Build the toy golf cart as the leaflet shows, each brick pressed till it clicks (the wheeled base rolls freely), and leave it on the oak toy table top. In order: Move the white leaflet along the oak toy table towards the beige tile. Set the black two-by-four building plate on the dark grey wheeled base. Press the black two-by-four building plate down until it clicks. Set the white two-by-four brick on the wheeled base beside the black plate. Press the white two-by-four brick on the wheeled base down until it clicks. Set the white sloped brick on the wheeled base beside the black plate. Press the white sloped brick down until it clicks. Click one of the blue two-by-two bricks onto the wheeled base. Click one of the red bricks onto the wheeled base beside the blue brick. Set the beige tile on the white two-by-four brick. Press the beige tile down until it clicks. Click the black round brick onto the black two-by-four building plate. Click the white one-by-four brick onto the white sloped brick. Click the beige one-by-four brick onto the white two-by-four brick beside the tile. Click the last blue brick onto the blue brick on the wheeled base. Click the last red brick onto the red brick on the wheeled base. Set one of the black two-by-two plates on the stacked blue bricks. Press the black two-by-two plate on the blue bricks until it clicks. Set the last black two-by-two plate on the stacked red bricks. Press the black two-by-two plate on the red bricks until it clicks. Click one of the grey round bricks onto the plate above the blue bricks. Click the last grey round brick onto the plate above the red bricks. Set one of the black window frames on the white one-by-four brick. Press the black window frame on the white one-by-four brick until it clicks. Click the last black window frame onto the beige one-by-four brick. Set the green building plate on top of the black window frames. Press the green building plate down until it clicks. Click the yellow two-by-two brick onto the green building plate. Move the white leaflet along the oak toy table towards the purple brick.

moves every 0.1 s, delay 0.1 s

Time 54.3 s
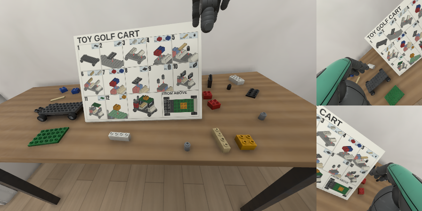C536 R525501310499600501518499598096t515488623i521606624m504606625r487607622l472604602e589490251 L415490299500600499481499402096t515512623i521394624m504394625r487393622l472396602e384499220 E512508

hold
R500496499 L500497499
R500490498501500500500e499494499 L500490497501500500500e498494500
R499482496e499486497 L499482496e496486499
R499475495501500500500e498478494 L499477496e496477496
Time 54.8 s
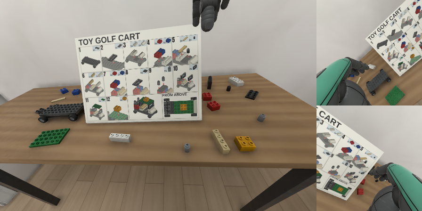C536 R525501311499600501518499598096t515488623i521606624m504606625r487607622l472604602e589492252 L415489299500600500481500402096t515512623i521394624m504394625r487393622l472396602e384501221 E512508

R500473497e496476494 L499474496501500500500e498472495
R500475499e496476494 L500474499e499471494
R500477500e496477493 L500476501e499471495
R500479501e497477493 L500479501e498473495
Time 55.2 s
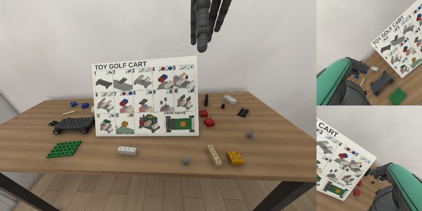C531 R527504317499600502519498598096t515488623i521606624m504606625r487607622l472604602e589497256 L417493306500600501481501402096t515512623i521394624m504394625r487393622l472396602e385504228 E512508

R500480500e498477493 L501480500e498474494
R500480500e498477493 L501480500e498474494
R500480500e498478493 L500480500e498474495
R500480501e498477493 L500479501e499473495
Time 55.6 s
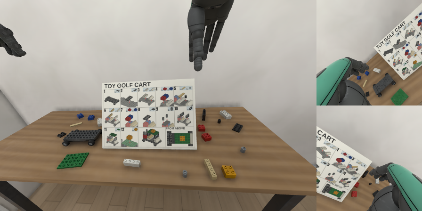C527 R528509324499600502520498598096t515488623i521606624m504606625r487607622l472604602e589501260 L418498314500600501480501402096t515512623i521394624m504394625r487393622l472396602e385506233 E512508

R501481501e498478493 L500481501e499474495
R501482501e498479494 L500482501e499475495
R500482501e497480495 L500482501e499475496
R500483501e497480495 L500482502499500500500e499474497
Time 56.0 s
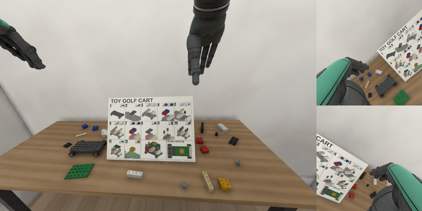C524 R530514331499600502520498598096t515488623i521606624m504606625r487607622l472604602e589504263 L420503321500600501480501402096t515512623i521394624m504394625r487393622l472396602e386508238 E512508

R500485502e498480495 L501484502e499475497
R501490502499500500500e499483495 L501489502e497480497
R501497502 L501496502e498490500
L500500502500500500500e499498502
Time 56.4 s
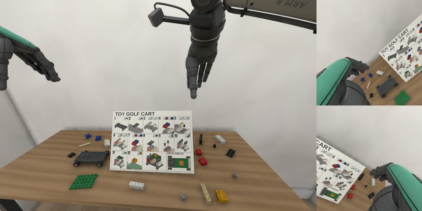C521 R532521338499600501520499598096t515488623i521606624m504606625r487607622l472604602e589508267 L422509328500600500479500402096t515512623i521394624m504394625r487393622l472396602e387509243 E512508

L500501502
hold
hold
hold
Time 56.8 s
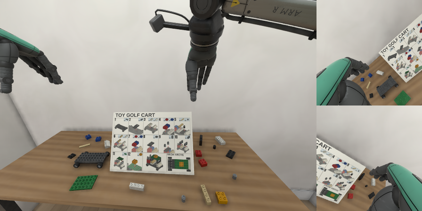C521 R532522339500600501520500598096t515488623i521606624m504606625r487607622l472604602e589508266 L422510329500600500479500402096t515512623i521394624m504394625r487393622l472396602e386509243 E512508

E496510
E486535
E473567
E463593
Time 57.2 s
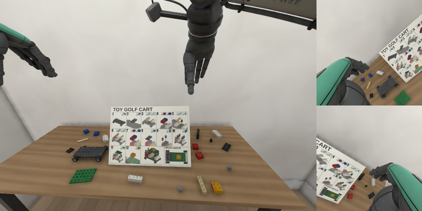C525 R528520339499600501517499598096t515488623i521606624m504606625r487607622l472604602e588506269 L419508327500600500482500402096t515512623i521394624m504394625r487393622l472396602e386507240 E510513

E460601
E466587
E478556
hold
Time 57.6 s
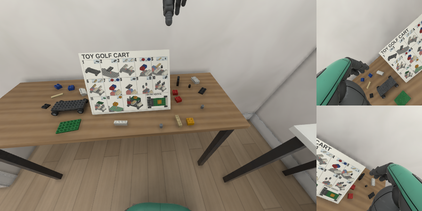C548 R511511345499600501502499600096t515488623i521606624m504606625r487607622l472604602e581497285 L405499316500600500498500400096t515512623i521394624m504394625r487393622l472396602e386499225 E501536

hold
hold
hold
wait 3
B502505501
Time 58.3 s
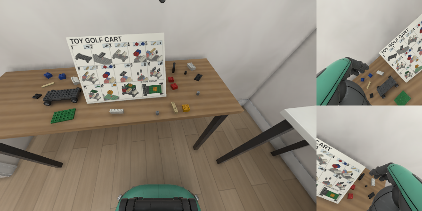C552 R508510346499600501500499600096t515488623i521606624m504606625r487607622l472604602e579496287 L403498314500600500500500400096t515512623i521394624m504394625r487393622l472396602e386498223 E500539

B506514503
B510524505
R494501502 B514532507
B517541509
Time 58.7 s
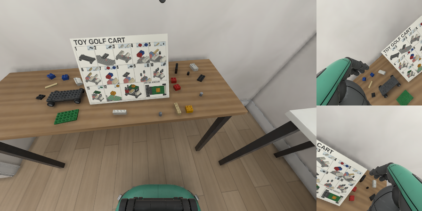C552 R508510346499600501500499600096t515488623i521606624m504606625r487607622l472604602e578496288 L403498314499600500500500400096t515512623i521394624m504394625r487393622l472396602e385498223 E500539

B520548511
B522553512
B523557512
B525561513
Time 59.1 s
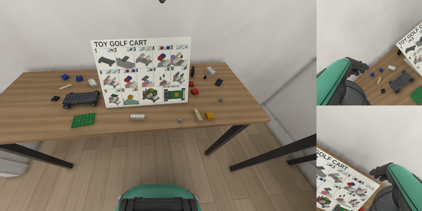C552 R508510346499600501500499600096t515488623i521606624m504606625r487607622l472604602e579496287 L403498314500600500500500400096t515512623i521394624m504394625r487393622l472396602e386498223 E500539

B526562514
B525561514
B524560513
B523557512
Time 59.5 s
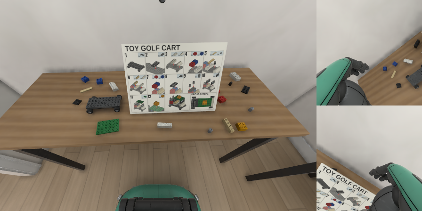C552 R508510346499600501500499600096t515488623i521606624m504606625r487607622l472604602e580496287 L402498314500600500500500400096t515512623i521394624m504394625r487393622l472396602e386498222 E500539

B522551511
B519545510
B516538508
B512530506
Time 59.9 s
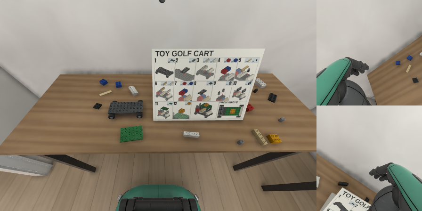C552 R508510346500600501500499600096t515488623i521606624m504606625r487607622l472604602e580496287 L402499314500600500500500400096t515512623i521394624m504394625r487393622l472396602e387498222 E500539

B508520505
B504511503
hold
hold
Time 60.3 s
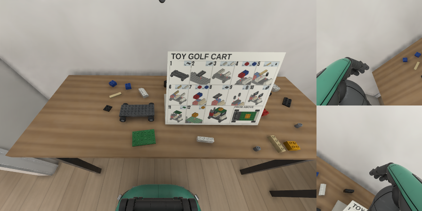C552 R508510346500600501500499600096t515488623i521606624m504606625r487607622l472604602e580496287 L402499314500600500500500400096t515512623i521394624m504394625r487393622l472396602e387498222 E500539

hold
hold
hold
hold
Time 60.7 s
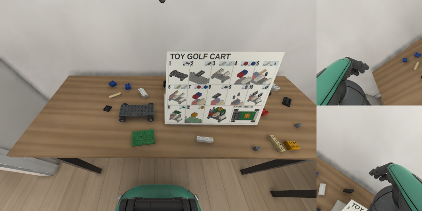C552 R508510346499600501500499600096t515488623i521606624m504606625r487607622l472604602e579496287 L403498314500600500500500400096t515512623i521394624m504394625r487393622l472396602e386498223 E500539

hold
hold
hold
R499500499500500501500
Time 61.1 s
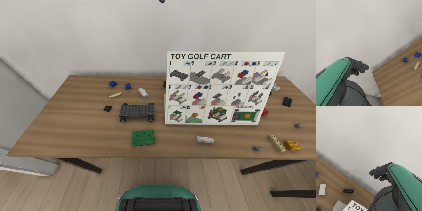C552 R508510346499600501500499600096t515488623i521606624m504606625r487607622l472604602e579496287 L403498314500600500500500400096t515512623i521394624m504394625r487393622l472396602e386498223 E500539

R496501498499499502500
R494503497497499505500
R490504496496499507500e503501499
R487505494494498510500e503500499
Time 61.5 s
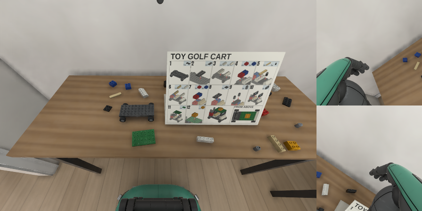C552 R507511345496600499499501600096t515488623i521606624m504606625r487607622l472604602e580497288 L403498314500600500500500400096t515512623i521394624m504394625r487393622l472396602e386498223 E500539

R483504491493498513500e504502500
R481504489491499515500e504502500
R478503486489499518500e504503501
R476501484487499520500e506506501
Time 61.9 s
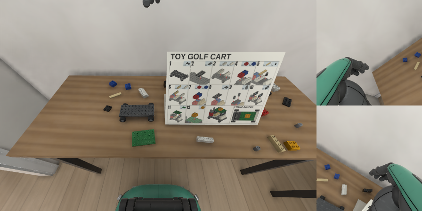C552 R499513341478597488495511599096t515488623i521606624m504606625r487607622l472604602e581498287 L403498314500600500500500400096t515512623i521394624m504394625r487393622l472396602e386498223 E500539

R474497482484500523500e506505501
R473492481481501525500e506506501
R473486480479503527500e508506500
R474481480476504528500e509508500
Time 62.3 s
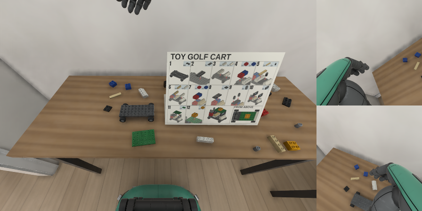C552 R486511333448579467487531594096t515488623i521606624m504606625r487607622l472604602e583500288 L403498314500600500500500400096t515512623i521394624m504394625r487393622l472396602e386498222 E500539

R476474481473505530500e508508501
R479467485470507531500e510507499
R484461491467508531500e508507500
R491456498463509531500e510508499
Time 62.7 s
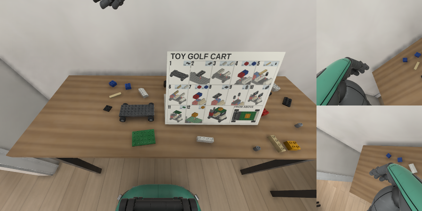C552 R474498324420532449474558577096t515488623i521606624m504606625r487607622l472604602e587502288 L402498314500600500500500400096t515512623i521394624m504394625r487393622l472396602e386498223 E500539

R498454506460510532500e510510500
R505454515457511531500e511510499
R513458526453511531500e510510499 Le500500500
R520461535451511531500e511509499
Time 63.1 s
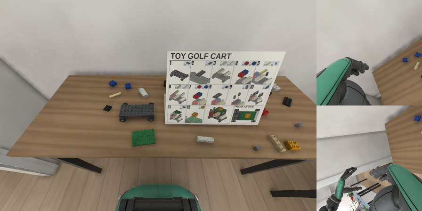C552 R473476326414464463451577541096t515488623i521606624m504606625r487607622l472604602e591506288 L403498314500600500500500400096t515512623i521394624m504394625r487393622l472396602e386498223 E500539

R524471543448511530500e509510500
R521476544443509530500e506509500
R512488539438506531500e499510504
R503498531435504530500e495508505
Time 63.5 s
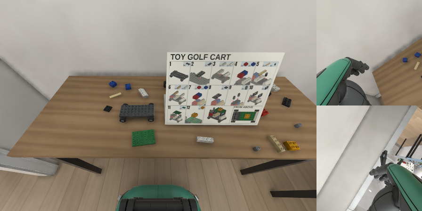C552 R482461346440423523420560493096t515488623i521606624m504606625r487607622l472604602e594510287 L403498314500600500500500400096t515512623i521394624m504394625r487393622l472396602e386498223 E500539

R498512523434502528500
R496527516434501526500
R494538507435501524500
R492546497435501522500e493508505
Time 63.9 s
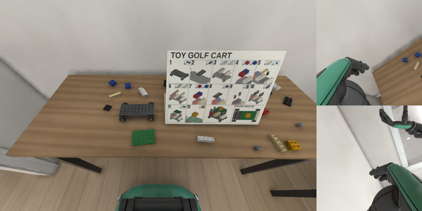C552 R484466359469463588406497465096t515488623i521606624m504606625r487607622l472604602e592512289 L403497314500600500500500400096t515512623i521394624m504394625r487393622l472396602e386497222 E500539

R491543491436501522500e493501503
R493530490440504522500e490492502
R500522496445510518500e488486501
R510517504453518512500e487480499
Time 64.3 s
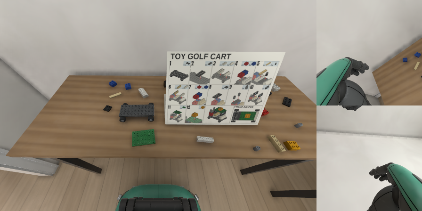C552 R480487358469542585417445497096t515488623i521606624m504606625r487607622l472604602e588513292 L403498314500600500500500400096t515512623i521394624m504394625r487393622l472396602e386498223 E500539

R519514507462523505500e487477496
R523510505468525502500e487475495
R524508501472526501500e488477494
R524505497476526501500e488479494
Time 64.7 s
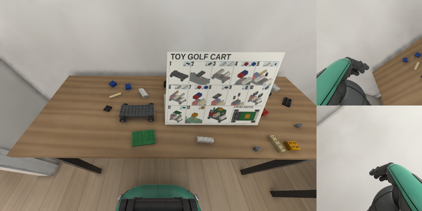C552 R487496358483583553433451555096t515488623i521606624m504606625r487607622l472604602e582504290 L403498314500600500500500400096t515512623i521394624m504394625r487393622l472396602e386498223 E500539

R523501494479525501500e489480493
R522499491481523501500e489483494
R520497489484521501500e490484494
R518497488486520500500e491486494
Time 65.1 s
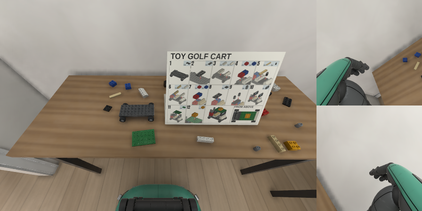C552 R498497355495597525461475588096t515488623i521606624m504606625r487607622l472604602e578496287 L403498314500600500500500400096t515512623i521394624m504394625r487393622l472396602e386498222 E500539

R515496488488518500500e491487494
R513495489491516500500
R511496490493513499500
R509496492494510499500
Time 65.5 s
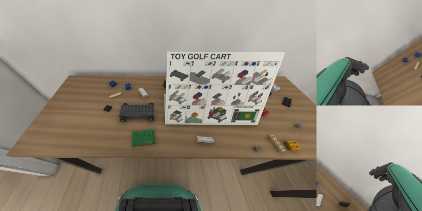C552 R505496349498600508487492599096t515488623i521606624m504606625r487607622l472604602e575491285 L402498314500600500500500400096t515512623i521394624m504394625r487393622l472396602e386498223 E500539

R507496493495507500500
R504497495497505500500
hold
hold
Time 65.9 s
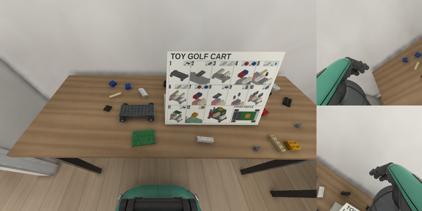C552 R508495346499600501499499600096t515488623i521606624m504606625r487607622l472604602e573489284 L403498314500600500500500400096t515512623i521394624m504394625r487393622l472396602e386498223 E500539

R500500500
hold
hold
R511507501498500500500t500505501i500495501m500495500r500495500l500497502
R522516503495500500500t500510501i500490501m500489500r500489500l500492504
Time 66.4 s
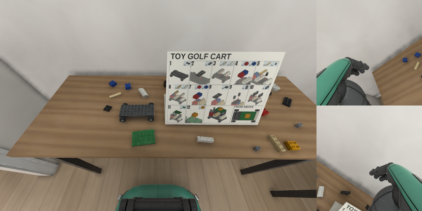C552 R508495346500600500499500600096t515488623i521606624m504606625r487607622l472604602e573489284 L403498314500600500500500400096t515512623i521394624m504394625r487393622l472396602e386498223 E500539

R533524505492501500500t500511501i500488501m500488500r500488500l500491505e526513501
R540528506491500500500t500513500i500488500m500488500r500488500l501492504e530515500
R546532507490500500500t500512500i500489500m500488500r500488500l501493503e532518499
R548534506489500500500t500512500i500489500m500488500r500488500l501491502
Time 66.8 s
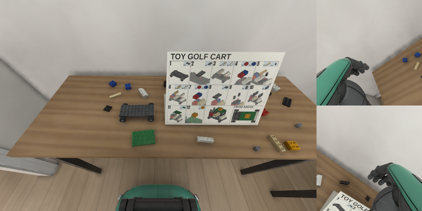C552 R523506348500599489500511599074t515502624i521590626m504592625r488592622l472595607e583494285 L403498314500600500500500400096t515512623i521394624m504394625r487393622l472396602e386498223 E500539

R548535507489500500500t500513500i500489500m500488500r500488500l500488502
R548535507489500500500t500512500i500488500m500488500r500488500l500488500
R548535507489501500500t500501500i500497500m500497500r500495500l500493500
R548534506489501500500t500506499i500496499m500498499r500495500l500494500e519517496
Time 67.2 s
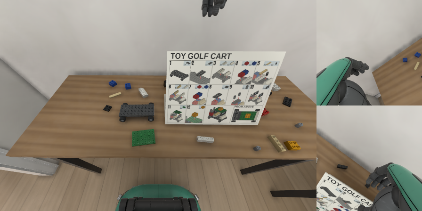C552 R545522350499596473500527596045t515517624i521576626m504577625r488577622l473580609e596504284 L402498314500600500500500400096t515512623i521394624m504394625r487393622l472396602e386498222 E500539

R544532506490500499500t500499500i500497500m500498500l500499500e515513495
R538528505491500499500t500503500i500496500m500495500r500497500l500497500
R530522504493500500500t500503500l500498500
R521514503496500500500t501511498i500495499
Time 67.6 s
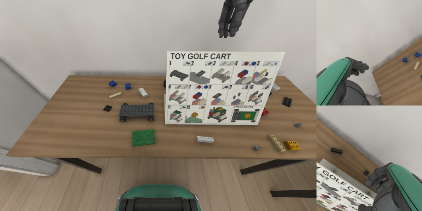C552 R563535353500591458501542591041t515518624i521573625m504574625r488574622l473576609e603510282 L403498314500600500500500400096t515512623i521394624m504394625r487393622l472396602e386498223 E500539

R511507501t500501500i500499500
Rt500503500i500497500m500498500
R499500500500500500500t499497501i500502500m500499500
R499500500i500501500
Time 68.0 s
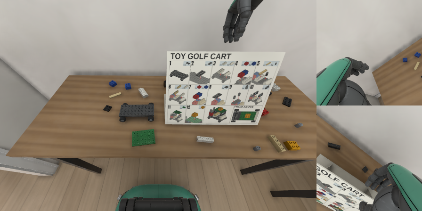C552 R567538353500590456501544590033t515523624i521570625m504572625r488573622l473575609e604513282 L403498314500600500500500400096t515512623i521394624m504394625r487393622l472396602e386498223 E500539

Rm500501500
hold
R500504500t500504500i500496500m500495500r500495500l500496500
R499514500500499500500m500495500
R498522498500498500500t500505500i500496500m500495500r500495500l500496500
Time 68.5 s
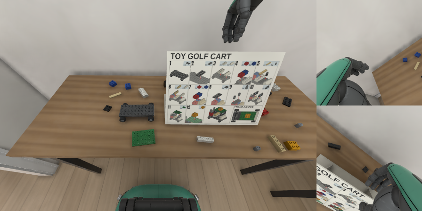C552 R567539353500590456501544590034t515522624i521571625m504571625r488572622l473574609e604513282 L403498314500600500500500400096t515512623i521394624m504394625r487393622l472396602e386498223 E500539

R499525495t500504500i500496500m500496500r500495500l500495500
R500523494500499500500t500504500i500496500
R500518493t500505499
R500511494t500501500i500499500e506500495
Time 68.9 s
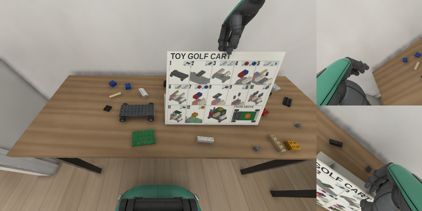C552 R566549352501590456499544590023t515528624i521566625m504565625r488565622l473568609e608518281 L403498314500600500500500400096t515512623i521394624m504394625r487393622l472396602e386498222 E500539

Rt500504499i500498500m500498500l500499500e503498497
Rt501509498i500495499m500497499
Rt500499500i500500501m500501500
Ri500502500m500501500
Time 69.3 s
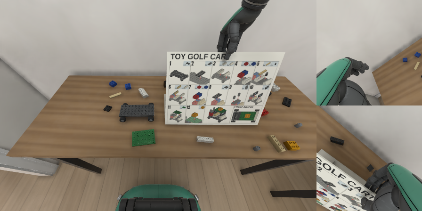C552 R566552350501590456499544590015t515533623i521563625m504563625r488565622l472567609e610518280 L403498314500600500500500400096t515512623i521394624m504394625r487393622l472396602e386498223 E500539

hold
Rt500500501i500496500m500498500r500497500l500497500
R500500500t500503500i500496500m500496500r500495500l500495500
Rt500504500i500495500m500496500r500495500l500494500
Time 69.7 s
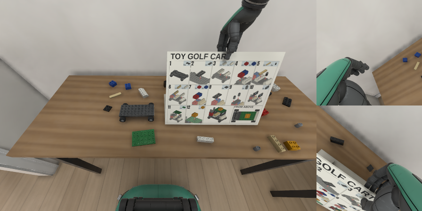C552 R566552350501590456499544590019t515530624i521564625m504564625r488564622l472566609e609518279 L403498314500600500500500400096t515512623i521394624m504394625r487393622l472396602e386498223 E500539

Rt500504500i500494500m500496500r500495500l500494500
Rm500496500r500495500l500494500
Rt500503500i500495500m500496500r500495500l500494500
Rt500504500i500494500m500495500r500494500l500494500
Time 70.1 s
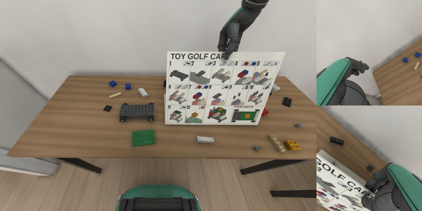C552 R566552350501590456499544590008t515534624i521557626m504559625r488558622l472559609e609518279 L403498314500600500500500400096t515512623i521394624m504394625r487393622l472396602e386498222 E500539

Rm500495500r500495500
Rt500504500m500495500
Rt500501500i500497499m500501500r500499499l500498500
Rt500507498i500494498m500500499r500498499l500496500
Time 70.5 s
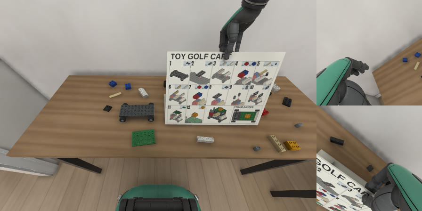C552 R566552350501590456499544590001t515537624i521553626m504553625r487552622l472553610e609518279 L403498314500600500500500400096t515512623i521394624m504394625r487393622l472396602e386498222 E500539

Rt501514495i499491496m500498498
Rt502517493i499489496m500496498l501498499
Ri499490496r501498499l502498499
Rt502517494i499489496
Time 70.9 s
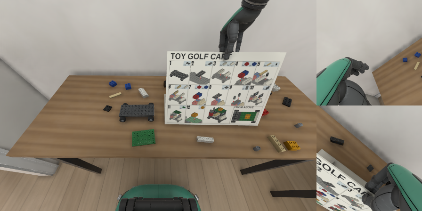C552 R566552350501590456498544590000t515538624i521551626m504552624r487552622l471551610e609518279 L403498314500600500500500400096t515512623i521394624m504394625r487393622l472396602e386498222 E500539

hold
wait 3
L499500499
L498501498
L496503496500500499500
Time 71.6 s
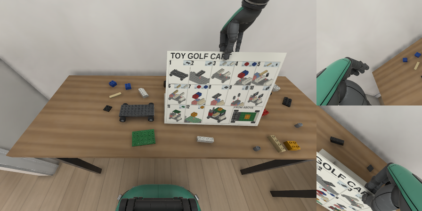C552 R566552350501590456498544590000t516539624i522551626m504552624r488552622l472551610e609518279 L402498314500600500500500400096t515512623i521394624m504394625r487393622l472396602e386498222 E500539

L494505494500500498500e497507494
L492507493500499497500e497508492
L492508492501500497500e495511492
L492510492500501497500e494515493
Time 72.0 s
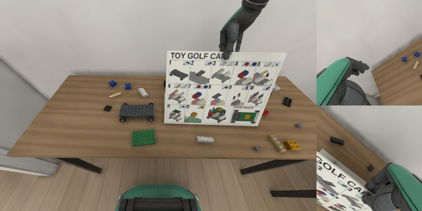C552 R566552350501590456498544590000t516539624i522552626m504552624r488552622l472551610e609518279 L400500312503600500501500400096t515512623i521394624m504394625r487393622l472396602e384501220 E500539

L493512493500501496500e494516495
L496515494500502496500e494519496
L499515495500504496500e494520497
L503517496500505496500e494521500
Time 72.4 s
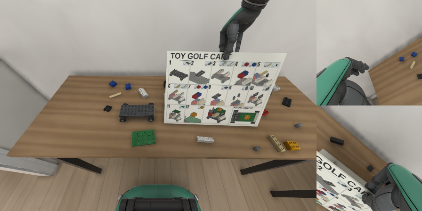C552 R566552350501590456498544590000t516539624i522552626m504552624r488552622l472551610e609518279 L398506309508600501499501400096t515512623i521394624m504394625r487393622l472396602e382509218 E500539

L507517498500506496500e495520503
L512516500500507496500e495521506
L517514502500509497500e496519510
L521512503501510498500e496519513
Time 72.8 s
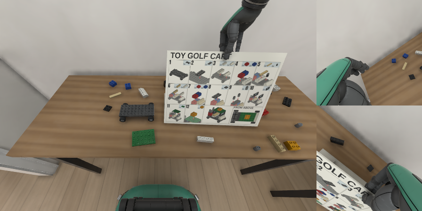C552 R566552350501590456498544590000t516539624i522552626m504552624r488552622l472551610e609518279 L401513308515599500490502401096t515512623i521394624m504394625r487393622l472396602e379518219 E500539

L524511504501511499500e497517516
L528506505501511500500e499511518
Rt501517493r500499500 L530506504501511501500e500508519
L530504503501512502500e500506519
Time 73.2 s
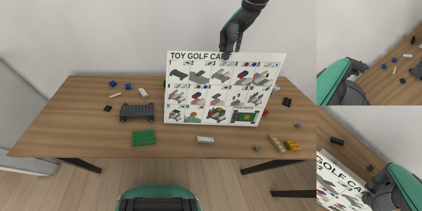C552 R566552350501590456498544590000t516539624i522552626m504552624r488551621l472551610e610518279 L412518310516599499474503404096t515512623i521394624m504394625r487393622l472396602e378525226 E500539

L529502502501512503500e501503518
L528500501501511504500
L527500500502509505500
L524500500502508505500
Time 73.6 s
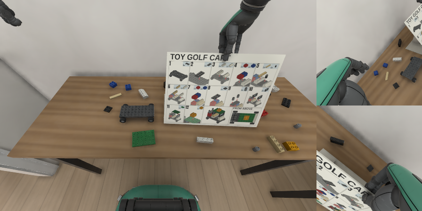C551 R566553351501590456498544590000t516539624i522552626m504552624r488552622l472550610e609519280 L424520311511599498457503410096t515512623i521394624m504394625r487393622l472396602e379528235 E500539

L520499499501508505500
L517499498501507504500e502494510
L514499498501505504500
L510499498501503503500
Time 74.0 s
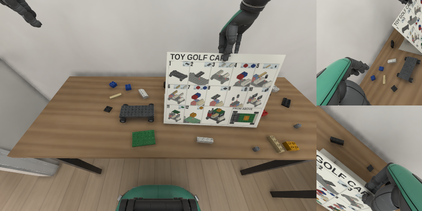C552 R566553351501590456498544590000t516539624i522552626m504552624r488551622l472550610e609518279 L434520311503600499446501416096t515512623i521394624m504394625r487393622l472396602e380529243 E500539

L506500499500502501500
L503499500500501500500
hold
hold
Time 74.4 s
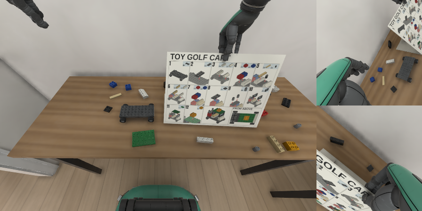C551 R566553351501590456499544590000t516539624i522552626m504552624r488551622l472550610e609519280 L437520311500600500443500418096t515512623i521394624m504394625r487393622l472396602e381528246 E500539

hold
hold
R500494487505500500500
R500488474510500500500
R501483460515500500500 L500499498
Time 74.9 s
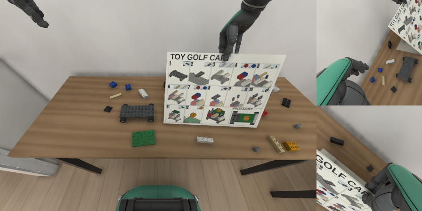C552 R566552349501591459498541591000t516539624i522552626m504552624r488551622l472550610e612519277 L437520311501600500443500418096t515512623i521394624m504394625r487393622l472396602e381528246 E500539

R501479453518500500500
R500469460515500500500
R500458473510500501500
R499456487505500500500e500486494
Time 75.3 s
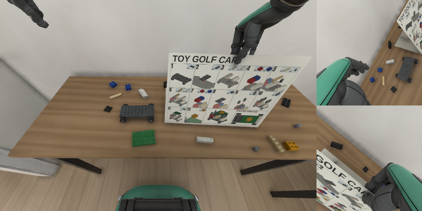C551 R566543333501598482499518598000t516539624i522552626m504552624r488551622l473550609e624520262 L436519311501600500443500418096t515512623i521394624m504394625r487393622l472396602e381528246 E500539

R498461496501499500500i498487495m500497499
R490469495500493500500
R481475489500487500500
R471472482500480500500r500498499
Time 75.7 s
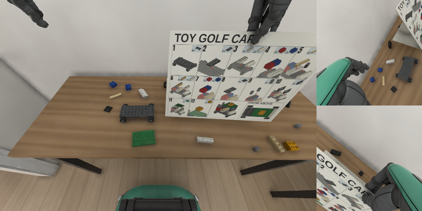C552 R565527328501599487494513599000t516539624i522552626m504552624r488551622l473549609e623514261 L436519311501600500443500417096t515512623i521394624m504394625r487393622l472396602e381528246 E500539

R463466478500475501500
R461465477500474501500
R464467478499476500500e484483513
R472474483499481500500e485485511
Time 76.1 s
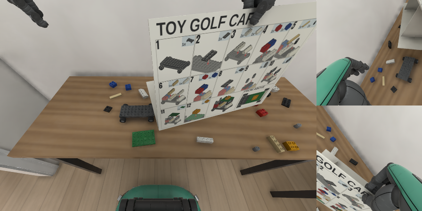C551 R550514320505599488462513591000t516539624i522551626m504552624r488550621l473549609e618509267 L436519311501600500443500418096t515512623i521394624m504394625r487393622l472396602e381528246 E500539

R481481488500486500500e489489507
R490491494499493500500
R497496498
R500499500500500501500
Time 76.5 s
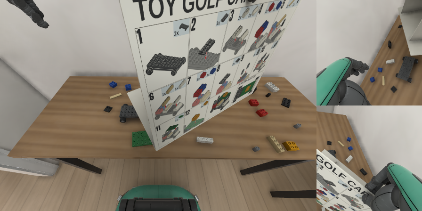C551 R542506314509599489443514581000t516538624i522551626m504551624r488550621l473550609e613504270 L436520311501600500443500418096t515512623i521394624m504394625r487393622l472396602e381528246 E500539

hold
R501499499500500500500
B500501501
B502505507
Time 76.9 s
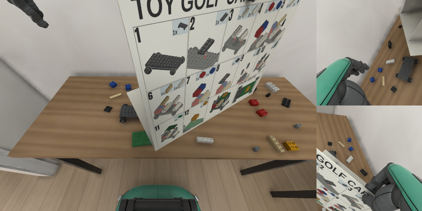C551 R542506314508599489443514581000t516538624i522551626m504551624r488550621l473549609e613504270 L436520311501600500443500418096t515512623i521394624m504394625r487393622l472396602e381528246 E500539

B506512517
L497501500500500500500 B511521530
R494499502 L495502502 B515529541
B518537552
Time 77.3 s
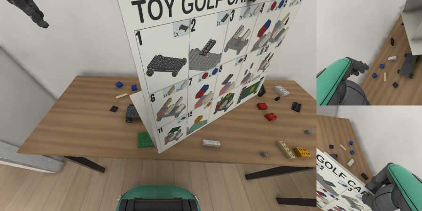C551 R542506314508599489443513581000t516538624i522551626m504551624r488550621l473549609e612504271 L436519311500600500443500418096t515512623i521394624m504394625r487393622l472396602e380529246 E500539

B521543561
B523548568
B523552572
B524554575
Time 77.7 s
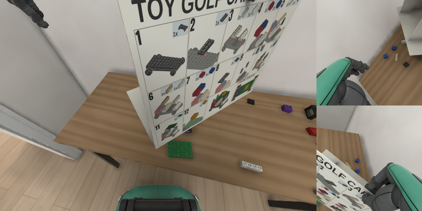C552 R542506314508599489443514581000t516538624i522551626m504551624r488550621l473549609e613504270 L436520311500600500443500418096t515512623i521394624m504394625r487393622l472396602e381528246 E500539

B524554576
B524553575
B523551571
B522546566
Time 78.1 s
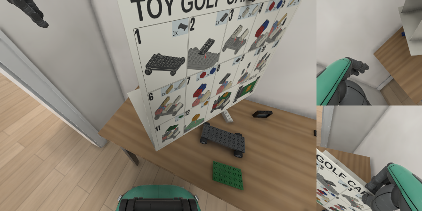C552 R542506314508599488443514581000t516538624i522551626m504551624r488550621l473549609e613504270 L436520311500600500443500418096t515512623i521394624m504394625r487393622l472396602e381528245 E500539

B519541558
B517534549
B513527538
B509518527
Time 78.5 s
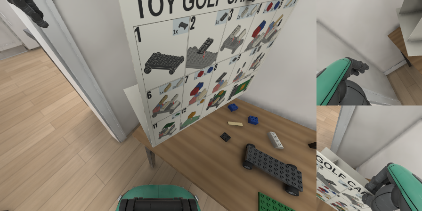C552 R542506314509599488443514581000t516538624i522551626m504551624r488550621l473549609e614504270 L436520311501600500443500418096t515512623i521394624m504394625r487393622l472396602e382528245 E500539

B505510514
hold
hold
hold
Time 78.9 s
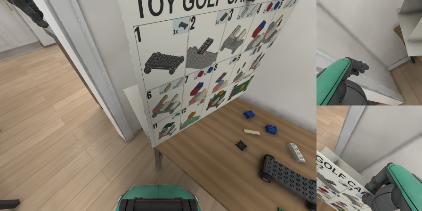C552 R542506314509599488443514581000t516538624i522551626m504551624r488550621l473549609e614504270 L436520311501600500443500418096t515512623i521394624m504394625r487393622l472396602e382528246 E500539

hold
hold
R502507507500497500500
R507516515500493500500
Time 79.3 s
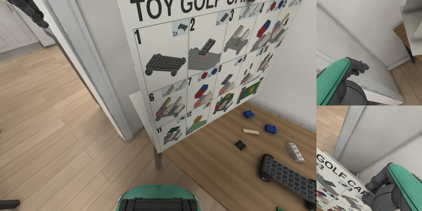C551 R542506314508599489443514581000t516538624i522551626m504551624r488550621l473549609e613504270 L436520311500600500443500418096t515512623i521394624m504394625r487393622l472396602e381528246 E500539

R511524522500489501500
R513529527500487501500
R513530528500487500500
R511527526500487500500
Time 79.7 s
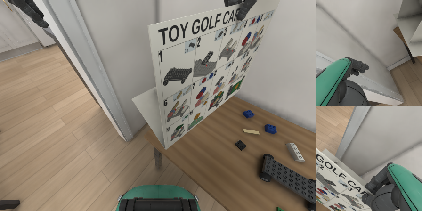C551 R546516323509599490431514571000t516538624i522551626m504551624r488550621l473549609e615511271 L436520311500600500443500418096t515512623i521394624m504394625r487393622l472396602e381528246 E500539

R509521520501490500500
R506515513501493500500
R503507506
R501501502500499500500
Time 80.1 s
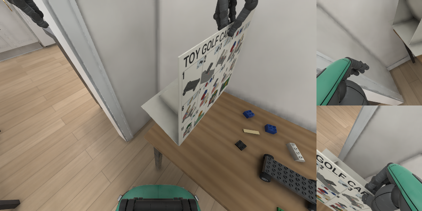C552 R550526333511599492421514560000t516538624i522551626m504551624r488550621l473549609e616517273 L436520311500600500443500418096t515512623i521394624m504394625r487393622l472396602e381528246 E500539

hold
hold
hold
hold
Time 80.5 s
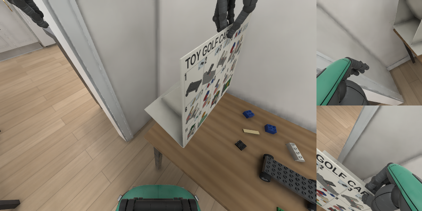C551 R550527333511599492421514559000t516538624i522551626m504551624r488550621l473549609e616517273 L436520311500600500443500418096t515512623i521394624m504394625r487393622l472396602e381528246 E500539

R500498499
R500498498t500517493i498488495r500499500
hold
hold
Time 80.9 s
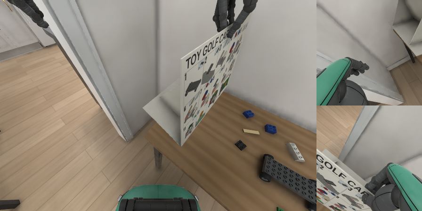C551 R550527333511599492421514559000t516538624i521551626m504551624r488550621l473549609e616517273 L436520311500600500443500418096t515512623i521394624m504394625r487393622l472396602e381528246 E500539

hold
R501509500e504502496
R501521500e507505493
R499532501499500499500t500516494i500488496m501497498r500498499
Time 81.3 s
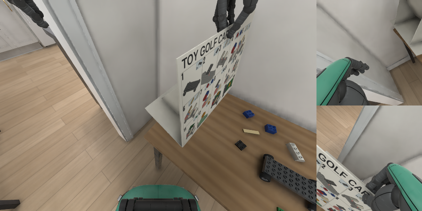C551 R550528333511599492421514559000t515539624i520552626m504551624r488550622l473549609e616517272 L436520311500600500443500418096t515512623i521394624m504394625r487393622l472396602e381528246 E500539

R494537504498500497500
R481534514494500493500
R469525524491500488500
R466519525491500486500
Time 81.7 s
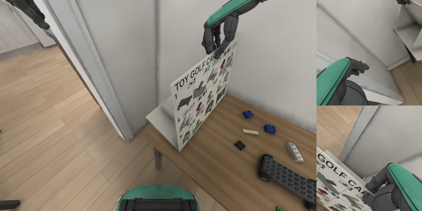C551 R547543336516598487422521559000t515539624i521552626m505551624r487550621l473549609e614521276 L436520311500600500443500418096t515512623i521394624m504394625r487393622l472396602e380529246 E500539

R470514521492500488500
R478509514494500491500
R487506509497500494500
R494502504499500497500
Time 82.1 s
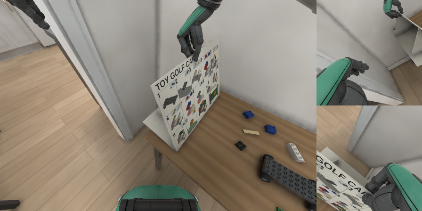C551 R535551345533591475427541554000t515538624i521551626m505551624r487550621l473549609e596519289 L436520311500600500443500418096t515512623i521394624m504394625r487393622l472396602e381529245 E500539

R498500501t501517493m500498499
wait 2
R500500499t501513496i499492497
Rt500504499i500497499m500499500r500499500
Rt500499500i500501500m500501500r500501500l500501500
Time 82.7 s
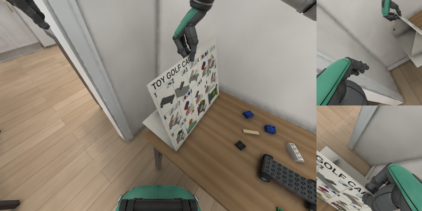C551 R533551346535590474428544554000t515538624i521551626m505552624r487550621l473549609e592519291 L436520311500600500443500418096t515512623i521394624m504394625r487393622l472396602e381529246 E500539

Rt500499500i500501500m500502500r500502500
R501499500t500498500i500502500m500502500r500502500l500503500
Rt500498500i500502500m500503500r500503500l500503500
Rt500495500i500510501m500506500r500507500l500506500
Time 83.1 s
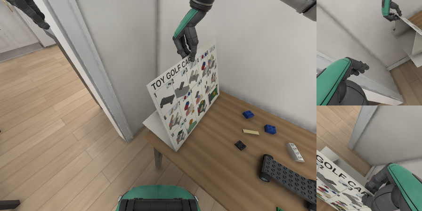C551 R533552346535590474428544554002t515536624i521554626m504553624r487552622l473550609e592519291 L436520311500600500443500418096t515512623i521394624m504394625r487393622l472396602e381529246 E500539

Rt500491500i500514499m500511501r500513500l499514500
Rt500493500i499513498r500510500l500510500
Rt500497500i500505499m500507501r500507500l500507500
Ri500499500l500506500
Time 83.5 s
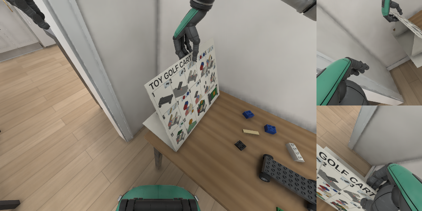C551 R534551346535590474428544554021t515529624i521566626m504564625r487563622l473562609e592519291 L436520311500600500443500418096t515512623i521394624m504394625r487393622l472396602e381529246 E500539

Rm499502500
R499498500
R497492502m500499500l500501500e495492501
R494483505
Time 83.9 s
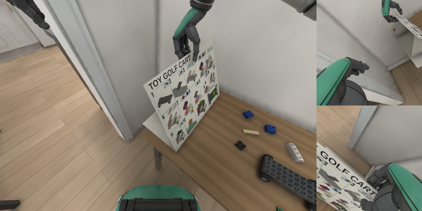C551 R533551346535590474428544554023t515529624i521567626m504567625r487566622l473568609e592519291 L436520311500600500443500418096t515512623i521394624m504394625r487393622l472396602e381529246 E500539

R490472508i500498499
R487468508
R491479505
hold
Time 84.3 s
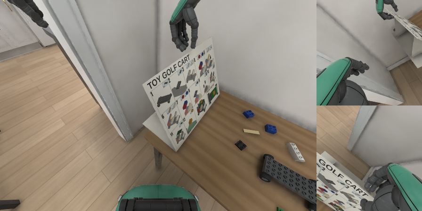C552 R529540349535590474428544554022t515529624i521565625m504566626r487566622l473568609e584512292 L436519311500600500443500418096t515512623i521394624m504394625r487393622l472396602e381528246 E500539

R501499500i500501501
hold
hold
hold
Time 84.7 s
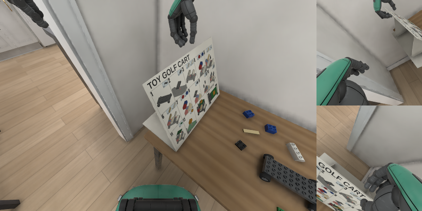C551 R529539349535590474428544554022t515529624i521566626m504566625r487566622l473568609e583511293 L436520311500600500443500418096t515512623i521394624m504394625r487393622l472396602e381528246 E500539

Rt500498500i500502500m500499499
Rt500490502i499512502m500492494r501495497l500499500
Rt500476502i497526502m501479476r502482485l503487495
Rt500469500i495533498m502478459r502474465l506473479
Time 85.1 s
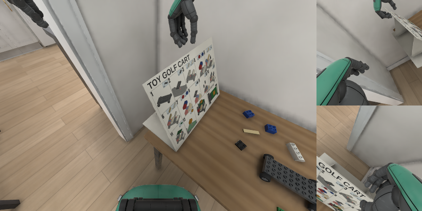C551 R529539349535590474428544554029t515523626i521573627m504561622r488563620l473567609e583511293 L436520311500600500443500418096t515512623i521394624m504394625r487393622l472396602e381528246 E500539

Rt500469497i495527495m502488459r502479456l506472461
Rm501497476r501492465l502486460
Rl501497474
Rm500501496r500501494l500502488
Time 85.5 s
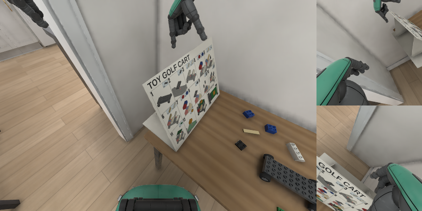C551 R529539349535590474428544554067t515490624i515600625m506543578r490538573l479538567e583511293 L436520311500600500443500418096t515512623i521394624m504394625r487393622l472396602e381528246 E500539

Rm500501497r500501495l500500495
R502498499501500501500t500507501i500498500l500500497
R510491498503500504500t500513501i500492500m500500499r500501497
R521486496506501507500t500515500i500490500
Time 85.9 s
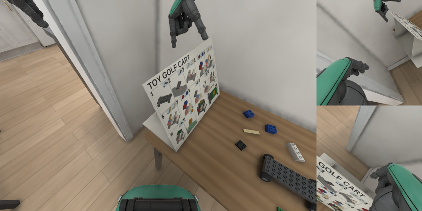C551 R530538349534591475428542554064t515492624i515598626m506544575r490540567l479539560e584511292 L436520311500600500443500418096t515512623i521394624m504394625r487393622l472396602e381528246 E500539

R539489493510502513500t500512495
R554495490512502516500t500511489i500492491e567517464
R562498489510501514500t501512484i500489484e561518459
R563499489508501511500t501509487i501490483e549518459
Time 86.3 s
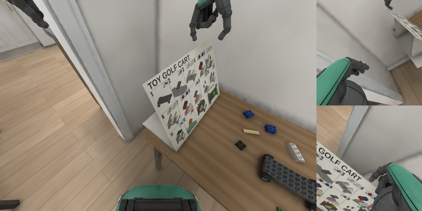C551 R547534347516598489423519561040t515510617i515585622m506544574r490540567l479539560e604516283 L436520311500600500443500418096t515512623i521394624m504394625r487393622l472396602e381529246 E500539

R562501490505501508500i500496491e538516462
R561499491503501505500t500503497i501497496e529510464
R561499490502500503500t500503499r500500499
R562500490502500503500t500504499i501495498m500500497r500500497l500500498
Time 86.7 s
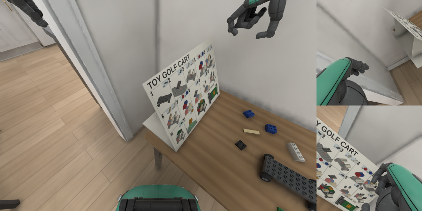C552 R574534343505600497423506563028t516517607i516577608m506544574r490540567l479539560e622522266 L436519311500600500443500418096t515512623i521394624m504394625r487393622l472396602e381529246 E500539

R562505490501500503500t500501500i500499500m500499500r500500499l501500500
R559511491501500502500t500499500m500500501
R552525492501501502500r500500501l500500501
R542539494501501502500i500501500r500500501
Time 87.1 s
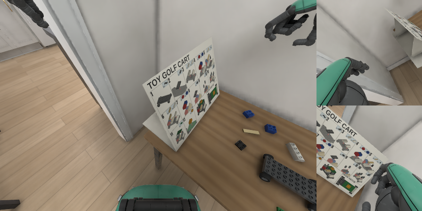C551 R600538339501600499422501563025t516519607i516575608m506543574r490540565l479539559e629526254 L436520311500600500443500418096t515512623i521394624m504394625r487393622l472396602e381528246 E500539

R526551496
R513558497
R504561498
R501561499
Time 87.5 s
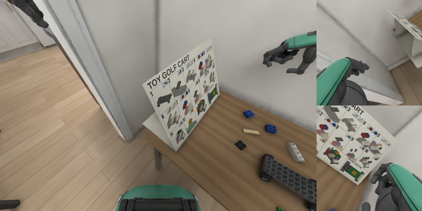C551 R610561337500600500423500564027t516518607i516576608m506544575r490540566l478539559e633530245 L436520311500600500443500418096t515512623i521394624m504394625r487393622l472396602e381528246 E500539

R500557500
R500549500
R500538499
R500526499
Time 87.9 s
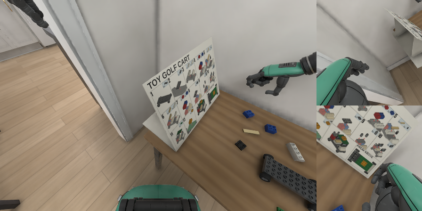C551 R610585337500600499423500563027t516518607i516576608m506544575r490540566l478539559e633534242 L436520311500600500443500418096t515512623i521394624m504394625r487393622l472396602e381528246 E500539

R500513499
R499503500
hold
hold
hold
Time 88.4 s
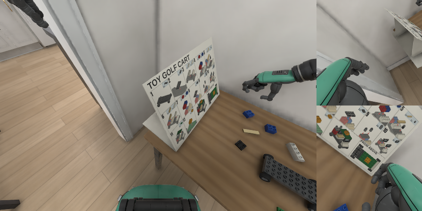C551 R610590337500600500423500563027t516518607i516576608m506544575r490540566l478539559e633535242 L436520311500600500443500418096t515512623i521394624m504394625r487393622l472396602e381528246 E500539

hold
B498497497
B494489489
B489480478
B484472469
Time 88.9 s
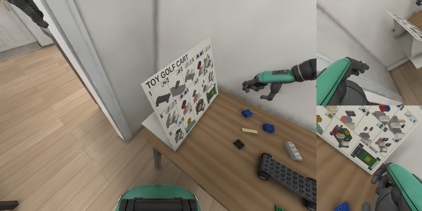C552 R611589337501600500423501563027t516518607i516576608m506544575r490540566l478539559e634535241 L436520311501600500443500418096t515512623i521394624m504394625r487393622l472396602e382528245 E500539

B479465463
B477462459
B477462459
B479465461
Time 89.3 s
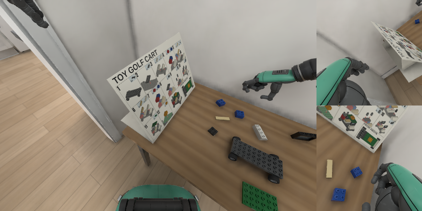C552 R610590337500600500423500563027t516518607i516576608m506544575r490540566l478539559e633535242 L436520311500600500443500418096t515512623i521394624m504394625r487393622l472396602e381528246 E500539

B482470467
B487478475
B493487485
B497494493
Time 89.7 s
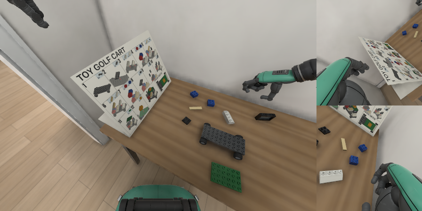C551 R610590337500600500423500563027t516518607i516576608m506544575r490540566l478539559e632535242 L436519311500600500443500418096t515512623i521394624m504394625r487393622l472396602e380529246 E500539

B497492491
B495482482
B491470471
B488461463
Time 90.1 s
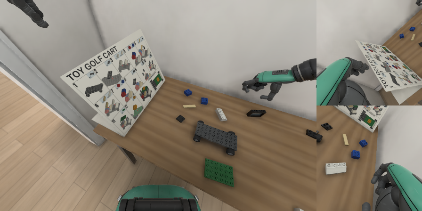C552 R611589337501600500423501563027t516518607i516576608m506544575r490540566l478539559e635535241 L437520311501600500444500417096t515512623i521394624m504394625r487393622l472396602e383528245 E500539

B486457459
B486457458
B487460460
B489466465
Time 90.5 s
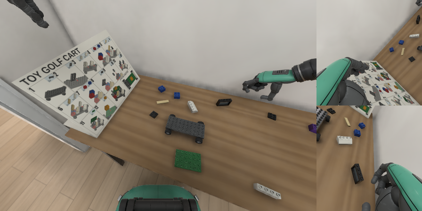C551 R610590337500600500423500563027t516518607i516576608m506544575r490540566l478539559e632535242 L436519311500600500443500418096t515512623i521394624m504394625r487393622l472396602e380528246 E500539

B491474473
B495483483
B498492492
B500491492
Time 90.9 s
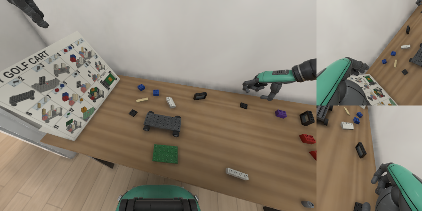C551 R610590337500600500423500563027t516518607i516576608m506544575r490540566l478539559e632535242 L436519311500600500443500418096t515512623i521394624m504394625r487393622l472396602e380529246 E500539

B499480482
B498467469
B497457460
B496452456
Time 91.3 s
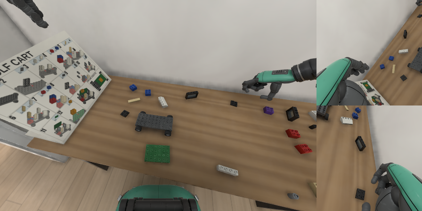C552 R611589337501600500423501563027t516518607i516576608m506544575r490540566l478539559e635535242 L436520311501600500444501417096t515512623i521394624m504394625r487393622l472396602e383528245 E500539

B496451456
B496456459
B497464466
B498475476
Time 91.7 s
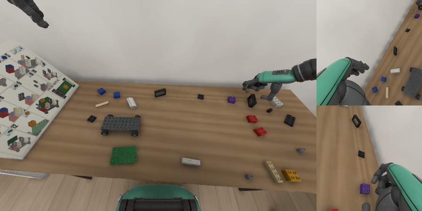C552 R610590337500600500423500563027t516518607i516576608m506544575r490540566l478539559e633535242 L436519311500600500443500418096t515512623i521394624m504394625r487393622l472396602e380528246 E500539

B499488488
hold
hold
hold
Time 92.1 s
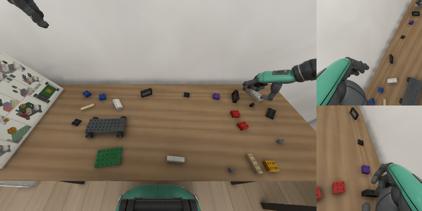C551 R610590337500600500423500563027t516518607i516576608m506544575r490540566l478539559e632535242 L436519311500600500443500418096t515512623i521394624m504394625r487393622l472396602e380528246 E500539

hold
hold
hold
hold
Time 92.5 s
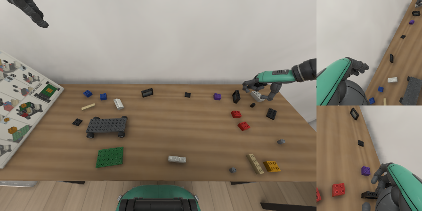C551 R610590337500600500423500563027t516518607i516576608m506544575r490540566l478539559e633535242 L436520311500600500443500418096t515512623i521394624m504394625r487393622l472396602e381528246 E500539

hold
hold
R514500498
R529500496500501500500
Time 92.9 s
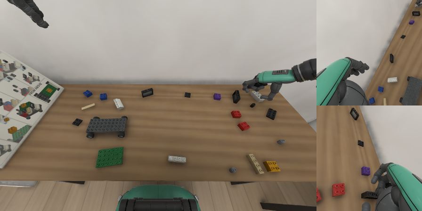C551 R610589337500600500423500563027t516518607i516576608m506544575r490540566l478539559e633535242 L436520311500600500443500418096t515512623i521394624m504394625r487393622l472396602e381528246 E500539

R542500493500502500500
R551501492500502500500
R557507492500502500500
R555516492
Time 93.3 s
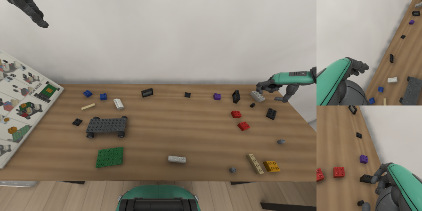C551 R627590335500600500424500565027t516518607i516576608m506544575r490540566l478539559e633535241 L436520311500600500443500418096t515512623i521394624m504394625r487393622l472396602e381528246 E500539

R541529494500501500500
R524538496
R510536498
R503527499
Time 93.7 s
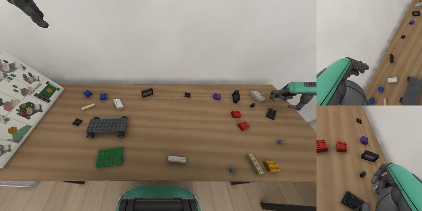C551 R645601332499600500425500566027t516518607i516576608m506544575r490540566l478539559e632539245 L436520311500600500443500418096t515512623i521394624m504394625r487393622l472396602e381528246 E500539

R500514499
hold
hold
hold
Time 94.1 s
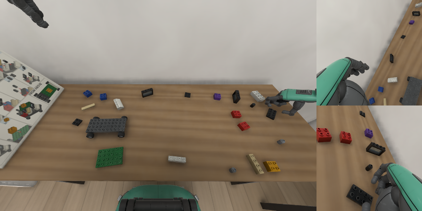C551 R646609332500600500425500566027t516518607i516576608m506544575r490540566l478539559e631541247 L436520311500600500443500418096t515512623i521394624m504394625r487393622l472396602e381528246 E500539

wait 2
R500500501
hold
R499500501
hold
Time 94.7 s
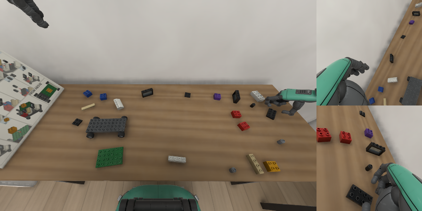C551 R646609332500600500425500566027t516518607i516576608m506544575r490540566l478539559e631541247 L436520311500600500443500418096t515512623i521394624m504394625r487393622l472396602e381528246 E500539

hold
hold
R502508497500501500500
R503516496500502500500
R502518497
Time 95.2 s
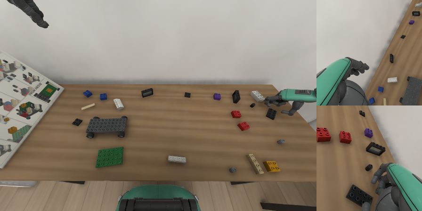C551 R646610332500600500425500567027t516518607i516576608m506544575r490540566l478539559e631542247 L436520311500600500443500418096t515512623i521394624m504394625r487393622l472396602e381528246 E500539

R501514499
R500507500
R500502500
hold
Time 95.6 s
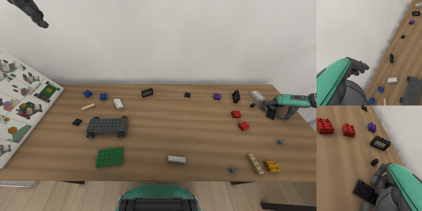C551 R647616331500600500426500568027t516518607i516576608m506544575r490540566l478539559e630544248 L436520311500600500443500418096t515512623i521394624m504394625r487393622l472396602e381528246 E500539

hold
R500501500
R500504500
R500505500
R500505499
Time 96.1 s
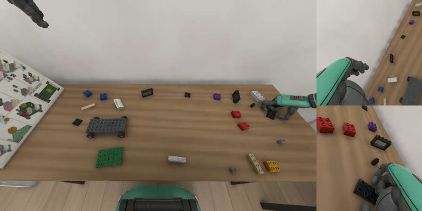C551 R647617331500600500426500568027t516518607i516576608m506544575r490540566l478539559e630544248 L436520311500600500443500418096t515512623i521394624m504394625r487393622l472396602e381528246 E500539

R500500500
hold
R500500500
Ri499501501
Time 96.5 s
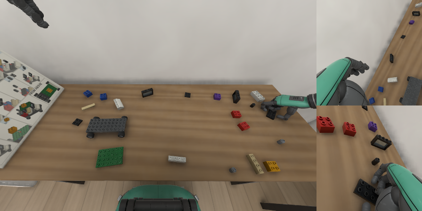C551 R647617332500600500426500568027t516518606i517576607m506544575r490540566l478539559e630544248 L436520311500600500443500418096t515512623i521394624m504394625r487393622l472396602e381528246 E500539

hold
hold
R500501500t500504500i500497501
R500502500t501509500i501491500
Rt501512500i501488500
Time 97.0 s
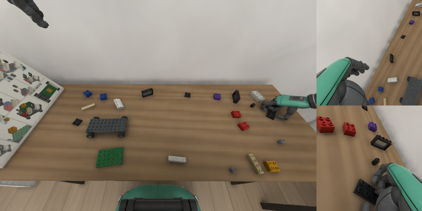C551 R647617332500600500426500568025t516520607i516575608m506544575r490540566l478539559e630544248 L436520311500600500443500418096t515512623i521394624m504394625r487393622l472396602e381528246 E500539

R501502499t500500499i500499499m500500499r500500499
Rt500501499i500499499m500500497r500500498l501500498
Rt500503498i500497498r500500497
Rm500500497r500500497l501501497
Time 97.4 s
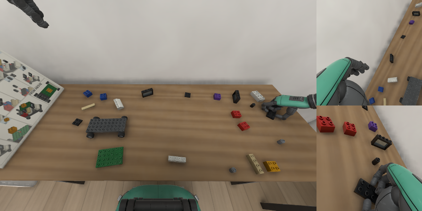C551 R647618331500600500426500568017t517525606i517569606m506544573r490540565l479539559e630544248 L436520311500600500443500418096t515512623i521394624m504394625r487393622l472396602e381528246 E500539

Rt501505499i501495499m500500497r500500497
Rt501505499i501495499m500500497r500500497l501500498
Rm500500497r500500497l500500498
Rt501506499i501494499m500500497r500500497l500500498
Rm500500497l500500498
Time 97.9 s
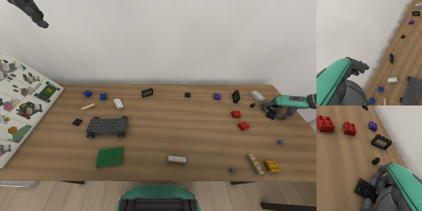C551 R647618331500600500426500568015t517526606i517568607m506544569r490540561l479540555e630544248 L436520311500600500443500418096t515512623i521394624m504394625r487393622l472396602e381528246 E500539

Rm500500497r500501497l500501498
hold
R500499500m500500497l500501498
R500497500
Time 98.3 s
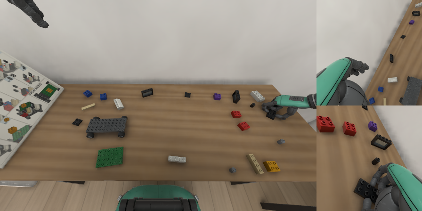C551 R647617331500600500426500568015t517526606i518568607m506544565r490541558l479541553e630544248 L436520311500600500443500418096t515512623i521394624m504394625r487393622l472396602e381528246 E500539

R500494500m500501498r500501499l500501499
R500491500
R498483500
R492475500r499501499
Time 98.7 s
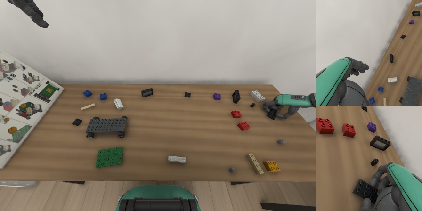C551 R647615331500600500426500568016t517526607i518568607m506545563r490541557l478542551e631543247 L436520311500600500443500418096t515512623i521394624m504394625r487393622l472396602e381528246 E500539

R476474499500498500500
R459479499500495500500
R447487500500494500500
R441494500500494500500
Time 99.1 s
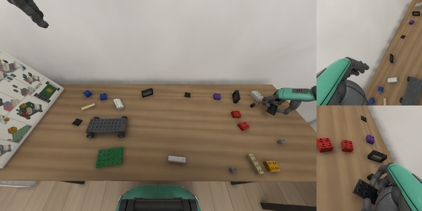C551 R637605331500600500424500565016t517526607i518568607m506545563r490542556l478542551e633538241 L436520311500600500443500418096t515512623i521394624m504394625r487393622l472396602e381528246 E500539

R439498499500493501500
R439499499500493501500
R438500500500493501500
R439500500500493501500
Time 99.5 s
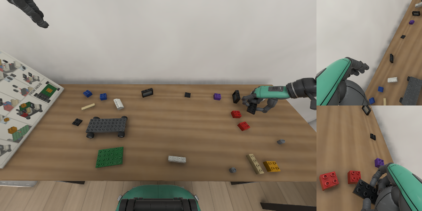C551 R611604331501600500418500557016t517526607i518568607m506545563r490542556l478542551e634537239 L436520311500600500443500418096t515512623i521394624m504394625r487393622l472396602e381528246 E500539

R439500499500493500500
R439500498500493500500e495506517
R439499498500493500500e494506519
R440499497500493500500e493508520
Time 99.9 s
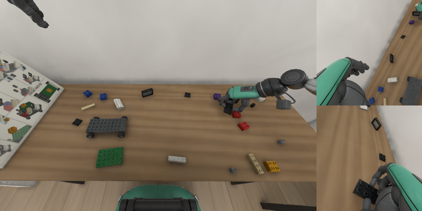C551 R584604331501600500412501548016t517526607i518568607m506545563r490542556l478542551e632540244 L436520311500600500443500418096t515512623i521394624m504394625r487393622l472396602e381528246 E500539

R440500495500493501500e491510523
R440499494500493501500
R440499492500493500500
R440500491500493500500
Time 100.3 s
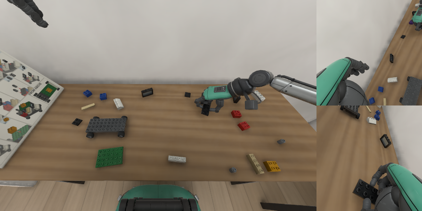C552 R557603329500600500408500538016t517526607i518568607m506545563r490542556l478542551e628544254 L436519311500600500443500418096t515512623i521394624m504394625r487393622l472396602e381528246 E500539

R440500490500493500500
R440500490501494500500e476510531
R440499490501494500500e473508531
R440499490500493500500e469509532
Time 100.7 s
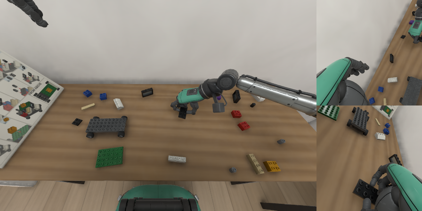C552 R531604325501600500404501529016t517526607i518568607m506545563r490542556l478542551e619549268 L436519311500600500443500418096t515512623i521394624m504394625r487393622l472396602e381528246 E500539

R441500489500493500500e465510531
R441500489501493501500e462509529
R440499490501493501500e458508528
R440500490500494500500e454507526
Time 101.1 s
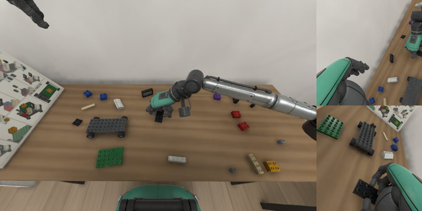C551 R504604320501600500402501519016t517526607i518568607m506545563r490542556l478542551e604553281 L436520311500600500443500418096t515512623i521394624m504394625r487393622l472396602e381528246 E500539

R440499490500494500500e451505522
R441499490501493500500e449503518
R441500489501493501500e448503515
R441500490501494501500e447502511
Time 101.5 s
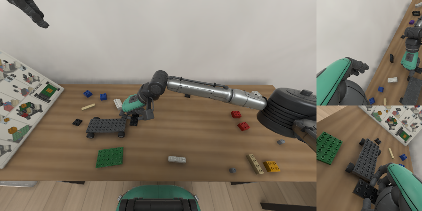C551 R478604316501600500400501509016t517526607i518568607m506545563r490542556l478542551e582556292 L436520311500600500443500418096t515512623i521394624m504394625r487393622l472396602e381528246 E500539

R445500492501494501500e448501506
R452499493501494501500e453499501
R463500493500496501500e464499499
R474500495500497501500
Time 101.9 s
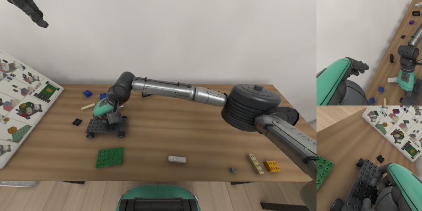C551 R454604312501600500400501499016t517526607i518568607m506545563r490542556l478542551e559556294 L436520311500600500443500418096t515512623i521394624m504394625r487393622l472396602e381528246 E500539

R487500498
hold
hold
hold
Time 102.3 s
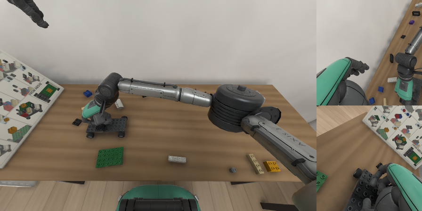C551 R447604310500600500400500496016t517526607i518568607m506545563r490542556l478542551e552555294 L436520311500600500443500418096t515512623i521394624m504394625r487393622l472396602e381528246 E500539

hold
hold
R499501503497501497500e493493501
R499502505494501494500e486487502
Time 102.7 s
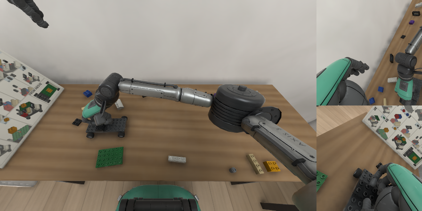C551 R447604310501600500400501497016t517526607i518568607m506545563r490542556l478542551e552555294 L436520311500600500443500418096t515512623i521394624m504394625r487393622l472396602e381528246 E500539

R498504505494501495500e486491500
R499507503496501497500
R500505501
hold
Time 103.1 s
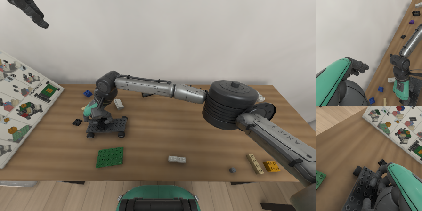C551 R446607312507599492400507498016t517526607i518568607m506545563r490542556l478542551e547552294 L436520311500600500443500418096t515512623i521394624m504394625r487393622l472396602e381528246 E500539

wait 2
R500500500
R500501500
hold
R499501499
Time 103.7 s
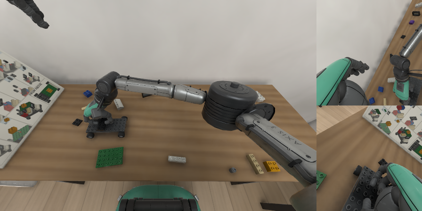C551 R446607312507599492400507498016t517526607i518568607m506545563r490542556l478542551e547553294 L436520311500600500443500418096t515512623i521394624m504394625r487393622l472396602e381528246 E500539

R499501499
R500502500
R501502500
R501502500
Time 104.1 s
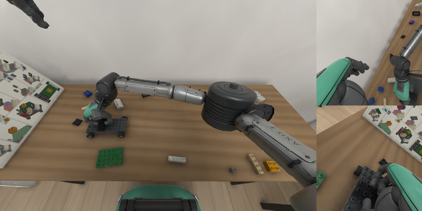C551 R446608312507599492400507498016t517526607i518568607m506545563r490542556l478542551e547553294 L436520311500600500443500418096t515512623i521394624m504394625r487393622l472396602e381528246 E500539

R500501500
R500501500
hold
hold
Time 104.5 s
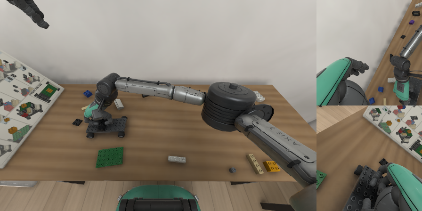C551 R446608312507599492400507498016t517526607i518568607m506545563r490542556l478542551e546553294 L436520311500600500443500418096t515512623i521394624m504394625r487393622l472396602e381529246 E500539

hold
Rt500503499i500497499
Rt500499500i500499500
Ri500501500
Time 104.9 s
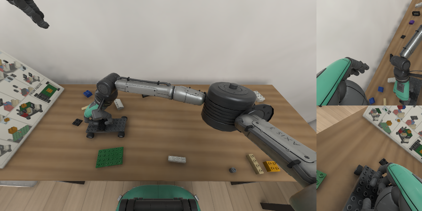C551 R446608312507599492400507498016t517525607i518568607m506545563r490542556l478542551e546553294 L436520311500600500443500418096t515512623i521394624m504394625r487393622l472396602e381529246 E500539

Rt500498500i500502500
R500500500t500497500i500503500
Rt500497500i500504500
Rt499496500i499506500
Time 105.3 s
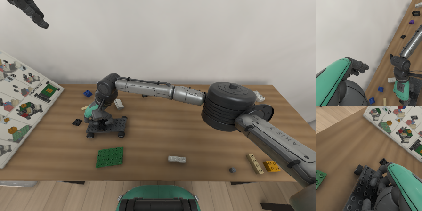C551 R446608312507599492400507498019t517523607i518569607m506545563r490542556l478542551e546553294 L436520311500600500443500418096t515512623i521394624m504394625r487393622l472396602e381528246 E500539

hold
Ri499504501
hold
hold
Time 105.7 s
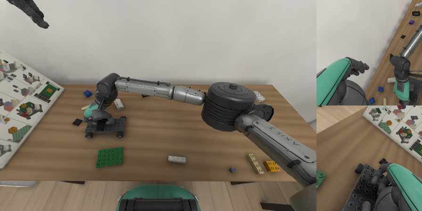C551 R446608312507599492400507498025t516520607i517574607m506545563r490542556l478542551e546553294 L436520311500600500443500418096t515512623i521394624m504394625r487393622l472396602e381529246 E500539

hold
R501496500
R501490500i500500501
R500488500i500499500m500499502r500499502l500499501
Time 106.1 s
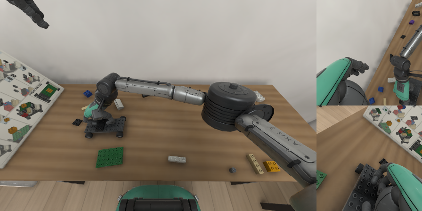C551 R446608312507599492400507498026t516519606i517575608m506545563r490542556l478542551e547553294 L436520311500600500443500418096t515512623i521394624m504394625r487393622l472396602e381529246 E500539

Ri500498500m500499506r500499504l501498503
Rm500500507l501497504
Rm500500506r500499507l501499505
Rm500500506
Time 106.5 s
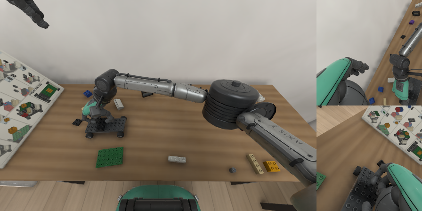C551 R446605312507599492400507498025t516519607i517574608m506544568r490541559l479540554e547552294 L436520311500600500443500418096t515512623i521394624m504394625r487393622l472396602e381529246 E500539

R500499500l500500503
Rt500502500i500497500m500500503r500500503l500500503
Rt501508500i501492500
Rt501511500i501488500m500500501r500500501
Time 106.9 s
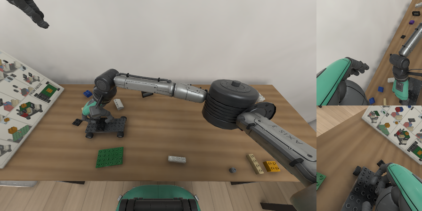C551 R446605312507599492400507498024t516520606i517573608m506544573r490540565l478539558e547552294 L436520311500600500443500418096t515512623i521394624m504394625r487393622l472396602e381528246 E500539

Rt501511500i501492500
Ri501495500
Rt500497500i500499499
Rt500496499i501496498m500500498r500500498l501500499
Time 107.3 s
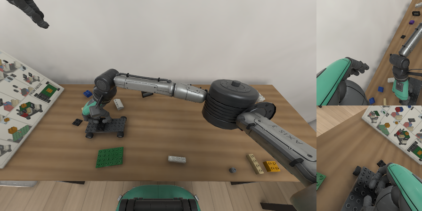C551 R446605312507599492400507498007t517532607i518563608m506544574r490540566l478539560e547552294 L436520311500600500443500418096t515512623i521394624m504394625r487393622l472396602e381528246 E500539

Rt500498500i500498500m499500500r501500500l501500500
Rt500503500m500500501r500500501
Rt500504500m500500501r500500501
Rt500501499i500499499
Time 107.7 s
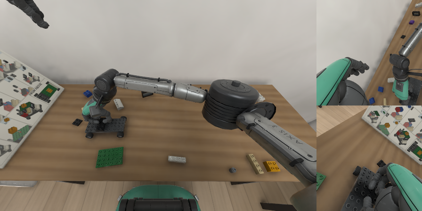C551 R446605312507599492400507498008t517529607i518561608m506543574r490540566l479539559e547552294 L436520311500600500443500418096t515512623i521394624m504394625r487393622l472396602e381528246 E500539

Rt501503498i501496498m500500498r500500498l500500499
Rt500500499i500499500m500501500r500500499l500499500
R498499499503500503500t500503500i500498500m500500499l500500499
R497500499506500506500t499501501i499502501m500500501r500500501l500500501
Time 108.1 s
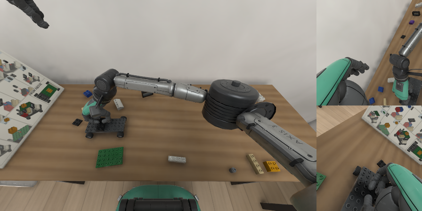C551 R446605312507599492400507498003t518533605i519558607m506543573r490540565l479539559e547552294 L436520311500600500443500418096t515512623i521394624m504394625r487393622l472396602e381528246 E500539

R498504499506500505500t500501501m500500501
R499507500
R499505500501500501500
hold
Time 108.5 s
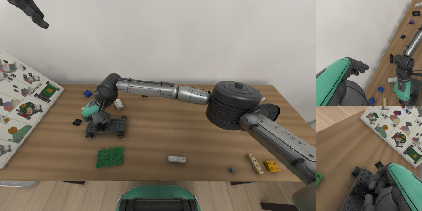C551 R445606312501600499400501498003t518534606i518560607m506544574r490540566l479539560e549553294 L436520311500600500443500418096t515512623i521394624m504394625r487393622l472396602e381529246 E500539

hold
Rt500499501
R501504500
R501507499i500501501
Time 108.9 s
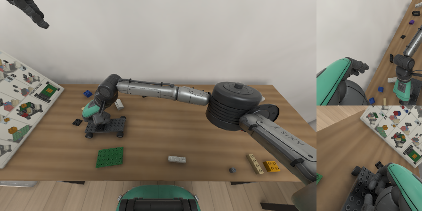C551 R445606312500600500400500498003t518534606i518560607m506544574r490540566l479539560e550554294 L436520311500600500443500418096t515512623i521394624m504394625r487393622l472396602e381529246 E500539

R501510499
R501512499
R501514499
R501515499
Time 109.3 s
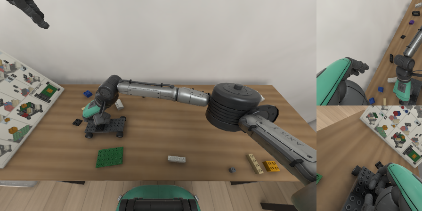C551 R444607313499600500400499498003t518534605i518561607m506544574r490540566l479539560e549554294 L436520311500600500443500418096t515512623i521394624m504394625r487393622l472396602e381529246 E500539

R502515499t500502501i500499501m500500499r500500499l500500499
Rt500503500i500497500m500500497r500500497l501500497
R503515499t500503500
R502514499m500500497r500500497
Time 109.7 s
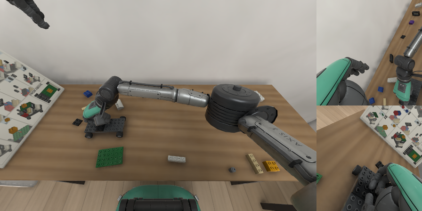C551 R444608313499600500400499498001t517536603i518560605m506544573r490540565l479539559e549555294 L436520311500600500443500418096t515512623i521394624m504394625r487393622l472396602e381529246 E500539

Rt501501502i500498501m500500497r500500497l501500497
R502513499m500500497r500500497
R499501501500500500500m500500497r500500497
R500503500i500500502m500500497r500500497l500500498
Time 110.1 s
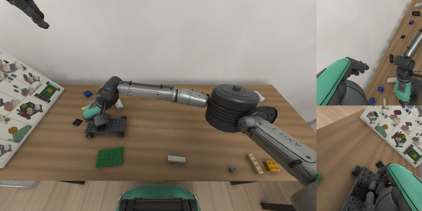C551 R444608313499600500400499498000t517538602i519558604m506544569r490540561l479539555e549555294 L436520311500600500443500418096t515512623i521394624m504394625r487393622l472396602e381529246 E500539

R502507499500500499500i500500502m500500497
R504508498t500498502r500501499l500501499
R503507498t500497503i499501502m500501500r499502500l500501500
R501506499499499499500t500497503i499502502m500500502r499502501l500501501
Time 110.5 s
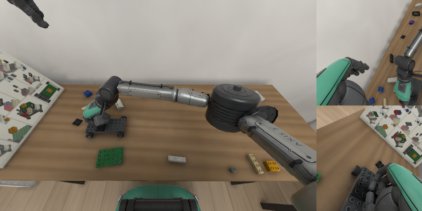C551 R445608313499600501400499499000t517538603i519557605m506544566r491540559l479540553e550555294 L436520311500600500443500418096t515512623i521394624m504394625r487393622l472396602e381529246 E500539

Rt500497503m500500503r500501502l500500502
Rm500499504r500500503l500499503
R501505499t500496503i499503503r500499503
R501504499m500500503r500499503l500499502
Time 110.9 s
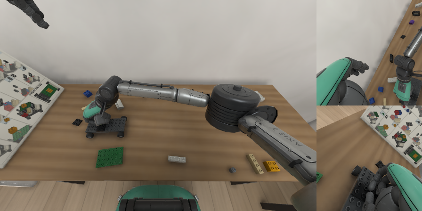C551 R445608312500600500400500498000t517538603i519557605m506544568r490541561l479540555e549555294 L436520311500600500443500418096t515512623i521394624m504394625r487393622l472396602e381529246 E500539

R501503499
R501499499m500500502l501500501
R501492499r500500501l501500501
R500483500
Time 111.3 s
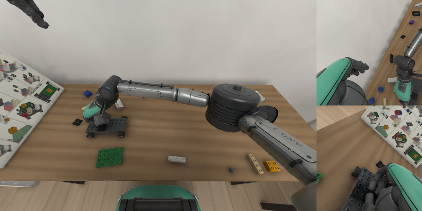C551 R445607312500600500400500498001t517536605i518559607m507544571r490540564l478539557e550555294 L436520311500600500443500418096t515512623i521394624m504394625r487393622l472396602e381528246 E500539

R500477500t500499501i500501500m500500502r500500502l500500502
R500483500
R500493500
R500498500
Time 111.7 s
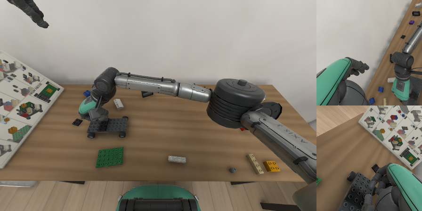C551 R445600312500600500400500498003t517534606i518560608m507543573r490540565l479539559e550552295 L436520311500600500443500418096t515512623i521394624m504394625r487393622l472396602e381528246 E500539

hold
hold
Rt500498503i499503504
Rt500488512i497515514
Rt501472517i496532517
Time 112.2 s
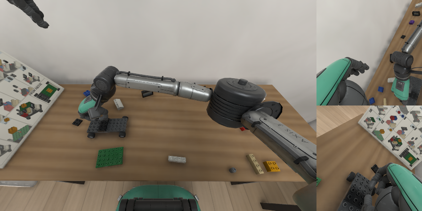C551 R445599312500600500400500498006t517532608i518562611m507543574r490540566l479539560e550551295 L436520311500600500443500418096t515512623i521394624m504394625r487393622l472396602e381528246 E500539

Rt500462514i498537511
Rt498467505i500529501
Rt498483500i501514498
Rt498492498
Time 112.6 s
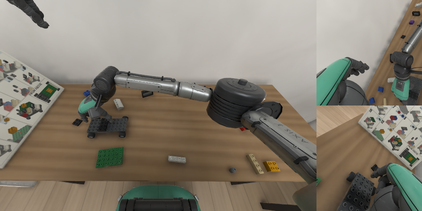C551 R445599312500600500400500498065t516493624i515603625m507543574r490540566l479539560e550551295 L436520311500600500443500418096t515512623i521394624m504394625r487393622l472396602e381528246 E500539

hold
hold
R509493502500502500500t500506501i500498501
R520487504500504500500t500509501i500492501
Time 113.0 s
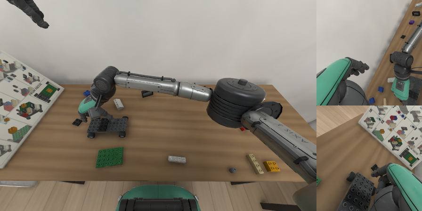C551 R445599312500600500400500498071t515488623i515605624m507543574r490540566l479539560e550551295 L436520311500600500443500418096t515512623i521394624m504394625r487393622l472396602e381528246 E500539

R535490508500507500500i500488501
R548497511500509500500t500506500i500494500
R556500513499511500500i500498500
R559500514499512500500t500507501i500495501e555497493
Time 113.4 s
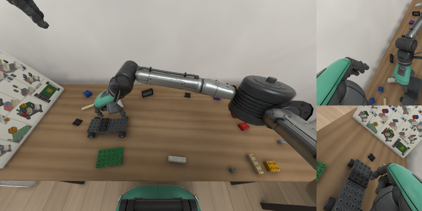C551 R462596316500600501400500510055t515498624i515594625m507543574r490540566l479539560e565551296 L436520311500600500443500418096t515512623i521394624m504394625r487393622l472396602e381528246 E500539

R560500514500512499500t499502500i500498500
R560499514500512499500t499505501i500495501l500500499
R559500514499512500500t500499500i500501500l501500500
R560500514499512500500l501500500
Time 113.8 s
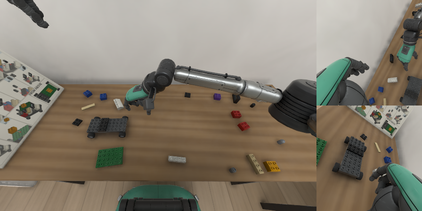C551 R488595322500600501404500528049t515503625i515590626m507543574r490540566l479539559e589550291 L436520311501600500443500418096t515512623i521394624m504394625r487393622l472396602e381528246 E500539

R560500514500512500500l500500501e543493475
R559500514500512499500e539491473
R559500514499512499500e535492471
R560500514499512500500e532492470
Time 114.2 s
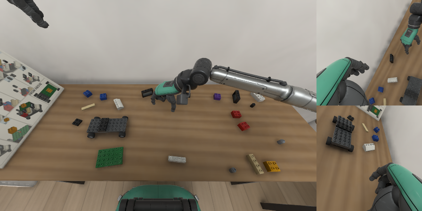C551 R515596329500600501411500545051t515502625i515592626m507543574r490540566l479539560e608548280 L436520311500600500443500418096t515512623i521394624m504394625r487393622l472396602e381529246 E500539

R560500515500512500500e529492470
R559500515500512499500e525492470
R559500514500512500500e521491471
R560500514500512500500
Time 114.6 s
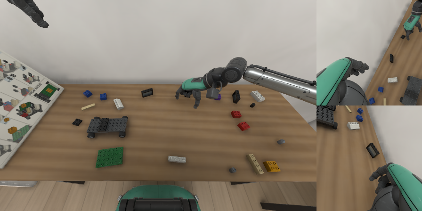C551 R541596335500600500420500561051t515502625i515592626m507543574r490540566l479539560e621544266 L436520311500600500443500418096t515512623i521394624m504394625r487393622l472396602e381529246 E500539

R560500514500512499500
R559500514500512499500
R559500514499512500500
R560500515500512500500
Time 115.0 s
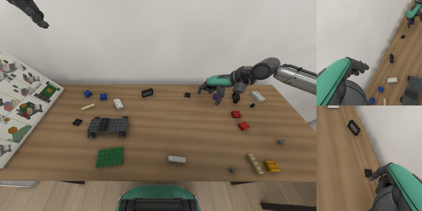C551 R567596341500600500433500574051t515502625i515592626m507543574r490540566l479539560e628541255 L436520311500600500443500418096t515512623i521394624m504394625r487393622l472396602e381528246 E500539

R560500515500512500500
R559500514500512500500
R559500514500512499500
R559499514500512499500
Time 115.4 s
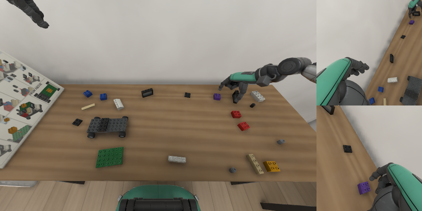C551 R593596348499600500447500585051t515502625i515592626m507543574r490540566l479539560e631539249 L436520311500600500443500418096t515512623i521394624m504394625r487393622l472396602e381528246 E500539

R560500514500512500500e500496501
R560500514500512500500
R560499515501512499500
R558500514501512499500
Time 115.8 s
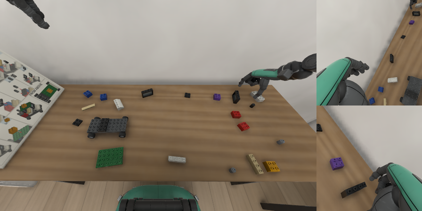C551 R620596354499600500464500593051t515502625i515592626m507543574r490540566l479539560e631539249 L436520311500600500443500418096t515512623i521394624m504394625r487393622l472396602e381529246 E500539

R553502513500511499500
R546506511500509499500
R529513507500506499500
R513518504
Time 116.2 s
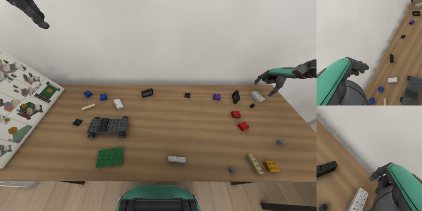C551 R642598359499600500478500598051t515502625i515592626m507543574r490540566l479539560e628541256 L436520311500600500443500418096t515512623i521394624m504394625r487393622l472396602e381529246 E500539

R503513502
hold
hold
R500499499
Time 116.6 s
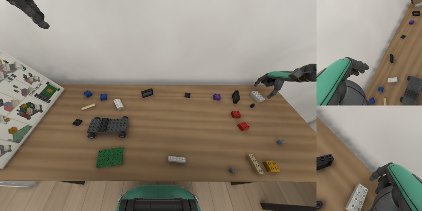C551 R643602360500600500479500598051t515502625i515592626m507543574r490540566l479539560e626543258 L436520311500600500443500418096t515512623i521394624m504394625r487393622l472396602e381529246 E500539

R500501499
R500510498500502500500
R499519497501503500500
R500521497
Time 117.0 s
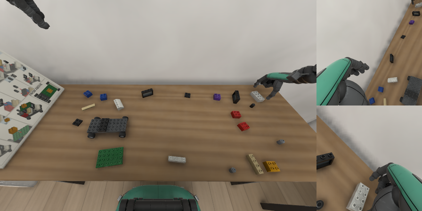C551 R643605359500600500481500598051t515502625i515592626m507543574r490540566l479539560e627543258 L436520311500600500443500418096t515512623i521394624m504394625r487393622l472396602e381529246 E500539

R500517499
R499509500
hold
hold
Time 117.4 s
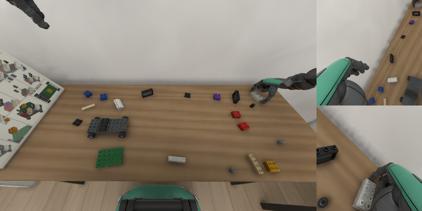C551 R643611359500600501482499598051t515502625i515592626m507543574r490540566l479539560e626546257 L436520311500600500443500418096t515512623i521394624m504394625r487393622l472396602e381529246 E500539

hold
Rt500504500i500497500
Rt500509500i500491500
Rt500510500i500490500
Rt500510500i500491500
Rt500498500i500501500
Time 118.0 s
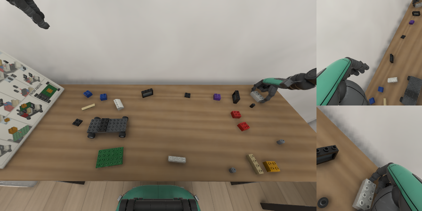C551 R643611359500600501482499598041t515508625i515585626m507543574r490540566l479539560e626546257 L436520311500600500443500418096t515512623i521394624m504394625r487393622l472396602e381529246 E500539

Rt500502500i501497500l500500499
Rt500507500i501492500m500500497r500500497l501500497
Rt500511499i501490499
Rm500500497r500500497
Rt500511499i500489499m500500497r500500497l501500497
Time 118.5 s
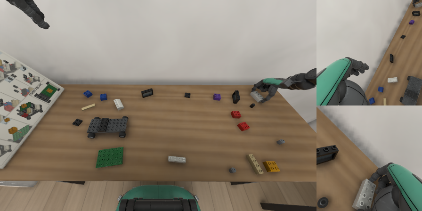C551 R643611359500600501482499598039t515509625i516583626m507543572r490540564l479539558e626546257 L436520311500600500443500418096t515512623i521394624m504394625r487393622l472396602e381529246 E500539

Rt501512499i500488499m500500497r500500497
Rm500500497r500500497
Rm500500497r500500497l500500498
R500498500
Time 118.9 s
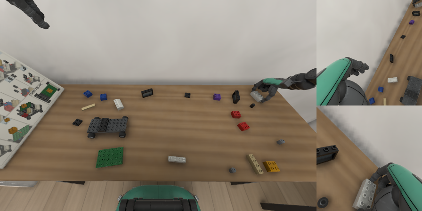C551 R643611359500600501482499598039t515510624i515584625m507543568r491540560l479539555e626546257 L436520311500600500443500418096t515512623i521394624m504394625r487393622l472396602e381529246 E500539

R500494500m500500497r500501497l500500498
R500486500
R499477499e505488497
R490472497m500501498r499501499l500501499
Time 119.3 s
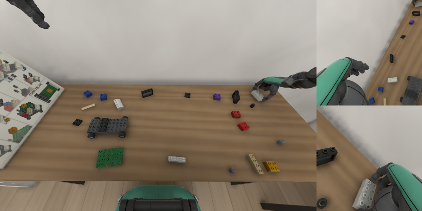C551 R643609359500600501482499598039t515510624i515584625m507544565r491540557l479539553e627545257 L436520311500600500443500418096t515512623i521394624m504394625r487393622l472396602e381529246 E500539

R474471493499501500500
R459476490
R449485487500501500500r500502499l500501499
R444494485500501500500
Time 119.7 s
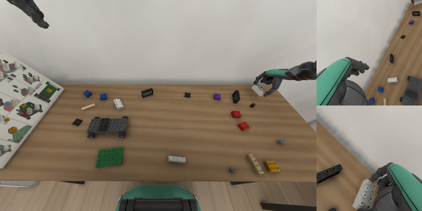C551 R633597356501600500483500598039t515510624i515584625m507544563r490541557l479540552e630539250 L436520311500600500443500418096t515512623i521394624m504394625r487393622l472396602e381529246 E500539

R442498485499502501500
R442500485
R442501486500501501500
R442500486500501500500
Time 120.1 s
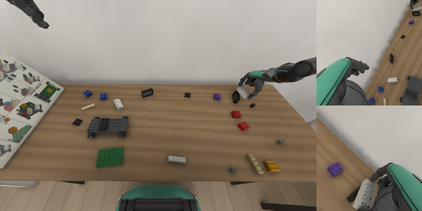C551 R608595350501600500485500599039t515510624i515584625m507545563r490543556l478541551e632537245 L436520311500600500443500418096t515512623i521394624m504394625r487393622l472396602e381529246 E500539

R442500485499502500500
R442501485
R442501486500501501500e494504517
R442501486500501501500e492505521
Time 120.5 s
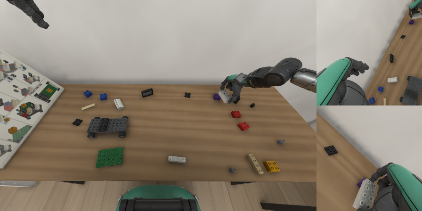C551 R583595344501600500487500599039t515510624i515584625m507545563r490543556l478541551e631539248 L436520311500600500443500418096t515512623i521394624m504394625r487393622l472396602e381529246 E500539

R443501486499502500500e489508525
R443501485e485511529
R443501485500501500500e481512532
R442502485500501500500e477514534
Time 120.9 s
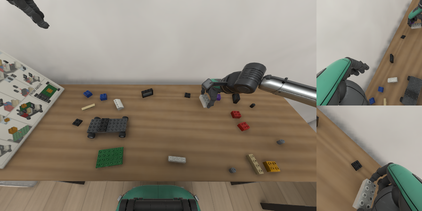C551 R558596337500600500489500599039t515510624i515584625m507545563r490543556l478541551e626542258 L436520311500600500443500418096t515512623i521394624m504394625r487393622l472396602e381529246 E500539

R442501486500501500500e471514536 L500499500
R443501486500501500500e466513537
R443501485500501500500e462513536
R443501486500502500500e457513535
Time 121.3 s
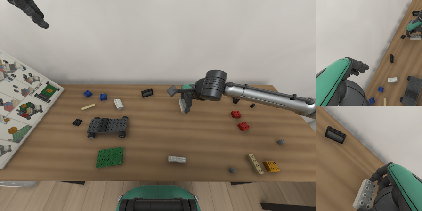C551 R532597331500600500491500600039t515510624i515584625m507545563r490543556l478541551e614548274 L436520311500600500443500418096t515512623i521394624m504394625r487393622l472396602e381529246 E500539

R443501486e452512531
R443501485500501499500e448511528
R442501485e445509524
R442501486501501500500e444508519
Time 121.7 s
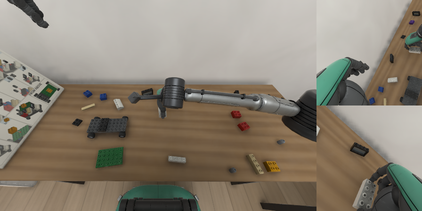C551 R507597324500600500493501600039t515510624i515584625m507545563r490543556l478541551e594553288 L436520311500600500443500418096t515512623i521394624m504394625r487393622l472396602e381528246 E500539

R443501486e443506514
R443501485500501500500e442504509
R442500485500502500500e440502504
R445499486e444499500
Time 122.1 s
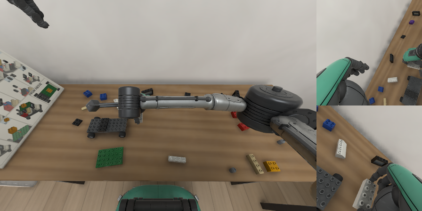C551 R482598318501600499495501600039t515510624i515584625m507545563r490543556l478541551e568556294 L436520311500600500443500418096t515512623i521394624m504394625r487393622l472396602e381528246 E500539

R451499487501501501500e450489500
R460499489501501501500t499511499m500501500l500501500e460487498
R470499492e470493496
R482499495
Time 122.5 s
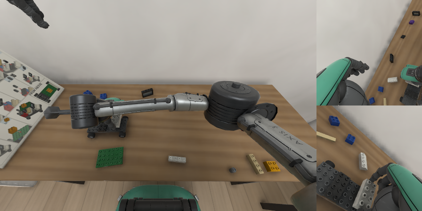C551 R460598313501600500498500600039t515510624i515583625m507545563r490543556l478541551e546553294 L436520311500600500443500418096t515512623i521394624m504394625r487393622l472396602e381529246 E500539

R493500498
hold
hold
hold
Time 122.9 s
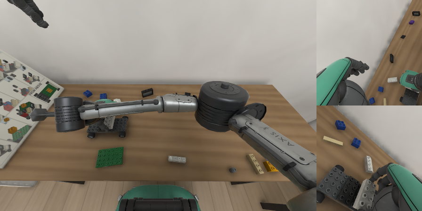C551 R455598311500600500498500600040t514510624i515583625m507545563r490543556l478542551e541552293 L436520311500600500443500418096t515512623i521394624m504394625r487393622l472396602e381528246 E500539

Rt501512499
R500501500
R499507500500501501500
R499512500500502502500
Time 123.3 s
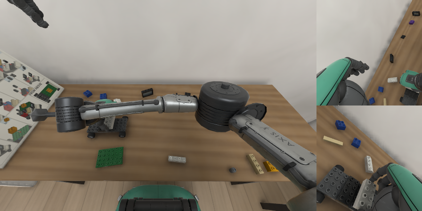C551 R455599311500600500498500600040t514510624i515583625m507545563r490543556l478542551e542552293 L436520311500600500443500418096t515512623i521394624m504394625r487393622l472396602e381528246 E500539

R499510500500501502500
R500505500
R500502500
R500502500
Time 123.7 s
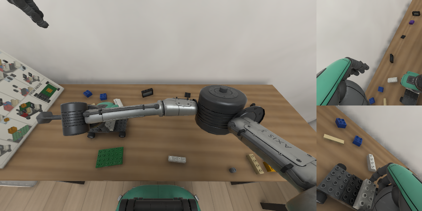C551 R455602311498600500499500600040t514510624i515583625m507545563r490543556l478542551e542554292 L436520311500600500443500418096t515512623i521394624m504394625r487393622l472396602e381528246 E500539

hold
hold
Rt502515499i501485499
R500502500t503525497i503476497m500499501r500500501l501500501
R500504500t503531495i503470495
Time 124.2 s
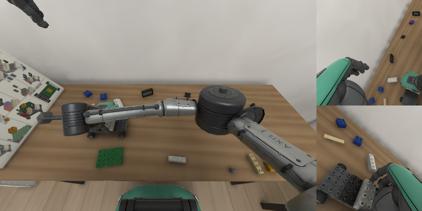C551 R455603312498600500499500600040t514510624i515583625m507545563r490543556l478542551e542555292 L436520311500600500443500418096t515512623i521394624m504394625r487393622l472396602e381528246 E500539

R501505500i503470494
R501507500t503533494i503469494m500500499r499500499l500500499
R501509500
R501511500
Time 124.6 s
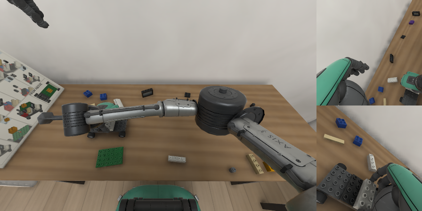C551 R455603312497600500499500600038t515510624i515582625m507544564r490543557l478542552e542555292 L436520311500600500443500418096t515512623i521394624m504394625r487393622l472396602e381529246 E500539

R501513500
R501513500
hold
hold
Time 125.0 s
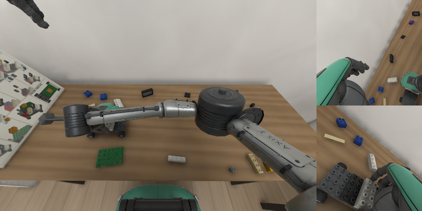C551 R454604312497600501499499600038t515511624i515583625m507545563r489543556l478542551e542556292 L436520311500600500443500418096t515512623i521394624m504394625r487393622l472396602e381529246 E500539

hold
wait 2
R501511500
hold
hold
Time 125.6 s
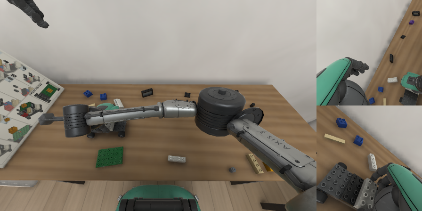C551 R454604312497600501499499600038t515511624i515583625m507545563r489543556l478542551e542556292 L436520311500600500443500418096t515512623i521394624m504394625r487393622l472396602e381529246 E500539

R502507500t502524496i502476496
R502504500t500508500i500492500
R501502500t500499500i500501500
R500500500t500499500i500501500
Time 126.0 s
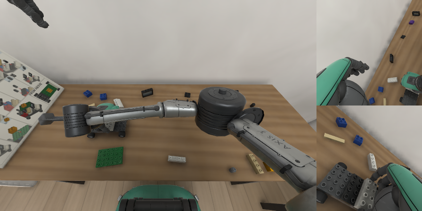C551 R455604312497600500499500600039t515510624i515583625m507545563r489543556l478542551e542556292 L436520311500600500443500418096t515512623i521394624m504394625r487393622l472396602e381528246 E500539

R500498500t500499500i500502500
R500497500t500498500i500502500
Rt500495500i500505500m500500502r500499501l500499501
Rt500495500m500499506r500499502
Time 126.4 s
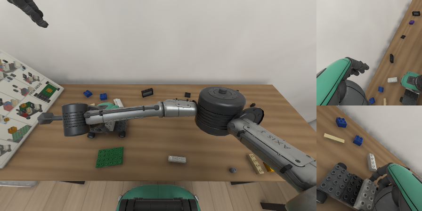C551 R455603311498600500499500600043t515507624i515586625m507545563r489543556l478542551e542555292 L436519311500600500443500418096t515512623i521394624m504394625r487393622l472396602e381528246 E500539

Rt500497500r500498506l501498505
Rm500500506r500499504l501499504
Rm500500506r501498504l501499506
R503500500r501498503
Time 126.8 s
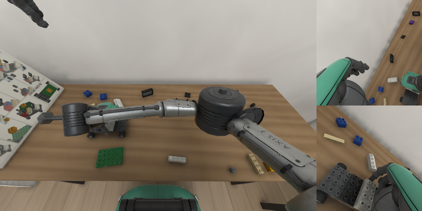C551 R455603311498600500499500600049t515503624i515590625m507544570r490541561l478540555e542555292 L436519311500600500443500418096t515512623i521394624m504394625r487393622l472396602e381528246 E500539

R506500499500499500500m500500503r500499503l501499504
Rr500500502l500500502
Rr500500502l500500501
Rm500500501r500500502
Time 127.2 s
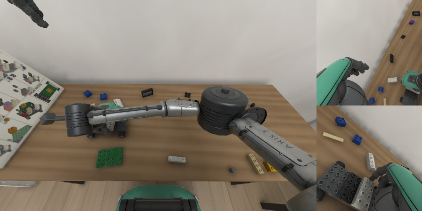C551 R456603311498600500498500600049t515503624i515590625m507544574r490539565l478539559e543555292 L436520311500600500443500418096t515512623i521394624m504394625r487393622l472396602e381528246 E500539

Rr500501501
Rt500503500i500497500r500501501
Rt500509500i500491500
Rt500512500i500487500
Rt500501500i500499500
Rt500504500i500495500m500500499r500500499l500500499
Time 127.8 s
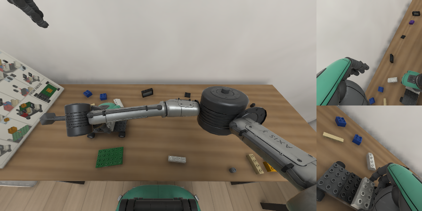C551 R456603311498600500498500600040t515509624i515584625m507544574r490540566l479539559e543555292 L436520311500600500443500418096t515512623i521394624m504394625r487393622l472396602e381528246 E500539

Rt501511500i501489500m500500497r500500497l500500497
Rt501517499i501483499l501500497
Rm500500497r500500497
Rt501518498i501482498m500500497r500500497l501501498
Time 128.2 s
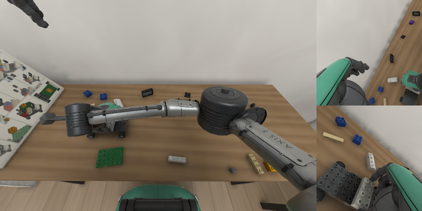C551 R456603311498600500498500600039t515510625i515583626m507544572r490540563l479539557e543555292 L436520311500600500443500418096t515512623i521394624m504394625r487393622l472396602e381528246 E500539

Rm500500497l501501498
Ri502482498m500500497r500500497l500500498
Rt501519498i502480498m500500497r500500497l500500498
Rt502529495i503470494m500500497l500500498
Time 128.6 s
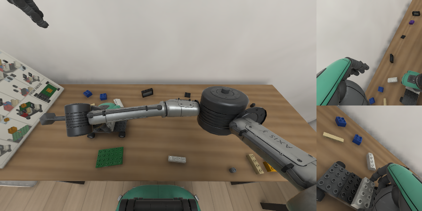C551 R456603311498600500498500600038t515510624i515583626m507544568r491540560l479540555e543555292 L436520311500600500443500418096t515512623i521394624m504394625r487393622l472396602e381528246 E500539

R500501500t502531495i503469494m500500497r499501498l500501498
R500503500t502532494i503468493m500500497l500501498
R500506500r500501498
R501508500
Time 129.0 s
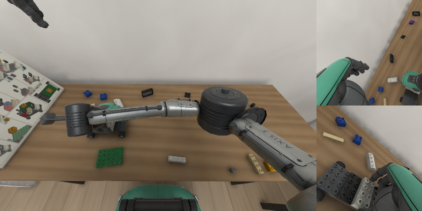C551 R456603311498600500498500600038t515510625i515583625m507544565r490541558l479541552e543556292 L436520311500600500443500418096t515512623i521394624m504394625r487393622l472396602e381528246 E500539

R501510500m500501499r500501499l500501499
R501511500
hold
Rr500502499
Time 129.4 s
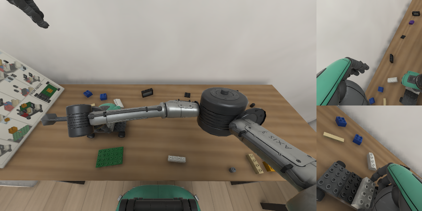C551 R456604312497600500498500600038t514510624i514582625m507545563r490541556l478542551e543556292 L436520311500600500443500418096t515512623i521394624m504394625r487393622l472396602e381529246 E500539

hold
Rt502527496i503473496
R501507500t501512499i501489499r500499500e500498501
R501504500t500499500i500501500
R501502500t500499500i500501500
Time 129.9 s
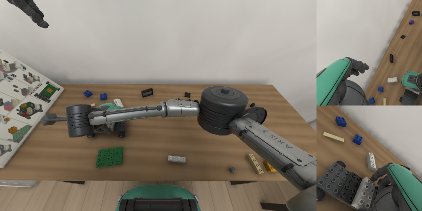C551 R456604312497600500498500600039t514510624i514583625m507545563r490543556l478542551e543555292 L436520311500600500443500418096t515512623i521394624m504394625r487393622l472396602e381529246 E500539

R501499500t500498500i500501500
R500497500t500498500i500502500
R500496500t500496500i500504500m500500501r500500501l500500501
Rt500495500i500505500m500499505r500499504l500499501
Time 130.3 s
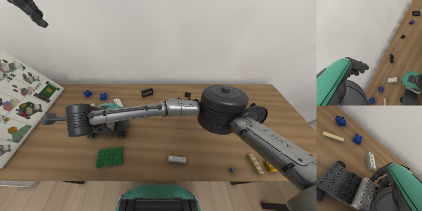C552 R456604311498600500498500600043t514507624i514586625m507545563r490542556l478542551e543555292 L436519311500600500443500418096t515512623i521394624m504394625r487393622l472396602e381528246 E500539

Rt501497500i501504500m500500506r500499503l501498505
Rm500500506r500499506l500499503
Rm500500506l501498506
hold
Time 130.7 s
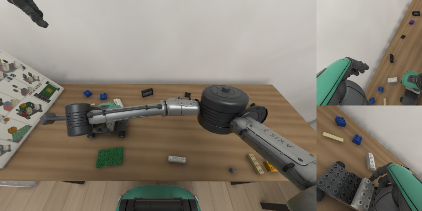C551 R456603311498600500498500600049t515503624i515590625m507544570r490541561l478540555e544555292 L436519311500600500443500418096t515512623i521394624m504394625r487393622l472396602e381528246 E500539

R495499500m500499504r500500502l501499504
R490498499r500500502
R491498499
Rr500500502
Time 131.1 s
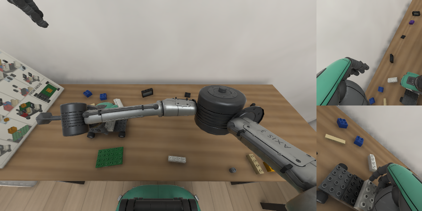C551 R454603311498600500498500600048t515503624i515590625m507543574r490541564l479539559e541554292 L436519311500600500443500418096t515512623i521394624m504394625r487393622l472396602e381528246 E500539

hold
hold
Rt500504500i500494500
Rt500510500i500489500
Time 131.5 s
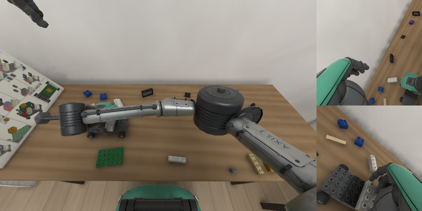C551 R453603311498600500498500600048t515503624i515590625m507543574r491541566l479539559e540554292 L436519311500600500443500418096t515512623i521394624m504394625r487393622l472396602e381528246 E500539

Rt500512500i500487500
Rt500510500i500494500
Rt500504500i500495500m500500499
Rt500510499i501488499m500500497r500500497l500500498
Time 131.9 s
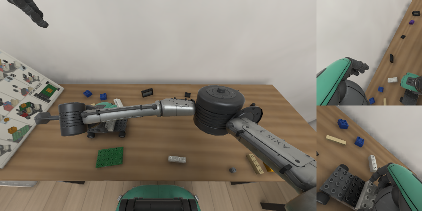C551 R453603311498600500498500600040t515509625i515583625m507543574r491541566l479539559e541554292 L436519311500600500443500418096t515512623i521394624m504394625r487393622l472396602e381528246 E500539

Rt501517498i502481498
Rt501517499i502482498m500500497l501500497
Rt501519498i502481498m500500497r499500497
Rm500500497l501501497
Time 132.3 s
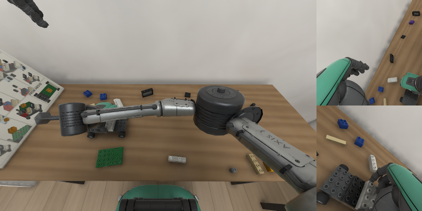C551 R453603311498600500498500600039t515509624i515582625m507543571r491540563l479539557e541554292 L436519311500600500443500418096t515512623i521394624m504394625r487393622l472396602e381528246 E500539

Rm500500497r500500497
Rm500500497r500500497l500500498
Rm500500497l500500498
Rt501525497i502475496m500500497r500501497l500500498
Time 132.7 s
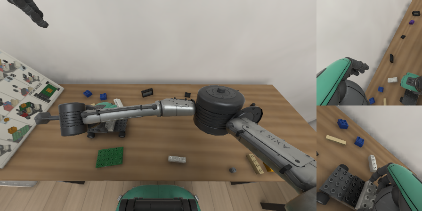C551 R453603311498600500498500600039t515509624i515582625m507543567r490540559l479540554e541554292 L436519311500600500443500418096t515512623i521394624m504394625r487393622l472396602e381528246 E500539

Rt502531495i503469494m500500497l500501498
R500501500t502532494i503468493m500501498
R500503500m500501498r499501499l500501499
R500505499m500501499l500501499
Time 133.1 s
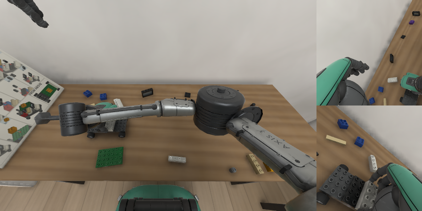C551 R453603311498600500498500600038t515510624i515582625m507544564r490541557l479540552e541554292 L436519311500600500443500418096t515512623i521394624m504394625r487393622l472396602e381528246 E500539

R500507499
R500509500r500501499
R501511500
R501511500
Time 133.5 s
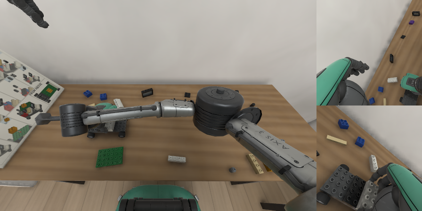C551 R453604312497600500498500600038t515510624i515582625m507545563r490542556l478541551e540555292 L436520311500600500443500418096t515512623i521394624m504394625r487393622l472396602e381529246 E500539

hold
hold
R502507500t501521498i502479497
R502504500t500505500i500495500
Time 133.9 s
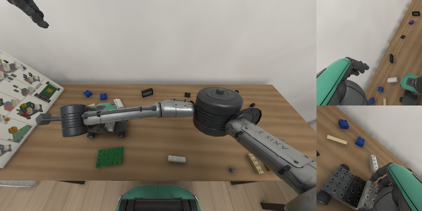C551 R453604312497600500498500600038t515510624i515582625m507545563r490543556l478541551e540555292 L436520311500600500443500418096t515512623i521394624m504394625r487393622l472396602e381529246 E500539

R501502500t500499500i500501500
R500500500t500499500i500501500
R500499500t500498500i500502500
R501498500t500498500i500502500
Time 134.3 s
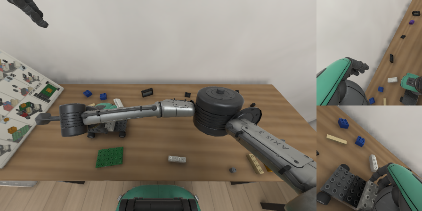C552 R453603311498600500498500600042t515507624i515584625m507545563r490543556l478541551e540555291 L436519311500600500443500418096t515512623i521394624m504394625r487393622l472396602e381528246 E500539

Rt500494500i500506500m500499503r500499502l500499501
R500499499t500496500m500500506r500497503l501497503
Rt500498500m500500506r500498506l501498505
Rm500500506r500499504
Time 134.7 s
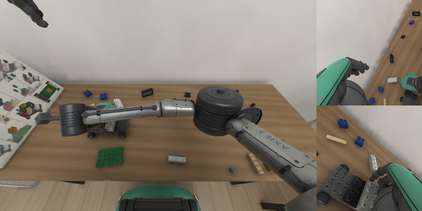C551 R453603311498600500498500600049t515503624i514590625m507544567r490540558l479539553e541555291 L436519311500600500443500418096t515512623i521394624m504394625r487393622l472396602e381528246 E500539

R501500500m500499505r500500503
R507500500m500499504r500500502l500501503
R512499500r500500502
R509499500m500500502r500500502l500500503
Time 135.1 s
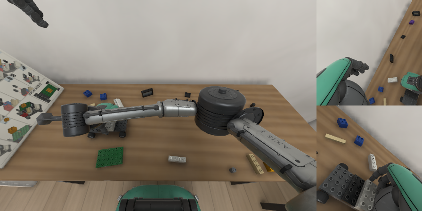C551 R455603311498600500498500600049t515503624i514590625m507543573r490540563l479539557e542555292 L436519311500600500443500418096t515512623i521394624m504394625r487393622l472396602e381528246 E500539

Rr500500502
Rr500500502
Rr500500502
Rt500503500i500496500
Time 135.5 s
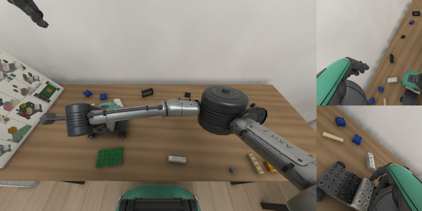C551 R457603311498600500498500600049t515503624i514590625m507543575r490540565l478539559e544555292 L436519311500600500443500418096t515512623i521394624m504394625r487393622l472396602e381528246 E500539

Rt500509500i500490500
Rt500512500i500487500
Rt500502500i500498500
Rt500504500i501495500m500500499r500500499
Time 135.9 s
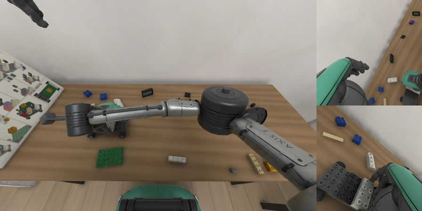C551 R457603311498600500498500600040t515509624i514584625m507543575r490540566l478539559e544555292 L436519311500600500443500418096t515512623i521394624m504394625r487393622l472396602e381528246 E500539

Rt501511500i502489500m500500497r500500497l501500497
Rt501517499i502483499
Rm500500497r500500497
Rt500518498i501482498m500500497r500500497l501500498
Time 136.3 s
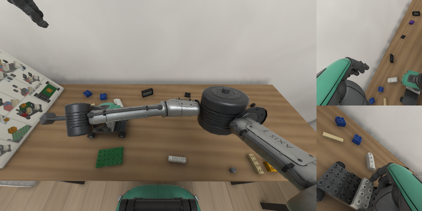C551 R457603311498600500498500600039t515509624i515583625m507543572r490540563l479539557e544555292 L436519311500600500443500418096t515512623i521394624m504394625r487393622l472396602e381528246 E500539

Rt501518498m500500497l501500498
Rm500500497r500500497l500500498
Rt501520498i502479497m500500497r500500497l500500498
Rt502529495i503470494m500500497l500500498
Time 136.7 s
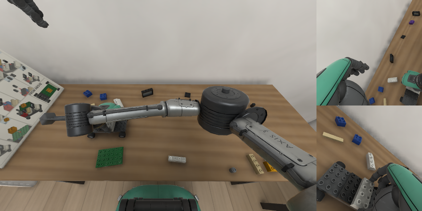C551 R457603311498600500498500600038t515510624i515583625m507543568r490540560l479539555e544555292 L436519311500600500443500418096t515512623i521394624m504394625r487393622l472396602e381528246 E500539

R500501500t502531495i503469494m500500497r500501498l500501498
R500504500t502532494i503468493m500500497r500501498l500501498
R501506500m500501498
R501509500
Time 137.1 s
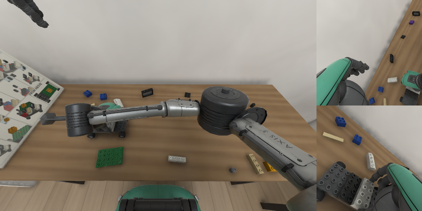C551 R456603311498600500498500600038t514510624i514582625m507543564r490540558l479540552e544556292 L436519311500600500443500418096t515512623i521394624m504394625r487393622l472396602e381528246 E500539

R501511500t503532494m500501499r499501499l500501499e500501499
hold
R501510500
Rr500502499
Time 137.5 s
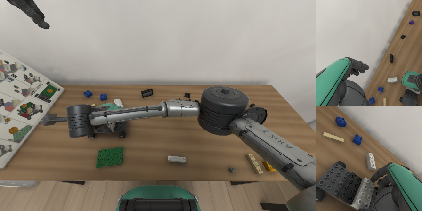C551 R456604312497600500498499600038t514510624i514582625m507545563r490541557l478541551e544555293 L436520311500600500443500418096t515512623i521394624m504394625r487393622l472396602e381529246 E500539

hold
Rt502526496i504475496
R501507500t501510500i502490500r500499500
R501503500t500499500i500501500
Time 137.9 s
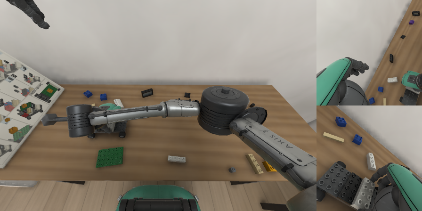C551 R456604312497600500498500600038t514510624i514582625m507545563r490543556l478541551e544555293 L436520311500600500443500418096t515512623i521394624m504394625r487393622l472396602e381529246 E500539

R501501500i499501500
R501499500t500498500i499501500
R500495499t500498500i500502500
R500490499t500496500i500505500m500500501r500500501l500500501
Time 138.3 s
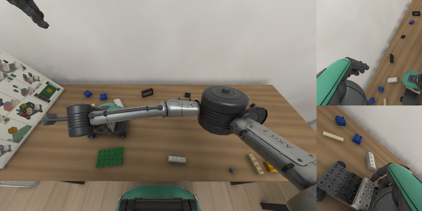C551 R457604311498600500498500600043t514507624i513585625m507545563r490542556l478541551e544555292 L436520311500600500443500418096t515512623i521394624m504394625r487393622l472396602e381529246 E500539

R500485500t500496500i501505500m500499505r500499502l500499503
R500482500m500500506r500499506
R500487500m500500506r500499504l501498505
Rt501500500m500500506l500500504
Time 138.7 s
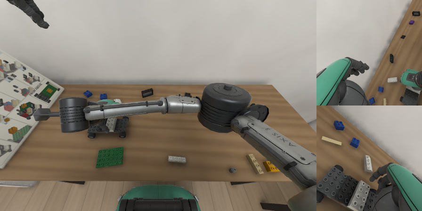C551 R457597311498600500498500600049t514503624i514590625m507544568r490540560l478540554e544553293 L436520311500600500443500418096t515512623i521394624m504394625r487393622l472396602e381529246 E500539

Rr500501504l500500503
Rm500499503l500500502
Rt500502500i501497500r500500504l501499503
Rt500508500i501491500
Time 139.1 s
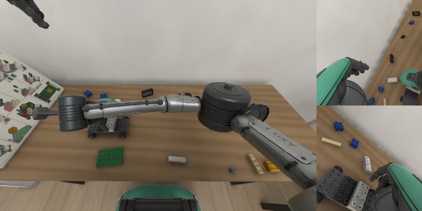C551 R457597311498600500498500600048t515504624i514590625m507543573r490541564l478540558e544553293 L436520311500600500443500418096t515512623i521394624m504394625r487393622l472396602e381529246 E500539

Rt500512500i501487500
Rt500512500i500487500
Rt500511500i500489500m499500501
Rt500508500i500496500
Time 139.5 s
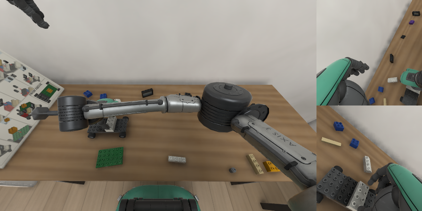C551 R457597311498600500498500600029t515515624i515576625m507543574r490540566l479539560e544553293 L436520311500600500443500418096t515512623i521394624m504394625r487393622l472396602e381529246 E500539

Rt500498500
Rt500503499i500494499m500501499r500500499l500500499
Rt500502500i500498500m500501500r500500501l501500500
Rt500505500i500497500r500499500l500500499
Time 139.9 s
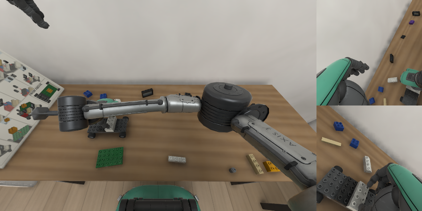C551 R457597311498600500498500600023t515519624i516571625m506543574r490540565l479539559e544553293 L436520311500600500443500418096t515512623i521394624m504394625r487393622l472396602e381529246 E500539

Rt500500501i500501500m500500501r500500501l500500501
Rt500502500i500498500l500501500
R500500500t499500500i499501500l500500501
R498504500499500499500
R495507500498500498500
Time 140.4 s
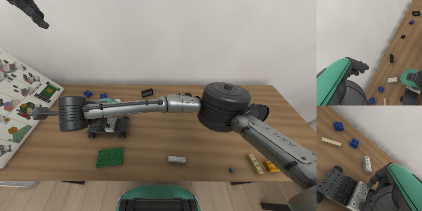C551 R457597311498600500498500600019t515522625i516570625m506544574r490540566l479539560e544553293 L436520311500600500443500418096t515512623i521394624m504394625r487393622l472396602e381529246 E500539

R496505499498500498500
hold
R500501500
hold
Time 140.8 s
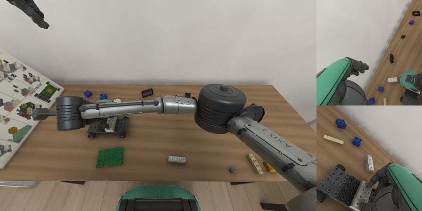C551 R455599311500600498498502600020t515522624i515572625m506544575r490540566l479539560e541553292 L436520311500600500443500418096t515512623i521394624m504394625r487393622l472396602e381529246 E500539

hold
R500502500
R500505499i500499501
R501508499
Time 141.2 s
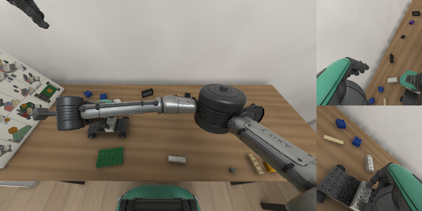C551 R455599311500600498498502600020t515522624i515571625m506544575r490540566l479539560e541554292 L436520311500600500443500418096t515512623i521394624m504394625r487393622l472396602e381529246 E500539

R501511499
R501513499
R501514499i501500500
R501515499t501500500
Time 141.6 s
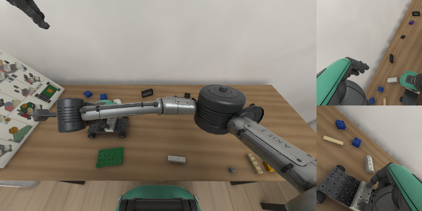C551 R455599312500600500498500600020t514522624i514571625m506544574r490540566l479539560e541554293 L436520311500600500443500418096t515512623i521394624m504394625r487393622l472396602e381529246 E500539

R501516499
hold
Rt501501500l500500499
Rt501505500i501495500m500500498r500500498l500500498
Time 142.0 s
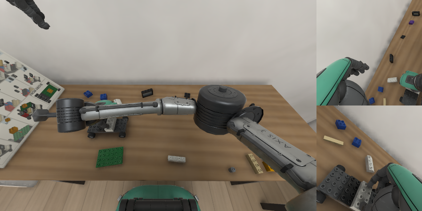C551 R455600312500600499498501600020t515523624i515572625m506544575r490540566l478539560e541554293 L436520311500600500443500418096t515512623i521394624m504394625r487393622l472396602e381529246 E500539

Rt501508499i501492499m500500497r500500497l501500497
Rt501509499i501491499m500500497
Rm500500497r500500497l501501497 Lm500502500
Ri502491499m500500497r500500497 Li498500500m500519499r500511501l500502501
Li496500500m500544485r500542494l502524507
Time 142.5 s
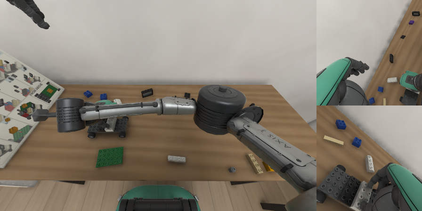C551 R455600312500600499498501600018t514525624i514572625m506544571r490540563l479539556e541554293 L436520311500600500443500418096t515512623i521394624m504395625r487393622l472396602e381529246 E500539

Rm500500497r500500497l500500498 Li495500500m502556462r502564467l506554496
Lm502542456r503552448l507562468
Rm500500497r500500497l500500498 Li498500500m502519468r502523454l504539454
Lr501504475l502512462
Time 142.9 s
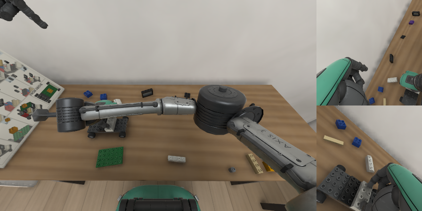C551 R455600312500600499498501600018t514525624i514572625m506544567r490540560l479540554e541554293 L436520311500600500443500418072t515512623i516396624m506455586r490460582l478458588e381529246 E500539

Rm500500497r500501498l500501498 Lm500501494
Li500501500m500500495r500500497
R501513500t502506499i502493499m500501498 Lt500494501i500506501l500500498
R501510500t501504500i501494500r499502499l500501500 Lt500489501i500509501
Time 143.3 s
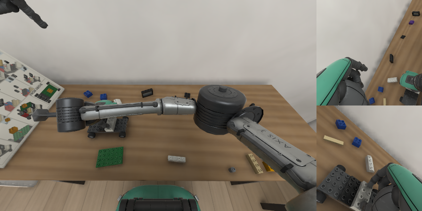C551 R455600312500600499498501600018t514525624i514571625m506544564r491541558l478541552e541554293 L436520311500600500443500418071t515512623i516396624m506457575r490460567l479461561e381529246 E500539

R501507500t501503500i501496500m500500501r499501500l500500501 Lt500492501i499509501
R501505499m500500503r500500502 Lt500494500i500507500
R501504499t502501500m500499504l501499502 Li500503500
Rt501499500i500498500m500500504r500499503l501499503 Lt500492501i500508501m500500499r500500499l501500499
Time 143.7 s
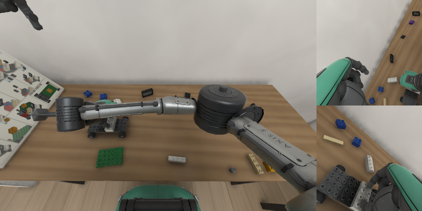C551 R455599311500600499498501600016t514526624i515570625m506544566r490542558l478541553e541554292 L436520311500600500443500418055t515502624i515407625m506457574r490460566l478461560e381529246 E500539

Rt501498500i500499500r500500503 L501505502500504500500t500498500i500501500m501500500l501500500
R501503499m500500503r500500503l500499503 L503513505500509500500m500500501
R501502499t501498500m500500503 L505523509500515500500m500500501
R500501499t501498500i500499500r500499502l500500502 L507530512500521500500i500498500
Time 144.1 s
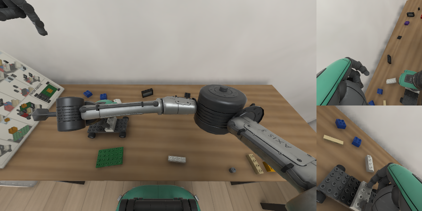C551 R455599311500600498498502600017t514525624i515571625m506544569r490541562l479540556e541554292 L437523312500600500436500423051t515499624i515409625m506457574r490460566l479461560e381529246 E500539

R500497499500500500500m500500502 L508535514500524500500
R500490499502500500500m500500502r500500502 L509538515500526500500
R508489500502499500500t500498500i500501500m500500502r500500502l500500502 L509539516500528500500
R518494500501498500500i500501500m500500502r500500502 L509537515500526500500
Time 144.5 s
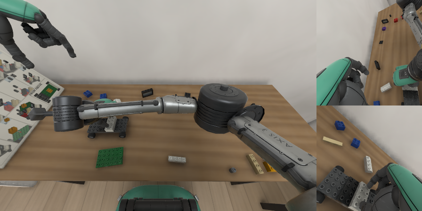C551 R456596311500600500498500600019t515524624i515571625m506543572r490541564l479540558e541553292 L441539318500600500412500452052t515499624i515407625m506457575r490460566l479461560e382534248 E500539

R515499500500498500500m500500502 L506523509500516500500
hold
hold
R489497499500501500500e489492500 L497486492501491500500
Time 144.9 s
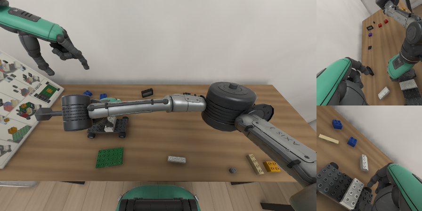C551 R460596311500600500496500600021t515522624i515572625m506543574r490540566l478540559e546553293 L443547322500600499405500470052t515499624i515407625m506457575r490460566l479461560e384538253 E500539

R483495499500502500500e482485500 L496478488501485500500
R498495499500500500500e497489502 L499498496500498500500
R520498500500498500500e521497506 L506525509500517500500
R538499502499495500500e541500508 L511539517499526500500
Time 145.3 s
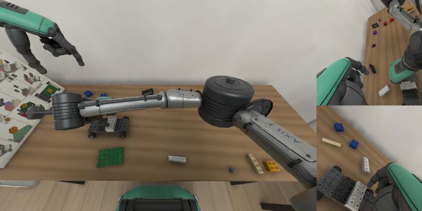C551 R459594311500600501496499600021t515522624i515572625m506543574r490540566l478540559e544549295 L442545320500600500406501465052t515499624i515407625m506457575r490460566l479461560e383536251 E500539

R548499502499493500500e553500506 L511541518499528501500
R554498500500492500500e560499502 L510539516500528501500
R557498498499492500500e565498497 L509539514501528500500
R558498499499492500500e567496490 L509539514501528500500
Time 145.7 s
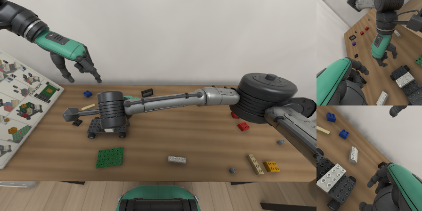C551 R479593311500600501486499599021t515522624i515572625m506543574r490540566l478540559e565549296 L447562327500600500400500507052t515499624i515407625m506457575r490460566l479461560e389544261 E500539

R558498500499492500500e567499482 L510539515500528500500
R559498500499492500500e567499474 L510539516500528501500
R559499500499492500500e565495467 L509539516500528501500
R558497501499492500500e563489459 L509538515501528500500e529503525
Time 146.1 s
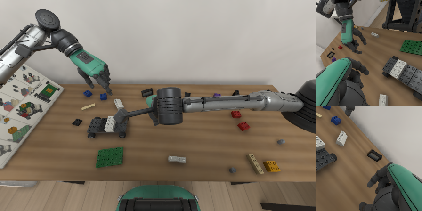C551 R505592311499600500474499597021t515522624i515572625m506543574r490540566l478540559e594548289 L451580333500600499412500547052t515499624i515407625m506457575r490460566l479461560e400551273 E500539

R558497500499492500500e559486451 L510538514501527500500e527495523
R558498500500492500500e553484444 L508534513501525500500e526492522
R558499500500492500500e546483439 L507530512500522500500e527497519
R559498500499492500500 L506523509501517500500
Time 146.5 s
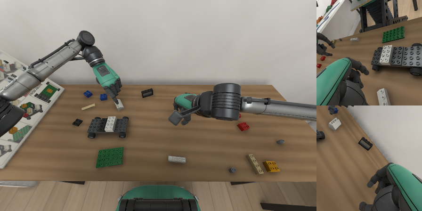C551 R530592312500600501462499592021t515522624i515572625m506543574r490540566l478540559e620543268 L454596340501600499437501578052t515499624i515407625m506457575r490460566l479461560e412550284 E500539

R559497500499492500500 L504516506501512501500
R558497501500492500500 L501507503
R557498501500492500500 L500502501
R553498500500493500500
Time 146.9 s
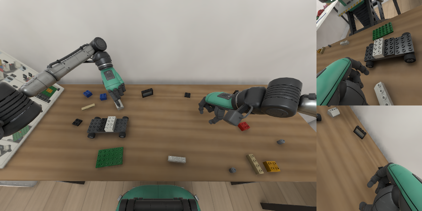C551 R556591312500600500451500587021t515522624i515572625m506543574r490540566l478540559e633535240 L456602342500600500449500586052t515499624i515407625m506457575r490460566l479461560e420551288 E500539

R546498500500494500500
R535499500500495500500
R525499500500496500500
R513500500
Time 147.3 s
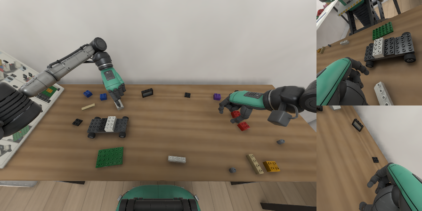C551 R574590312500600501443499583021t515522624i515572625m506543574r490540566l478540559e635530224 L456602342500600500449500586052t515499624i515407625m506457575r490460566l479461560e420551288 E500539

R504500500
hold
hold
L499512504500501499500e506499503
L499525508
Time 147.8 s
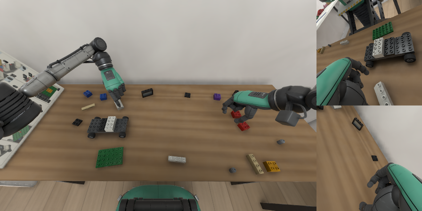C551 R576590312500600500443499582021t515522624i515572625m506543574r490540566l478540559e635529222 L456602342500600500449500586052t515499624i515407625m506457575r490460566l479461560e420551288 E500539

L499527506
L500523502
L500513500
hold
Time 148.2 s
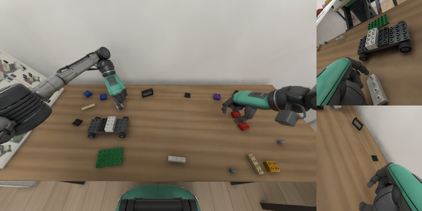C551 R576590312500600500443500582021t515522624i515572625m506543574r490540566l478540559e635529222 L455612344501600500449501586052t515499624i515407625m506457575r490460566l479461560e425553290 E500539

hold
hold
Lt500497500i500503500
Lt500491500i500509500
Lt500487500i500512500
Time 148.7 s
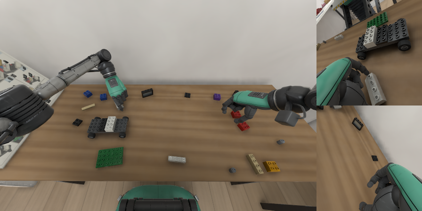C551 R576590312500600500443500582021t515522624i515572625m506543574r490540566l478540559e635529222 L455614344501600500449500586050t515498624i515409625m506457575r490460566l479461560e425553290 E500539

Lt500488500i500512500
Lt500499500i500502500
Lt500496500i500506500m500500498r500500499l500500499
Lt500491500i501510500m500500497r500500497l500500497
Lt500489500i501511500m500500497l501500497
Lt500487499i501512499m500500497r500500497
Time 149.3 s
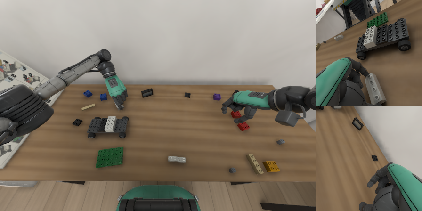C551 R576590312500600500443500582021t515522624i515572625m506543574r490540566l478540559e635529222 L455614344501600500449500586040t515491624i515417626m506456573r490460565l479461559e425553290 E500539

Lm500500497r500500497l501499497
Lm500500497
Lt501488499m500500497r500500497
Lm500500497r500499497l500500498
L500499499
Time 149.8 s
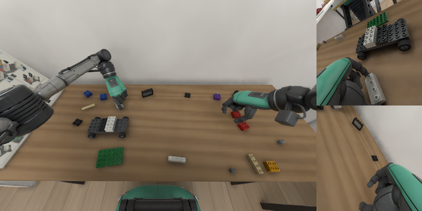C551 R576590312500600500443500582021t515522624i515572625m506543574r490540566l478540559e635529222 L455614344501600500449500586039t515491624i515417625m506456568r490460560l479460554e425553290 E500539

L500496499m500500497r500499497l500500498
L499493500500499500500
L500493502500494500500
L500495503500488500500m500499498r499499499l500499499
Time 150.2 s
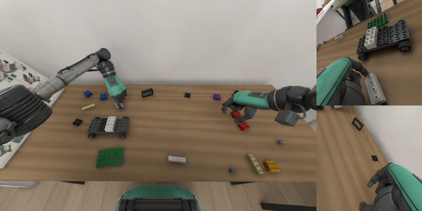C551 R576590312500600500443500582021t515522624i515572625m506543574r490540566l478540559e635529222 L455612344501600500449500586039t515491624i515417625m506456565r490459557l479460552e424553289 E500539

L500495504500482500500
L500494506500478500500
L500494506500475500500
L499494507500473500500
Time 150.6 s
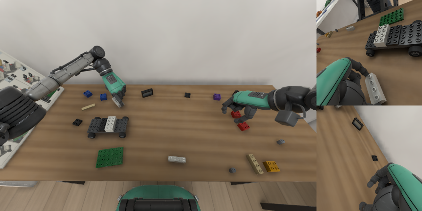C551 R576590312500600500443500582021t515522624i515572625m506543574r490540566l478540559e635529222 L455610346500600500429500571039t515491624i515417625m506455563r490458556l478459551e420553287 E500539

L499494507500473500500e480500488
L500493507500473499500e479499487
L500493507500472499500
L500493507500472500500
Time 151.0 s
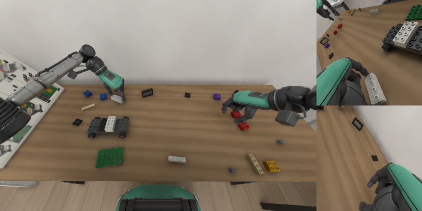C551 R576590312500600500443500582021t515522624i515572625m506543574r490540566l478540559e635529222 L455607349500600500407500536039t515491624i515417625m506455563r490458556l478459551e412554283 E500539

L500493507501472500500
L500494507501472500500
L500494506500472500500
L500493507500472500500
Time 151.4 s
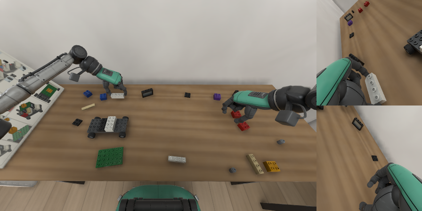C551 R576590312500600500443500582021t515522624i515572625m506543574r490540566l478540559e635529222 L455604353500600500400500494039t515491624i515417625m506455563r490458556l478459551e404554276 E500539

L500493507500473500500e486494488
L500493507500473499500e487493489
L500493507501472500500
L500494507500472500500
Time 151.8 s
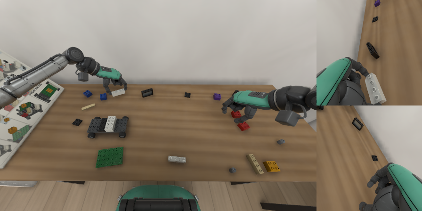C551 R576590312500600500443500582021t515522624i515572625m506543574r490540566l478540559e635529222 L455601356500600500411500454039t515491624i515417625m506455563r490458556l478459551e398552271 E500539

L500494506500475500500
L500495505500478500500
L500496504500483500500
L500497503501488500500
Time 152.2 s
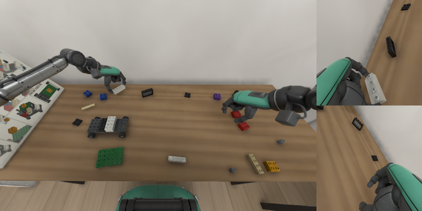C551 R576590312500600500443500582021t515522624i515572625m506543574r490540566l478540559e635529222 L455599358500600500434500425039t515491624i515417625m506455563r490458556l478459551e396551269 E500539

L500498502501494500500
hold
hold
hold
B494505500
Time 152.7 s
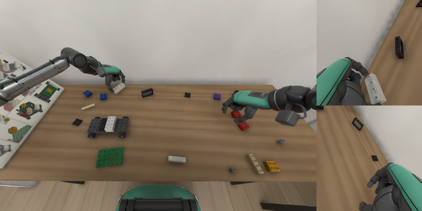C551 R576590312500600500443500582021t515522624i515572625m506543574r490540566l478540559e635529222 L455598359500600500443500418039t515491624i515417625m506455563r490458556l478459551e396550269 E500539

B485514500
B476523499
B470528499
B469528500
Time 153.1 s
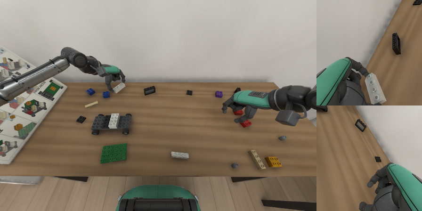C552 R576590311499600500443500582021t515522624i515572625m506543574r490540566l478540559e634529221 L455598359500600500443500418039t515491624i515417625m506455563r490458556l478459551e395550268 E500539

B474524500
B482517500
L503501502499500500500 B492508500
L502501502
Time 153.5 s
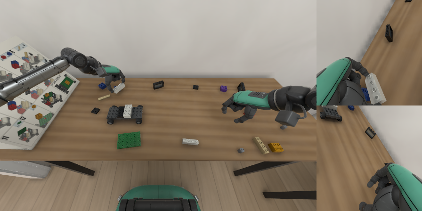C551 R576589312500600501443499582021t515522624i515572625m506543574r490540566l478540559e636529223 L455598360500600501443501418039t515491624i515417625m506455563r490458556l478459551e396551269 E500539

hold
hold
hold
hold
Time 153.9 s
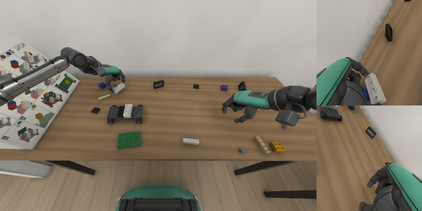C552 R576590312500600500443500582021t515522624i515572625m506543574r490540566l478540559e635529222 L455598359500600500443500418039t515491624i515417625m506455563r490458556l478459551e395550268 E500539

hold
hold
L499500492500495500500
L498500482500490500500
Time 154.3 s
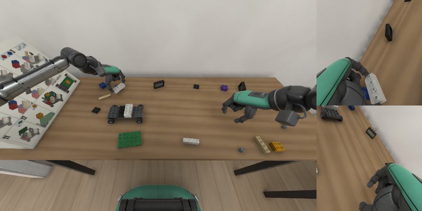C551 R576590312500600500443500582021t515522624i515572625m506543574r490540566l478540559e635529222 L455598359500600500443500418039t515491624i515417625m506455563r490458556l478459551e396550269 E500539

L496502473500485500500
L496504466500481500500
L496505462500478500500
L496504460500477500500
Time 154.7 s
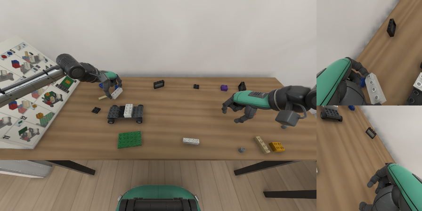C551 R576590312500600500443500582021t515522624i515572625m506543574r490540566l478540559e635529222 L454599348500600500462500408039t515491624i515417625m506455563r490458556l478459551e390549260 E500539

L496502464500479500500
L496500469499482500500
L497500476499486500500
L498500483499490500500
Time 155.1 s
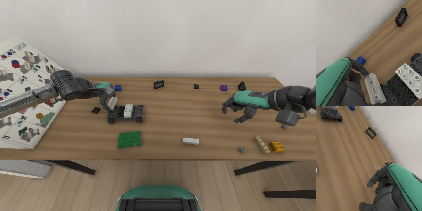C551 R576590312500600500443500582021t515522624i515572625m506543574r490540566l478540559e635529222 L452600333500600501492501400039t515491624i515417625m506455563r490458556l478459551e385547252 E500539

L499500491499495500500
hold
hold
hold
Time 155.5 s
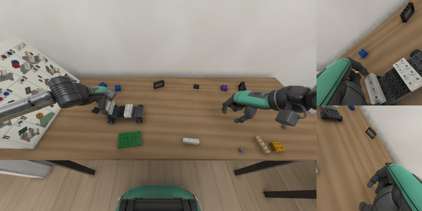C551 R576590312500600500443500582021t515522624i515572625m506543574r490540566l478540559e635529222 L452600328500600500501500400039t515491624i515417625m506455563r490458556l478459551e384547250 E500539

L501507499
L502514497500499499500
L501512498
L500505499500500499500
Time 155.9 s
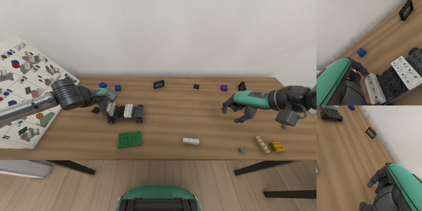C551 R576590312500600500443500582021t515522624i515572625m506543574r490540566l478540559e635529222 L452603327501600500502500400039t515491624i515417625m506455563r490458556l478459551e384548250 E500539

L500502500
L500503500
hold
hold
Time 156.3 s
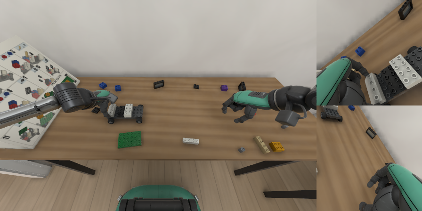C551 R576590312500600501443499582021t515522624i515572625m506543574r490540566l478540559e635529222 L452605328502600500502500400040t515491624i515417625m506455563r490458556l478459551e384548250 E500539

L500503500t502484499i501514499r500499500l500499500
L500504500t503474497i502524497m500500501
L499506500t503468494i503529494
L499509500m500499500
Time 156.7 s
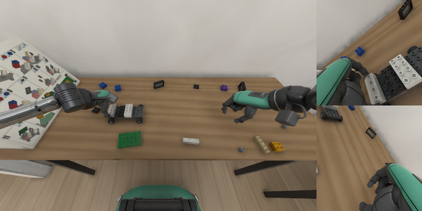C551 R576590312500600501443499582021t515522624i515572625m506543574r490540566l478540559e635529222 L452605328502600500502500400039t515491624i515418625m506455563r490458556l478458551e384548250 E500539

L499512500t503466494i503530494m500500499
L499513499t502467494
L499513499i502530494r500499499
hold
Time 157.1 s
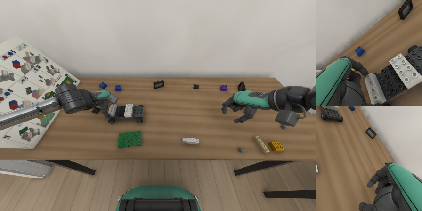C551 R576590312500600501443499582021t515522624i515572625m506543574r490540566l478540559e635529223 L452606328502600501502501400039t516491624i516419625m506455563r490457556l478458551e384549250 E500539

hold
hold
hold
hold
hold
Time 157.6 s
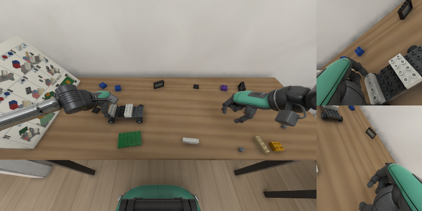C551 R576590312500600501443499582021t515522624i515572625m506543574r490540566l478540559e635529223 L452606328502600501501501400039t515491624i514419625m506455563r490457556l478458551e384549250 E500539

L499512499
hold
hold
L498509499t502475497i503523497
L498506499t501491500i501508500
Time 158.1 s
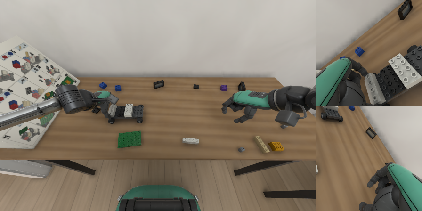C551 R576590312500600501443499582021t515522624i515572625m506543574r490540566l478540559e635529223 L452606328502600501501501400039t515491624i514419625m506455563r490457556l478458551e384549250 E500539

L499503499t500501500i500499500
L500501500t500501500
L500499500t500502500i500499500
L500497499t500502500i500499500
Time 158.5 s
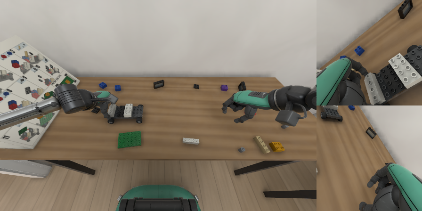C551 R576590312500600500443500582021t515522624i515572625m506543574r490540566l478540559e635529222 L452606327502600500502500400042t515493624i515417625m506455563r490457556l478458551e384549249 E500539

L500497499t500505500i500494500m500500502r500501501l500501501
Li500493500m500501506r500500503l500500503
Lt500502500i500495500r500501504l500501504
Lm500500506r500502507l501502506
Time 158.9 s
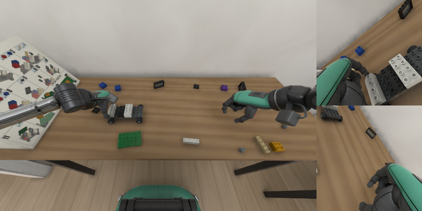C551 R576590312500600501443499582021t515522624i515572625m506543574r490540566l478540559e635529222 L452605327502600500502500400048t515497624i515411625m506456565r490457557l478459552e384548249 E500539

L501500500t500499500m500500506
L504499500r500500503l501500502
L506498499m500500503r500500502l500500502e502499505
L505499499r500500502
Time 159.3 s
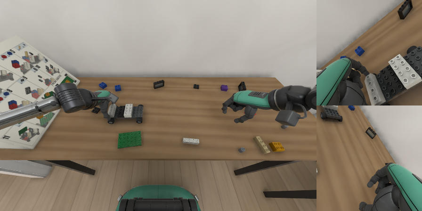C551 R576590312500600501443500582021t515522624i515572625m506543574r490540566l478540559e635529222 L453605327502600500502500400049t515497624i515410625m506456573r490459564l478460558e385549250 E500539

Lm500500501
L500500500500499500500r500501501l501501501
Lr500501501
hold
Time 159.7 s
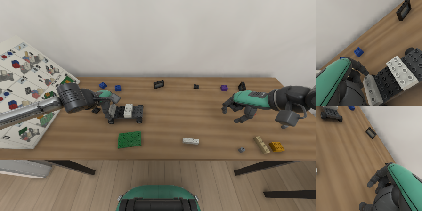C551 R576590312500600500443500582021t515522624i515572625m506543574r490540566l478540559e635529222 L454605327501600500502500400049t515497624i515410625m506456574r490459565l478461560e385549251 E500539

Lt500496500i500503500
Lt500491500i500509500
Lt500487500i500513500
Lt500497500i501502500
Lt500493500i501506500m500500499r500500499l500499498
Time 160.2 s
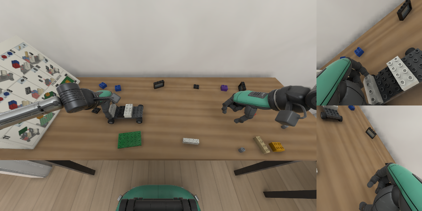C551 R576590312500600500443500582021t515522624i515572625m506543574r490540566l478540559e635529222 L454605327501600500502500400040t515491624i514416625m506456574r490460566l479461560e385549251 E500539

Lt501487499i502512499m500500497r500500497l501500497
Lt501483499i501517499
Lm500500497r500500497l501500497
Lt501481498i501519498m500500497r500500497
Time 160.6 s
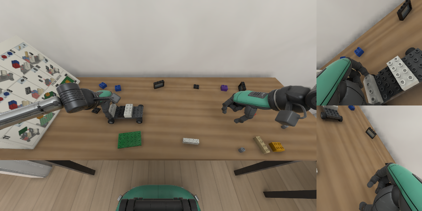C551 R576590312500600500443500582021t515522624i515572625m506543574r490540566l478540559e635529222 L454605327501600500503500400039t515490624i515416625m506456572r490460564l479461558e385549251 E500539

Lm500500497l500500497
Lm500500497r500500497l500500498
Lt502478497i502522497m500500497l500500498
Lt502470494i503530494m500500497r500499497l500499498
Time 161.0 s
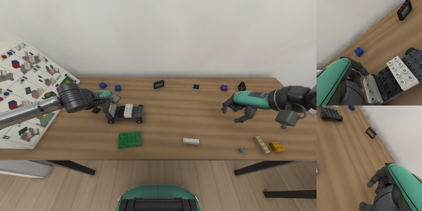C551 R576590312500600500443500582021t515522624i515572625m506543574r490540566l478540559e635529222 L454605327501600500502500400038t515490624i515417625m506456568r490460560l479461554e385549251 E500539

L500501500t502469494i503531494m500500497
L500503500t502468494i503532494m500500497l500499498
L500504500m500499498r500499498
L500506500
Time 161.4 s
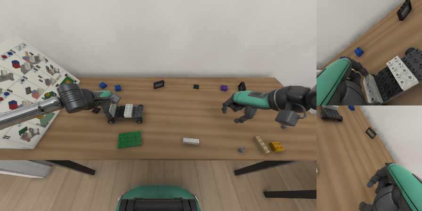C551 R576590312500600501443499582021t515522624i515572625m506543574r490540566l478540559e635529222 L454605327501600500502500400038t515489624i514417625m506456564r490459558l479460552e385549251 E500539

L500509500
L499511500t503468494m500499499r499498499l500499499
L499512500
hold
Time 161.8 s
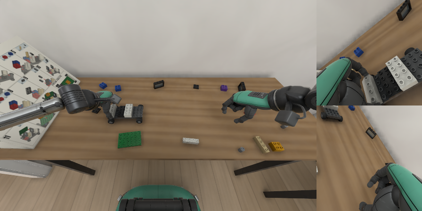C551 R576590312500600501443499582021t515522624i515572625m506543574r490540566l478540559e635529223 L454606328502600501502501400038t515490624i514418625m506455563r490458556l478459551e385549252 E500539

hold
hold
L498508499t501483498i502516498
L498504499t500499500i500500501
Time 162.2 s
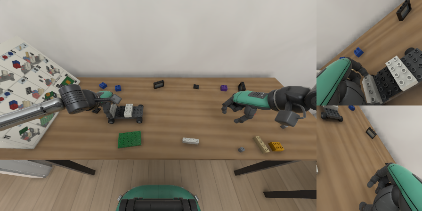C551 R576590312500600501443499582021t515522624i515572625m506543574r490540566l478540559e635529223 L454606328501600501502501400039t515490624i514418625m506454563r490457556l478459551e385549252 E500539

L499502500t500501500i500499500
L500500500t500502500i500499500
L500498500t500502500i500499500
Lt500502500i500498500
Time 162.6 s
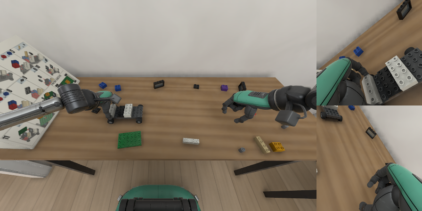C551 R576590312500600500443500582021t515522624i515572625m506543574r490540566l478540559e635529222 L454605327501600500503500400043t514492624i514415625m506454563r490457556l478459551e385549251 E500539

Lt500505500i500494500m500501504r500501504l500501503
L500499500i501496500m500501506
Lt501502500r500502507l501502506
Lm500500506l501501503
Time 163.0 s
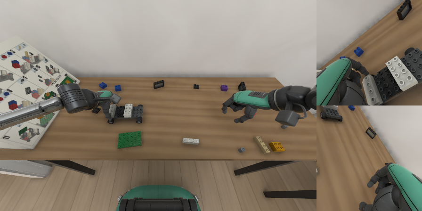C551 R576590312500600501443500582021t515522624i515572625m506543574r490540566l478540559e635529222 L454605327501600500503500400049t514497624i514410625m506456567r490458559l478460553e385549251 E500539

L499500499m500500505r500499503
L496500499500501500500m500501505r500500502l500500502
L493500500r500500502
L494500500
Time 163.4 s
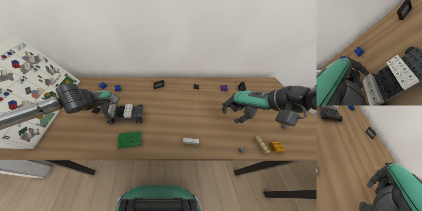C551 R576590312500600500443500582021t515522624i515572625m506543574r490540566l478540559e635529222 L453605327501600500502500400048t515496624i515410626m506456573r490459564l478461557e385549250 E500539

Lr500500502l500500502
Lr500501501
Ll501500501
Lt500497500i500502500
Lt500491500i500508500
Lt500488500i500511500
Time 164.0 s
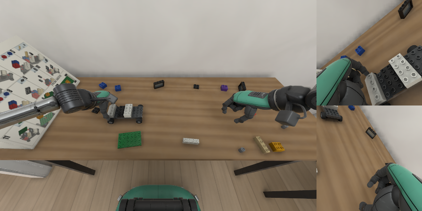C551 R576590312500600500443500582021t515522624i515572625m506543574r490540566l478540559e635529222 L452605327501600500502500400047t515496624i515411626m506457574r490460566l479461559e384548249 E500539

Lt500489500i500511500
Lt500496500i501503500
Lt500490500i501510500m500500497r500500498l500500498
Lt501483499i502516499r500500497
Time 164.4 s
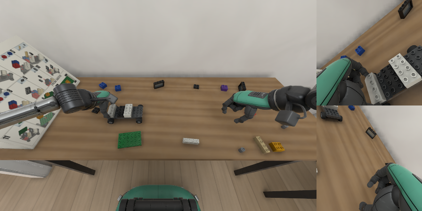C551 R576590312500600500443500582021t515522624i515572625m506543574r490540566l478540559e635529222 L452605327501600500502500400039t515491624i515416626m506457574r490460566l479461559e384548249 E500539

Lm500500497l501500497
Lt501482498i501517498m500500497r500500497
Lm500500497r500500497l501499498
Lm500500497l500500498
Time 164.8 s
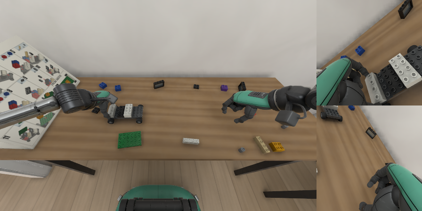C551 R576590312500600500443500582021t515522624i515572625m506543574r490540566l478540559e635529222 L452605327501600500502500400038t515490625i515416626m506456570r490460563l479461556e384548249 E500539

Lm500500497r500500497l500500498
hold
L500500500t501479497i502521497m500500497r500499497l500499498
L500501500t502471495i503529495m500500497l500499498
L500502500t502469494i503530494
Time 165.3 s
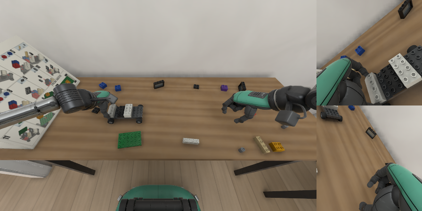C551 R576590312500600500443500582021t515522624i515572625m506543574r490540566l478540559e635529222 L452605327501600500502500400038t515490625i515417625m506456566r490460559l479460553e384548249 E500539

L500504500t502468494i503531494m500499498r500499499l500499499
L500507500r500499499l500499499
L500509500
L499511500
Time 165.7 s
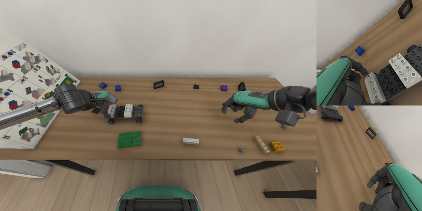C551 R576590312500600501443499582021t515522624i515572625m506543574r490540566l478540559e635529223 L452606328501600500502500400038t515489624i515417625m506456563r490459557l478459552e384548250 E500539

Lr499499499
hold
hold
L499507500t501480498i502519498
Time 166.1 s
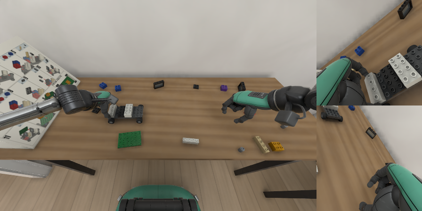C551 R576590312500600501443499582021t515522624i515572625m506543574r490540566l478540559e635529223 L452606328502600501501501400038t515490624i515418625m506455563r490458556l478458551e384548250 E500539

L499504500t500497500i500503500
L499502500t500501500i500499500
L499500499t500501500i500498500
L500498499t500501500i500498500
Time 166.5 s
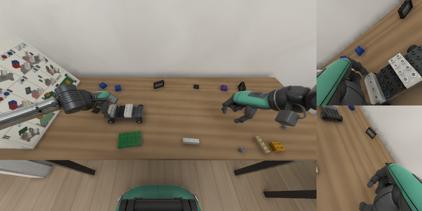C551 R576590312500600500443500582021t515522624i515572625m506543574r490540566l478540559e635529222 L452606327501600500502500400041t515491624i515416625m506455563r490458556l478458551e384548250 E500539

L500496500t500502500i500498500
L500497500t500505500i500495500m500501503r501501502l500501502
Lt500504500m500501507r500501504l501502503
Li500497500m500501509l501502505
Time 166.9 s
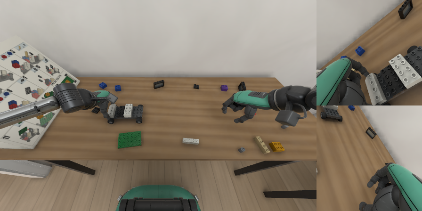C551 R576590312500600501443499582021t515522624i515572625m506543574r490540566l478540559e635529222 L452605327501600500502500400045t515494624i515413625m506456563r490458557l478459551e384548249 E500539

Lr500501506
Lm500500504
Lm500500503r500500504l500500502
L500501500r500500502l500500502
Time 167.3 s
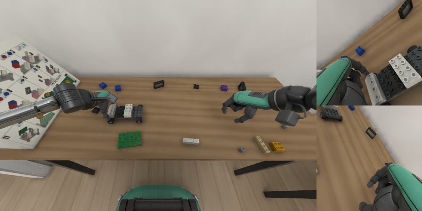C551 R576590312500600500443500582021t515522624i515572625m506543574r490540566l478540559e635529222 L452605327501600500502500400048t515496624i515410625m506457572r490460563l479461556e384548249 E500539

Lr500500502
Ll500500502
hold
hold
Lt500495500i500506500
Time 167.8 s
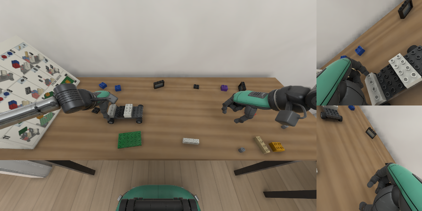C551 R576590312500600500443500582021t515522624i515572625m506543574r490540566l478540559e635529222 L452605327501600500502500400048t515496624i515410625m506457574r490460566l478461559e384548249 E500539

Lt500489500i500511500
Lt500489500i500512500
Lt500501500i500501500
Lt500495500i501506500m500500499r500500499l501500499
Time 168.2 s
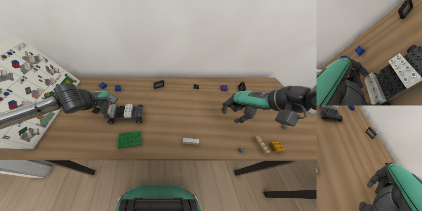C551 R576590312500600500443500582021t515522624i515572625m506543574r490540566l478540559e635529222 L452605327501600500502500400040t515491625i514416625m506457574r490460566l478461559e384548249 E500539

Lt501488499i502513499m500500497r500500497l501500497
Lt501483499i502517499
Lm500500497r500500497
Lt501482498i501519498m500500497r500500497l501500498
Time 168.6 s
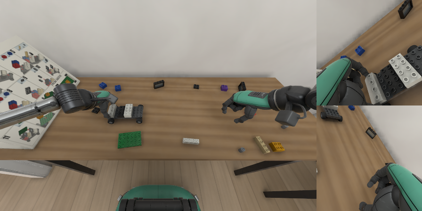C551 R576590312500600500443500582021t515522624i515572625m506543574r490540566l478540559e635529222 L452605327501600500502500400039t515491624i515417625m506457572r490460563l479461557e384548249 E500539

Lm500500497l501499498
Lm500500497r500500497l500499498
Lm500500497r500500497l500500498
hold
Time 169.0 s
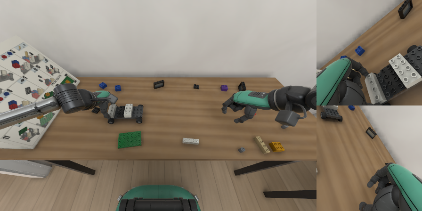C551 R576590312500600500443500582021t515522624i515572625m506543574r490540566l478540559e635529222 L452605327501600500502500400038t515490624i515417625m506457568r490460560l479460554e384548249 E500539

Lt502473496i503527495m500500497r500499498l500499498
L500501500t502469495i503531494m500500497r500499498l500499498
L500503500t502468494i503532493
L500505500m500499498r499499499l500499499
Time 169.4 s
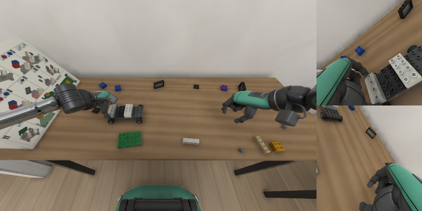C551 R576590312500600500443500582021t515522624i515572625m506543574r490540566l478540559e635529222 L452605327501600500502500400038t515490624i515418625m506457564r490459557l479459552e384548249 E500539

L500508499l500499499
L499510499
L499511500m500499500r500498499
hold
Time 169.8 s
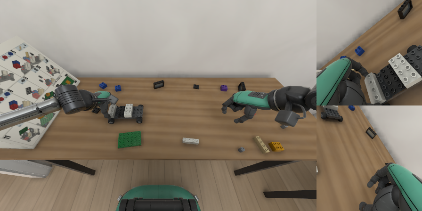C551 R576590312500600501443499582021t515522624i515572625m506543574r490540566l478540559e635529223 L452606328502600501501501400038t515490624i514418625m506456563r490459557l478458551e384549250 E500539

L499511499
hold
hold
L498507499t501478497i502520497
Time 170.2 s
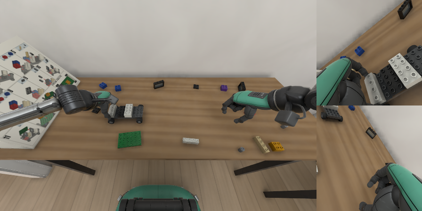C551 R576590312500600501443499582021t515522624i515572625m506543574r490540566l478540559e635529223 L452606328502600501501501400039t515491624i514419625m506455563r490457556l478458551e384549250 E500539

L498503499t500495500i500505500
L499501499t500501500i500499500
L500499499t500502500i500499500
L500495499t500502500i500499500
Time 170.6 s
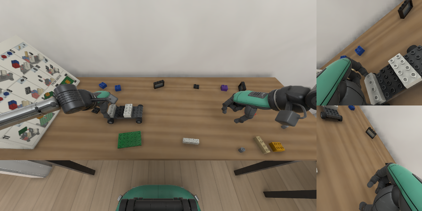C551 R576590312500600500443500582021t515522624i515572625m506543574r490540566l478540559e635529222 L452606327501600500502500400041t514492624i514416625m506455563r490457556l478458551e384548249 E500539

L500489500t500502500i500499500
L500483500t500506500i500494500m500501503r500501502l500501501
L500481500t501504500i501494500m500501506r500500504l501503503
L500488500t501502500i501496500m500502507r500501504l500501504
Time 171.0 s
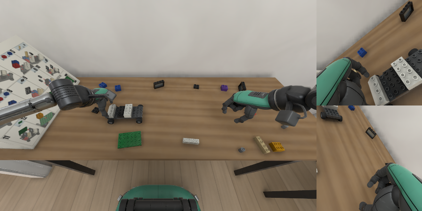C551 R576590312500600501443499582021t515522624i515572625m506543574r490540566l478540559e635529222 L452600327501600500502500400047t515496624i514412625m506456565r490458557l478459551e384547249 E500539

Lm500501507r500502506l500501503
Lt500499500m500500505r500502505l500499504
Lr500501504l501501505
Lt500496500i500504500m500500502r500500503
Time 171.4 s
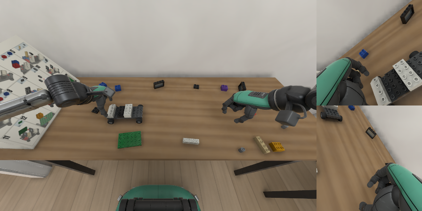C551 R576590312500600500443500582021t515522624i515572625m506543574r490540566l478540559e635529222 L452598327501600500502500400048t515497624i515410625m506457573r490460564l478460556e384546249 E500539

Lt500491500i500510500m500500501
Lt500487500i500513500
Lt500488500i500513500
Lt500490500i500506500
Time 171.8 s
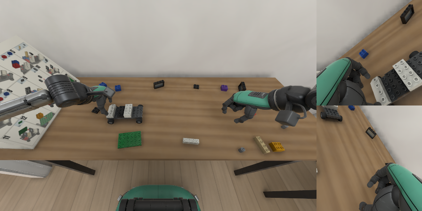C551 R576590312500600500443500582021t515522624i515572625m506543574r490540566l478540559e635529222 L452599327501600500502500400033t515487624i515421625m506457574r490460566l479461559e384546249 E500539

Lt500493500i500504500
Lt500499500i500503500
Lt500498500
Li500503500
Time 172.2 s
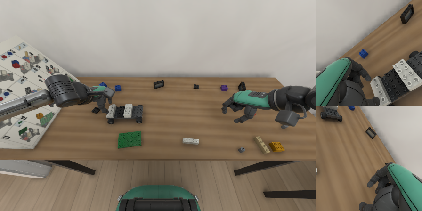C551 R576590312500600500443500582021t515522624i515572625m506543574r490540566l478540559e635529222 L452599327501600500502500400023t515480624i515427625m506457574r490460566l479461559e384546249 E500539

Lt501493499i501507499m500500498r500500498l500500498
Lt500499500i500501500m500500501r500501500l500500501
Lt500495499i500505499m500500499r500500499l500500499
L501500500t499502501i499497501m500500501r500500501l500500501
L505504499499500501500
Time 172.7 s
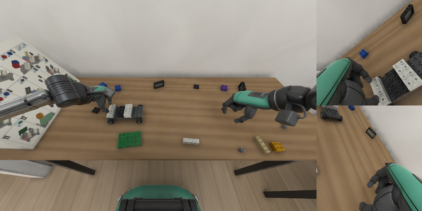C551 R576590312500600500443500582021t515522624i515572625m506543574r490540566l478540559e635529222 L452599327501600500502500400017t516476624i516431625m506457574r490460565l479461559e384546249 E500539

L508507499497500501500
L506505500t500501500
L503503499
L500503499i500499500
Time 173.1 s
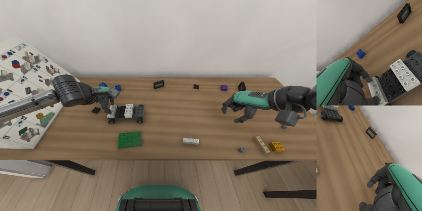C551 R576590312500600501443499582021t515522624i515572625m506543574r490540566l478540559e635529222 L454600327501600498502498400020t515478625i515429625m506457574r490460566l478461559e385548252 E500539

hold
hold
L499506499
L499509499
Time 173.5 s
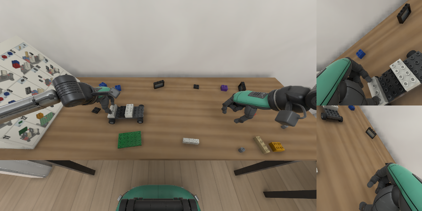C551 R576590312500600500443500582021t515522624i515572625m506543574r490540566l478540559e635529222 L454600327501600498502498400020t515478625i515429625m506457574r490460566l478461559e385548252 E500539

L499511499
L499513498
L499515498498500501500
L498517498i500498501
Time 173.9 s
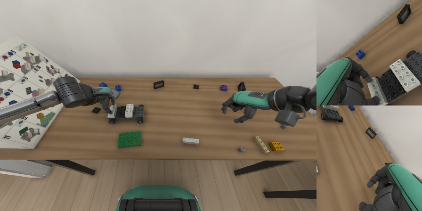C551 R576590312500600501443499582021t515522624i515572625m506543574r490540566l478540559e635529223 L455601328501600499501499400020t515478624i515429625m506457574r490460566l478461559e385549252 E500539

hold
L498518498
hold
hold
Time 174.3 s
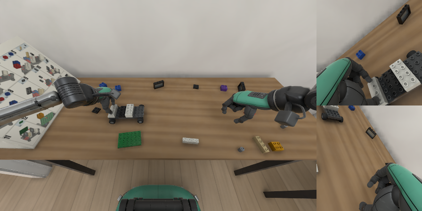C551 R576590312500600501443499582021t515522624i515572625m506543574r490540566l478540559e635529223 L455601328500600500501500400020t515478624i515430625m506457574r490460566l478461559e385549253 E500539

L497518498i500497501
L497518498499500500500
L497518498501500501500
L497518497503500501500t499499501
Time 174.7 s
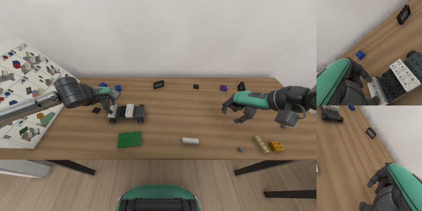C551 R576590312500600501443499582021t515522624i515572625m506543574r490540566l478540559e635529223 L455600328501600500501500400020t515478624i515430625m506457574r490460566l478461559e385549253 E500539

L497518498504499501500i499497500
hold
L497518500501500501500i499501499
Li500502500
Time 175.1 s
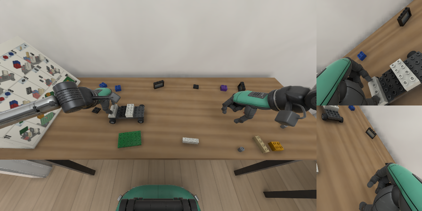C551 R576590312500600501443499582021t515522624i515572625m506543574r490540566l478540559e635529223 L455600328501600505501505400020t515476624i515427626m506457574r490460566l478461559e384549251 E500539

Lt499502501
hold
hold
Lt499503502
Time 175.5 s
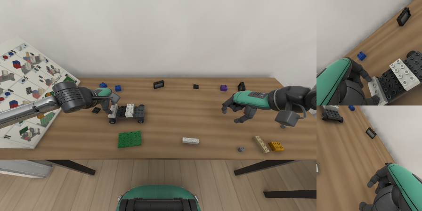C551 R576590312500600501443499582021t515522624i515572625m506543574r490540566l478540559e635529223 L455600328501600504500504400019t515476624i515428626m506457574r490460566l478461559e384549251 E500539

L499502502500500500500
L498505502
L498509501503499500500t500504501
L498506497502499501500t501499500
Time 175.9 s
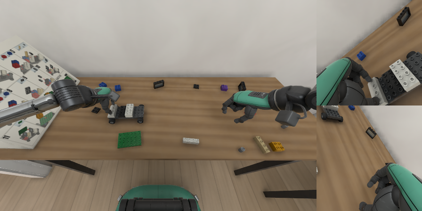C552 R576590312500600500443500582021t515522624i515572625m506543574r490540566l478540559e635529222 L455600327501600503500503400022t514480626i515428626m506457574r490460566l478461559e385548250 E500539

L499505498
L499504500t501500499
hold
Lt502500499
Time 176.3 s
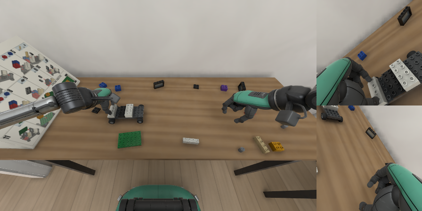C551 R576590312500600501443499582021t515522624i515572625m506543574r490540566l478540559e635529222 L454600327500600505501505400020t514478625i515428626m506457574r490460566l478461559e384549250 E500539

L499503499i500501500
L499502499
L500501500
L500497501498500500500i500501499
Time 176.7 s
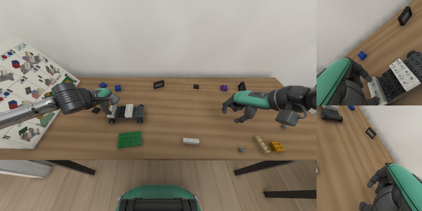C551 R576590312500600501443499582021t515522624i515572625m506543574r490540566l478540559e635529222 L454600327500600505501505400021t515478624i515428626m506457574r490460566l478461559e384548250 E500539

L499492501495500500500
L500491500495500500500
Lt500499500i500499500
L500499500t499499500
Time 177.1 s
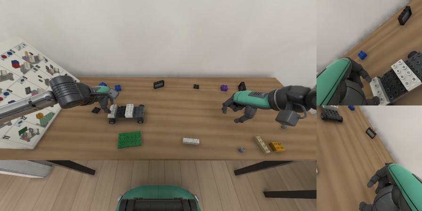C551 R576590312500600501443500582021t515522624i515572625m506543574r490540566l478540559e635529222 L454598327500600500501500400020t516478624i515429625m506457574r490460566l478461559e385548251 E500539

hold
Lt500503500i500497500
L499497508500498500500t500505500i500495500
L497494518500497500500
L495497533500495500500
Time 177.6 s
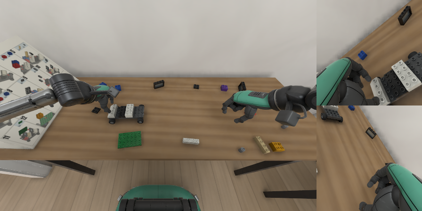C551 R576590312500600501443499582021t515522624i515572625m506543574r490540566l478540559e635529222 L454597328500600500502500400023t515480624i515426625m506457574r490460566l478461559e385548252 E500539

L493504547501492500500
L491509556501490500500e522512531
L490511559501490500500e526510533
L491511557501490500500e528509531
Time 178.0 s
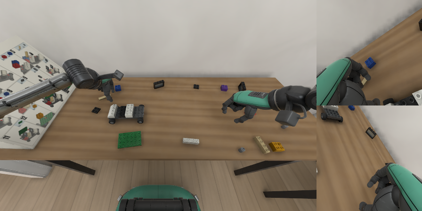C551 R576590312500600501443500582021t515522624i515572625m506543574r490540566l478540559e635529222 L451598347500600500513500401027t515482624i515424625m506457574r490460566l478461559e392553263 E500539

L492510552501491500500e529508529
L494508542501493500500e525505524
L495506531501494500500
L497504518
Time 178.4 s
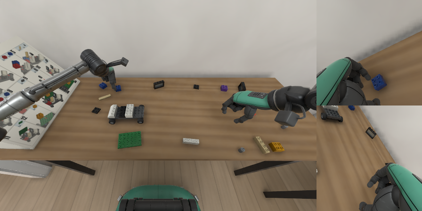C551 R576590312500600500443500582021t515522624i515572625m506543574r490540566l478540559e635529222 L448603369500600499525499403027t515482624i515424625m506457574r490460566l478461559e404556275 E500539

L499501507
L499500501
hold
hold
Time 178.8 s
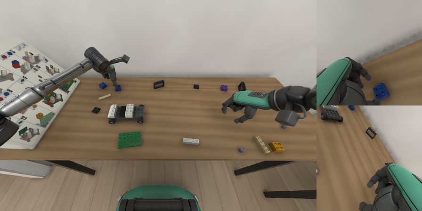C551 R576590312500600501443500582021t515522624i515572625m506543574r490540566l478540559e635529222 L447604374500600500528500404027t515482624i515424625m506457574r490460566l478461559e407556278 E500539

L501508500
L502517500500501500500
L501521500
L501518500501501500500
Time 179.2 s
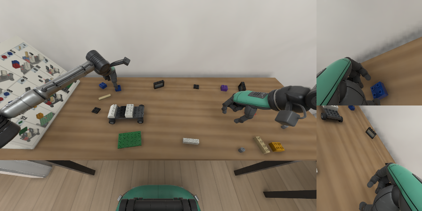C551 R576590312500600500443500582021t515522624i515572625m506543574r490540566l478540559e635529222 L447608374500600500528500404027t515482624i515424625m506457574r490460566l478461559e408558278 E500539

L500512499
hold
hold
hold
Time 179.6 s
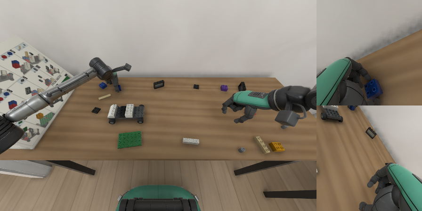C551 R576590312500600500443500582021t515522624i515572625m506543574r490540566l478540559e635529222 L448613374500600501527501404027t515482624i515424625m506457574r490460566l478461559e408560277 E500539

Lt500499500
Lt500493500i500505500
Lt500488500i500511500
Lt500489500
Lt500490500i500510500
Lt500500499i500501500
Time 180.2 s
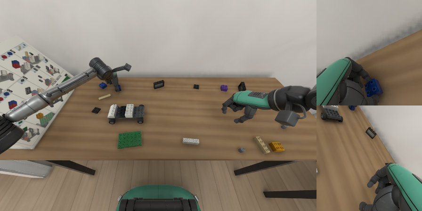C551 R576590312500600500443500582021t515522624i515572625m506543574r490540566l478540559e635529222 L448613374500600501527501404015t515474624i515431625m506457574r490460566l478461559e408560277 E500539

L500500500t501495498i501505498m500500498r500500499l500500499
Lt501491497i502510497m500500497r500500497l501500497
Lm500500497
Lt501489498i501510498m500500497r500500497
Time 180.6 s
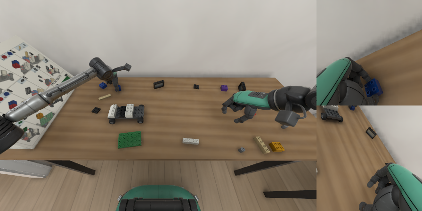C551 R576590312500600500443500582021t515522624i515572625m506543574r490540566l478540559e635529222 L448613374500600501527501404015t515474624i515431625m506457572r490460565l479461558e408560277 E500539

Lm500500497r500500497l501499497
Lm500500497
Lm500500497r500500497
Lm500500497r500500497l500500498
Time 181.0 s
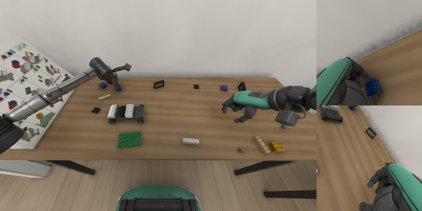C551 R576590312500600500443500582021t515522624i515572625m506543574r490540566l478540559e635529222 L448613374500600501527501404014t515473624i515431625m506457568r490460561l479460555e408560277 E500539

L500497500
L500493500m500500497r500499498l500500498
L501484499
L502475496
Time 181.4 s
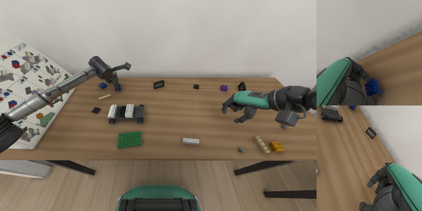C551 R576590312500600500443500582021t515522624i515572625m506543574r490540566l478540559e635529222 L448611374500600501527501404014t515473624i515431625m506457565r490459558l479460552e408559277 E500539

L511474484500502500500m500499499r499499499l500499499
L523481469499505500500e488494492
L531487457499506500500e487496490
L535490452500507500500m500499499r500499499l500499499e489499490
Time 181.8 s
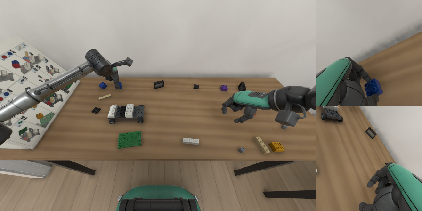C551 R576590312500600500443500582021t515522624i515572625m506543574r490540566l478540559e635529222 L454601365500600501522501403015t515473624i515431625m506456563r490458557l479459551e404557275 E500539

L537491450499507501500e493501493
L537488450499507500500e497501496
L537486450499507500500e499501499
L537486450499507500500e503501503
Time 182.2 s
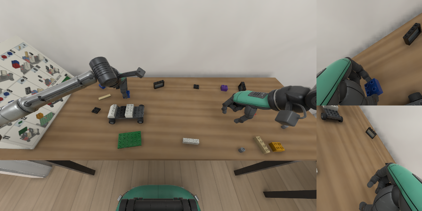C551 R576590312500600500443500582021t515522624i515572625m506543574r490540566l478540559e635529222 L470596343500600501512501401015t515473624i515431625m506455562r490458556l478458551e401557272 E500539

L534495455499507500500
L528507462499506500500
L518517475
L508522489499501500500
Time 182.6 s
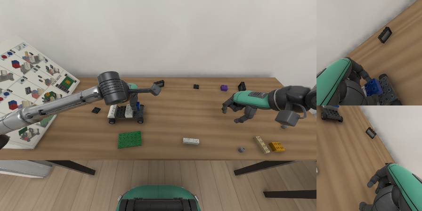C551 R576590312500600500443500582021t515522624i515572625m506543574r490540566l478540559e635529222 L483596325500600501503501400015t515473624i515431625m506455562r490458556l478458551e403559273 E500539

L502517497499501500500
hold
L500501500
hold
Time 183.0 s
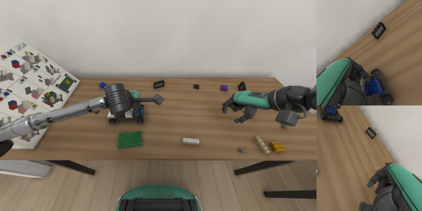C551 R576590312500600500443500582021t515522624i515572625m506543574r490540566l478540559e635529222 L484601324500600500503500400015t515473624i515431625m506455562r490458556l478458551e404562272 E500539

hold
L501502500501500499500
L503505500
L503505500501500499500
L502503500
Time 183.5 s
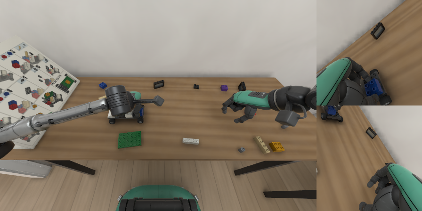C551 R576590312500600500443500582021t515522624i515572625m506543574r490540566l478540559e635529222 L485603324501600501503501400015t515473624i515431625m506455562r490458556l478458551e404562271 E500539

L500503500
L500503500
hold
hold
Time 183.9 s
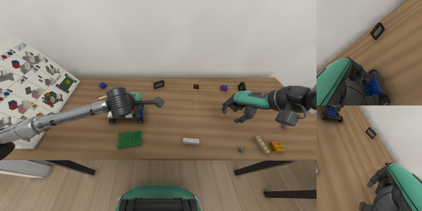C551 R576590312500600501443499582021t515522624i515572625m506543574r490540566l478540559e635529222 L486604324501600502503502400015t515473624i515431625m506455562r490458556l478458551e404563271 E500539

L500499499
L500497499
hold
L500498500501500499500
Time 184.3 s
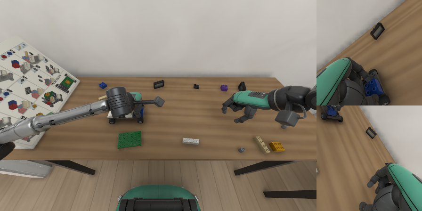C551 R576590312500600500443500582021t515522624i515572625m506543574r490540566l478540559e635529222 L486603323501600501503501400015t515473624i515431625m506455562r490458556l478458551e404563271 E500539

hold
hold
L500501499
L500502499
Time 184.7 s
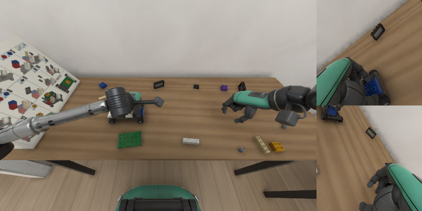C551 R576590312500600500443500582021t515522624i515572625m506543574r490540566l478540559e635529222 L486603324502600502503502400015t515473624i515431625m506455562r490458556l478458551e404563271 E500539

L500502500
L500502500
hold
hold
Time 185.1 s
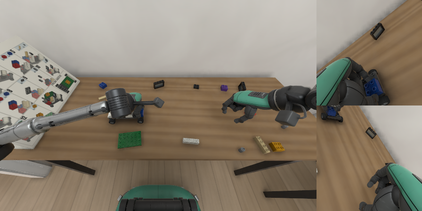C551 R576590312500600500443500582021t515522624i515572625m506543574r490540566l478540559e635529222 L486604323502600502503502400015t515473624i515431625m506455562r490458556l478458551e403563271 E500539

L500502500t500488497i502514497m500500501r500499500l500500501
Lt501478493i503523493
L499504500t502473490i504528490
L499506500
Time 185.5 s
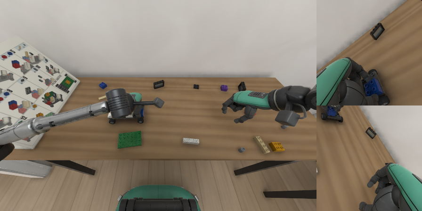C551 R576590312500600500443499582021t515522624i515572625m506543574r490540566l478540559e635529222 L486604324502600502503502400014t515473624i515432625m506455563r490457556l478458551e404563271 E500539

L499507499t503471489i505529489
L499509500t503472490l501500499
L499511500m500500499
L499511500
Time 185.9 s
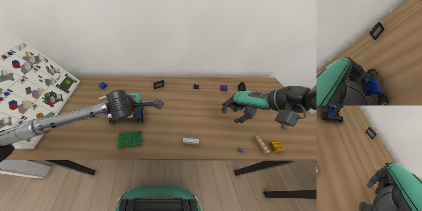C551 R576590312500600501443499582021t515522624i515572625m506543574r490540566l478540559e635529222 L486605324502600503502503400014t515472624i515432625m506455563r490457556l478458551e403564270 E500539

hold
hold
hold
R510500510500505500500t500495500i500504500 L499507500t501485496i502515496
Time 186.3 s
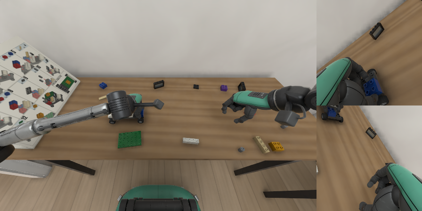C551 R576590312500600501443499582021t515522624i515572625m506543574r490540566l478540559e635529223 L486605324502600503502503400014t515472624i515432625m506455562r490457556l479458551e403564271 E500539

R522500520500510500500 L499504499t500499500i500500501
R533500529500514500500 L499502500t500501500i500499500
R540500535499518500500 L499500500t500502500i500499500e500496502
R545500538499520499500 L499495500t500502500i500499500
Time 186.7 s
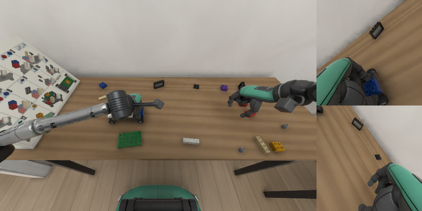C551 R587590321500600500457500590027t515517624i515576625m506543574r490540566l478540559e635529224 L486605323502600502503502400016t515474624i514430625m506455562r490457556l479458551e404564270 E500539

R547500540500521499500 L500489500t500502500i500498500
R548500540501522499500 L500483500t500506500i500496500m500501504r500502503l500501503
R547502539501521499500 L500479500m500502507r500503504
R538513532500517499500 L500475500i500499500m500502508r500502507l501502506
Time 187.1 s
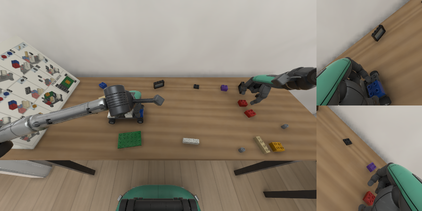C551 R607590338499600500487500599028t515517624i515576625m506543574r490540566l478540559e635532233 L486600323502600502503502400022t515478624i514427625m506456564r490458558l478459552e403562271 E500539

R527525523500513499500 L500470500m500501507l500501503
R515529512501507499500 L500459500m500500505r500500504
R505525504 L500449499m500500502l500500502e505481514
R500515500 L500443499m500499502r500500502e507477517
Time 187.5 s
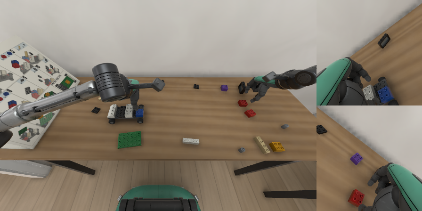C551 R617600347499600500503501600028t515517624i515576625m506543574r490540566l478540559e633536241 L485584323502600502503502400024t514481624i514426625m507457573r490460564l478460556e404558274 E500539

L500440499r500500502e510476518
L500439499l500500502e508465517
L499438498e501449512
L496439493500503500500e493441501
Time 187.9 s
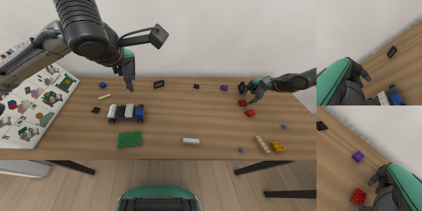C552 R617602347500600500503500600028t515517624i515576625m506543574r490540566l478540559e633536241 L485558323502600502502502400024t514481624i514426625m507456574r490460566l478460559e407546281 E500539

R500500499 L490444487500507500500e486449490
L479459474499514501500e474473477
L467477464499520501500l501501500
L456491464499520501500
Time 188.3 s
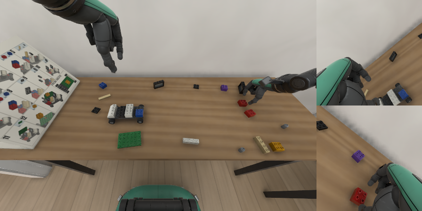C551 R617603347500600500503500600028t515517624i515576625m506543574r490540566l478540559e633536241 L479537315501600502487502401024t514481624i514426625m507456574r490460566l478460559e400526278 E500539

L447498470499517501500
L443500476499513500500
L441501480499510500500
L441501483499509501500
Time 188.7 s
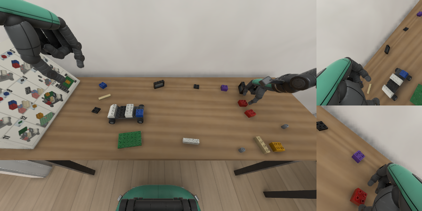C551 R617602347500600500503500600028t515517624i515576625m506543574r490540566l478540559e633536241 L456536303501600501465502406024t514481624i514426625m507456574r490460566l479461559e382529249 E500539

L441500485499508501500
L440500486499508501500
L439501486500508500500e511496441
L440505486500508500500
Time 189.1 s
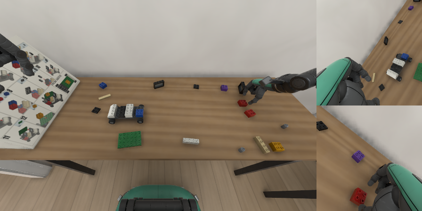C551 R617602347500600500503500600028t515517624i515576625m506543574r490540566l478540559e633536241 L430536296500600500454501411024t514481624i514426625m507456574r490460566l479461559e380523211 E500539

L442512487499507501500
L450526489499506502500
L460539491500505501500
L475550494500504501500
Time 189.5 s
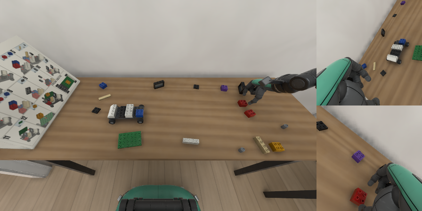C551 R617603347500600500503500600028t515517624i515576625m506543574r490540566l478540559e633536241 L407545291501600500445501416024t514481624i514426625m507456574r490460566l479461559e385524195 E500539

L487557497
L496560499
L499560500
L500555500e500503500
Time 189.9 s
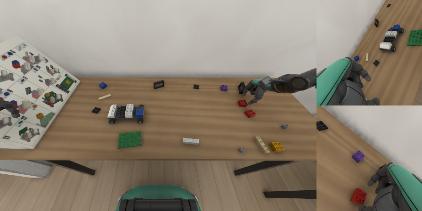C551 R617603347500600500503500600028t515517624i515576625m506543574r490540566l478540559e633536241 L402570290500600500443500418024t514481624i514426625m507456574r490460566l479461559e388524188 E500539

L500549500
L501538500
L501526500
L500513500
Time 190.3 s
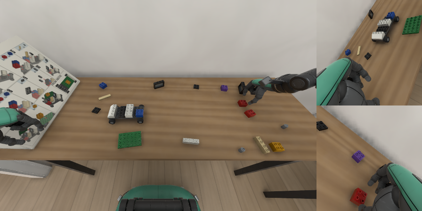C551 R617603347500600500503500600028t515517624i515576625m506543574r490540566l478540559e633536241 L402589290500600500443500418024t514481624i514426625m507456574r490460566l479461559e388525189 E500539

hold
hold
hold
hold
R500509500500501500500
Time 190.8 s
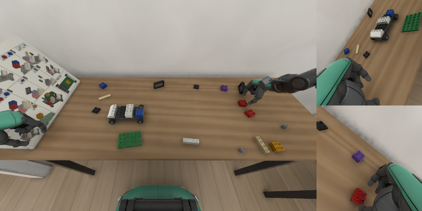C551 R617603347500600500503500600028t515517624i515576625m506543574r490540566l478540559e633536241 L402591290500600500443500418024t514481624i514426625m507456574r490460566l479461559e387525190 E500539

R500518501
R501520500
R501515500500501500500
R500508499
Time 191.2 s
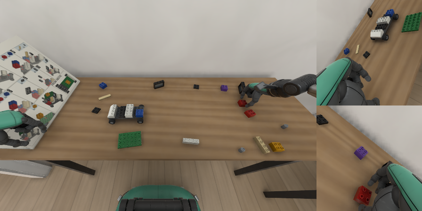C551 R617609347500600500504500600028t515517624i515576625m506543574r490540566l478540559e633538243 L402591290500600500443500418024t514481624i514426625m507456574r490460566l479461559e387525189 E500539

hold
hold
hold
Rt500506500i500495500
Rt500511500i500489500
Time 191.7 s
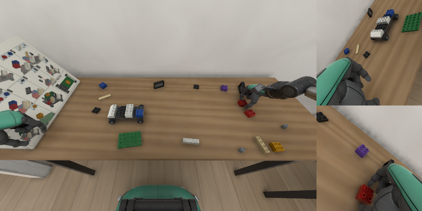C551 R617611347500600500504500600027t515517624i515576625m506543574r490540566l478540559e633538243 L402591290500600500443500418024t514481624i514426625m507456574r490460566l479461559e387525190 E500539

Rt500511500i500489500
R500500500t500510500i500489500
Rt501500500i500498500
Rt501504499i501494498m500500498r500500499l501500499
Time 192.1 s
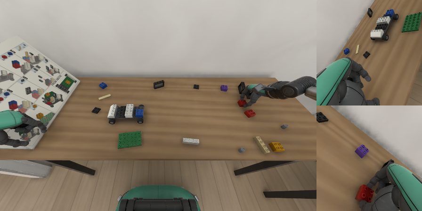C551 R617611347500600500504500600016t515525625i514568626m506543574r490540566l478540559e633538243 L402591290500600500443500418024t514481624i514426625m507456574r490460566l479461559e387525190 E500539

Rt501509497i502490496m500500497r500500497l501500497
Rt501510497i502490497m500500497
Rt501513497i502489497m500500497r500500497
Ri501489498m500500497r500500497l500500498
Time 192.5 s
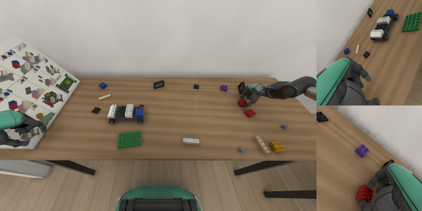C551 R617611347500600500504500600015t515525624i515567625m506543571r490540563l479540557e633538243 L402591290500600500443500418024t514481624i514426625m507456574r490460566l479461559e387525190 E500539

Rm500500497l500500498
Rt500511498m500500497r500500497l500500498
Rm500500497r500500497l500501498
R500499500
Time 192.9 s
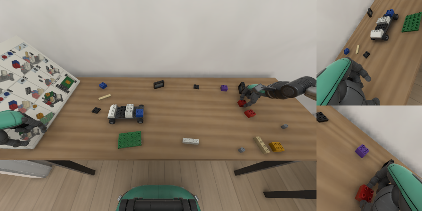C551 R617611347500600500504500600015t515525624i515567625m507544567r491540560l479540554e633538243 L402591290500600500443500418024t514481624i514426625m507456574r490460566l479461559e387525190 E500539

R500498500m500500497r499501498l500501498
R500496500
R500494500
R496491500500498500500t501512497m500501498r500501499l500501498
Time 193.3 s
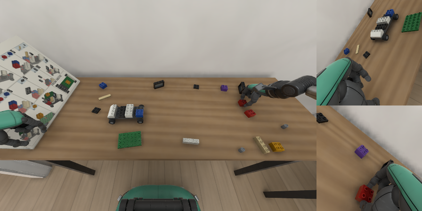C551 R617610347500600500504500600015t515525624i515567625m507544564r490541557l478541552e633538243 L402591290500600500443500418024t514481624i514426625m507456574r490460566l479461559e387525190 E500539

R488487501500495500500
R474487501500491500500
R459493501500486500500r500501499
R449498502500482500500e496502514
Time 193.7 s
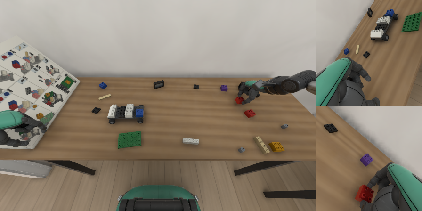C551 R609605347500600500494500600015t515526624i515567625m507545563r490542557l478542551e633538243 L402591290500600500443500418024t514481624i514426625m507456574r490460566l479461559e387525190 E500539

R444500502500480500500e494504519
R441499502500479500500e493505520
R440500501500478500500e491507523
R441499501500479501500e489507525
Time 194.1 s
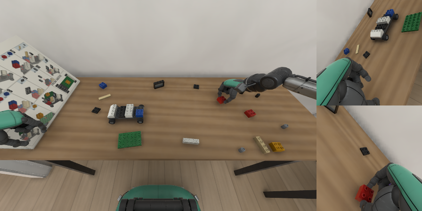C551 R584605348501600500464500593015t515526624i515567625m507545563r490542556l478542550e630539250 L402591290500600500443500418024t514481624i514426625m507456574r490460566l479461559e387525190 E500539

R441499500500479501500e487507526
R441497497500479501500
R442496493500479500500
R443495490500479500500
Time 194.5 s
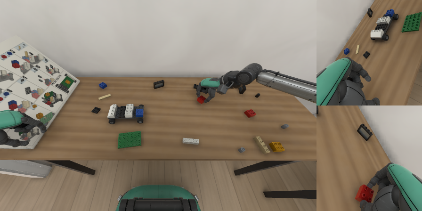C551 R558604347500600500436500577015t515526624i515567625m507545563r490542556l478542550e625542261 L402591290500600500443500418024t514481624i514426625m507456574r490460566l479461559e387525189 E500539

R442494489500480501500
R442494489500480501500e478503527
R443494489500479500500
R443493489500479500500
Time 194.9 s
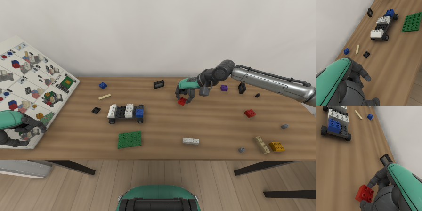C551 R533602342500600500416500554015t515526624i515567625m507545563r490542556l478542550e616545272 L402591290500600500443500418024t514481624i514426625m507456574r490460566l479461559e387525190 E500539

R442494489500480501500
R443493489500480501500
R444491488500480500500e461500526
R446488489500481500500e460497524
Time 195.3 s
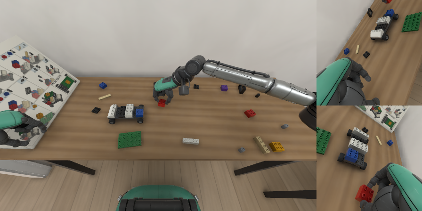C551 R508599337500600500403500525015t515526624i515567625m507545563r490542556l478542550e602548284 L402591290500600500443500418024t514481624i514426625m507456574r490460566l479461559e387525190 E500539

R451488491500483500500e461498520
R461489492500486501500e467499514
R471491494500489501500
R482494496500494500500
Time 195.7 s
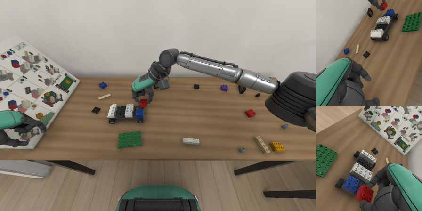C551 R488594333500600500400500501015t515526624i515567625m507545563r490542556l478542550e586546293 L402591290500600500443500418024t514481624i514426625m507456574r490460566l479461559e387525189 E500539

R493498498500498500500
hold
R501500501
hold
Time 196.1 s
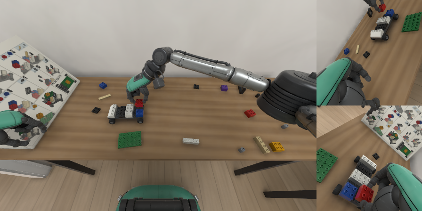C551 R485594333500600500400500497015t515526624i515567625m507545563r490542556l478542550e581546295 L402591290500600500443500418024t514481624i514426625m507456574r490460566l479461559e387525190 E500539

R500504501
R500512503500500501500
R500516503
R500515501
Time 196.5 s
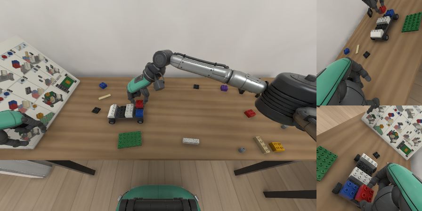C551 R485597334500600500400499497015t515526624i515567625m507545563r490542556l478542550e581548294 L402591290500600500443500418024t514481624i514426625m507456574r490460566l479461559e387525190 E500539

R500510500
R500505500
hold
hold
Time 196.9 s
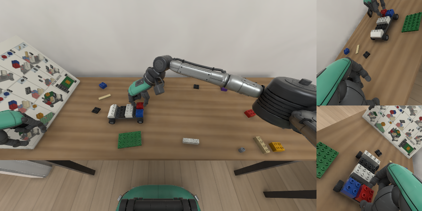C551 R485601334499600500400499498015t515526624i515567625m507545563r490542556l478542550e580550294 L402591290500600500443500418024t514481624i514426625m507456574r490460566l479461559e387525190 E500539

hold
R500500499
R500501498
R500502498
hold
R500501500
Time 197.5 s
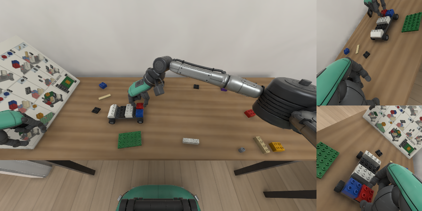C551 R485601333499600500400499497015t515526624i515567625m507545563r490542556l478542550e580550294 L402591290500600500443500418024t514481624i514426625m507456574r490460566l479461559e387525190 E500539

R500501500
R500502500
R500502500
Rt500511498i502488497r500501500
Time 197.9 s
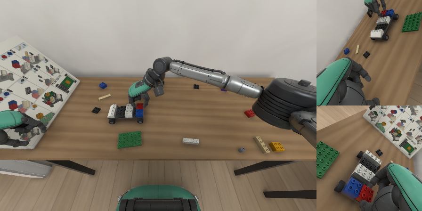C551 R485602333499600500400499498015t515526624i515567625m507545563r490542556l478542550e580551294 L402591290500600500443500418024t514481624i514426625m507456574r490460566l479461559e387525190 E500539

R500501500
hold
hold
Rt500514496i502485496l500500501
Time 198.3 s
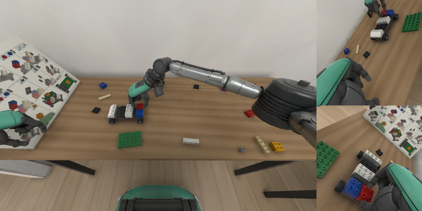C551 R485602334499600500400499498015t515525624i515567625m507545563r490543556l478542550e580551294 L402591290500600500443500418024t514481624i514426625m507456574r490460566l479461559e387525190 E500539

R500502500t501524493i504477492m500500501r500500501
R500504500t502529490i505471489
R500505500r499500500
R501507500t502529489i504470488 L500500500
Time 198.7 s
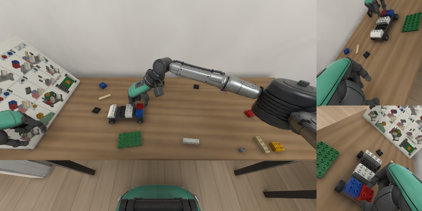C551 R484602334499600500400499498014t515526624i516567625m507545563r490543557l478542551e580551294 L402591290500600500443500418024t514481624i514426625m507456574r490460566l479461559e387525190 E500539

R501509499i504470488m500500499
R501511499
R501510499t505528490r500500499
R502510501
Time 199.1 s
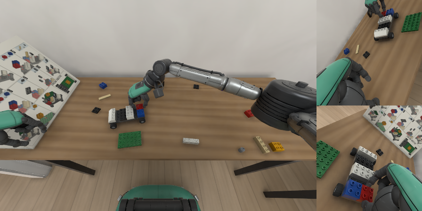C551 R484603334499600500400499498014t511527623i517566625m507545563r489543557l478542551e580552294 L402591290500600500443500418024t514481624i514426625m507456574r490460566l479461559e387525190 E500539

Rt509529490i504471488l501500499
Rt507529490
hold
hold
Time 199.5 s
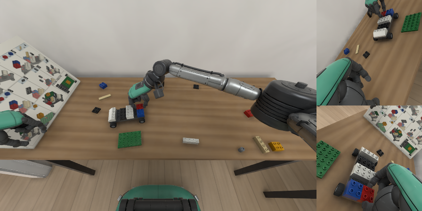C551 R484604334499600500400499497014t512526624i515566625m507545563r490543556l478542551e580552294 L402591290500600501443500418024t514481624i514426625m507456574r490460566l479461559e387525190 E500539

Lt500501501i500497501
Lt500509502i500488502
Lt500520501i500479500
Lt501526499i501477499
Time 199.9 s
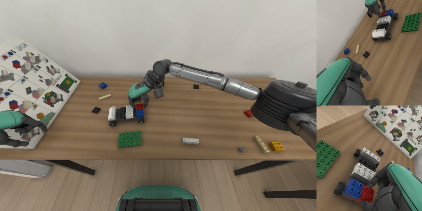C551 R484604334499600500400499497014t512526624i515566625m507545562r490543556l478542550e580552294 L402591290500600501443500418029t514483625i514422627m507456574r490460566l479461559e387525190 E500539

Lt501523497i501480496
Li501488497
hold
hold
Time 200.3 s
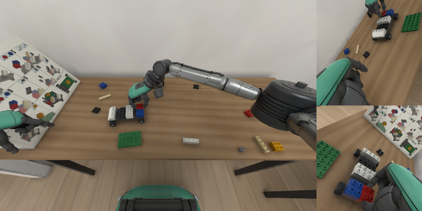C551 R484604334499600500400499497014t512526624i515566625m507545562r490543556l478542550e580552294 L402591290500600501443500418069t515510624i515396624m507456574r490460566l479461559e387525190 E500539

hold
R501506501t503517496i502483495 L505504513500495500500t500490501i500512502
R501503501t500502500i500498500 L511508527499488500500t500485501i500517499
R501502501t500499500i500501500 L516511539499482500500t500485498i500517495
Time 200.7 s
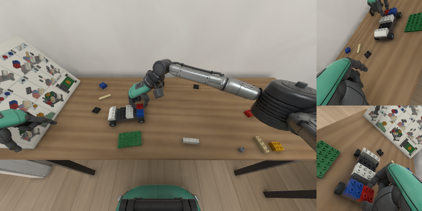C551 R484603334499600500400499497015t512526624i515566625m507545562r490543556l478542550e580552294 L403592293500600500448500415063t515507624i515401625m507456574r490460566l479461559e386525192 E500539

R501500501t500499500i500502500 L520513547500478500500t500488492i500513487e484503544
R501495501t500499500i500502500e501494501 L524514551501476500500t500487485i500512485e485512551
R500490501t500498500i500502500 L525514553501475500500t501489485i501511489
R500484500t501495500i500505500m500499504r500499502l500499501 L525514554502474501500t501489490i501510495
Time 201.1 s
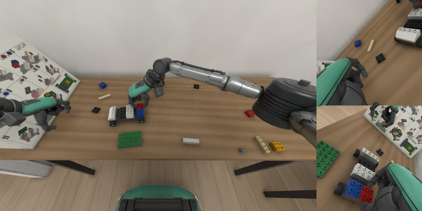C551 R485602333499600500400499497018t512524624i515569625m507545562r490543556l478542550e580551294 L412598313501600499478499403034t516488614i516422610m507456574r490460566l479461559e380526209 E500539

R501482499t502496500m500499506r500498506l501498505 L525515556502473501500t501489496i501509499
R506479497500502500500t503497500m500500506r500499505l500498504 L525515557501473501500t501491499i501505500
R513479493500504500500m500500506r500499503l501499506 L525515556501473501500t500497499i500503500
R526486484500508500500t501500500m500500506r500500502l500499504 L524514551501475501500i500501500
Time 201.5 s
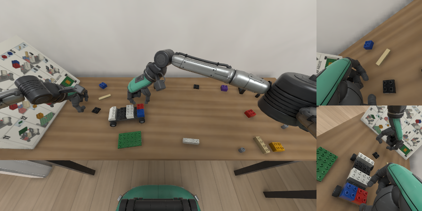C551 R486594332499600500400499499024t514519624i515574625m507544568r490541561l478540555e582547294 L423605337501600499517499401017t517476607i517431608m507456574r490460566l479461559e380536239 E500539

R540494475499512500500r500500502l501499504 L521512546501478501500t500501500e528518557
R550498469499515500500r500500502l500500502 L517509536501482501500t500499500e526512544
R552499467500516500500r500500502 L512506526501487501500i500503499m500500499r500500499
R553500466499516499500r500500502l500500501e553490458 L506503513501493501500i500500499m499500500r499500500
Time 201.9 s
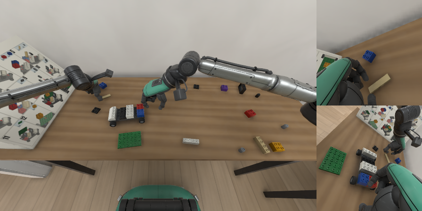C551 R504591322499600501402499518024t514519624i515574625m507544574r490541563l478539559e601545286 L431611355500600499545499411017t517476607i517432608m507456574r490460566l479461559e390544263 E500539

R553501467499516499500r500500502 L502501504t500498500r499500500
R554500471499517500500 Lt500499500i500499500m500500501r500500501
R556500476499517500500r500499501 L499500500500500500500
R559500488499518499500
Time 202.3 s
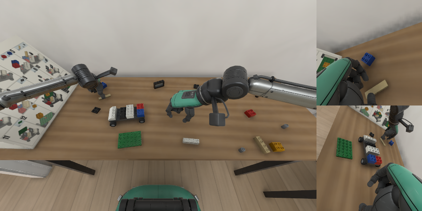C551 R528591309499600501409499542024t514519624i515574625m507544574r490541565l478539560e623541264 L432611357500600500549500413015t517474607i517432607m506456574r490460566l479461559e393545268 E500539

R561500501499519499500
R562501508499519500500 L500500500
R561501509500518499500
R557500508500517499500
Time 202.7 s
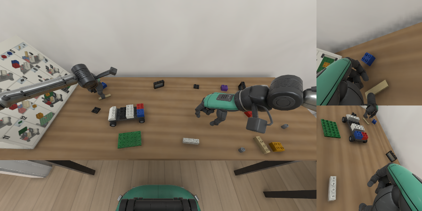C551 R554591309499600500425499566024t514519624i515574625m507544574r490540566l478539560e634534239 L432611357500600500549500413015t517474606i517432607m506456575r490460566l479461559e393545268 E500539

R551500508500516500500
R540500506500512499500
R528500504499509499500
R515499503
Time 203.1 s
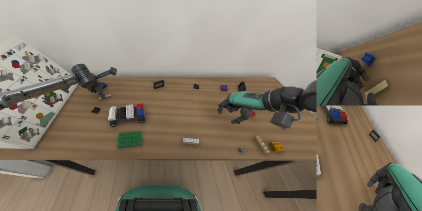C551 R574591312500600500440500580024t514519624i515574625m507544574r490540566l478539560e635529224 L432611357500600500549500413015t517474606i517432607m506456575r490460566l479461559e393545268 E500539

R505500501
hold
R500500500
L500501500
L500509500
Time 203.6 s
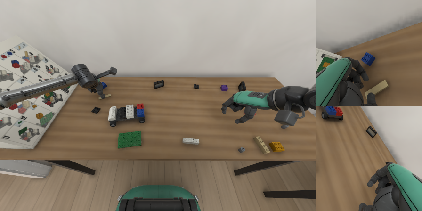C551 R577591312500600500442500582024t514519624i515574625m507544574r490540566l478539560e635529223 L432611357500600500549500413015t517474606i517432607m506456575r490460566l479461559e393545268 E500539

L500519500
L500521500
L499516500
L500508500
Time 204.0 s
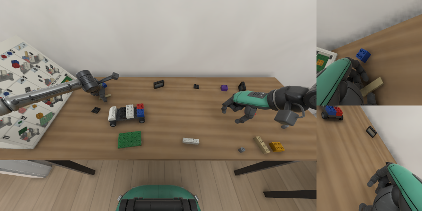C551 R577591312500600500442500582024t514519624i515574625m507544574r490540566l478539560e635529223 L432618357500600500549500413015t517474606i517432607m506456575r490460566l479461559e394548268 E500539

hold
L500502499
Li500499501
Lt501498500i500501501
Lt501495501i500504501
hold
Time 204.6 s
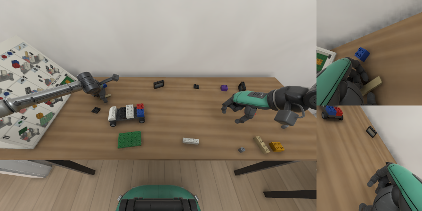C551 R577591312500600500442500582024t514519624i515574625m507544574r490540566l478539560e635529223 L432619357500600500549500413014t517474606i517432607m506456575r490460566l479461559e395549268 E500539

Lt500496500i500504500
Lt500498500i500505500
L500503500
Lt500498500i500504500
Lt500497500i500504501
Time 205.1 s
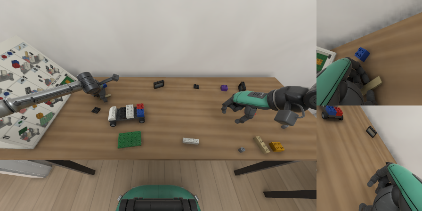C551 R577591312500600500442500582024t514519624i515574625m507544574r490540566l478539560e635529223 L432619358500600500549500413006t517469606i518439607m506456575r490460566l479461559e395549268 E500539

hold
Lt500501500i500501500r500500499
Lt501499499i501502499m500500498r500500498l500499499
Lt501496498i501504498m500500497r500500497l500500498
Lt501495498i501505498m500500497r500500497l501500497
Lt501494498i501506498m500500497r500500497l501500497
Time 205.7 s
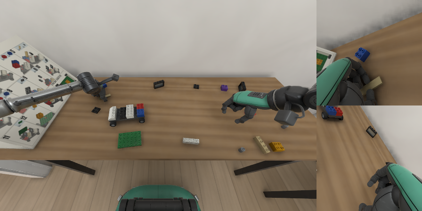C551 R577591312500600500442500582024t514519624i515574625m507544574r490540566l478539560e635529223 L432619358500600500549500413004t518467606i519440607m506456572r490460564l479461558e395549268 E500539

Lm500500497r500500497
Lm500500497r500500497l500500498
Lt500495498m500500497r500500497l500500498
L501502499
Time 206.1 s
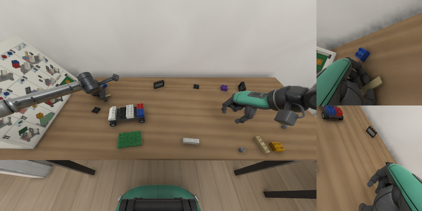C551 R577591312500600500442500582024t514519624i515574625m507544574r490540566l478539560e635529223 L432619358500600500549500413004t518467606i519440607m506456569r490460561l479461555e395549268 E500539

L501500499m500500497r500499497l500499498
L501497499
L500495499m500500497l500499498
L500492500m500500497r499499498
L500483500
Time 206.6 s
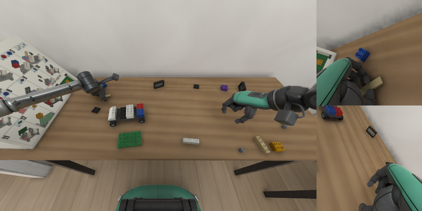C551 R577591312500600500442500582024t514519624i515574625m507544574r490540566l478539560e635529223 L432618357500600500549500413004t518467606i519441608m506456565r490459558l479460552e394548268 E500539

L500473500500502500500e495488497
L502467498500509500500m500499499r500498499l500499499e491484493
L504466496500517500500
L506476495500524500500
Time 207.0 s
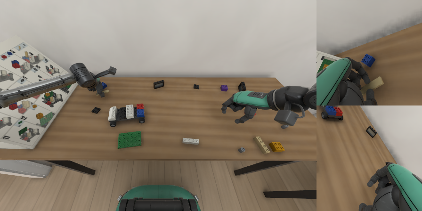C551 R577591312500600500442500582024t514519624i515574625m507544574r490540566l478539560e635529223 L433608357500600500544500410004t518467606i519441608m506456563r490458556l478459551e392544266 E500539

L507487495500528500500
L507495494500529500500
L507499494500530500500
L507500495499530500500
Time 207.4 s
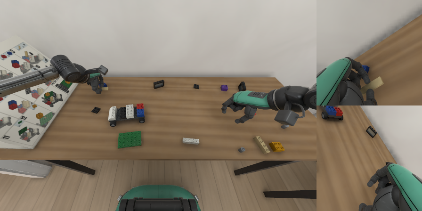C551 R577591312500600500442500582024t514519624i515574625m507544574r490540566l478539560e635529223 L435601355500600500506500400004t518467606i519441608m506455562r490457556l478459551e388541260 E500539

L506500495499529499500
L507500494500530499500
L507500494500530500500
L510500492500530500500e501498502
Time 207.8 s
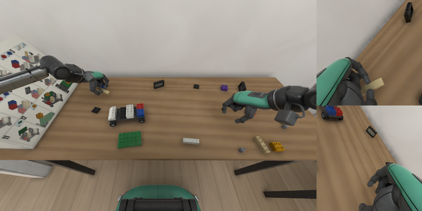C551 R577591312500600500442500582024t514519624i515574625m507544574r490540566l478539560e635529223 L439601352500600500462500408004t518467606i519441608m506455562r490457556l478459551e386540258 E500539

L514500489500530500500
L520499485500530500500
L528500478500530500500
L537500472500529500500
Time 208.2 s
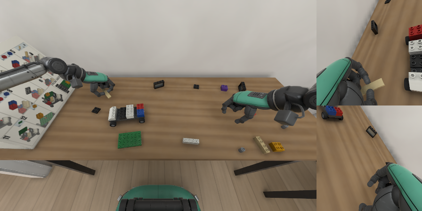C551 R577591312500600500442500582024t514519624i515574625m507544574r490540566l478539560e635529223 L445601348500600500425500434004t517467606i519441608m506455562r490457556l478459551e387540259 E500539

L543500467500527500500
L543500467499523500500
L539500470499519500500e506501509
L531500476500515500500
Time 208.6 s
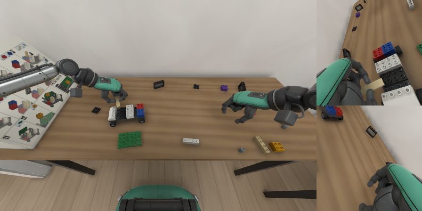C551 R577591312500600500442500582024t514519624i515574625m507544574r490540566l478539560e635529223 L462601335500600500405500468004t517467606i519441608m506455562r490457556l478459551e389543262 E500539

L522500483500511500500
L512501490
hold
hold
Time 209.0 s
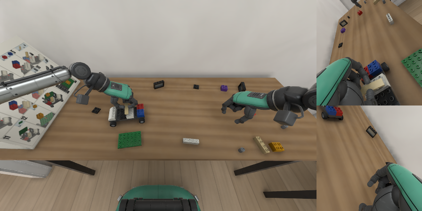C551 R577591312500600500442500582024t514519624i515574625m507544574r490540566l478539560e635529223 L472601327500600500401500484004t517467606i519441608m506455562r490457556l478459551e391543265 E500539

hold
L500500500494500500500
L501500501489499501500
L501500502487498503500
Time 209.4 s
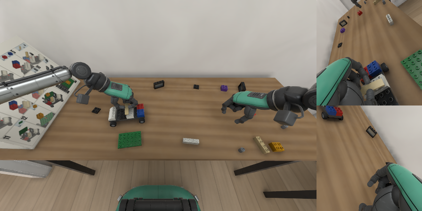C551 R577591313500600500442500582024t514519624i515574625m507544574r490540566l478539560e635529223 L472601327500600496401499484004t517467606i519441608m506455562r490457556l478459551e392544266 E500539

L501501502486498503500
L501504501489499502500
L500507500493499502500
hold
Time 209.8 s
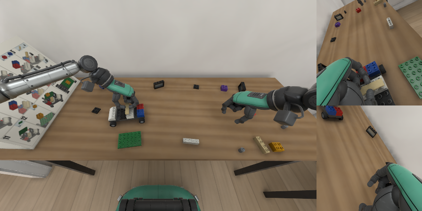C551 R577591312500600500442500582024t514519624i515574625m507544574r490540566l478539560e635529223 L473602326497597478402493483004t517467606i519441608m506455562r490457556l478459551e397545272 E500539

hold
hold
L500502500497501500500
L500503500495502501500
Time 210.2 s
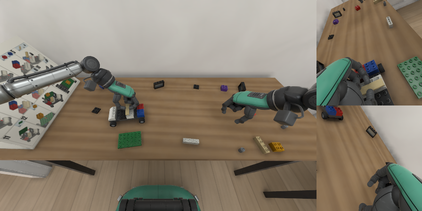C551 R577591312500600500442500582024t514519624i515574625m507544574r490540566l478539560e635529223 L472603326496597475402491482004t517467606i519441608m506455562r490457556l478459551e397545273 E500539

L501502500496502501500
hold
L500500500
L499502500
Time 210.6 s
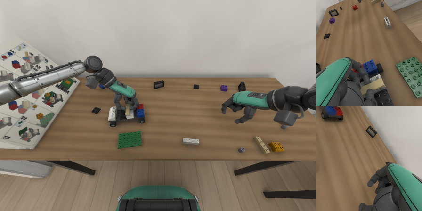C551 R577591312500600500442500582024t514519624i515574625m507544574r490540566l478539560e635529223 L473604326494595470402489485004t517467606i519441608m506455562r490457556l478459551e400546275 E500539

L500503500
L500502500
L500502500
hold
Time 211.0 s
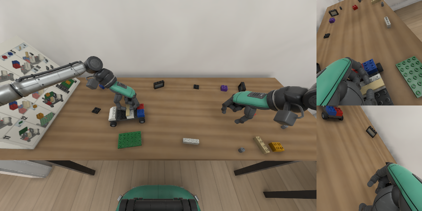C551 R577591313500600500442500582024t514519624i515574625m507544574r490540566l478539560e635529223 L473605326494595470402489485004t518467606i519441608m506455562r490457556l478459551e400546275 E500539

hold
hold
L499498500
L499495500
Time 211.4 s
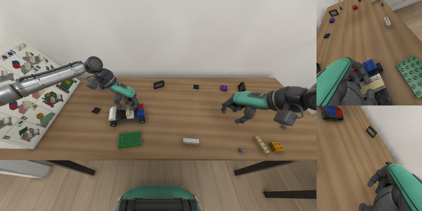C551 R577591313500600500442500582024t514519624i515574625m507544574r490540566l478539560e635529223 L473605326494595470402489485004t518467606i519441608m506455562r490457556l478459551e400546275 E500539

L500495500502499500500
L501497500503499500500
L501499500502499500500e497495499
hold
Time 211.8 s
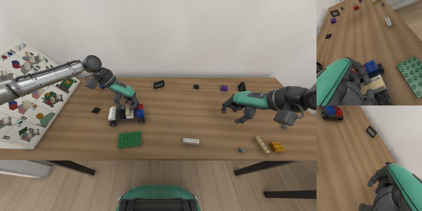C551 R577591312500600500442500582024t514519624i515574625m507544574r490540566l478539560e635529223 L473604326494596472402490484004t517467606i519441608m506455562r490457556l478459551e399546274 E500539

L500501500
L500502500
L500502500
L500502500
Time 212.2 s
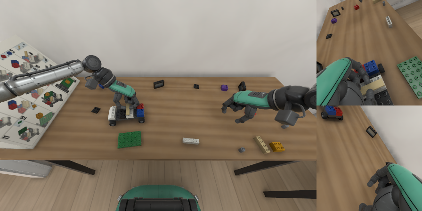C552 R577591312500600500442500582024t514519624i515574625m507544574r490540566l478539560e635529223 L473604326495596473402490483004t517467606i519441608m506455562r490457556l478459551e399544274 E500539

hold
hold
hold
L499501500499501500500t502495498
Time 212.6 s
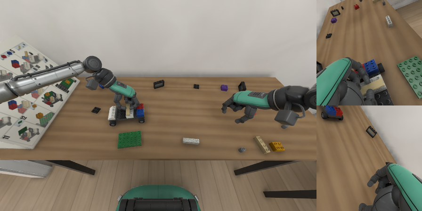C551 R577591312500600500442500582024t514519624i515574625m507544574r490540566l478539560e635529223 L473604326495596473402490483004t517467606i519441608m506455562r490457556l478459551e399544274 E500539

L499502500498502499500
L499503499498502498500
L499503499498502498500
hold
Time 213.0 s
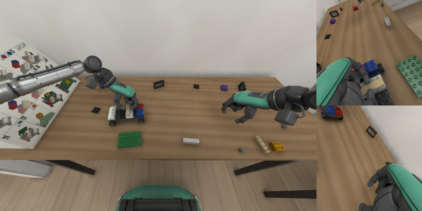C551 R577591312500600500442500582024t514519624i515574625m507544574r490540566l478539560e635529223 L472605327495596471401491486004t519467606i519441608m506455562r490457556l478459551e399545275 E500539

hold
Lt500496499i500505498
L500501499t500499499i500502499
Lt500501500i500499500
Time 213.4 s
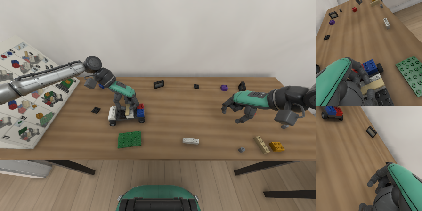C551 R577591312500600500442500582024t514519624i515574625m507544574r490540566l478539560e635529223 L472605326496595470401492487004t519467606i519441608m506455562r490457556l478459551e400545275 E500539

L500499500t500502500
L500494500t500503500i500498500
L500488500t500503500i500497500
L500490500t499503500i499494500m500501505r500501502l500501501
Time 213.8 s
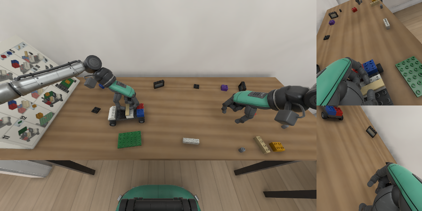C552 R577591312500600500442500582024t514519624i515574625m507544574r490540566l478539560e635529223 L472604326496595470401491487007t519469606i519440608m506455562r490457556l478459551e400545275 E500539

Lm500502507r500502506l501502505
Lm500502508r500502504l500501504
Lm500500506r500503504l501501506
Lt500497500i500503500m500499505r500501506l501501505
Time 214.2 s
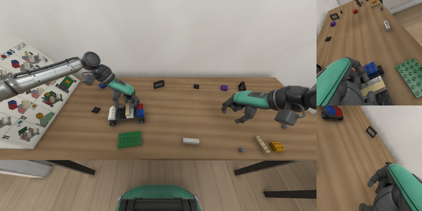C551 R577591312500600500442500582024t514519624i515574625m507544574r490540566l478539560e635529223 L472601326496595470401491487011t518472606i518434608m506457569r490459560l478460554e399544275 E500539

Lt500495500i500505500
Ll500500502
Li501505500
Li501505500
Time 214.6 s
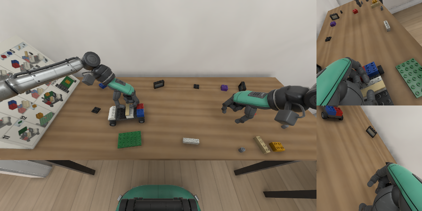C551 R577591312500600500442500582024t514519624i515574625m507544574r490540566l478539560e635529223 L472601326496595470401491487006t518468606i518438608m506456574r490460566l479461559e399544275 E500539

Lt500499500i501505500
Lt500498500i500505500
Lt500497500i500505500
Lt499497500i500505500
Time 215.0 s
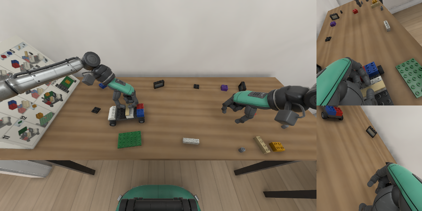C551 R577591312500600500442500582024t514519624i515574625m507544574r490540566l478539560e635529223 L472601326496595470401492487001t518466606i519443608m506456574r490460566l478461559e399544275 E500539

Lt500497500i501504500
Lt500497500
Lt500497500
L500500499501501500500t500496500i500501500
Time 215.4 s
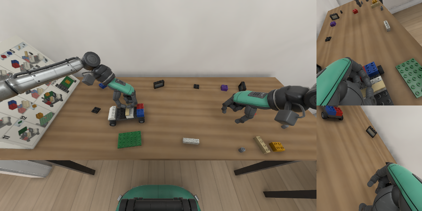C551 R577591312500600500442500582024t514519624i515574625m507544574r490540566l478539560e635529223 L472601326496595470401492487000t518463606i519448608m507456574r490460566l478461559e399544275 E500539

L500500499508501499500t500495500
L499501499515500498500t500500499i500501499
L498502499518499498500t500498498i500503498m500500499r500500499l501500499
L499502498517500498500m500500497r500500497l501500498
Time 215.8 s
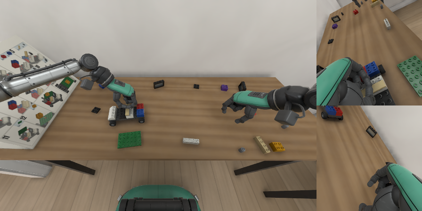C552 R577591312500600500442500582024t514519624i515574625m507544574r490540566l478539560e635529223 L472602326497598481401494487000t517460607i519448609m507456574r490460566l478461559e396544271 E500539

L500505499512500498500l501500497
L500508500506500498500m500500497r500500497
L500506500502500499500m500500497r500499498l500499498
Lt501496499i501503499r500499498
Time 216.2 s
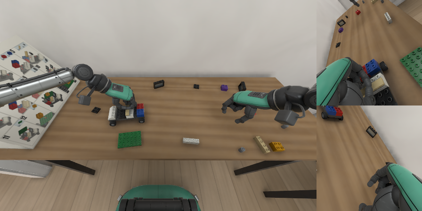C551 R577591312500600500442500582024t514519624i515574625m507544574r490540566l478539560e635529223 L472604327500600499401500486000t517460606i519449607m507456571r490460563l479461557e392544266 E500539

Lt501493497i501506497m500500498r500499498l500499498
Lt501492496i501507496m500500497r500500497l500500498
L499504499m500500497l500499498
L499506499m500500497r500499497l500499498
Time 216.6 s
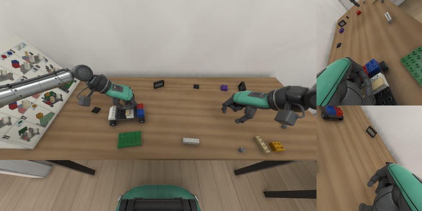C551 R577591312500600500442500582024t514519624i515574625m507544574r490540566l478539560e635529223 L473604327500600500401500485000t517460606i520450607m507456568r490459560l479460555e392544266 E500539

L499508499m500500497l500499498
L499510499t501493497i498505498r500499498l500499498
L499509500m500499498r499499498
L499509499
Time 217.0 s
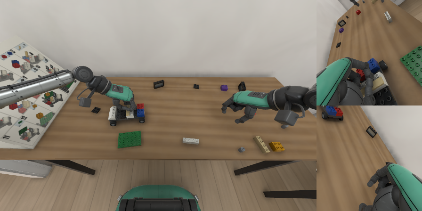C551 R577591312500600500442500582024t514519624i515574625m507544574r490540566l478539560e635529223 L472605327501600500401501485000t517459605i523451605m507456564r490458558l478459552e392545266 E500539

L499510499i497504499l500500499
L499511499r500499499
hold
Li500506498
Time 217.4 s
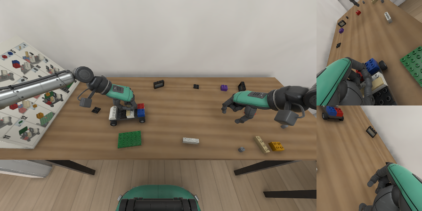C551 R577591313500600500442500582024t514519624i515574625m507544574r490540566l478539560e635529224 L473605327501600500401501486000t516459604i520450606m507455563r490458556l478458551e392545266 E500539

hold
hold
L497512501
hold
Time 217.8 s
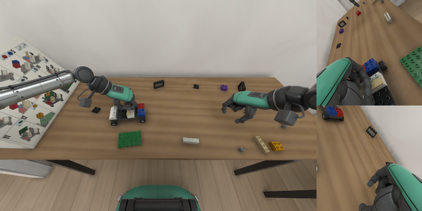C551 R577591313500600500442500582024t514519624i515574625m507544574r490540566l478539560e635529224 L473605327501600500401501486000t515460604i520450606m507455563r490457556l478458551e392545266 E500539

R506500506500502500500t501505500i500495500 L497510501
R517500514500505500500 L498508501
R529500523500508500500i500495500 L498507501t502497500i500502500m500499498r500499499l500499499
R539501529500510500500 L498505501t502499501i500501501m500500501r500500501l501500501
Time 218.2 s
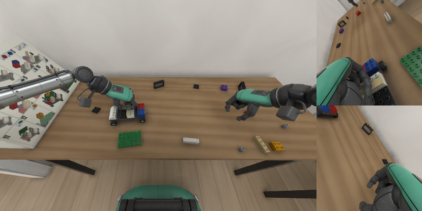C551 R582591316500600500446500584018t515523624i515570625m507544574r490540566l478539560e635529224 L473605327501600500401501486000t515460605i520450606m507455563r490457556l478458551e392545266 E500539

R545501533500512500500t500508499i501491498m500500499r500500499l501501498 L498505501500500501500i500500501m500501503r500501503l501501502
R548500536500513499500t499500500i500498500m499500501r500500501l501500500 Lt502499500m500501505l501502503
R550500537500513499500t500505499i501493499m500500499r500500499l501500499 L499504501m500501504r500501503l501501503
R550501537500513499500t500497501i499504501m500500501r500500501l500500501 Lt501497499i500502500r500501502
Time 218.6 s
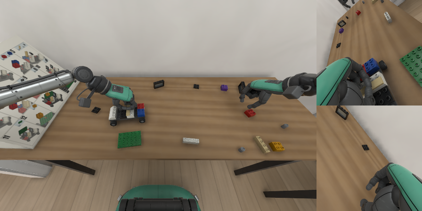C551 R602591330500600500463500593012t515527624i516565625m506543574r490540566l479539559e635530228 L472605327501600501401501486000t516461605i520450606m507456566r490458558l478459553e391545266 E500539

R550501537501513499500 L499503501t502494497i501505498
R550500537501513499500 L499502501t502492496i501506497m500500498r500500498l500500499
R551501537501513499500e495505530 L499497500t502492497m500500497l500500498
R551503537501513499500 L500490499i500506497
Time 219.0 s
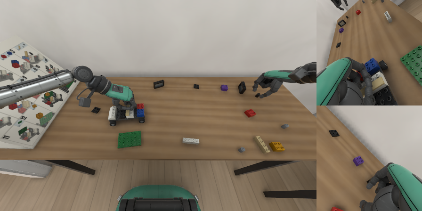C551 R624591346499600500481500598015t515525625i515567625m507544574r490540566l479539560e634534238 L472604327500600500401500486000t517460605i521451606m507456566r490458559l479459554e392545265 E500539

R547507533501512499500 L500488500m500499498r500499498l500499498
R539517527500511499500 Lm500499498
R526522519500508498500
R512524510 L500500500
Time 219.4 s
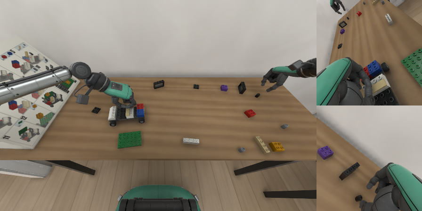C551 R643596359499600500498500600015t515525625i515568625m507544574r490540566l479539560e630537253 L472601327500600500401500486000t516460606i519450607m507455563r490458557l478458551e391544265 E500539

R504518503501501499500 Lt502497499i501502499m500499498r499499498l500499499
R501508500 Lt501499499i500501499m500500501r499500500l501500500
Li500500499m500501503r500501502l501501502
Lt501499499m500501504r500501503l501502503
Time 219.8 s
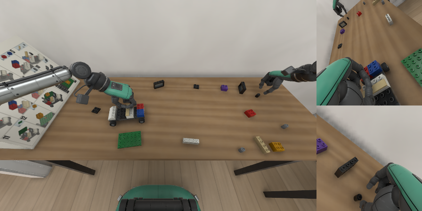C551 R645602361500600500500500600015t515525625i515568625m507544574r490540566l479539560e628540256 L472601327500600500401500486000t516460606i520449607m507455563r490457556l478458551e391544265 E500539

Lm500501504r500501503
R499507499 Ll500500502
R499518499 Lr500500502l500500501
R499521499 Lr500500501
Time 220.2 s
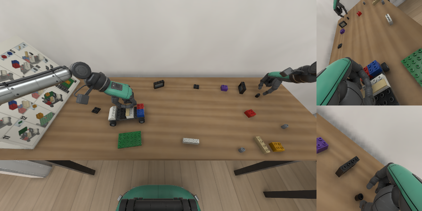C551 R644604361500600500500500600015t515525625i515568625m507544574r490540566l479539560e628540256 L472601327500600500401500486000t517460606i519449607m507456567r490459559l478460554e391544265 E500539

R500518499
R500510500
R500504500 Lm500500501
hold
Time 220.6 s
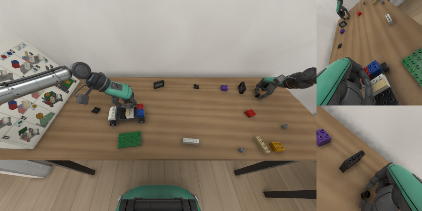C551 R644611361500600500500500600015t515525625i515568625m507544574r490540566l479539560e627543257 L472601327500600500401500486000t517460606i519449607m507456567r490459560l478460554e391544265 E500539

hold
Rt500505500i500496500 Ll501500501
Rt500507500i500495500
Ri500495500
Rt500505500i501494500
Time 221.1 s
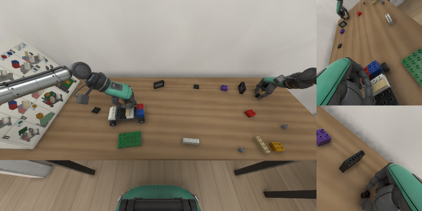C551 R644611361500600500500500600009t515530625i515564626m507544574r490540566l479539560e627543257 L472601327500600500401500486000t517460606i519449607m507456568r490459560l479460555e391544265 E500539

Rt500505500i501495500
Rt500505500i501494500
Rt500503499i500497499
Rt501507497i501493497m500500498r500500498l500500499
Rt501511496i502489496m500500497r500500497l501500497
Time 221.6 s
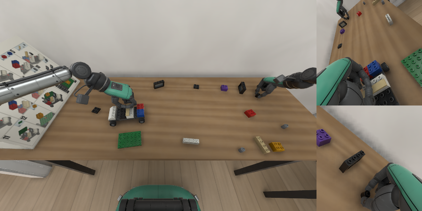C551 R644611361500600500500500600004t515533625i516560626m507544574r490540566l479539560e627543257 L472601327500600500401500486000t517460606i519449607m507456568r490459560l479460555e391544265 E500539

hold
Rt501511497i502489497m500500497r500500497
Rm500500497r500500497l501500498
Ri501489496m500500497l501500498
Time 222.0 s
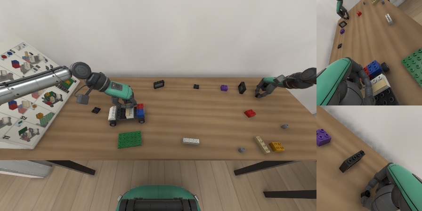C551 R644611361500600500500500600003t515534624i516559625m507544571r490540563l479539557e627543257 L472601327500600500401500486000t517460606i519449607m507456568r490459560l479460555e391544265 E500539

R500499499m500500497r500500497l500500498 L498499498
R500496499m500500497l500500498 L488494493
R499490500 L476489487
R494482499m500500497r500501497l500501498 L464484481
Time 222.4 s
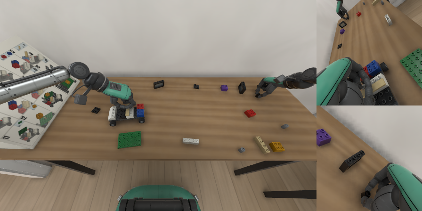C551 R644611360500600500500500600003t515534624i516559625m507544567r490540560l479539554e627543257 L470600326500600500401500486000t517460606i519449607m507456568r490459560l479460555e390543263 E500539

R486478497500499500500 L456480477
R470482494 L451478474
R455488492499499500500t501512496m500501498r500501499l500501499e507489486 L449478473
R446494490499499500500 L448477472
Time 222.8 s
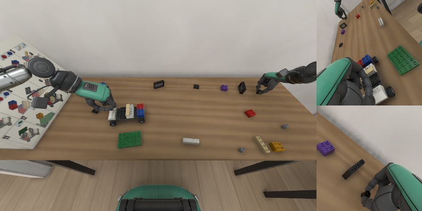C551 R637603360500600501499499600003t515534624i516559625m507544565r490541557l479540552e629540253 L452592316500600501401500485000t517460606i519449607m507456568r490459560l479460555e381537247 E500539

R442497490 L448477472
R441499490500499500500t501511497r500501499l500501499 L448476473
R440500490500498501500 L447476473
R440500490 L447476473
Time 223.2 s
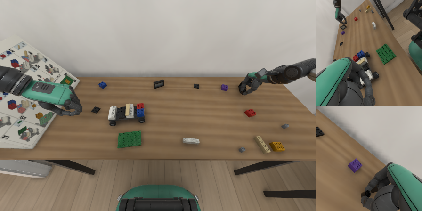C552 R613600355501600500498500600003t515534624i516560625m507545563r490541557l478541552e631537249 L430582304500600501401500485000t517460606i519449607m507456568r490459560l479460555e378529225 E500539

R441500490r499501499 L449479473e504493467
R441499490499499500500 L453486475e504498474
R441499489499498500500 L460495479
R441499489 L476509488
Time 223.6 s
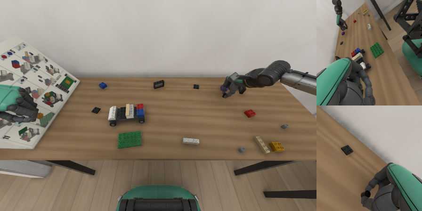C551 R587601351500600500496500600003t515534624i516559625m507545563r490542556l478542551e629539253 L408574293500600501401500485000t517460606i519449607m507456568r490459560l479460555e379526210 E500539

R441498489500499500500 L491518496
R441495489500498500500e485506526 L498513500
R442495488e483504528
R442494487e479504530
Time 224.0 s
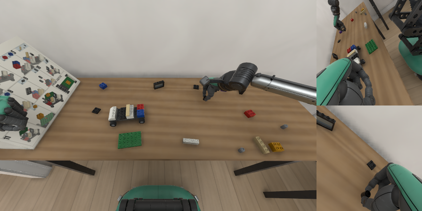C551 R561600346500600500494500600003t515534624i516559625m507545563r490543556l478542551e624541263 L402579290500600500401500486000t517460606i519449607m507456568r490459560l479460555e380526207 E500539

R442493487500499500500e475505531
R442493487500498500500e470506532
R442494487e467506532
R442494488500499500500e462505531 L500500500
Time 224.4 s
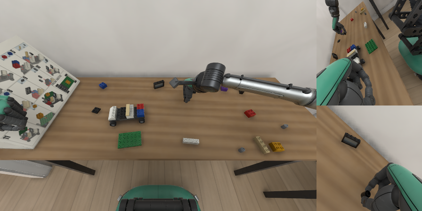C551 R535597340500600500492500600003t515534624i516559625m507545563r490543556l478542551e613543276 L402579290500600500401500486000t517460606i519449607m507456568r490459560l479460555e380526207 E500539

R442494488500499500500e458504530
R442493487500498500500e455503527
R442494487e452503524
R442493488501499500500e449502521
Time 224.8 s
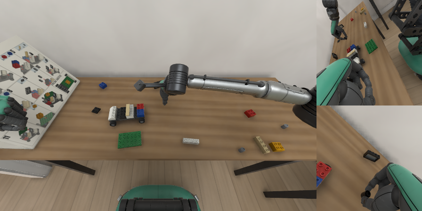C551 R510595334500600500490500600003t515534624i516559625m507545563r490543556l478542551e595545289 L402579290500600500401500486000t517460606i519449607m507456568r490459560l479460555e380526207 E500539

R442495487501499500500e447501517
R442496487500498500500e446501512
R443496487e446500507
R448500488e450501503
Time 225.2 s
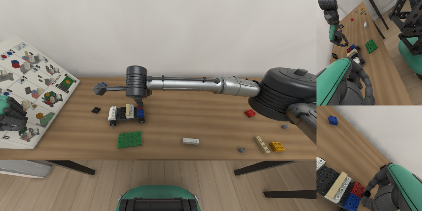C551 R484592329501600500488500599003t515534624i516559625m507545563r490543556l478542551e572546296 L402579290500600500401500486000t517460606i519449607m507456568r490459560l479460555e380526207 E500539

R456504490501499500500e458502500
R471510494e473505498
R485513497e487506497
R495509498
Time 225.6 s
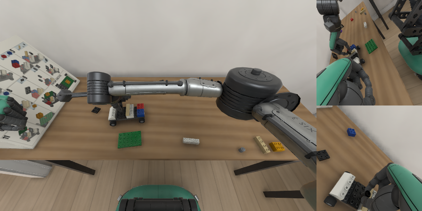C551 R465594325501600500487500599003t515534624i516559625m507545563r490543556l478542551e554546297 L402579290500600500401500486000t517460606i519449607m507456568r490459560l479460555e380526207 E500539

hold
hold
hold
R500507501501500501500
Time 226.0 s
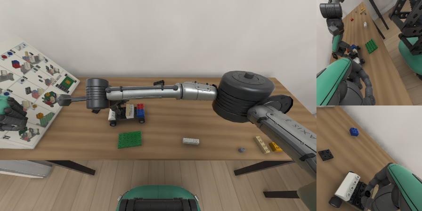C551 R464597324501600500487500599003t515534624i516559625m507545563r490543556l478542551e552548296 L402579290500600500401500486000t517460606i519449607m507456568r490459560l479460555e380526207 E500539

R500512501501500502500
R500510500
R500505500
R500503500
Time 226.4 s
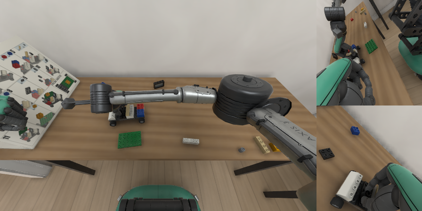C551 R463601325499600501487499599003t515534624i516559625m507545563r490543556l478542551e553550296 L402579290500600500401500486000t517460606i519449607m507456568r490459560l479460555e380526207 E500539

hold
R501503500
hold
hold
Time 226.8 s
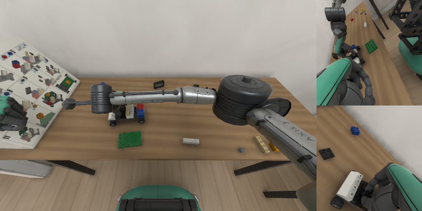C551 R463601325499600501487499599003t515534624i516559625m507545563r490543556l478542551e553550296 L402579290500600500401500486000t517460606i519449607m507456568r490459560l479460555e380526207 E500539

R500502499
hold
R500499500
R501497500500500500500
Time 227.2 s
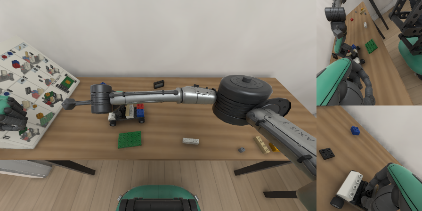C551 R463601325499600501487499599003t515534624i516559625m507545563r490543556l478542551e553550296 L402579290500600500401500486000t517460606i519449607m507456568r490459560l479460555e380526207 E500539

R501497499501500500500
R500498499503500500500 Li501502499
R500499499 Lt501498499
hold
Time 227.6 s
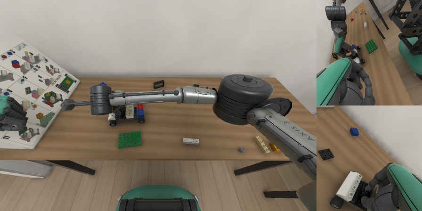C551 R463600324499600503487496599003t515534624i516559625m507545563r490543556l478542551e553550296 L402579290500600500401500486000t517460606i520449607m507456568r490459560l479460555e380526207 E500539

R500501500
R500502500
R500503500
hold
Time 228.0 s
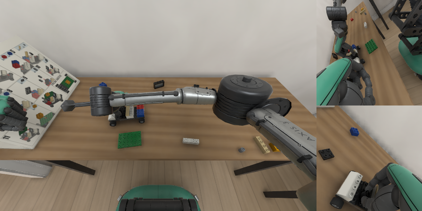C551 R463601324499600504487496599003t515534624i516559625m507545563r490543556l478542551e553550296 L402579290500600500401500486000t517460606i520449607m507456568r490459560l479460555e380526207 E500539

R500501500
hold
hold
R501501500t503517494i503485494r500501500
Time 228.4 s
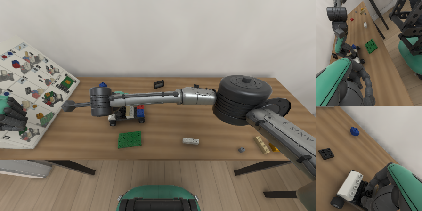C551 R463601324499600504487496599003t515534624i516559625m507545563r490543556l478542551e553550296 L402579290500600500401500486000t517460606i520449607m507456568r490459560l479460555e380526207 E500539

R501502500t503519493i503482493
R500503500t503520492
R500505500i503482493
R500506500t502519493
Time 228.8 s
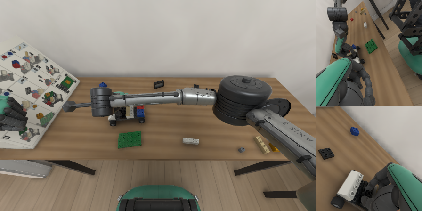C551 R463602325499600504487496599002t516535624i516559625m507545563r490543556l478542551e553550296 L402579290500600500401500486000t517460606i520449607m507456568r490459560l479460555e380526207 E500539

R500505500 Lt501499499
hold
R501505500 Li500501500
hold
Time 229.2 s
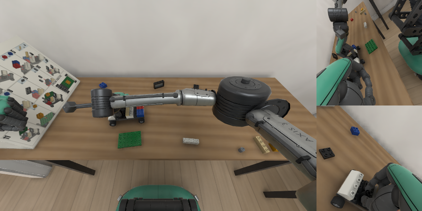C551 R463602325499600504487496599002t516535624i517559625m507545563r490543556l478542551e553551296 L402579290500600500401500486000t517461605i520449607m507456568r490459560l479460555e380526208 E500539

hold
R500503500t502517494i502483494 L496491507500497500500
R500502500t501508498i501492498 L491482515500493500500
R500501500t500499500i501500500 L486474522500489500500i500502499
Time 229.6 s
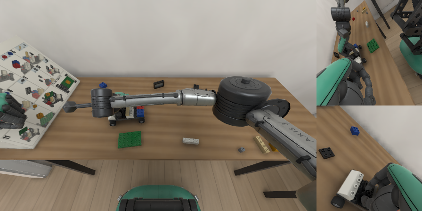C551 R463602325499600504487496599002t516535624i516559625m507545563r490543556l478542551e553551296 L400576292500600500402500482000t517461605i520449607m507456568r490459560l479460555e380526208 E500539

R500499500t500499500i500501500 L483467527500487500500
R500495500t500498500i500502500 L481462531500485500500
R500490500t500498500i499502500e501493502 L480460533500484500500
R500484500t500497500i500503500e501490503 L479459533500483500500
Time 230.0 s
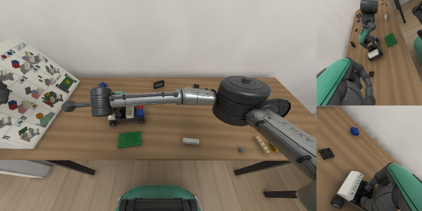C551 R463601324499600504487496599006t516532624i516562626m507545563r490543556l478542551e553551296 L393561304500600500407500463000t517461605i520449607m507456568r490459560l479460555e379527215 E500539

R501481500m500500501r500499501l500500501e501490502 L479459533500483501500
R500480500498500499500t500497500i500502500m500498504r500498504l501498503 L479459533500483501500
R499482500496500499500i499502500m500498507r500499503l501497504 L479459533500483500500
R500491500m500498508r500498506l500499503 L479460533500484500500
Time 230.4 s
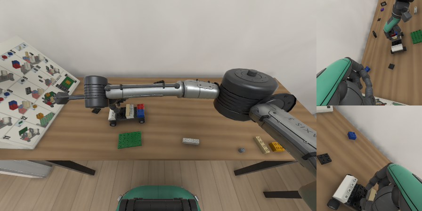C551 R463593324499600502487498599010t516529624i516565626m507544565r490542558l478541553e553547297 L383544319500600500420500440000t517461605i520449607m507456568r490459560l479460555e378528231 E500539

Rt499499500m500500503r500500504l500500502 L479461533500484501500
Rm499500502r500500504l500500502 L482464530500485501500
Rm499500502r500501503 L485468526500487501500
Rr500500502l500500502 L488475519500490502500
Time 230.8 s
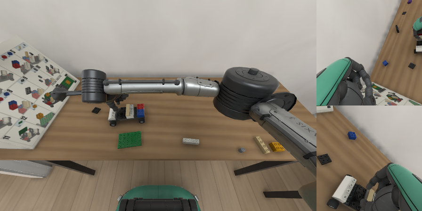C551 R464591324500600500487500599011t515528624i515566626m506543571r490541563l478540556e553546297 L375528332502600499436500424000t517461605i520449607m507456568r490459560l479460555e383525250 E500539

Rm500500502r500500502 L491482513500493502500
Rm500501502r500499501l501500502 L495491507
Rr500499501 L498497502
Rr500499501 L499500500
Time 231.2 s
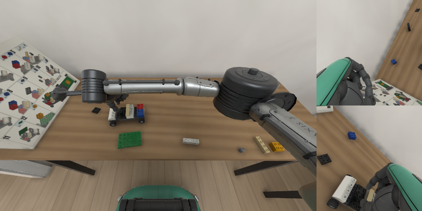C551 R464591324500600500487500599012t515528624i515566626m506543573r490541565l478540558e553546297 L372521337500600499442499418000t517461605i520449607m507456568r490459560l479460555e388519260 E500539

Rl500500501
Rl500499501
B499504496
B498512490
B497521483
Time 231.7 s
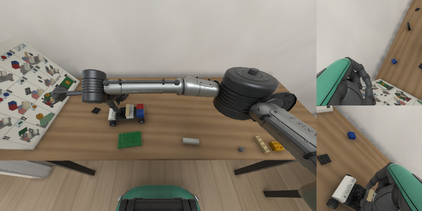C551 R463591324499600500487500599012t515528624i515566626m506543574r490540566l478539559e552546297 L372521337500600499442499418000t517461605i520449607m507456568r490459560l479460555e388519259 E500539

B495528476
B494535470
B494541466
B494544463
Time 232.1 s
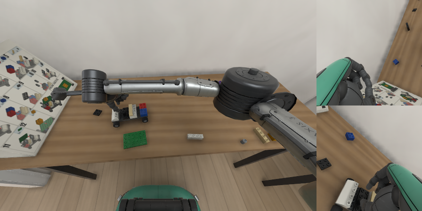C551 R464591324500600500487500599012t515528624i515566626m506543574r490540566l478539559e554546298 L372521337500600499442499418000t517461605i520449607m507456568r490459560l479460555e389519259 E500539

R499500500 B493547460
B493548459
B493548459
B493546461
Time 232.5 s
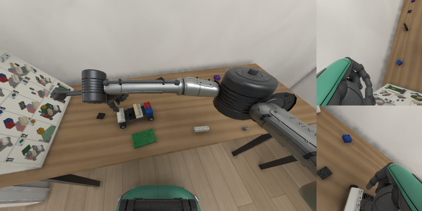C551 R464591324500600500487500599012t515528624i515566626m506543574r490540566l478539559e554546298 L372521337500600499442499418000t517461605i520449607m507456568r490459560l479460555e390519259 E500539

Li500501499 B493542463
B494537468
B495531473
B496524479
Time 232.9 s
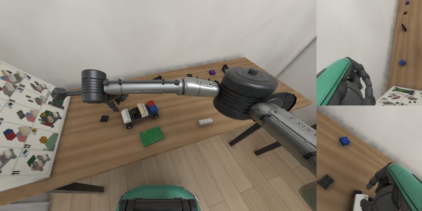C551 R464591324500600500487500599012t515528624i515566626m506543574r490540566l478539559e554546298 L372521337500600499442499418000t517461605i520449607m507456568r490459560l479460555e390519259 E500539

B498516486
B499508494
hold
hold
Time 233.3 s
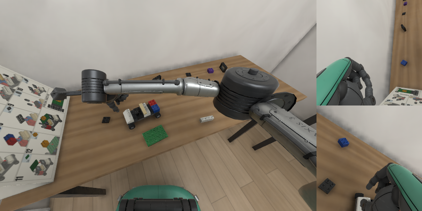C551 R464591324500600500487500599012t515528624i515566626m506543574r490540566l478539559e553546297 L372522337500600499442499418000t517461605i520449607m507456568r490459560l479460555e389519260 E500539

hold
hold
hold
hold
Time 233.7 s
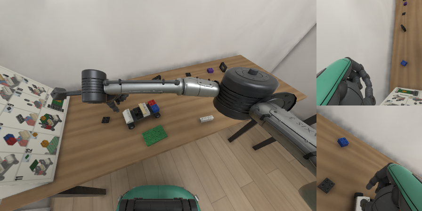C551 R464591324500600500487500599012t515528624i515566626m506543574r490540566l478539559e553546297 L372521337500600499442499418000t517461605i520449607m507456568r490459560l479460555e388519260 E500539

hold
R510494499500495500500t500499500i499501500
R521490499500490500500t500493500i499506500
R536495500499483500500t500488500i500512500
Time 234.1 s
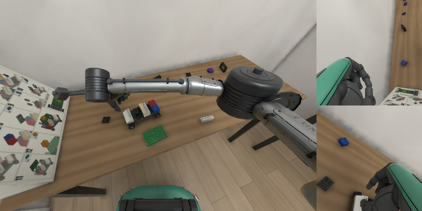C551 R467590324500600500482500598013t515527624i515567626m506543574r490540566l478539559e555545297 L372521337500600499442499418000t517461605i520449607m507456568r490459560l479460555e388519260 E500539

R549504499499476500500t500483500i500516500e568500494
R558509498499472501500t500482500i500518500e578500485
R561509497499470501500t500484500i500515500e578499476
R561509498499470500500e571497469
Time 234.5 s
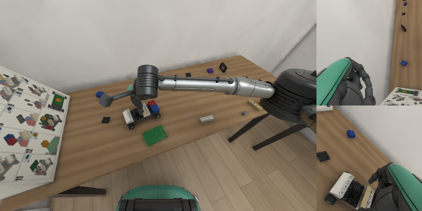C551 R488592324500600500448499586041t515509624i515586626m506543574r490540566l478539559e582545294 L372521337500600499442499418000t517461605i520449607m507456568r490459560l479460555e388519260 E500539

R561508498499470500500e564494463
R561508498499470501500e555492460
R561509498499470501500
R561509499499470501500
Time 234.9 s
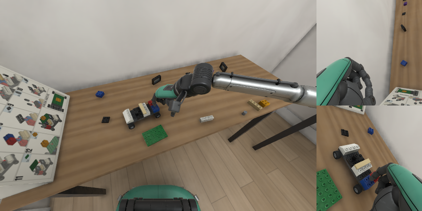C551 R515595323500600501416500554052t515501624i515592626m506543574r490540566l478539559e610543279 L372521337500600499442499418000t517461605i520449607m507456568r490459560l479460555e388519260 E500539

R561509500499469500500
R561508500499469500500
R560509499498470501500
R556508499498472501500
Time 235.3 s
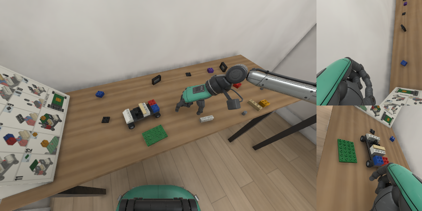C551 R541599323500600501401500512052t515501624i515592626m506543574r490540566l478539559e623542265 L372521337500600499442499418000t517461605i520449607m507456568r490459560l479460555e388519260 E500539

R550507499499475500500
R539505499499480500500e501498498
R527504499499486500500
R514502500499493499500
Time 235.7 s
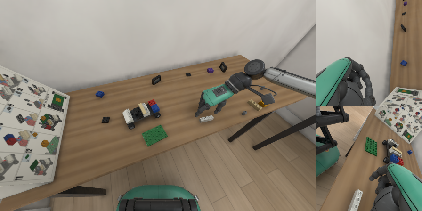C551 R561602322499600500402499479052t515501624i515592626m506543574r490540566l478539559e625542260 L372521337500600499442499418000t517461605i520449607m507456568r490459560l479460555e388519260 E500539

R505502500499497499500
hold
hold
R500510501500502499500
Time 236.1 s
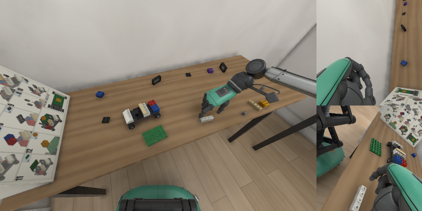C551 R563603323500600500403500474052t515501624i515592626m506543574r490540566l478539559e625542261 L372522337500600499442499418000t517461605i520449607m507456568r490459560l479460555e388519260 E500539

R500521502
R500522501500501500500
R500517501
R500509500
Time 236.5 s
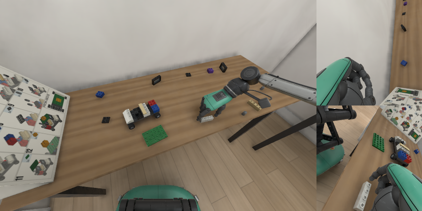C551 R563610323500600500403500476052t515501624i515592626m506543574r490540566l478539559e624545262 L372522337500600499442499418000t517461605i520449607m507456568r490459560l479460555e388519260 E500539

hold
R500500499
hold
hold
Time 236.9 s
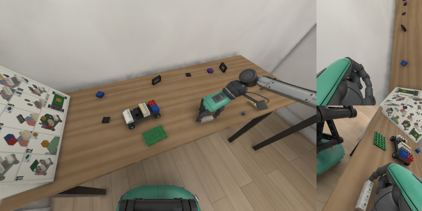C551 R563612323500600500403500476052t515501624i515592626m506543574r490540566l478539559e624545262 L372521337500600499442499418000t517461605i520449607m507456568r490459560l479460555e388519260 E500539

hold
Rt500506500i500496499
Rt500512500i500491499
Rt500512500i500490500
Rt500511500i500489500
Rt500502500i500495500r500500499
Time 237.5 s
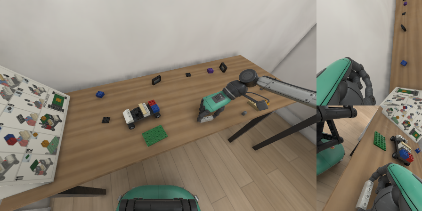C551 R563612323500600500403500476040t515509624i515585625m506543574r490540566l478539559e624545262 L372521337500600499442499418000t517461605i520449607m507456568r490459560l479460555e388519260 E500539

Rt501506500i501491500m500500497r500500497l501501498
Rt501510499i501488499
Rt501512499m500500497r500500497l501501497
Rt500513499i500488499m500500497r500500497
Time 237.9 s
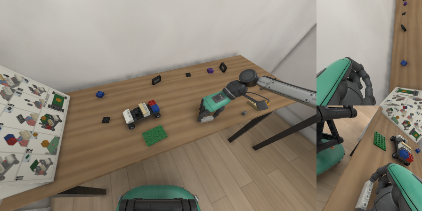C551 R563612323500600500403500476039t515509624i515583625m506543572r490540564l479540558e624545262 L372521337500600499442499418000t517461605i520449607m507456568r490459560l479460555e388519260 E500539

Rm500500497r500500497l500500498
Ri501488499m500500497r500500497l500500498
Rm500500497r500500497l500500498
hold
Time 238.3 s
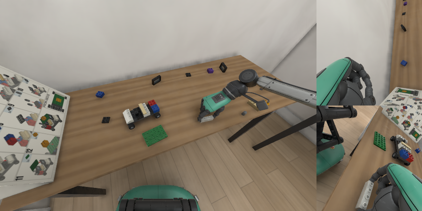C551 R563612323500600500403500476039t515509624i514583625m506543568r490540561l479540555e624545262 L372521337500600499442499418000t517461605i520449607m507456568r490459560l479460555e388519260 E500539

R500497500m500500497r500501497l500501498
R500494500
R497489503500501500500m500500497l500501498
R491484508500503500500
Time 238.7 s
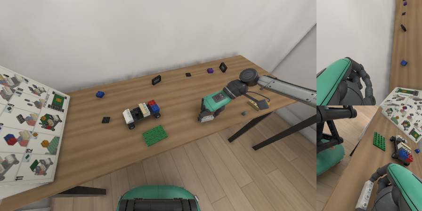C551 R563611323500600500403500476039t515509624i515583625m506543565r490541558l478541553e624545262 L372521337500600499442499418000t517461605i520449607m507456568r490459560l479460555e388519260 E500539

R480484516500506500500m500501498r500501499l500501498
R467490526500510499500e485499523
R455494529501515499500e481500527
R447491523501519499500m500501500r499502499e482499523
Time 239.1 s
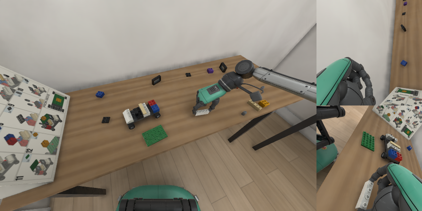C551 R555605330500600500401500485039t515509624i515583625m506544563r490541556l478542551e620545268 L372521337500600499442499418000t517461605i520449607m507456568r490459560l479460555e388519260 E500539

R443487511501523500500e485496518
R441483500501526500500
R441481492501527500500
R442480488501527500500
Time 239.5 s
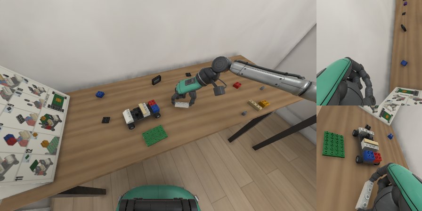C551 R531600336501600499402501518040t515509624i515583625m506545563r490543556l478542550e613543276 L372521337500600499442499418000t517461605i520449607m507456568r490459560l479460555e388519260 E500539

R442482486501527500500
R442484485501528500500
R441486485501528500500e460492528
R440490485501528500500e449495529
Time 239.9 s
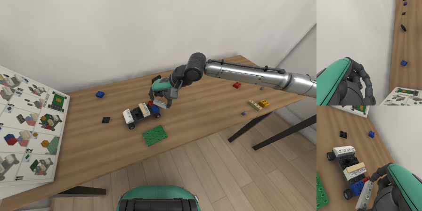C551 R505592330501600500417501555040t515509624i515583625m506545563r490543556l478542550e603539285 L372521337500600499442499418000t517461605i520449607m507456568r490459560l479460555e388519260 E500539

R443495485501528500500e443500526
R448500487501526500500e441503520
R460507490501520500500e450505512
R475513493501512501500
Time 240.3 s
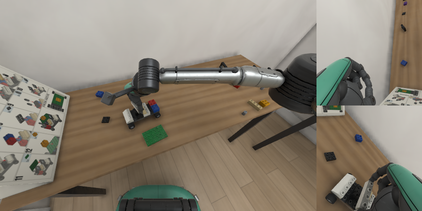C551 R480590324501600500445501584040t515509624i515583625m506545563r490543556l478542550e579538296 L372521337500600499442499418000t517461605i520449607m507456568r490459560l479460555e388519260 E500539

R488512496500506501500
R496506499
R500501500
hold
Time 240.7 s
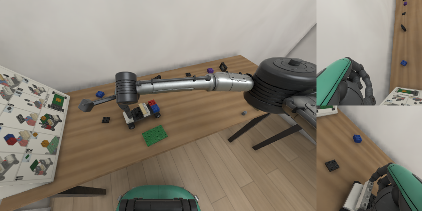C551 R473594322500600500455500590040t515509624i515583625m506545563r490543556l478542550e570541298 L372521337500600499442499418000t517461605i520449607m507456568r490459560l479460555e388519260 E500539

hold
hold
R501505501501500502500
R502510501501500503500
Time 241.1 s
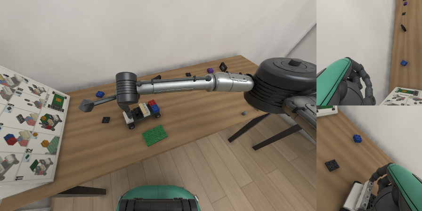C551 R473594322500600500455500589040t515509624i515583625m506545563r490543556l478542550e570541298 L372521337500600499442499418000t517461605i520449607m507456568r490459560l479460555e388519260 E500539

R502509500500500502500
R502505500
R501503500
R500502500
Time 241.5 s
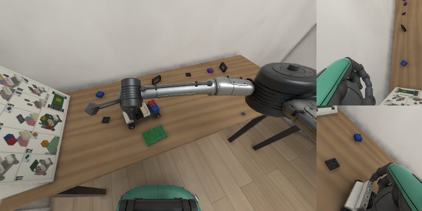C551 R474598322497600500455499589040t515509624i515583625m506545563r490543556l478542550e572543297 L372521337500600499442499418000t517461605i520449607m507456568r490459560l479460555e388519260 E500539

hold
hold
R500502500
Rt501521498i502481498m500500501r500500501l501500501
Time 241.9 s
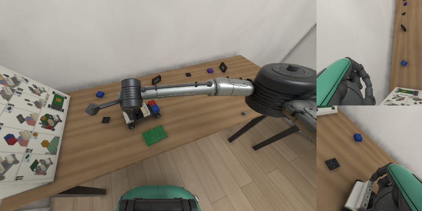C551 R474598322497600500455498589040t515509624i515583625m506545563r490543556l478542550e572544297 L372521337500600499442499418000t517461605i520449607m507456568r490459560l479460555e388519260 E500539

R500504500t502531495i503471495
R500505500t502532494i503470494
R501507500t502533494i503469494
R501509500m500500499r500500499
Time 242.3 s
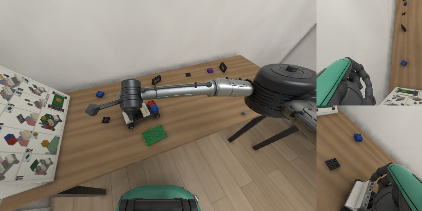C551 R473598322497600501455498589039t515510624i515582625m506545564r490543557l478542551e572544297 L372521337500600499442499418000t517461605i520449607m507456568r490459560l479460555e388519260 E500539

R501510500
R501510500
R501511500
hold
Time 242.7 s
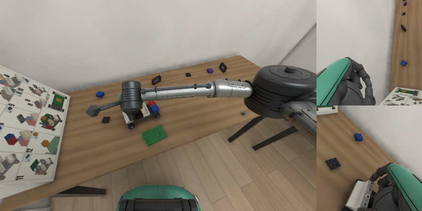C551 R473599323497600501455498589039t515510624i516582625m506545563r490543556l478542551e571545297 L372521338500600499442499418000t517461605i520449607m507456568r490459560l479460555e388519261 E500539

hold
hold
R502506500t501516498i501484498
R502503500t500501500i500500501
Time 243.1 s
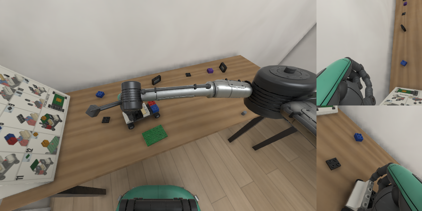C551 R473599323497600501455498589038t515510624i516582625m506545563r490543556l478542551e571545297 L372521338500600499442499418000t517461605i520449607m507456568r490459560l479460555e388519260 E500539

R501502500t500499500i500501500
R500499500t500498500i500501500
R500493500t500498500i500501500
R500488500t500498500i500502500e501491501
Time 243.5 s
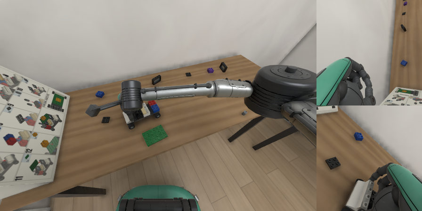C551 R474599322497600500455499589042t515508624i515585625m506545563r490543556l478542551e572544297 L372521337500600499442499418000t517461605i520449607m507456568r490459560l479460555e388519260 E500539

R500482500t500493500i500508500m500499504r500498503l500498502e501488502
R500478500i500507500m500498507r500497504l500499503e502488502
R501474500m500498508r500498506l501498506e502488501
R504470500t501499500i500501500m500500506r500500504l501499505e505487500
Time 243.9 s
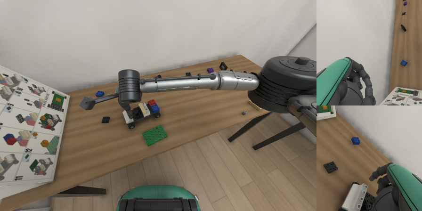C551 R474591322497600500455498589051t514502624i515592625m506543568r490541559l478541553e572540297 L372521337500600499442499418000t517461605i520449607m507456568r490459560l479460555e388519260 E500539

R519471502m500500505r500500503l500500503e519487498
R537476505r500500502l500500502e536489493
R551487507m500500502r500500502l500500502e549494486
R558499508r500500502e553499480
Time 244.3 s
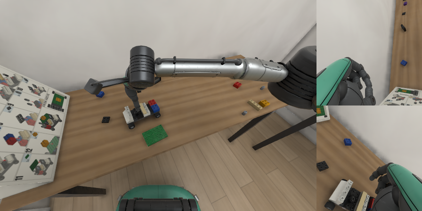C551 R485579324497600501455498589052t515501624i515592625m506543574r490540564l478540558e581535296 L372521337500600499442499418000t517461605i520449607m507456568r490459560l479460555e388519260 E500539

R560507507r500500502e554503474
R560510507l500499501e552504469
R560510508499499500500e548502465
R560510508
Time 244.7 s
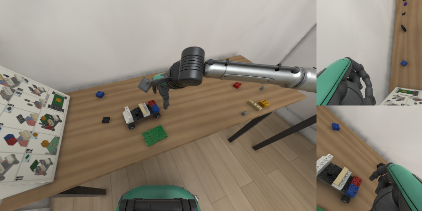C551 R511583327497600501455498589052t515501624i515592625m506543574r490540566l478539560e604535285 L372521337500600499442499418000t517461605i520449607m507456568r490459560l479460555e388519260 E500539

R560509508499500499500
R559510507
R559510508
R560510508
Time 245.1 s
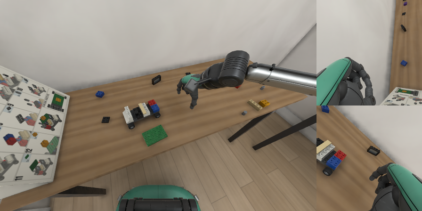C551 R537587331498600500455499589052t515501624i515592625m506543574r490540566l478539560e621536268 L372521337500600499442499418000t517461605i520449607m507456568r490459560l479460555e388519260 E500539

R560510508
R559510508
R560509508
R560510508
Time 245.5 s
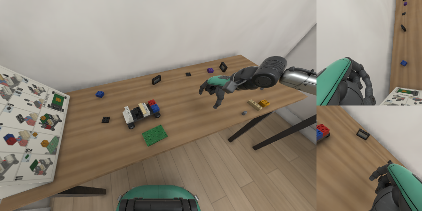C551 R564591335499600500455499589052t515501624i515592625m506543574r490540566l478539560e630536251 L372521337500600499442499418000t517461605i520449607m507456568r490459560l479460555e388519260 E500539

R560510508
R559510508
R559510508
R560510508
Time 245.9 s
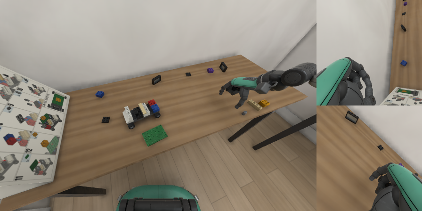C551 R590596338499600500455499589052t515501624i515592625m506543574r490540566l478539560e633535241 L372521337500600499442499418000t517461605i520449607m507456568r490459560l479460555e388519260 E500539

R560510508
R559509508
R555508507
R548508506500499498500e498501509
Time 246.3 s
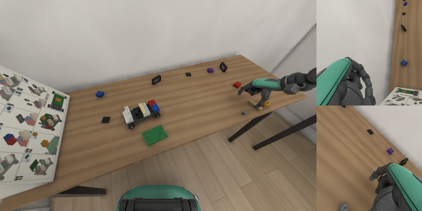C551 R616600342499600500455500589052t515501624i515592625m506543574r490540566l478539560e634535239 L372521337500600499442499418000t517461605i520449607m507456568r490459560l479460555e388519260 E500539

R537506505e498499509
R526503504501500499500
R513502502
hold
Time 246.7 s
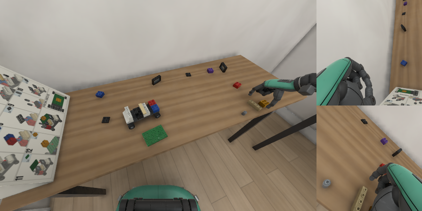C551 R631602344500600500454500589052t515501624i515592625m506543574r490540566l478539560e633535243 L372521337500600499442499418000t517461605i520449607m507456568r490459560l479460555e388519260 E500539

R500500500
hold
R500502500
R501511500500501500500
R501519499
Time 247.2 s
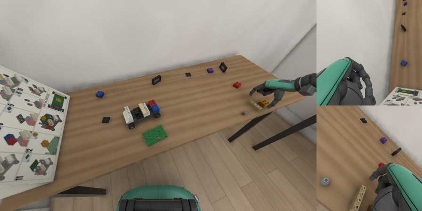C551 R631603344500600500454500589052t515501624i515592625m506543574r490540566l478539560e633536243 L372521337500600499442499418000t517461605i520449607m507456568r490459560l479460555e388519260 E500539

R500520499500501500500
R500517500
R500509500
hold
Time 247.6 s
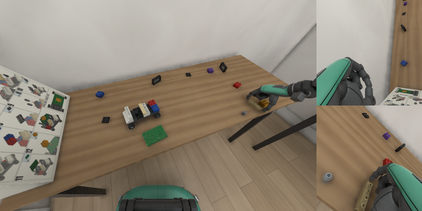C551 R631611344500600500456500590052t515501624i515592625m506543574r490540566l478539560e632538245 L372521337500600499442499418000t517461605i520449607m507456568r490459560l479460555e388519260 E500539

R500500499
hold
hold
hold
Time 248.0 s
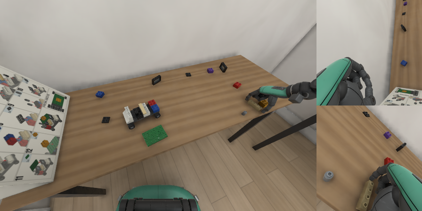C551 R631612344500600500456500590052t515501624i515592625m506543574r490540566l478539560e632538245 L372521337500600499442499418000t517461605i520449607m507456568r490459560l479460555e388519260 E500539

Rt500506500i500494500
R500499500t500512500i500489500
Rt500513500i500488500
Rt500506500i500493500
Ri500497500l501500499
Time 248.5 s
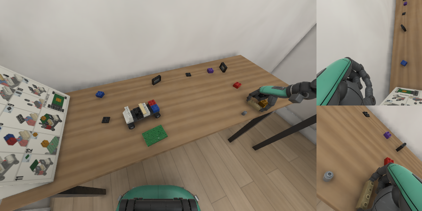C551 R631612344500600500456500590040t515510624i515585625m506543574r490540566l478539560e632538245 L372521337500600499442499418000t517461605i520449607m507456568r490459560l479460555e388519260 E500539

Rt500507500i500492500m500500497r500500497l501500497
Rt500510500i501489500
Rm500500497r500500497
Rt500513499i501488499m500500497r500500497l501501497
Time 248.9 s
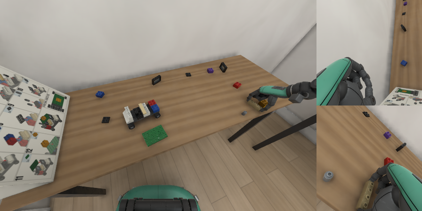C551 R631612344500600500456500590039t515509625i515584626m506543571r490540563l479539557e632538245 L372521337500600499442499418000t517461605i520449607m507456568r490459560l479460555e388519260 E500539

Rm500500497
Rm500500497r500500497
Rt501512499m500500497r500500497l500500498
hold
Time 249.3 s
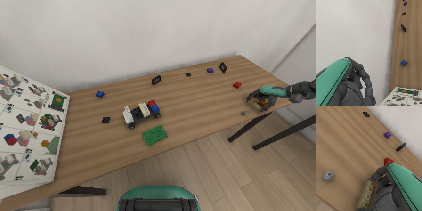C551 R631612344500600500456500590039t515510624i515584625m506543568r490540560l479540555e632538245 L372521337500600499442499418000t517461605i520449607m507456568r490459560l479460555e388519260 E500539

R500498500m500500497r500501497l500500498
R500494500
R496489502m500500497l500501498
R489485507
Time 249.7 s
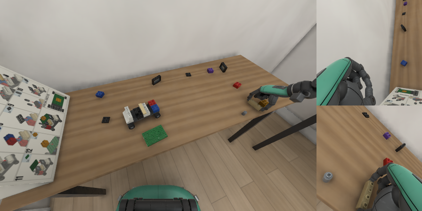C551 R631610344500600500456500590039t515510624i515583625m506544565r490541557l479540552e632538245 L372521337500600499442499418000t517461605i520449607m507456568r490459560l479460555e388519260 E500539

R477486514m500501498r500501499l500501499
R463491522
R452495528
R448498531m500501500r499501499l500501500e488501531
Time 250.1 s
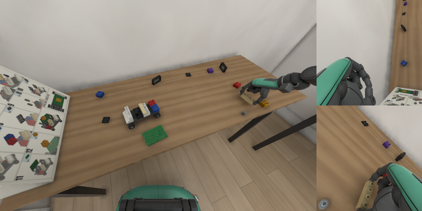C551 R619605351500600500456500590039t515510624i515583625m506544563r490542556l478541551e631537248 L372521337500600499442499418000t517461605i520449607m507456568r490459560l479460555e388519260 E500539

R446499530e486500533
R445498527500500499500e484500532 Lt501498500
R442498520e485501526
R440496512e486499522
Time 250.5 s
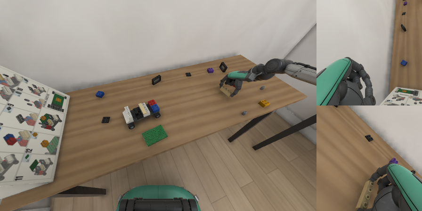C551 R595605364501600500456501590040t515510624i515583625m506545563r490542556l478542551e625538262 L372521337500600499442499418000t517461606i520449607m507456568r490459560l479460555e388519260 E500539

R440497502e489497517
R440495493
R441494485
R443493479
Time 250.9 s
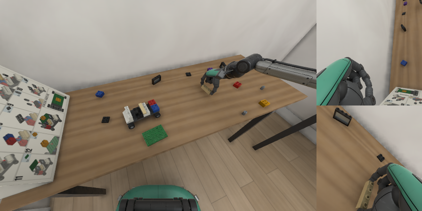C551 R568603363501600500455500590040t515510624i515583625m506545563r490542556l478542551e620537270 L372521337500600499442499418000t517461606i520449607m507456568r490459560l479460555e388519260 E500539

R443493476 Lt500498499
R443493476e489497513
R444493476e486496516
R444493476e482498518
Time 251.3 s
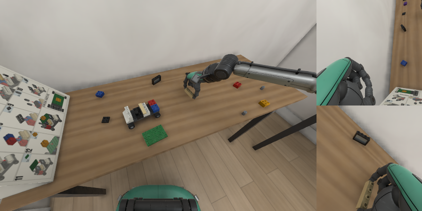C551 R543600353500600500456500590040t515510624i515583625m506545563r490542556l478542551e616536274 L372521337500600499442499418000t517460606i520449607m507456568r490459560l479460555e388519260 E500539

R444493476e478500521
R443491476e474500522
R444490476e471500523
R444486477e467497523 Lt501499499
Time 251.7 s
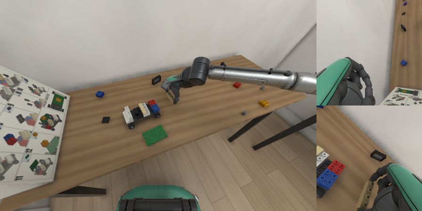C551 R518597343500600500456500590040t515510624i515583625m506545563r490542556l478542551e607536283 L372521337500600499442499418000t517460606i520449607m507456568r490459560l479460555e388519260 E500539

R447487477e464497522
R452486480500499500500e466496518
R462494484e470499514
R476505490500500500500
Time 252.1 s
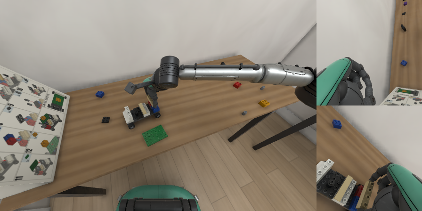C551 R496591333500600500455500589040t515510624i515583625m506545563r490542556l478542551e592534292 L372521337500600499442499418000t517461606i520449607m507456568r490459560l479460555e388519260 E500539

R488509494
hold
hold
hold
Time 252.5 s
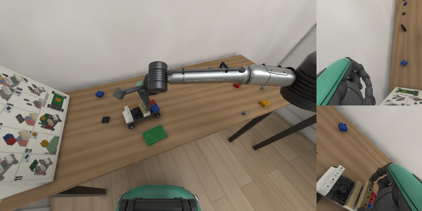C551 R491593331500600500455500589040t515510624i515583625m506545563r490543556l478542551e586535294 L372521337500600499442499418000t517461606i520449607m507456568r490459560l479460555e388519260 E500539

R500500500
R500504500
R500510500
R501511500
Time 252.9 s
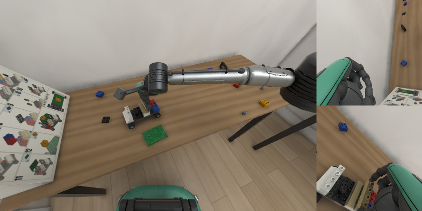C551 R491595331500600500455500589040t515510624i515583625m506545563r490542556l478542551e586536294 L372521337500600499442499418000t517461606i520449607m507456568r490459560l479460555e388519260 E500539

R501507500
R500504500
R500503500
hold
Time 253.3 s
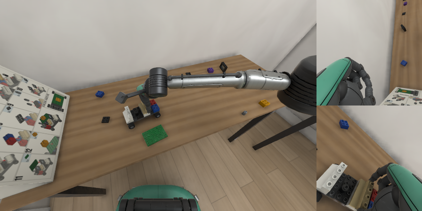C551 R491598331500600500455500589040t515510624i515583625m506545563r490542556l478542551e586538294 L372521337500600499442499418000t517461606i520449607m507456568r490459560l479460555e388519260 E500539

hold
hold
R500502499t501515499i501485499
Rt501525496i502476496m500500501r500500501
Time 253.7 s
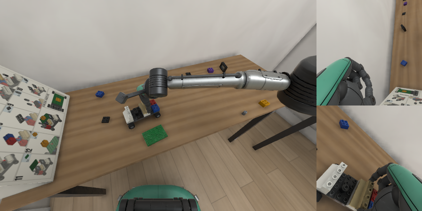C551 R491598331500600500455500589040t515510624i515583625m506545563r490543556l478542551e586538294 L372521337500600499442499418000t517461606i520449607m507456568r490459560l479460555e388519260 E500539

R500504500t502531494i503470494
R500506500500500500500t502531494r500501500
R500507499t502533494i503469494
R500509499m500500499
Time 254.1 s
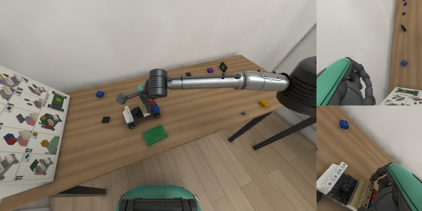C551 R491598331500600500455499589039t515510624i515582625m506545563r490543556l478542551e586538295 L372521337500600499442499418000t517461606i520449607m507456568r490459560l479460555e388519260 E500539

R500511500
R501511500
hold
Lt501498500
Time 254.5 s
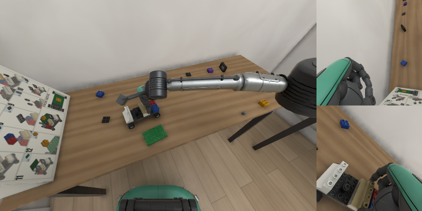C551 R491599332499600501455499589039t515510624i515582625m506545563r490543556l478542551e586539295 L372521337500600500442500418000t517461606i520449607m507456568r490459560l479460555e388519261 E500539

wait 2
Li500501500
Lt501502503i499496507
Lt500515514i496479517m500500502r500500501
Lt498534519i495458518m499500504r500500502l500500501
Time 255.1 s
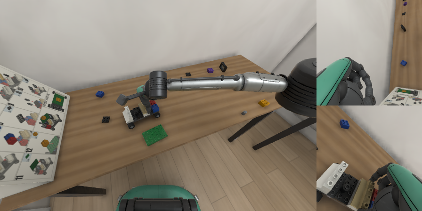C551 R491599332499600501455499589039t515510624i515582625m506545563r490543556l478542551e586539295 L372521337500600499442499418000t517461607i520448609m507456568r490459560l479460555e388519261 E500539

Lt498543513i497455509m499500505r500500503l500500502
Lt498536504m500500504r500500503
Li500485496l500500502
Lt499509498i500493498m500500501r500500502l500500502
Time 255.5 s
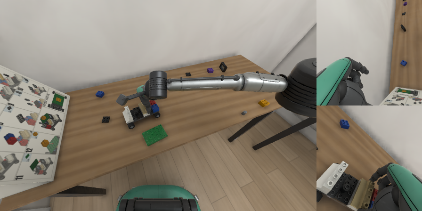C551 R491599332499600501455499589039t515510624i515582625m506545563r490543556l478542551e586539295 L372521337500600499442499418059t516503625i515401626m506456573r490459563l478460557e388519261 E500539

Lt500504499
Rt502530495i503472495 Lr500501501
R501508500t501514499i501487499 Lt500501500r500501501l501501501
R501504500t500499500i500500501
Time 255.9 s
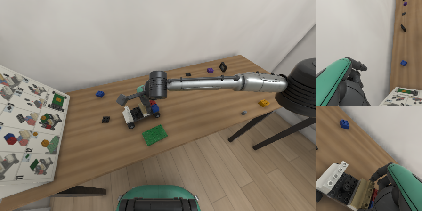C551 R491599332499600501455499589039t515510624i515582625m506545563r490543556l478542551e586539295 L372521337500600500442499418072t515512623i515394624m506456574r490459565l478460559e388519261 E500539

R501502500i500501500
R501500500t500498500i500501500
R500494499t500498500i500501500
R500489499t500497500i500503500
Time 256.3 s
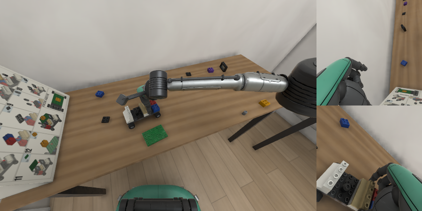C552 R491599331500600500455500589042t514508624i514585625m506545563r490543556l478542551e586539294 L372521337500600499442499418072t515512623i515394624m506456574r490460566l479461559e388519260 E500539

R500484500t500495500i500506500m500499505r500498503l501498502e500489500
R500480500t500497500m500498507r500499503l500499502e501487500
R506479499i500502500m500499508r500498506l501498505e507488498
R516482496i501500500m500500506r500499504l500500504
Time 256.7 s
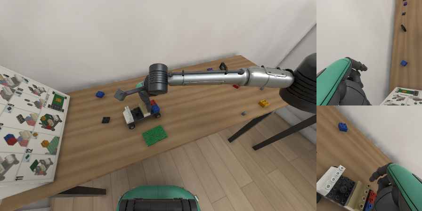C551 R491593331500600500455500589048t515504624i514590625m506544567r490542558l478540553e587536294 L372521337500600499442499418072t515512623i515394624m506456574r490460566l479461559e388519260 E500539

R531487494m500500505l500499503
R545494490r500500502l500500502
R555498488r500500502
R559499487499500500500r500500502l501500502e551496462
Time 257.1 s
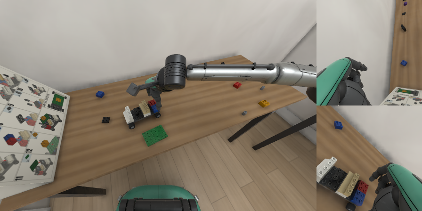C551 R504588329500600501455499589048t515504624i515590625m506543574r490541563l478540557e599533289 L372521337500600499442499418072t515512623i515394624m506456574r490460566l479461559e388519260 E500539

R561500486r500500502e549495455
R561500486e545498449
R561500486l500500501e541500443
R560500487499500500500r500499501e534501440
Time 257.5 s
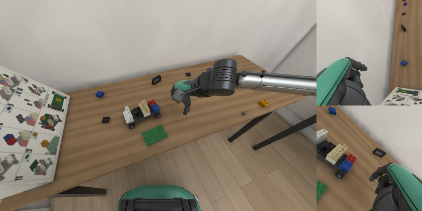C551 R530587323500600500455500589048t515504624i515590625m506543574r490541565l479539559e621532269 L372521337500600499442499418072t515512623i515394624m506456574r490460566l479461559e388519260 E500539

R560500487e528499437
R560501487
R557502488
R552503489
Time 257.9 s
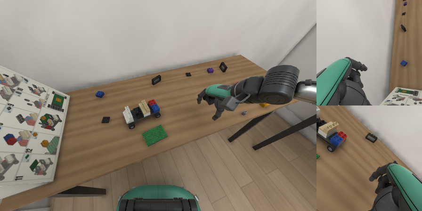C551 R557588317500600500455500589048t515504624i515590625m506543574r490540566l478539559e633532242 L372521337500600499442499418072t515512623i515394624m506456574r490460566l479461559e388519260 E500539

R540506492500500500500
R525510495
R513509497
hold
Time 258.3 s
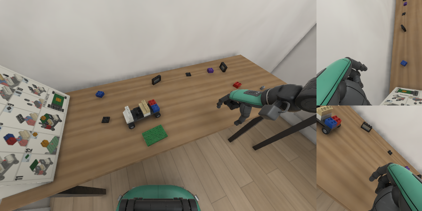C551 R574590314500600500455500589048t515504624i515590625m506543574r490540566l478539559e635532224 L372521337500600499442499418072t515512623i515394624m506456574r490460566l479461559e388519260 E500539

hold
hold
B501499501
B504492507
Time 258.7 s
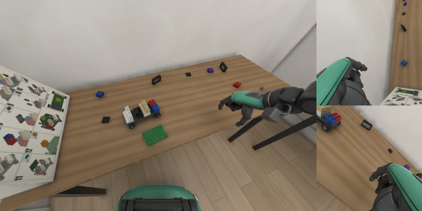C551 R576591313500600500455500589048t515504624i515590625m506543574r490540566l478539559e635532223 L372521337500600499442499418072t515512623i515394624m506456574r490460566l479461559e388519260 E500539

B509481517
B516469527
B521460535
B526452542
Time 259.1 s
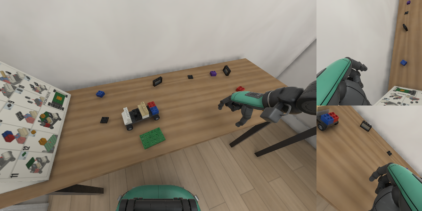C551 R576591313501600500455500589048t515504624i515590625m506543574r490540566l478539559e634532221 L372521337500600500442500418072t515512623i515394624m506456574r490460566l479461559e387519261 E500539

B529448546
B530446549
B529446549
B528448546
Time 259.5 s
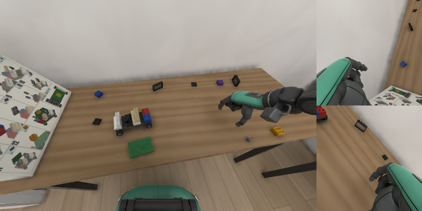C551 R575591313500600500455500589048t515504624i515590625m506543574r490540566l478539559e632532219 L372521337500600499442499418072t515512623i515394624m506456574r490460566l479461559e386519261 E500539

B525454541
B521462535
R498499500500500500500 B515471526
B509482516
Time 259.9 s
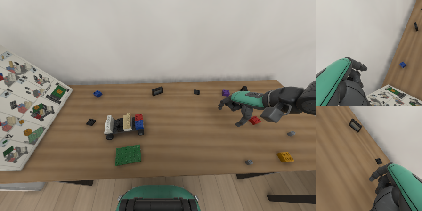C552 R575591313500600500455500589048t515504624i515590625m506543574r490540566l478539559e633532221 L372521337499600499442499418072t515512623i515394624m506456574r490460566l479461559e386519260 E500539

R498498498
hold
hold
hold
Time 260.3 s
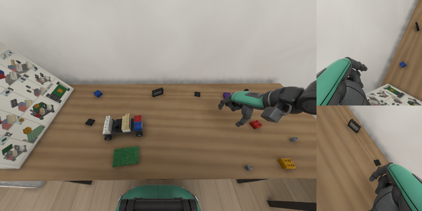C551 R576591313500600500455500589048t515504624i515590625m506543574r490540566l478539559e635532224 L372521337500600499442499418072t515512623i515394624m506456574r490460566l479461559e388519260 E500539

hold
hold
hold
hold
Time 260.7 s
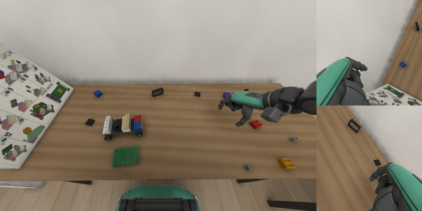C551 R575591313500600500455500589048t515504624i515590625m506543574r490540566l478539559e635532223 L372521337500600499442499418072t515512623i515394624m506456574r490460566l479461559e388519260 E500539

hold
hold
L507502503t500496501i500503501
L513508506t500490501i500509502
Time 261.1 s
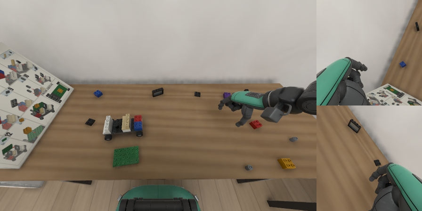C551 R576591313500600500455500589048t515504624i515590625m506543574r490540566l478539559e635532223 L372521337500600499442499418072t515512623i515394624m506456574r490460566l479461559e388519260 E500539

L519524510t500487501i500511501
L524539513t500488501i500512501
L528548514500499500500i500512500
L530551515i500512500
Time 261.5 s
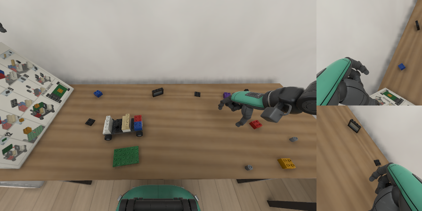C551 R576591313500600500455500589048t515504624i515590625m506543574r490540566l478539559e635532223 L381534342499600499442499418051t515498627i515408625m506456574r490460566l479461559e385526257 E500539

L531552515t500498498i500511500
L531552515t500493499i500510500
L531552515t500491500i500505500e498509493
L530552515501499500500t500490500i500504500e500510498
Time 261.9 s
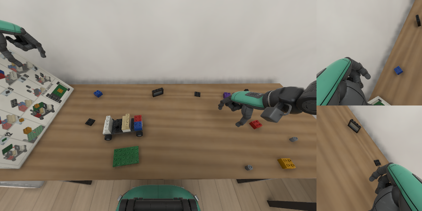C551 R576591313500600500455500589048t515504624i515590625m506543574r490540566l478539559e635532223 L395557349500600499443499418038t515492625i515422626m506456574r490460566l479461559e383534252 E500539

L529551515t500499500i500503500e502513503
L530552515t500496500i500508499m500500499r500500499l500500499e504514507
L531552516t500499500i499500500m500500501r500500501l500501500e506514510
L530551516t500496500i500498500l500500501
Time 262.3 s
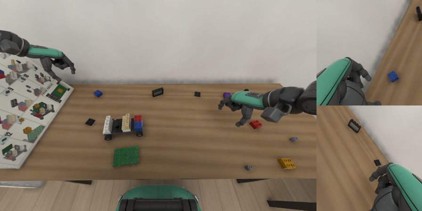C551 R576591313500600500455500589048t515504624i515590625m506543574r490540566l478539559e635532223 L408579355500600499444499417030t515486625i515427625m506457574r490460565l479461559e384539254 E500539

L528547514m500500501r500500501l500500501
L524542512
L519532509501499500500
L513523506t500499500
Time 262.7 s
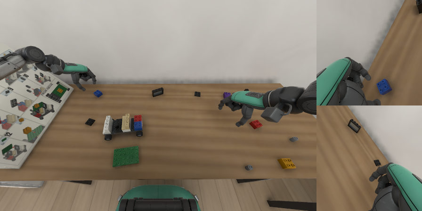C551 R576591313500600500455500589048t515504624i515590625m506543574r490540566l478539559e635532223 L419599361500600499444499417028t515484625i515424625m506457575r490460567l478461560e388546260 E500539

L507511503
hold
L500499500
hold
L500501500
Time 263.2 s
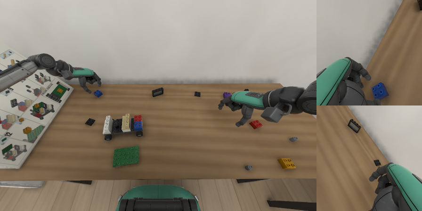C551 R576591313500600500455500589048t515504624i515590625m506543574r490540566l478539559e635532223 L422604362500600500444500417028t516483625i515424625m506457575r490460567l478461560e390548262 E500539

L500510501500501500500
L500519501
L500520501500501500500
L500516500
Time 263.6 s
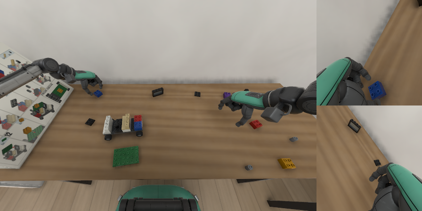C551 R576591313500600500455500589048t515504624i515590625m506543574r490540566l478539559e635532223 L422609362500600500443500418028t516483625i515424625m506457575r490460567l478461560e391550262 E500539

L500509500
hold
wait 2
Lt500494500i500506500
Lt500488500i500511500
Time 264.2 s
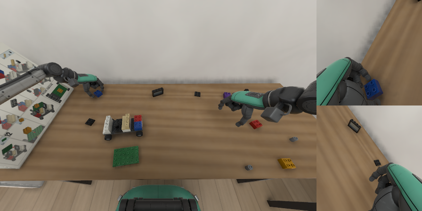C551 R576591313500600500455500589048t515504624i515590625m506543574r490540566l478539559e635532223 L422613362500600500443500418028t516483625i515424625m506457575r490460567l478461560e392551263 E500539

Lt500488500i500512500
Lt499489500i500511500
Lt500497499i500504499m500500499r500500499l500500499
Lt500493497i501508497m500500497r500500497l501500497
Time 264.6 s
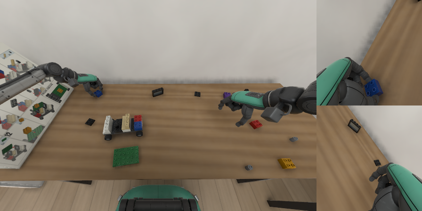C551 R576591313500600500455500589048t515504624i515590625m506543574r490540566l478539559e635532223 L422612363500600500443500418015t515475626i515432627m506457575r490460567l478461560e392551263 E500539

Lt501489496i502511496
Li501510497m500500497r500500497l501499497
Lt501487497i501511497m500500497r500500497l501500497
Lm500500497r500500497
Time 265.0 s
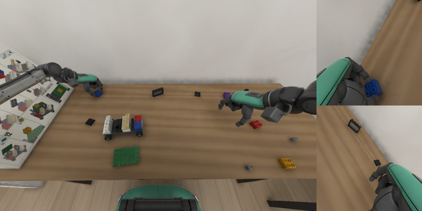C551 R576591313500600500455500589048t515504624i515590625m506543574r490540566l478539559e635532223 L422613362500600500443500418015t515474624i515433625m506457571r490460563l479460557e392551262 E500539

Lm500500497r500500497l500500498
Lm500500497r500500497l500500498
hold
L500497500m500500497r500499497l500499498
L500493500
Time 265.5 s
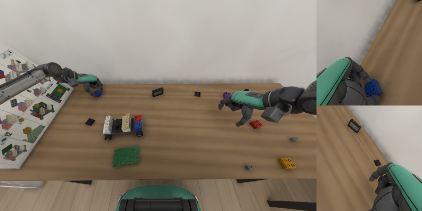C551 R576591313500600500455500589048t515504624i515590625m506543574r490540566l478539559e635532223 L422613362500600500443500418015t515474624i515433625m506456567r490460559l479461553e392551262 E500539

L502488498m500500497
L505482495500499500500
L513481488500495500500m500499498r499499499l500499499
L525486478500491500500
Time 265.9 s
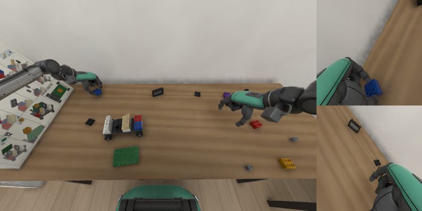C551 R576591313500600500455500589048t515504624i515590625m506543574r490540566l478539559e635532223 L423608361500600500444500417015t515474624i515433625m506456564r490459557l479460552e390550261 E500539

L535489470500488500500
L540487466500487500500m500499500r500498499
L541483465500486499500e492489488
L541482464499486499500
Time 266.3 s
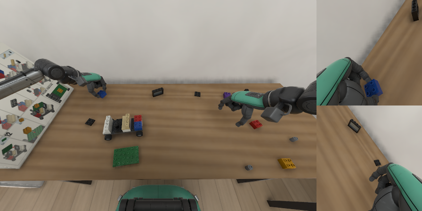C551 R576591313500600500455500589048t515504624i515590625m506543574r490540566l478539559e635532223 L437602350499600501458500409015t515474624i515433625m506455563r490458556l478459551e386546254 E500539

L541481465499487499500
L541481465500487500500
L542483465500486500500
L543486464499486499500
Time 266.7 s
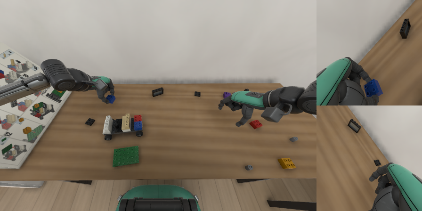C551 R576591313500600500455500589048t515504624i515590625m506543574r490540566l478539559e635532223 L455594334500600501477501403016t515474624i515433625m506455563r490457556l478459551e385544253 E500539

L543492464499486499500
L543497463499485500500
L541501465499486500500e531518536
L537503469499488500500
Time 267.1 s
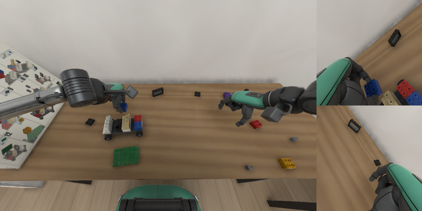C551 R576591313500600500455500589048t515504624i515590625m506543574r490540566l478539559e635532223 L473589318500600501498501400016t515474624i515433625m506455563r490457556l478459551e392550264 E500539

L528507477499491500500
L516514486499495500500
L507514494
L502507498
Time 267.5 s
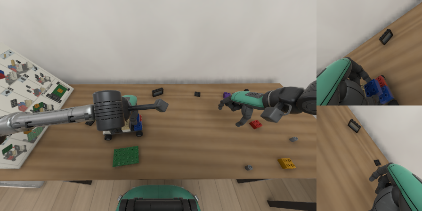C551 R575591313500600500455500589048t515504624i515590625m506543574r490540566l478539559e635532223 L485593308500600500512500401016t515474624i515433625m506455563r490457556l478459551e403557274 E500539

hold
hold
L500507500499500501500
L501512500
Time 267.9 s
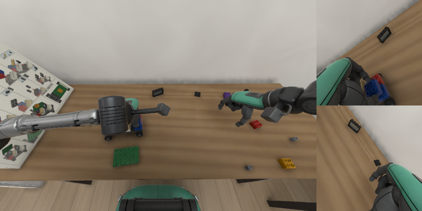C551 R576591313500600500455500589048t515504624i515590625m506543574r490540566l478539559e635532223 L486595308500600500512500401016t515474624i515433625m506455563r490457556l478459551e404558274 E500539

L501510500
L500505500
L500503500
L500502499
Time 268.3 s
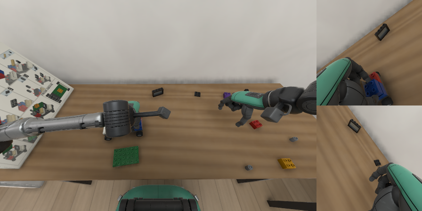C551 R576591313500600500455500589048t515504624i515590625m506543574r490540566l478539559e635532223 L486599308500600499512499401016t515474624i515433625m506455563r490457556l478459551e404559273 E500539

hold
hold
L500502500t501485496i503515496
Lt502476492i504524492m500500501r500500501
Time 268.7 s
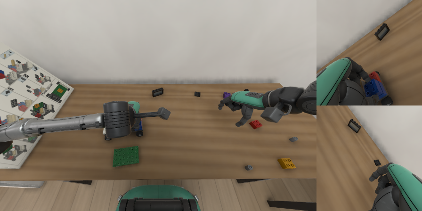C551 R576591313500600500455500589048t515504624i515590625m506543574r490540566l478539559e635532223 L486599308500600499512499401015t515474624i515433625m506455563r490457556l478459551e404560273 E500539

L500504500t502470489i505529489
L500505500
L499507500m500500499r500500499
L499509500
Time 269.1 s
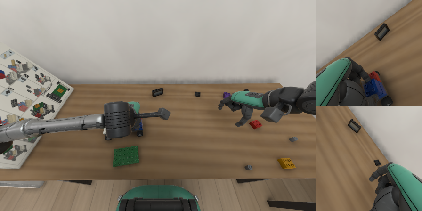C551 R576591313500600500455500589048t515504624i515590625m506543574r490540566l478539559e635532224 L486599308500600500512500401014t515473624i515433625m506455564r490457557l478459551e404560273 E500539

L499510500
L499511500
hold
hold
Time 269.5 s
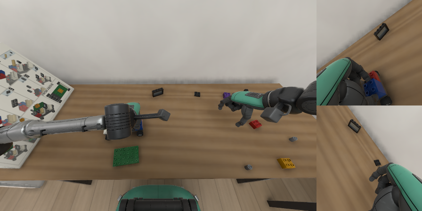C551 R575591313500600500455500589048t515504624i515590625m506543574r490540566l478539559e635532224 L486601308500600500512500401014t515473624i515433625m506455563r490457556l478459551e404561273 E500539

R504496502500495500500t501503500i500497500 L498506500t502478493i503522493
R510493502500489500500t501509500i500491500 L498503500t501492498i501508498
R518496502500483500500t500512500i500488500 L499501500t500501500i500499500
R524503501500477501500t500501500i500499500 L500499500t500501500
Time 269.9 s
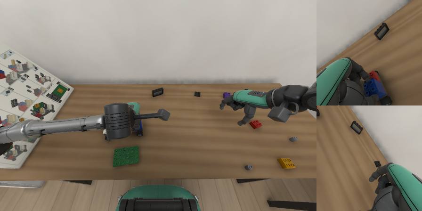C551 R578590313500600500448500586044t515507624i515587625m506543574r490540566l478539559e635532222 L486600308500600500512500401015t515474624i515433625m506455563r490457556l478459551e404560273 E500539

R528507501500473501500t500508500i500492500m500500499r500500499l501500499 L500495500t500501500i500498500e501495503
R530509502500471500500t500499500i500498500m500500501r500501500l501500500 L500490500t500502500i500498500e501493504
R529510502500470500500t500503500i500495500 L500483500t500505500i500496500m500501502r500501501l500501501
R529510501500470501500i500498500m500500501 L500480500i500496500m500501505r500500503l501502503
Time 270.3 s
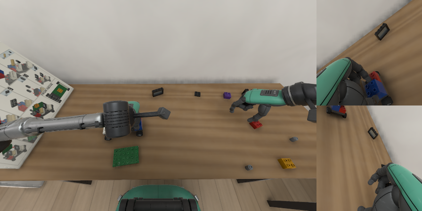C551 R589592314500600500420500560031t515515624i515578626m506543574r490540566l479539559e635532223 L486598308500600499512499401018t515476624i515430625m506455563r490457556l478459551e404559274 E500539

R530510501501471501500t501512499i501487498m500500498r500500498l500500499 L500487500i500498500m500501506r500501504l501502505
R530510502501471500500t500501500i500499500m500500499r500499500l500499500 Li500499500m500500506r500503504
R529511502500470499500t500503500i500498500 Lm500500506r500502505
R529510502500471499500t499497500i499506501m500500501r500500501l500500501 Lm500500505r500501505l500500502
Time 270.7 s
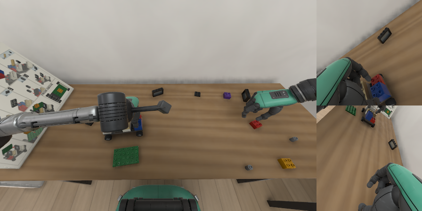C551 R602597315499600500402499521022t516520624i516570625m506543573r490540565l479539559e635533232 L486593308500600499512499401024t515480624i515427625m506456569r490459560l479461555e404557275 E500539

R527509501500473500500 Lr500500504
R524508501500476500500t500499500 Lm500500502l500500502
R519506501500482499500
R513505501500487499500 Lr500500501l500500502
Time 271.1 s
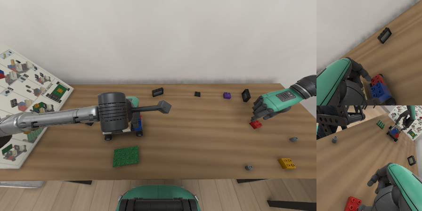C551 R614601315499600500402499480027t515517624i515576626m506543574r490540566l479539560e633534244 L486593308500600499512499401024t515480624i515426625m506456574r490460565l479461557e404557275 E500539

R506502500e498497508
R502500500500498499500
hold
R500500499500500500500
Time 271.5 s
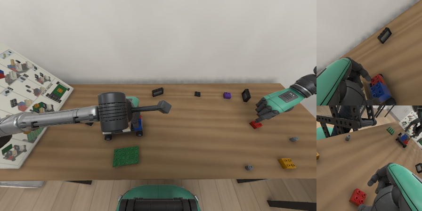C551 R618602315500600500405500469027t515517624i515576626m506543574r490540566l479539560e632533248 L486593308500600499512499401024t515480624i515426625m506456574r490460566l478461559e404557275 E500539

R500502500
R500511500500501500500
R499520501500502500500
R499521501
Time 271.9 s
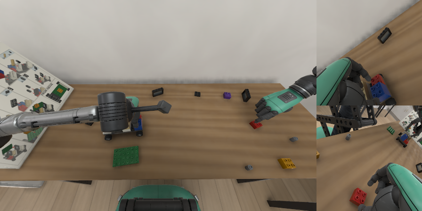C551 R618604315500600500405500469027t515517624i515576626m506543574r490540566l479539560e631534248 L486593308500600499512499401024t515480624i515426625m506456574r490460566l478461559e404557275 E500539

R500516500
R500509499
hold
hold
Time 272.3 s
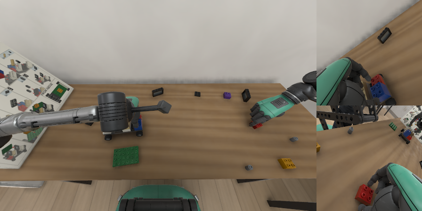C551 R617611315500600500405500470027t515517624i515576626m506543574r490540566l479539560e631536250 L486593308500600499512499401024t515480624i515426625m506456574r490460566l478461559e404557275 E500539

R500499500
Rt500503500i500496500
Rt500509500i500491500
Rt500512500i500487500
Rt500511500i501488500
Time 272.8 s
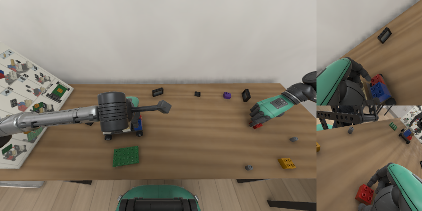C551 R617611316500600500405500470023t515520624i515572626m506543574r490540566l479539560e631536250 L486593308500600499512499401024t515480624i515426625m506456574r490460566l478461559e404557275 E500539

Rt500501500i500498499
Rt500503499i501494498m500500499r500500499l500500499
Rt501508498i501490497m500500497r500500497l500500497
Rt501512497i501488497l501500497
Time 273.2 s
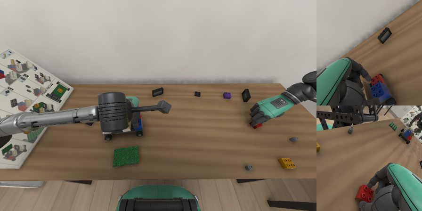C551 R617611316500600500405500470017t515524625i515567626m506543574r490540566l479539560e631536250 L486593308500600499512499401024t515480624i515426625m506456574r490460566l478461559e404557275 E500539

Rm500500497r500500497
Rt501513497i502488497m500500497r500500497l501501498
Rm500500497l501500498
Rm500500497r500500497l500500498
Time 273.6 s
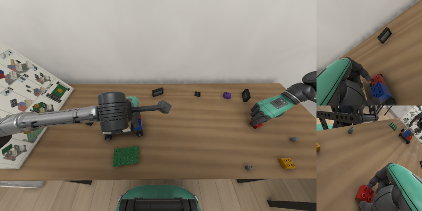C551 R617611316500600500405500470015t515525624i515566625m506543570r490540562l479540556e631536250 L486593308500600499512499401024t515480624i515426625m506456574r490460566l478461559e404557275 E500539

Rm500500497r500500497l500500498
R500499500 L499499500
R500496500m500500497r500501497l500501498 L494492502500501500500
R499491500 L487485506500503500500
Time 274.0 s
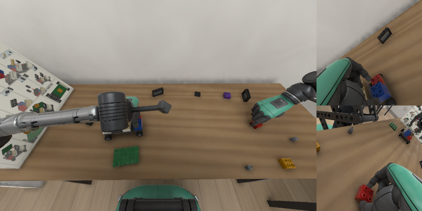C551 R617611316500600500405500470015t515525624i516566626m506544567r490540559l479540554e631536250 L486593308500600499512499401024t515480624i515426625m506456574r490460566l478461559e404557275 E500539

R493485502 L473486512500506500500
R484483505m500501498r500501499l500501499 L460491517500510500500
R468488510500501500500 L452496521500512500500
R454495515500502500500 L448498522500513500500
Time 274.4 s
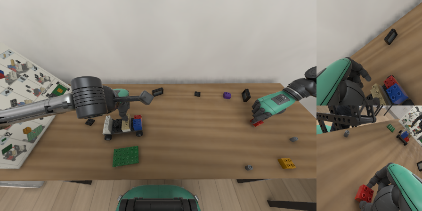C551 R614606317500600500405500470015t515525624i516566626m506544564r490541557l478541552e631535249 L475588313499600499503499400024t515480624i515426625m506456574r490460566l478461559e393551265 E500539

R446499517500502500500m500501499r499501499l500501499 L446499520500513500500
R442500518500502500500e491498521 L445499517500513499500
R441500518500502500500 L444499510500514499500
R442499518501503500500 L443499503501514500500
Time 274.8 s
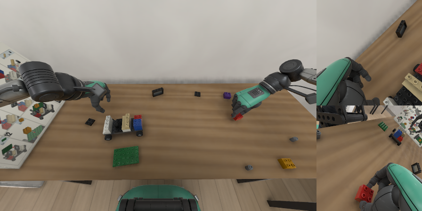C551 R592605324500600500404500473016t515525624i516566626m506545563r490542556l478542551e628535256 L452587321499600499484499401024t515480624i515426625m506456574r490460566l478461559e381539244 E500539

R442499516 L444499496501514500500
R441498514500502500500e483499526 L445499491500515500500
R441496506500503500500e485497522 L445500486500514500500e501480463
R440494496e488496517 L447501482500514500500e502485468
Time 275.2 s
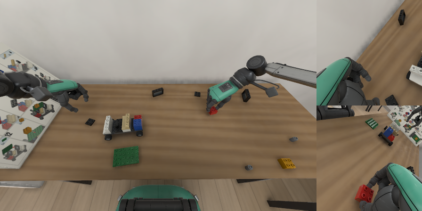C551 R566604331500600499403500476016t515525624i516566626m506545562r490542556l478542551e621535268 L427587321499600499463499407024t515480624i515426625m506456574r490460566l478461559e378527225 E500539

R441493490501502500500e488497515 L452502482500513500500
R441491489501503500500e486496516 L460503484500511500500
R441492488e483495518 L472508489500508500500
R441492488500502501500e478494521 L483510494500505500500
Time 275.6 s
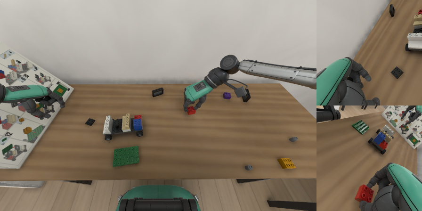C551 R540602328501600500402501480016t515525624i516566626m506545562r490542556l478542551e615533276 L406588314500600500447500415024t515480624i515426625m506456574r490460566l478461559e379522213 E500539

R441492489500502501500e475494522 L492507497
R441491489501502500500e472493522
R442489488501503500500e469492522
R443486489e467489520
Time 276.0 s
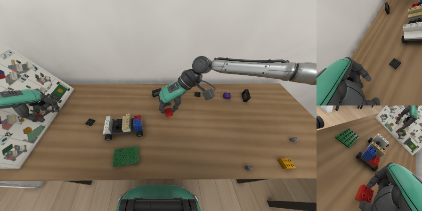C551 R513598323501600500402501483016t515525624i516566626m506545562r490542556l478542551e604531285 L401591312500600500443500418024t515480624i515426625m506456574r490460566l478461559e380522212 E500539

R448484490500502500500e467488517
R455483491500502500500e470489513
R465486493e476491509
R476490496501501501500e482493506
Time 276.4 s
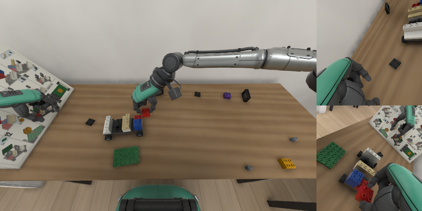C551 R491591318501600500401501486016t515525624i516566626m506545562r490542556l478542551e589526293 L401591312500600500443500418024t515480624i515426625m506456574r490460566l478461559e380522212 E500539

R488495498
R497499499
hold
hold
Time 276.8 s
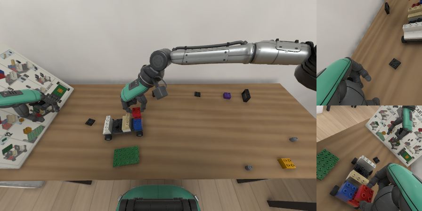C551 R484589317500600500401500487016t515525624i516566626m506545562r490542556l478542551e584524295 L401591312500600500443500418024t515480624i515426625m506456574r490460566l478461559e380522212 E500539

hold
hold
R499508501500501501500
R498516502499502501500
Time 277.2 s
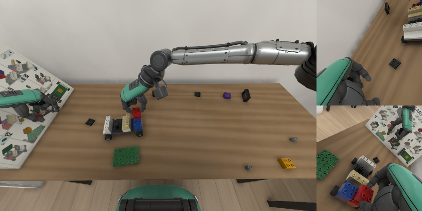C551 R484589317500600501401500487016t515525624i516566626m506545562r490542556l478542551e584524295 L401591312500600500443500418024t515480624i515426625m506456574r490460566l478461559e380522212 E500539

R499517502t502513497i501488497r500501500
R500513501
R500507499
R500502499
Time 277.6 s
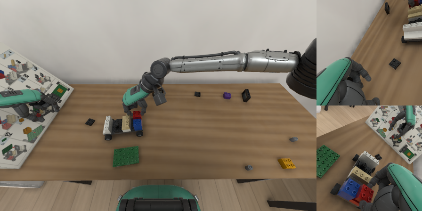C551 R483596317499600499401499488016t516525624i515567626m506545562r490543556l478542551e583528295 L401591312500600500443500418024t515480624i515426625m506456574r490460566l478461559e380522212 E500539

hold
hold
R500501500501497500500
R500502499501496500500
R500501499500497501500
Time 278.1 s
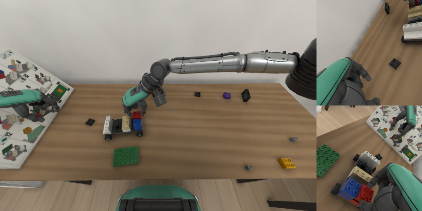C551 R483596317499600500401499487016t516525624i515567626m506545562r490543556l478542551e583528295 L401591312500600500443500418024t515480624i515426625m506456574r490460566l478461559e380522212 E500539

hold
R501500500500500500500
R500502500
R500503500
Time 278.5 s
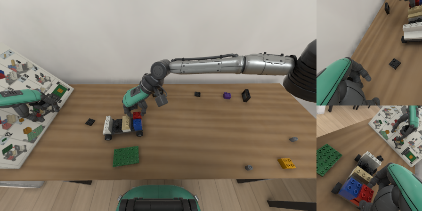C551 R483597317499600500401499484016t516525624i515567626m506545562r490543556l478542551e583530295 L401591312500600500443500418024t515480624i515426625m506456574r490460566l478461559e379522212 E500539

hold
R501502500t500512497
hold
hold
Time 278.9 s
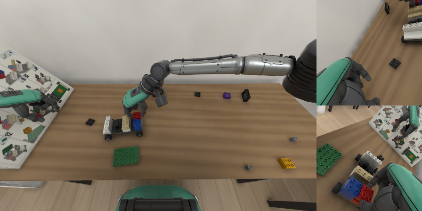C551 R483597317499600500401499484016t516525624i515567626m506545562r490543556l478542551e583530296 L401591312500600500443500418024t515480624i515426625m506456574r490460566l478461559e380522212 E500539

hold
R500501500
R500498500
R500496500e499494500
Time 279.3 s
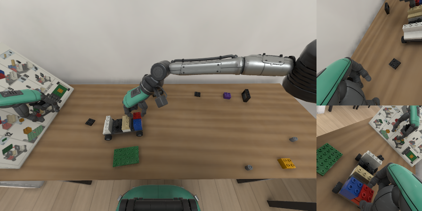C551 R483598317499600500401499484016t516525624i515567626m506545562r490543556l478542551e583530296 L401591312500600500443500418024t515480624i515426625m506456574r490460566l478461559e380522212 E500539

hold
R500498499500499500500
hold
hold
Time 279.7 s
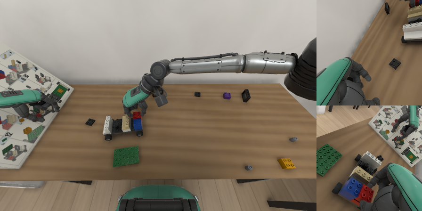C551 R483597317499600500401499484016t516525624i515567626m506545562r490543556l478542551e583529296 L401591312500600500443500418024t515480624i515426625m506456574r490460566l478461559e380522212 E500539

R500500500
R500502500
R500502500
R500502500
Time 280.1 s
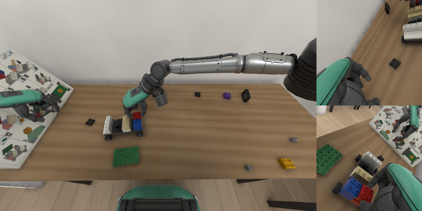C551 R483597317499600500401499483016t516525624i515567626m506545562r490543556l478542551e583529296 L401591312500600500443500418024t515480624i515426625m506456574r490460566l478461559e379522212 E500539

hold
hold
R501499499
R501497499
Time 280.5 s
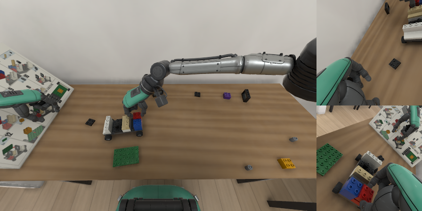C551 R483598317499600500401499483016t516525624i515567626m506545562r490543556l478542551e583529296 L401591312500600500443500418024t515480624i515426625m506456574r490460566l478461559e379522212 E500539

R500497500502500500500t499512497i502487497
R500499500503501500500
R500500499
hold
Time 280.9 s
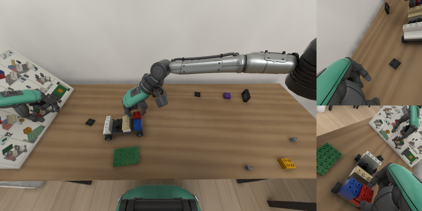C551 R483597317499600502401499484016t514525624i515567626m506545562r490543556l478542551e583528295 L401591312500600500443500418024t515480624i515426625m506456574r490460566l478461559e379522212 E500539

R500501500
R500502500
R500502500
R500502500
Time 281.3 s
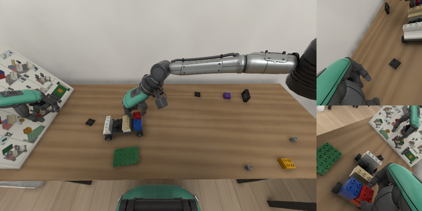C551 R483597317499600503401499484016t514525624i515567626m506545562r490543556l478542551e583528295 L401591312500600500443500418024t515480624i515426625m506456574r490460566l478461559e379522212 E500539

hold
hold
R501499500t502512498
R501497499
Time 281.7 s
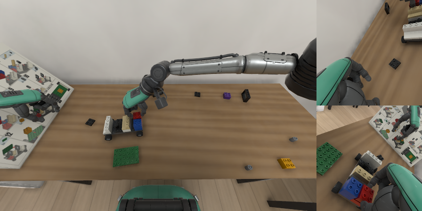C551 R483598317499600503401499484016t514525624i515567626m506545562r490543556l478542551e583528296 L401591312500600500443500418024t515480624i515426625m506456574r490460566l478461559e379522212 E500539

R500497499500503501500
R500498499500505501500
R501499499500504501500
hold
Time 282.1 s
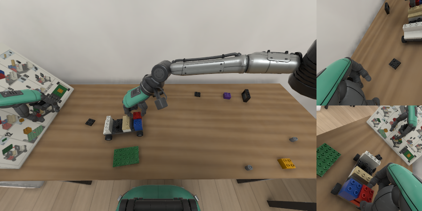C551 R483597317498600503401498488016t515525625i515566626m506545562r490543556l478542551e584527295 L401591312500600500443500418024t515480624i515426625m506456574r490460566l478461559e379522212 E500539

R500501500
R500502500
R500503500
R500502500
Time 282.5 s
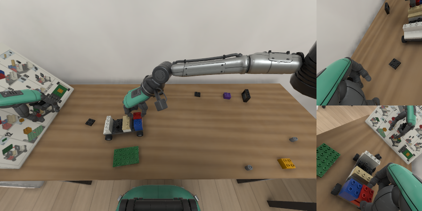C551 R483597317498600503401498489016t515525625i515566626m506545562r490543556l478542551e585527295 L401591312500600500443500418024t515480624i515426625m506456574r490460566l478461559e380522212 E500539

R500502500
hold
hold
hold
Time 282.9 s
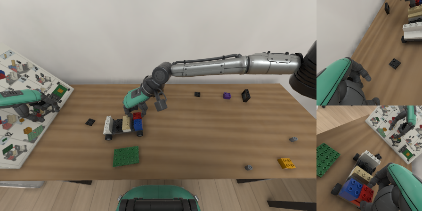C551 R483598317497600503401498489016t515525625i515567626m506545562r490543556l478542551e585528295 L401591312500600500443500418024t515480624i515426625m506456574r490460566l478461559e379522212 E500539

R501499500
R501497500
R501497500
R501498500500499501500
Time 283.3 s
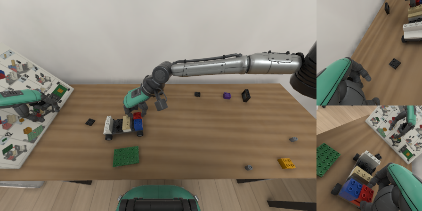C551 R484597317498600503401498489016t515525625i515566626m506545562r490543556l478542551e585528295 L401591312500600500443500418024t515480624i515426625m506456574r490460566l478461559e379522212 E500539

hold
hold
R500501500
R500502500
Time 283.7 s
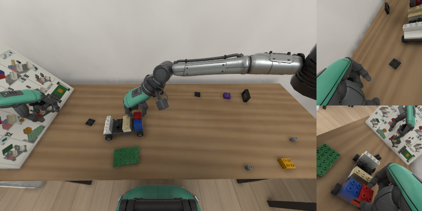C551 R484597317497600503401497488016t515525625i515566626m506545562r490543556l478542551e585528295 L401591312500600500443500418024t515480624i515426625m506456574r490460566l478461559e379522212 E500539

R500503500
hold
R500502499
hold
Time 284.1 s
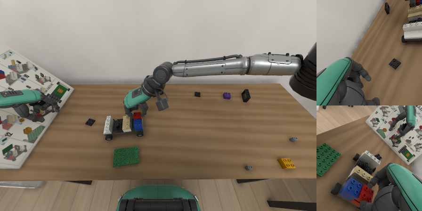C551 R484597317497600503401497488016t515525625i515566626m506545562r490543556l478542551e585528295 L401591312500600500443500418024t515480624i515426625m506456574r490460566l478461559e379522212 E500539

hold
R501499500
R501497499
hold
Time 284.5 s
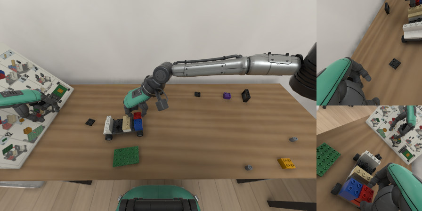C551 R484597317497600503401497488016t514525625i515567626m506545562r490543556l478542551e585528295 L401591312500600500443500418024t515480624i515426625m506456574r490460566l478461559e380522212 E500539

hold
R501499500500500501500
hold
R500501500
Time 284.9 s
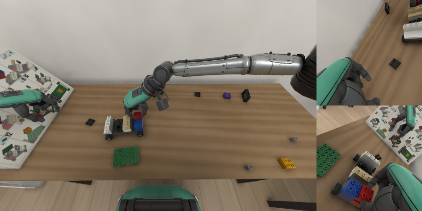C551 R484597317496600503401497488016t515525625i515566626m506545562r490543556l478542551e586528295 L401591312500600500443500418024t515480624i515426625m506456574r490460566l478461559e380522212 E500539

R499502499e498497501
R500502499
R500502500t502513497i502488497
hold
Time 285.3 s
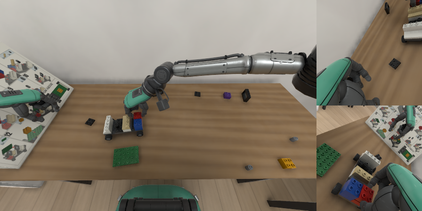C552 R484597317496600503401496488016t514525625i515567626m506545562r490543556l478542551e586527295 L401591312500600500443500418024t515480624i515426625m506456574r490460566l478461559e380522212 E500539

hold
hold
hold
R500501499t502515496i502485496m500500501l501499500
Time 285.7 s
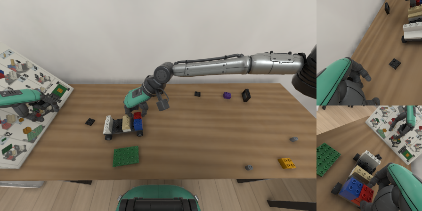C551 R484597317496600503401496488016t515525624i515567626m506545562r490543556l478542551e585528295 L401591312500600500443500418024t515480624i515426625m506456574r490460566l478461559e380522212 E500539

R501502499t504525492i504476491r500500501l501499501
R501503499t504530489i505471488
R500505500i505470488r500501500
R500507499t504530489i505470488r500500499l500500499
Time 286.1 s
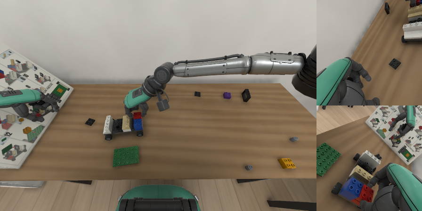C551 R484597317496600503401496489015t515526624i515566626m506545563r490543557l478541552e586528295 L401591312500600500443500418024t515480624i515426625m506456574r490460566l478461559e380522212 E500539

R501509499
R501510500
R501510499
R501511499
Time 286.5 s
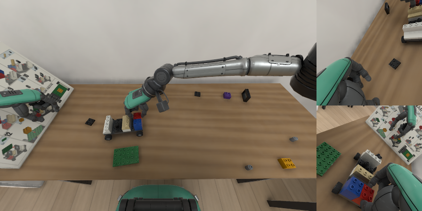C551 R484599317496600503401496489014t515527624i515566626m506545563r490543556l478541551e585529295 L401591312500600500443500418024t515480624i515426625m506456574r490460566l478461559e379522212 E500539

hold
hold
hold
R502507500t502518495i503480494
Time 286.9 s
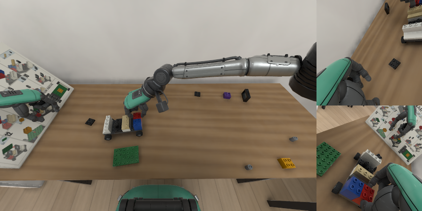C551 R483599317495600503401496489014t515527624i515566626m506545563r490543556l478541551e585529295 L401591312500600500443500418024t515480624i515426625m506456574r490460566l478461559e379522213 E500539

R502503500t500503499i500496499
R502502499t500499500i500501500
R501500499t500499500i500502500
R501495500t500499500i500502500
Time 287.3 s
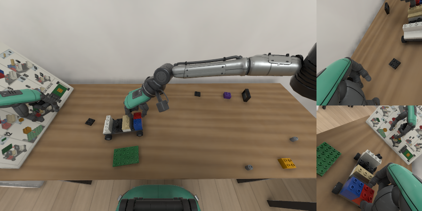C552 R484598317496600503401496488017t514525624i515568626m506545563r490543556l478541551e586529295 L401591312500600500443500418024t515480624i515426625m506456574r490460566l478461559e380522212 E500539

R500489500t500498500i500502500
R500479500t500494500i500506500m500499503r500499502l500499502
R500474500t500495500i500505499m500499506r500499504l500499503e501485498
R500482500t500497501i500503500r500497505l501498506
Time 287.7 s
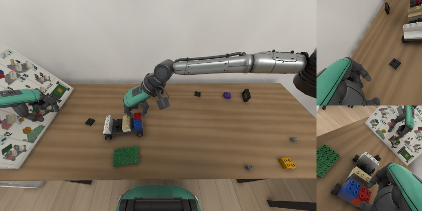C552 R484594317496600503401496488021t514522624i515571626m506545564r490542556l478541551e586527294 L401591312500600500443500418024t515480624i515426625m506456574r490460566l478461559e380522212 E500539

Rt501500500m500500506r500499506l500500504
Rm500499505l500500502
Rm500499504r500500504l500500502
Rm500500502r500500501
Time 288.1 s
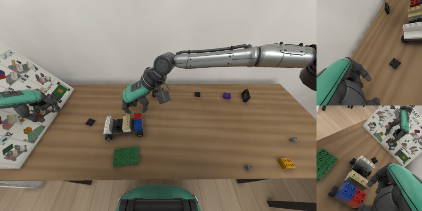C551 R484590317496600503401496488024t515520624i515574626m506544571r490540563l478540556e587524294 L401591312500600500443500418024t515480624i515426625m506456574r490460566l478461559e380522212 E500539

Rt500496501i500504501m500500501
Rt500487502i500515501l501500501
Rt500478501i500521500r500500501
Rt500476499i500526497m500500501r500500502l500500501
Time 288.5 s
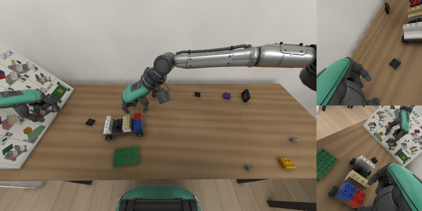C551 R484590317496600503401496488037t515512626i515584627m506543574r490540564l479540558e587524294 L401591312500600500443500418024t515480624i515426625m506456574r490460566l478461559e380522212 E500539

Rt500480497l500500501
hold
hold
hold
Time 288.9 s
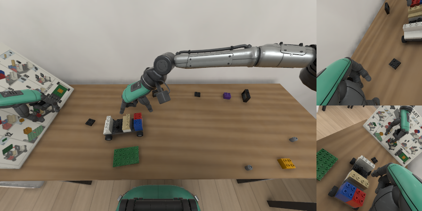C551 R484590317496600503401496488070t515489623i515605624m506543574r490540566l478540559e586524294 L401591312500600500443500418024t515480624i515426625m506456574r490460566l478461559e379522212 E500539

Rt500499500
R500493500t500510501i500495501
R501481500t500515501i500490501
R509475505500501500500t500515499i500488501
R525479515500504499500t500511494i500487496
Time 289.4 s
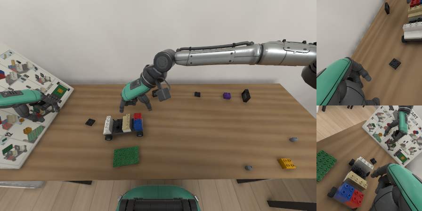C551 R484586317496600503401496488060t515497624i515600625m506543574r490540566l479540559e587523294 L401591312500600500443500418024t515480624i515426625m506456574r490460566l478461559e380522212 E500539

R539490524499505499500t500511487i500487488e526498488
R548505529499506500500t501511485i501487483e528506487
R550517530499507500500t500505490i501490487e528513486
R550522530499507499500t501505494i501497494e522515488
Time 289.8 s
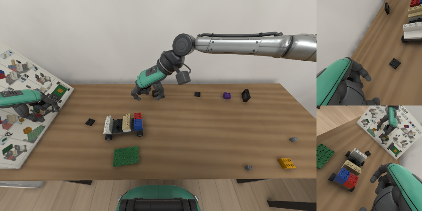C551 R499581326497600503400497496034t515513613i515581614m506543574r490540566l479540559e597522289 L401591312500600500443500418024t515480624i515426625m506456574r490460566l478461559e380522212 E500539

R550522530499507499500t500501499i500500501e518513489
R549522529499506499500t501507498i501496498m500500498r500500498l500500499e515513490
R549523529500506499500t500501499i500498499m500501500r500499500l500499501e512513491
R549522530500507499500t500502500i500497499m500500499r500500499l501500500e509512493
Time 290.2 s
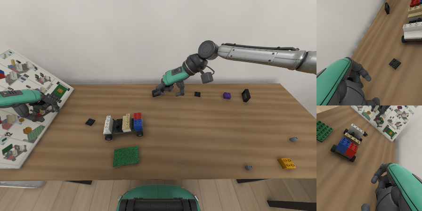C551 R521591339498600501400498506028t516517608i516577609m506543574r490540566l478540559e606529284 L401591312500600500443500418024t515480624i515426625m506456574r490460566l478461559e380522212 E500539

R550522530500507499500t500499499i500501500m500500501r500500501l501500501e506512495
R549522530499507499500i500501500e502513498
R547521529500506499500e499513500
R543520526500506499500t500499500e496512503
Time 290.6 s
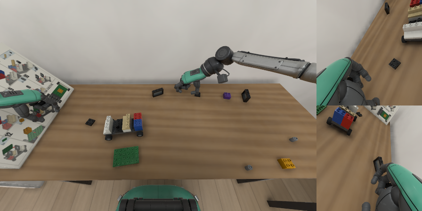C551 R543601353499600500401499516026t516519606i516575607m506543574r490540566l479539559e608535282 L401591312500600500443500418024t515480624i515426625m506456574r490460566l478461559e379522212 E500539

R537516522500505499500
R528512517500504499500
R517507511
R507502505
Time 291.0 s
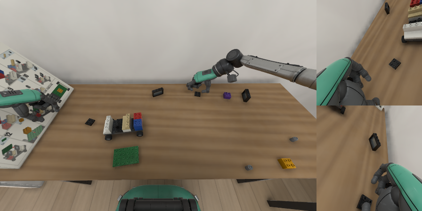C551 R559609362499600499403499524027t516518606i516576607m506543574r490540566l479539560e606539283 L401591312500600500443500418024t515480624i515426625m506456574r490460566l478461559e379522212 E500539

hold
hold
R502510502501501499500
R503519505
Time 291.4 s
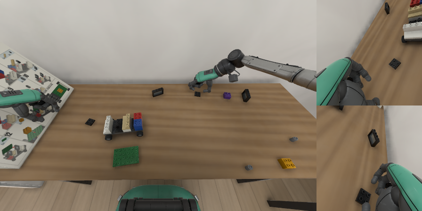C551 R561609364500600500403500524027t516518606i516576607m506543574r490540566l479539560e605540284 L401591312500600500443500418024t515480624i515426625m506456574r490460566l478461559e380522212 E500539

R501520504
R500516502
R500509500
hold
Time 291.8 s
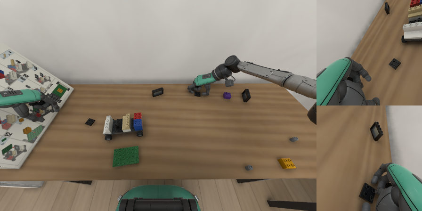C551 R562617365500600500403500525027t516518606i516576607m506543574r490540566l479539560e603544285 L401591312500600500443500418024t515480624i515426625m506456574r490460566l478461559e380522212 E500539

hold
hold
Rt500506500i500495501
R500503499t501511500i501490501
Rt501511500i501489501
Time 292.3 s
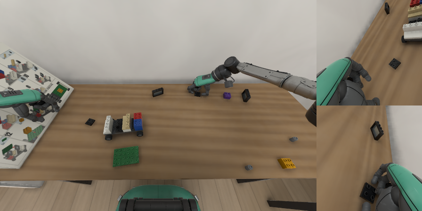C551 R562618365500600501403500525023t516520606i517573607m506543574r490540566l479539560e602545285 L401591312500600500443500418024t515480624i515426625m506456574r490460566l478461559e380522212 E500539

Rt501508500i500496501
Rt500498500i500501500
Rt500497499i501498499m500500499r500500499l500500499
Rt500499498i501495498m500500497r500500497l500500497
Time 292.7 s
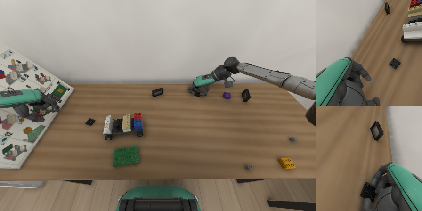C551 R562618365500600501403500525016t517525607i517569607m506543574r490540566l479539560e602545285 L401591312500600500443500418024t515480624i515426625m506456574r490460566l478461559e380522212 E500539

Rt500501499i501494499
Rt500504499i500494499m500500497r500500497
Rt501505499m500500497r500500497l501500498
Ri501493499m500500497l501501498
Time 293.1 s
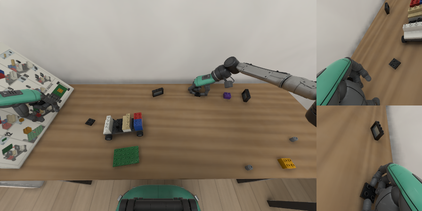C551 R562618365500600501403500525016t516524606i517567607m506544571r490540563l479539557e602545285 L401591312500600500443500418024t515480624i515426625m506456574r490460566l478461559e380522212 E500539

Rm500500497r500500497l501501498
Rm500500497r500500497l500500498
R501501500
R501499500t500504498m500500497r500501497l500500498
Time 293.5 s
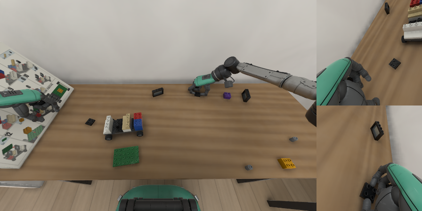C551 R562618365500600501403500525016t517525606i518567607m506544567r490540559l479540554e603545285 L401591312500600500443500418024t515480624i515426625m506456574r490460566l478461559e380522212 E500539

R501496500
R501494499
R499487499i501493497m500501498r499501499l500501499e504490499
R497477498e506485498
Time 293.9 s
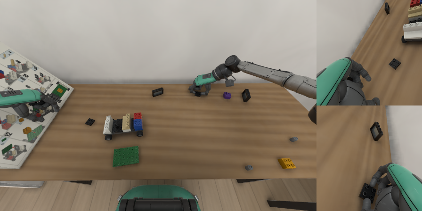C551 R562616365500600500403500525015t518525607i517567608m506544565r491541557l479540552e603544285 L401591312500600500443500418024t515480624i515426625m506456574r490460566l478461559e379522212 E500539

R488474491500498500500
R472478479500496500500r500502499l500501499
R460485470500495500500
R453492466499493500500e506490496
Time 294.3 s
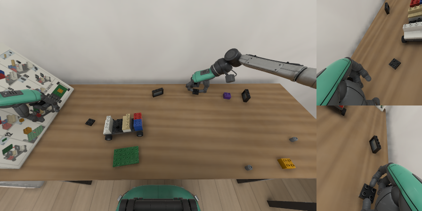C551 R553606359501600501402500521016t518525607i517567608m506545563r490542556l478542551e607538283 L401591312500600500443500418024t515480624i515426625m506456574r490460566l478461559e379522212 E500539

R451496464499493500500e501491500
R450496464499493500500e498493502
R451493465500493501500e494493505
R451492464500493501500e491492507
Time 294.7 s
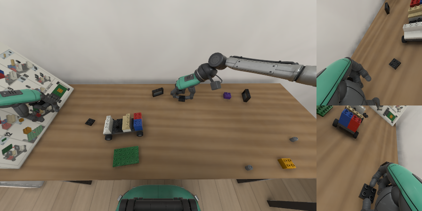C551 R532604343501600500401501511016t518525607i517567608m506545563r490543556l478542551e608534282 L401591312500600500443500418024t515480624i515426625m506456574r490460566l478461559e380522212 E500539

R451488465500493500500e488490509
R452488465499493500500e485490511
R452488465499493500500e481490513
R451489465500493500500e477490514
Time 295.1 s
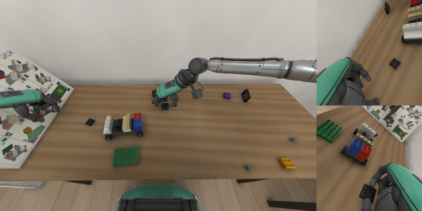C551 R511599328501600500400501500016t518525607i517567608m506545563r490543556l478542551e603530286 L401591312500600500443500418024t515480624i515426625m506456574r490460566l478461559e379522212 E500539

R453492466500493500500e475492514
R457495469500494501500e473493513
R465498474500495501500
R474499481500496501500
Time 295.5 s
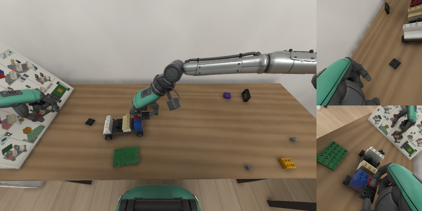C551 R491596313501600500400501490016t518525607i517567608m506545563r490543556l478542551e592526292 L401591312500600500443500418024t515480624i515426625m506456574r490460566l478461559e380522212 E500539

R484500488
hold
hold
hold
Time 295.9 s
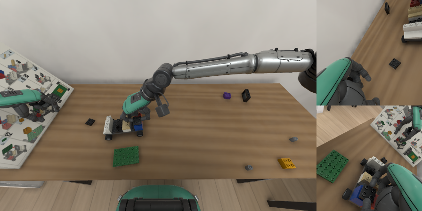C551 R485596309500600500401500488016t518525607i517567608m506545563r490543556l478542551e586525294 L401591312500600500443500418024t515480624i515426625m506456574r490460566l478461559e380522212 E500539

hold
R499500500495499500500
R499500501490498500500
R499500501487498500500t498504498i501492496
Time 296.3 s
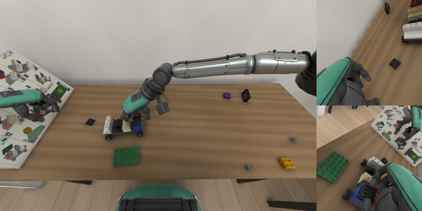C551 R485596309500600495401499487016t518525607i517567608m506545563r490543556l478542551e586526294 L401591312500600500443500418024t515480624i515426625m506456574r490460566l478461559e380522212 E500539

R499500501487498500500
R499501501490498500500
R500502500493498500500
R500502499496499500500
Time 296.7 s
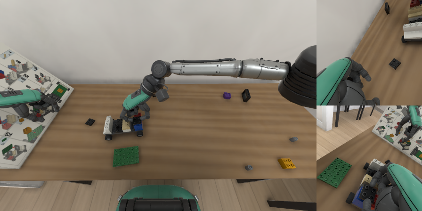C551 R485596309501598479401497484016t516525607i517567608m506545563r490543556l478542551e584533295 L401591312500600500443500418024t515480624i515426625m506456574r490460566l478461559e380522212 E500539

hold
R500500500
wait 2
R500501500498501499500
R501502501497502498500
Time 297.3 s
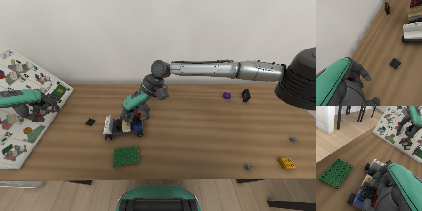C551 R485597309501597476401497484016t516525607i517567608m506545563r490543556l478542551e583535296 L401591312500600500443500418024t515480624i515426625m506456574r490460566l478461559e380522212 E500539

R501502500497501498500e496497501
hold
R499501500500500500500
R500502500
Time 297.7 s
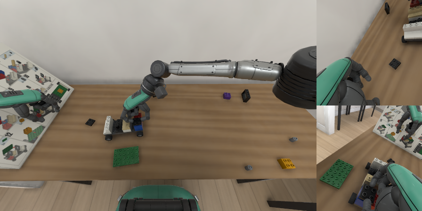C551 R485598309503596473401498485016t516525607i517567608m506545563r490543556l478542551e582534296 L401591312500600500443500418024t515480624i515426625m506456574r490460566l478461559e380522212 E500539

R500502500
R500503500
hold
hold
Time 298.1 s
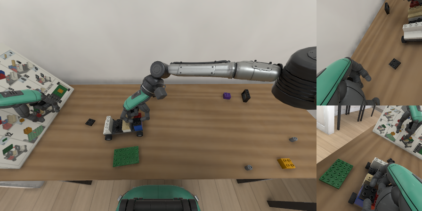C551 R485598309502596473401498485016t516525607i517567608m506545563r490543556l478542551e581535296 L401591312500600500443500418024t515480624i515426625m506456574r490460566l478461559e379522213 E500539

hold
R501502500
R501498500
R501495500
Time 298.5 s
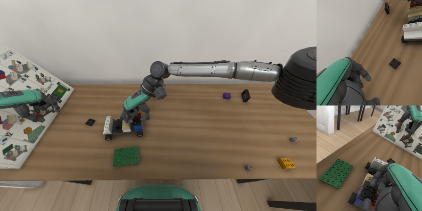C551 R485598309503596473401498485016t516525607i517567608m506545563r490543556l478542551e581535296 L401591312500600500443500418024t515480624i515426625m506456574r490460566l478461559e379522213 E500539

R500495500500501501500
R500497499
R500499499500501501500
hold
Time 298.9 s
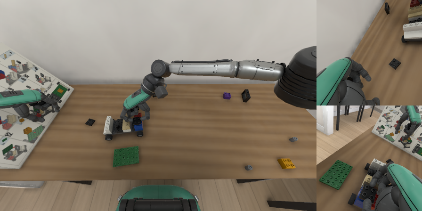C551 R485597309501596473401498486016t516525607i517567608m506545563r490543556l478542551e582534296 L401591312500600500443500418024t515480624i515426625m506456574r490460566l478461559e379522212 E500539

R500501500t500503498
R500502500
R501502500
R501502500
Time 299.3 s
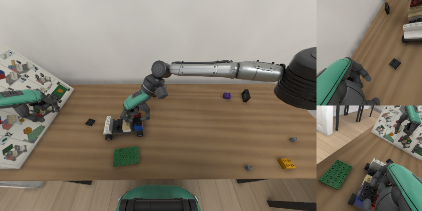C551 R485597309501596473401497487016t517525607i517567608m506545563r490543556l478542551e582535296 L401591312500600500443500418024t515480624i515426625m506456574r490460566l478461559e380522212 E500539

hold
hold
R499500499
hold
hold
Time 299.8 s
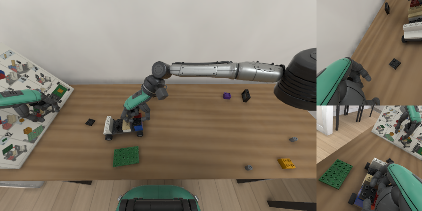C551 R485598309501596473401497487016t517525607i517567608m506545563r490543556l478542551e582535296 L401591312500600500443500418024t515480624i515426625m506456574r490460566l478461559e379522212 E500539

hold
R501500500
R501501500500500499500
R501502500500499498500
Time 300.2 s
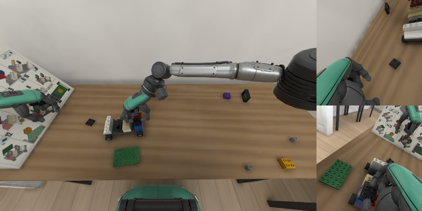C551 R485598309501596473401497487016t517525607i517567608m506545563r490543556l478542551e583535296 L401591312500600500443500418024t515480624i515426625m506456574r490460566l478461559e379522212 E500539

R500503501
hold
R501502500
hold
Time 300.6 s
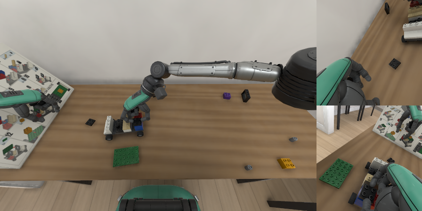C551 R485598309503596473401499486016t518525607i517567607m506545563r490543556l478542551e582535296 L401591312500600500443500418024t515480624i515426625m506456574r490460566l478461559e380522213 E500539

hold
hold
hold
R500498500
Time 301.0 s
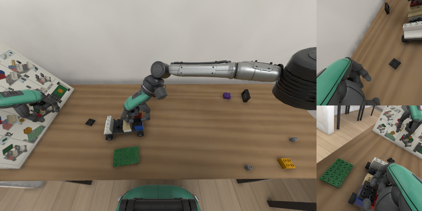C551 R485598309503596473401499486016t518525607i517567607m506545563r490543556l478542551e582535296 L401591312500600500443500418024t515480624i515426625m506456574r490460566l478461559e379522213 E500539

R500495500
R501495500500499500500
R501497500500497501500
hold
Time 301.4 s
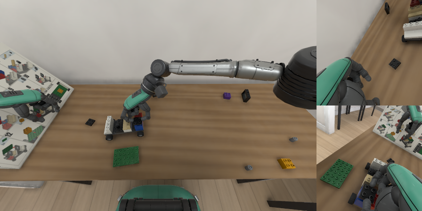C551 R485597309503596473401499485016t517525607i517567607m506545563r490543556l478542551e582534296 L401591312500600500443500418024t515480624i515426625m506456574r490460566l478461559e380522212 E500539

hold
R501501500
R501502500
R500503499
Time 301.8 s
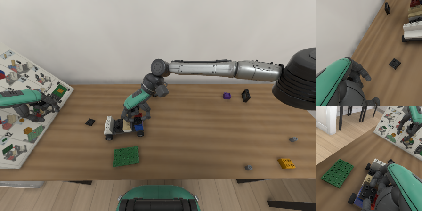C551 R486597309503596473401498483016t517525607i517567607m506545563r490543556l478542551e582535296 L401591312500600500443500418024t515480624i515426625m506456574r490460566l478461559e380522212 E500539

R500502500
R500501500
hold
hold
R500501499
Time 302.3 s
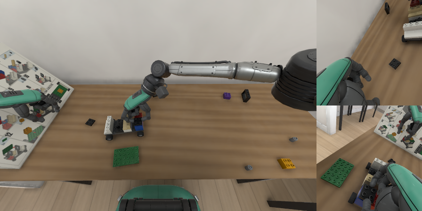C551 R485598309503596473401498483016t517525607i517567607m506545563r490543556l478542551e582536296 L401591312500600500443500418024t515480624i515426625m506456574r490460566l478461559e379522212 E500539

R500502500500501499500
R500502500
R500502500500501499500
hold
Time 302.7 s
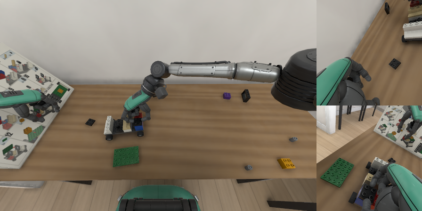C551 R485599309504596473401499484016t517525607i517567607m506545563r490543556l478542551e582536296 L401591312500600500443500418024t515480624i515426625m506456574r490460566l478461559e379522212 E500539

hold
Rt499503499i501494498
R501501500t499501500i500498500
R501500500t500499500i500501500
R500499500t500498500
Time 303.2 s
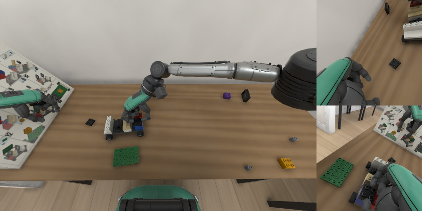C551 R485599309504596473401500485016t517525607i517567607m506545563r490543556l478542551e581535296 L401591312500600500443500418024t515480624i515426625m506456574r490460566l478461559e379522213 E500539

R500494500t500497500i500503500
R500489500t499496500i499505500m500500502r500499501l500499501e500492501
R500491499i499506500m500499506r500499502l500500503
R500497499m500498507r500498506l500499504
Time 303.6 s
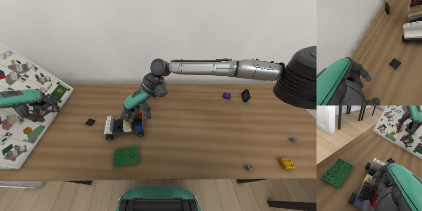C551 R486596309504596473401500485021t517522607i517570607m506545563r490543556l478542551e582533296 L401591312500600500443500418024t515480624i515426625m506456574r490460566l478461559e380522212 E500539

Rm500499507r500499504l501497504
Rm500500505r500499507l501498505
Rt500504499i500497500m500501504r500499506l501499505
Rt501506499i501495500
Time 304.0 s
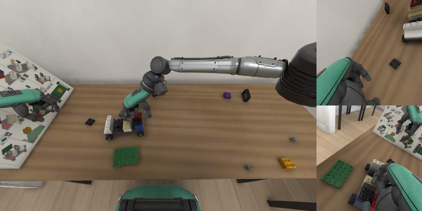C551 R485595309504596473401500485024t516520607i516574607m506543572r490541562l478539556e582533296 L401591312500600500443500418024t515480624i515426625m506456574r490460566l478461559e380522212 E500539

Rr500500502
Rt501503500i501495500
Ri500495500
Rt500501500
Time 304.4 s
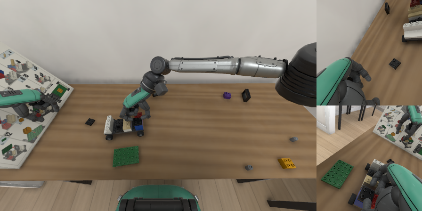C551 R485595309504596473401500485016t517526606i517569607m506544574r490540566l479539560e582533296 L401591312500600500443500418024t515480624i515426625m506456574r490460566l478461559e380522212 E500539

Rt500502500
Rt500503500
Rt500501500i500498500r500500499
Ri500499500
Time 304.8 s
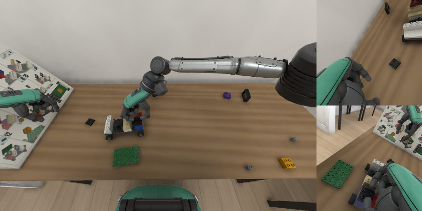C551 R485595309504596473401500485012t517528606i517565607m506544574r490540566l479539560e582533296 L401591312500600500443500418024t515480624i515426625m506456574r490460566l478461559e380522212 E500539

R501500500501500500500t500501500i500498500
R504500500507500501500i500501500
R507499500514500502500
R508499500516500502500i500501500
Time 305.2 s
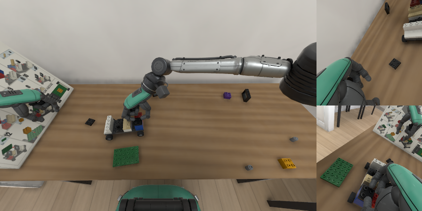C551 R487595309503598480401500485010t517529606i518564608m507544574r490540566l479539560e583532295 L401591312500600500443500418024t515480624i515426625m506456574r490460566l478461559e380522212 E500539

R507500500515500502500
R505504500510500501500
R502507500506500501500e503495498
R501505500
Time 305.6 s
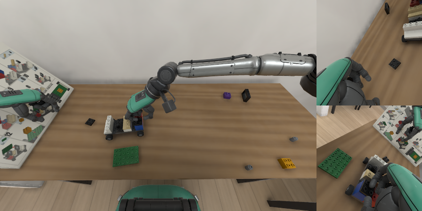C551 R489596310501600498401500485010t517530606i518565607m506544574r490540566l479539560e589528293 L401591312500600500443500418024t515480624i515426625m506456574r490460566l478461559e379522212 E500539

hold
hold
hold
R500503500i499501502
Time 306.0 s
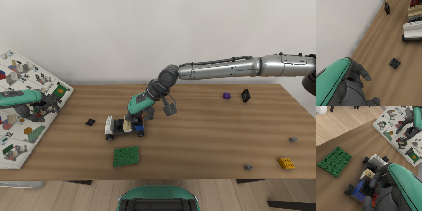C551 R489597310500600500401500485009t517530606i518564607m506544574r490540566l479539560e590527293 L401592312500600500443500418024t515480624i515426625m506456574r490460566l478461559e379522213 E500539

R500506500
R500507500
R501508500
R502509500i499503503
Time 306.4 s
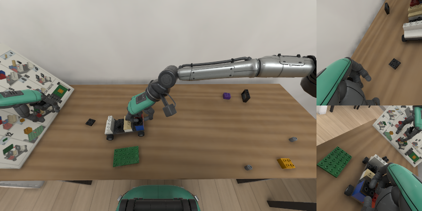C551 R488598311499600500401499485009t517530606i518563606m507544574r490540566l479539560e589528294 L401591312500600500443500418024t515480624i515426625m506456574r490460566l478461559e379522213 E500539

R502509500i499504504
R502510500
Ri498506506
R502510500
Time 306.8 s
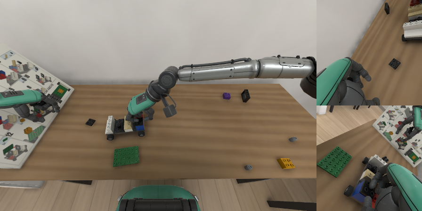C551 R488598311498600501401498485008t517530606i518562605m507544574r490540566l479539560e590528294 L401591312500600500443500418024t515480624i515426625m506456574r490460566l478461559e379522213 E500539

Ri498507507
Ri498508507
Ri498508508
Ri498509508
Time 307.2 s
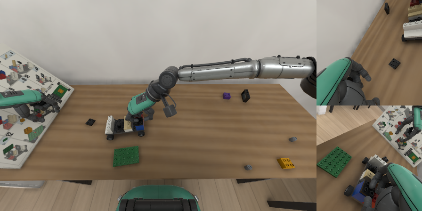C551 R488598311498600501401498485009t517530606i518562605m507544574r490540566l479539560e590528294 L401591312500600500443500418024t515480624i515426625m506456574r490460566l478461559e379522213 E500539

R502512500
R502513500i498509507
R502515501
hold
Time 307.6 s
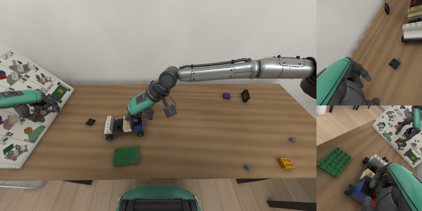C551 R488598311497600501401498485009t517530606i518564607m507544574r490540566l479539560e590528294 L401591312500600500443500418024t515480624i515426625m506456574r490460566l478461559e379523213 E500539

R503516501i498509507
hold
hold
hold
Ri498510507 Li500499500
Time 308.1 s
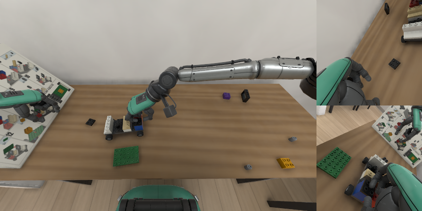C551 R488598311497600501401497485009t517530606i518564607m507544574r490540566l479539560e590529294 L401591312500600500443500418024t515480624i515426625m506456574r490460566l478461559e379523213 E500539

Lt500505501i500493501
Lt500516502i500483502
Ri498509507 Lt500523501i500474499
Lt500523499i500476497
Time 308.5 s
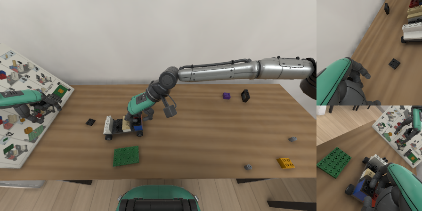C551 R488598311497600501401497485010t517530606i517566607m507544574r490540566l479539560e590529294 L401591312500600500443500418040t515490626i515414627m506456574r490460566l478461559e379523213 E500539

Ri498508507 Lt500518497
hold
Ri498507507
hold
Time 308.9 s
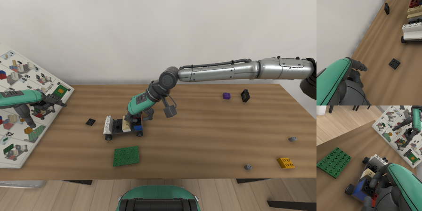C551 R488598311497600501401497485010t517529606i517566607m507544574r490540566l479539560e590529294 L401591312500600500443500418071t515511623i515395624m506456574r490460566l478461559e379523213 E500539

R503515501 L501502502500502500500t500497501i500509502
R503512501i498507507 L505505503500507500500t500491502i500514502
R503509501 L509508504499513500500t500489501i500516497
R502507501 L514512506499520500500t500488501i500512493
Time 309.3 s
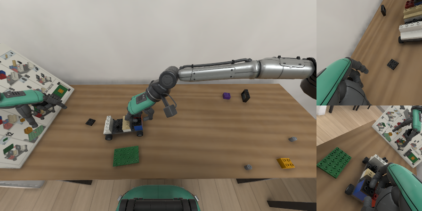C551 R488598311497600501401497485010t517529606i517566608m507544574r490540566l479539560e590529294 L403592312499600500438500422061t515507625i515406626m506456574r490460566l478461559e379523214 E500539

R502507501 L517515506500526500500t500491498i500511486
R502507501i499505504 L520516506500529500500t500491493i501511486
Ri499504503 L521517506499529500500t500489485i500503492
R502507501i499503503 L521517506499530500500t501489484i501503495
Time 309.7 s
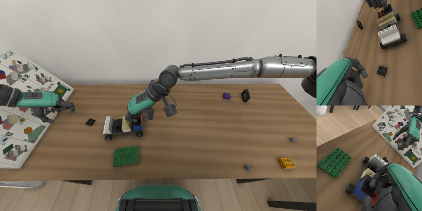C551 R488597310498600501401498485011t517529606i517567610m507544574r490540566l479539560e590528293 L411598314500600500412500452039t515493621i516422610m506456574r490460566l478461559e378529224 E500539

R501506501i499502502 L521517506500530500500t501492490i500499499
R501505501 L521517506500530500500t500497502i501506497m500500499r500500499l501500499
R501503501i499502501 L520516506500529500500t499501500i500501499m500501500r499500500l501500500
R501497501i499501501 L519515506500527500500t500498497i500502499r499500500
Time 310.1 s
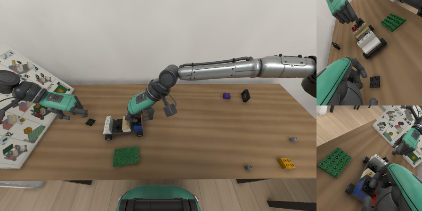C551 R489597310499600500401499485011t517529606i517567610m507544574r490540566l479539560e590528293 L420606316500600500400500496029t516484611i516425607m506456574r490460566l479461559e379537238 E500539

R501492501i500501500 L517514505499524500500t501492494i501505499m500500498r500500498l500500499
R500492500i500498498 L513510503499518500500t501498497i500499500m500499500r501500500l500500501
Ri501497497 L508506502500512500500t500498499i500502500l501500500
L504503500500506500500t500503500i500497501r500500501l500500501
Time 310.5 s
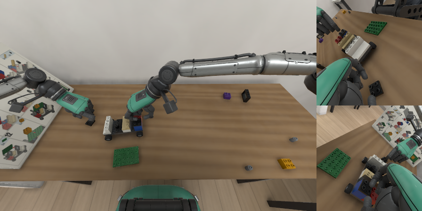C551 R489595310500600500401500485011t517529606i517567610m507544574r490540566l479539560e590527293 L426611318500600500404500527023t517480606i517426607m506456573r490460565l479461559e383543250 E500539

Li500498501m500500501
Ri500499499
L500500500
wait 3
R500501500
hold
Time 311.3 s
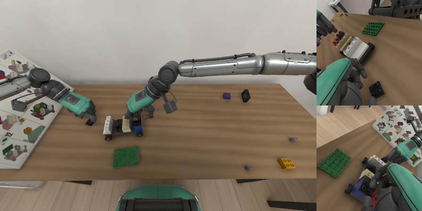C551 R489595310500600500401500485010t517530606i518565608m507544574r490540566l479539560e590527293 L427611318500600500405500530027t517482606i517424608m506456574r490460566l478461560e384544252 E500539

hold
L500502500
L500510500
L501519500501501501500e502503505
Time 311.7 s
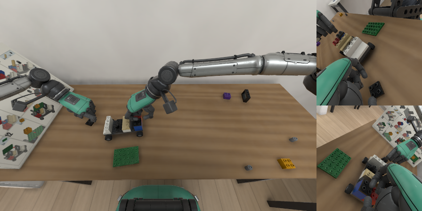C551 R489595310500600500401500485010t517530606i518565608m507544574r490540566l479539560e590527293 L427612318500600500405500530027t517482606i517424608m506456574r490460566l478461560e384544252 E500539

L501520501
L500515501
L500509500
L500504499500500500500
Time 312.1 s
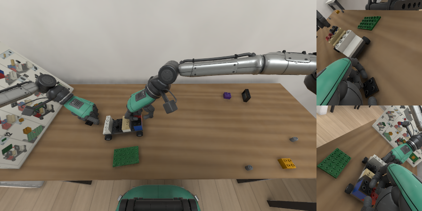C551 R489594310500600500401500485010t517530606i518565608m507544574r490540566l479539560e590527293 L427619318500600500405500531027t516482606i517424607m506456574r490460566l478461560e385545253 E500539

L499503499
Li499499501
Lt500498500i500502501
Lt501492500i501508501
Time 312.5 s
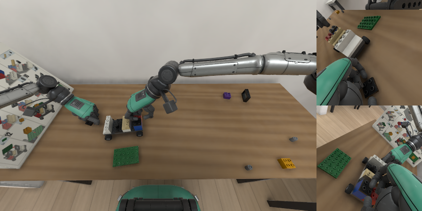C551 R489595310500600500401500485010t517530606i518565608m507544574r490540566l479539560e590527293 L427619318500600500405500531027t516482606i517425607m506456574r490460566l478461560e385546253 E500539

Lt501489500i501511501
Lt501490500i501510501
Lt500502500i500499500m500500499
Lt500500499i500500499m500500497r500499498l501500498
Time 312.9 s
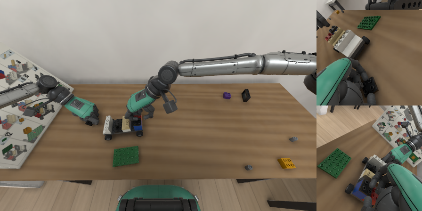C551 R489595310500600500401500485010t517530606i518565608m507544574r490540566l479539560e590527293 L427619318500600500405500531016t517475606i517432607m506456574r490460566l478461560e385546253 E500539

Lt500498498i500502498r500500497
Lm500500497l501500497
Lt501495500i501505500m500500497r500500497
Li501506500m500500497r500500497l501500497
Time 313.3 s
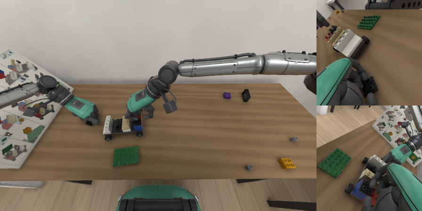C551 R489595310500600500401500485010t517530606i518565608m507544574r490540566l479539560e590527293 L427619318500600500405500531016t517475605i517431606m506456571r490460563l479461557e385546253 E500539

Lm500500497r500500497
R501499500 Lt500495499m500500497r500500497l500500498
R509493500 L499500499m500500497r500500497l500500498
R520488501e518493491 L499497499
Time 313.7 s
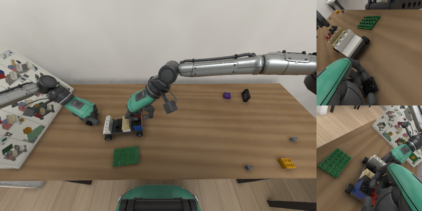C551 R489594310500600500401500485010t517530606i518565608m507544574r490540566l479539560e590527293 L427619318500600501405500531016t517475606i518432607m506456568r490460560l479461554e385546253 E500539

R536491502e530496484 L499495500i501506498m500500497r500499498l500499498
R549496502e538501477 L500491500t501494498i501507498
R558499501e543505470 L502482500
R561499501e543506465 L504473502500499500500m500499498r499499499l500499499
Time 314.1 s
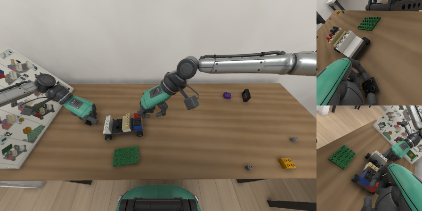C551 R504591311500600500401500485010t517530606i518565608m507544574r490540566l479539560e603525286 L427617318500600500405500531016t517475607i518432607m506456564r491459558l479460552e385545253 E500539

R562500500e540507462 L516473508500496500500
R562500501e533505462 L531475517500493500500
R562500501e529505461 L544485524499491500500r500498499l500499499
R562500501499499500500e525504461 L552493524500489500500
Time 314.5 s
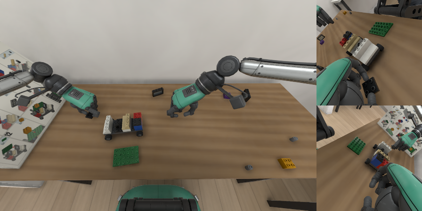C551 R531591311500600501401500485010t517530606i518565608m507544574r490540566l479539560e620528270 L434606322500600500403500526016t517475607i518433608m506455562r490459557l478459551e385543255 E500539

R563501501e520505464 L555491512500488500500
R562500502e516504466 L555482498501488500500
R557499501e512503471 L554479486501488500500
R551499500 L552479480501488499500
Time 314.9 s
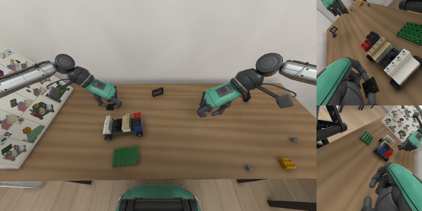C552 R557591312500600500401500485010t517530606i518565608m507544574r490540566l479539560e630530253 L457601327499600499400499509016t517475607i518433608m506455562r490457556l478458551e390544263 E500539

R540501500 L549488478500489499500
R528500502 L545494481500490499500
R514500501 L535499485500492499500e506499508
R504500500 L524500489500494499500e505498507
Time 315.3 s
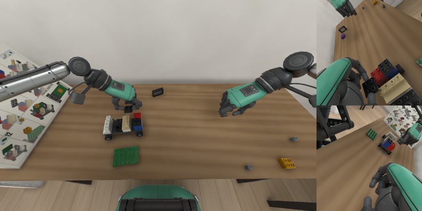C551 R575591312500600500401500484010t517530606i518565608m507544574r490540566l479539560e632531245 L479595319499600500400499493016t517475607i518433608m506455562r490457556l478458551e391544266 E500539

L512500494
hold
L500500500
hold
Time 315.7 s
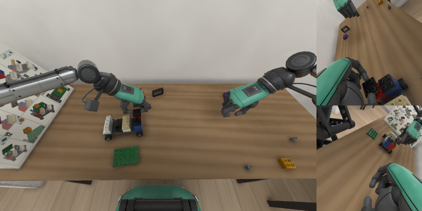C551 R576591312501600500401501484010t517530606i518565608m507544574r490540566l479539560e632531245 L486595316500600500401500487016t517475607i518433608m506455562r490457556l478458551e393543267 E500539

hold
L499501501498500504500
L498504502496500507500
L499507502496500505500
L499510501
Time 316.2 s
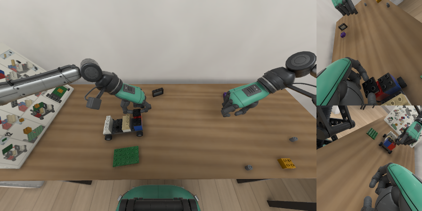C551 R576591312501600500401501484010t517530606i518565608m507544574r490540566l479539560e632531245 L485596317495600497401494488016t517475607i518433608m506455562r490457556l478458551e395543270 E500539

L499507500500500501500
hold
hold
hold
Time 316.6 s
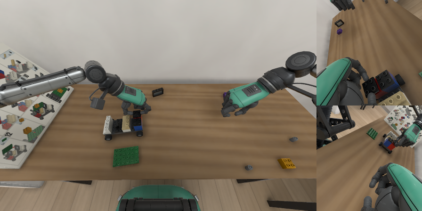C551 R576591312501600500401501484010t517530606i518565608m507544574r490540566l479539560e633531245 L485599317493600496401492488016t517475607i518433608m506455562r490457556l478458551e395544271 E500539

L500501500499499500500
L500502499
hold
hold
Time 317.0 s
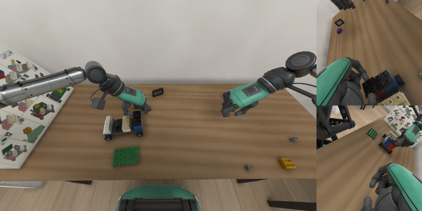C551 R576591312501600500401501484010t517530606i518565608m507544574r490540566l479539560e632531245 L485599316493600495401492487016t517475607i518433608m506455562r490457556l478458551e395544271 E500539

L500501500
L500502500
L500502500
L501502499
hold
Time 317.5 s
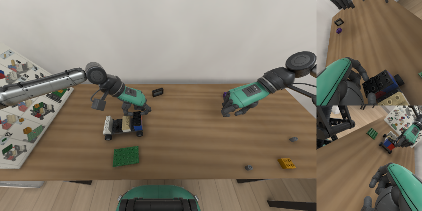C551 R576591312501600500401501484010t517530606i518565608m507544574r490540566l479539560e632531245 L485600317493600495401492487016t518475607i518433608m506455562r490457556l478458551e395545271 E500539

hold
hold
Lt500495498i501505498
L499500500t500499500i500502500
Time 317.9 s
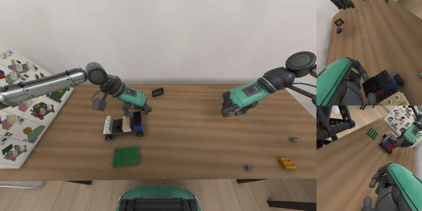C551 R576591312501600500401501484010t517530606i518565608m507544574r490540566l479539560e632531245 L485600317493600495401492487016t517475607i518433608m506455562r490457556l478458551e396545271 E500539

Lt500501500i500499500
L500499500t500502500i500498500
L500493499t500503500i500497500
L500488499t500503500i500497500
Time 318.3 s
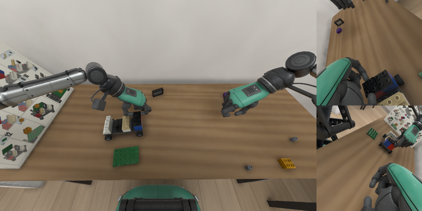C551 R576591312501600500401501484010t517530606i518565608m507544574r490540566l479539560e632531245 L485600317493600495401492487017t517476607i518432608m506455562r490457556l478458551e395545271 E500539

L500491500t499504500i499495500m500501505r500502504l500502504
Lm500502507r500501503l500501503
Lm500501508r500502507l501502506
Lm500500506r500500504l501501503
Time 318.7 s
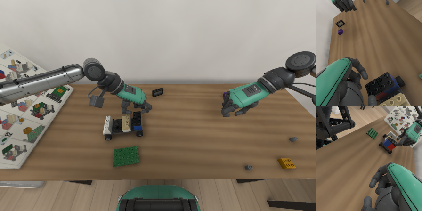C551 R576591312501600500401501484010t517530606i518565608m507544574r490540566l479539560e632531245 L485597316493600495401492487024t517480607i517427608m506456566r490458559l478460553e395544271 E500539

Lt500497500i500503500m500500506r500501506l501501505
Lt500494500i500505500m500500504
Lr500501503l500500503
Li501505500
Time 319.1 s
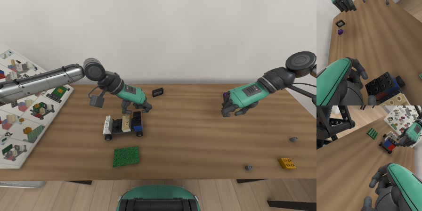C551 R576591312501600500401501484010t517530606i518565608m507544574r490540566l479539560e632531245 L485597316493600495401492487021t517478607i517428608m506457574r490459565l479461558e395544271 E500539

Li501505500
Lt501499500
Lt501498500
Lt501497500i500501500
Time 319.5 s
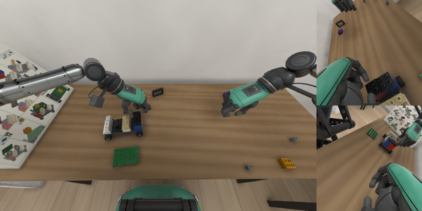C551 R576591312501600500401501484010t517530606i518565608m507544574r490540566l479539560e632531245 L485597316493600495401492487014t517474607i518434608m506457574r490460566l478461560e395544271 E500539

Lt500500499i500502499
Lt500498498i500504498m500500498r500500498l501500498
Lt500501500i500501500m499500500r499500500l501500500
L505499500503500497500t500498500i500502500m500500499r500500499l500500499
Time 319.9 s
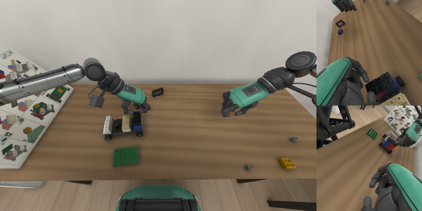C551 R576591312501600500401501484010t517530606i518565608m507544574r490540566l479539560e632531245 L485597316493600495401492487011t517472606i518436607m506457574r490460566l479461559e395544271 E500539

L509500501505500494500t500499501i500498501m500500501r500500501l500500501
L507504500504500495500
L503507500502500497500
L501505500
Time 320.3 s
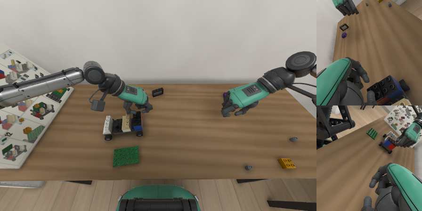C551 R576591312501600500401501484010t517530606i518565608m507544574r490540566l479539560e632531245 L488597317498600500401498487009t517471606i518436607m506457574r490460566l479461559e395545270 E500539

hold
hold
L500503500t500501501
L500506500
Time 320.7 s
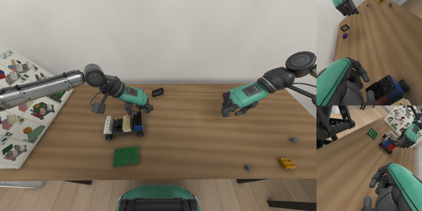C551 R576591312501600500401501484010t517530606i518565608m507544574r490540566l479539560e632531245 L488598317500600500401500486009t518470606i518436608m506457574r490460566l479461560e395545269 E500539

L500508499
L499508499t500502502
L499509500t500503503
R500500501 L499509500t500504504
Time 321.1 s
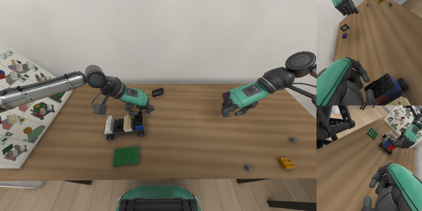C551 R576591312501600500401501484010t517530606i518565608m507544574r490540566l479539560e632531245 L488599317500600501401500486007t517468604i518436608m506457574r490460566l479461560e395546270 E500539

L498510500t500505504
L498510500t500506505
L498510500t500507505
Lt500508507
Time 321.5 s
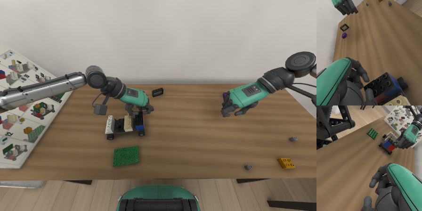C551 R576591313501600500401501484010t517530606i518565608m507544574r490540566l479539560e632531246 L488600317499600501401500486006t517467602i518436608m506457574r490460566l479461560e395546270 E500539

Lt500509507
Lt500509507
Lt500509507
L498511500t500507507
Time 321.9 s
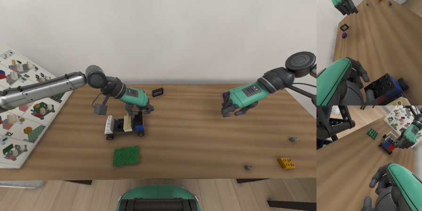C551 R576591313501600500401501484010t517530606i518565608m507544574r490540566l479539560e632531246 L488599318499600501401499486009t517470604i518436608m506457574r490460566l479461560e395546270 E500539

L498513500t500507507
L498515500
hold
Lt500506506
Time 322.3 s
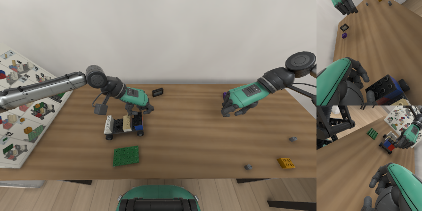C551 R576591313501600500401501484010t517530606i518565608m507544574r490540566l479539560e632531246 L488599318499600502401499486010t517471605i518436608m506457574r490460566l479461560e395546270 E500539

L497516500
hold
Lt500507506
hold
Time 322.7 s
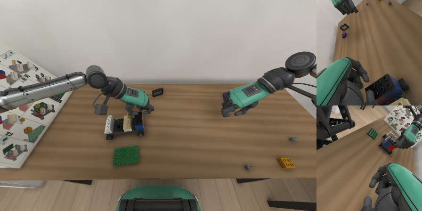C551 R576591313501600500401501484010t517530606i518565608m507544574r490540566l479539560e632531246 L488600318499600502401499486009t517470604i518436608m506457574r490460566l479461560e395546270 E500539

hold
hold
Rt501496505i499505507
Rt501487514i497518516
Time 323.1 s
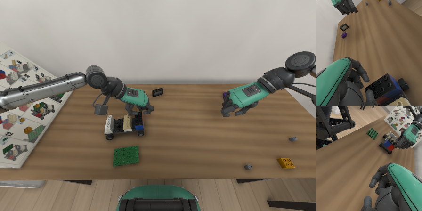C551 R576591313501600500401501484010t517529606i517565608m507544574r490540566l479539560e632531246 L488600318499600502401499486008t517470603i518436608m506457574r490460566l479461560e395546270 E500539

Rt500472518i496532516 Lt500508506
Rt497465512i499531509
Rt499475504
Rt498486498i502507499
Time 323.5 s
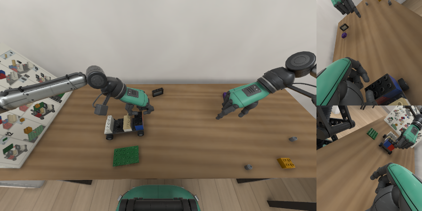C551 R576591313501600500401501484059t516497625i514599625m507544574r490540566l479539560e632531246 L488600318499600502401499486009t517470602i518436608m506457574r490460566l479461560e395546270 E500539

Rt499494498i501504499
hold
Rt500502501i500498501 Lt501507506
R508502500500503500500t500511501i500489501 L498512500
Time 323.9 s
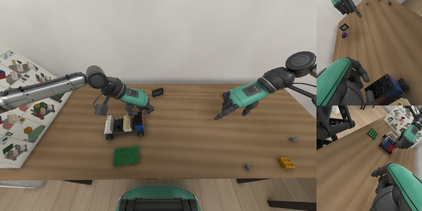C551 R576591313501600500401501484071t515489623i515605624m507544574r490540566l479539560e632531246 L488600318499600502401499486009t517470602i518436608m506457574r490460566l479461560e395546270 E500539

R521504498500506500500t500516501i500489501 L498509500
R535506494500509501500i500488500 L498506500t501506505
R545507492500512500500t500510500i500488500 L498505500t500505504
R552508490500514500500t500511500i500487500
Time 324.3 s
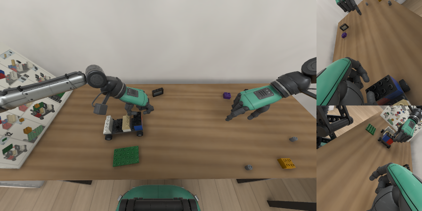C551 R588593310500600500400500495048t515504624i515591625m507544574r490540566l479539560e634532238 L488599317499600501401499486012t518473604i518436608m506457574r490460566l479461560e395546270 E500539

R556510489500515500500t500514500i500488500 L499505499
R558510488500516500500t500512500i500488500 Lt500502502
R558510489499516500500t500510500i500488500e499503476 L499505500
R558510489499516499500t500508500i500495500e500503482 L499504500t500500501
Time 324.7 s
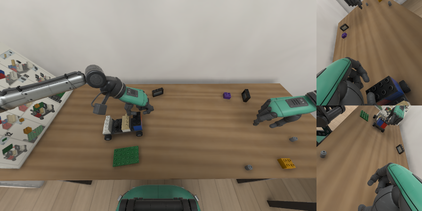C551 R613597305500600501402499519026t515518624i515575625m507544574r490540566l479539560e635533225 L488599317499600501401499487013t517474605i518436608m506457574r490460566l479461560e395546270 E500539

R558510489500515499500t500502500i500495500e500503486 L499503500
R555508489500514499500t500503500e500501490 L499496500
R549508490500513500500t500502499i500496499e500501496 L499489500
R539506492500511500500t500501500i499499500e501500499 L491485500500499499500t500498500
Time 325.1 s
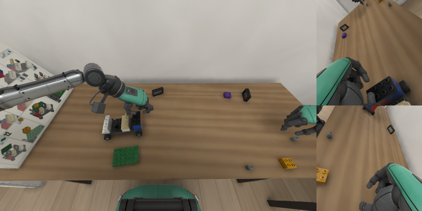C552 R637600300500600500408500540018t515523625i516569626m507544574r490540566l479539560e635534218 L488597317499600500401499487013t517474605i518436608m506457574r490460566l479461560e394546269 E500539

R528505494500508499500t500502500i500498500e501500500 L479487499499496500500t500497500
R516502497500504499500t500506499i500494499m500500499r500500499l500500499e500500501 L465486498500493500500
R506501499t500501500i500501500m499500500r500500501l500499500 L455484497500491500500t500499501
Rr500500501 L447481497500489500500t500499501
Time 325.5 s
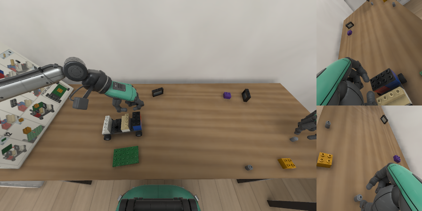C552 R648602298499600501413499549012t515527624i515564625m507544574r490540565l479539559e635534218 L477591316500600501402500479010t517471605i518436608m506457574r490460566l479461560e389542263 E500539

Rm500500501 L444480497499489500500
Ri500501500 L443480497499489500500
Rl500501500 L443479497499488500500
L443479497500488500500
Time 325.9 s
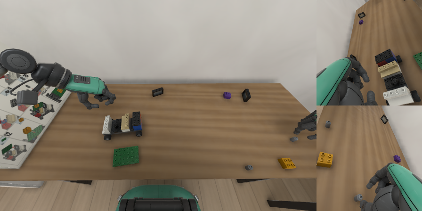C551 R648602298500600500413500549015t515526624i515568625m506544574r490540566l479538560e635534218 L452582315500600500407500463010t517471606i518436608m506457574r490460566l479461560e380535243 E500539

L442479497500489500500
L442479497499489500500
L443479498499488501500
L443480498500488501500
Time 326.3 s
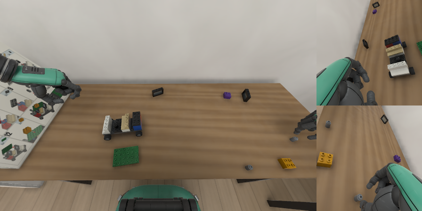C551 R648602298500600500413500549015t515526624i515568625m506544574r490540566l478539560e635534218 L427573314500600500415500447010t517471606i518436608m506457574r490460566l479461560e378529226 E500539

L443480497500488500500e501497479
L443479497500488500500
L443479497499489500500
L442481497499489501500
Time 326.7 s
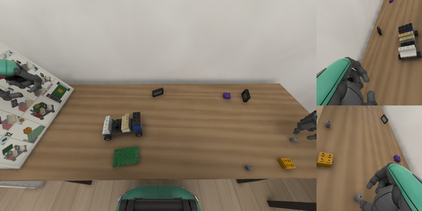C551 R648603298500600500413500549015t515526624i515568625m506544574r490540566l478539560e635534218 L402564313500600500427501432010t517471606i518436608m506457574r490460566l479461560e378527217 E500539

L442481498500488501500
L446487498500488500500
L451496497500490500500
L466507498500493501500
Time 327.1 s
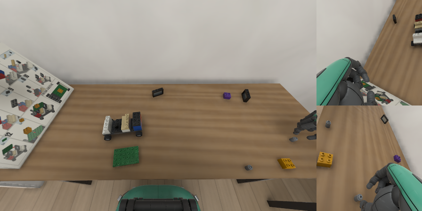C551 R648603298500600500413500549015t515526624i515568625m506544574r490540566l478539560e635534218 L378557312501600500439501420010t517471606i518436608m506457574r490460566l479461560e379526215 E500539

L484517500
L496515501
L500507500
hold
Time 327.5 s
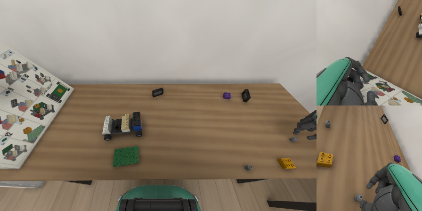C551 R648603298500600500413500549015t515526624i515568625m506544574r490540566l478539560e635534218 L371563312500600500443500418010t517471606i518436608m506457574r490460566l479461560e379526215 E500539

hold
R500511500
R501521500500501499500
R501521500
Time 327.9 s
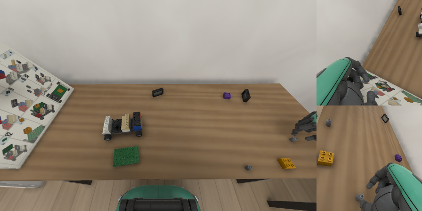C551 R648606298500600500413500549015t515526624i515568625m506544574r490540566l478539560e635534219 L371563312500600500443500418010t517471606i518436608m506457574r490460566l479461560e379526215 E500539

R500515500
R500507500500500500500
hold
R500500500
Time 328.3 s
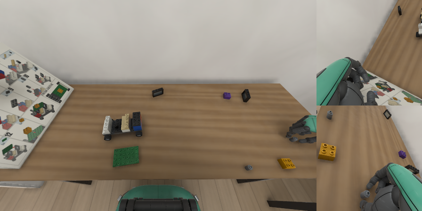C551 R648611298500600500413500550015t515526624i515568625m506544574r490540566l478539560e635534221 L371563312500600500443500418010t517471606i518436608m506457574r490460566l479461560e379526215 E500539

hold
Rt500503500i499498500
Rt500505500i500496500
Ri500496500
Rt500504500i500495500
Rt500504500i500496500
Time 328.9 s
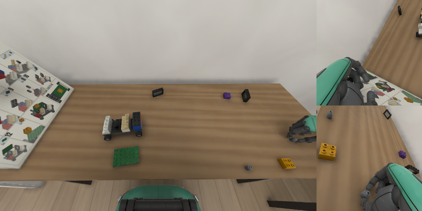C551 R648611298500600500413500550009t515530624i515564625m506544574r490540566l478539560e635534221 L371563312500600500443500418010t517471606i518436608m506457574r490460566l479461560e379526215 E500539

Rt500504500i500496500
Rt500504500i501495500
Rt500500499i500499500
Rt501504498i501495498m500500499r500500499l501500499
Rt501509497i501491497m500500497r500500497l501500497
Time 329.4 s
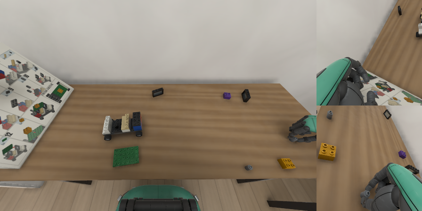C551 R648611298500600500413500549005t515533625i516561626m506544574r490540566l478539560e635534221 L371563312500600500443500418010t517471606i518436608m506457574r490460566l479461560e379526215 E500539

Rt501512497i502490496
Rm500500497r500500497
Rm500500497r500500497l500500498
Rt501510497m500500497r500500497l500500498
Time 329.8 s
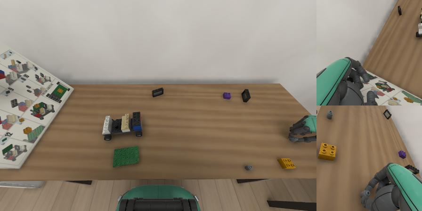C551 R648611298500600500413500550003t515534624i516560625m506544572r490540563l479539557e635534221 L371563312500600500443500418010t517471606i518436608m506457574r490460566l479461560e379526215 E500539

Ri501490497m500500497r500500497l501500498
R500499500m500500497r500500497l501501498
R500496500
R499491501m500500497r500501497l500500498
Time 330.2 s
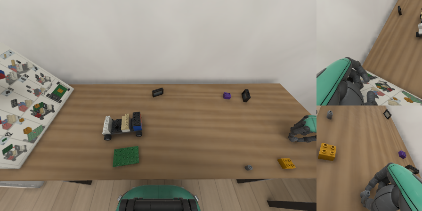C551 R648611298500600500413500549003t515534624i516560625m507544568r491540560l479540554e635534221 L371563312500600500443500418010t517471606i518436608m506457574r490460566l479461560e379526215 E500539

R493486504m500500497l500500498
R485484507
R472489515500499500500m500501497r499501499l500501499
R460496522
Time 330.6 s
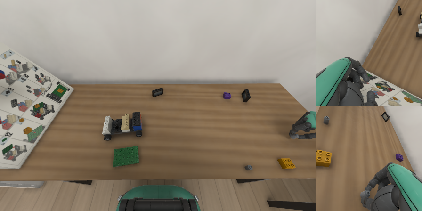C551 R645606300501600500413500550003t515534624i516560625m507544565r491541557l479540552e635534219 L371563312500600500443500418010t517471606i518436608m506457574r490460566l479461560e379526215 E500539

R451499526499499501500
R448499527500499501500r500501499l500501499
R448500528500499500500
R448500528500499500500
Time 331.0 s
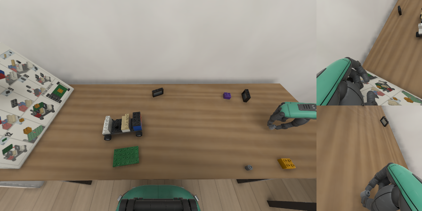C551 R625605310500600500412500548003t515534624i516560625m507545562r490542557l479541552e635533224 L371563312500600500443500418010t517471606i518436608m506457574r490460566l479461560e379526214 E500539

R448500528500499500500
R448500528500499500500
R448500528501499500500
R447499526501499500500e494497533
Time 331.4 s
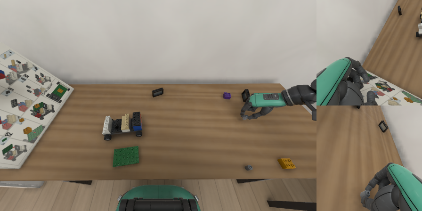C551 R602605323500600499411501547003t515534624i516560625m507545562r490542556l478542551e634534236 L371563312500600500443500418010t517471606i518436608m506457574r490460566l479461560e379526215 E500539

R446498517501499500500e493495529
R444495507501498500500e493495524
R443495495
R443493488500499500500
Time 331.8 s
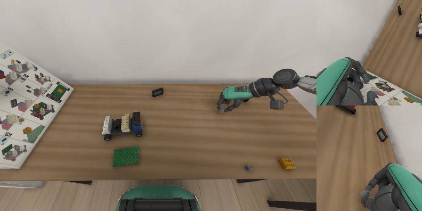C551 R578604330500600500410501544003t515534624i516560625m507545562r490542556l478542551e631532249 L371563311500600500443500418010t517471606i518436608m506457574r490460566l479461560e379526214 E500539

R443493485
R443493485500499500500
R443493485e489494523
R444493485500499501500e485492527
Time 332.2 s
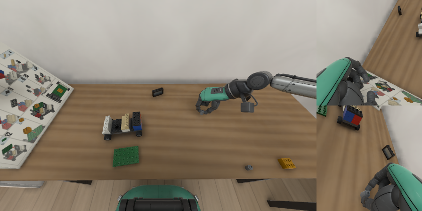C551 R553601325501600500410501543003t515534624i516560625m507545562r490542556l478542551e628531256 L371563311500600500443500418010t517471606i518436608m506457574r490460566l479461560e379526215 E500539

R444493484500498501500e482491530
R443494484e478492533
R443493485500499500500e474492534
R444492486e467492535
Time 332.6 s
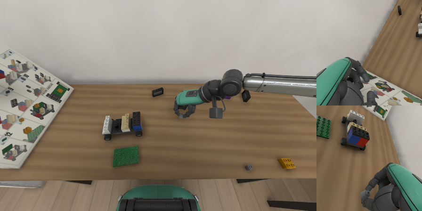C551 R528598318500600500409500541003t515534624i516560625m507545562r490542556l478542551e620527270 L371563311500600500443500418010t517471606i518436608m506457574r490460566l479461560e379526215 E500539

R444489485500499500500e466492533
R446485486e463492530
R451483488e464492525
R457483489501499501500e466492520
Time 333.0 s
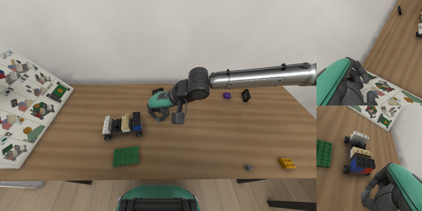C551 R503594311501600499408501539003t515534624i516560625m507545562r490542556l478542551e605523284 L371563311500600500443500418010t517471606i518436608m506457574r490460566l479461560e379526215 E500539

R467487491e474493514
R477489494
R489494497
R497499499
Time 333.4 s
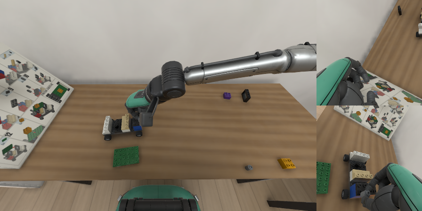C551 R488588307500600500408500538003t515534624i516560625m507545562r490542556l478542551e593520291 L371563312500600500443500418010t517471606i518436608m506457574r490460566l479461560e379526214 E500539

hold
hold
hold
hold
R500505500500500501500
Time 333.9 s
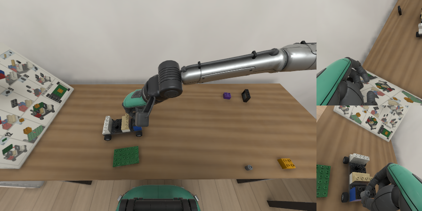C551 R487588307500600500408500538003t515534624i516560625m507545562r490542556l478542551e592520291 L371563312500600500443500418010t517471606i518436608m506457574r490460566l479461560e379526215 E500539

R500510500500500502500
R500509500
R500504499501500501500
R499502499
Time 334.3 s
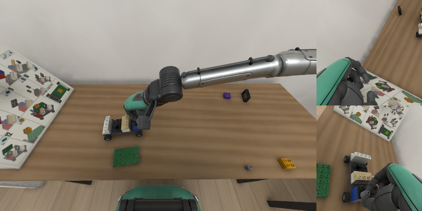C551 R487591307498600500408498538003t515534624i516560625m507545562r490542556l478542551e592523291 L371563312500600500443500418010t517471606i518436608m506457574r490460566l479461560e379526214 E500539

R500502499
hold
R501502500
hold
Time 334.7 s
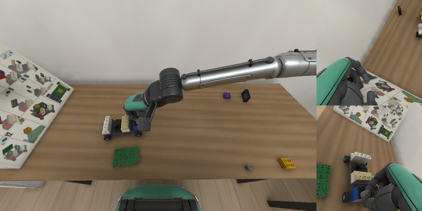C551 R486591307497600501408497538003t515534624i516560625m507545562r490542556l478542551e592523292 L371563312500600500443500418010t517471606i518436608m506457574r490460566l479461560e379526215 E500539

hold
R500499499
R500497499
R499497499501500499500
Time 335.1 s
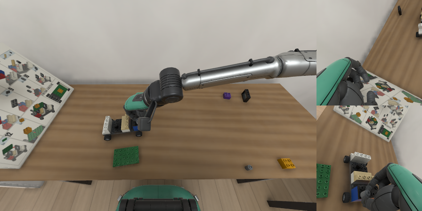C551 R487591307497600501408497538003t515534624i516560625m507545562r490542556l478542551e593523291 L371563312500600500443500418010t517471606i518436608m506457574r490460566l479461560e379526215 E500539

R499498499503500498500
hold
R500499500501500499500
R500500500
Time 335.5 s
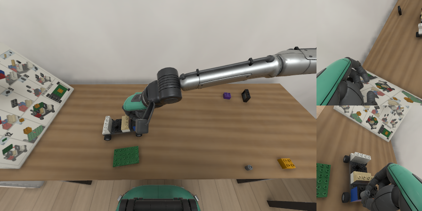C551 R486590307499600503408498538003t515534624i516560625m507545562r490542556l478542551e592522292 L371563312500600500443500418010t517471606i518436608m506457574r490460566l479461560e379526215 E500539

R500502500
R500503500
R500502500
hold
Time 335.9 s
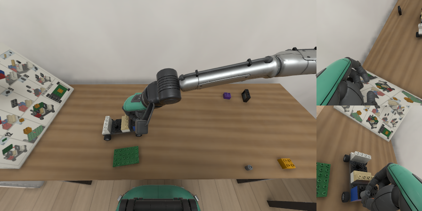C551 R486591307500600504408498538003t515534624i516560625m507545562r490542556l478542551e591522292 L371563312500600500443500418010t517471606i518436608m506457574r490460566l479461560e379526215 E500539

hold
R501499499
R501497499
hold
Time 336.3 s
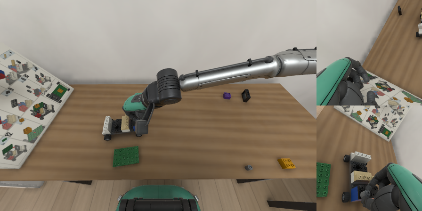C551 R486591307500600503408498538003t515534624i516560625m507545562r490542556l478542551e591522292 L371563312500600500443500418010t517471606i518436608m506457574r490460566l479461560e379526214 E500539

hold
R499499500
hold
R500501500
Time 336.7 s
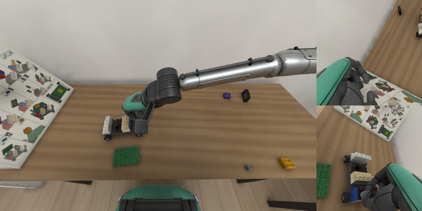C551 R486590307500600504408498538003t515534624i516560625m507545562r490542556l478542551e591522292 L371563312500600500443500418010t517471606i518436608m506457574r490460566l479461560e379526215 E500539

R501502500
R500503499
R500502499
R500501500t502509497r500501500
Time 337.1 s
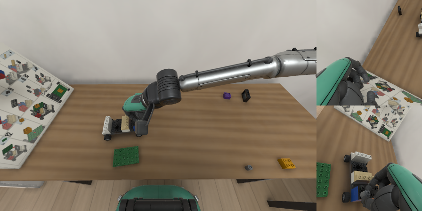C551 R486591307500600504408498538003t515534624i516560625m507545562r490542556l478542551e591523292 L371563312500600500443500418010t517471606i518436608m506457574r490460566l479461560e379526215 E500539

hold
hold
Rt502512496i502488496
R500501500t503517495i503483494
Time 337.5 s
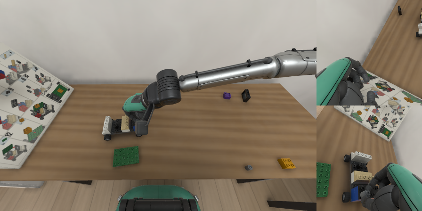C551 R486591307500600504408498538003t516534624i516560625m507545562r490543556l478542551e591523292 L371563312500600500443500418010t517471606i518436608m506457574r490460566l479461560e379526215 E500539

Rt503517494i503482493
R500503499
R500504499t502517494
R501505500
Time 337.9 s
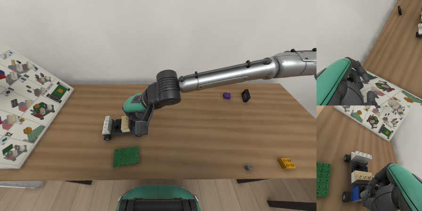C551 R486592307500600504408498538003t516535624i516560625m507545562r490543556l478542551e591523292 L371563312500600500443500418010t517471606i518436608m506457574r490460566l479461560e379526215 E500539

R501505500
hold
hold
hold
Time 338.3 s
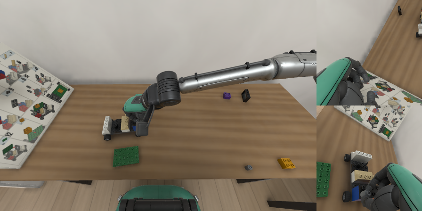C551 R486592307499600504408498538003t516535624i516560625m507545562r490543556l478542551e591524292 L371563312500600500443500418010t517471606i518436608m506457574r490460566l479461560e379526215 E500539

R501503499t501509497i501491497
R501501499t500501500i500500501
R500500499t500499500i500501500
R500499500t500498500i500501500
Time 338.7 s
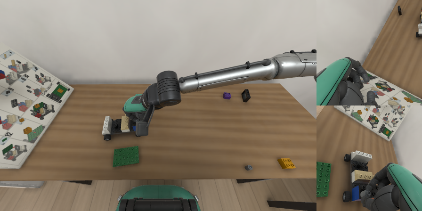C551 R486592307500600504408498538004t516534624i515562626m507545562r490543556l478542551e591523292 L371563312500600500443500418010t517471606i518436608m506457574r490460566l479461560e379526215 E500539

R500495500t500498500i500501499e498494500
R500489500t500497500i500502500
R500484500t500494500i500505500m500499504r500498503l500499503
R501479500t500494500r500497504
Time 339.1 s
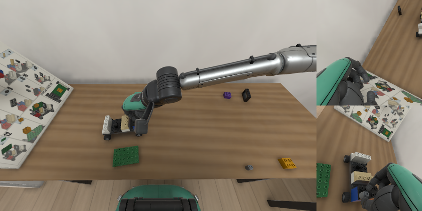C552 R486589307500600504408498538008t515531624i515563625m507545562r490543556l478542551e591521292 L371562311500600500443500418010t517471606i518436608m506457574r490460566l479461560e379526214 E500539

R505477498500498500500i500504500m500499508r500498506l501498506
R511477496500495500500m500500505
R527487490499489499500m500500504r500500502l500500503
R543497484499482499500m499500502r500500502l500500502e543503474
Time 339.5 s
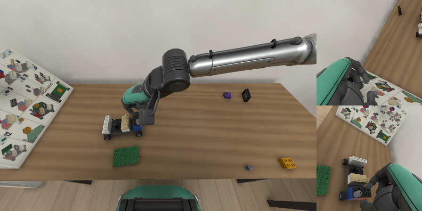C552 R490580305500600504406498533015t515526624i515568625m507544570r490540562l479540557e595517289 L371562311500600500443500418010t517471606i518436608m506457574r490460566l479461560e379526214 E500539

R553506481499478500500m499500502r500500502l500500502
R556510480499477500500m500500502
R556514479498476499500m500500502r500500502
R556515479498476499500m500500502r500500502l500499501
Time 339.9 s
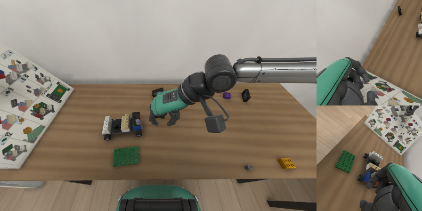C551 R513583298500600504400500502015t515526624i516568625m506544572r490540564l479540559e614522276 L371563312500600500443500418010t517471606i518436608m506457574r490460566l479461560e379526215 E500539

R556515479498476499500m500500502e528514459
R556514479498476499500e524510459
R556514479498476500500e519510460
R557515480499477500500e515508461
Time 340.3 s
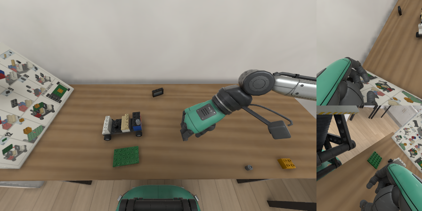C551 R537589289499600503406500467015t515526624i516568625m506544574r490540566l478539560e628529257 L371563312500600500443500418010t517471606i518436608m506457574r490460566l479461560e379526215 E500539

R557515480499477499500
R556515480498476499500
R557515480498476499500
R556515480499477499500
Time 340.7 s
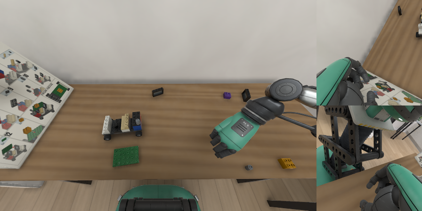C551 R562595280499600502423500437015t515526624i516568625m506544574r490540566l478539560e634532240 L371563311500600500443500418010t517471606i518436608m506457574r490460566l479461560e379526214 E500539

R552514481499479498500
R546512483499481498500
R536510487499485499500
R526507491499489499500
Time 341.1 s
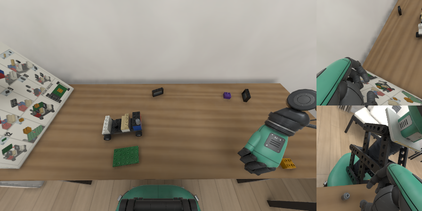C551 R583601273499600501445500417015t515526624i516568625m506544574r490540566l478539560e635533228 L371563311500600500443500418010t517471606i518436608m506457574r490460566l479461560e379526214 E500539

R515504496499494499500
hold
hold
hold
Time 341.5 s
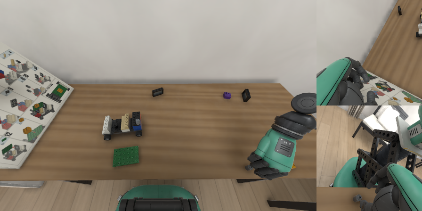C551 R588602271499600500451500413015t515526624i516568625m506544574r490540566l478539560e635533225 L371563311500600500443500418010t517471606i518436608m506457574r490460566l479461560e379526214 E500539

R501511501500500499500
R501521502
R500521502
R500516501
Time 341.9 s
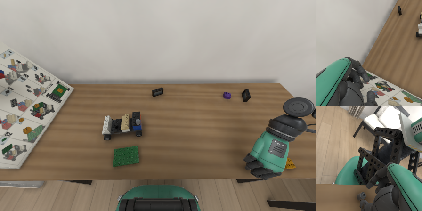C551 R588608272500600500451500413015t515526624i516568625m506544574r490540566l478539560e635534228 L371563311500600500443500418010t517471606i518436608m506457574r490460566l479461560e379526214 E500539

R500509500
R500503499
hold
hold
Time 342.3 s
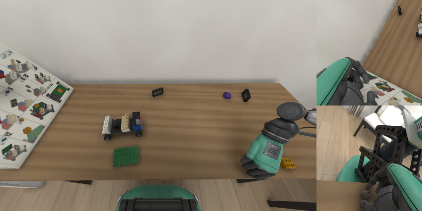C551 R588611272500600500451500413015t515526624i516568625m506544574r490540566l478539560e635534229 L371563311500600500443500418010t517471606i518436608m506457574r490460566l479461560e379526214 E500539

Rt500501500i500498500
Rt500503500i500496500
hold
Rt500503501i500496500
Rt500503500i500495500
Rt500503500
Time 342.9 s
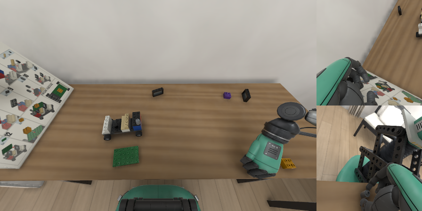C551 R588611272500600500451500413010t515529624i516565625m506544574r490540566l478539560e635534229 L371563311500600500443500418010t517471606i518436608m506457574r490460566l479461560e379526214 E500539

Rt500504500i500495500
Ri500495500
Rt499504500
Rt500503499i501496499
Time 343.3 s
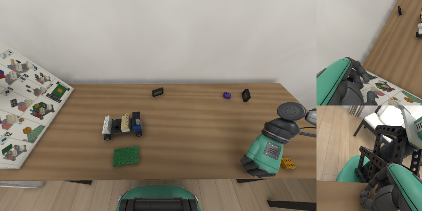C551 R588611272500600500451500413005t515532625i516560626m506544574r490540566l478539560e635534229 L371563311500600500443500418010t517471606i518436608m506457574r490460566l479461560e379526214 E500539

Rt500507498i501492497m500500497r500500498l501501498
Rt501511496i502489495r500500497
Ri502490496m500500497l501501497
Rt501513496i502489496m500500497r500500497
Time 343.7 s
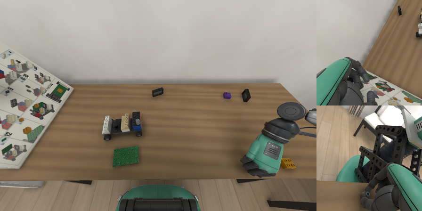C551 R588611272500600500451500413004t515532624i516558625m506544572r490540564l479540558e635534229 L371563311500600500443500418010t517471606i518436608m506457574r490460566l479461560e379526214 E500539

Rt501512497m500500497r500500497l500500498
Rm500500497l500500498
Rm500500497r500500497l500500498
R500499500
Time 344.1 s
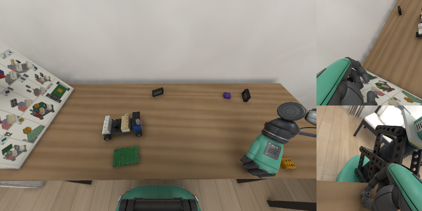C551 R588611272500600500451500413003t515533624i516559625m506544569r490540561l479540556e635534229 L371563311500600500443500418010t517471606i518436608m506457574r490460566l479461560e379526214 E500539

R500496500m500500497r500500497l500501498
R499492501
R496488508500501500500m500500497r500501498l500501498
R491485517500502499500
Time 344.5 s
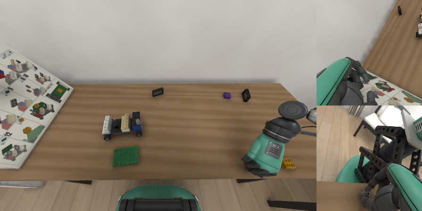C551 R588610272500600500451500413003t515533624i516559625m507544566r491540558l479541553e635534229 L371563311500600500443500418010t517471606i518436608m506457574r490460566l479461560e379526214 E500539

R483488531500504499500
R476494543500507500500m500501498r499501499l500501499e492498547
R472498551500508500500
R470499553500508500500
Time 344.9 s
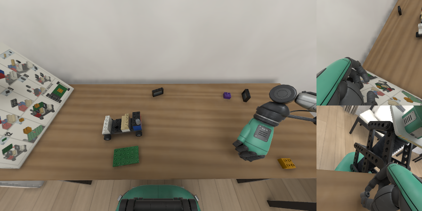C551 R581605285501600500446500416003t515533624i516559625m507544563r490541557l478541552e633534242 L371563311500600500443500418010t517471606i518436608m506457574r490460566l479461560e379526215 E500539

R465499551501508500500t502512497r500502499
R462498548501510500500
R456497541501512500500e475498540
R449496533501513500500e475497535
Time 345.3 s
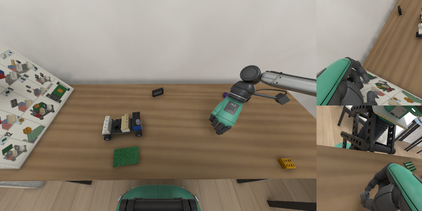C551 R566604307501600499435500424004t515533624i516559625m507545562r490543556l478542551e624534264 L371563311500600500443500418010t517471606i518436608m506457574r490460566l479461560e379526214 E500539

R444493523501514500500e477498528
R442492514501515500500e479499523
R440491508502516500500e480497520
R439491503501516500500e479496519
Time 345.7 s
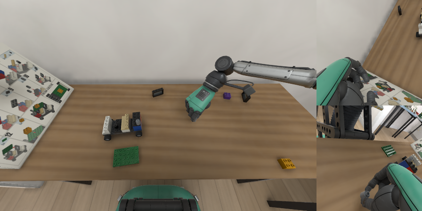C551 R542602318501600499421500439004t516533625i516559625m507545562r490543556l478542551e613533278 L371563312500600500443500418010t517471606i518436608m506457574r490460566l479461560e379526214 E500539

R439490501501516501500e478495518
R439489501501517501500e476493518
R439487500501517500500e473490518
R441486500501516500500e469488518
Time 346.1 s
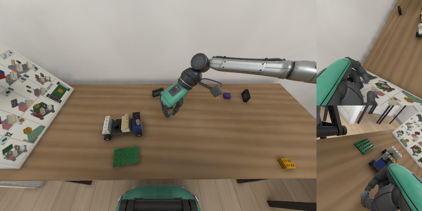C551 R515597319501600499408500460004t516533625i516559625m507545562r490543556l478542551e603530286 L371563311500600500443500418010t517471606i518436608m506457574r490460566l479461560e379526215 E500539

R445484501501514501500e469486515
R452485501501512501500e470486512
R463487501501510501500e474487509
R474491500501508501500
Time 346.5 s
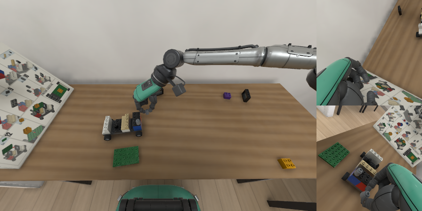C551 R492591319501600499402501480004t516533625i516559625m507545562r490543556l478542551e588525293 L371563312500600500443500418010t517471606i518436608m506457574r490460566l479461560e379526214 E500539

R487496500
hold
hold
hold
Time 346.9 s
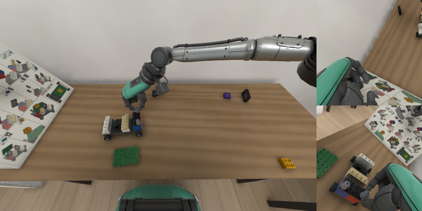C551 R484588319500600500401500486004t516533625i516559625m507545562r490543556l478542551e584522295 L371563311500600500443500418010t517471606i518436608m506457574r490460566l479461560e379526214 E500539

R500504500501500500500
R499507500501500499500
R499506499
R500503500
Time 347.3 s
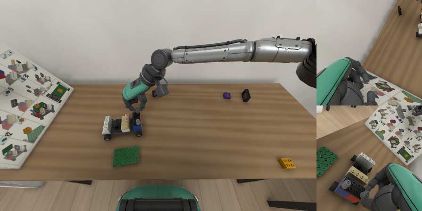C551 R484590319500600500401501486004t516533625i516559625m507545562r490543556l478542551e583522295 L371563311500600500443500418010t517471606i518436608m506457574r490460566l479461560e379526215 E500539

R500502500
R500502500
hold
hold
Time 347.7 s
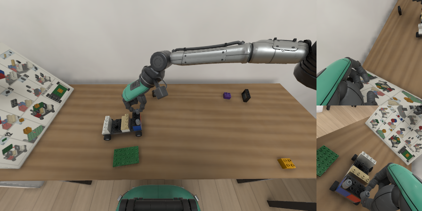C551 R484591319501600501401501487004t516533625i516559625m507545562r490543556l478542551e583523295 L371563312500600500443500418010t517471606i518436608m506457574r490460566l479461560e379526215 E500539

Rt502514495i502487496m500500501
R501502500t503519493i503482494
Rt503520492i503481493
R501503500i503480492
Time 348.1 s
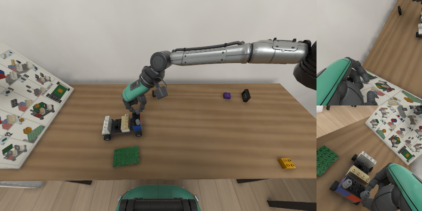C551 R484591319501600501401501487003t516534624i516559626m507545563r490543556l478542551e583523295 L371563312500600500443500418010t517471606i518436608m506457574r490460566l479461560e379526215 E500539

R500504500t502518493
R500505500
R501505500
R501505500
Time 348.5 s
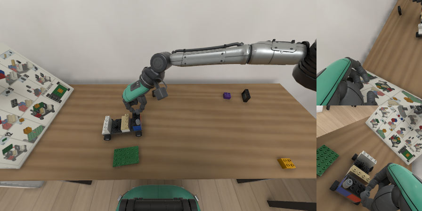C551 R484592319500600501401501487003t516534624i516559625m507545563r490543556l478542551e583524295 L371563312500600500443500418010t517471606i518436608m506457574r490460566l479461560e379526215 E500539

hold
hold
R501505500t503523491i504478491
R501506500t503528488i505473487
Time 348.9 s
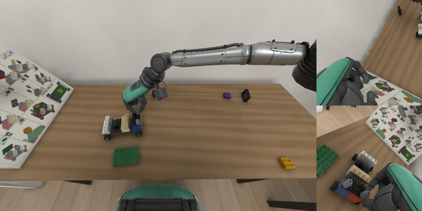C551 R484592319500600501401500487003t516534624i516558625m507545563r490543556l478542551e583524295 L371563312500600500443500418010t517471606i518436608m506457574r490460566l479461560e379526215 E500539

R501508500
R501509500t503529488i505472487
R501509500
hold
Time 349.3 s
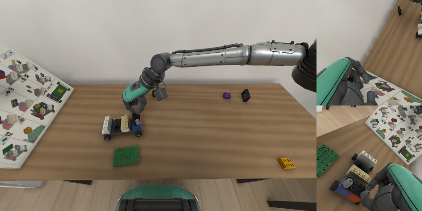C551 R484592319500600501401500487003t516534624i516558625m507545563r490543556l478542551e583524296 L371563312500600500443500418010t517471606i518436608m506457574r490460566l479461560e379526215 E500539

hold
hold
R502506499t501523491i503477490
R502503499t500509497i501491497
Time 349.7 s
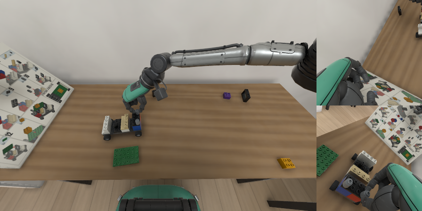C551 R484592320500600501401500487003t516534624i517558625m507545563r490543556l478542551e583524296 L371563312500600500443500418010t517471606i518436608m506457574r490460566l479461560e379526215 E500539

R501502500t500499500i499500500
R501500499i499501500
R501495499t501499500i500502500
R500490500t501499500i500502500
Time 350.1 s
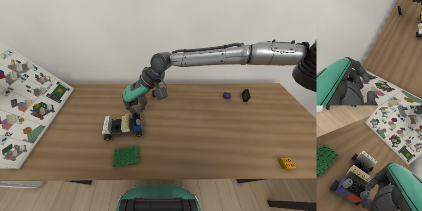C551 R484592319501600501401501487006t516532624i516560626m507545563r490543556l478542551e583524295 L371563311500600500443500418010t517471606i518436608m506457574r490460566l479461560e379526215 E500539

R499484500t500496500i499505500m500500501r500499501l500500501e499490499
R500482500m500499505r500498504l500498503
R500489500t499497500m500498507r500499503l501497504
R500496500m500499504r500498506l500499504
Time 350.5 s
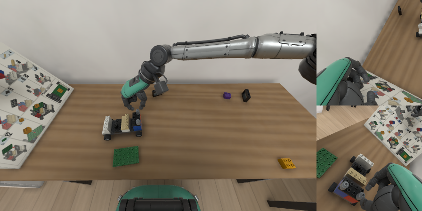C551 R484586319501600501401501487011t516529624i516564626m507545565r490542557l478542552e583520295 L371563311500600500443500418010t517471606i518436608m506457574r490460566l479461560e379526214 E500539

Rt499500500m500500502r500500504l500500502
Rm500500502r500500504l500500502
R502500500i499498499m499500505r500500504l501499504
R508500500t500502500m500500502r500500502l500500502
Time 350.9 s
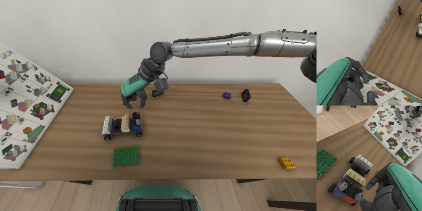C551 R484585319501600501401501487012t515528624i516566626m507544570r490541563l478540556e583520294 L371563311500600500443500418010t517471606i518436608m506457574r490460566l479461560e379526214 E500539

R514501500i500499500m500500502r500500502l500500502
R512505501499500501500t500501500m500500502r500499501l500500501
R506507501
R501505500
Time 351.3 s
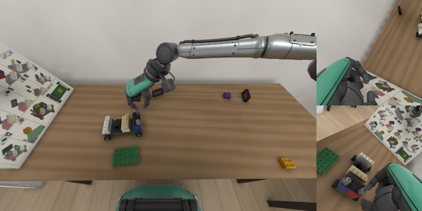C551 R488586319500600500401500486010t515529624i515564626m507543573r490541566l478540559e587521294 L371563311500600500443500418010t517471606i518436608m506457574r490460566l479461560e379526215 E500539

hold
hold
Ri499500500
hold
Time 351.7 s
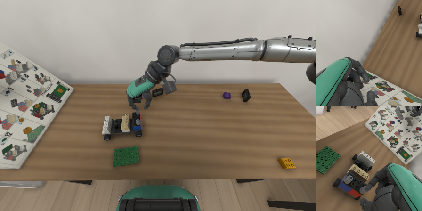C551 R489587319500600500401500487010t515529624i516564626m506543574r490540566l478539560e588522294 L371563311500600500443500418010t517471606i518436608m506457574r490460566l479461560e379526215 E500539

R501502500
R501503500
R500504500
R500504500
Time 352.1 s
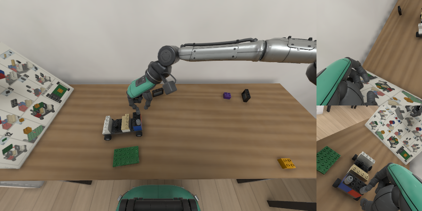C551 R489588319500600500401500487009t515529624i515563625m506543574r490540566l478539560e588523294 L371563312500600500443500418010t517471606i518436608m506457574r490460566l479461560e379526215 E500539

Ri499502500
R501505500i499503500
hold
Ri499505501
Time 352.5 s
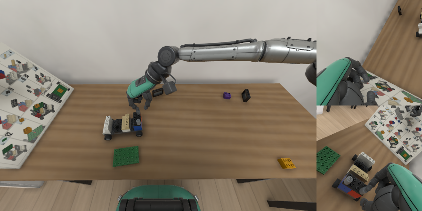C551 R489588320499600500401499487008t515529624i515562624m506543574r490540566l478539560e588523294 L371563312500600500443500418010t517471606i518436608m506457574r490460566l479461560e379526215 E500539

hold
Ri499505502
Ri499505502
Ri499505502
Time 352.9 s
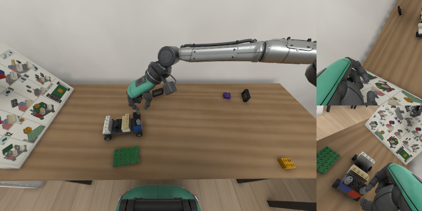C551 R489588320499600500401499487009t515529624i515563624m506543574r490540566l478539560e588523294 L371563312500600500443500418010t517471606i518436608m506457574r490460566l479461560e379526215 E500539

Ri499505501
hold
R501506500
Ri499504501
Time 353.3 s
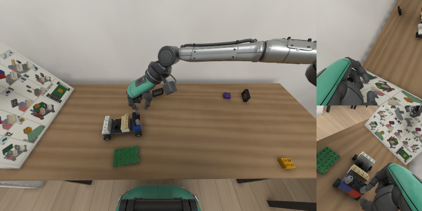C551 R489588320499600500401499486010t515529624i515564625m506543574r490540566l478539560e588523294 L371563312500600500443500418010t517471606i518436608m506457574r490460566l479461560e379526215 E500539

R501506500
R501507500
hold
hold
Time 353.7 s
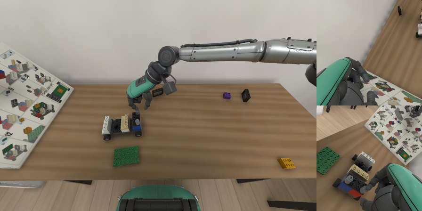C551 R488588320499600500401499487010t515529624i515564625m506543574r490540566l478539560e588523294 L371563312500600500443500418010t517471606i518436608m506457574r490460566l479461560e379526215 E500539

R501502501500500499500
R501504500
R501504500500500498500
R501503500
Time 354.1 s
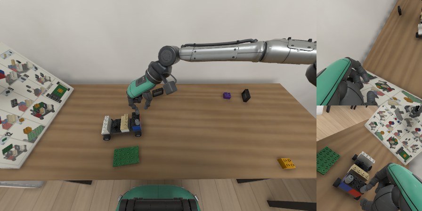C551 R489587319499600500401499487010t515529624i515566626m506543574r490540566l478539560e588523294 L371563311500600500443500418010t517471606i518436608m506457574r490460566l479461560e379526215 E500539

Ri500502500
hold
R501502500i500501500
hold
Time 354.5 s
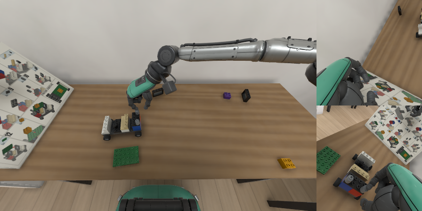C551 R489587319500600500401500487010t515529624i515566625m506543575r490540566l478539560e588523294 L371563311500600500443500418010t517471606i518436608m506457574r490460566l479461560e379526215 E500539

R500501500
R500499500i499500500
R500492500
R500486500i500499500
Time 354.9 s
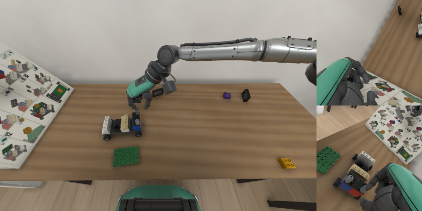C551 R489587319500600500401500486011t515529624i515566626m506543574r490540566l478539560e587523294 L371563311500600500443500418010t517471606i518436608m506457574r490460566l479461560e379526214 E500539

R500489500i500499500
Ri500499500
hold
hold
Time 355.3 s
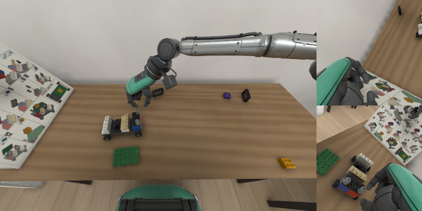C551 R489583319501600500401500486010t515529624i515565626m506543574r490540566l478539560e588521293 L371563311500600500443500418010t517471606i518436608m506457574r490460566l479461560e379526215 E500539

R500508500
R499516500
R499513500
Re499499500
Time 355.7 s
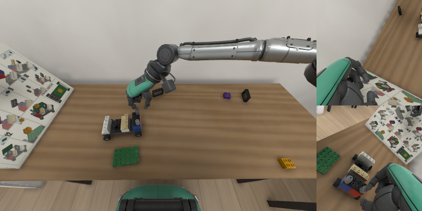C551 R488587319500600500401500486010t515529624i515564625m506543574r490540566l478539560e587523294 L371563311500600500443500418010t517471606i518436608m506457574r490460566l479461560e379526215 E500539

hold
hold
R501502500500500500500
R501503500
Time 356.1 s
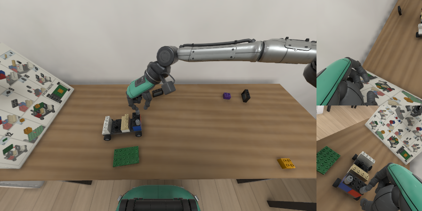C551 R488588320500600500401500486009t515529624i515563625m506543574r490540566l478539560e587523294 L371563312500600500443500418010t517471606i518436608m506457574r490460566l479461560e379526215 E500539

R501505500
hold
R501506500
Ri500504501
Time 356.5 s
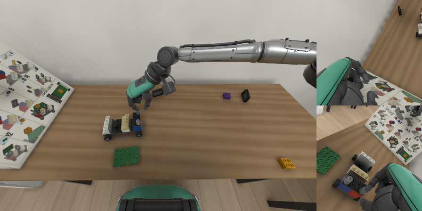C551 R488588320499600500401499487009t515529624i515562625m506543574r490540566l478539560e587523294 L371563312500600500443500418010t517471606i518436608m506457574r490460566l479461560e379526215 E500539

R501506500i499505501
hold
R501507500i499506501
hold
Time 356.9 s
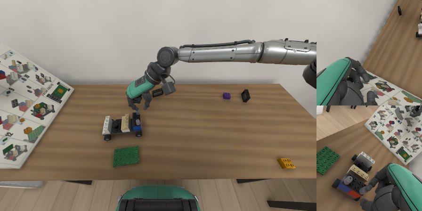C551 R488588320499600500401499487009t515529624i515562625m506543574r490540566l478539560e587523294 L371563312500600500443500418010t517471606i518436608m506457574r490460566l479461560e379526215 E500539

Ri499506502
Ri499506502
Ri499507502
hold
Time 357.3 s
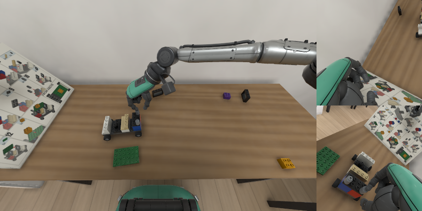C551 R488588320499600500401499487009t515529624i515563625m506543574r490540566l478539560e587524294 L371563312500600500443500418010t517471606i518436608m506457574r490460566l479461560e379526215 E500539

hold
R502509500
hold
hold
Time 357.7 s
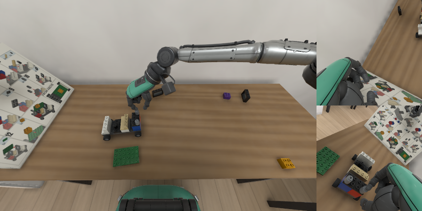C551 R488588320499600500401499487010t515529624i515564625m506543574r490540566l478539560e587524294 L371563312500600500443500418010t517471606i518436608m506457574r490460566l479461560e379526215 E500539

R502510501i499506502
Ri498506502
hold
hold
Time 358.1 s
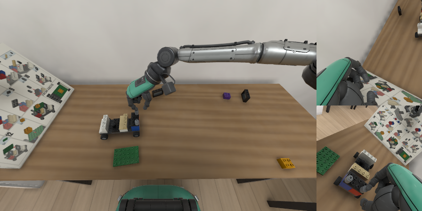C551 R488589320499600500401499486010t515529624i515566626m506543574r490540566l478539560e587524294 L371563312500600500443500418010t517471606i518436608m506457574r490460566l479461560e379526215 E500539

Ri500500499
Ri501496498
hold
Ri501497499
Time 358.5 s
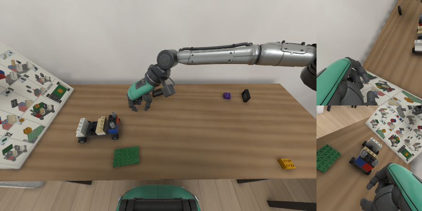C551 R488590320500600500401500486011t515529624i515566626m506543575r490540566l478539560e587524294 L371563312500600500443500418010t517471606i518436608m506457574r490460566l479461560e379526215 E500539

Ri500499500
hold
hold
hold
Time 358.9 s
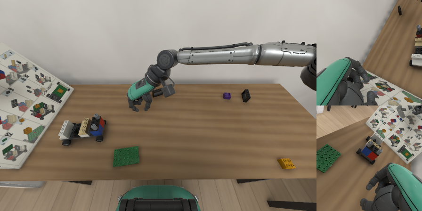C551 R488590320500600500401500486010t515529624i515565625m506543574r490540566l478539560e587524294 L371563312500600500443500418010t517471606i518436608m506457574r490460566l479461560e379526214 E500539

hold
hold
hold
hold
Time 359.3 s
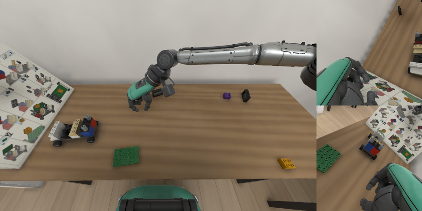C551 R488590320500600500401500486010t515529624i515565625m506543574r490540566l478539560e587524294 L371563312500600500443500418010t517471606i518436608m506457574r490460566l479461560e379526215 E500539

hold
hold
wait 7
R500499499
R500498499
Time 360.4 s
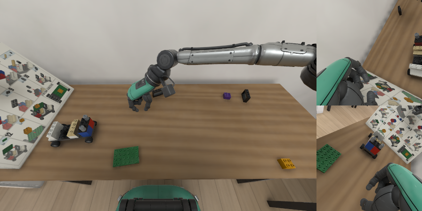C551 R488590320500600500401500486010t515529624i515565625m506543574r490540566l478539560e587524294 L371563312500600500443500418010t517471606i518436608m506457574r490460566l479461560e379526215 E500539

R500498500
R500496500
R500485500
R500476500501500500500
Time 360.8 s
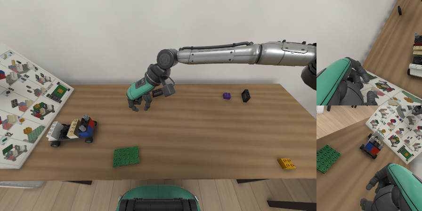C551 R488589320500600500401500486010t515529624i515565625m506543574r490540566l478539560e587524294 L371563312500600500443500418010t517471606i518436608m506457574r490460566l479461560e379526215 E500539

R500482500
hold
hold
hold
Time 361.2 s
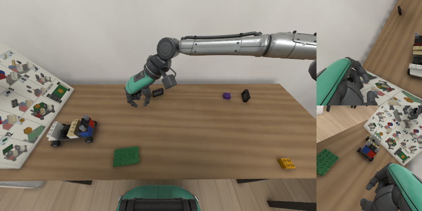C551 R488583320500600501401500487010t515529624i515565625m506543574r490540566l478539560e588521293 L371563312500600500443500418010t517471606i518436608m506457574r490460566l479461560e379526215 E500539

R513501503500505500500t500494500i500506500
R527502507500511500500t500488500i500512500e524495489
R541504511500516500500t500483500i500516500e534493482
R550505513500520500500t500482500i500518500e538494477
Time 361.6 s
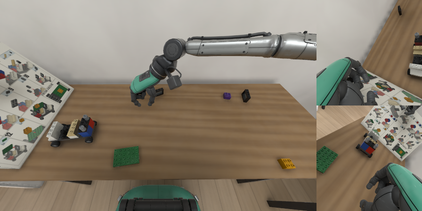C551 R494583321500600501400500494017t515524624i515570625m506543574r490540566l478539560e593520291 L371563311500600500443500418010t517471606i518436608m506457574r490460566l479461560e379526214 E500539

R555505515500523500500t500482500i500517500e540495472
R558507516500524500500t500488500e539498469
R559506516500524500500e535500468
R559506516500524500500e531502468
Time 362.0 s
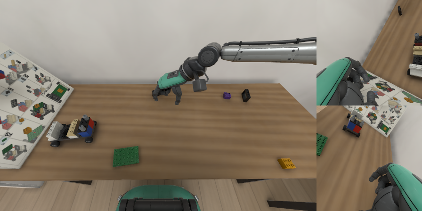C551 R517586328500600501404500527049t515503624i515591626m506543574r490540566l478539560e610518279 L371563312500600500443500418010t517471606i518436608m506457574r490460566l479461560e379526215 E500539

R559506517500524500500e526501469
R559507516500524499500e523506470
R558506516500524499500e520505471
R558507516500524499500e517509473
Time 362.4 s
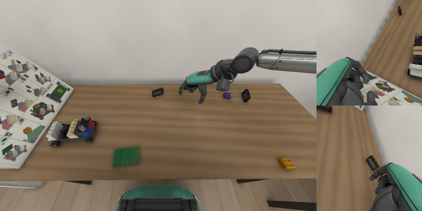C551 R543588335499600501420499560052t515501624i515592625m506543574r490540566l478539560e622520265 L371563311500600500443500418010t517471606i518436608m506457574r490460566l479461560e379526214 E500539

R558505517500524499500e514513476
R559507516499525499500
R559506517500525499500
R559506517500524499500
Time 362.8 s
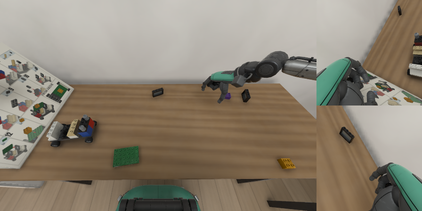C551 R569592342500600500448500585052t515501624i515592625m506543574r490540566l478539560e629525254 L371563312500600500443500418010t517471606i518436608m506457574r490460566l479461560e379526215 E500539

R559507516500524499500
R559506517500524499500
R559506517500524499500e501500498
R558506517501524499500e499498503
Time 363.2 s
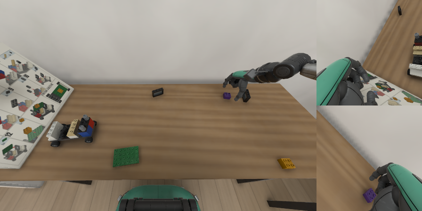C551 R595594350500600500482500598052t515501624i515592625m506543574r490540566l478539560e631528250 L371563312500600500443500418010t517471606i518436608m506457574r490460566l479461560e379526215 E500539

R554505516501522499500
R547504514500520499500
R536503511500515499500
R525502508500511499500
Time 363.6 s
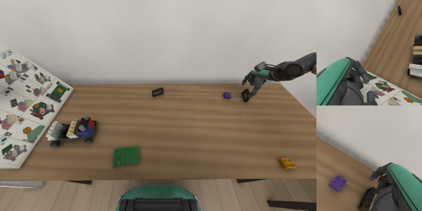C551 R619597356500600500516500599052t515501624i515592625m506543574r490540566l478539560e630527251 L371563311500600500443500418010t517471606i518436608m506457574r490460566l479461560e379526214 E500539

R513501504
hold
R500499500
hold
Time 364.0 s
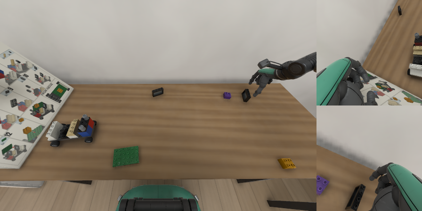C551 R626598358500600500525500597052t515501624i515592625m506543574r490540566l478539560e629527253 L371563311500600500443500418010t517471606i518436608m506457574r490460566l479461560e379526214 E500539

R499502500
R498512500501501500500
R498522500501502500500
R498524500
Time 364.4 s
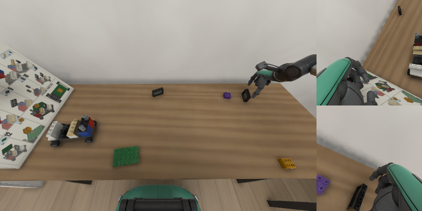C551 R625601358500600500526500597052t515501624i515592625m506543574r490540566l478539560e629528254 L371563311500600500443500418010t517471606i518436608m506457574r490460566l479461560e379526214 E500539

R499519500
R500510500
hold
hold
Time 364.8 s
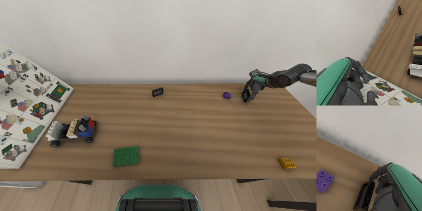C551 R625608359500600501527499596052t515501624i515592625m506543574r490540566l478539560e628529256 L371563311500600500443500418010t517471606i518436608m506457574r490460566l479461560e379526214 E500539

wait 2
Rt500506500i500495500
Rt500511500i500489500
Rt500512500i500488500
Rt500511500i500489500
Rt500502500i500498500m500500499
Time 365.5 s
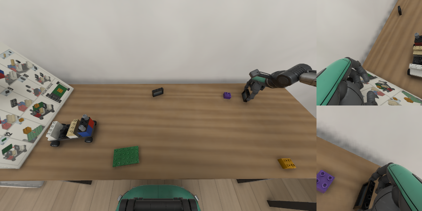C551 R625608359500600501527499596040t515509624i515584626m506543574r490540566l478539560e628529256 L371563311500600500443500418010t517471606i518436608m506457574r490460566l479461560e379526214 E500539

Rt500506500i500494500m500500497r500500498l501500498
Rt501510499i501490499r500500497
Rm500500497l501500497
Rt501512499i501488499m500500497r500500497
Ri501488499m500500497r500500497l501500498
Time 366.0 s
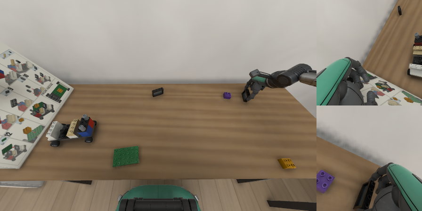C551 R625608359500600501527499596039t515509624i515583625m506543571r490540564l479539557e628529256 L371563311500600500443500418010t517471606i518436608m506457574r490460566l479461560e379526214 E500539

Rm500500497r500500497l501500498
Rm500500497r500500497l500500498
hold
R500498500m500500497r500500497l500500498 L500492500
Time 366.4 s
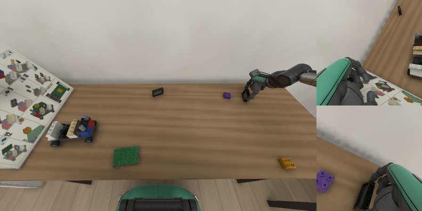C551 R625608359500600501527499596039t515510624i515583625m506544568r491540560l479539555e628529256 L371563311500600500443500418010t517471606i518436608m506457574r490460566l479461560e379526214 E500539

R500494500 L500480500
R494492500 L503465499
R483493499m500501498r499501499l500501498 L508454499
R470489500500499500500 L521453500
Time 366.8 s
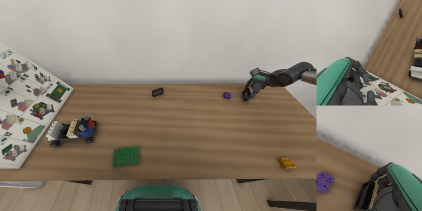C551 R624606359500600500527499596039t515510624i515583625m506544565r491540558l479539553e629529255 L371554311500600500443500418010t517471606i518436608m506457574r490460566l479461560e379526216 E500539

R459482500499498500500 L537460500
R455477500499498500500m500501499r500502499l500501499 L548472500499500500500
R457475500500498500500 L551486500
R463477500500498500500 L545495501
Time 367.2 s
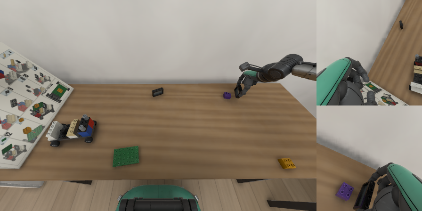C551 R608599358500600500525500597039t515509624i515583625m506545563r490541557l478541551e628527257 L386537311499600500443499418010t517471606i518436608m506457574r490460566l479461560e378526219 E500539

R472483500 L534499500
R483490500 L521500500
R493496500 L509500500
L502500500
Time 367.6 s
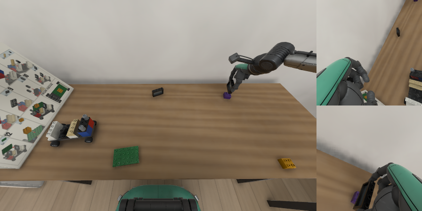C551 R596591358501600500523500597040t515509624i515583625m506545563r490542556l478541551e627525259 L401536312499600499443499418010t517471606i518436608m506457574r490460566l479461560e378526220 E500539

hold
hold
B499502501
B497507505
B495514511
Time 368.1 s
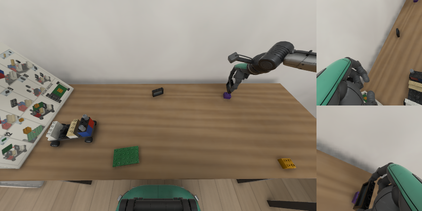C552 R595591358500600500523500597040t515509624i515583625m506545563r490542556l478541551e626525259 L401536312500600499443499418010t517471606i518436608m506457574r490460566l479461560e378526219 E500539

B492522518
L496501499 B488530523
B485536527
B484540531
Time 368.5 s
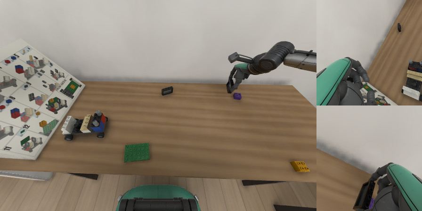C552 R595592358500600500523500597040t515510624i515583625m506545563r490542556l478541551e626525259 L401536312499600499443499418010t517471606i518436608m506457574r490460566l479461560e378525219 E500539

R499498499 B482543535
B481546537
B480547537
B480548538
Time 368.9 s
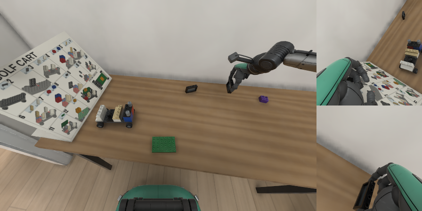C552 R595591358500600500523500597040t515510624i515583625m506545563r490542556l478541551e626525259 L401536312500600499443499418010t517471606i518436608m506457574r490460566l479461560e378525219 E500539

B480547537
B482545535
B483541533
B485537529
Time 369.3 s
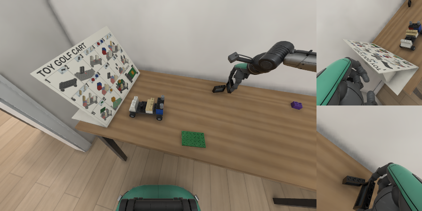C551 R595591359500600500523500597040t515510624i515583625m506545563r490542556l478541551e627525259 L401536312500600500443500418010t517471606i518436608m506457574r490460566l479461560e379526220 E500539

B488531525
B490525519
B493517514
B496510508
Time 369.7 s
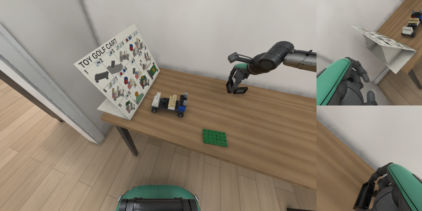C551 R595591359501600500523500597040t515510624i515583625m506545563r490542556l478541551e627525260 L401536312500600500443500418010t517471606i518436608m506457574r490460566l479461560e379526220 E500539

R502501500500499501500
hold
hold
hold
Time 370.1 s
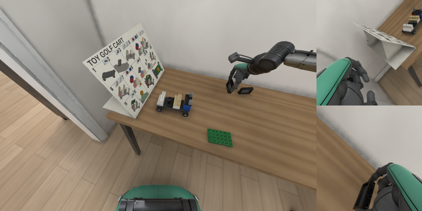C551 R595591358500600500522500597040t515510624i515583625m506545563r490542556l478541551e627525259 L401536312500600500443500418010t517471606i518436608m506457574r490460566l479461560e378526220 E500539

hold
hold
hold
hold
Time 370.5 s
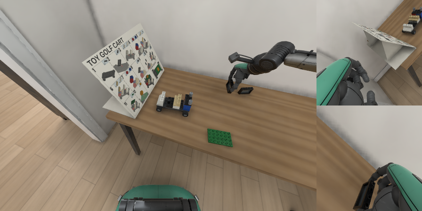C551 R595591358500600500522500597040t515510624i515583625m506545563r490542556l478541551e627525259 L401536312500600500443500418010t517471606i518436608m506457574r490460566l479461560e378526220 E500539

R495490500
R488481500
R472484502
R458493502
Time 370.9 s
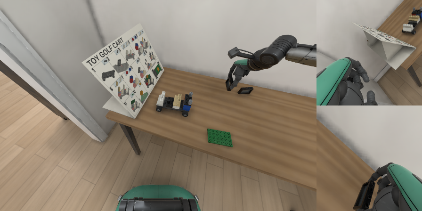C551 R591586358500600500522500597040t515510624i515583625m506545563r490542556l478541551e626524259 L401536312500600500443499418010t517471606i518436608m506457574r490460566l479461560e378526220 E500539

R448498503e482493527
R444499504e478492530
R442499504e474491531
R443500503e471493531
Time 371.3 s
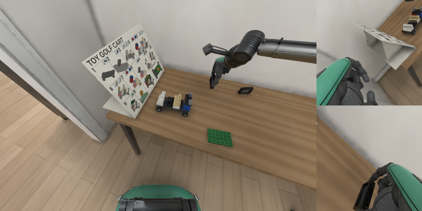C552 R568585360500600500522500597040t515510624i515583625m506545563r490542556l478541551e619521270 L401536312500600499443499418010t517471606i518436608m506457574r490460566l479461560e378525220 E500539

R443499503e468494530
R443501502500500500500e466498529
R443499503e463497527
R444500501e461499525
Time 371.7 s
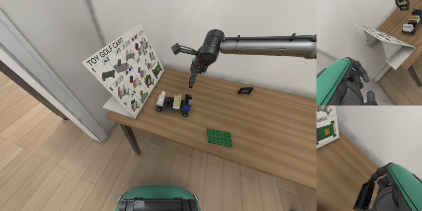C551 R543585361500600500522500597040t515510624i515583625m506545563r490542556l478541551e605519283 L401536312500600499443499418010t517471606i518436608m506457574r490460566l479461560e378525220 E500539

R446498492501500500500e464499520
R450499481e470497514
R460499472
R470499469500500500500
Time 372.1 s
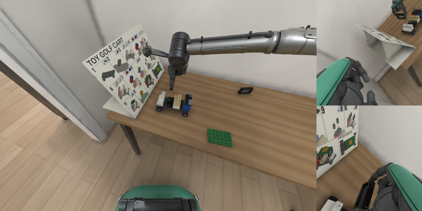C551 R520585356500600500522500597040t515510624i515583625m506545563r490542556l478541551e590518292 L401536312500600499443499418010t517471606i518436608m506457574r490460566l479461560e378526220 E500539

R479500474
R485500481
R492500490
hold
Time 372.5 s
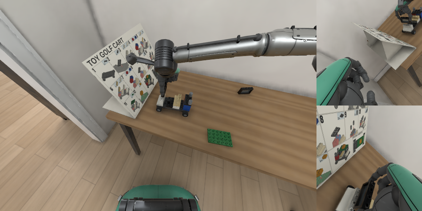C551 R511585346500600500522500597040t515509624i515583625m506545563r490542556l478541551e585517293 L401536312500600499443499418010t517471606i518436608m506457574r490460566l479461560e378526220 E500539

hold
R501500500
R500501500
R499507499500500499500
R498512498
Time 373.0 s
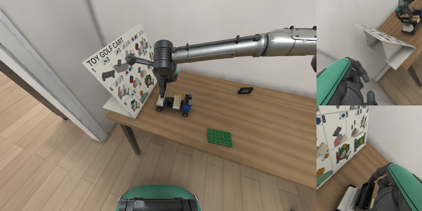C551 R511585345500600500522500597040t515510624i515583625m506545563r490542556l478541551e585518294 L401536312500600499443499418010t517471606i518436608m506457574r490460566l479461560e378526220 E500539

R499510498
R500505500
R500502500500501500500
R500502500e498496500
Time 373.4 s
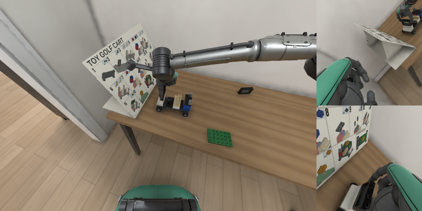C551 R511589345501600500523500597040t515509624i515583625m506545563r490542556l478541551e584519294 L401536312500600499443499418010t517471606i518436608m506457574r490460566l479461560e378526220 E500539

Re498497500
hold
hold
hold
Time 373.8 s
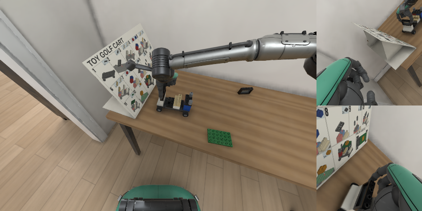C551 R511590345501600500523500597040t515509624i516583625m506545563r490542556l478541551e583519295 L401536312500600500443500418010t517471606i518436608m506457574r490460566l479461560e378526220 E500539

R500502500t501521498i501481498m500499501r500501500l500500501
R500503500t502531495i502471495
R501505500t502532494i502470494
R501508500t503533494i503469494
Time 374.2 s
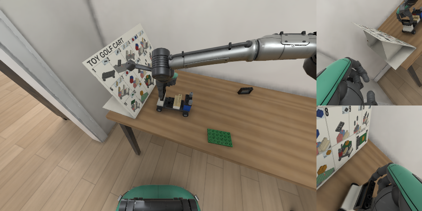C551 R511590345501600500523500597039t515510624i515582625m506545563r490543556l478541551e583519295 L401536312500600500443499418010t517471606i518436608m506457574r490460566l479461560e378526220 E500539

R501509500m500501499l500501499
R501510500
R501510500
hold
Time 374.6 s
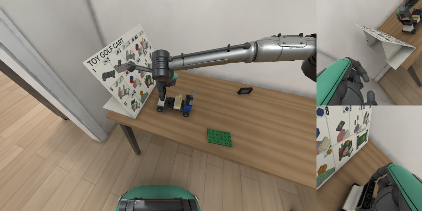C551 R511591346500600501523499597039t514510624i515582625m506545563r490543556l478542551e583520295 L401536312500600500443500418010t517471606i518436608m506457574r490460566l479461560e378526220 E500539

hold
R502506500t502525497i502476497
R502503499t501508500i501492500
R501502500t500499500i500501500
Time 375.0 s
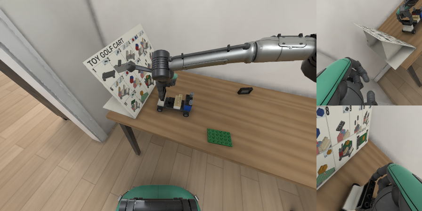C551 R511591346500600500523500597039t514510624i514582625m506545563r490543556l478542551e583520295 L401536312500600500443500418010t517471606i518436608m506457574r490460566l479461560e378526220 E500539

R500500500t500499500i500501500
R500495499t500499500i500502500
R500488499t500498500i500502500
R500480500t500495500i500505500m500499502r500499501l500499501
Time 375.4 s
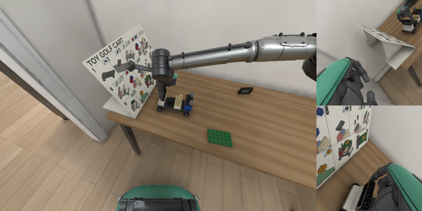C551 R511590345501600500523500597043t514508624i514585625m506545563r490543556l478542551e583519294 L401536312500600499443499418010t517471606i518436608m506457574r490460566l479461560e378526219 E500539

R500478500i500505500m500499505r500498504l501497503
R500486500t501497500m500500506r500499504l501497504
Ri501501500m500500506r500499503l500500504
Rt501500500m500500506r500498504l500500503
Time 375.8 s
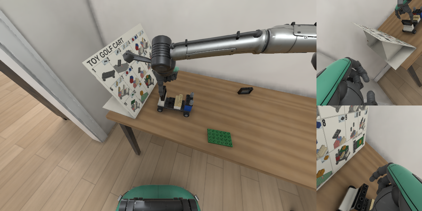C551 R511582345501600500523500597049t514503624i514590625m506544567r490541560l478540553e584516294 L401536312500600500443500418010t517471606i518436608m506457574r490460566l479461560e378526220 E500539

Rm500499505r500498504
Rt500503500i500497500m500499504r500500505l501499504
Rt500508500i500491500
Rt500512500i500487500
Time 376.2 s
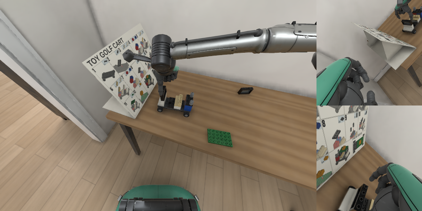C551 R511582345501600500523500597048t515504624i515589625m506544573r490539564l478539557e584516294 L401536312500600499443499418010t517471606i518436608m506457574r490460566l479461560e378526220 E500539

Rt500512500i500488500
Rt500511500i500489500
Rt500508500i500495500
Rt500501500i500496500
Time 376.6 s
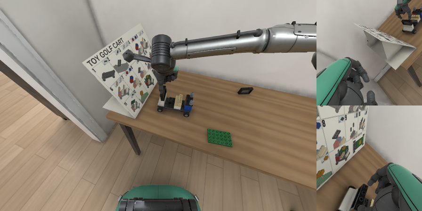C551 R511582345501600500523500597027t515517624i515575625m506543574r490541566l479539559e584516294 L401536312500600499443499418010t517471606i518436608m506457574r490460566l479461560e378526220 E500539

Rt500502500
Ri500497500
Rt500507499i500493499m500500498r500500498l500500499
Rt500501500i500499500m500501500r500499500l501500500
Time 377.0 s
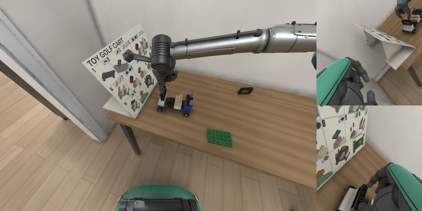C551 R511582345501600500523500597021t515521624i515571625m506543574r490541566l479539559e584516294 L401536312500600499443499418010t517471606i518436608m506457574r490460566l479461560e378526220 E500539

Ri500502500m500500501l500500501
Rt500498500m500500501r500500501l500500501
R502503499498500501500e502498499
R503506499497500501500
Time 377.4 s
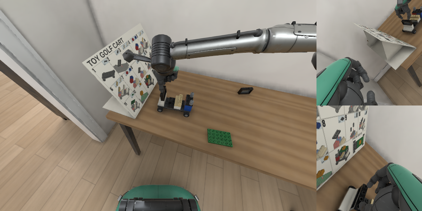C551 R511583345500600500523500597020t515522624i515571625m506544574r490540566l479539560e584516294 L401536312500600499443499418010t517471606i518436608m506457574r490460566l479461560e378526220 E500539

R502505500
R501502500
hold
Ri499500500
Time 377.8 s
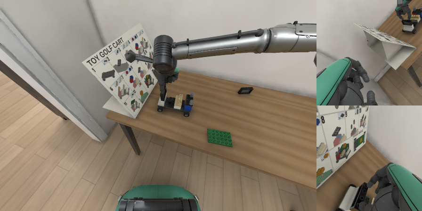C551 R511584345500600498523502597020t515522624i515571625m506543574r490540566l479539560e585516293 L401536312500600500443500418010t517471606i518436608m506457574r490460566l479461560e378526220 E500539

hold
hold
R500500499i500501501
R501499500498500501500
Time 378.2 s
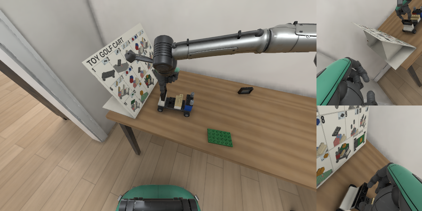C551 R512584345500600498523502597020t515522624i515571625m506543574r490540566l479539560e585516293 L401536312500600500443499418010t517471606i518436608m506457574r490460566l479461560e378526220 E500539

R502500500497500501500
hold
R501502500
hold
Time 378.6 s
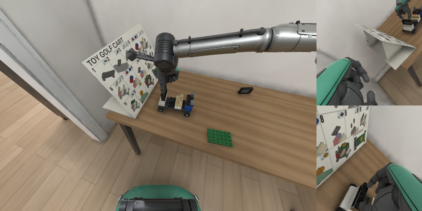C551 R512584345499600495523505597020t515522624i515571626m506543574r490540566l479539560e585516293 L401536312500600500443499418010t517471606i518436608m506457574r490460566l479461560e378526220 E500539

hold
R500503500
R500505499
R500508499i500501500
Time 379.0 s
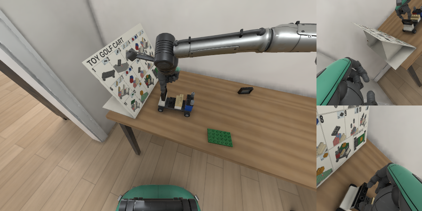C551 R512584345499600496523505597020t515522624i515571626m506543574r490540566l479539560e585516293 L401536312500600500443500418010t517471606i518436608m506457574r490460566l479461560e378526220 E500539

R500511499
R500513498i500501500
R501514498
R501516498
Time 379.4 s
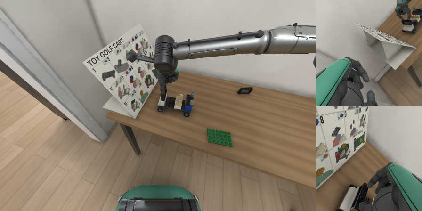C551 R512584346499600498523503597020t515522624i515570625m506543574r490540566l479539560e585517294 L401536312500600500443500418010t517471606i518436608m506457574r490460566l479461560e378526220 E500539

Ri500502501
R501516497
R501516497i500503501
Ri500504502
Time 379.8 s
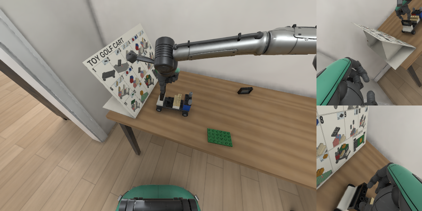C551 R512584346499600499523502597019t515522624i515569624m506543574r490540566l479539560e585517294 L401536312500600500443500418010t517471606i518436608m506457574r490460566l479461560e378526220 E500539

hold
Rt500502500i500502501
Rt500507499i500496500m500500498r500500498l500500498
Rt501509498i501494499m500500497r500500497l501500497
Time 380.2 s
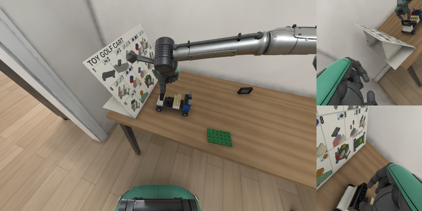C551 R512584346499600499523501597019t515523624i515570624m506543574r490540566l479539560e585517294 L401536312500600500443500418010t517471606i518436608m506457574r490460566l479461560e378526220 E500539

R501514497t501507499m500500497
R500510496t500495501i500503502m500500502r500500502l500500501
R500508495i499504502m500500502r500500502
R500506496i499504502m500500502
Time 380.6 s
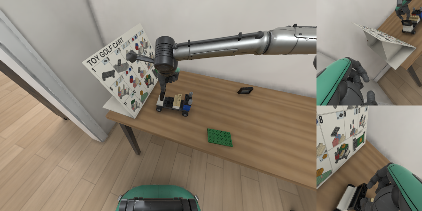C551 R512584345499600498524502597014t516527623i515569624m506543573r490540565l479539558e585517294 L401536312500600500443500418010t517471606i518436608m506457574r490460566l479461560e378526220 E500539

Ri500503502m500500501
R500507499
R500506499
hold
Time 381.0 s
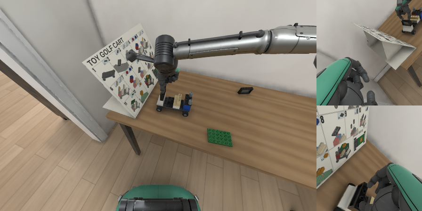C551 R512584345499600497523503597019t515523624i515571626m507543574r490540566l478539559e586517294 L401536312500600500443500418010t517471606i518436608m506457574r490460566l479461560e378526220 E500539

R501506499i500503500
R501505499
R500500499500500499500
R500493499503500499500i500502500
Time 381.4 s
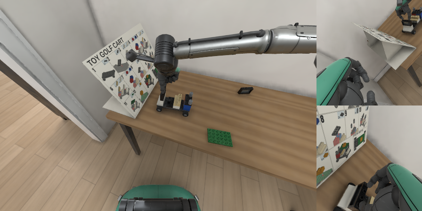C551 R512584345499600496523504597020t515523624i515572626m507543574r490540566l478539559e586517293 L401536312500600500443500418010t517471606i518436608m506457574r490460566l479461560e378526220 E500539

R500490499
R500493499502500500500i500498499
hold
Ri500498500
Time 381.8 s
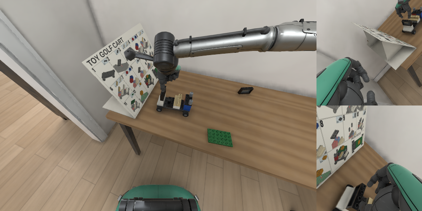C551 R512581344500600500523500597020t515522624i515572625m507543574r490540566l478539559e586516293 L401536312500600500443500418010t517471606i518436608m506457574r490460566l479461560e378526220 E500539

Rt500498500i500501500
R500493500t500493500i500507500
R501479500t500487500i500512500e501490497
R514473503500504500500t500483500i500516500e508486493
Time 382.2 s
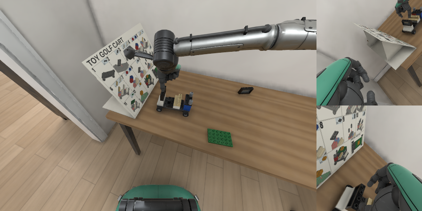C552 R512579344500600500523500597026t515519624i515575625m507543574r490540566l478539559e586515293 L401536312500600499443499418010t517471606i518436608m506457574r490460566l479461560e378526219 E500539

R532476506500510500500t500485500i500514500e519489489
R547488509499514500500i500509500e524496488
R556502511499517500500e527502487
R559511512500518500500
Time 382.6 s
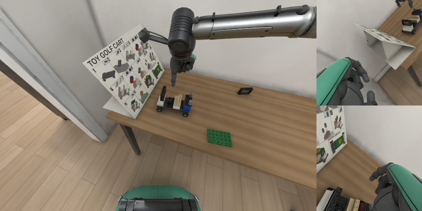C551 R527571347500600499539501592050t515502624i515591625m507543574r490540566l478539559e593511289 L401536312500600499443499418010t517471606i518436608m506457574r490460566l479461560e378525220 E500539

R559514511500518499500
R559516510500518499500
R559516510500519499500e520510488
R558516511500519500500e516507489
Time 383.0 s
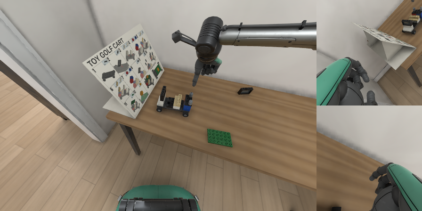C551 R553578352500600499562501578051t515501624i515592625m507543574r490540566l478539559e605516283 L401536312500600500443500418010t517471606i518436608m506457574r490460566l479461560e378526220 E500539

R558515511500518500500e514508490
R558515511500518499500e512508491
R558517510500518499500e509510494
R558516511501518499500e507508495
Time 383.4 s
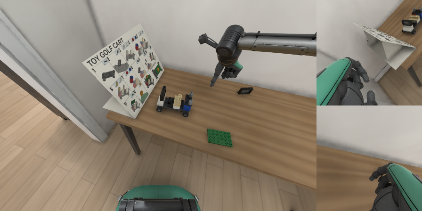C551 R579585357499600499582501558051t515501624i515592625m507543574r490540566l478539559e611519278 L401536312500600500443499418010t517471606i518436608m506457574r490460566l479461560e378525220 E500539

R558515511501518499500
R559515511500518500500
R559515511500518500500
R555514511501517499500
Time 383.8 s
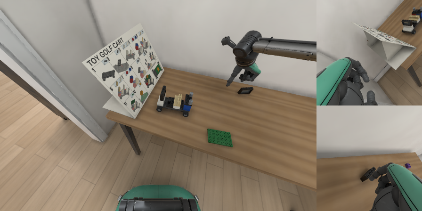C551 R605592362499600499594501533051t515501624i515592625m507543574r490540566l478539559e613523277 L401536312500600500443500418010t517471606i518436608m506457574r490460566l479461560e378526220 E500539

R549513510501516499500e491508510
R540510508500513499500
R529506507500509499500
R517504504501505500500
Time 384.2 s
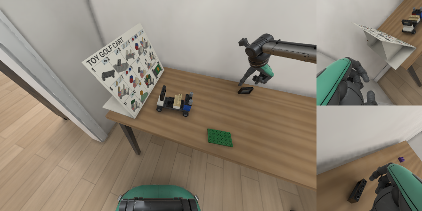C552 R625597366499600499599501512051t515501624i515592625m507543574r490540566l478539559e610527280 L401536312500600500443499418010t517471606i518436608m506457574r490460566l479461560e378525219 E500539

R507501501501502500500
hold
R499500500
hold
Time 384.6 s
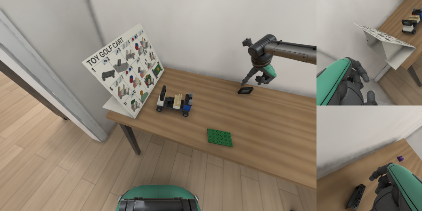C551 R628598367499600499600501508051t515501624i515592625m507543574r490540566l478539559e609529281 L401536312500600500443499418010t517471606i518436608m506457574r490460566l479461560e378526220 E500539

R499508501500500499500
R500520502500501499500
R500525502
R500522501
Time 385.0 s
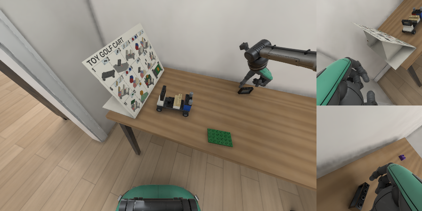C551 R628603367500600499600500508051t515501624i515592625m507543574r490540566l478539559e607531283 L401536312500600500443499418010t517471606i518436608m506457574r490460566l479461560e378526220 E500539

R500514500
hold
R500501499
hold
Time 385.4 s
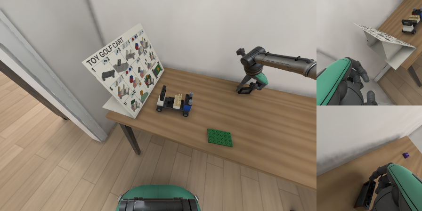C552 R628608367500600499600500508051t515501624i515592625m507543574r490540566l478539559e606535284 L401536312500600500443499418010t517471606i518436608m506457574r490460566l479461560e378526220 E500539

R500500500t500501500
Rt500507500i500494500
Rt500512500i500488500
Rt500512500i500488500
Rt500501500i500498500
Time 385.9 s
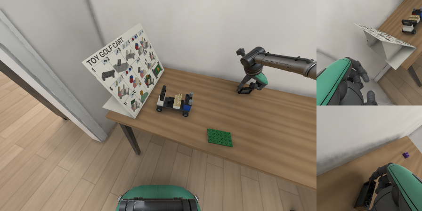C552 R628609367500600499600500508043t515507624i515586625m507543574r490540566l478539559e606535284 L401536312500600499443499418010t517471606i518436608m506457574r490460566l479461560e378526220 E500539

Rt500504500i500497500m500500499
Rt501508500i501492500m500500497r500500497l500500498
Rt501512500i501489500l501500497
Rm500500497
Rt500512499i500488499m500500497r500500497l501501497
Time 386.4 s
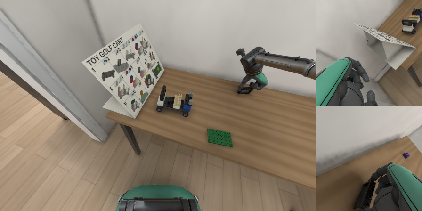C552 R628609367500600499600500508039t515510625i515584626m507543572r491540563l479539557e606535284 L401536312500600499443499418010t517471606i518436608m506457574r490460566l479461560e378526220 E500539

Rm500500497
Ri501488499m500500497r500500497l500500498
Rm500500497r500500497l500500498
hold
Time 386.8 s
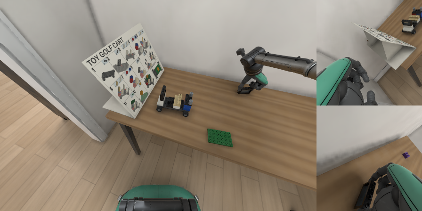C552 R628609367500600499600500508039t515510624i515583626m507543568r491540560l479540554e606535284 L401536312500600499443499418010t517471606i518436608m506457574r490460566l479461560e378526220 E500539

R500497500m500500497r499501498l500501498
R500493500
R493491498500498500500
R482492494500494500500m500501498r500501499l500501499e510488491
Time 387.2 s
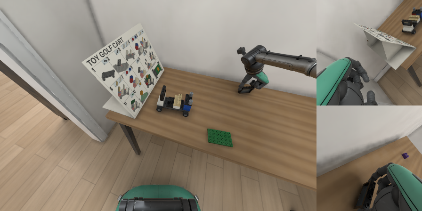C552 R628607367500600499600500508039t515510624i515583626m507543565r490541558l479541552e606534284 L401536312500600499443499418010t517471606i518436608m506457574r490460566l479461560e378526220 E500539

R468495490500488500500e513485489
R455497487500483500500
R446498485500480500500t501512499m500501499r500501499
R442496484500479501500
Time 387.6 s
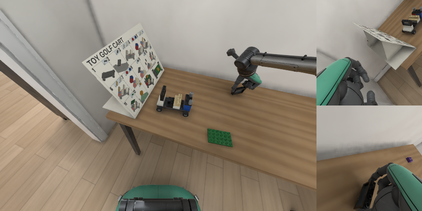C551 R612605363501600500596499528039t515510624i515583626m507544563r490541557l478542552e611529279 L401536312500600499443499418010t517471606i518436608m506457574r490460566l479461560e378526220 E500539

R441491484499478501500
R442486484499478501500e503489496
R444480484499479501500e500488499
R446474485499480501500e499487499
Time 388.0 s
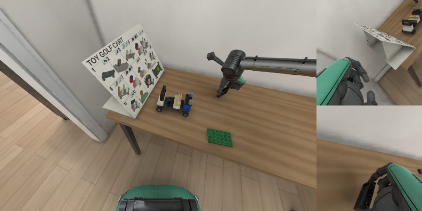C552 R586600356500600500582500557040t515510624i515583626m507545562r490542556l478542551e614525276 L401536312500600499443499418010t517471606i518436608m506457574r490460566l479461560e378525220 E500539

R448469486500481501500e497485500
R450466486500481501500
R450466486499481500500
R449468487499481500500
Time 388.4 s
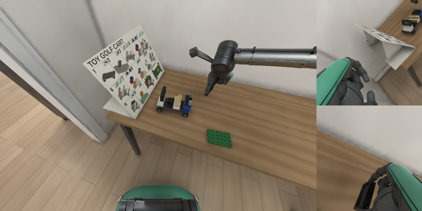C551 R564587350500600501562500579040t515510624i515583626m507545562r490542556l478542551e613520277 L401537312500600499443499418010t517471606i518436608m506457574r490460566l479461560e378526220 E500539

R446474486499480501500e488486508
R444482485500479501500e483486511
R448497486500481500500
R456513488500484500500
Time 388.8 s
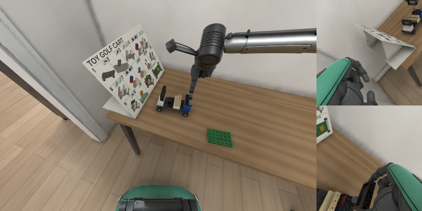C551 R540576343500600501535499594040t515510624i515583626m507545562r490542556l478542551e608514280 L401536312500600499443499418010t517471606i518436608m506457574r490460566l479461560e378526220 E500539

R472524492499489501500
R489525497
R499518499
R501508499
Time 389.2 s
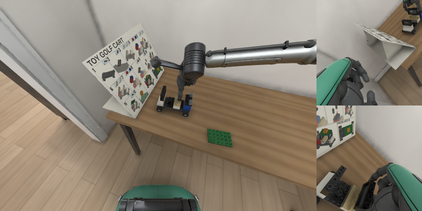C551 R530586340500600499523501597040t515510624i515583626m507545562r490542556l478542551e602517285 L401536312500600499443499418010t517471606i518436608m506457574r490460566l479461560e378526219 E500539

R500501500501500500500
R500500500
hold
hold
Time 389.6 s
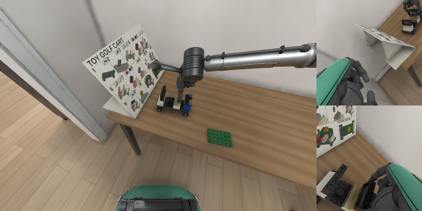C551 R530587340500600500523500597040t515510624i515583626m507545562r490542556l478542551e602518285 L401536312500600500443499418010t517471606i518436608m506457574r490460566l479461560e378526220 E500539

R501502500
R502506500
R502507500500500499500e498498501
R501504500e498498501
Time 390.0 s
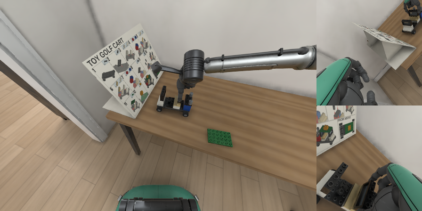C551 R530589340500600500523500597040t515510624i515583626m507545562r490542556l478542551e602519285 L401536312500600499443499418010t517471606i518436608m506457574r490460566l479461560e378526220 E500539

R500502500
R500502500
hold
hold
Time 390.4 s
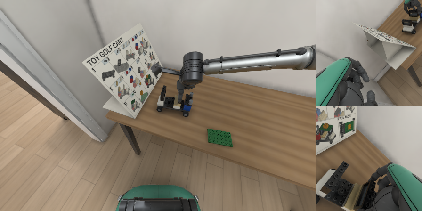C551 R530590340501600500523499597040t515510624i515583625m507545562r490542556l478542551e602518286 L401536312500600500443500418010t517471606i518436608m506457574r490460566l479461560e378526220 E500539

hold
R500502500t502515499i501486499m500500501r500501500
Rt503525496i502476496
R500504500t503531494i502470494
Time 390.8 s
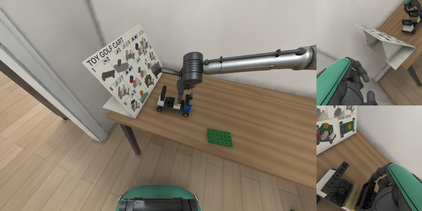C551 R530590340501600501523499597039t515510624i515583625m507545563r490543556l478542551e602519286 L401536312500600500443500418010t517471606i518436608m506457574r490460566l479461560e378526220 E500539

R500506500t503531494
R501507500t503533494i503469494
R501509499
R501510500m500500499
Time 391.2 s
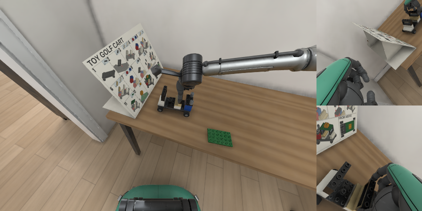C551 R530591341501600501523499597039t515510624i515582625m507545563r490543556l478542551e602519286 L401536312500600500443500418010t517471606i518436608m506457574r490460566l479461560e378526220 E500539

R501511500
R501511499
hold
hold
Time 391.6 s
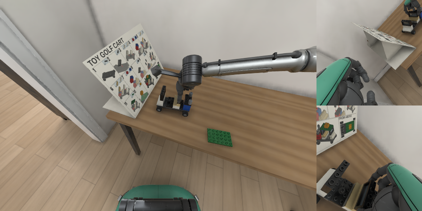C551 R530591341500600501523499597038t515511624i515583625m507545562r490543556l478542551e601520287 L401536312500600500443500418010t517471606i518436608m506457574r490460566l479461560e378526220 E500539

R502507500t501523497i501478497
R502503500t500507500i500493500
R501502500t500499500i500501500
R501500500t501499500i501501500
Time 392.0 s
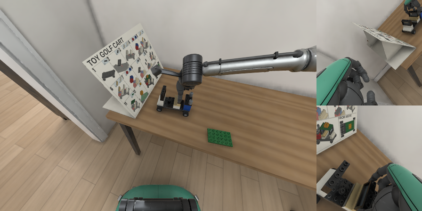C551 R530591341500600501523499597040t515509624i515583625m507545562r490543556l478542551e602520286 L401536312500600500443499418010t517471606i518436608m506457574r490460566l479461560e378526220 E500539

R500494499500500500500t501499500i501502500
R500486499t500498500i500502500
R500478500t500494500i500506500m500499502r500499502l500499501e502488496
R502475500t500495500m500499507e503488495
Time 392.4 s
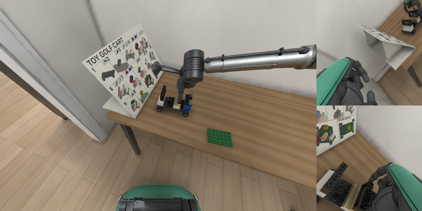C552 R530587340500600501523499597044t515507624i515586625m507545562r490543556l478542551e602519285 L401536312500600500443499418010t517471606i518436608m506457574r490460566l479461560e378526220 E500539

R510478501500496500500t500497500i500503500m500499508r500498506l501498505e512491489
R521485502500491500500m500499507r500499504l500500504
R537492503499485500500t500501500m500500505l500499503
R549497501499479501500m500500504r500500502l500500502
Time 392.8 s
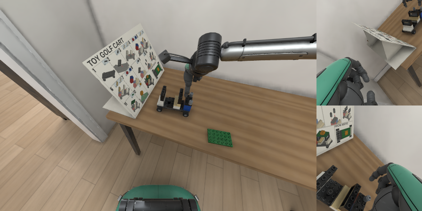C551 R537579341501600501513499599049t515503624i515590625m507543571r490541562l478540556e608515280 L401536312500600499443499418010t517471606i518436608m506457574r490460566l479461560e378526220 E500539

R555499492499474501500
R555499481499472501500r500500502l501500502
R548499468500473501500r500500502
R540499457500475501500l500500502
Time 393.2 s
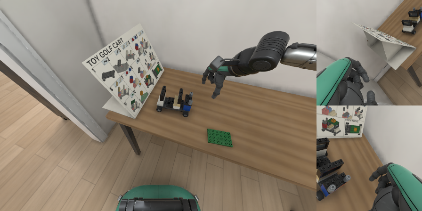C551 R560579336500600500476500597048t515504624i515590625m507544574r490541564l479540558e627522258 L401536312500600500443500418010t517471606i518436608m506457574r490460566l479461560e378526220 E500539

R531500454499478500500r500500502
R525500457499482500500r500499501
R518500466499486500500
R513500476499490500500e499515471
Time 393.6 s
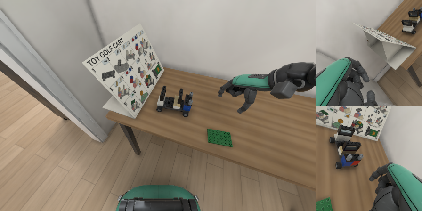C551 R574578317500600501448499585048t515504624i515590625m507544574r490540566l478540559e635532230 L401536312500600500443500418010t517471606i518436608m506457574r490460566l479461560e378526220 E500539

R507501487499494500500
R502501496499498500500
hold
hold
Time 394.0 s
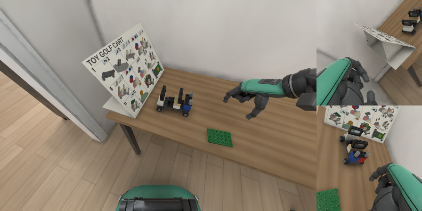C552 R576578312500600500442500581048t515504624i515590625m507544574r490540566l478540559e635536222 L401536312500600500443500418010t517471606i518436608m506457574r490460566l479461560e378526220 E500539

hold
B499495496
B497486488
B495476480
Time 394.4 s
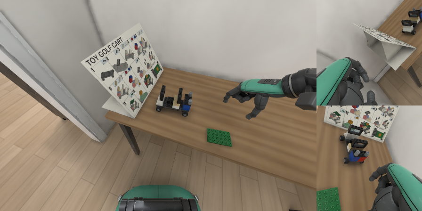C552 R576578312500600500442500582048t515504624i515590625m507544574r490540566l478540559e635536223 L402536312500600499443500418010t517471606i518436608m506457574r490460566l479461560e379525219 E500539

B494467473
B492460467
R502500500 B490455461
B489451458
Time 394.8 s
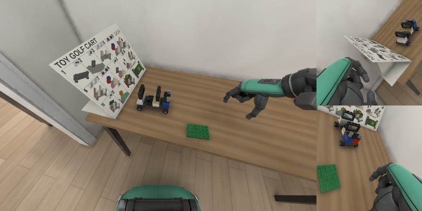C552 R576578312500600500442500582048t515504624i515590625m507544574r490540566l478540559e632536224 L401536312500600499443499418010t517471606i518436608m506457574r490460566l479461560e376525218 E500539

B489448456
B489448456
B489450457
B489454460
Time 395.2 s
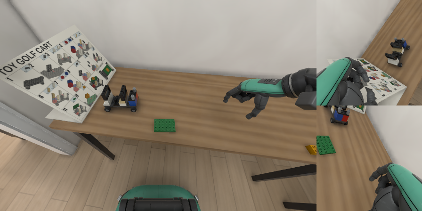C552 R576578312500600500442500582048t515504624i515590625m507544574r490540566l478540559e631536225 L401536312500600499443499418010t517471606i518436608m506457574r490460566l479461560e375525218 E500539

B491459465
B493466471
B495474478
B497483485
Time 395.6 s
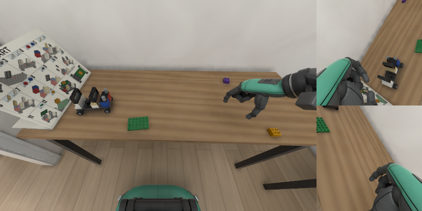C551 R576578313499600500442500582048t515504624i515590625m507544574r490540566l478540559e633536224 L401536312499600500443499418010t517471606i518436608m506457574r490460566l479461560e376526219 E500539

B499492493
hold
hold
hold
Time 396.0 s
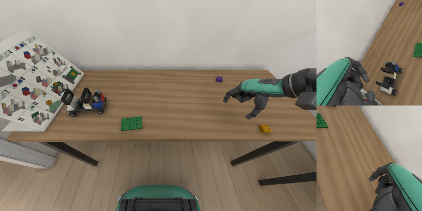C552 R576578313500600500442500582048t515504624i515590625m507544574r490540566l478540559e635536222 L401536312500600499443499418010t517471606i518436608m506457574r490460566l479461560e378526220 E500539

hold
hold
hold
hold
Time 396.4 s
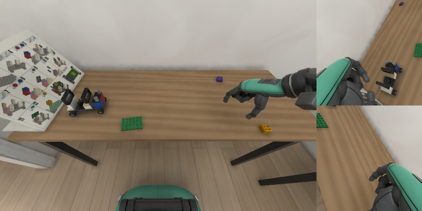C552 R576578313500600500442500582048t515504624i515590625m507544574r490540566l478540559e635536222 L401536312500600500443499418010t517471606i518436608m506457574r490460566l479461560e378526220 E500539

L509509501500497500500t500503500i499497500
L520519501500494500500t499508500i498492500
L531529501500491500500t498512501i498487500
L538535502500489500500t498512503i498487503
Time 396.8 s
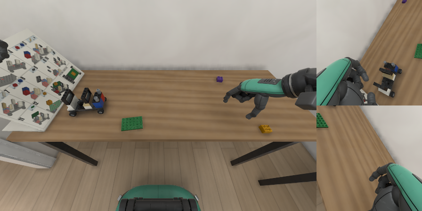C552 R576578313500600500442500582048t515504624i515590625m507544574r490540566l478540559e635536222 L407542312500600499448499415017t517475606i517430608m506457574r490460566l479461560e379525218 E500539

L542540503501488500500t499509503
L544543503501487500500
L545543503500487500500
L545543503500487500500
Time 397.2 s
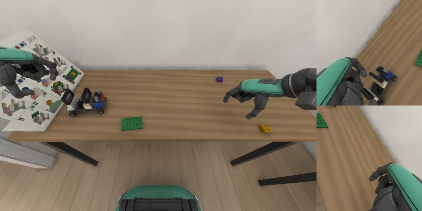C552 R576578313500600500442500582048t515504624i515590625m507544574r490540566l478540559e635536222 L426560313499600499465499406033t515486610i515420611m506457574r490460566l479461560e379524216 E500539

L545543503501487499500
L545543503501487499500
L545543503501487500500
L544542503501486500500
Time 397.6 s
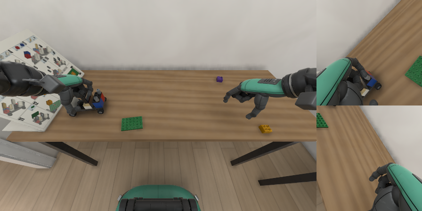C551 R576578313500600500442500582048t515504624i515590625m507544574r490540566l478540559e635536222 L446579314500600499483499401033t515486610i515420611m506457574r490460566l479461560e378529229 E500539

L544542503501486500500e517537555
L544542504501486500500
L541538504501488500500
L537535502500489500500
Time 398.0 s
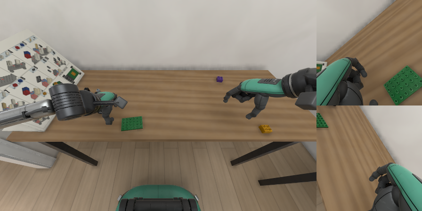C552 R576578313500600500442500582048t515504624i515590625m507544574r490540566l478540559e635536222 L465597315500600499503499400033t515486610i515420611m506457574r490460566l479461560e385546253 E500539

L529527501501491500500
L520519501501494500500
L510510500
hold
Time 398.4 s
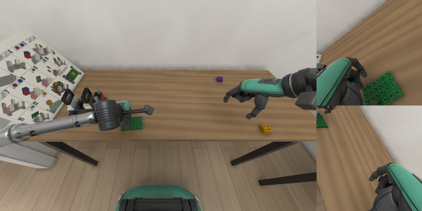C552 R576578313500600500442500582048t515504624i515590625m507544574r490540566l478540559e635536222 L476608316500600500515500401033t515486610i515420611m506457574r490460566l479461560e396559265 E500539

L500499500500500500500
hold
Lt500503504i500497505
Lt500506509i500494509
Li500495508
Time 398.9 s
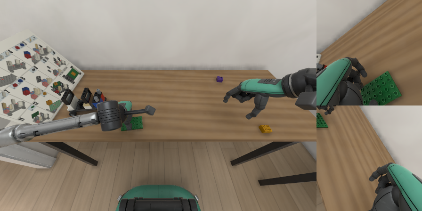C552 R576578313500600500442500582048t515504624i515590625m507544574r490540566l478540559e635536222 L476608316500600500515500401034t515487610i515419612m506457574r490460566l479461560e397560266 E500539

hold
Lt499500501
hold
L500502500t500501501
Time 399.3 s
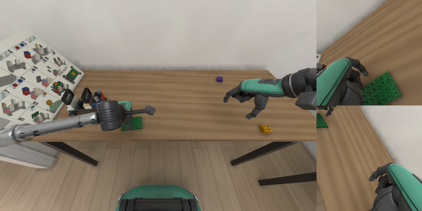C552 R576578313500600500442500582048t515504624i515590625m507544574r490540566l478540559e635536222 L476608316500600500515500401042t515492619i515414620m506457574r490460566l479461560e397560266 E500539

L499509499
L499517498500501500500
L499518499
L500514500
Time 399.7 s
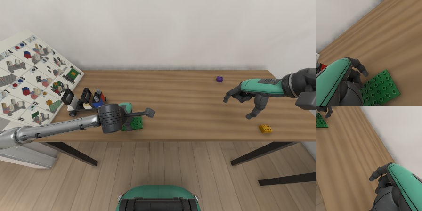C552 R576578313500600500442500582048t515504624i515590625m507544574r490540566l478540559e635536222 L476612316500600500514500401043t515493620i515414620m506457574r490460566l479461560e397561265 E500539

L500507500
L500504499
hold
hold
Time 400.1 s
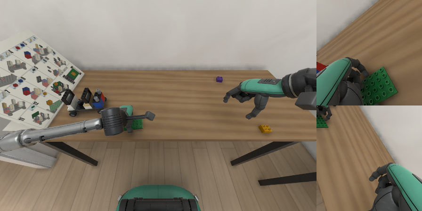C551 R576578313500600500442500582048t515504624i515590625m507544574r490540566l478540559e635536223 L476615316500600500514500401042t514493619i515414620m506457574r490460566l479461560e397562265 E500539

Lt501499497i500503496
L499505500t501493489i501508488
L500505500t501491492i500505496
L500504500t500494501i500504502m500500499r500500499l500500499
L500503500t500498505m500500497r500500497l500500498
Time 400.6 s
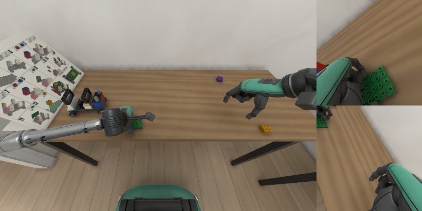C552 R576578313500600500442500582048t515504624i515590625m507544574r490540566l478540559e635536222 L476616316500600500514500401035t515488611i515418612m506457574r490460566l479461560e398562264 E500539

Lt500496502i501505499l500500497
Lt500494497i501506496m500500497r500500497
L499508500i501507496m500500497r500500497l501499498
Lt500493498m500500497l501499498
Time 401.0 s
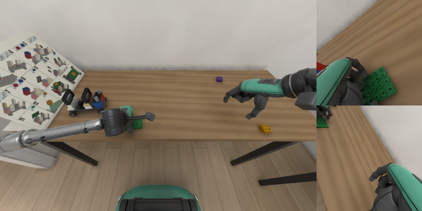C551 R576578313500600500442500582048t515504624i515590625m507544574r490540566l478540559e635536223 L476616316501600500514500401034t515487613i515419614m506457571r490460563l478461557e398562264 E500539

hold
L499504499t501491499i501509499m500500497r500499498l500500498
L499500499t501490499m500500497r500499498l500500498
L499496499t501489499i502511498m500500497r500499498
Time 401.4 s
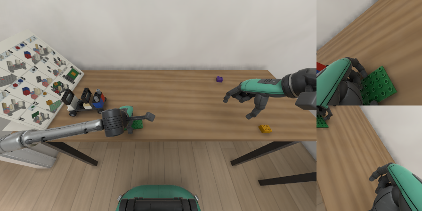C551 R576578313500600500442500582048t515504624i515590625m507544574r490540566l478540559e635536222 L476616316501600500514500401035t515488612i515419613m506456567r490460560l479460554e398562264 E500539

L500494500t501488498m500499498r500499498l500499498
L500490500e500494504
L499482502t500488498i501512497m500499498r500499498l500499498e499490505
L496476508
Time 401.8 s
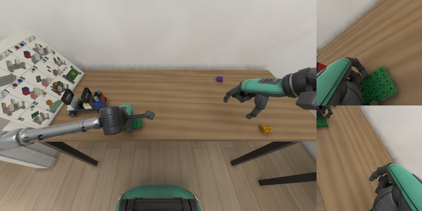C552 R576578312500600500442500582048t515504624i515590625m507544574r490540566l478540559e635536222 L476612316500600500514500401035t516487612i516419613m506456565r490459558l478459552e397561265 E500539

L489478524
L481483539r499499499
L471482543
L463477538500501500500
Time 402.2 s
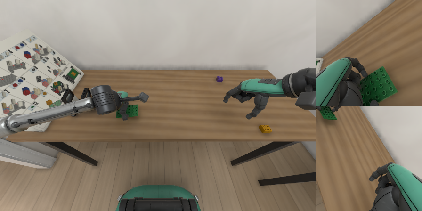C552 R576578313500600500442500582048t515504624i515590625m507544574r490540566l478540559e635536222 L470604328500600500514500401035t515487612i515419613m506455563r490458556l478459551e396556266 E500539

L457468524
L454462511
L452461504e478472473
L450465501
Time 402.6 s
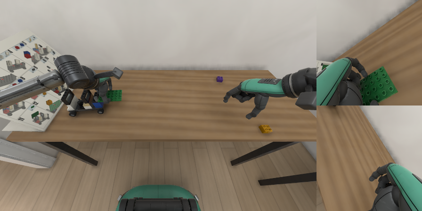C552 R576578312500600500442500582048t515504624i515590625m507544574r490540566l478540559e635536222 L451590337500600500513500401035t515487612i515419613m506455563r490457556l478459551e389548259 E500539

L446473500
L443483501
L445493501
L451502500
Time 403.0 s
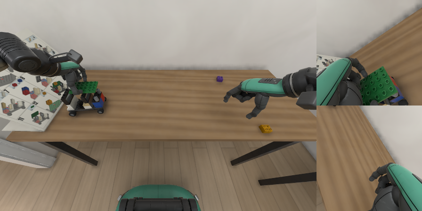C552 R576578312500600500442500582048t515504624i515590625m507544574r490540566l478540559e635536222 L427579338500600500513500401035t515487612i515419613m506455563r490457556l478459551e381537245 E500539

L467510500
L482514500
L493510500500501501500
L498504500
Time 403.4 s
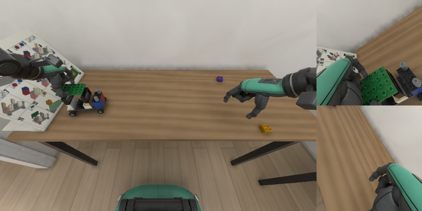C552 R576578312500600500442500582048t515504624i515590625m507544574r490540566l478540559e635536222 L415584338500600500513500401035t515487612i515419613m506455563r490457556l478459551e379534237 E500539

L500500500500500500500
hold
hold
L500500501500500497500
L500501502500501493500
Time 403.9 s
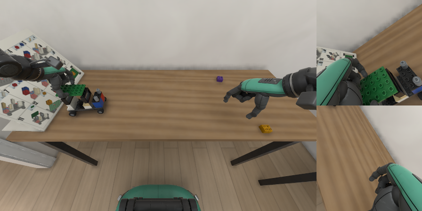C552 R576578312500600500442500582048t515504624i515590625m507544574r490540566l478540559e635536222 L415584338500600500512500401035t515487612i515419613m506455563r490457556l478459551e379534237 E500539

L499504501500501493500
L499506500
L500505500500500498500
hold
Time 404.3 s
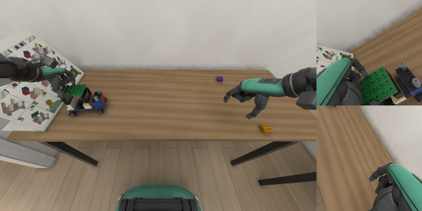C552 R576578312500600500442500582048t515504624i515590625m507544574r490540566l478540559e635536222 L415586338508600500511499401035t515487612i515419613m506455563r490457556l478459551e379534236 E500539

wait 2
L500500500
L500501500
hold
L500501500
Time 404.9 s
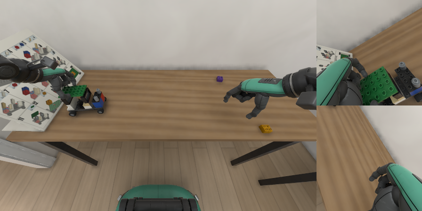C552 R576578312500600500442500582048t515504624i515590625m507544574r490540566l478540559e635536222 L415587338509600500512499401035t515487612i515419613m506455563r490457556l478459551e379534235 E500539

L500501500
L500502500
L500502500
L500502500
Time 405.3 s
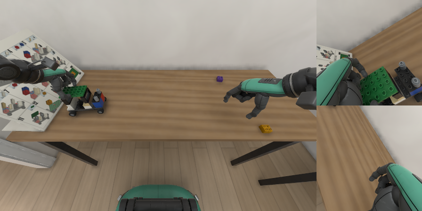C552 R576578312500600500442500582048t515504624i515590625m507544574r490540566l478540559e635536222 L415587338509600500512499401035t515487612i515419613m506455563r490457556l478459551e379534236 E500539

hold
L500502500
hold
hold
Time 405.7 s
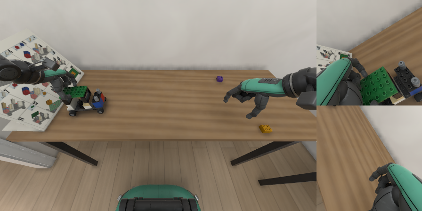C552 R576578312500600500442500582048t515504624i515590625m507544574r490540566l478540559e635536222 L415588339509600500511499401035t515488612i515419613m506455563r490457556l478459551e379534236 E500539

L500501500t500493499i501507499
L500500500t500499500i500501500
Lt500501502i500499502
L500498500t500502503i500498503
L500491499t500502504i500497505
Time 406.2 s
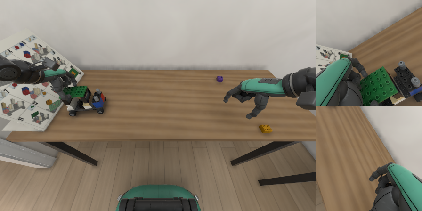C552 R576578312500600500442500582048t515504624i515590625m507544574r490540566l478540559e635536222 L415587338509600500512499401036t515488612i515419613m506455563r490457556l478459551e379534236 E500539

L500486500t500503505i500497505
L500489500500501501500t500503504i500497504m500501504r500502502l500501502
Lm500500506r500501504l500501503
L501499500500500500500m500500506
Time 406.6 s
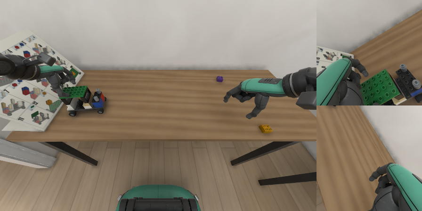C552 R576578312500600500442500582048t515504624i515590625m507544574r490540566l478540559e635536222 L415583338508600500511499401041t515492618i515415619m506456564r490458557l478459551e379534236 E500539

Lm500500506r500501506l501501505
Lt500499498i500502496m500501506r500501507l501501506
Lt501492489i501508488
Lt501489488i501511489
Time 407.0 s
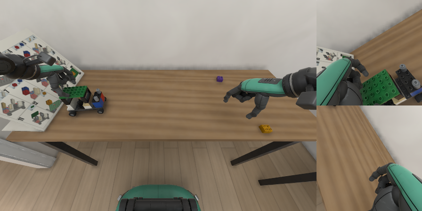C552 R576578312500600500442500582048t515504624i515590625m507544574r490540566l478540559e635536222 L415583338508600500511499401042t515492619i515414619m506456572r490460564l478461557e379534236 E500539

Lt501490490i501511492
Lt499501501i499499500
Lt500496498i501505498m500500498r500500498l500500499
Lt500496499i500502500m500499500r500500499l501500500
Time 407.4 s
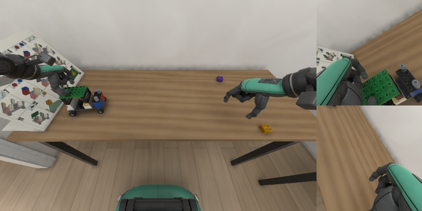C552 R576578312500600500442500582048t515504624i515590625m507544574r490540566l478540559e635536222 L415583338508600500511499401025t516481608i516426608m506457574r490460566l479461560e379534236 E500539

Lt501497497i501505498m500500499
Li500501500m500500501r500500501
Li500502500
L500500500t500498499i501504499m500500499r500500499l500500499
L499504501499500504500t500499500i500499500m500500501r501500500l500501500
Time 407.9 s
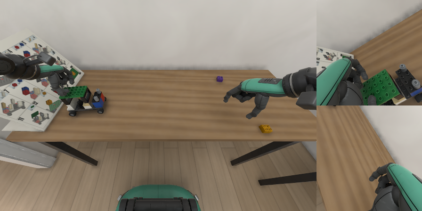C552 R576578312500600500442500582048t515504624i515590625m507544574r490540566l478540559e635536222 L415583338508600500511499401022t517479606i517429608m506456574r490460566l479461560e379534236 E500539

L499509501498500508500t500499500i500498500m500500501r501500500l500501500
L499512501498500506500m500500501r500500501l500500501
L500512500
L500508499
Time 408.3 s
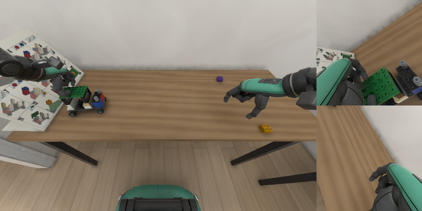C552 R576578312500600500442500582048t515504624i515590625m507544574r490540566l478540559e635536222 L414587339501600498511498401020t517478606i517429607m506456575r491460566l479462560e379535238 E500539

L500503499
Lt500500501
hold
Li499500501
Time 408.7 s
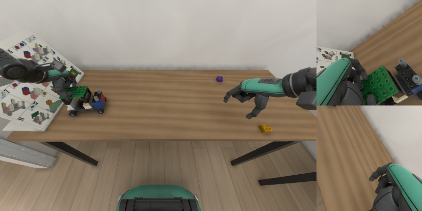C552 R576578312500600500442500582048t515504624i515590625m507544574r490540566l478540559e635536222 L414588339501600498511498401020t516478606i517429607m506456575r490460566l479461560e379536238 E500539

L500505499
L500508499
L499511499t501500501i500500502
L499514499
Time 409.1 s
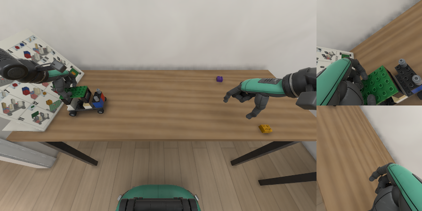C552 R576578313500600500442500582048t515504624i515590625m507544574r490540566l478540559e635536223 L414588339501600498511498401020t516478606i517429607m506456575r490460566l479461560e379536238 E500539

L499516499
L499516499
L499516499i499499502
L499517499t501500502
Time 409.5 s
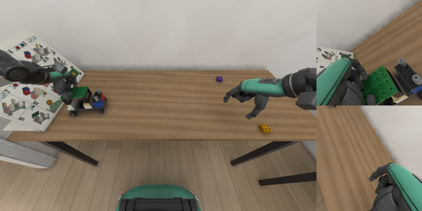C551 R576578313500600500442500582048t515504624i515590625m507544574r490540566l478540559e634536223 L414589339500600499511499401020t516478605i517429607m506456575r490460566l479461560e379536239 E500539

Li499499503
hold
Lt501501503
L498518499
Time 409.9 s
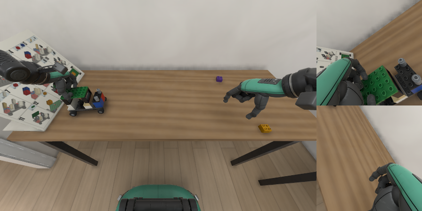C551 R576578313500600500442500582048t515504624i515590625m507544574r490540566l478540559e634536223 L414589340500600499511499401020t516477605i517429607m506456575r490460566l479461560e379536239 E500539

R500500502500499500500t500503500i500497500 L498517499t502501503
R508505502500494500500t500509500i500491500 L498514499
R519510501500488500500t500512500i500487500 L499511499t502501504
R531515500500482500500t500503500i500497500 L499510499i499498504
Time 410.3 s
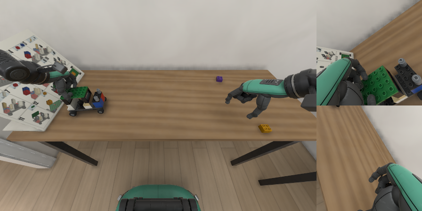C551 R579580312500600500437499578040t515509624i515584625m507544574r490540566l478540559e635536222 L414589339500600499511499401020t516478606i517429607m506456575r490460566l479461560e379536239 E500539

R539519499500478500500t500512499i500489499m500500498r500500499l501500499 L499508499
R544522498500474500500t500502500i500497500m499500500r500500501l501499500
R547523498500472500500t500503500 Li499497502
R548524498500471500500t500505500i500494500m500500501r499500500 L499508499
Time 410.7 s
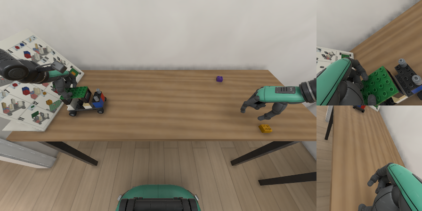C552 R597588311499600500414499552027t515517624i515575625m506544573r490540566l479539559e634537220 L414588339500600499511498401019t516478608i517430609m506456575r490460566l479461560e379536239 E500539

R548524498500472499500t501514498i501485498m500500497r500500497l500500498 Lt502501501
R544521498501474499500t499500500i500501500m500500501r500501500l500501500 L499507499
R538518498500477499500t499495500m500500501r500500501l500500501 L499505499
R529514499500483499500t499492501 L499499499501500500500i499496501
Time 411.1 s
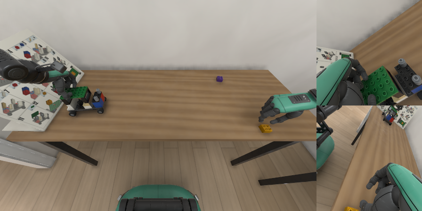C552 R617598310499600500401499514018t515523624i516570625m506543573r490540565l479539559e635534228 L414588339500600498511498401019t517477608i517429608m506456575r490460566l479461560e379536238 E500539

R520510500500488499500 L499493499502500500500t502501500
R511505499500493499500 L500492499t500501499
Lt499500499i500501499
Lt498500498i500503498
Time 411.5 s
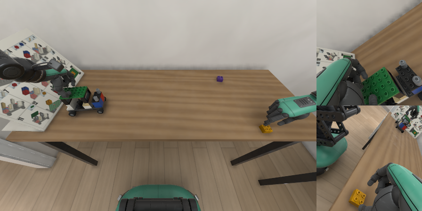C552 R625602309500600500400500499027t514517624i515576625m506544574r490540566l479539560e634532235 L414586338500600500511500401022t518478608i516425609m506456575r490460566l479461560e379535237 E500539

Lt499499499i501503498
R500502501
R500511501500501500500
R501520501500502500500
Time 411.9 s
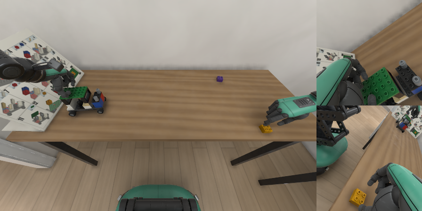C552 R625602309500600500400500499028t514517624i515576625m506544574r490540566l479539560e634532235 L414586338500600500511500401020t517478606i517428607m506456575r490460566l479461560e379535237 E500539

R501521501 L500500500
R500517500
R500509500
hold
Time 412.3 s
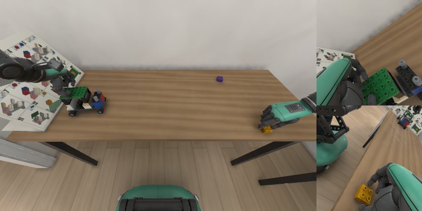C552 R625611310500600500400500500028t514517624i515576625m506544574r490540566l479539560e634533238 L414586338500600500511500401020t517478606i517429607m506456575r490460566l479461560e379535237 E500539

hold
Rt501504500i500498500
Rt501510500i500492500
Rt500513500i499488500
Rt500511500i500489500
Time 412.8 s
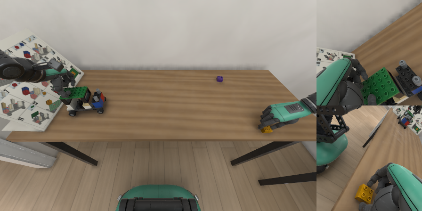C552 R625611310500600500400500501019t515523624i516572625m506544574r490540566l479539560e634533238 L414586338500600500511500401020t517478606i517429607m506456575r490460566l479461560e379535237 E500539

Rt500500499i500499500
Rt501504498i501495498m500500499r500501498l500500499
Rt501508497i501491497m500500497r500500497l501500497
Rt501510497i501490497
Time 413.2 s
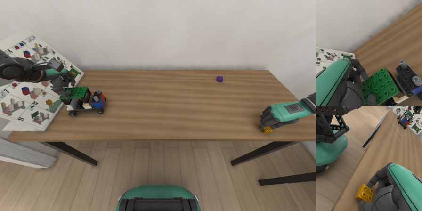C552 R625611310500600500400500501016t515525624i515568625m506544574r490540565l479539559e634533238 L414586338500600500511500401020t517478606i517429607m506456575r490460566l479461560e379535237 E500539

Rt501511498i501490498m500500497r500500497l501501497
Rm500500497r500500497l501500497
Rm500500497r500500497
Rm500500497r500500497l500500498
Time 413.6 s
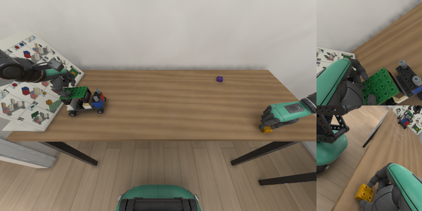C552 R625611310500600500400500501015t515526624i515568625m506544570r490540562l479539555e634533238 L414586338501600500511500401020t517478606i517429607m506456575r490460566l479461560e379535237 E500539

hold
Rm500500497r500501497l500500498 L499498499
R500496499 L497488494500504500500
R499492501t500510498m500500497l500501498 L495476489500509500500
R496487508 L492464482500514500500
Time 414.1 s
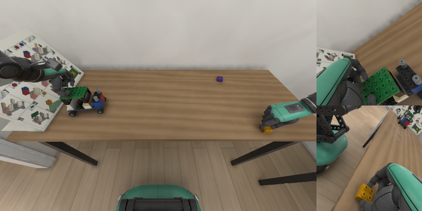C552 R625610309500600500400500501015t515527624i515568625m506544566r490540558l479539553e634533238 L414584337500600500509500400020t517478606i517429607m506456575r490460566l479461560e379534235 E500539

R491486517m500501498r499501499 L489456477500517500500
R484489531 L488450475500519500500
R477494544m500501499r500501499l500501499 L488447474500520500500
R473498552 L487446474499521500500
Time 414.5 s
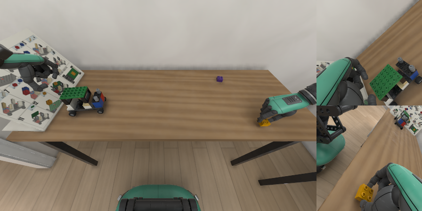C552 R621605318500600500400500501015t515527624i515568625m506545563r490541557l479540552e633532244 L409566329500600501485500401020t517478606i517429607m506456575r490460566l479461560e378526225 E500539

R471499554 L487446474499521500500
R467499552i502489497r500502499l500501500 L489450475499520500500
R462498548 L489457477499518499500
R456498543 L491472482499514499500
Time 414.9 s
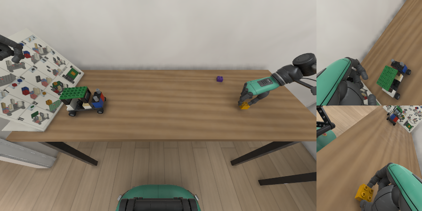C552 R608604340500600499400500500015t515527624i515568625m506545563r490542556l478541551e623532266 L404543317499600501456500410020t517478606i517429607m506456575r490460566l479461560e378524219 E500539

R451497538 L494487488500510500500
R447497530 L497496494
R444496523
R443495520
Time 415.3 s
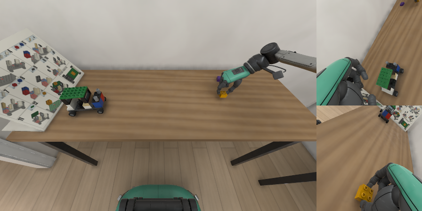C552 R587603356499600499400499501015t515526624i516568625m506545563r490543556l478542551e610534281 L402536312500600501443501418020t517478606i517429607m506456575r490460566l479461560e379523218 E500539

R441494518
R441495517e470498519
R442494517e466497519 Le499503503
R447493516
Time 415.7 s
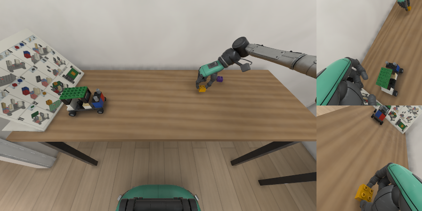C552 R561602365500600499400500501015t515526624i516568625m506545563r490543556l478542551e598535289 L402536312500600501443500418020t517478606i517429607m506456575r490460566l479461560e378524218 E500539

R453494514
R463494511501500500500
R474496507t502511497i501490498
R487497503
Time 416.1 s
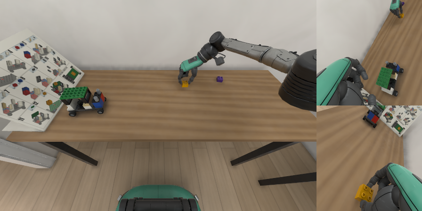C552 R540599371500600499400500500015t515526624i516568625m506545563r490543556l478542551e583535295 L402536312500600501443500418020t517478606i517429607m506456575r490460566l479461560e378525219 E500539

R496499501
hold
hold
hold
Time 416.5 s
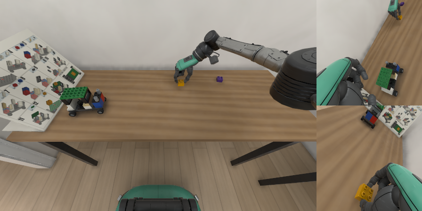C552 R537598372500600500400500500015t516527624i515569625m506545563r490543556l478542551e580536296 L402536312500600501443500418020t517478606i517429607m506456575r490460566l479461560e378525219 E500539

hold
B500502504
B502510516
B503520533
B504529549
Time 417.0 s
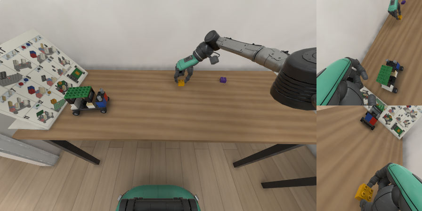C551 R536599372499600500400499501015t516527624i515569625m506545563r490543556l478542551e581536295 L401535312499600501443500418020t517477606i517429607m506456575r490460566l479461560e378525221 E500539

B505535559
B505538565
L500499499 B505538565
B505535560
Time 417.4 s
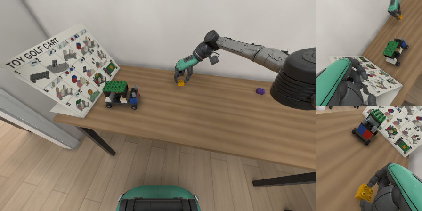C552 R537599371500600500400500500015t516527624i515569625m506545563r490543556l478542551e585535293 L402536312500600501443500418020t517477606i517429607m506456575r490460566l479461560e381525222 E500539

B504529550
B503521536
B502511519
hold
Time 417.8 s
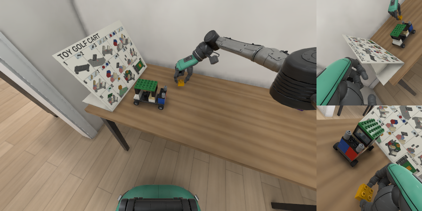C552 R537598372500600500400500500015t516527624i515569625m506545563r490543556l478542551e583535295 L402536312500600501443501418020t517477606i517429607m506456575r490460566l479461560e380525220 E500539

Rt500509498i501489497
hold
hold
hold
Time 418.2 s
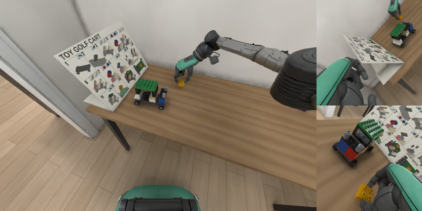C552 R537599372499600500400499501015t515526624i515568625m506545563r490543556l478542551e580535296 L402536312500600501443500418020t517477606i517429607m506456575r490460566l479461560e378525219 E500539

hold
hold
hold
hold
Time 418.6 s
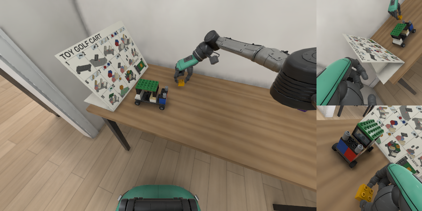C552 R537598372500600500400500500015t515526624i515568625m506545563r490543556l478542551e580535296 L402536312500600501443500418020t517477606i517429607m506456575r490460566l479461560e378525219 E500539

R498499500
R487499499500502500500
R474498498500505500500
R463489495500506500500
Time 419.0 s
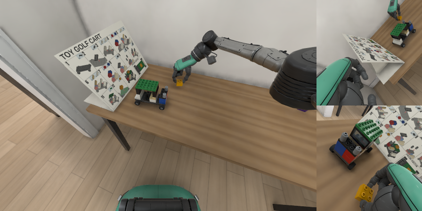C552 R533598371500600500400500503015t515526624i515568625m506545563r490543556l478542551e580535296 L402536312500600501443500418020t517477606i517429607m506456575r490460566l479461560e378525219 E500539

R457477492500507500500
R459464487500507500500e503471499
R464456482500506500500
R465455478500505500500
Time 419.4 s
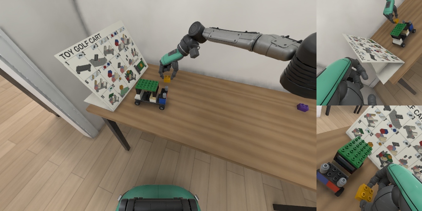C552 R515586367500600500401500513015t515526624i515568625m506545563r490543556l478542551e580528296 L402536312500600501443500418020t517477606i517429607m506456575r490460566l479461560e378525219 E500539

R462462476500505500500
R460477474500505500500e494475497
R461494475500505500500e491481498
R473507482500504500500
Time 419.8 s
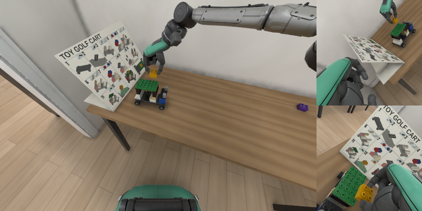C552 R499573356500600500402500520015t515526624i515568625m506545563r490543556l478542551e580515295 L402536312500600501443500418020t517477606i517429607m506456575r490460566l479461560e378525219 E500539

R486514490
R495510497
hold
hold
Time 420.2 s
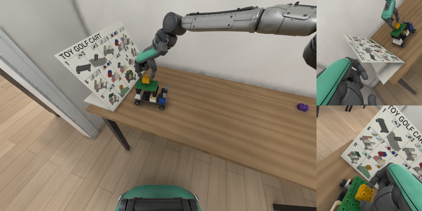C552 R493577352500600500403500523015t515526624i515568625m506545563r490543556l478542551e578514295 L402536312500600501443500418020t517477606i517429607m506456575r490460566l479461560e378525219 E500539

hold
hold
R501506500499500501500
R501511500
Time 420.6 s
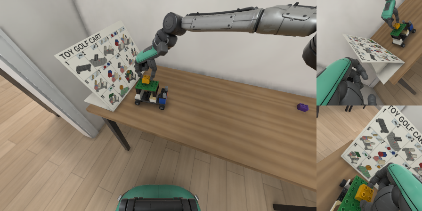C552 R493577352500600500403500522015t515526624i515568625m506545563r490543556l478542551e578514295 L402536312500600501443501418020t517477606i517429607m506456575r490460566l479461560e378525219 E500539

R501509500
R500504500
R500503500
R500502500
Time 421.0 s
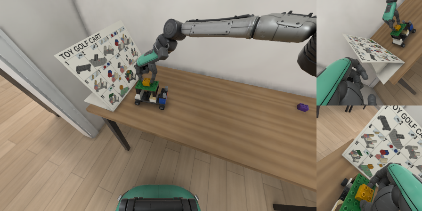C552 R493581352499600499403499522015t515526624i515568625m506545563r490543556l478542551e578516295 L402536312500600501443500418020t517477606i517429607m506456575r490460566l479461560e378525219 E500539

R500502500t500511498
hold
hold
hold
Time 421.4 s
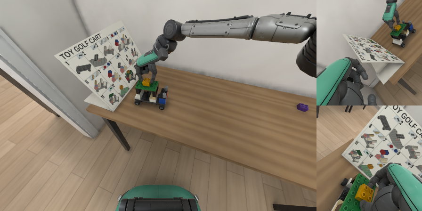C552 R493581353499600499403499523015t515526624i515568625m506545563r490543556l478542551e578517295 L402536312500600501443501418020t517477606i517429607m506456575r490460566l479461560e378525219 E500539

hold
Rt500514496i502487497
R501503500t501523492i503478493m500500501r499499501
R501506500t502528490i505473490
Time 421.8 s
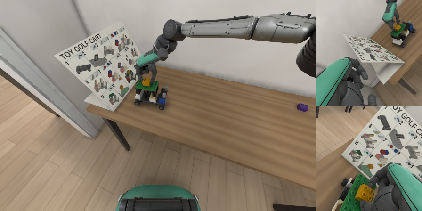C552 R493581353499600499403499523015t515527624i515568625m506545563r490543556l478542551e578517295 L402536312500600501443501418020t517477606i517429607m506456575r490460566l479461560e378525219 E500539

R501509500m500500499
R501511499t502528490i504471489m500500499r500501500
R500512498r500501499
R500511498
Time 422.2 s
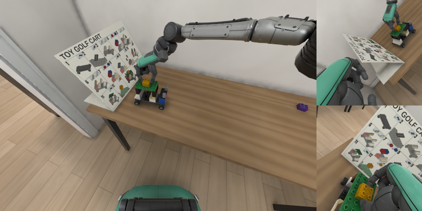C551 R493582353498600500403499523014t515528624i516568625m506545563r490543556l478542551e578518296 L402536312500600501443501418020t517477606i517429607m506456575r490460566l479461560e378525219 E500539

hold
hold
hold
R502507500t502520494i503480494
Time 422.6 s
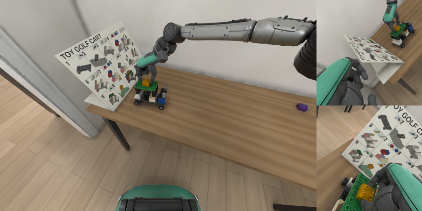C551 R492582353498600500403498523014t514528624i515568625m506545563r490543556l478542551e578518296 L402536312500600501443501418020t517477606i517429607m506456575r490460566l479461560e378525220 E500539

R502503500t501506499i501494499
R501502500t500499500i500501500e499496499
R501500500t500499500i500501500
R501495500t500498500i500501500
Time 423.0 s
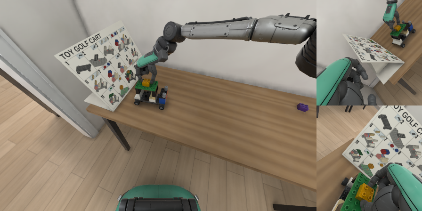C552 R493582353499600499403499523016t515526624i515570625m506545563r490543556l478542551e578517295 L402536312500600501443501418020t517477606i517429607m506456575r490460566l479461560e378525219 E500539

R501489500t500498500i500502500
R500479500t500496500i500503500
R500475500t500496500i500503500m500500501r500499501l500500501
R500482500t500496500i500501500m500499505r500498503l501498503
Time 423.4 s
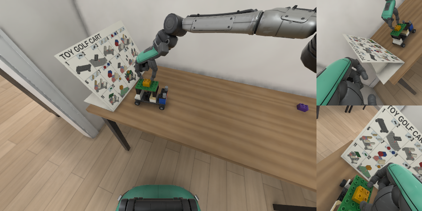C552 R493576353499600499403499522021t514523624i515572625m506545563r490543556l478542551e578515295 L402536312500600501443500418020t517477606i517429607m506456575r490460566l479461560e378525219 E500539

Rm500499506r500497504l501497504
Ri500501500m500500506r500499506l500499504
Ri500501500m500500506r500499504l500500502
Rm500500505l501500502
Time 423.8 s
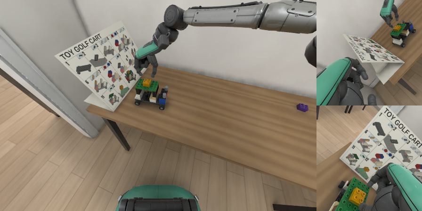C552 R493573353499600499403499523024t514520624i515574625m506544569r490540561l478540555e578513294 L402536312500600501443500418020t517477606i517429607m506456575r490460566l479461560e378525219 E500539

Rt501496501i500505501m500499507r500500503l501500502
Rt500487502i501511502m499504524r500496513l501498505
Rt501478501i501524500m497526544r499510542l501499527
Rt501476499i505523499m497552546r497544556l498521548
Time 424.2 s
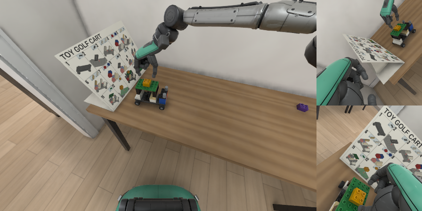C551 R493573353499600499403499522036t515512626i515582627m506544587r490537571l479538560e578513295 L402536312500600501443500418020t517477606i517429607m506456575r490460566l479461560e378525219 E500539

Rt501479497i505516498m499552528r498563544l493558542
Ri505510498m501539509r499552518l492564519
Rm501519500r500524501l495541499
Ri501503499r500513498l499517494
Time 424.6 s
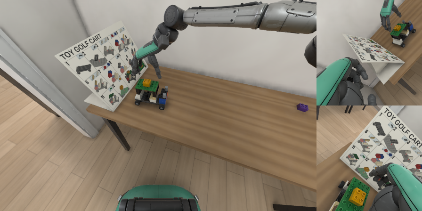C552 R493573353499600499403499522096t516489623i521604625m504601626r488597623l472595607e578513295 L402536312500600501443500418020t517477606i517429607m506456575r490460566l479461560e378525219 E500539

Rl500506497
R500494500t499509501i500493501m500495500r500498499l501499501 L505499500
R500482500t499515501i500487501m500489500r500489500l501493504 L517498500
R500468500t500516501i500485501m500488500r500489500l500492504e498484496 L532496499
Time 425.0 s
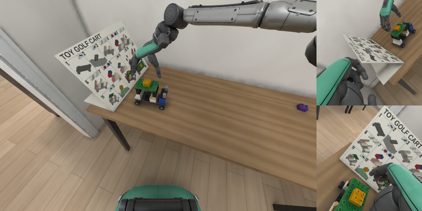C552 R493572353499600499403500522095t515492624i521601625m504603625r488602622l472601604e578513294 L403536312500600501443500418020t517477606i517429607m506456575r490460566l479461560e378525219 E500539

R500454500t500513500i500488500m500488500r500489500l500491504e497480495 L546494499
R500444500t500513500i500488500m500488500r500489500l500490503e496478492 L553493499
R500439500t500514500i500488500m500488500r500489500l500488502e493479493 L553495499
R500441500t500513500i500488500m500488500r500489500l500488500e490480493 L545499499499500499500
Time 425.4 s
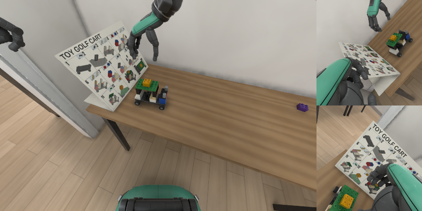C552 R493550353499600500403499522060t515510624i521584625m504587625r488587622l473588609e577505292 L423533312499600501443500418020t517477606i517429607m506456575r490460566l479461560e378526225 E500539

R500447500i500494500m500488500r500488500l500490500e488482494 L531505500
R499465499t500502500i500495500m500495500r500495500l500497500e490487495 L517510500
R499493499t500501500i500496500m500495500r500495500l500496500e498496498 L507506500
R500512500t500502500m500499500e503503501
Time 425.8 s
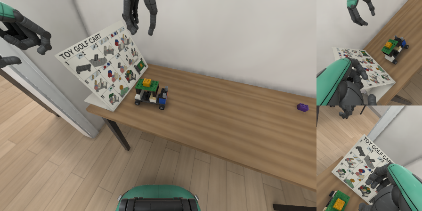C552 R493532353499600500403499522040t515520624i521575625m504576625r488576622l472578610e573498290 L435536312500600500443500418020t517477606i517429607m506456575r490460566l479461560e378528232 E500539

R501513500t500499500i500499500r500498500l500501500e503506503
R500504501501500500500t500503500i500498500m500499500r500499500l500499500 L500500500
R500500500t501509498i500495499m500496499
Rt500501500i500499500m500499500
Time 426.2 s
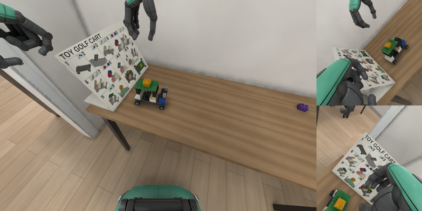C552 R493536353499600500403500522037t515521624i521572625m504574625r488573622l472576609e574499290 L435536312500600500443500418020t517477606i517429607m506456575r490460566l479461560e378527232 E500539

Ri500502500m500499500
hold
B502502503
B507507508
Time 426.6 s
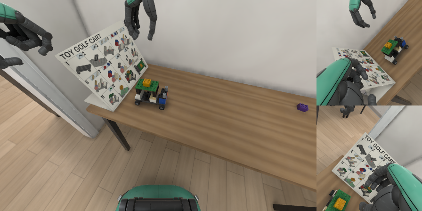C552 R493536353499600500403499522035t515522624i521572625m504572625r488573622l472575609e574499290 L435536312500600500443500418020t517477606i517429607m506456575r490460566l479461560e378527232 E500539

B514513515
B520519521
B525524527
B528528532
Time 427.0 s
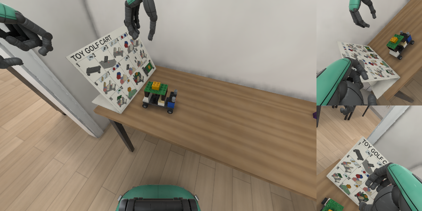C551 R493536353499600500403499522036t515522624i521573625m504572625r488573622l472575609e576499288 L435536312500600500443500418020t517477606i517429607m506456575r490460566l479461560e379527232 E500539

B531531536
B534533538
B535534539
B535535540
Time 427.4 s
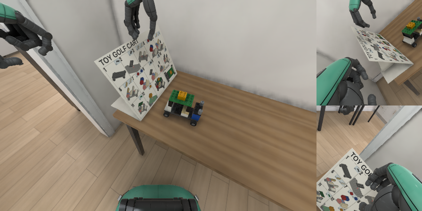C551 R493536353499600500403499522036t515522624i521573625m504572625r488573622l472575609e577499287 L435536312500600500443500418020t517477606i517429607m506456575r490460566l479461560e380527232 E500539

B534534539
B532532537
B529529533
R501499498500500500500 B526525529
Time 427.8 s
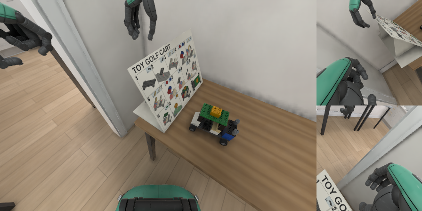C552 R493536353500600500403500522036t515522624i521573625m504572625r488573622l472575609e577499287 L435536312501600500443500418020t517477606i517429607m506456575r490460566l479461560e381527231 E500539

B521520524
R502499499 B516515518
B510509511
B504504504
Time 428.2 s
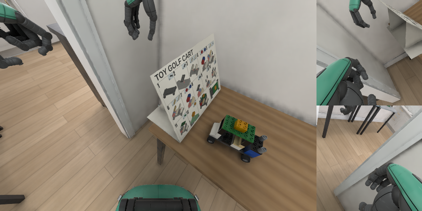C552 R493536353500600500403500522036t515522624i521573625m504572625r488573622l472575609e575499289 L435536312501600500443500418020t517477606i517429607m506456575r490460566l479461560e379527231 E500539

hold
hold
hold
hold
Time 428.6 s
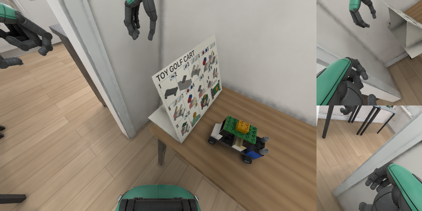C551 R493536353500600500403500522036t515522624i521573625m504572625r488573622l472575609e573499290 L435536312500600500443500418020t517477606i517429607m506456575r490460566l479461560e378527232 E500539

hold
hold
hold
R502486500500501500500
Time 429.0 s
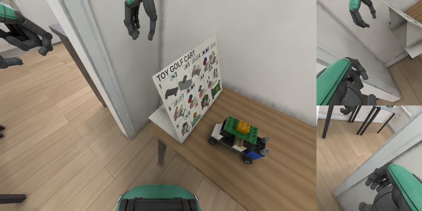C552 R493536353500600500403500522036t515522624i521573625m504572625r488573622l472575609e574499290 L435536312500600500443500418020t517477606i517429607m506456575r490460566l479461560e378527232 E500539

R507475501499503498500
R524480505495509493500
R542494509491515488500e499491494
R553508512490519486500e502493496
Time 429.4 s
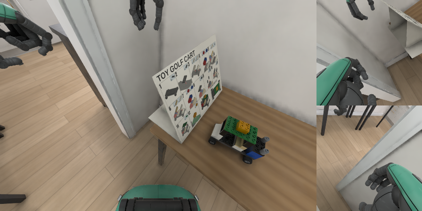C551 R501529354506600494405508531036t515522624i521573625m504572625r488573622l472575609e573496289 L435536312500600500443500418020t517477606i517429607m506456575r490460566l479461560e379527232 E500539

R555517513491519484500e503498497
R552520512492518483500e500501500
R546519510494516484500e499502502
R536515507496512487500e499502501
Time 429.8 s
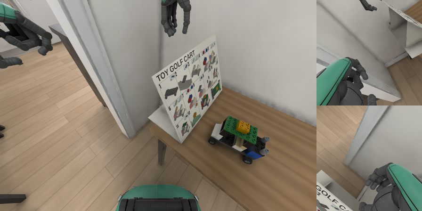C552 R524536359525594477422534553036t515522624i521573625m504572625r488573622l472575609e573495288 L435536312500600500443500418020t517477606i517429607m506456575r490460566l479461560e378528232 E500539

R525511505497508491500
R513506503499504495500
hold
hold
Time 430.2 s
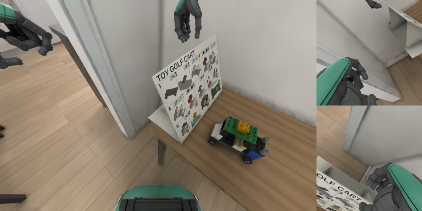C552 R534540361532590471432544559036t515522624i521573625m504572625r488573622l472575609e573496288 L435536312500600500443500418020t517477606i517429607m506456575r490460566l479461560e378527232 E500539

hold
hold
R504513494t500503500i500497500m500497500r500496500l500497500
R507527488t500505500i500495500m500495500r500494500l500495500
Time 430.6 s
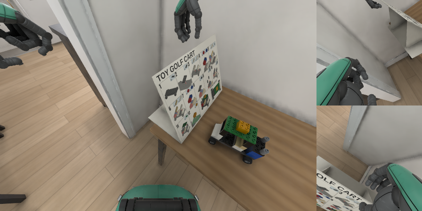C552 R533540360533590471432543559036t515522624i521573625m504572625r488573622l472575609e573496289 L435536312500600500443500418020t517477606i517429607m506456575r490460566l479461560e378527232 E500539

R509529488500499500500l500495500
R509523491t500504500i500495500m500495500r500495500l500495500e516501496
R505513495t500499500i500499500m499500500
Rt500507498i500496499m500498499
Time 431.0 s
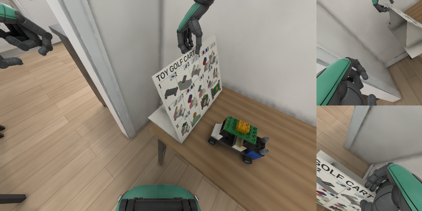C552 R537552356533590472432544559025t515527624i521567625m504566625r488566622l472568609e582496287 L435536312500600500443500418020t517477606i517429607m506456575r490460566l479461560e378527232 E500539

Rt500501500i500498500m500498500
Rt500504500i500498500m500499500
Rt501509498i500495499m500497500
Rt500500501i500499500m500499500
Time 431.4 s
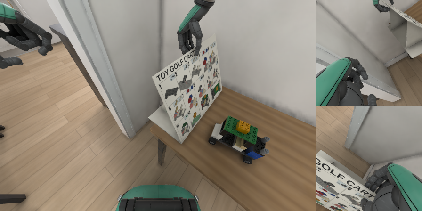C552 R537552356533590472432544559020t515530624i521564625m504565625r488565622l472567609e583496286 L435536312500600500443500418020t517477606i517429607m506456575r490460566l479461560e378527232 E500539

Rt500502500i500497500m500496500r500494500l500495500
Rt499500501i500498501m500496500
Rt500503500i500497500m500496500r500494500l500494500
Rt500503500i500496500m500496500r500494499l500494500
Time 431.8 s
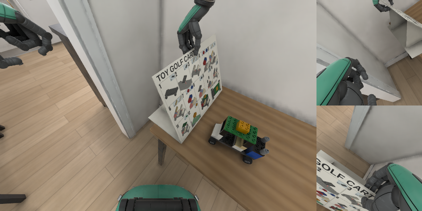C552 R537552356533590472432544559012t515533624i521561625m504561625r488560622l472563609e583496286 L435536312500600500443500418020t517477606i517429607m506456575r490460566l479461560e378527232 E500539

Rt500503500i500495500m500496500r500494500l500494500
Rt500503500m500496500r500494500l501494500
Rt500503500i500495500m500495500r500500499l501495500
Rt500503500i500495500m500495500r500502499
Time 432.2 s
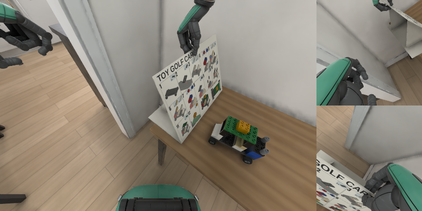C552 R537552356533590472432544559004t515537624i521556625m504556625r488554622l472556609e583496286 L435536312500600500443500418020t517477606i517429607m506456575r490460566l479461560e378527232 E500539

Rt500503500i500495500m500495500l500498500
Rt500501500i500499500m500500499r500501500l500497500
Rt501508497i499496498m500499499l500497500
Rt501515494i499494496m500498498r500499500
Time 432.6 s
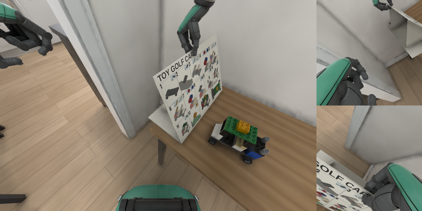C552 R537552356533590472432544559001t515537625i521553626m504553625r488557621l472553610e583496286 L435536312500600500443500418020t517477606i517429607m506456575r490460566l479461560e378527232 E500539

Rt502517493i499492496m500496498l501498499
Ri500491497l501497499
Rr500499499
Rt501514495
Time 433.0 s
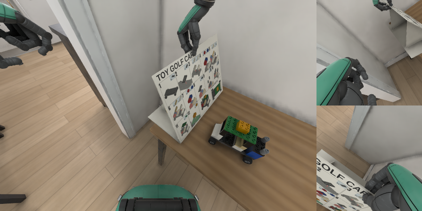C552 R537552356533590472432544559000t515540623i521553625m504553625r488556621l472552610e583496286 L435536312500600500443500418020t517477606i517429607m506456575r490460566l479461560e378527232 E500539

Ri499491496m501496498r500499500
hold
hold
hold
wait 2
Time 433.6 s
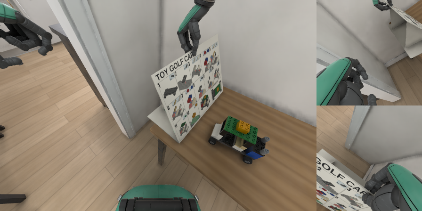C552 R537552356533590472432544559000t515539624i522553625m505553625r488555621l472552610e583496286 L435536312500600500443500418020t517477606i517429607m506456575r490460566l479461560e378527232 E500539

R500499500
hold
Rm500497499r500499500l502498499
R500499499
R502498498
R509494492503500503500
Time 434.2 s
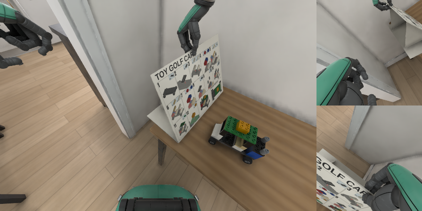C552 R537552356533590472432544559000t516540624i522553625m504553625r488554621l473552610e583496286 L435536312500600500443500418020t517477606i517429607m506456575r490460566l479461560e378527232 E500539

R519488484506501508500
R530483474510501512500
R535480468512500514500
R530469473510500512500
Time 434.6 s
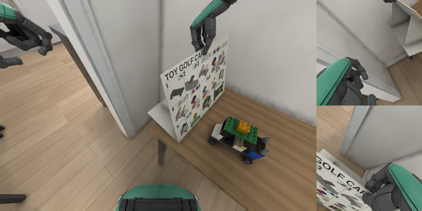C552 R546547348521596482428528563000t516540624i522553625m504553625r488554621l473551609e599495277 L435536312501600500443500418020t517477606i517429607m506456575r490460566l479461560e378527232 E500539

R520458482507500508500
R508456492503500504500
R501461498
R499465500
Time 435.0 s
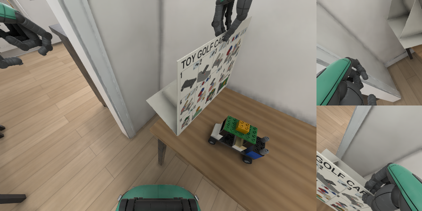C552 R553531342510599491425514565000t516540624i522553625m504553625r488554621l473550609e613496264 L435536312500600500443500418020t517477606i517429607m506456575r490460566l479461560e378527232 E500539

R500466500r500499500l499500500
R500459500
R499450499
R497444497
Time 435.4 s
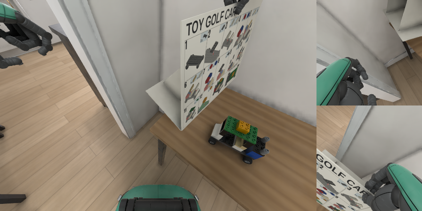C552 R553514342510599490425514565000t516540624i522553625m504553625r488553621l473551609e609492265 L435536312500600500443500418020t517477606i517429607m506456575r490460566l479461560e378527232 E500539

R493445491500501500500
R483463475500504500500e494490496
R473482459500506500500e508499491
R469493452500507500500e512504491
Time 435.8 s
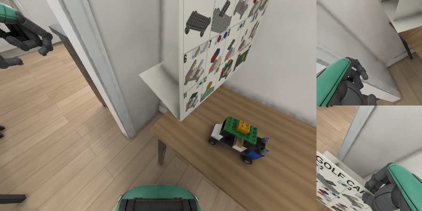C552 R548496334510599490428514568000t516540624i522553625m504553625r488553621l472551609e603486266 L435536312500600500443500418020t517477606i517429607m506456575r490460566l479461560e378528232 E500539

R468498451500508500500i498490496r500499500l501499500e509504494
R469500451500510500500e506503496
R476499458500511500500
R503499489499511500500
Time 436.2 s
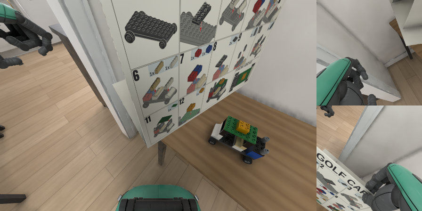C552 R535495313509599490438513577000t516540624i520553625m504553625r488552621l473550609e607487263 L435536312500600500443500418020t517477606i517429607m506456575r490460566l479461560e378527232 E500539

R531498521499511500500
R542500535499510500500
R538500533499509500500i500490496m500496498r500498499l499500500
R528500524500507500500
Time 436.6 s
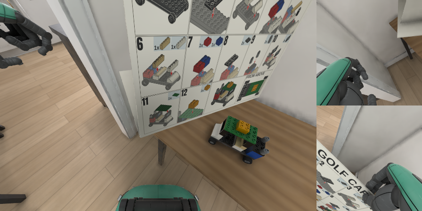C552 R546495321507599488451514586000t515540624i520553625m504553625r487553621l473550609e609489262 L435536312500600500443500418020t517477606i517429607m506456575r490460566l479461560e378527232 E500539

R519499516501504499500
R510498508501502499500
hold
hold
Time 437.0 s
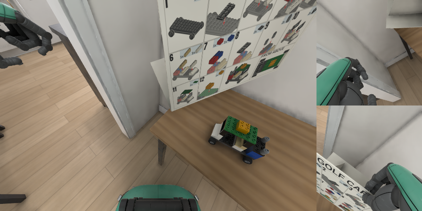C552 R554495327506599487456514589000t515540624i520554625m504552625r487551621l473550609e610491263 L435536312500600500443500418020t517477606i517429607m506456575r490460566l479461560e378527232 E500539

hold
hold
hold
R499499499
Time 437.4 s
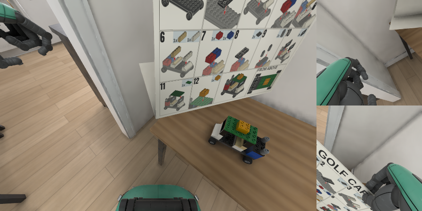C552 R553495327506599487456514589000t515540624i520553625m504553625r487552621l472550609e610491263 L435536312500600500443500418020t517477606i517429607m506456575r490460566l479461560e378527232 E500539

hold
hold
hold
B499497494
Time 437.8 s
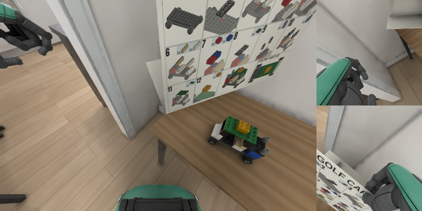C552 R553495327507599488456514589000t515540624i520553625m504552625r487551621l472550609e610491262 L435536312500600500443500418020t517477606i517429607m506456575r490460566l479461560e378527232 E500539

B496491483
B493483470
R505498498500500501500 B491477459
Re500497497 B489472449
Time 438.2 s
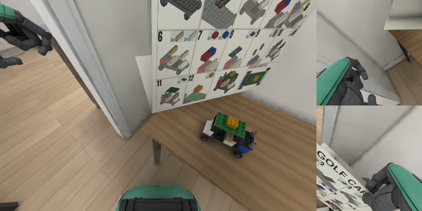C552 R553495327507599487456514589000t515540624i520553625m504553625r487552621l472550609e609491264 L435536312501600500443500418020t517477606i517429607m506456575r490460566l479461560e378527230 E500539

R503499499 B486467440
B484464433
B483461428
B482460425
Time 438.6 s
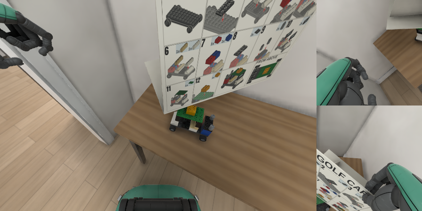C552 R553495327506599487456514588000t516540624i520553625m504552625r487552621l472550609e607490265 L435536312501600500443500418020t517477606i517429607m506456575r490460566l479461560e376527229 E500539

B481459424
B482459425
B483461427
B484464432
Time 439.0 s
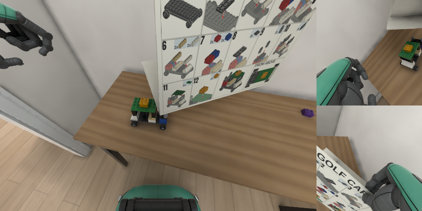C552 R553495327506599487456514588000t516540624i520553625m504553625r487552621l472550609e606490265 L435536312500600500443500418020t517477606i517429607m506456575r490460566l479461560e375527229 E500539

B486467439
B488472448
B491478458
Rt500514495m500498500l500499500 B493483469
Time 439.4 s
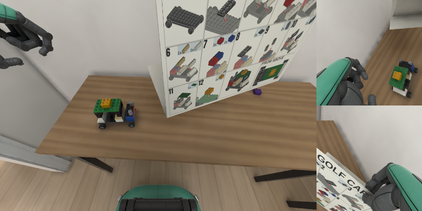C552 R553495327506599487456514589000t516540624i520553625m504552625r487551621l472550609e607490264 L435536312500600500443500418020t517477606i517429607m506456575r490460566l479461560e376527230 E500539

B496489481
hold
hold
hold
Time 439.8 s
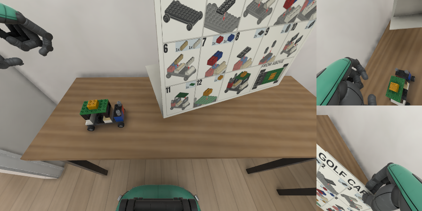C551 R553495327506599487456514589000t516540624i520554625m504553626r487551621l472549609e610490262 L435536312500600500443500418020t517477606i517429607m506456575r490460566l479461560e378527232 E500539

hold
hold
R503500499
R508508500500503500500
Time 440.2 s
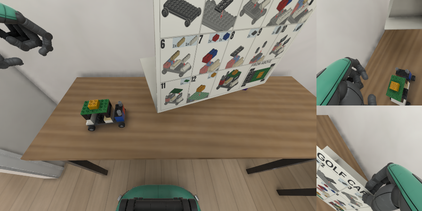C551 R553495327506599487456514589000t515540624i520553625m504553626r487552621l472549609e610490262 L435536312500600500443500418020t517477606i517429607m506456575r490460566l479461560e378527232 E500539

R516518501500506500500
R525527502500509500500t499514495m500497498
R532534503500512500500
R537539503500514500500
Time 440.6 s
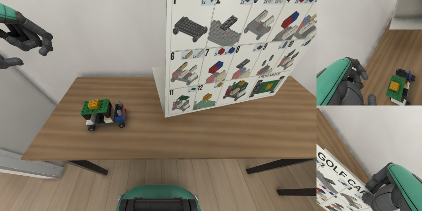C552 R562504328505599487465514593000t515540624i520553625m504553625r487552621l472549609e616495259 L435536312500600500443500418020t517477606i517429607m506456575r490460566l479461560e378527232 E500539

R538540502500514500500e523526480
R534537502500513500500e518522482
R530532502500511500500e514520485
R523525502500509499500e510516489
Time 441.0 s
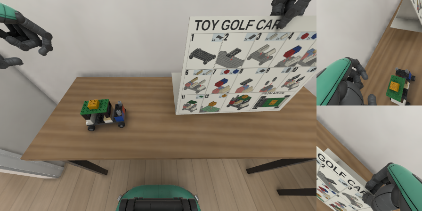C552 R577522329501599486485514598000t515540624i520554625m504553625r487552621l472549609e625506252 L435536312500600500443500418020t517477606i517429607m506456575r490460566l479461560e378527232 E500539

R516517501500506499500e506509492
R508508500500503500500e503505496
hold
hold
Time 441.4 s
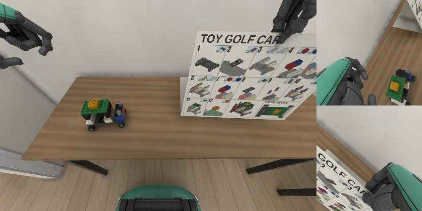C552 R583528330501599486493514599000t515540624i520554625m504553625r487552621l472549609e628511248 L435536312500600500443500418020t517477606i517429607m506456575r490460566l479461560e378527232 E500539

hold
hold
hold
R502509500500497500500
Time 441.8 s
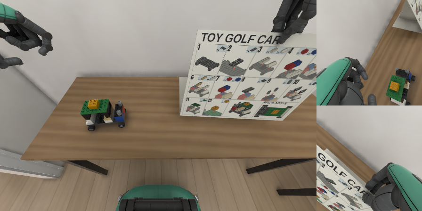C552 R583528330501599486492514599000t515540624i520554625m504553625r487552621l472549609e628511248 L435536312500600500443500418020t517477606i517429607m506456575r490460566l479461560e378527232 E500539

R503521501500494500500
R503533503499494500500
R501538508497497500500
R497533523491499499500
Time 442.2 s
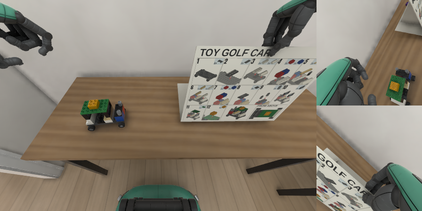C552 R584539331502599485486515598000t515540624i520554625m504553625r487552621l472549609e630515247 L435536312500600500443500418020t517477606i517429607m506456575r490460566l479461560e378527232 E500539

R494524538485500498500e476478543
R493519541484500497500
R494519535486500497500
R496515525490500498500
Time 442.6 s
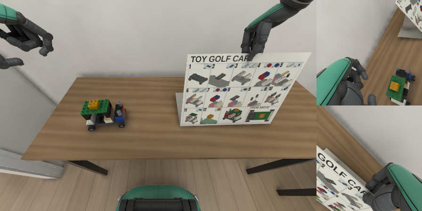C551 R582549345505594465486535593000t515540624i520553625m504553625r487552621l472550609e622510262 L435536312500600500443500418020t517477606i517429607m506456575r490460566l479461560e378527232 E500539

R498508516493500499500
R499503507
hold
hold
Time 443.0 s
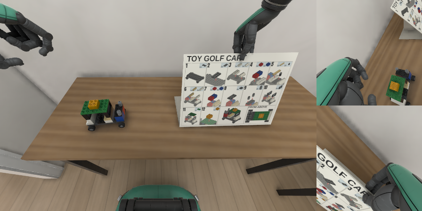C551 R581552351506590457486543589000t515539624i520553625m504552625r487552621l472549609e613509273 L435536312500600500443500418020t517477606i517429607m506456575r490460566l479461560e378527232 E500539

hold
R500500501
hold
hold
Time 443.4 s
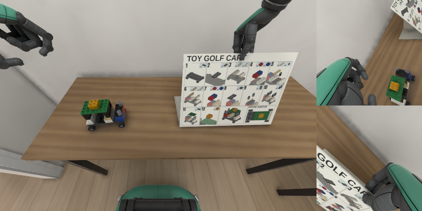C551 R581552352506590457486543589000t515539624i520553625m504552625r487551621l472549609e613509273 L435536312500600500443500418020t517477606i517429607m506456575r490460566l479461560e378527232 E500539

hold
Rt501513495i500493497m500499499
Rt500505498i500497499m500499500
R500501500t500499500i500501500m500501500r500501500l500501500
Rt500499500m500501500
Rt500499500i500502500m500502500r500503500l500503500
Rt500499500i500503500m500503500r500503500l500503500
Rt500497499i500506500m500506500r500506500l500505500
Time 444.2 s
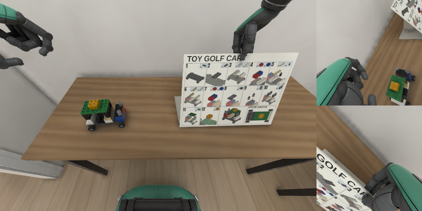C551 R581552352506590457486543589003t514536625i520554625m504553625r487553621l472551609e613509273 L435536312500600500443500418020t517477606i517429607m506456575r490460566l479461560e378527232 E500539

Rt500492499i500510500m500511500r500511501l499514500
Rt500491499l500513500
Rt501494500r500507501l500509500
Rt501499500i501502500r500503500l501505500
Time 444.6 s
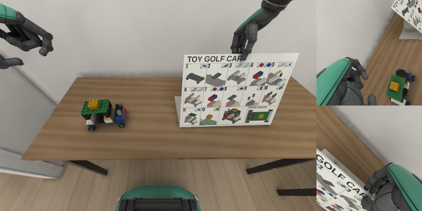C551 R581553351506590457486543589019t514529624i520563625m504563625r487563621l472563609e613509273 L435536312500600500443500418020t517477606i517429607m506456575r490460566l479461560e378527232 E500539

hold
R500499500t500502500
R499493503
R498485507
R497476512
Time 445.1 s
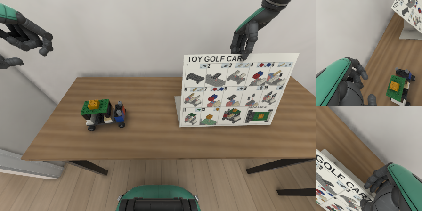C551 R581551352506590457486543589022t515528624i521565625m504565625r487566621l473567609e612508273 L435536312500600500443500418020t517477606i517429607m506456575r490460566l479461560e378527232 E500539

R496469516
R497476511500500499500
R499490504
hold
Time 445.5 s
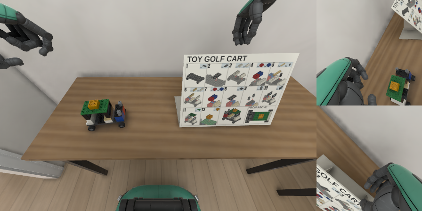C551 R580541357506590457486544589022t515528624i521565625m504565625r487566621l473567609e605505278 L435536312500600500443500418020t517477606i517429607m506456575r490460566l479461560e378527232 E500539

hold
hold
hold
R500500500
R501500500
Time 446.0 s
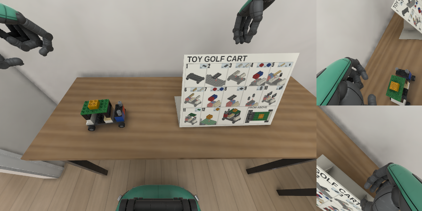C551 R580541357507590457486544589022t515528624i521565625m504565625r487566621l473567609e605505279 L435536312500600500443500418020t517477606i517429607m506456575r490460566l479461560e378527232 E500539

hold
hold
R500500500
hold
R499497497502500500500t500495500i500506500m500505500r500505500l500506500
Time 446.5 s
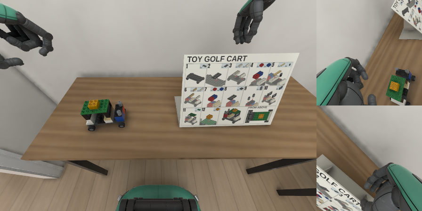C551 R580541358507590457486544589022t515528624i521565625m504565625r487566621l473567609e605505279 L435536312500600500443500418020t517477606i517429607m506456575r490460566l479461560e378527232 E500539

R498489490506500501500t500489500i500511500m500511500r500510500l500511500
R497481481511500502500t500484500i500516500m500514500r500514500l500515500e526496472
R495474472516500503500t500485500i500514500m500515500r500515500l500513500e533497462
R494470468519500503500r500510500e534503458
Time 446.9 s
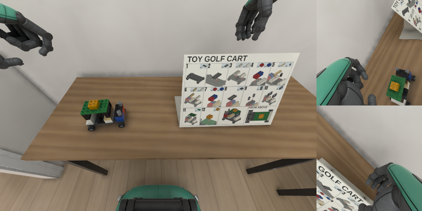C552 R579535352505595468486532594046t515516624i521578625m504577625r487577622l472580610e611504272 L435536312500600500443500418020t517477606i517429607m506456575r490460566l479461560e378527232 E500539

R493470468519500503500m500505500l500504500e529507461
R494475472516500503500e522508467
R495481479512499503500
R497488487507500502500
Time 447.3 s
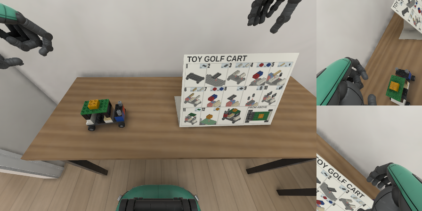C551 R576523341501600495485505599060t515509624i521584625m504584625r487585622l472587610e623506256 L435536312500600500443500418020t517477606i517429607m506456575r490460566l479461560e378527232 E500539

R498494494503500501500
hold
hold
hold
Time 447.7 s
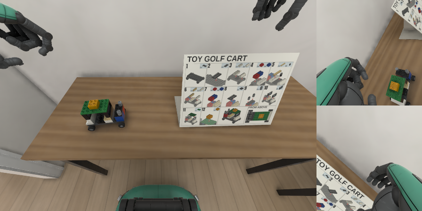C551 R575521338500600500485500599060t515509624i521584625m504584625r487585622l472587610e626507252 L435536312500600500443500418020t517477606i517429607m506456575r490460566l479461560e378527232 E500539

hold
hold
hold
hold
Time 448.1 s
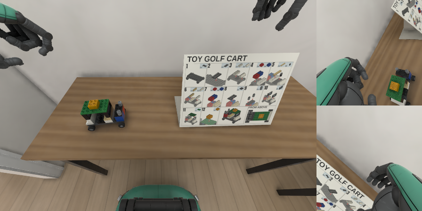C551 R575521338500600500485500599060t515509624i521584625m504584625r487585622l472587610e626507252 L435536312500600500443500418020t517477606i517429607m506456575r490460566l479461560e378527232 E500539

hold
hold
hold
hold
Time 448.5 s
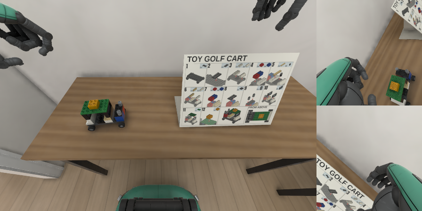C551 R575521338500600500485500599060t515509624i521584625m504584625r487585622l472587610e626507252 L435536312500600500443500418020t517477606i517429607m506456575r490460566l479461560e378527232 E500539

done
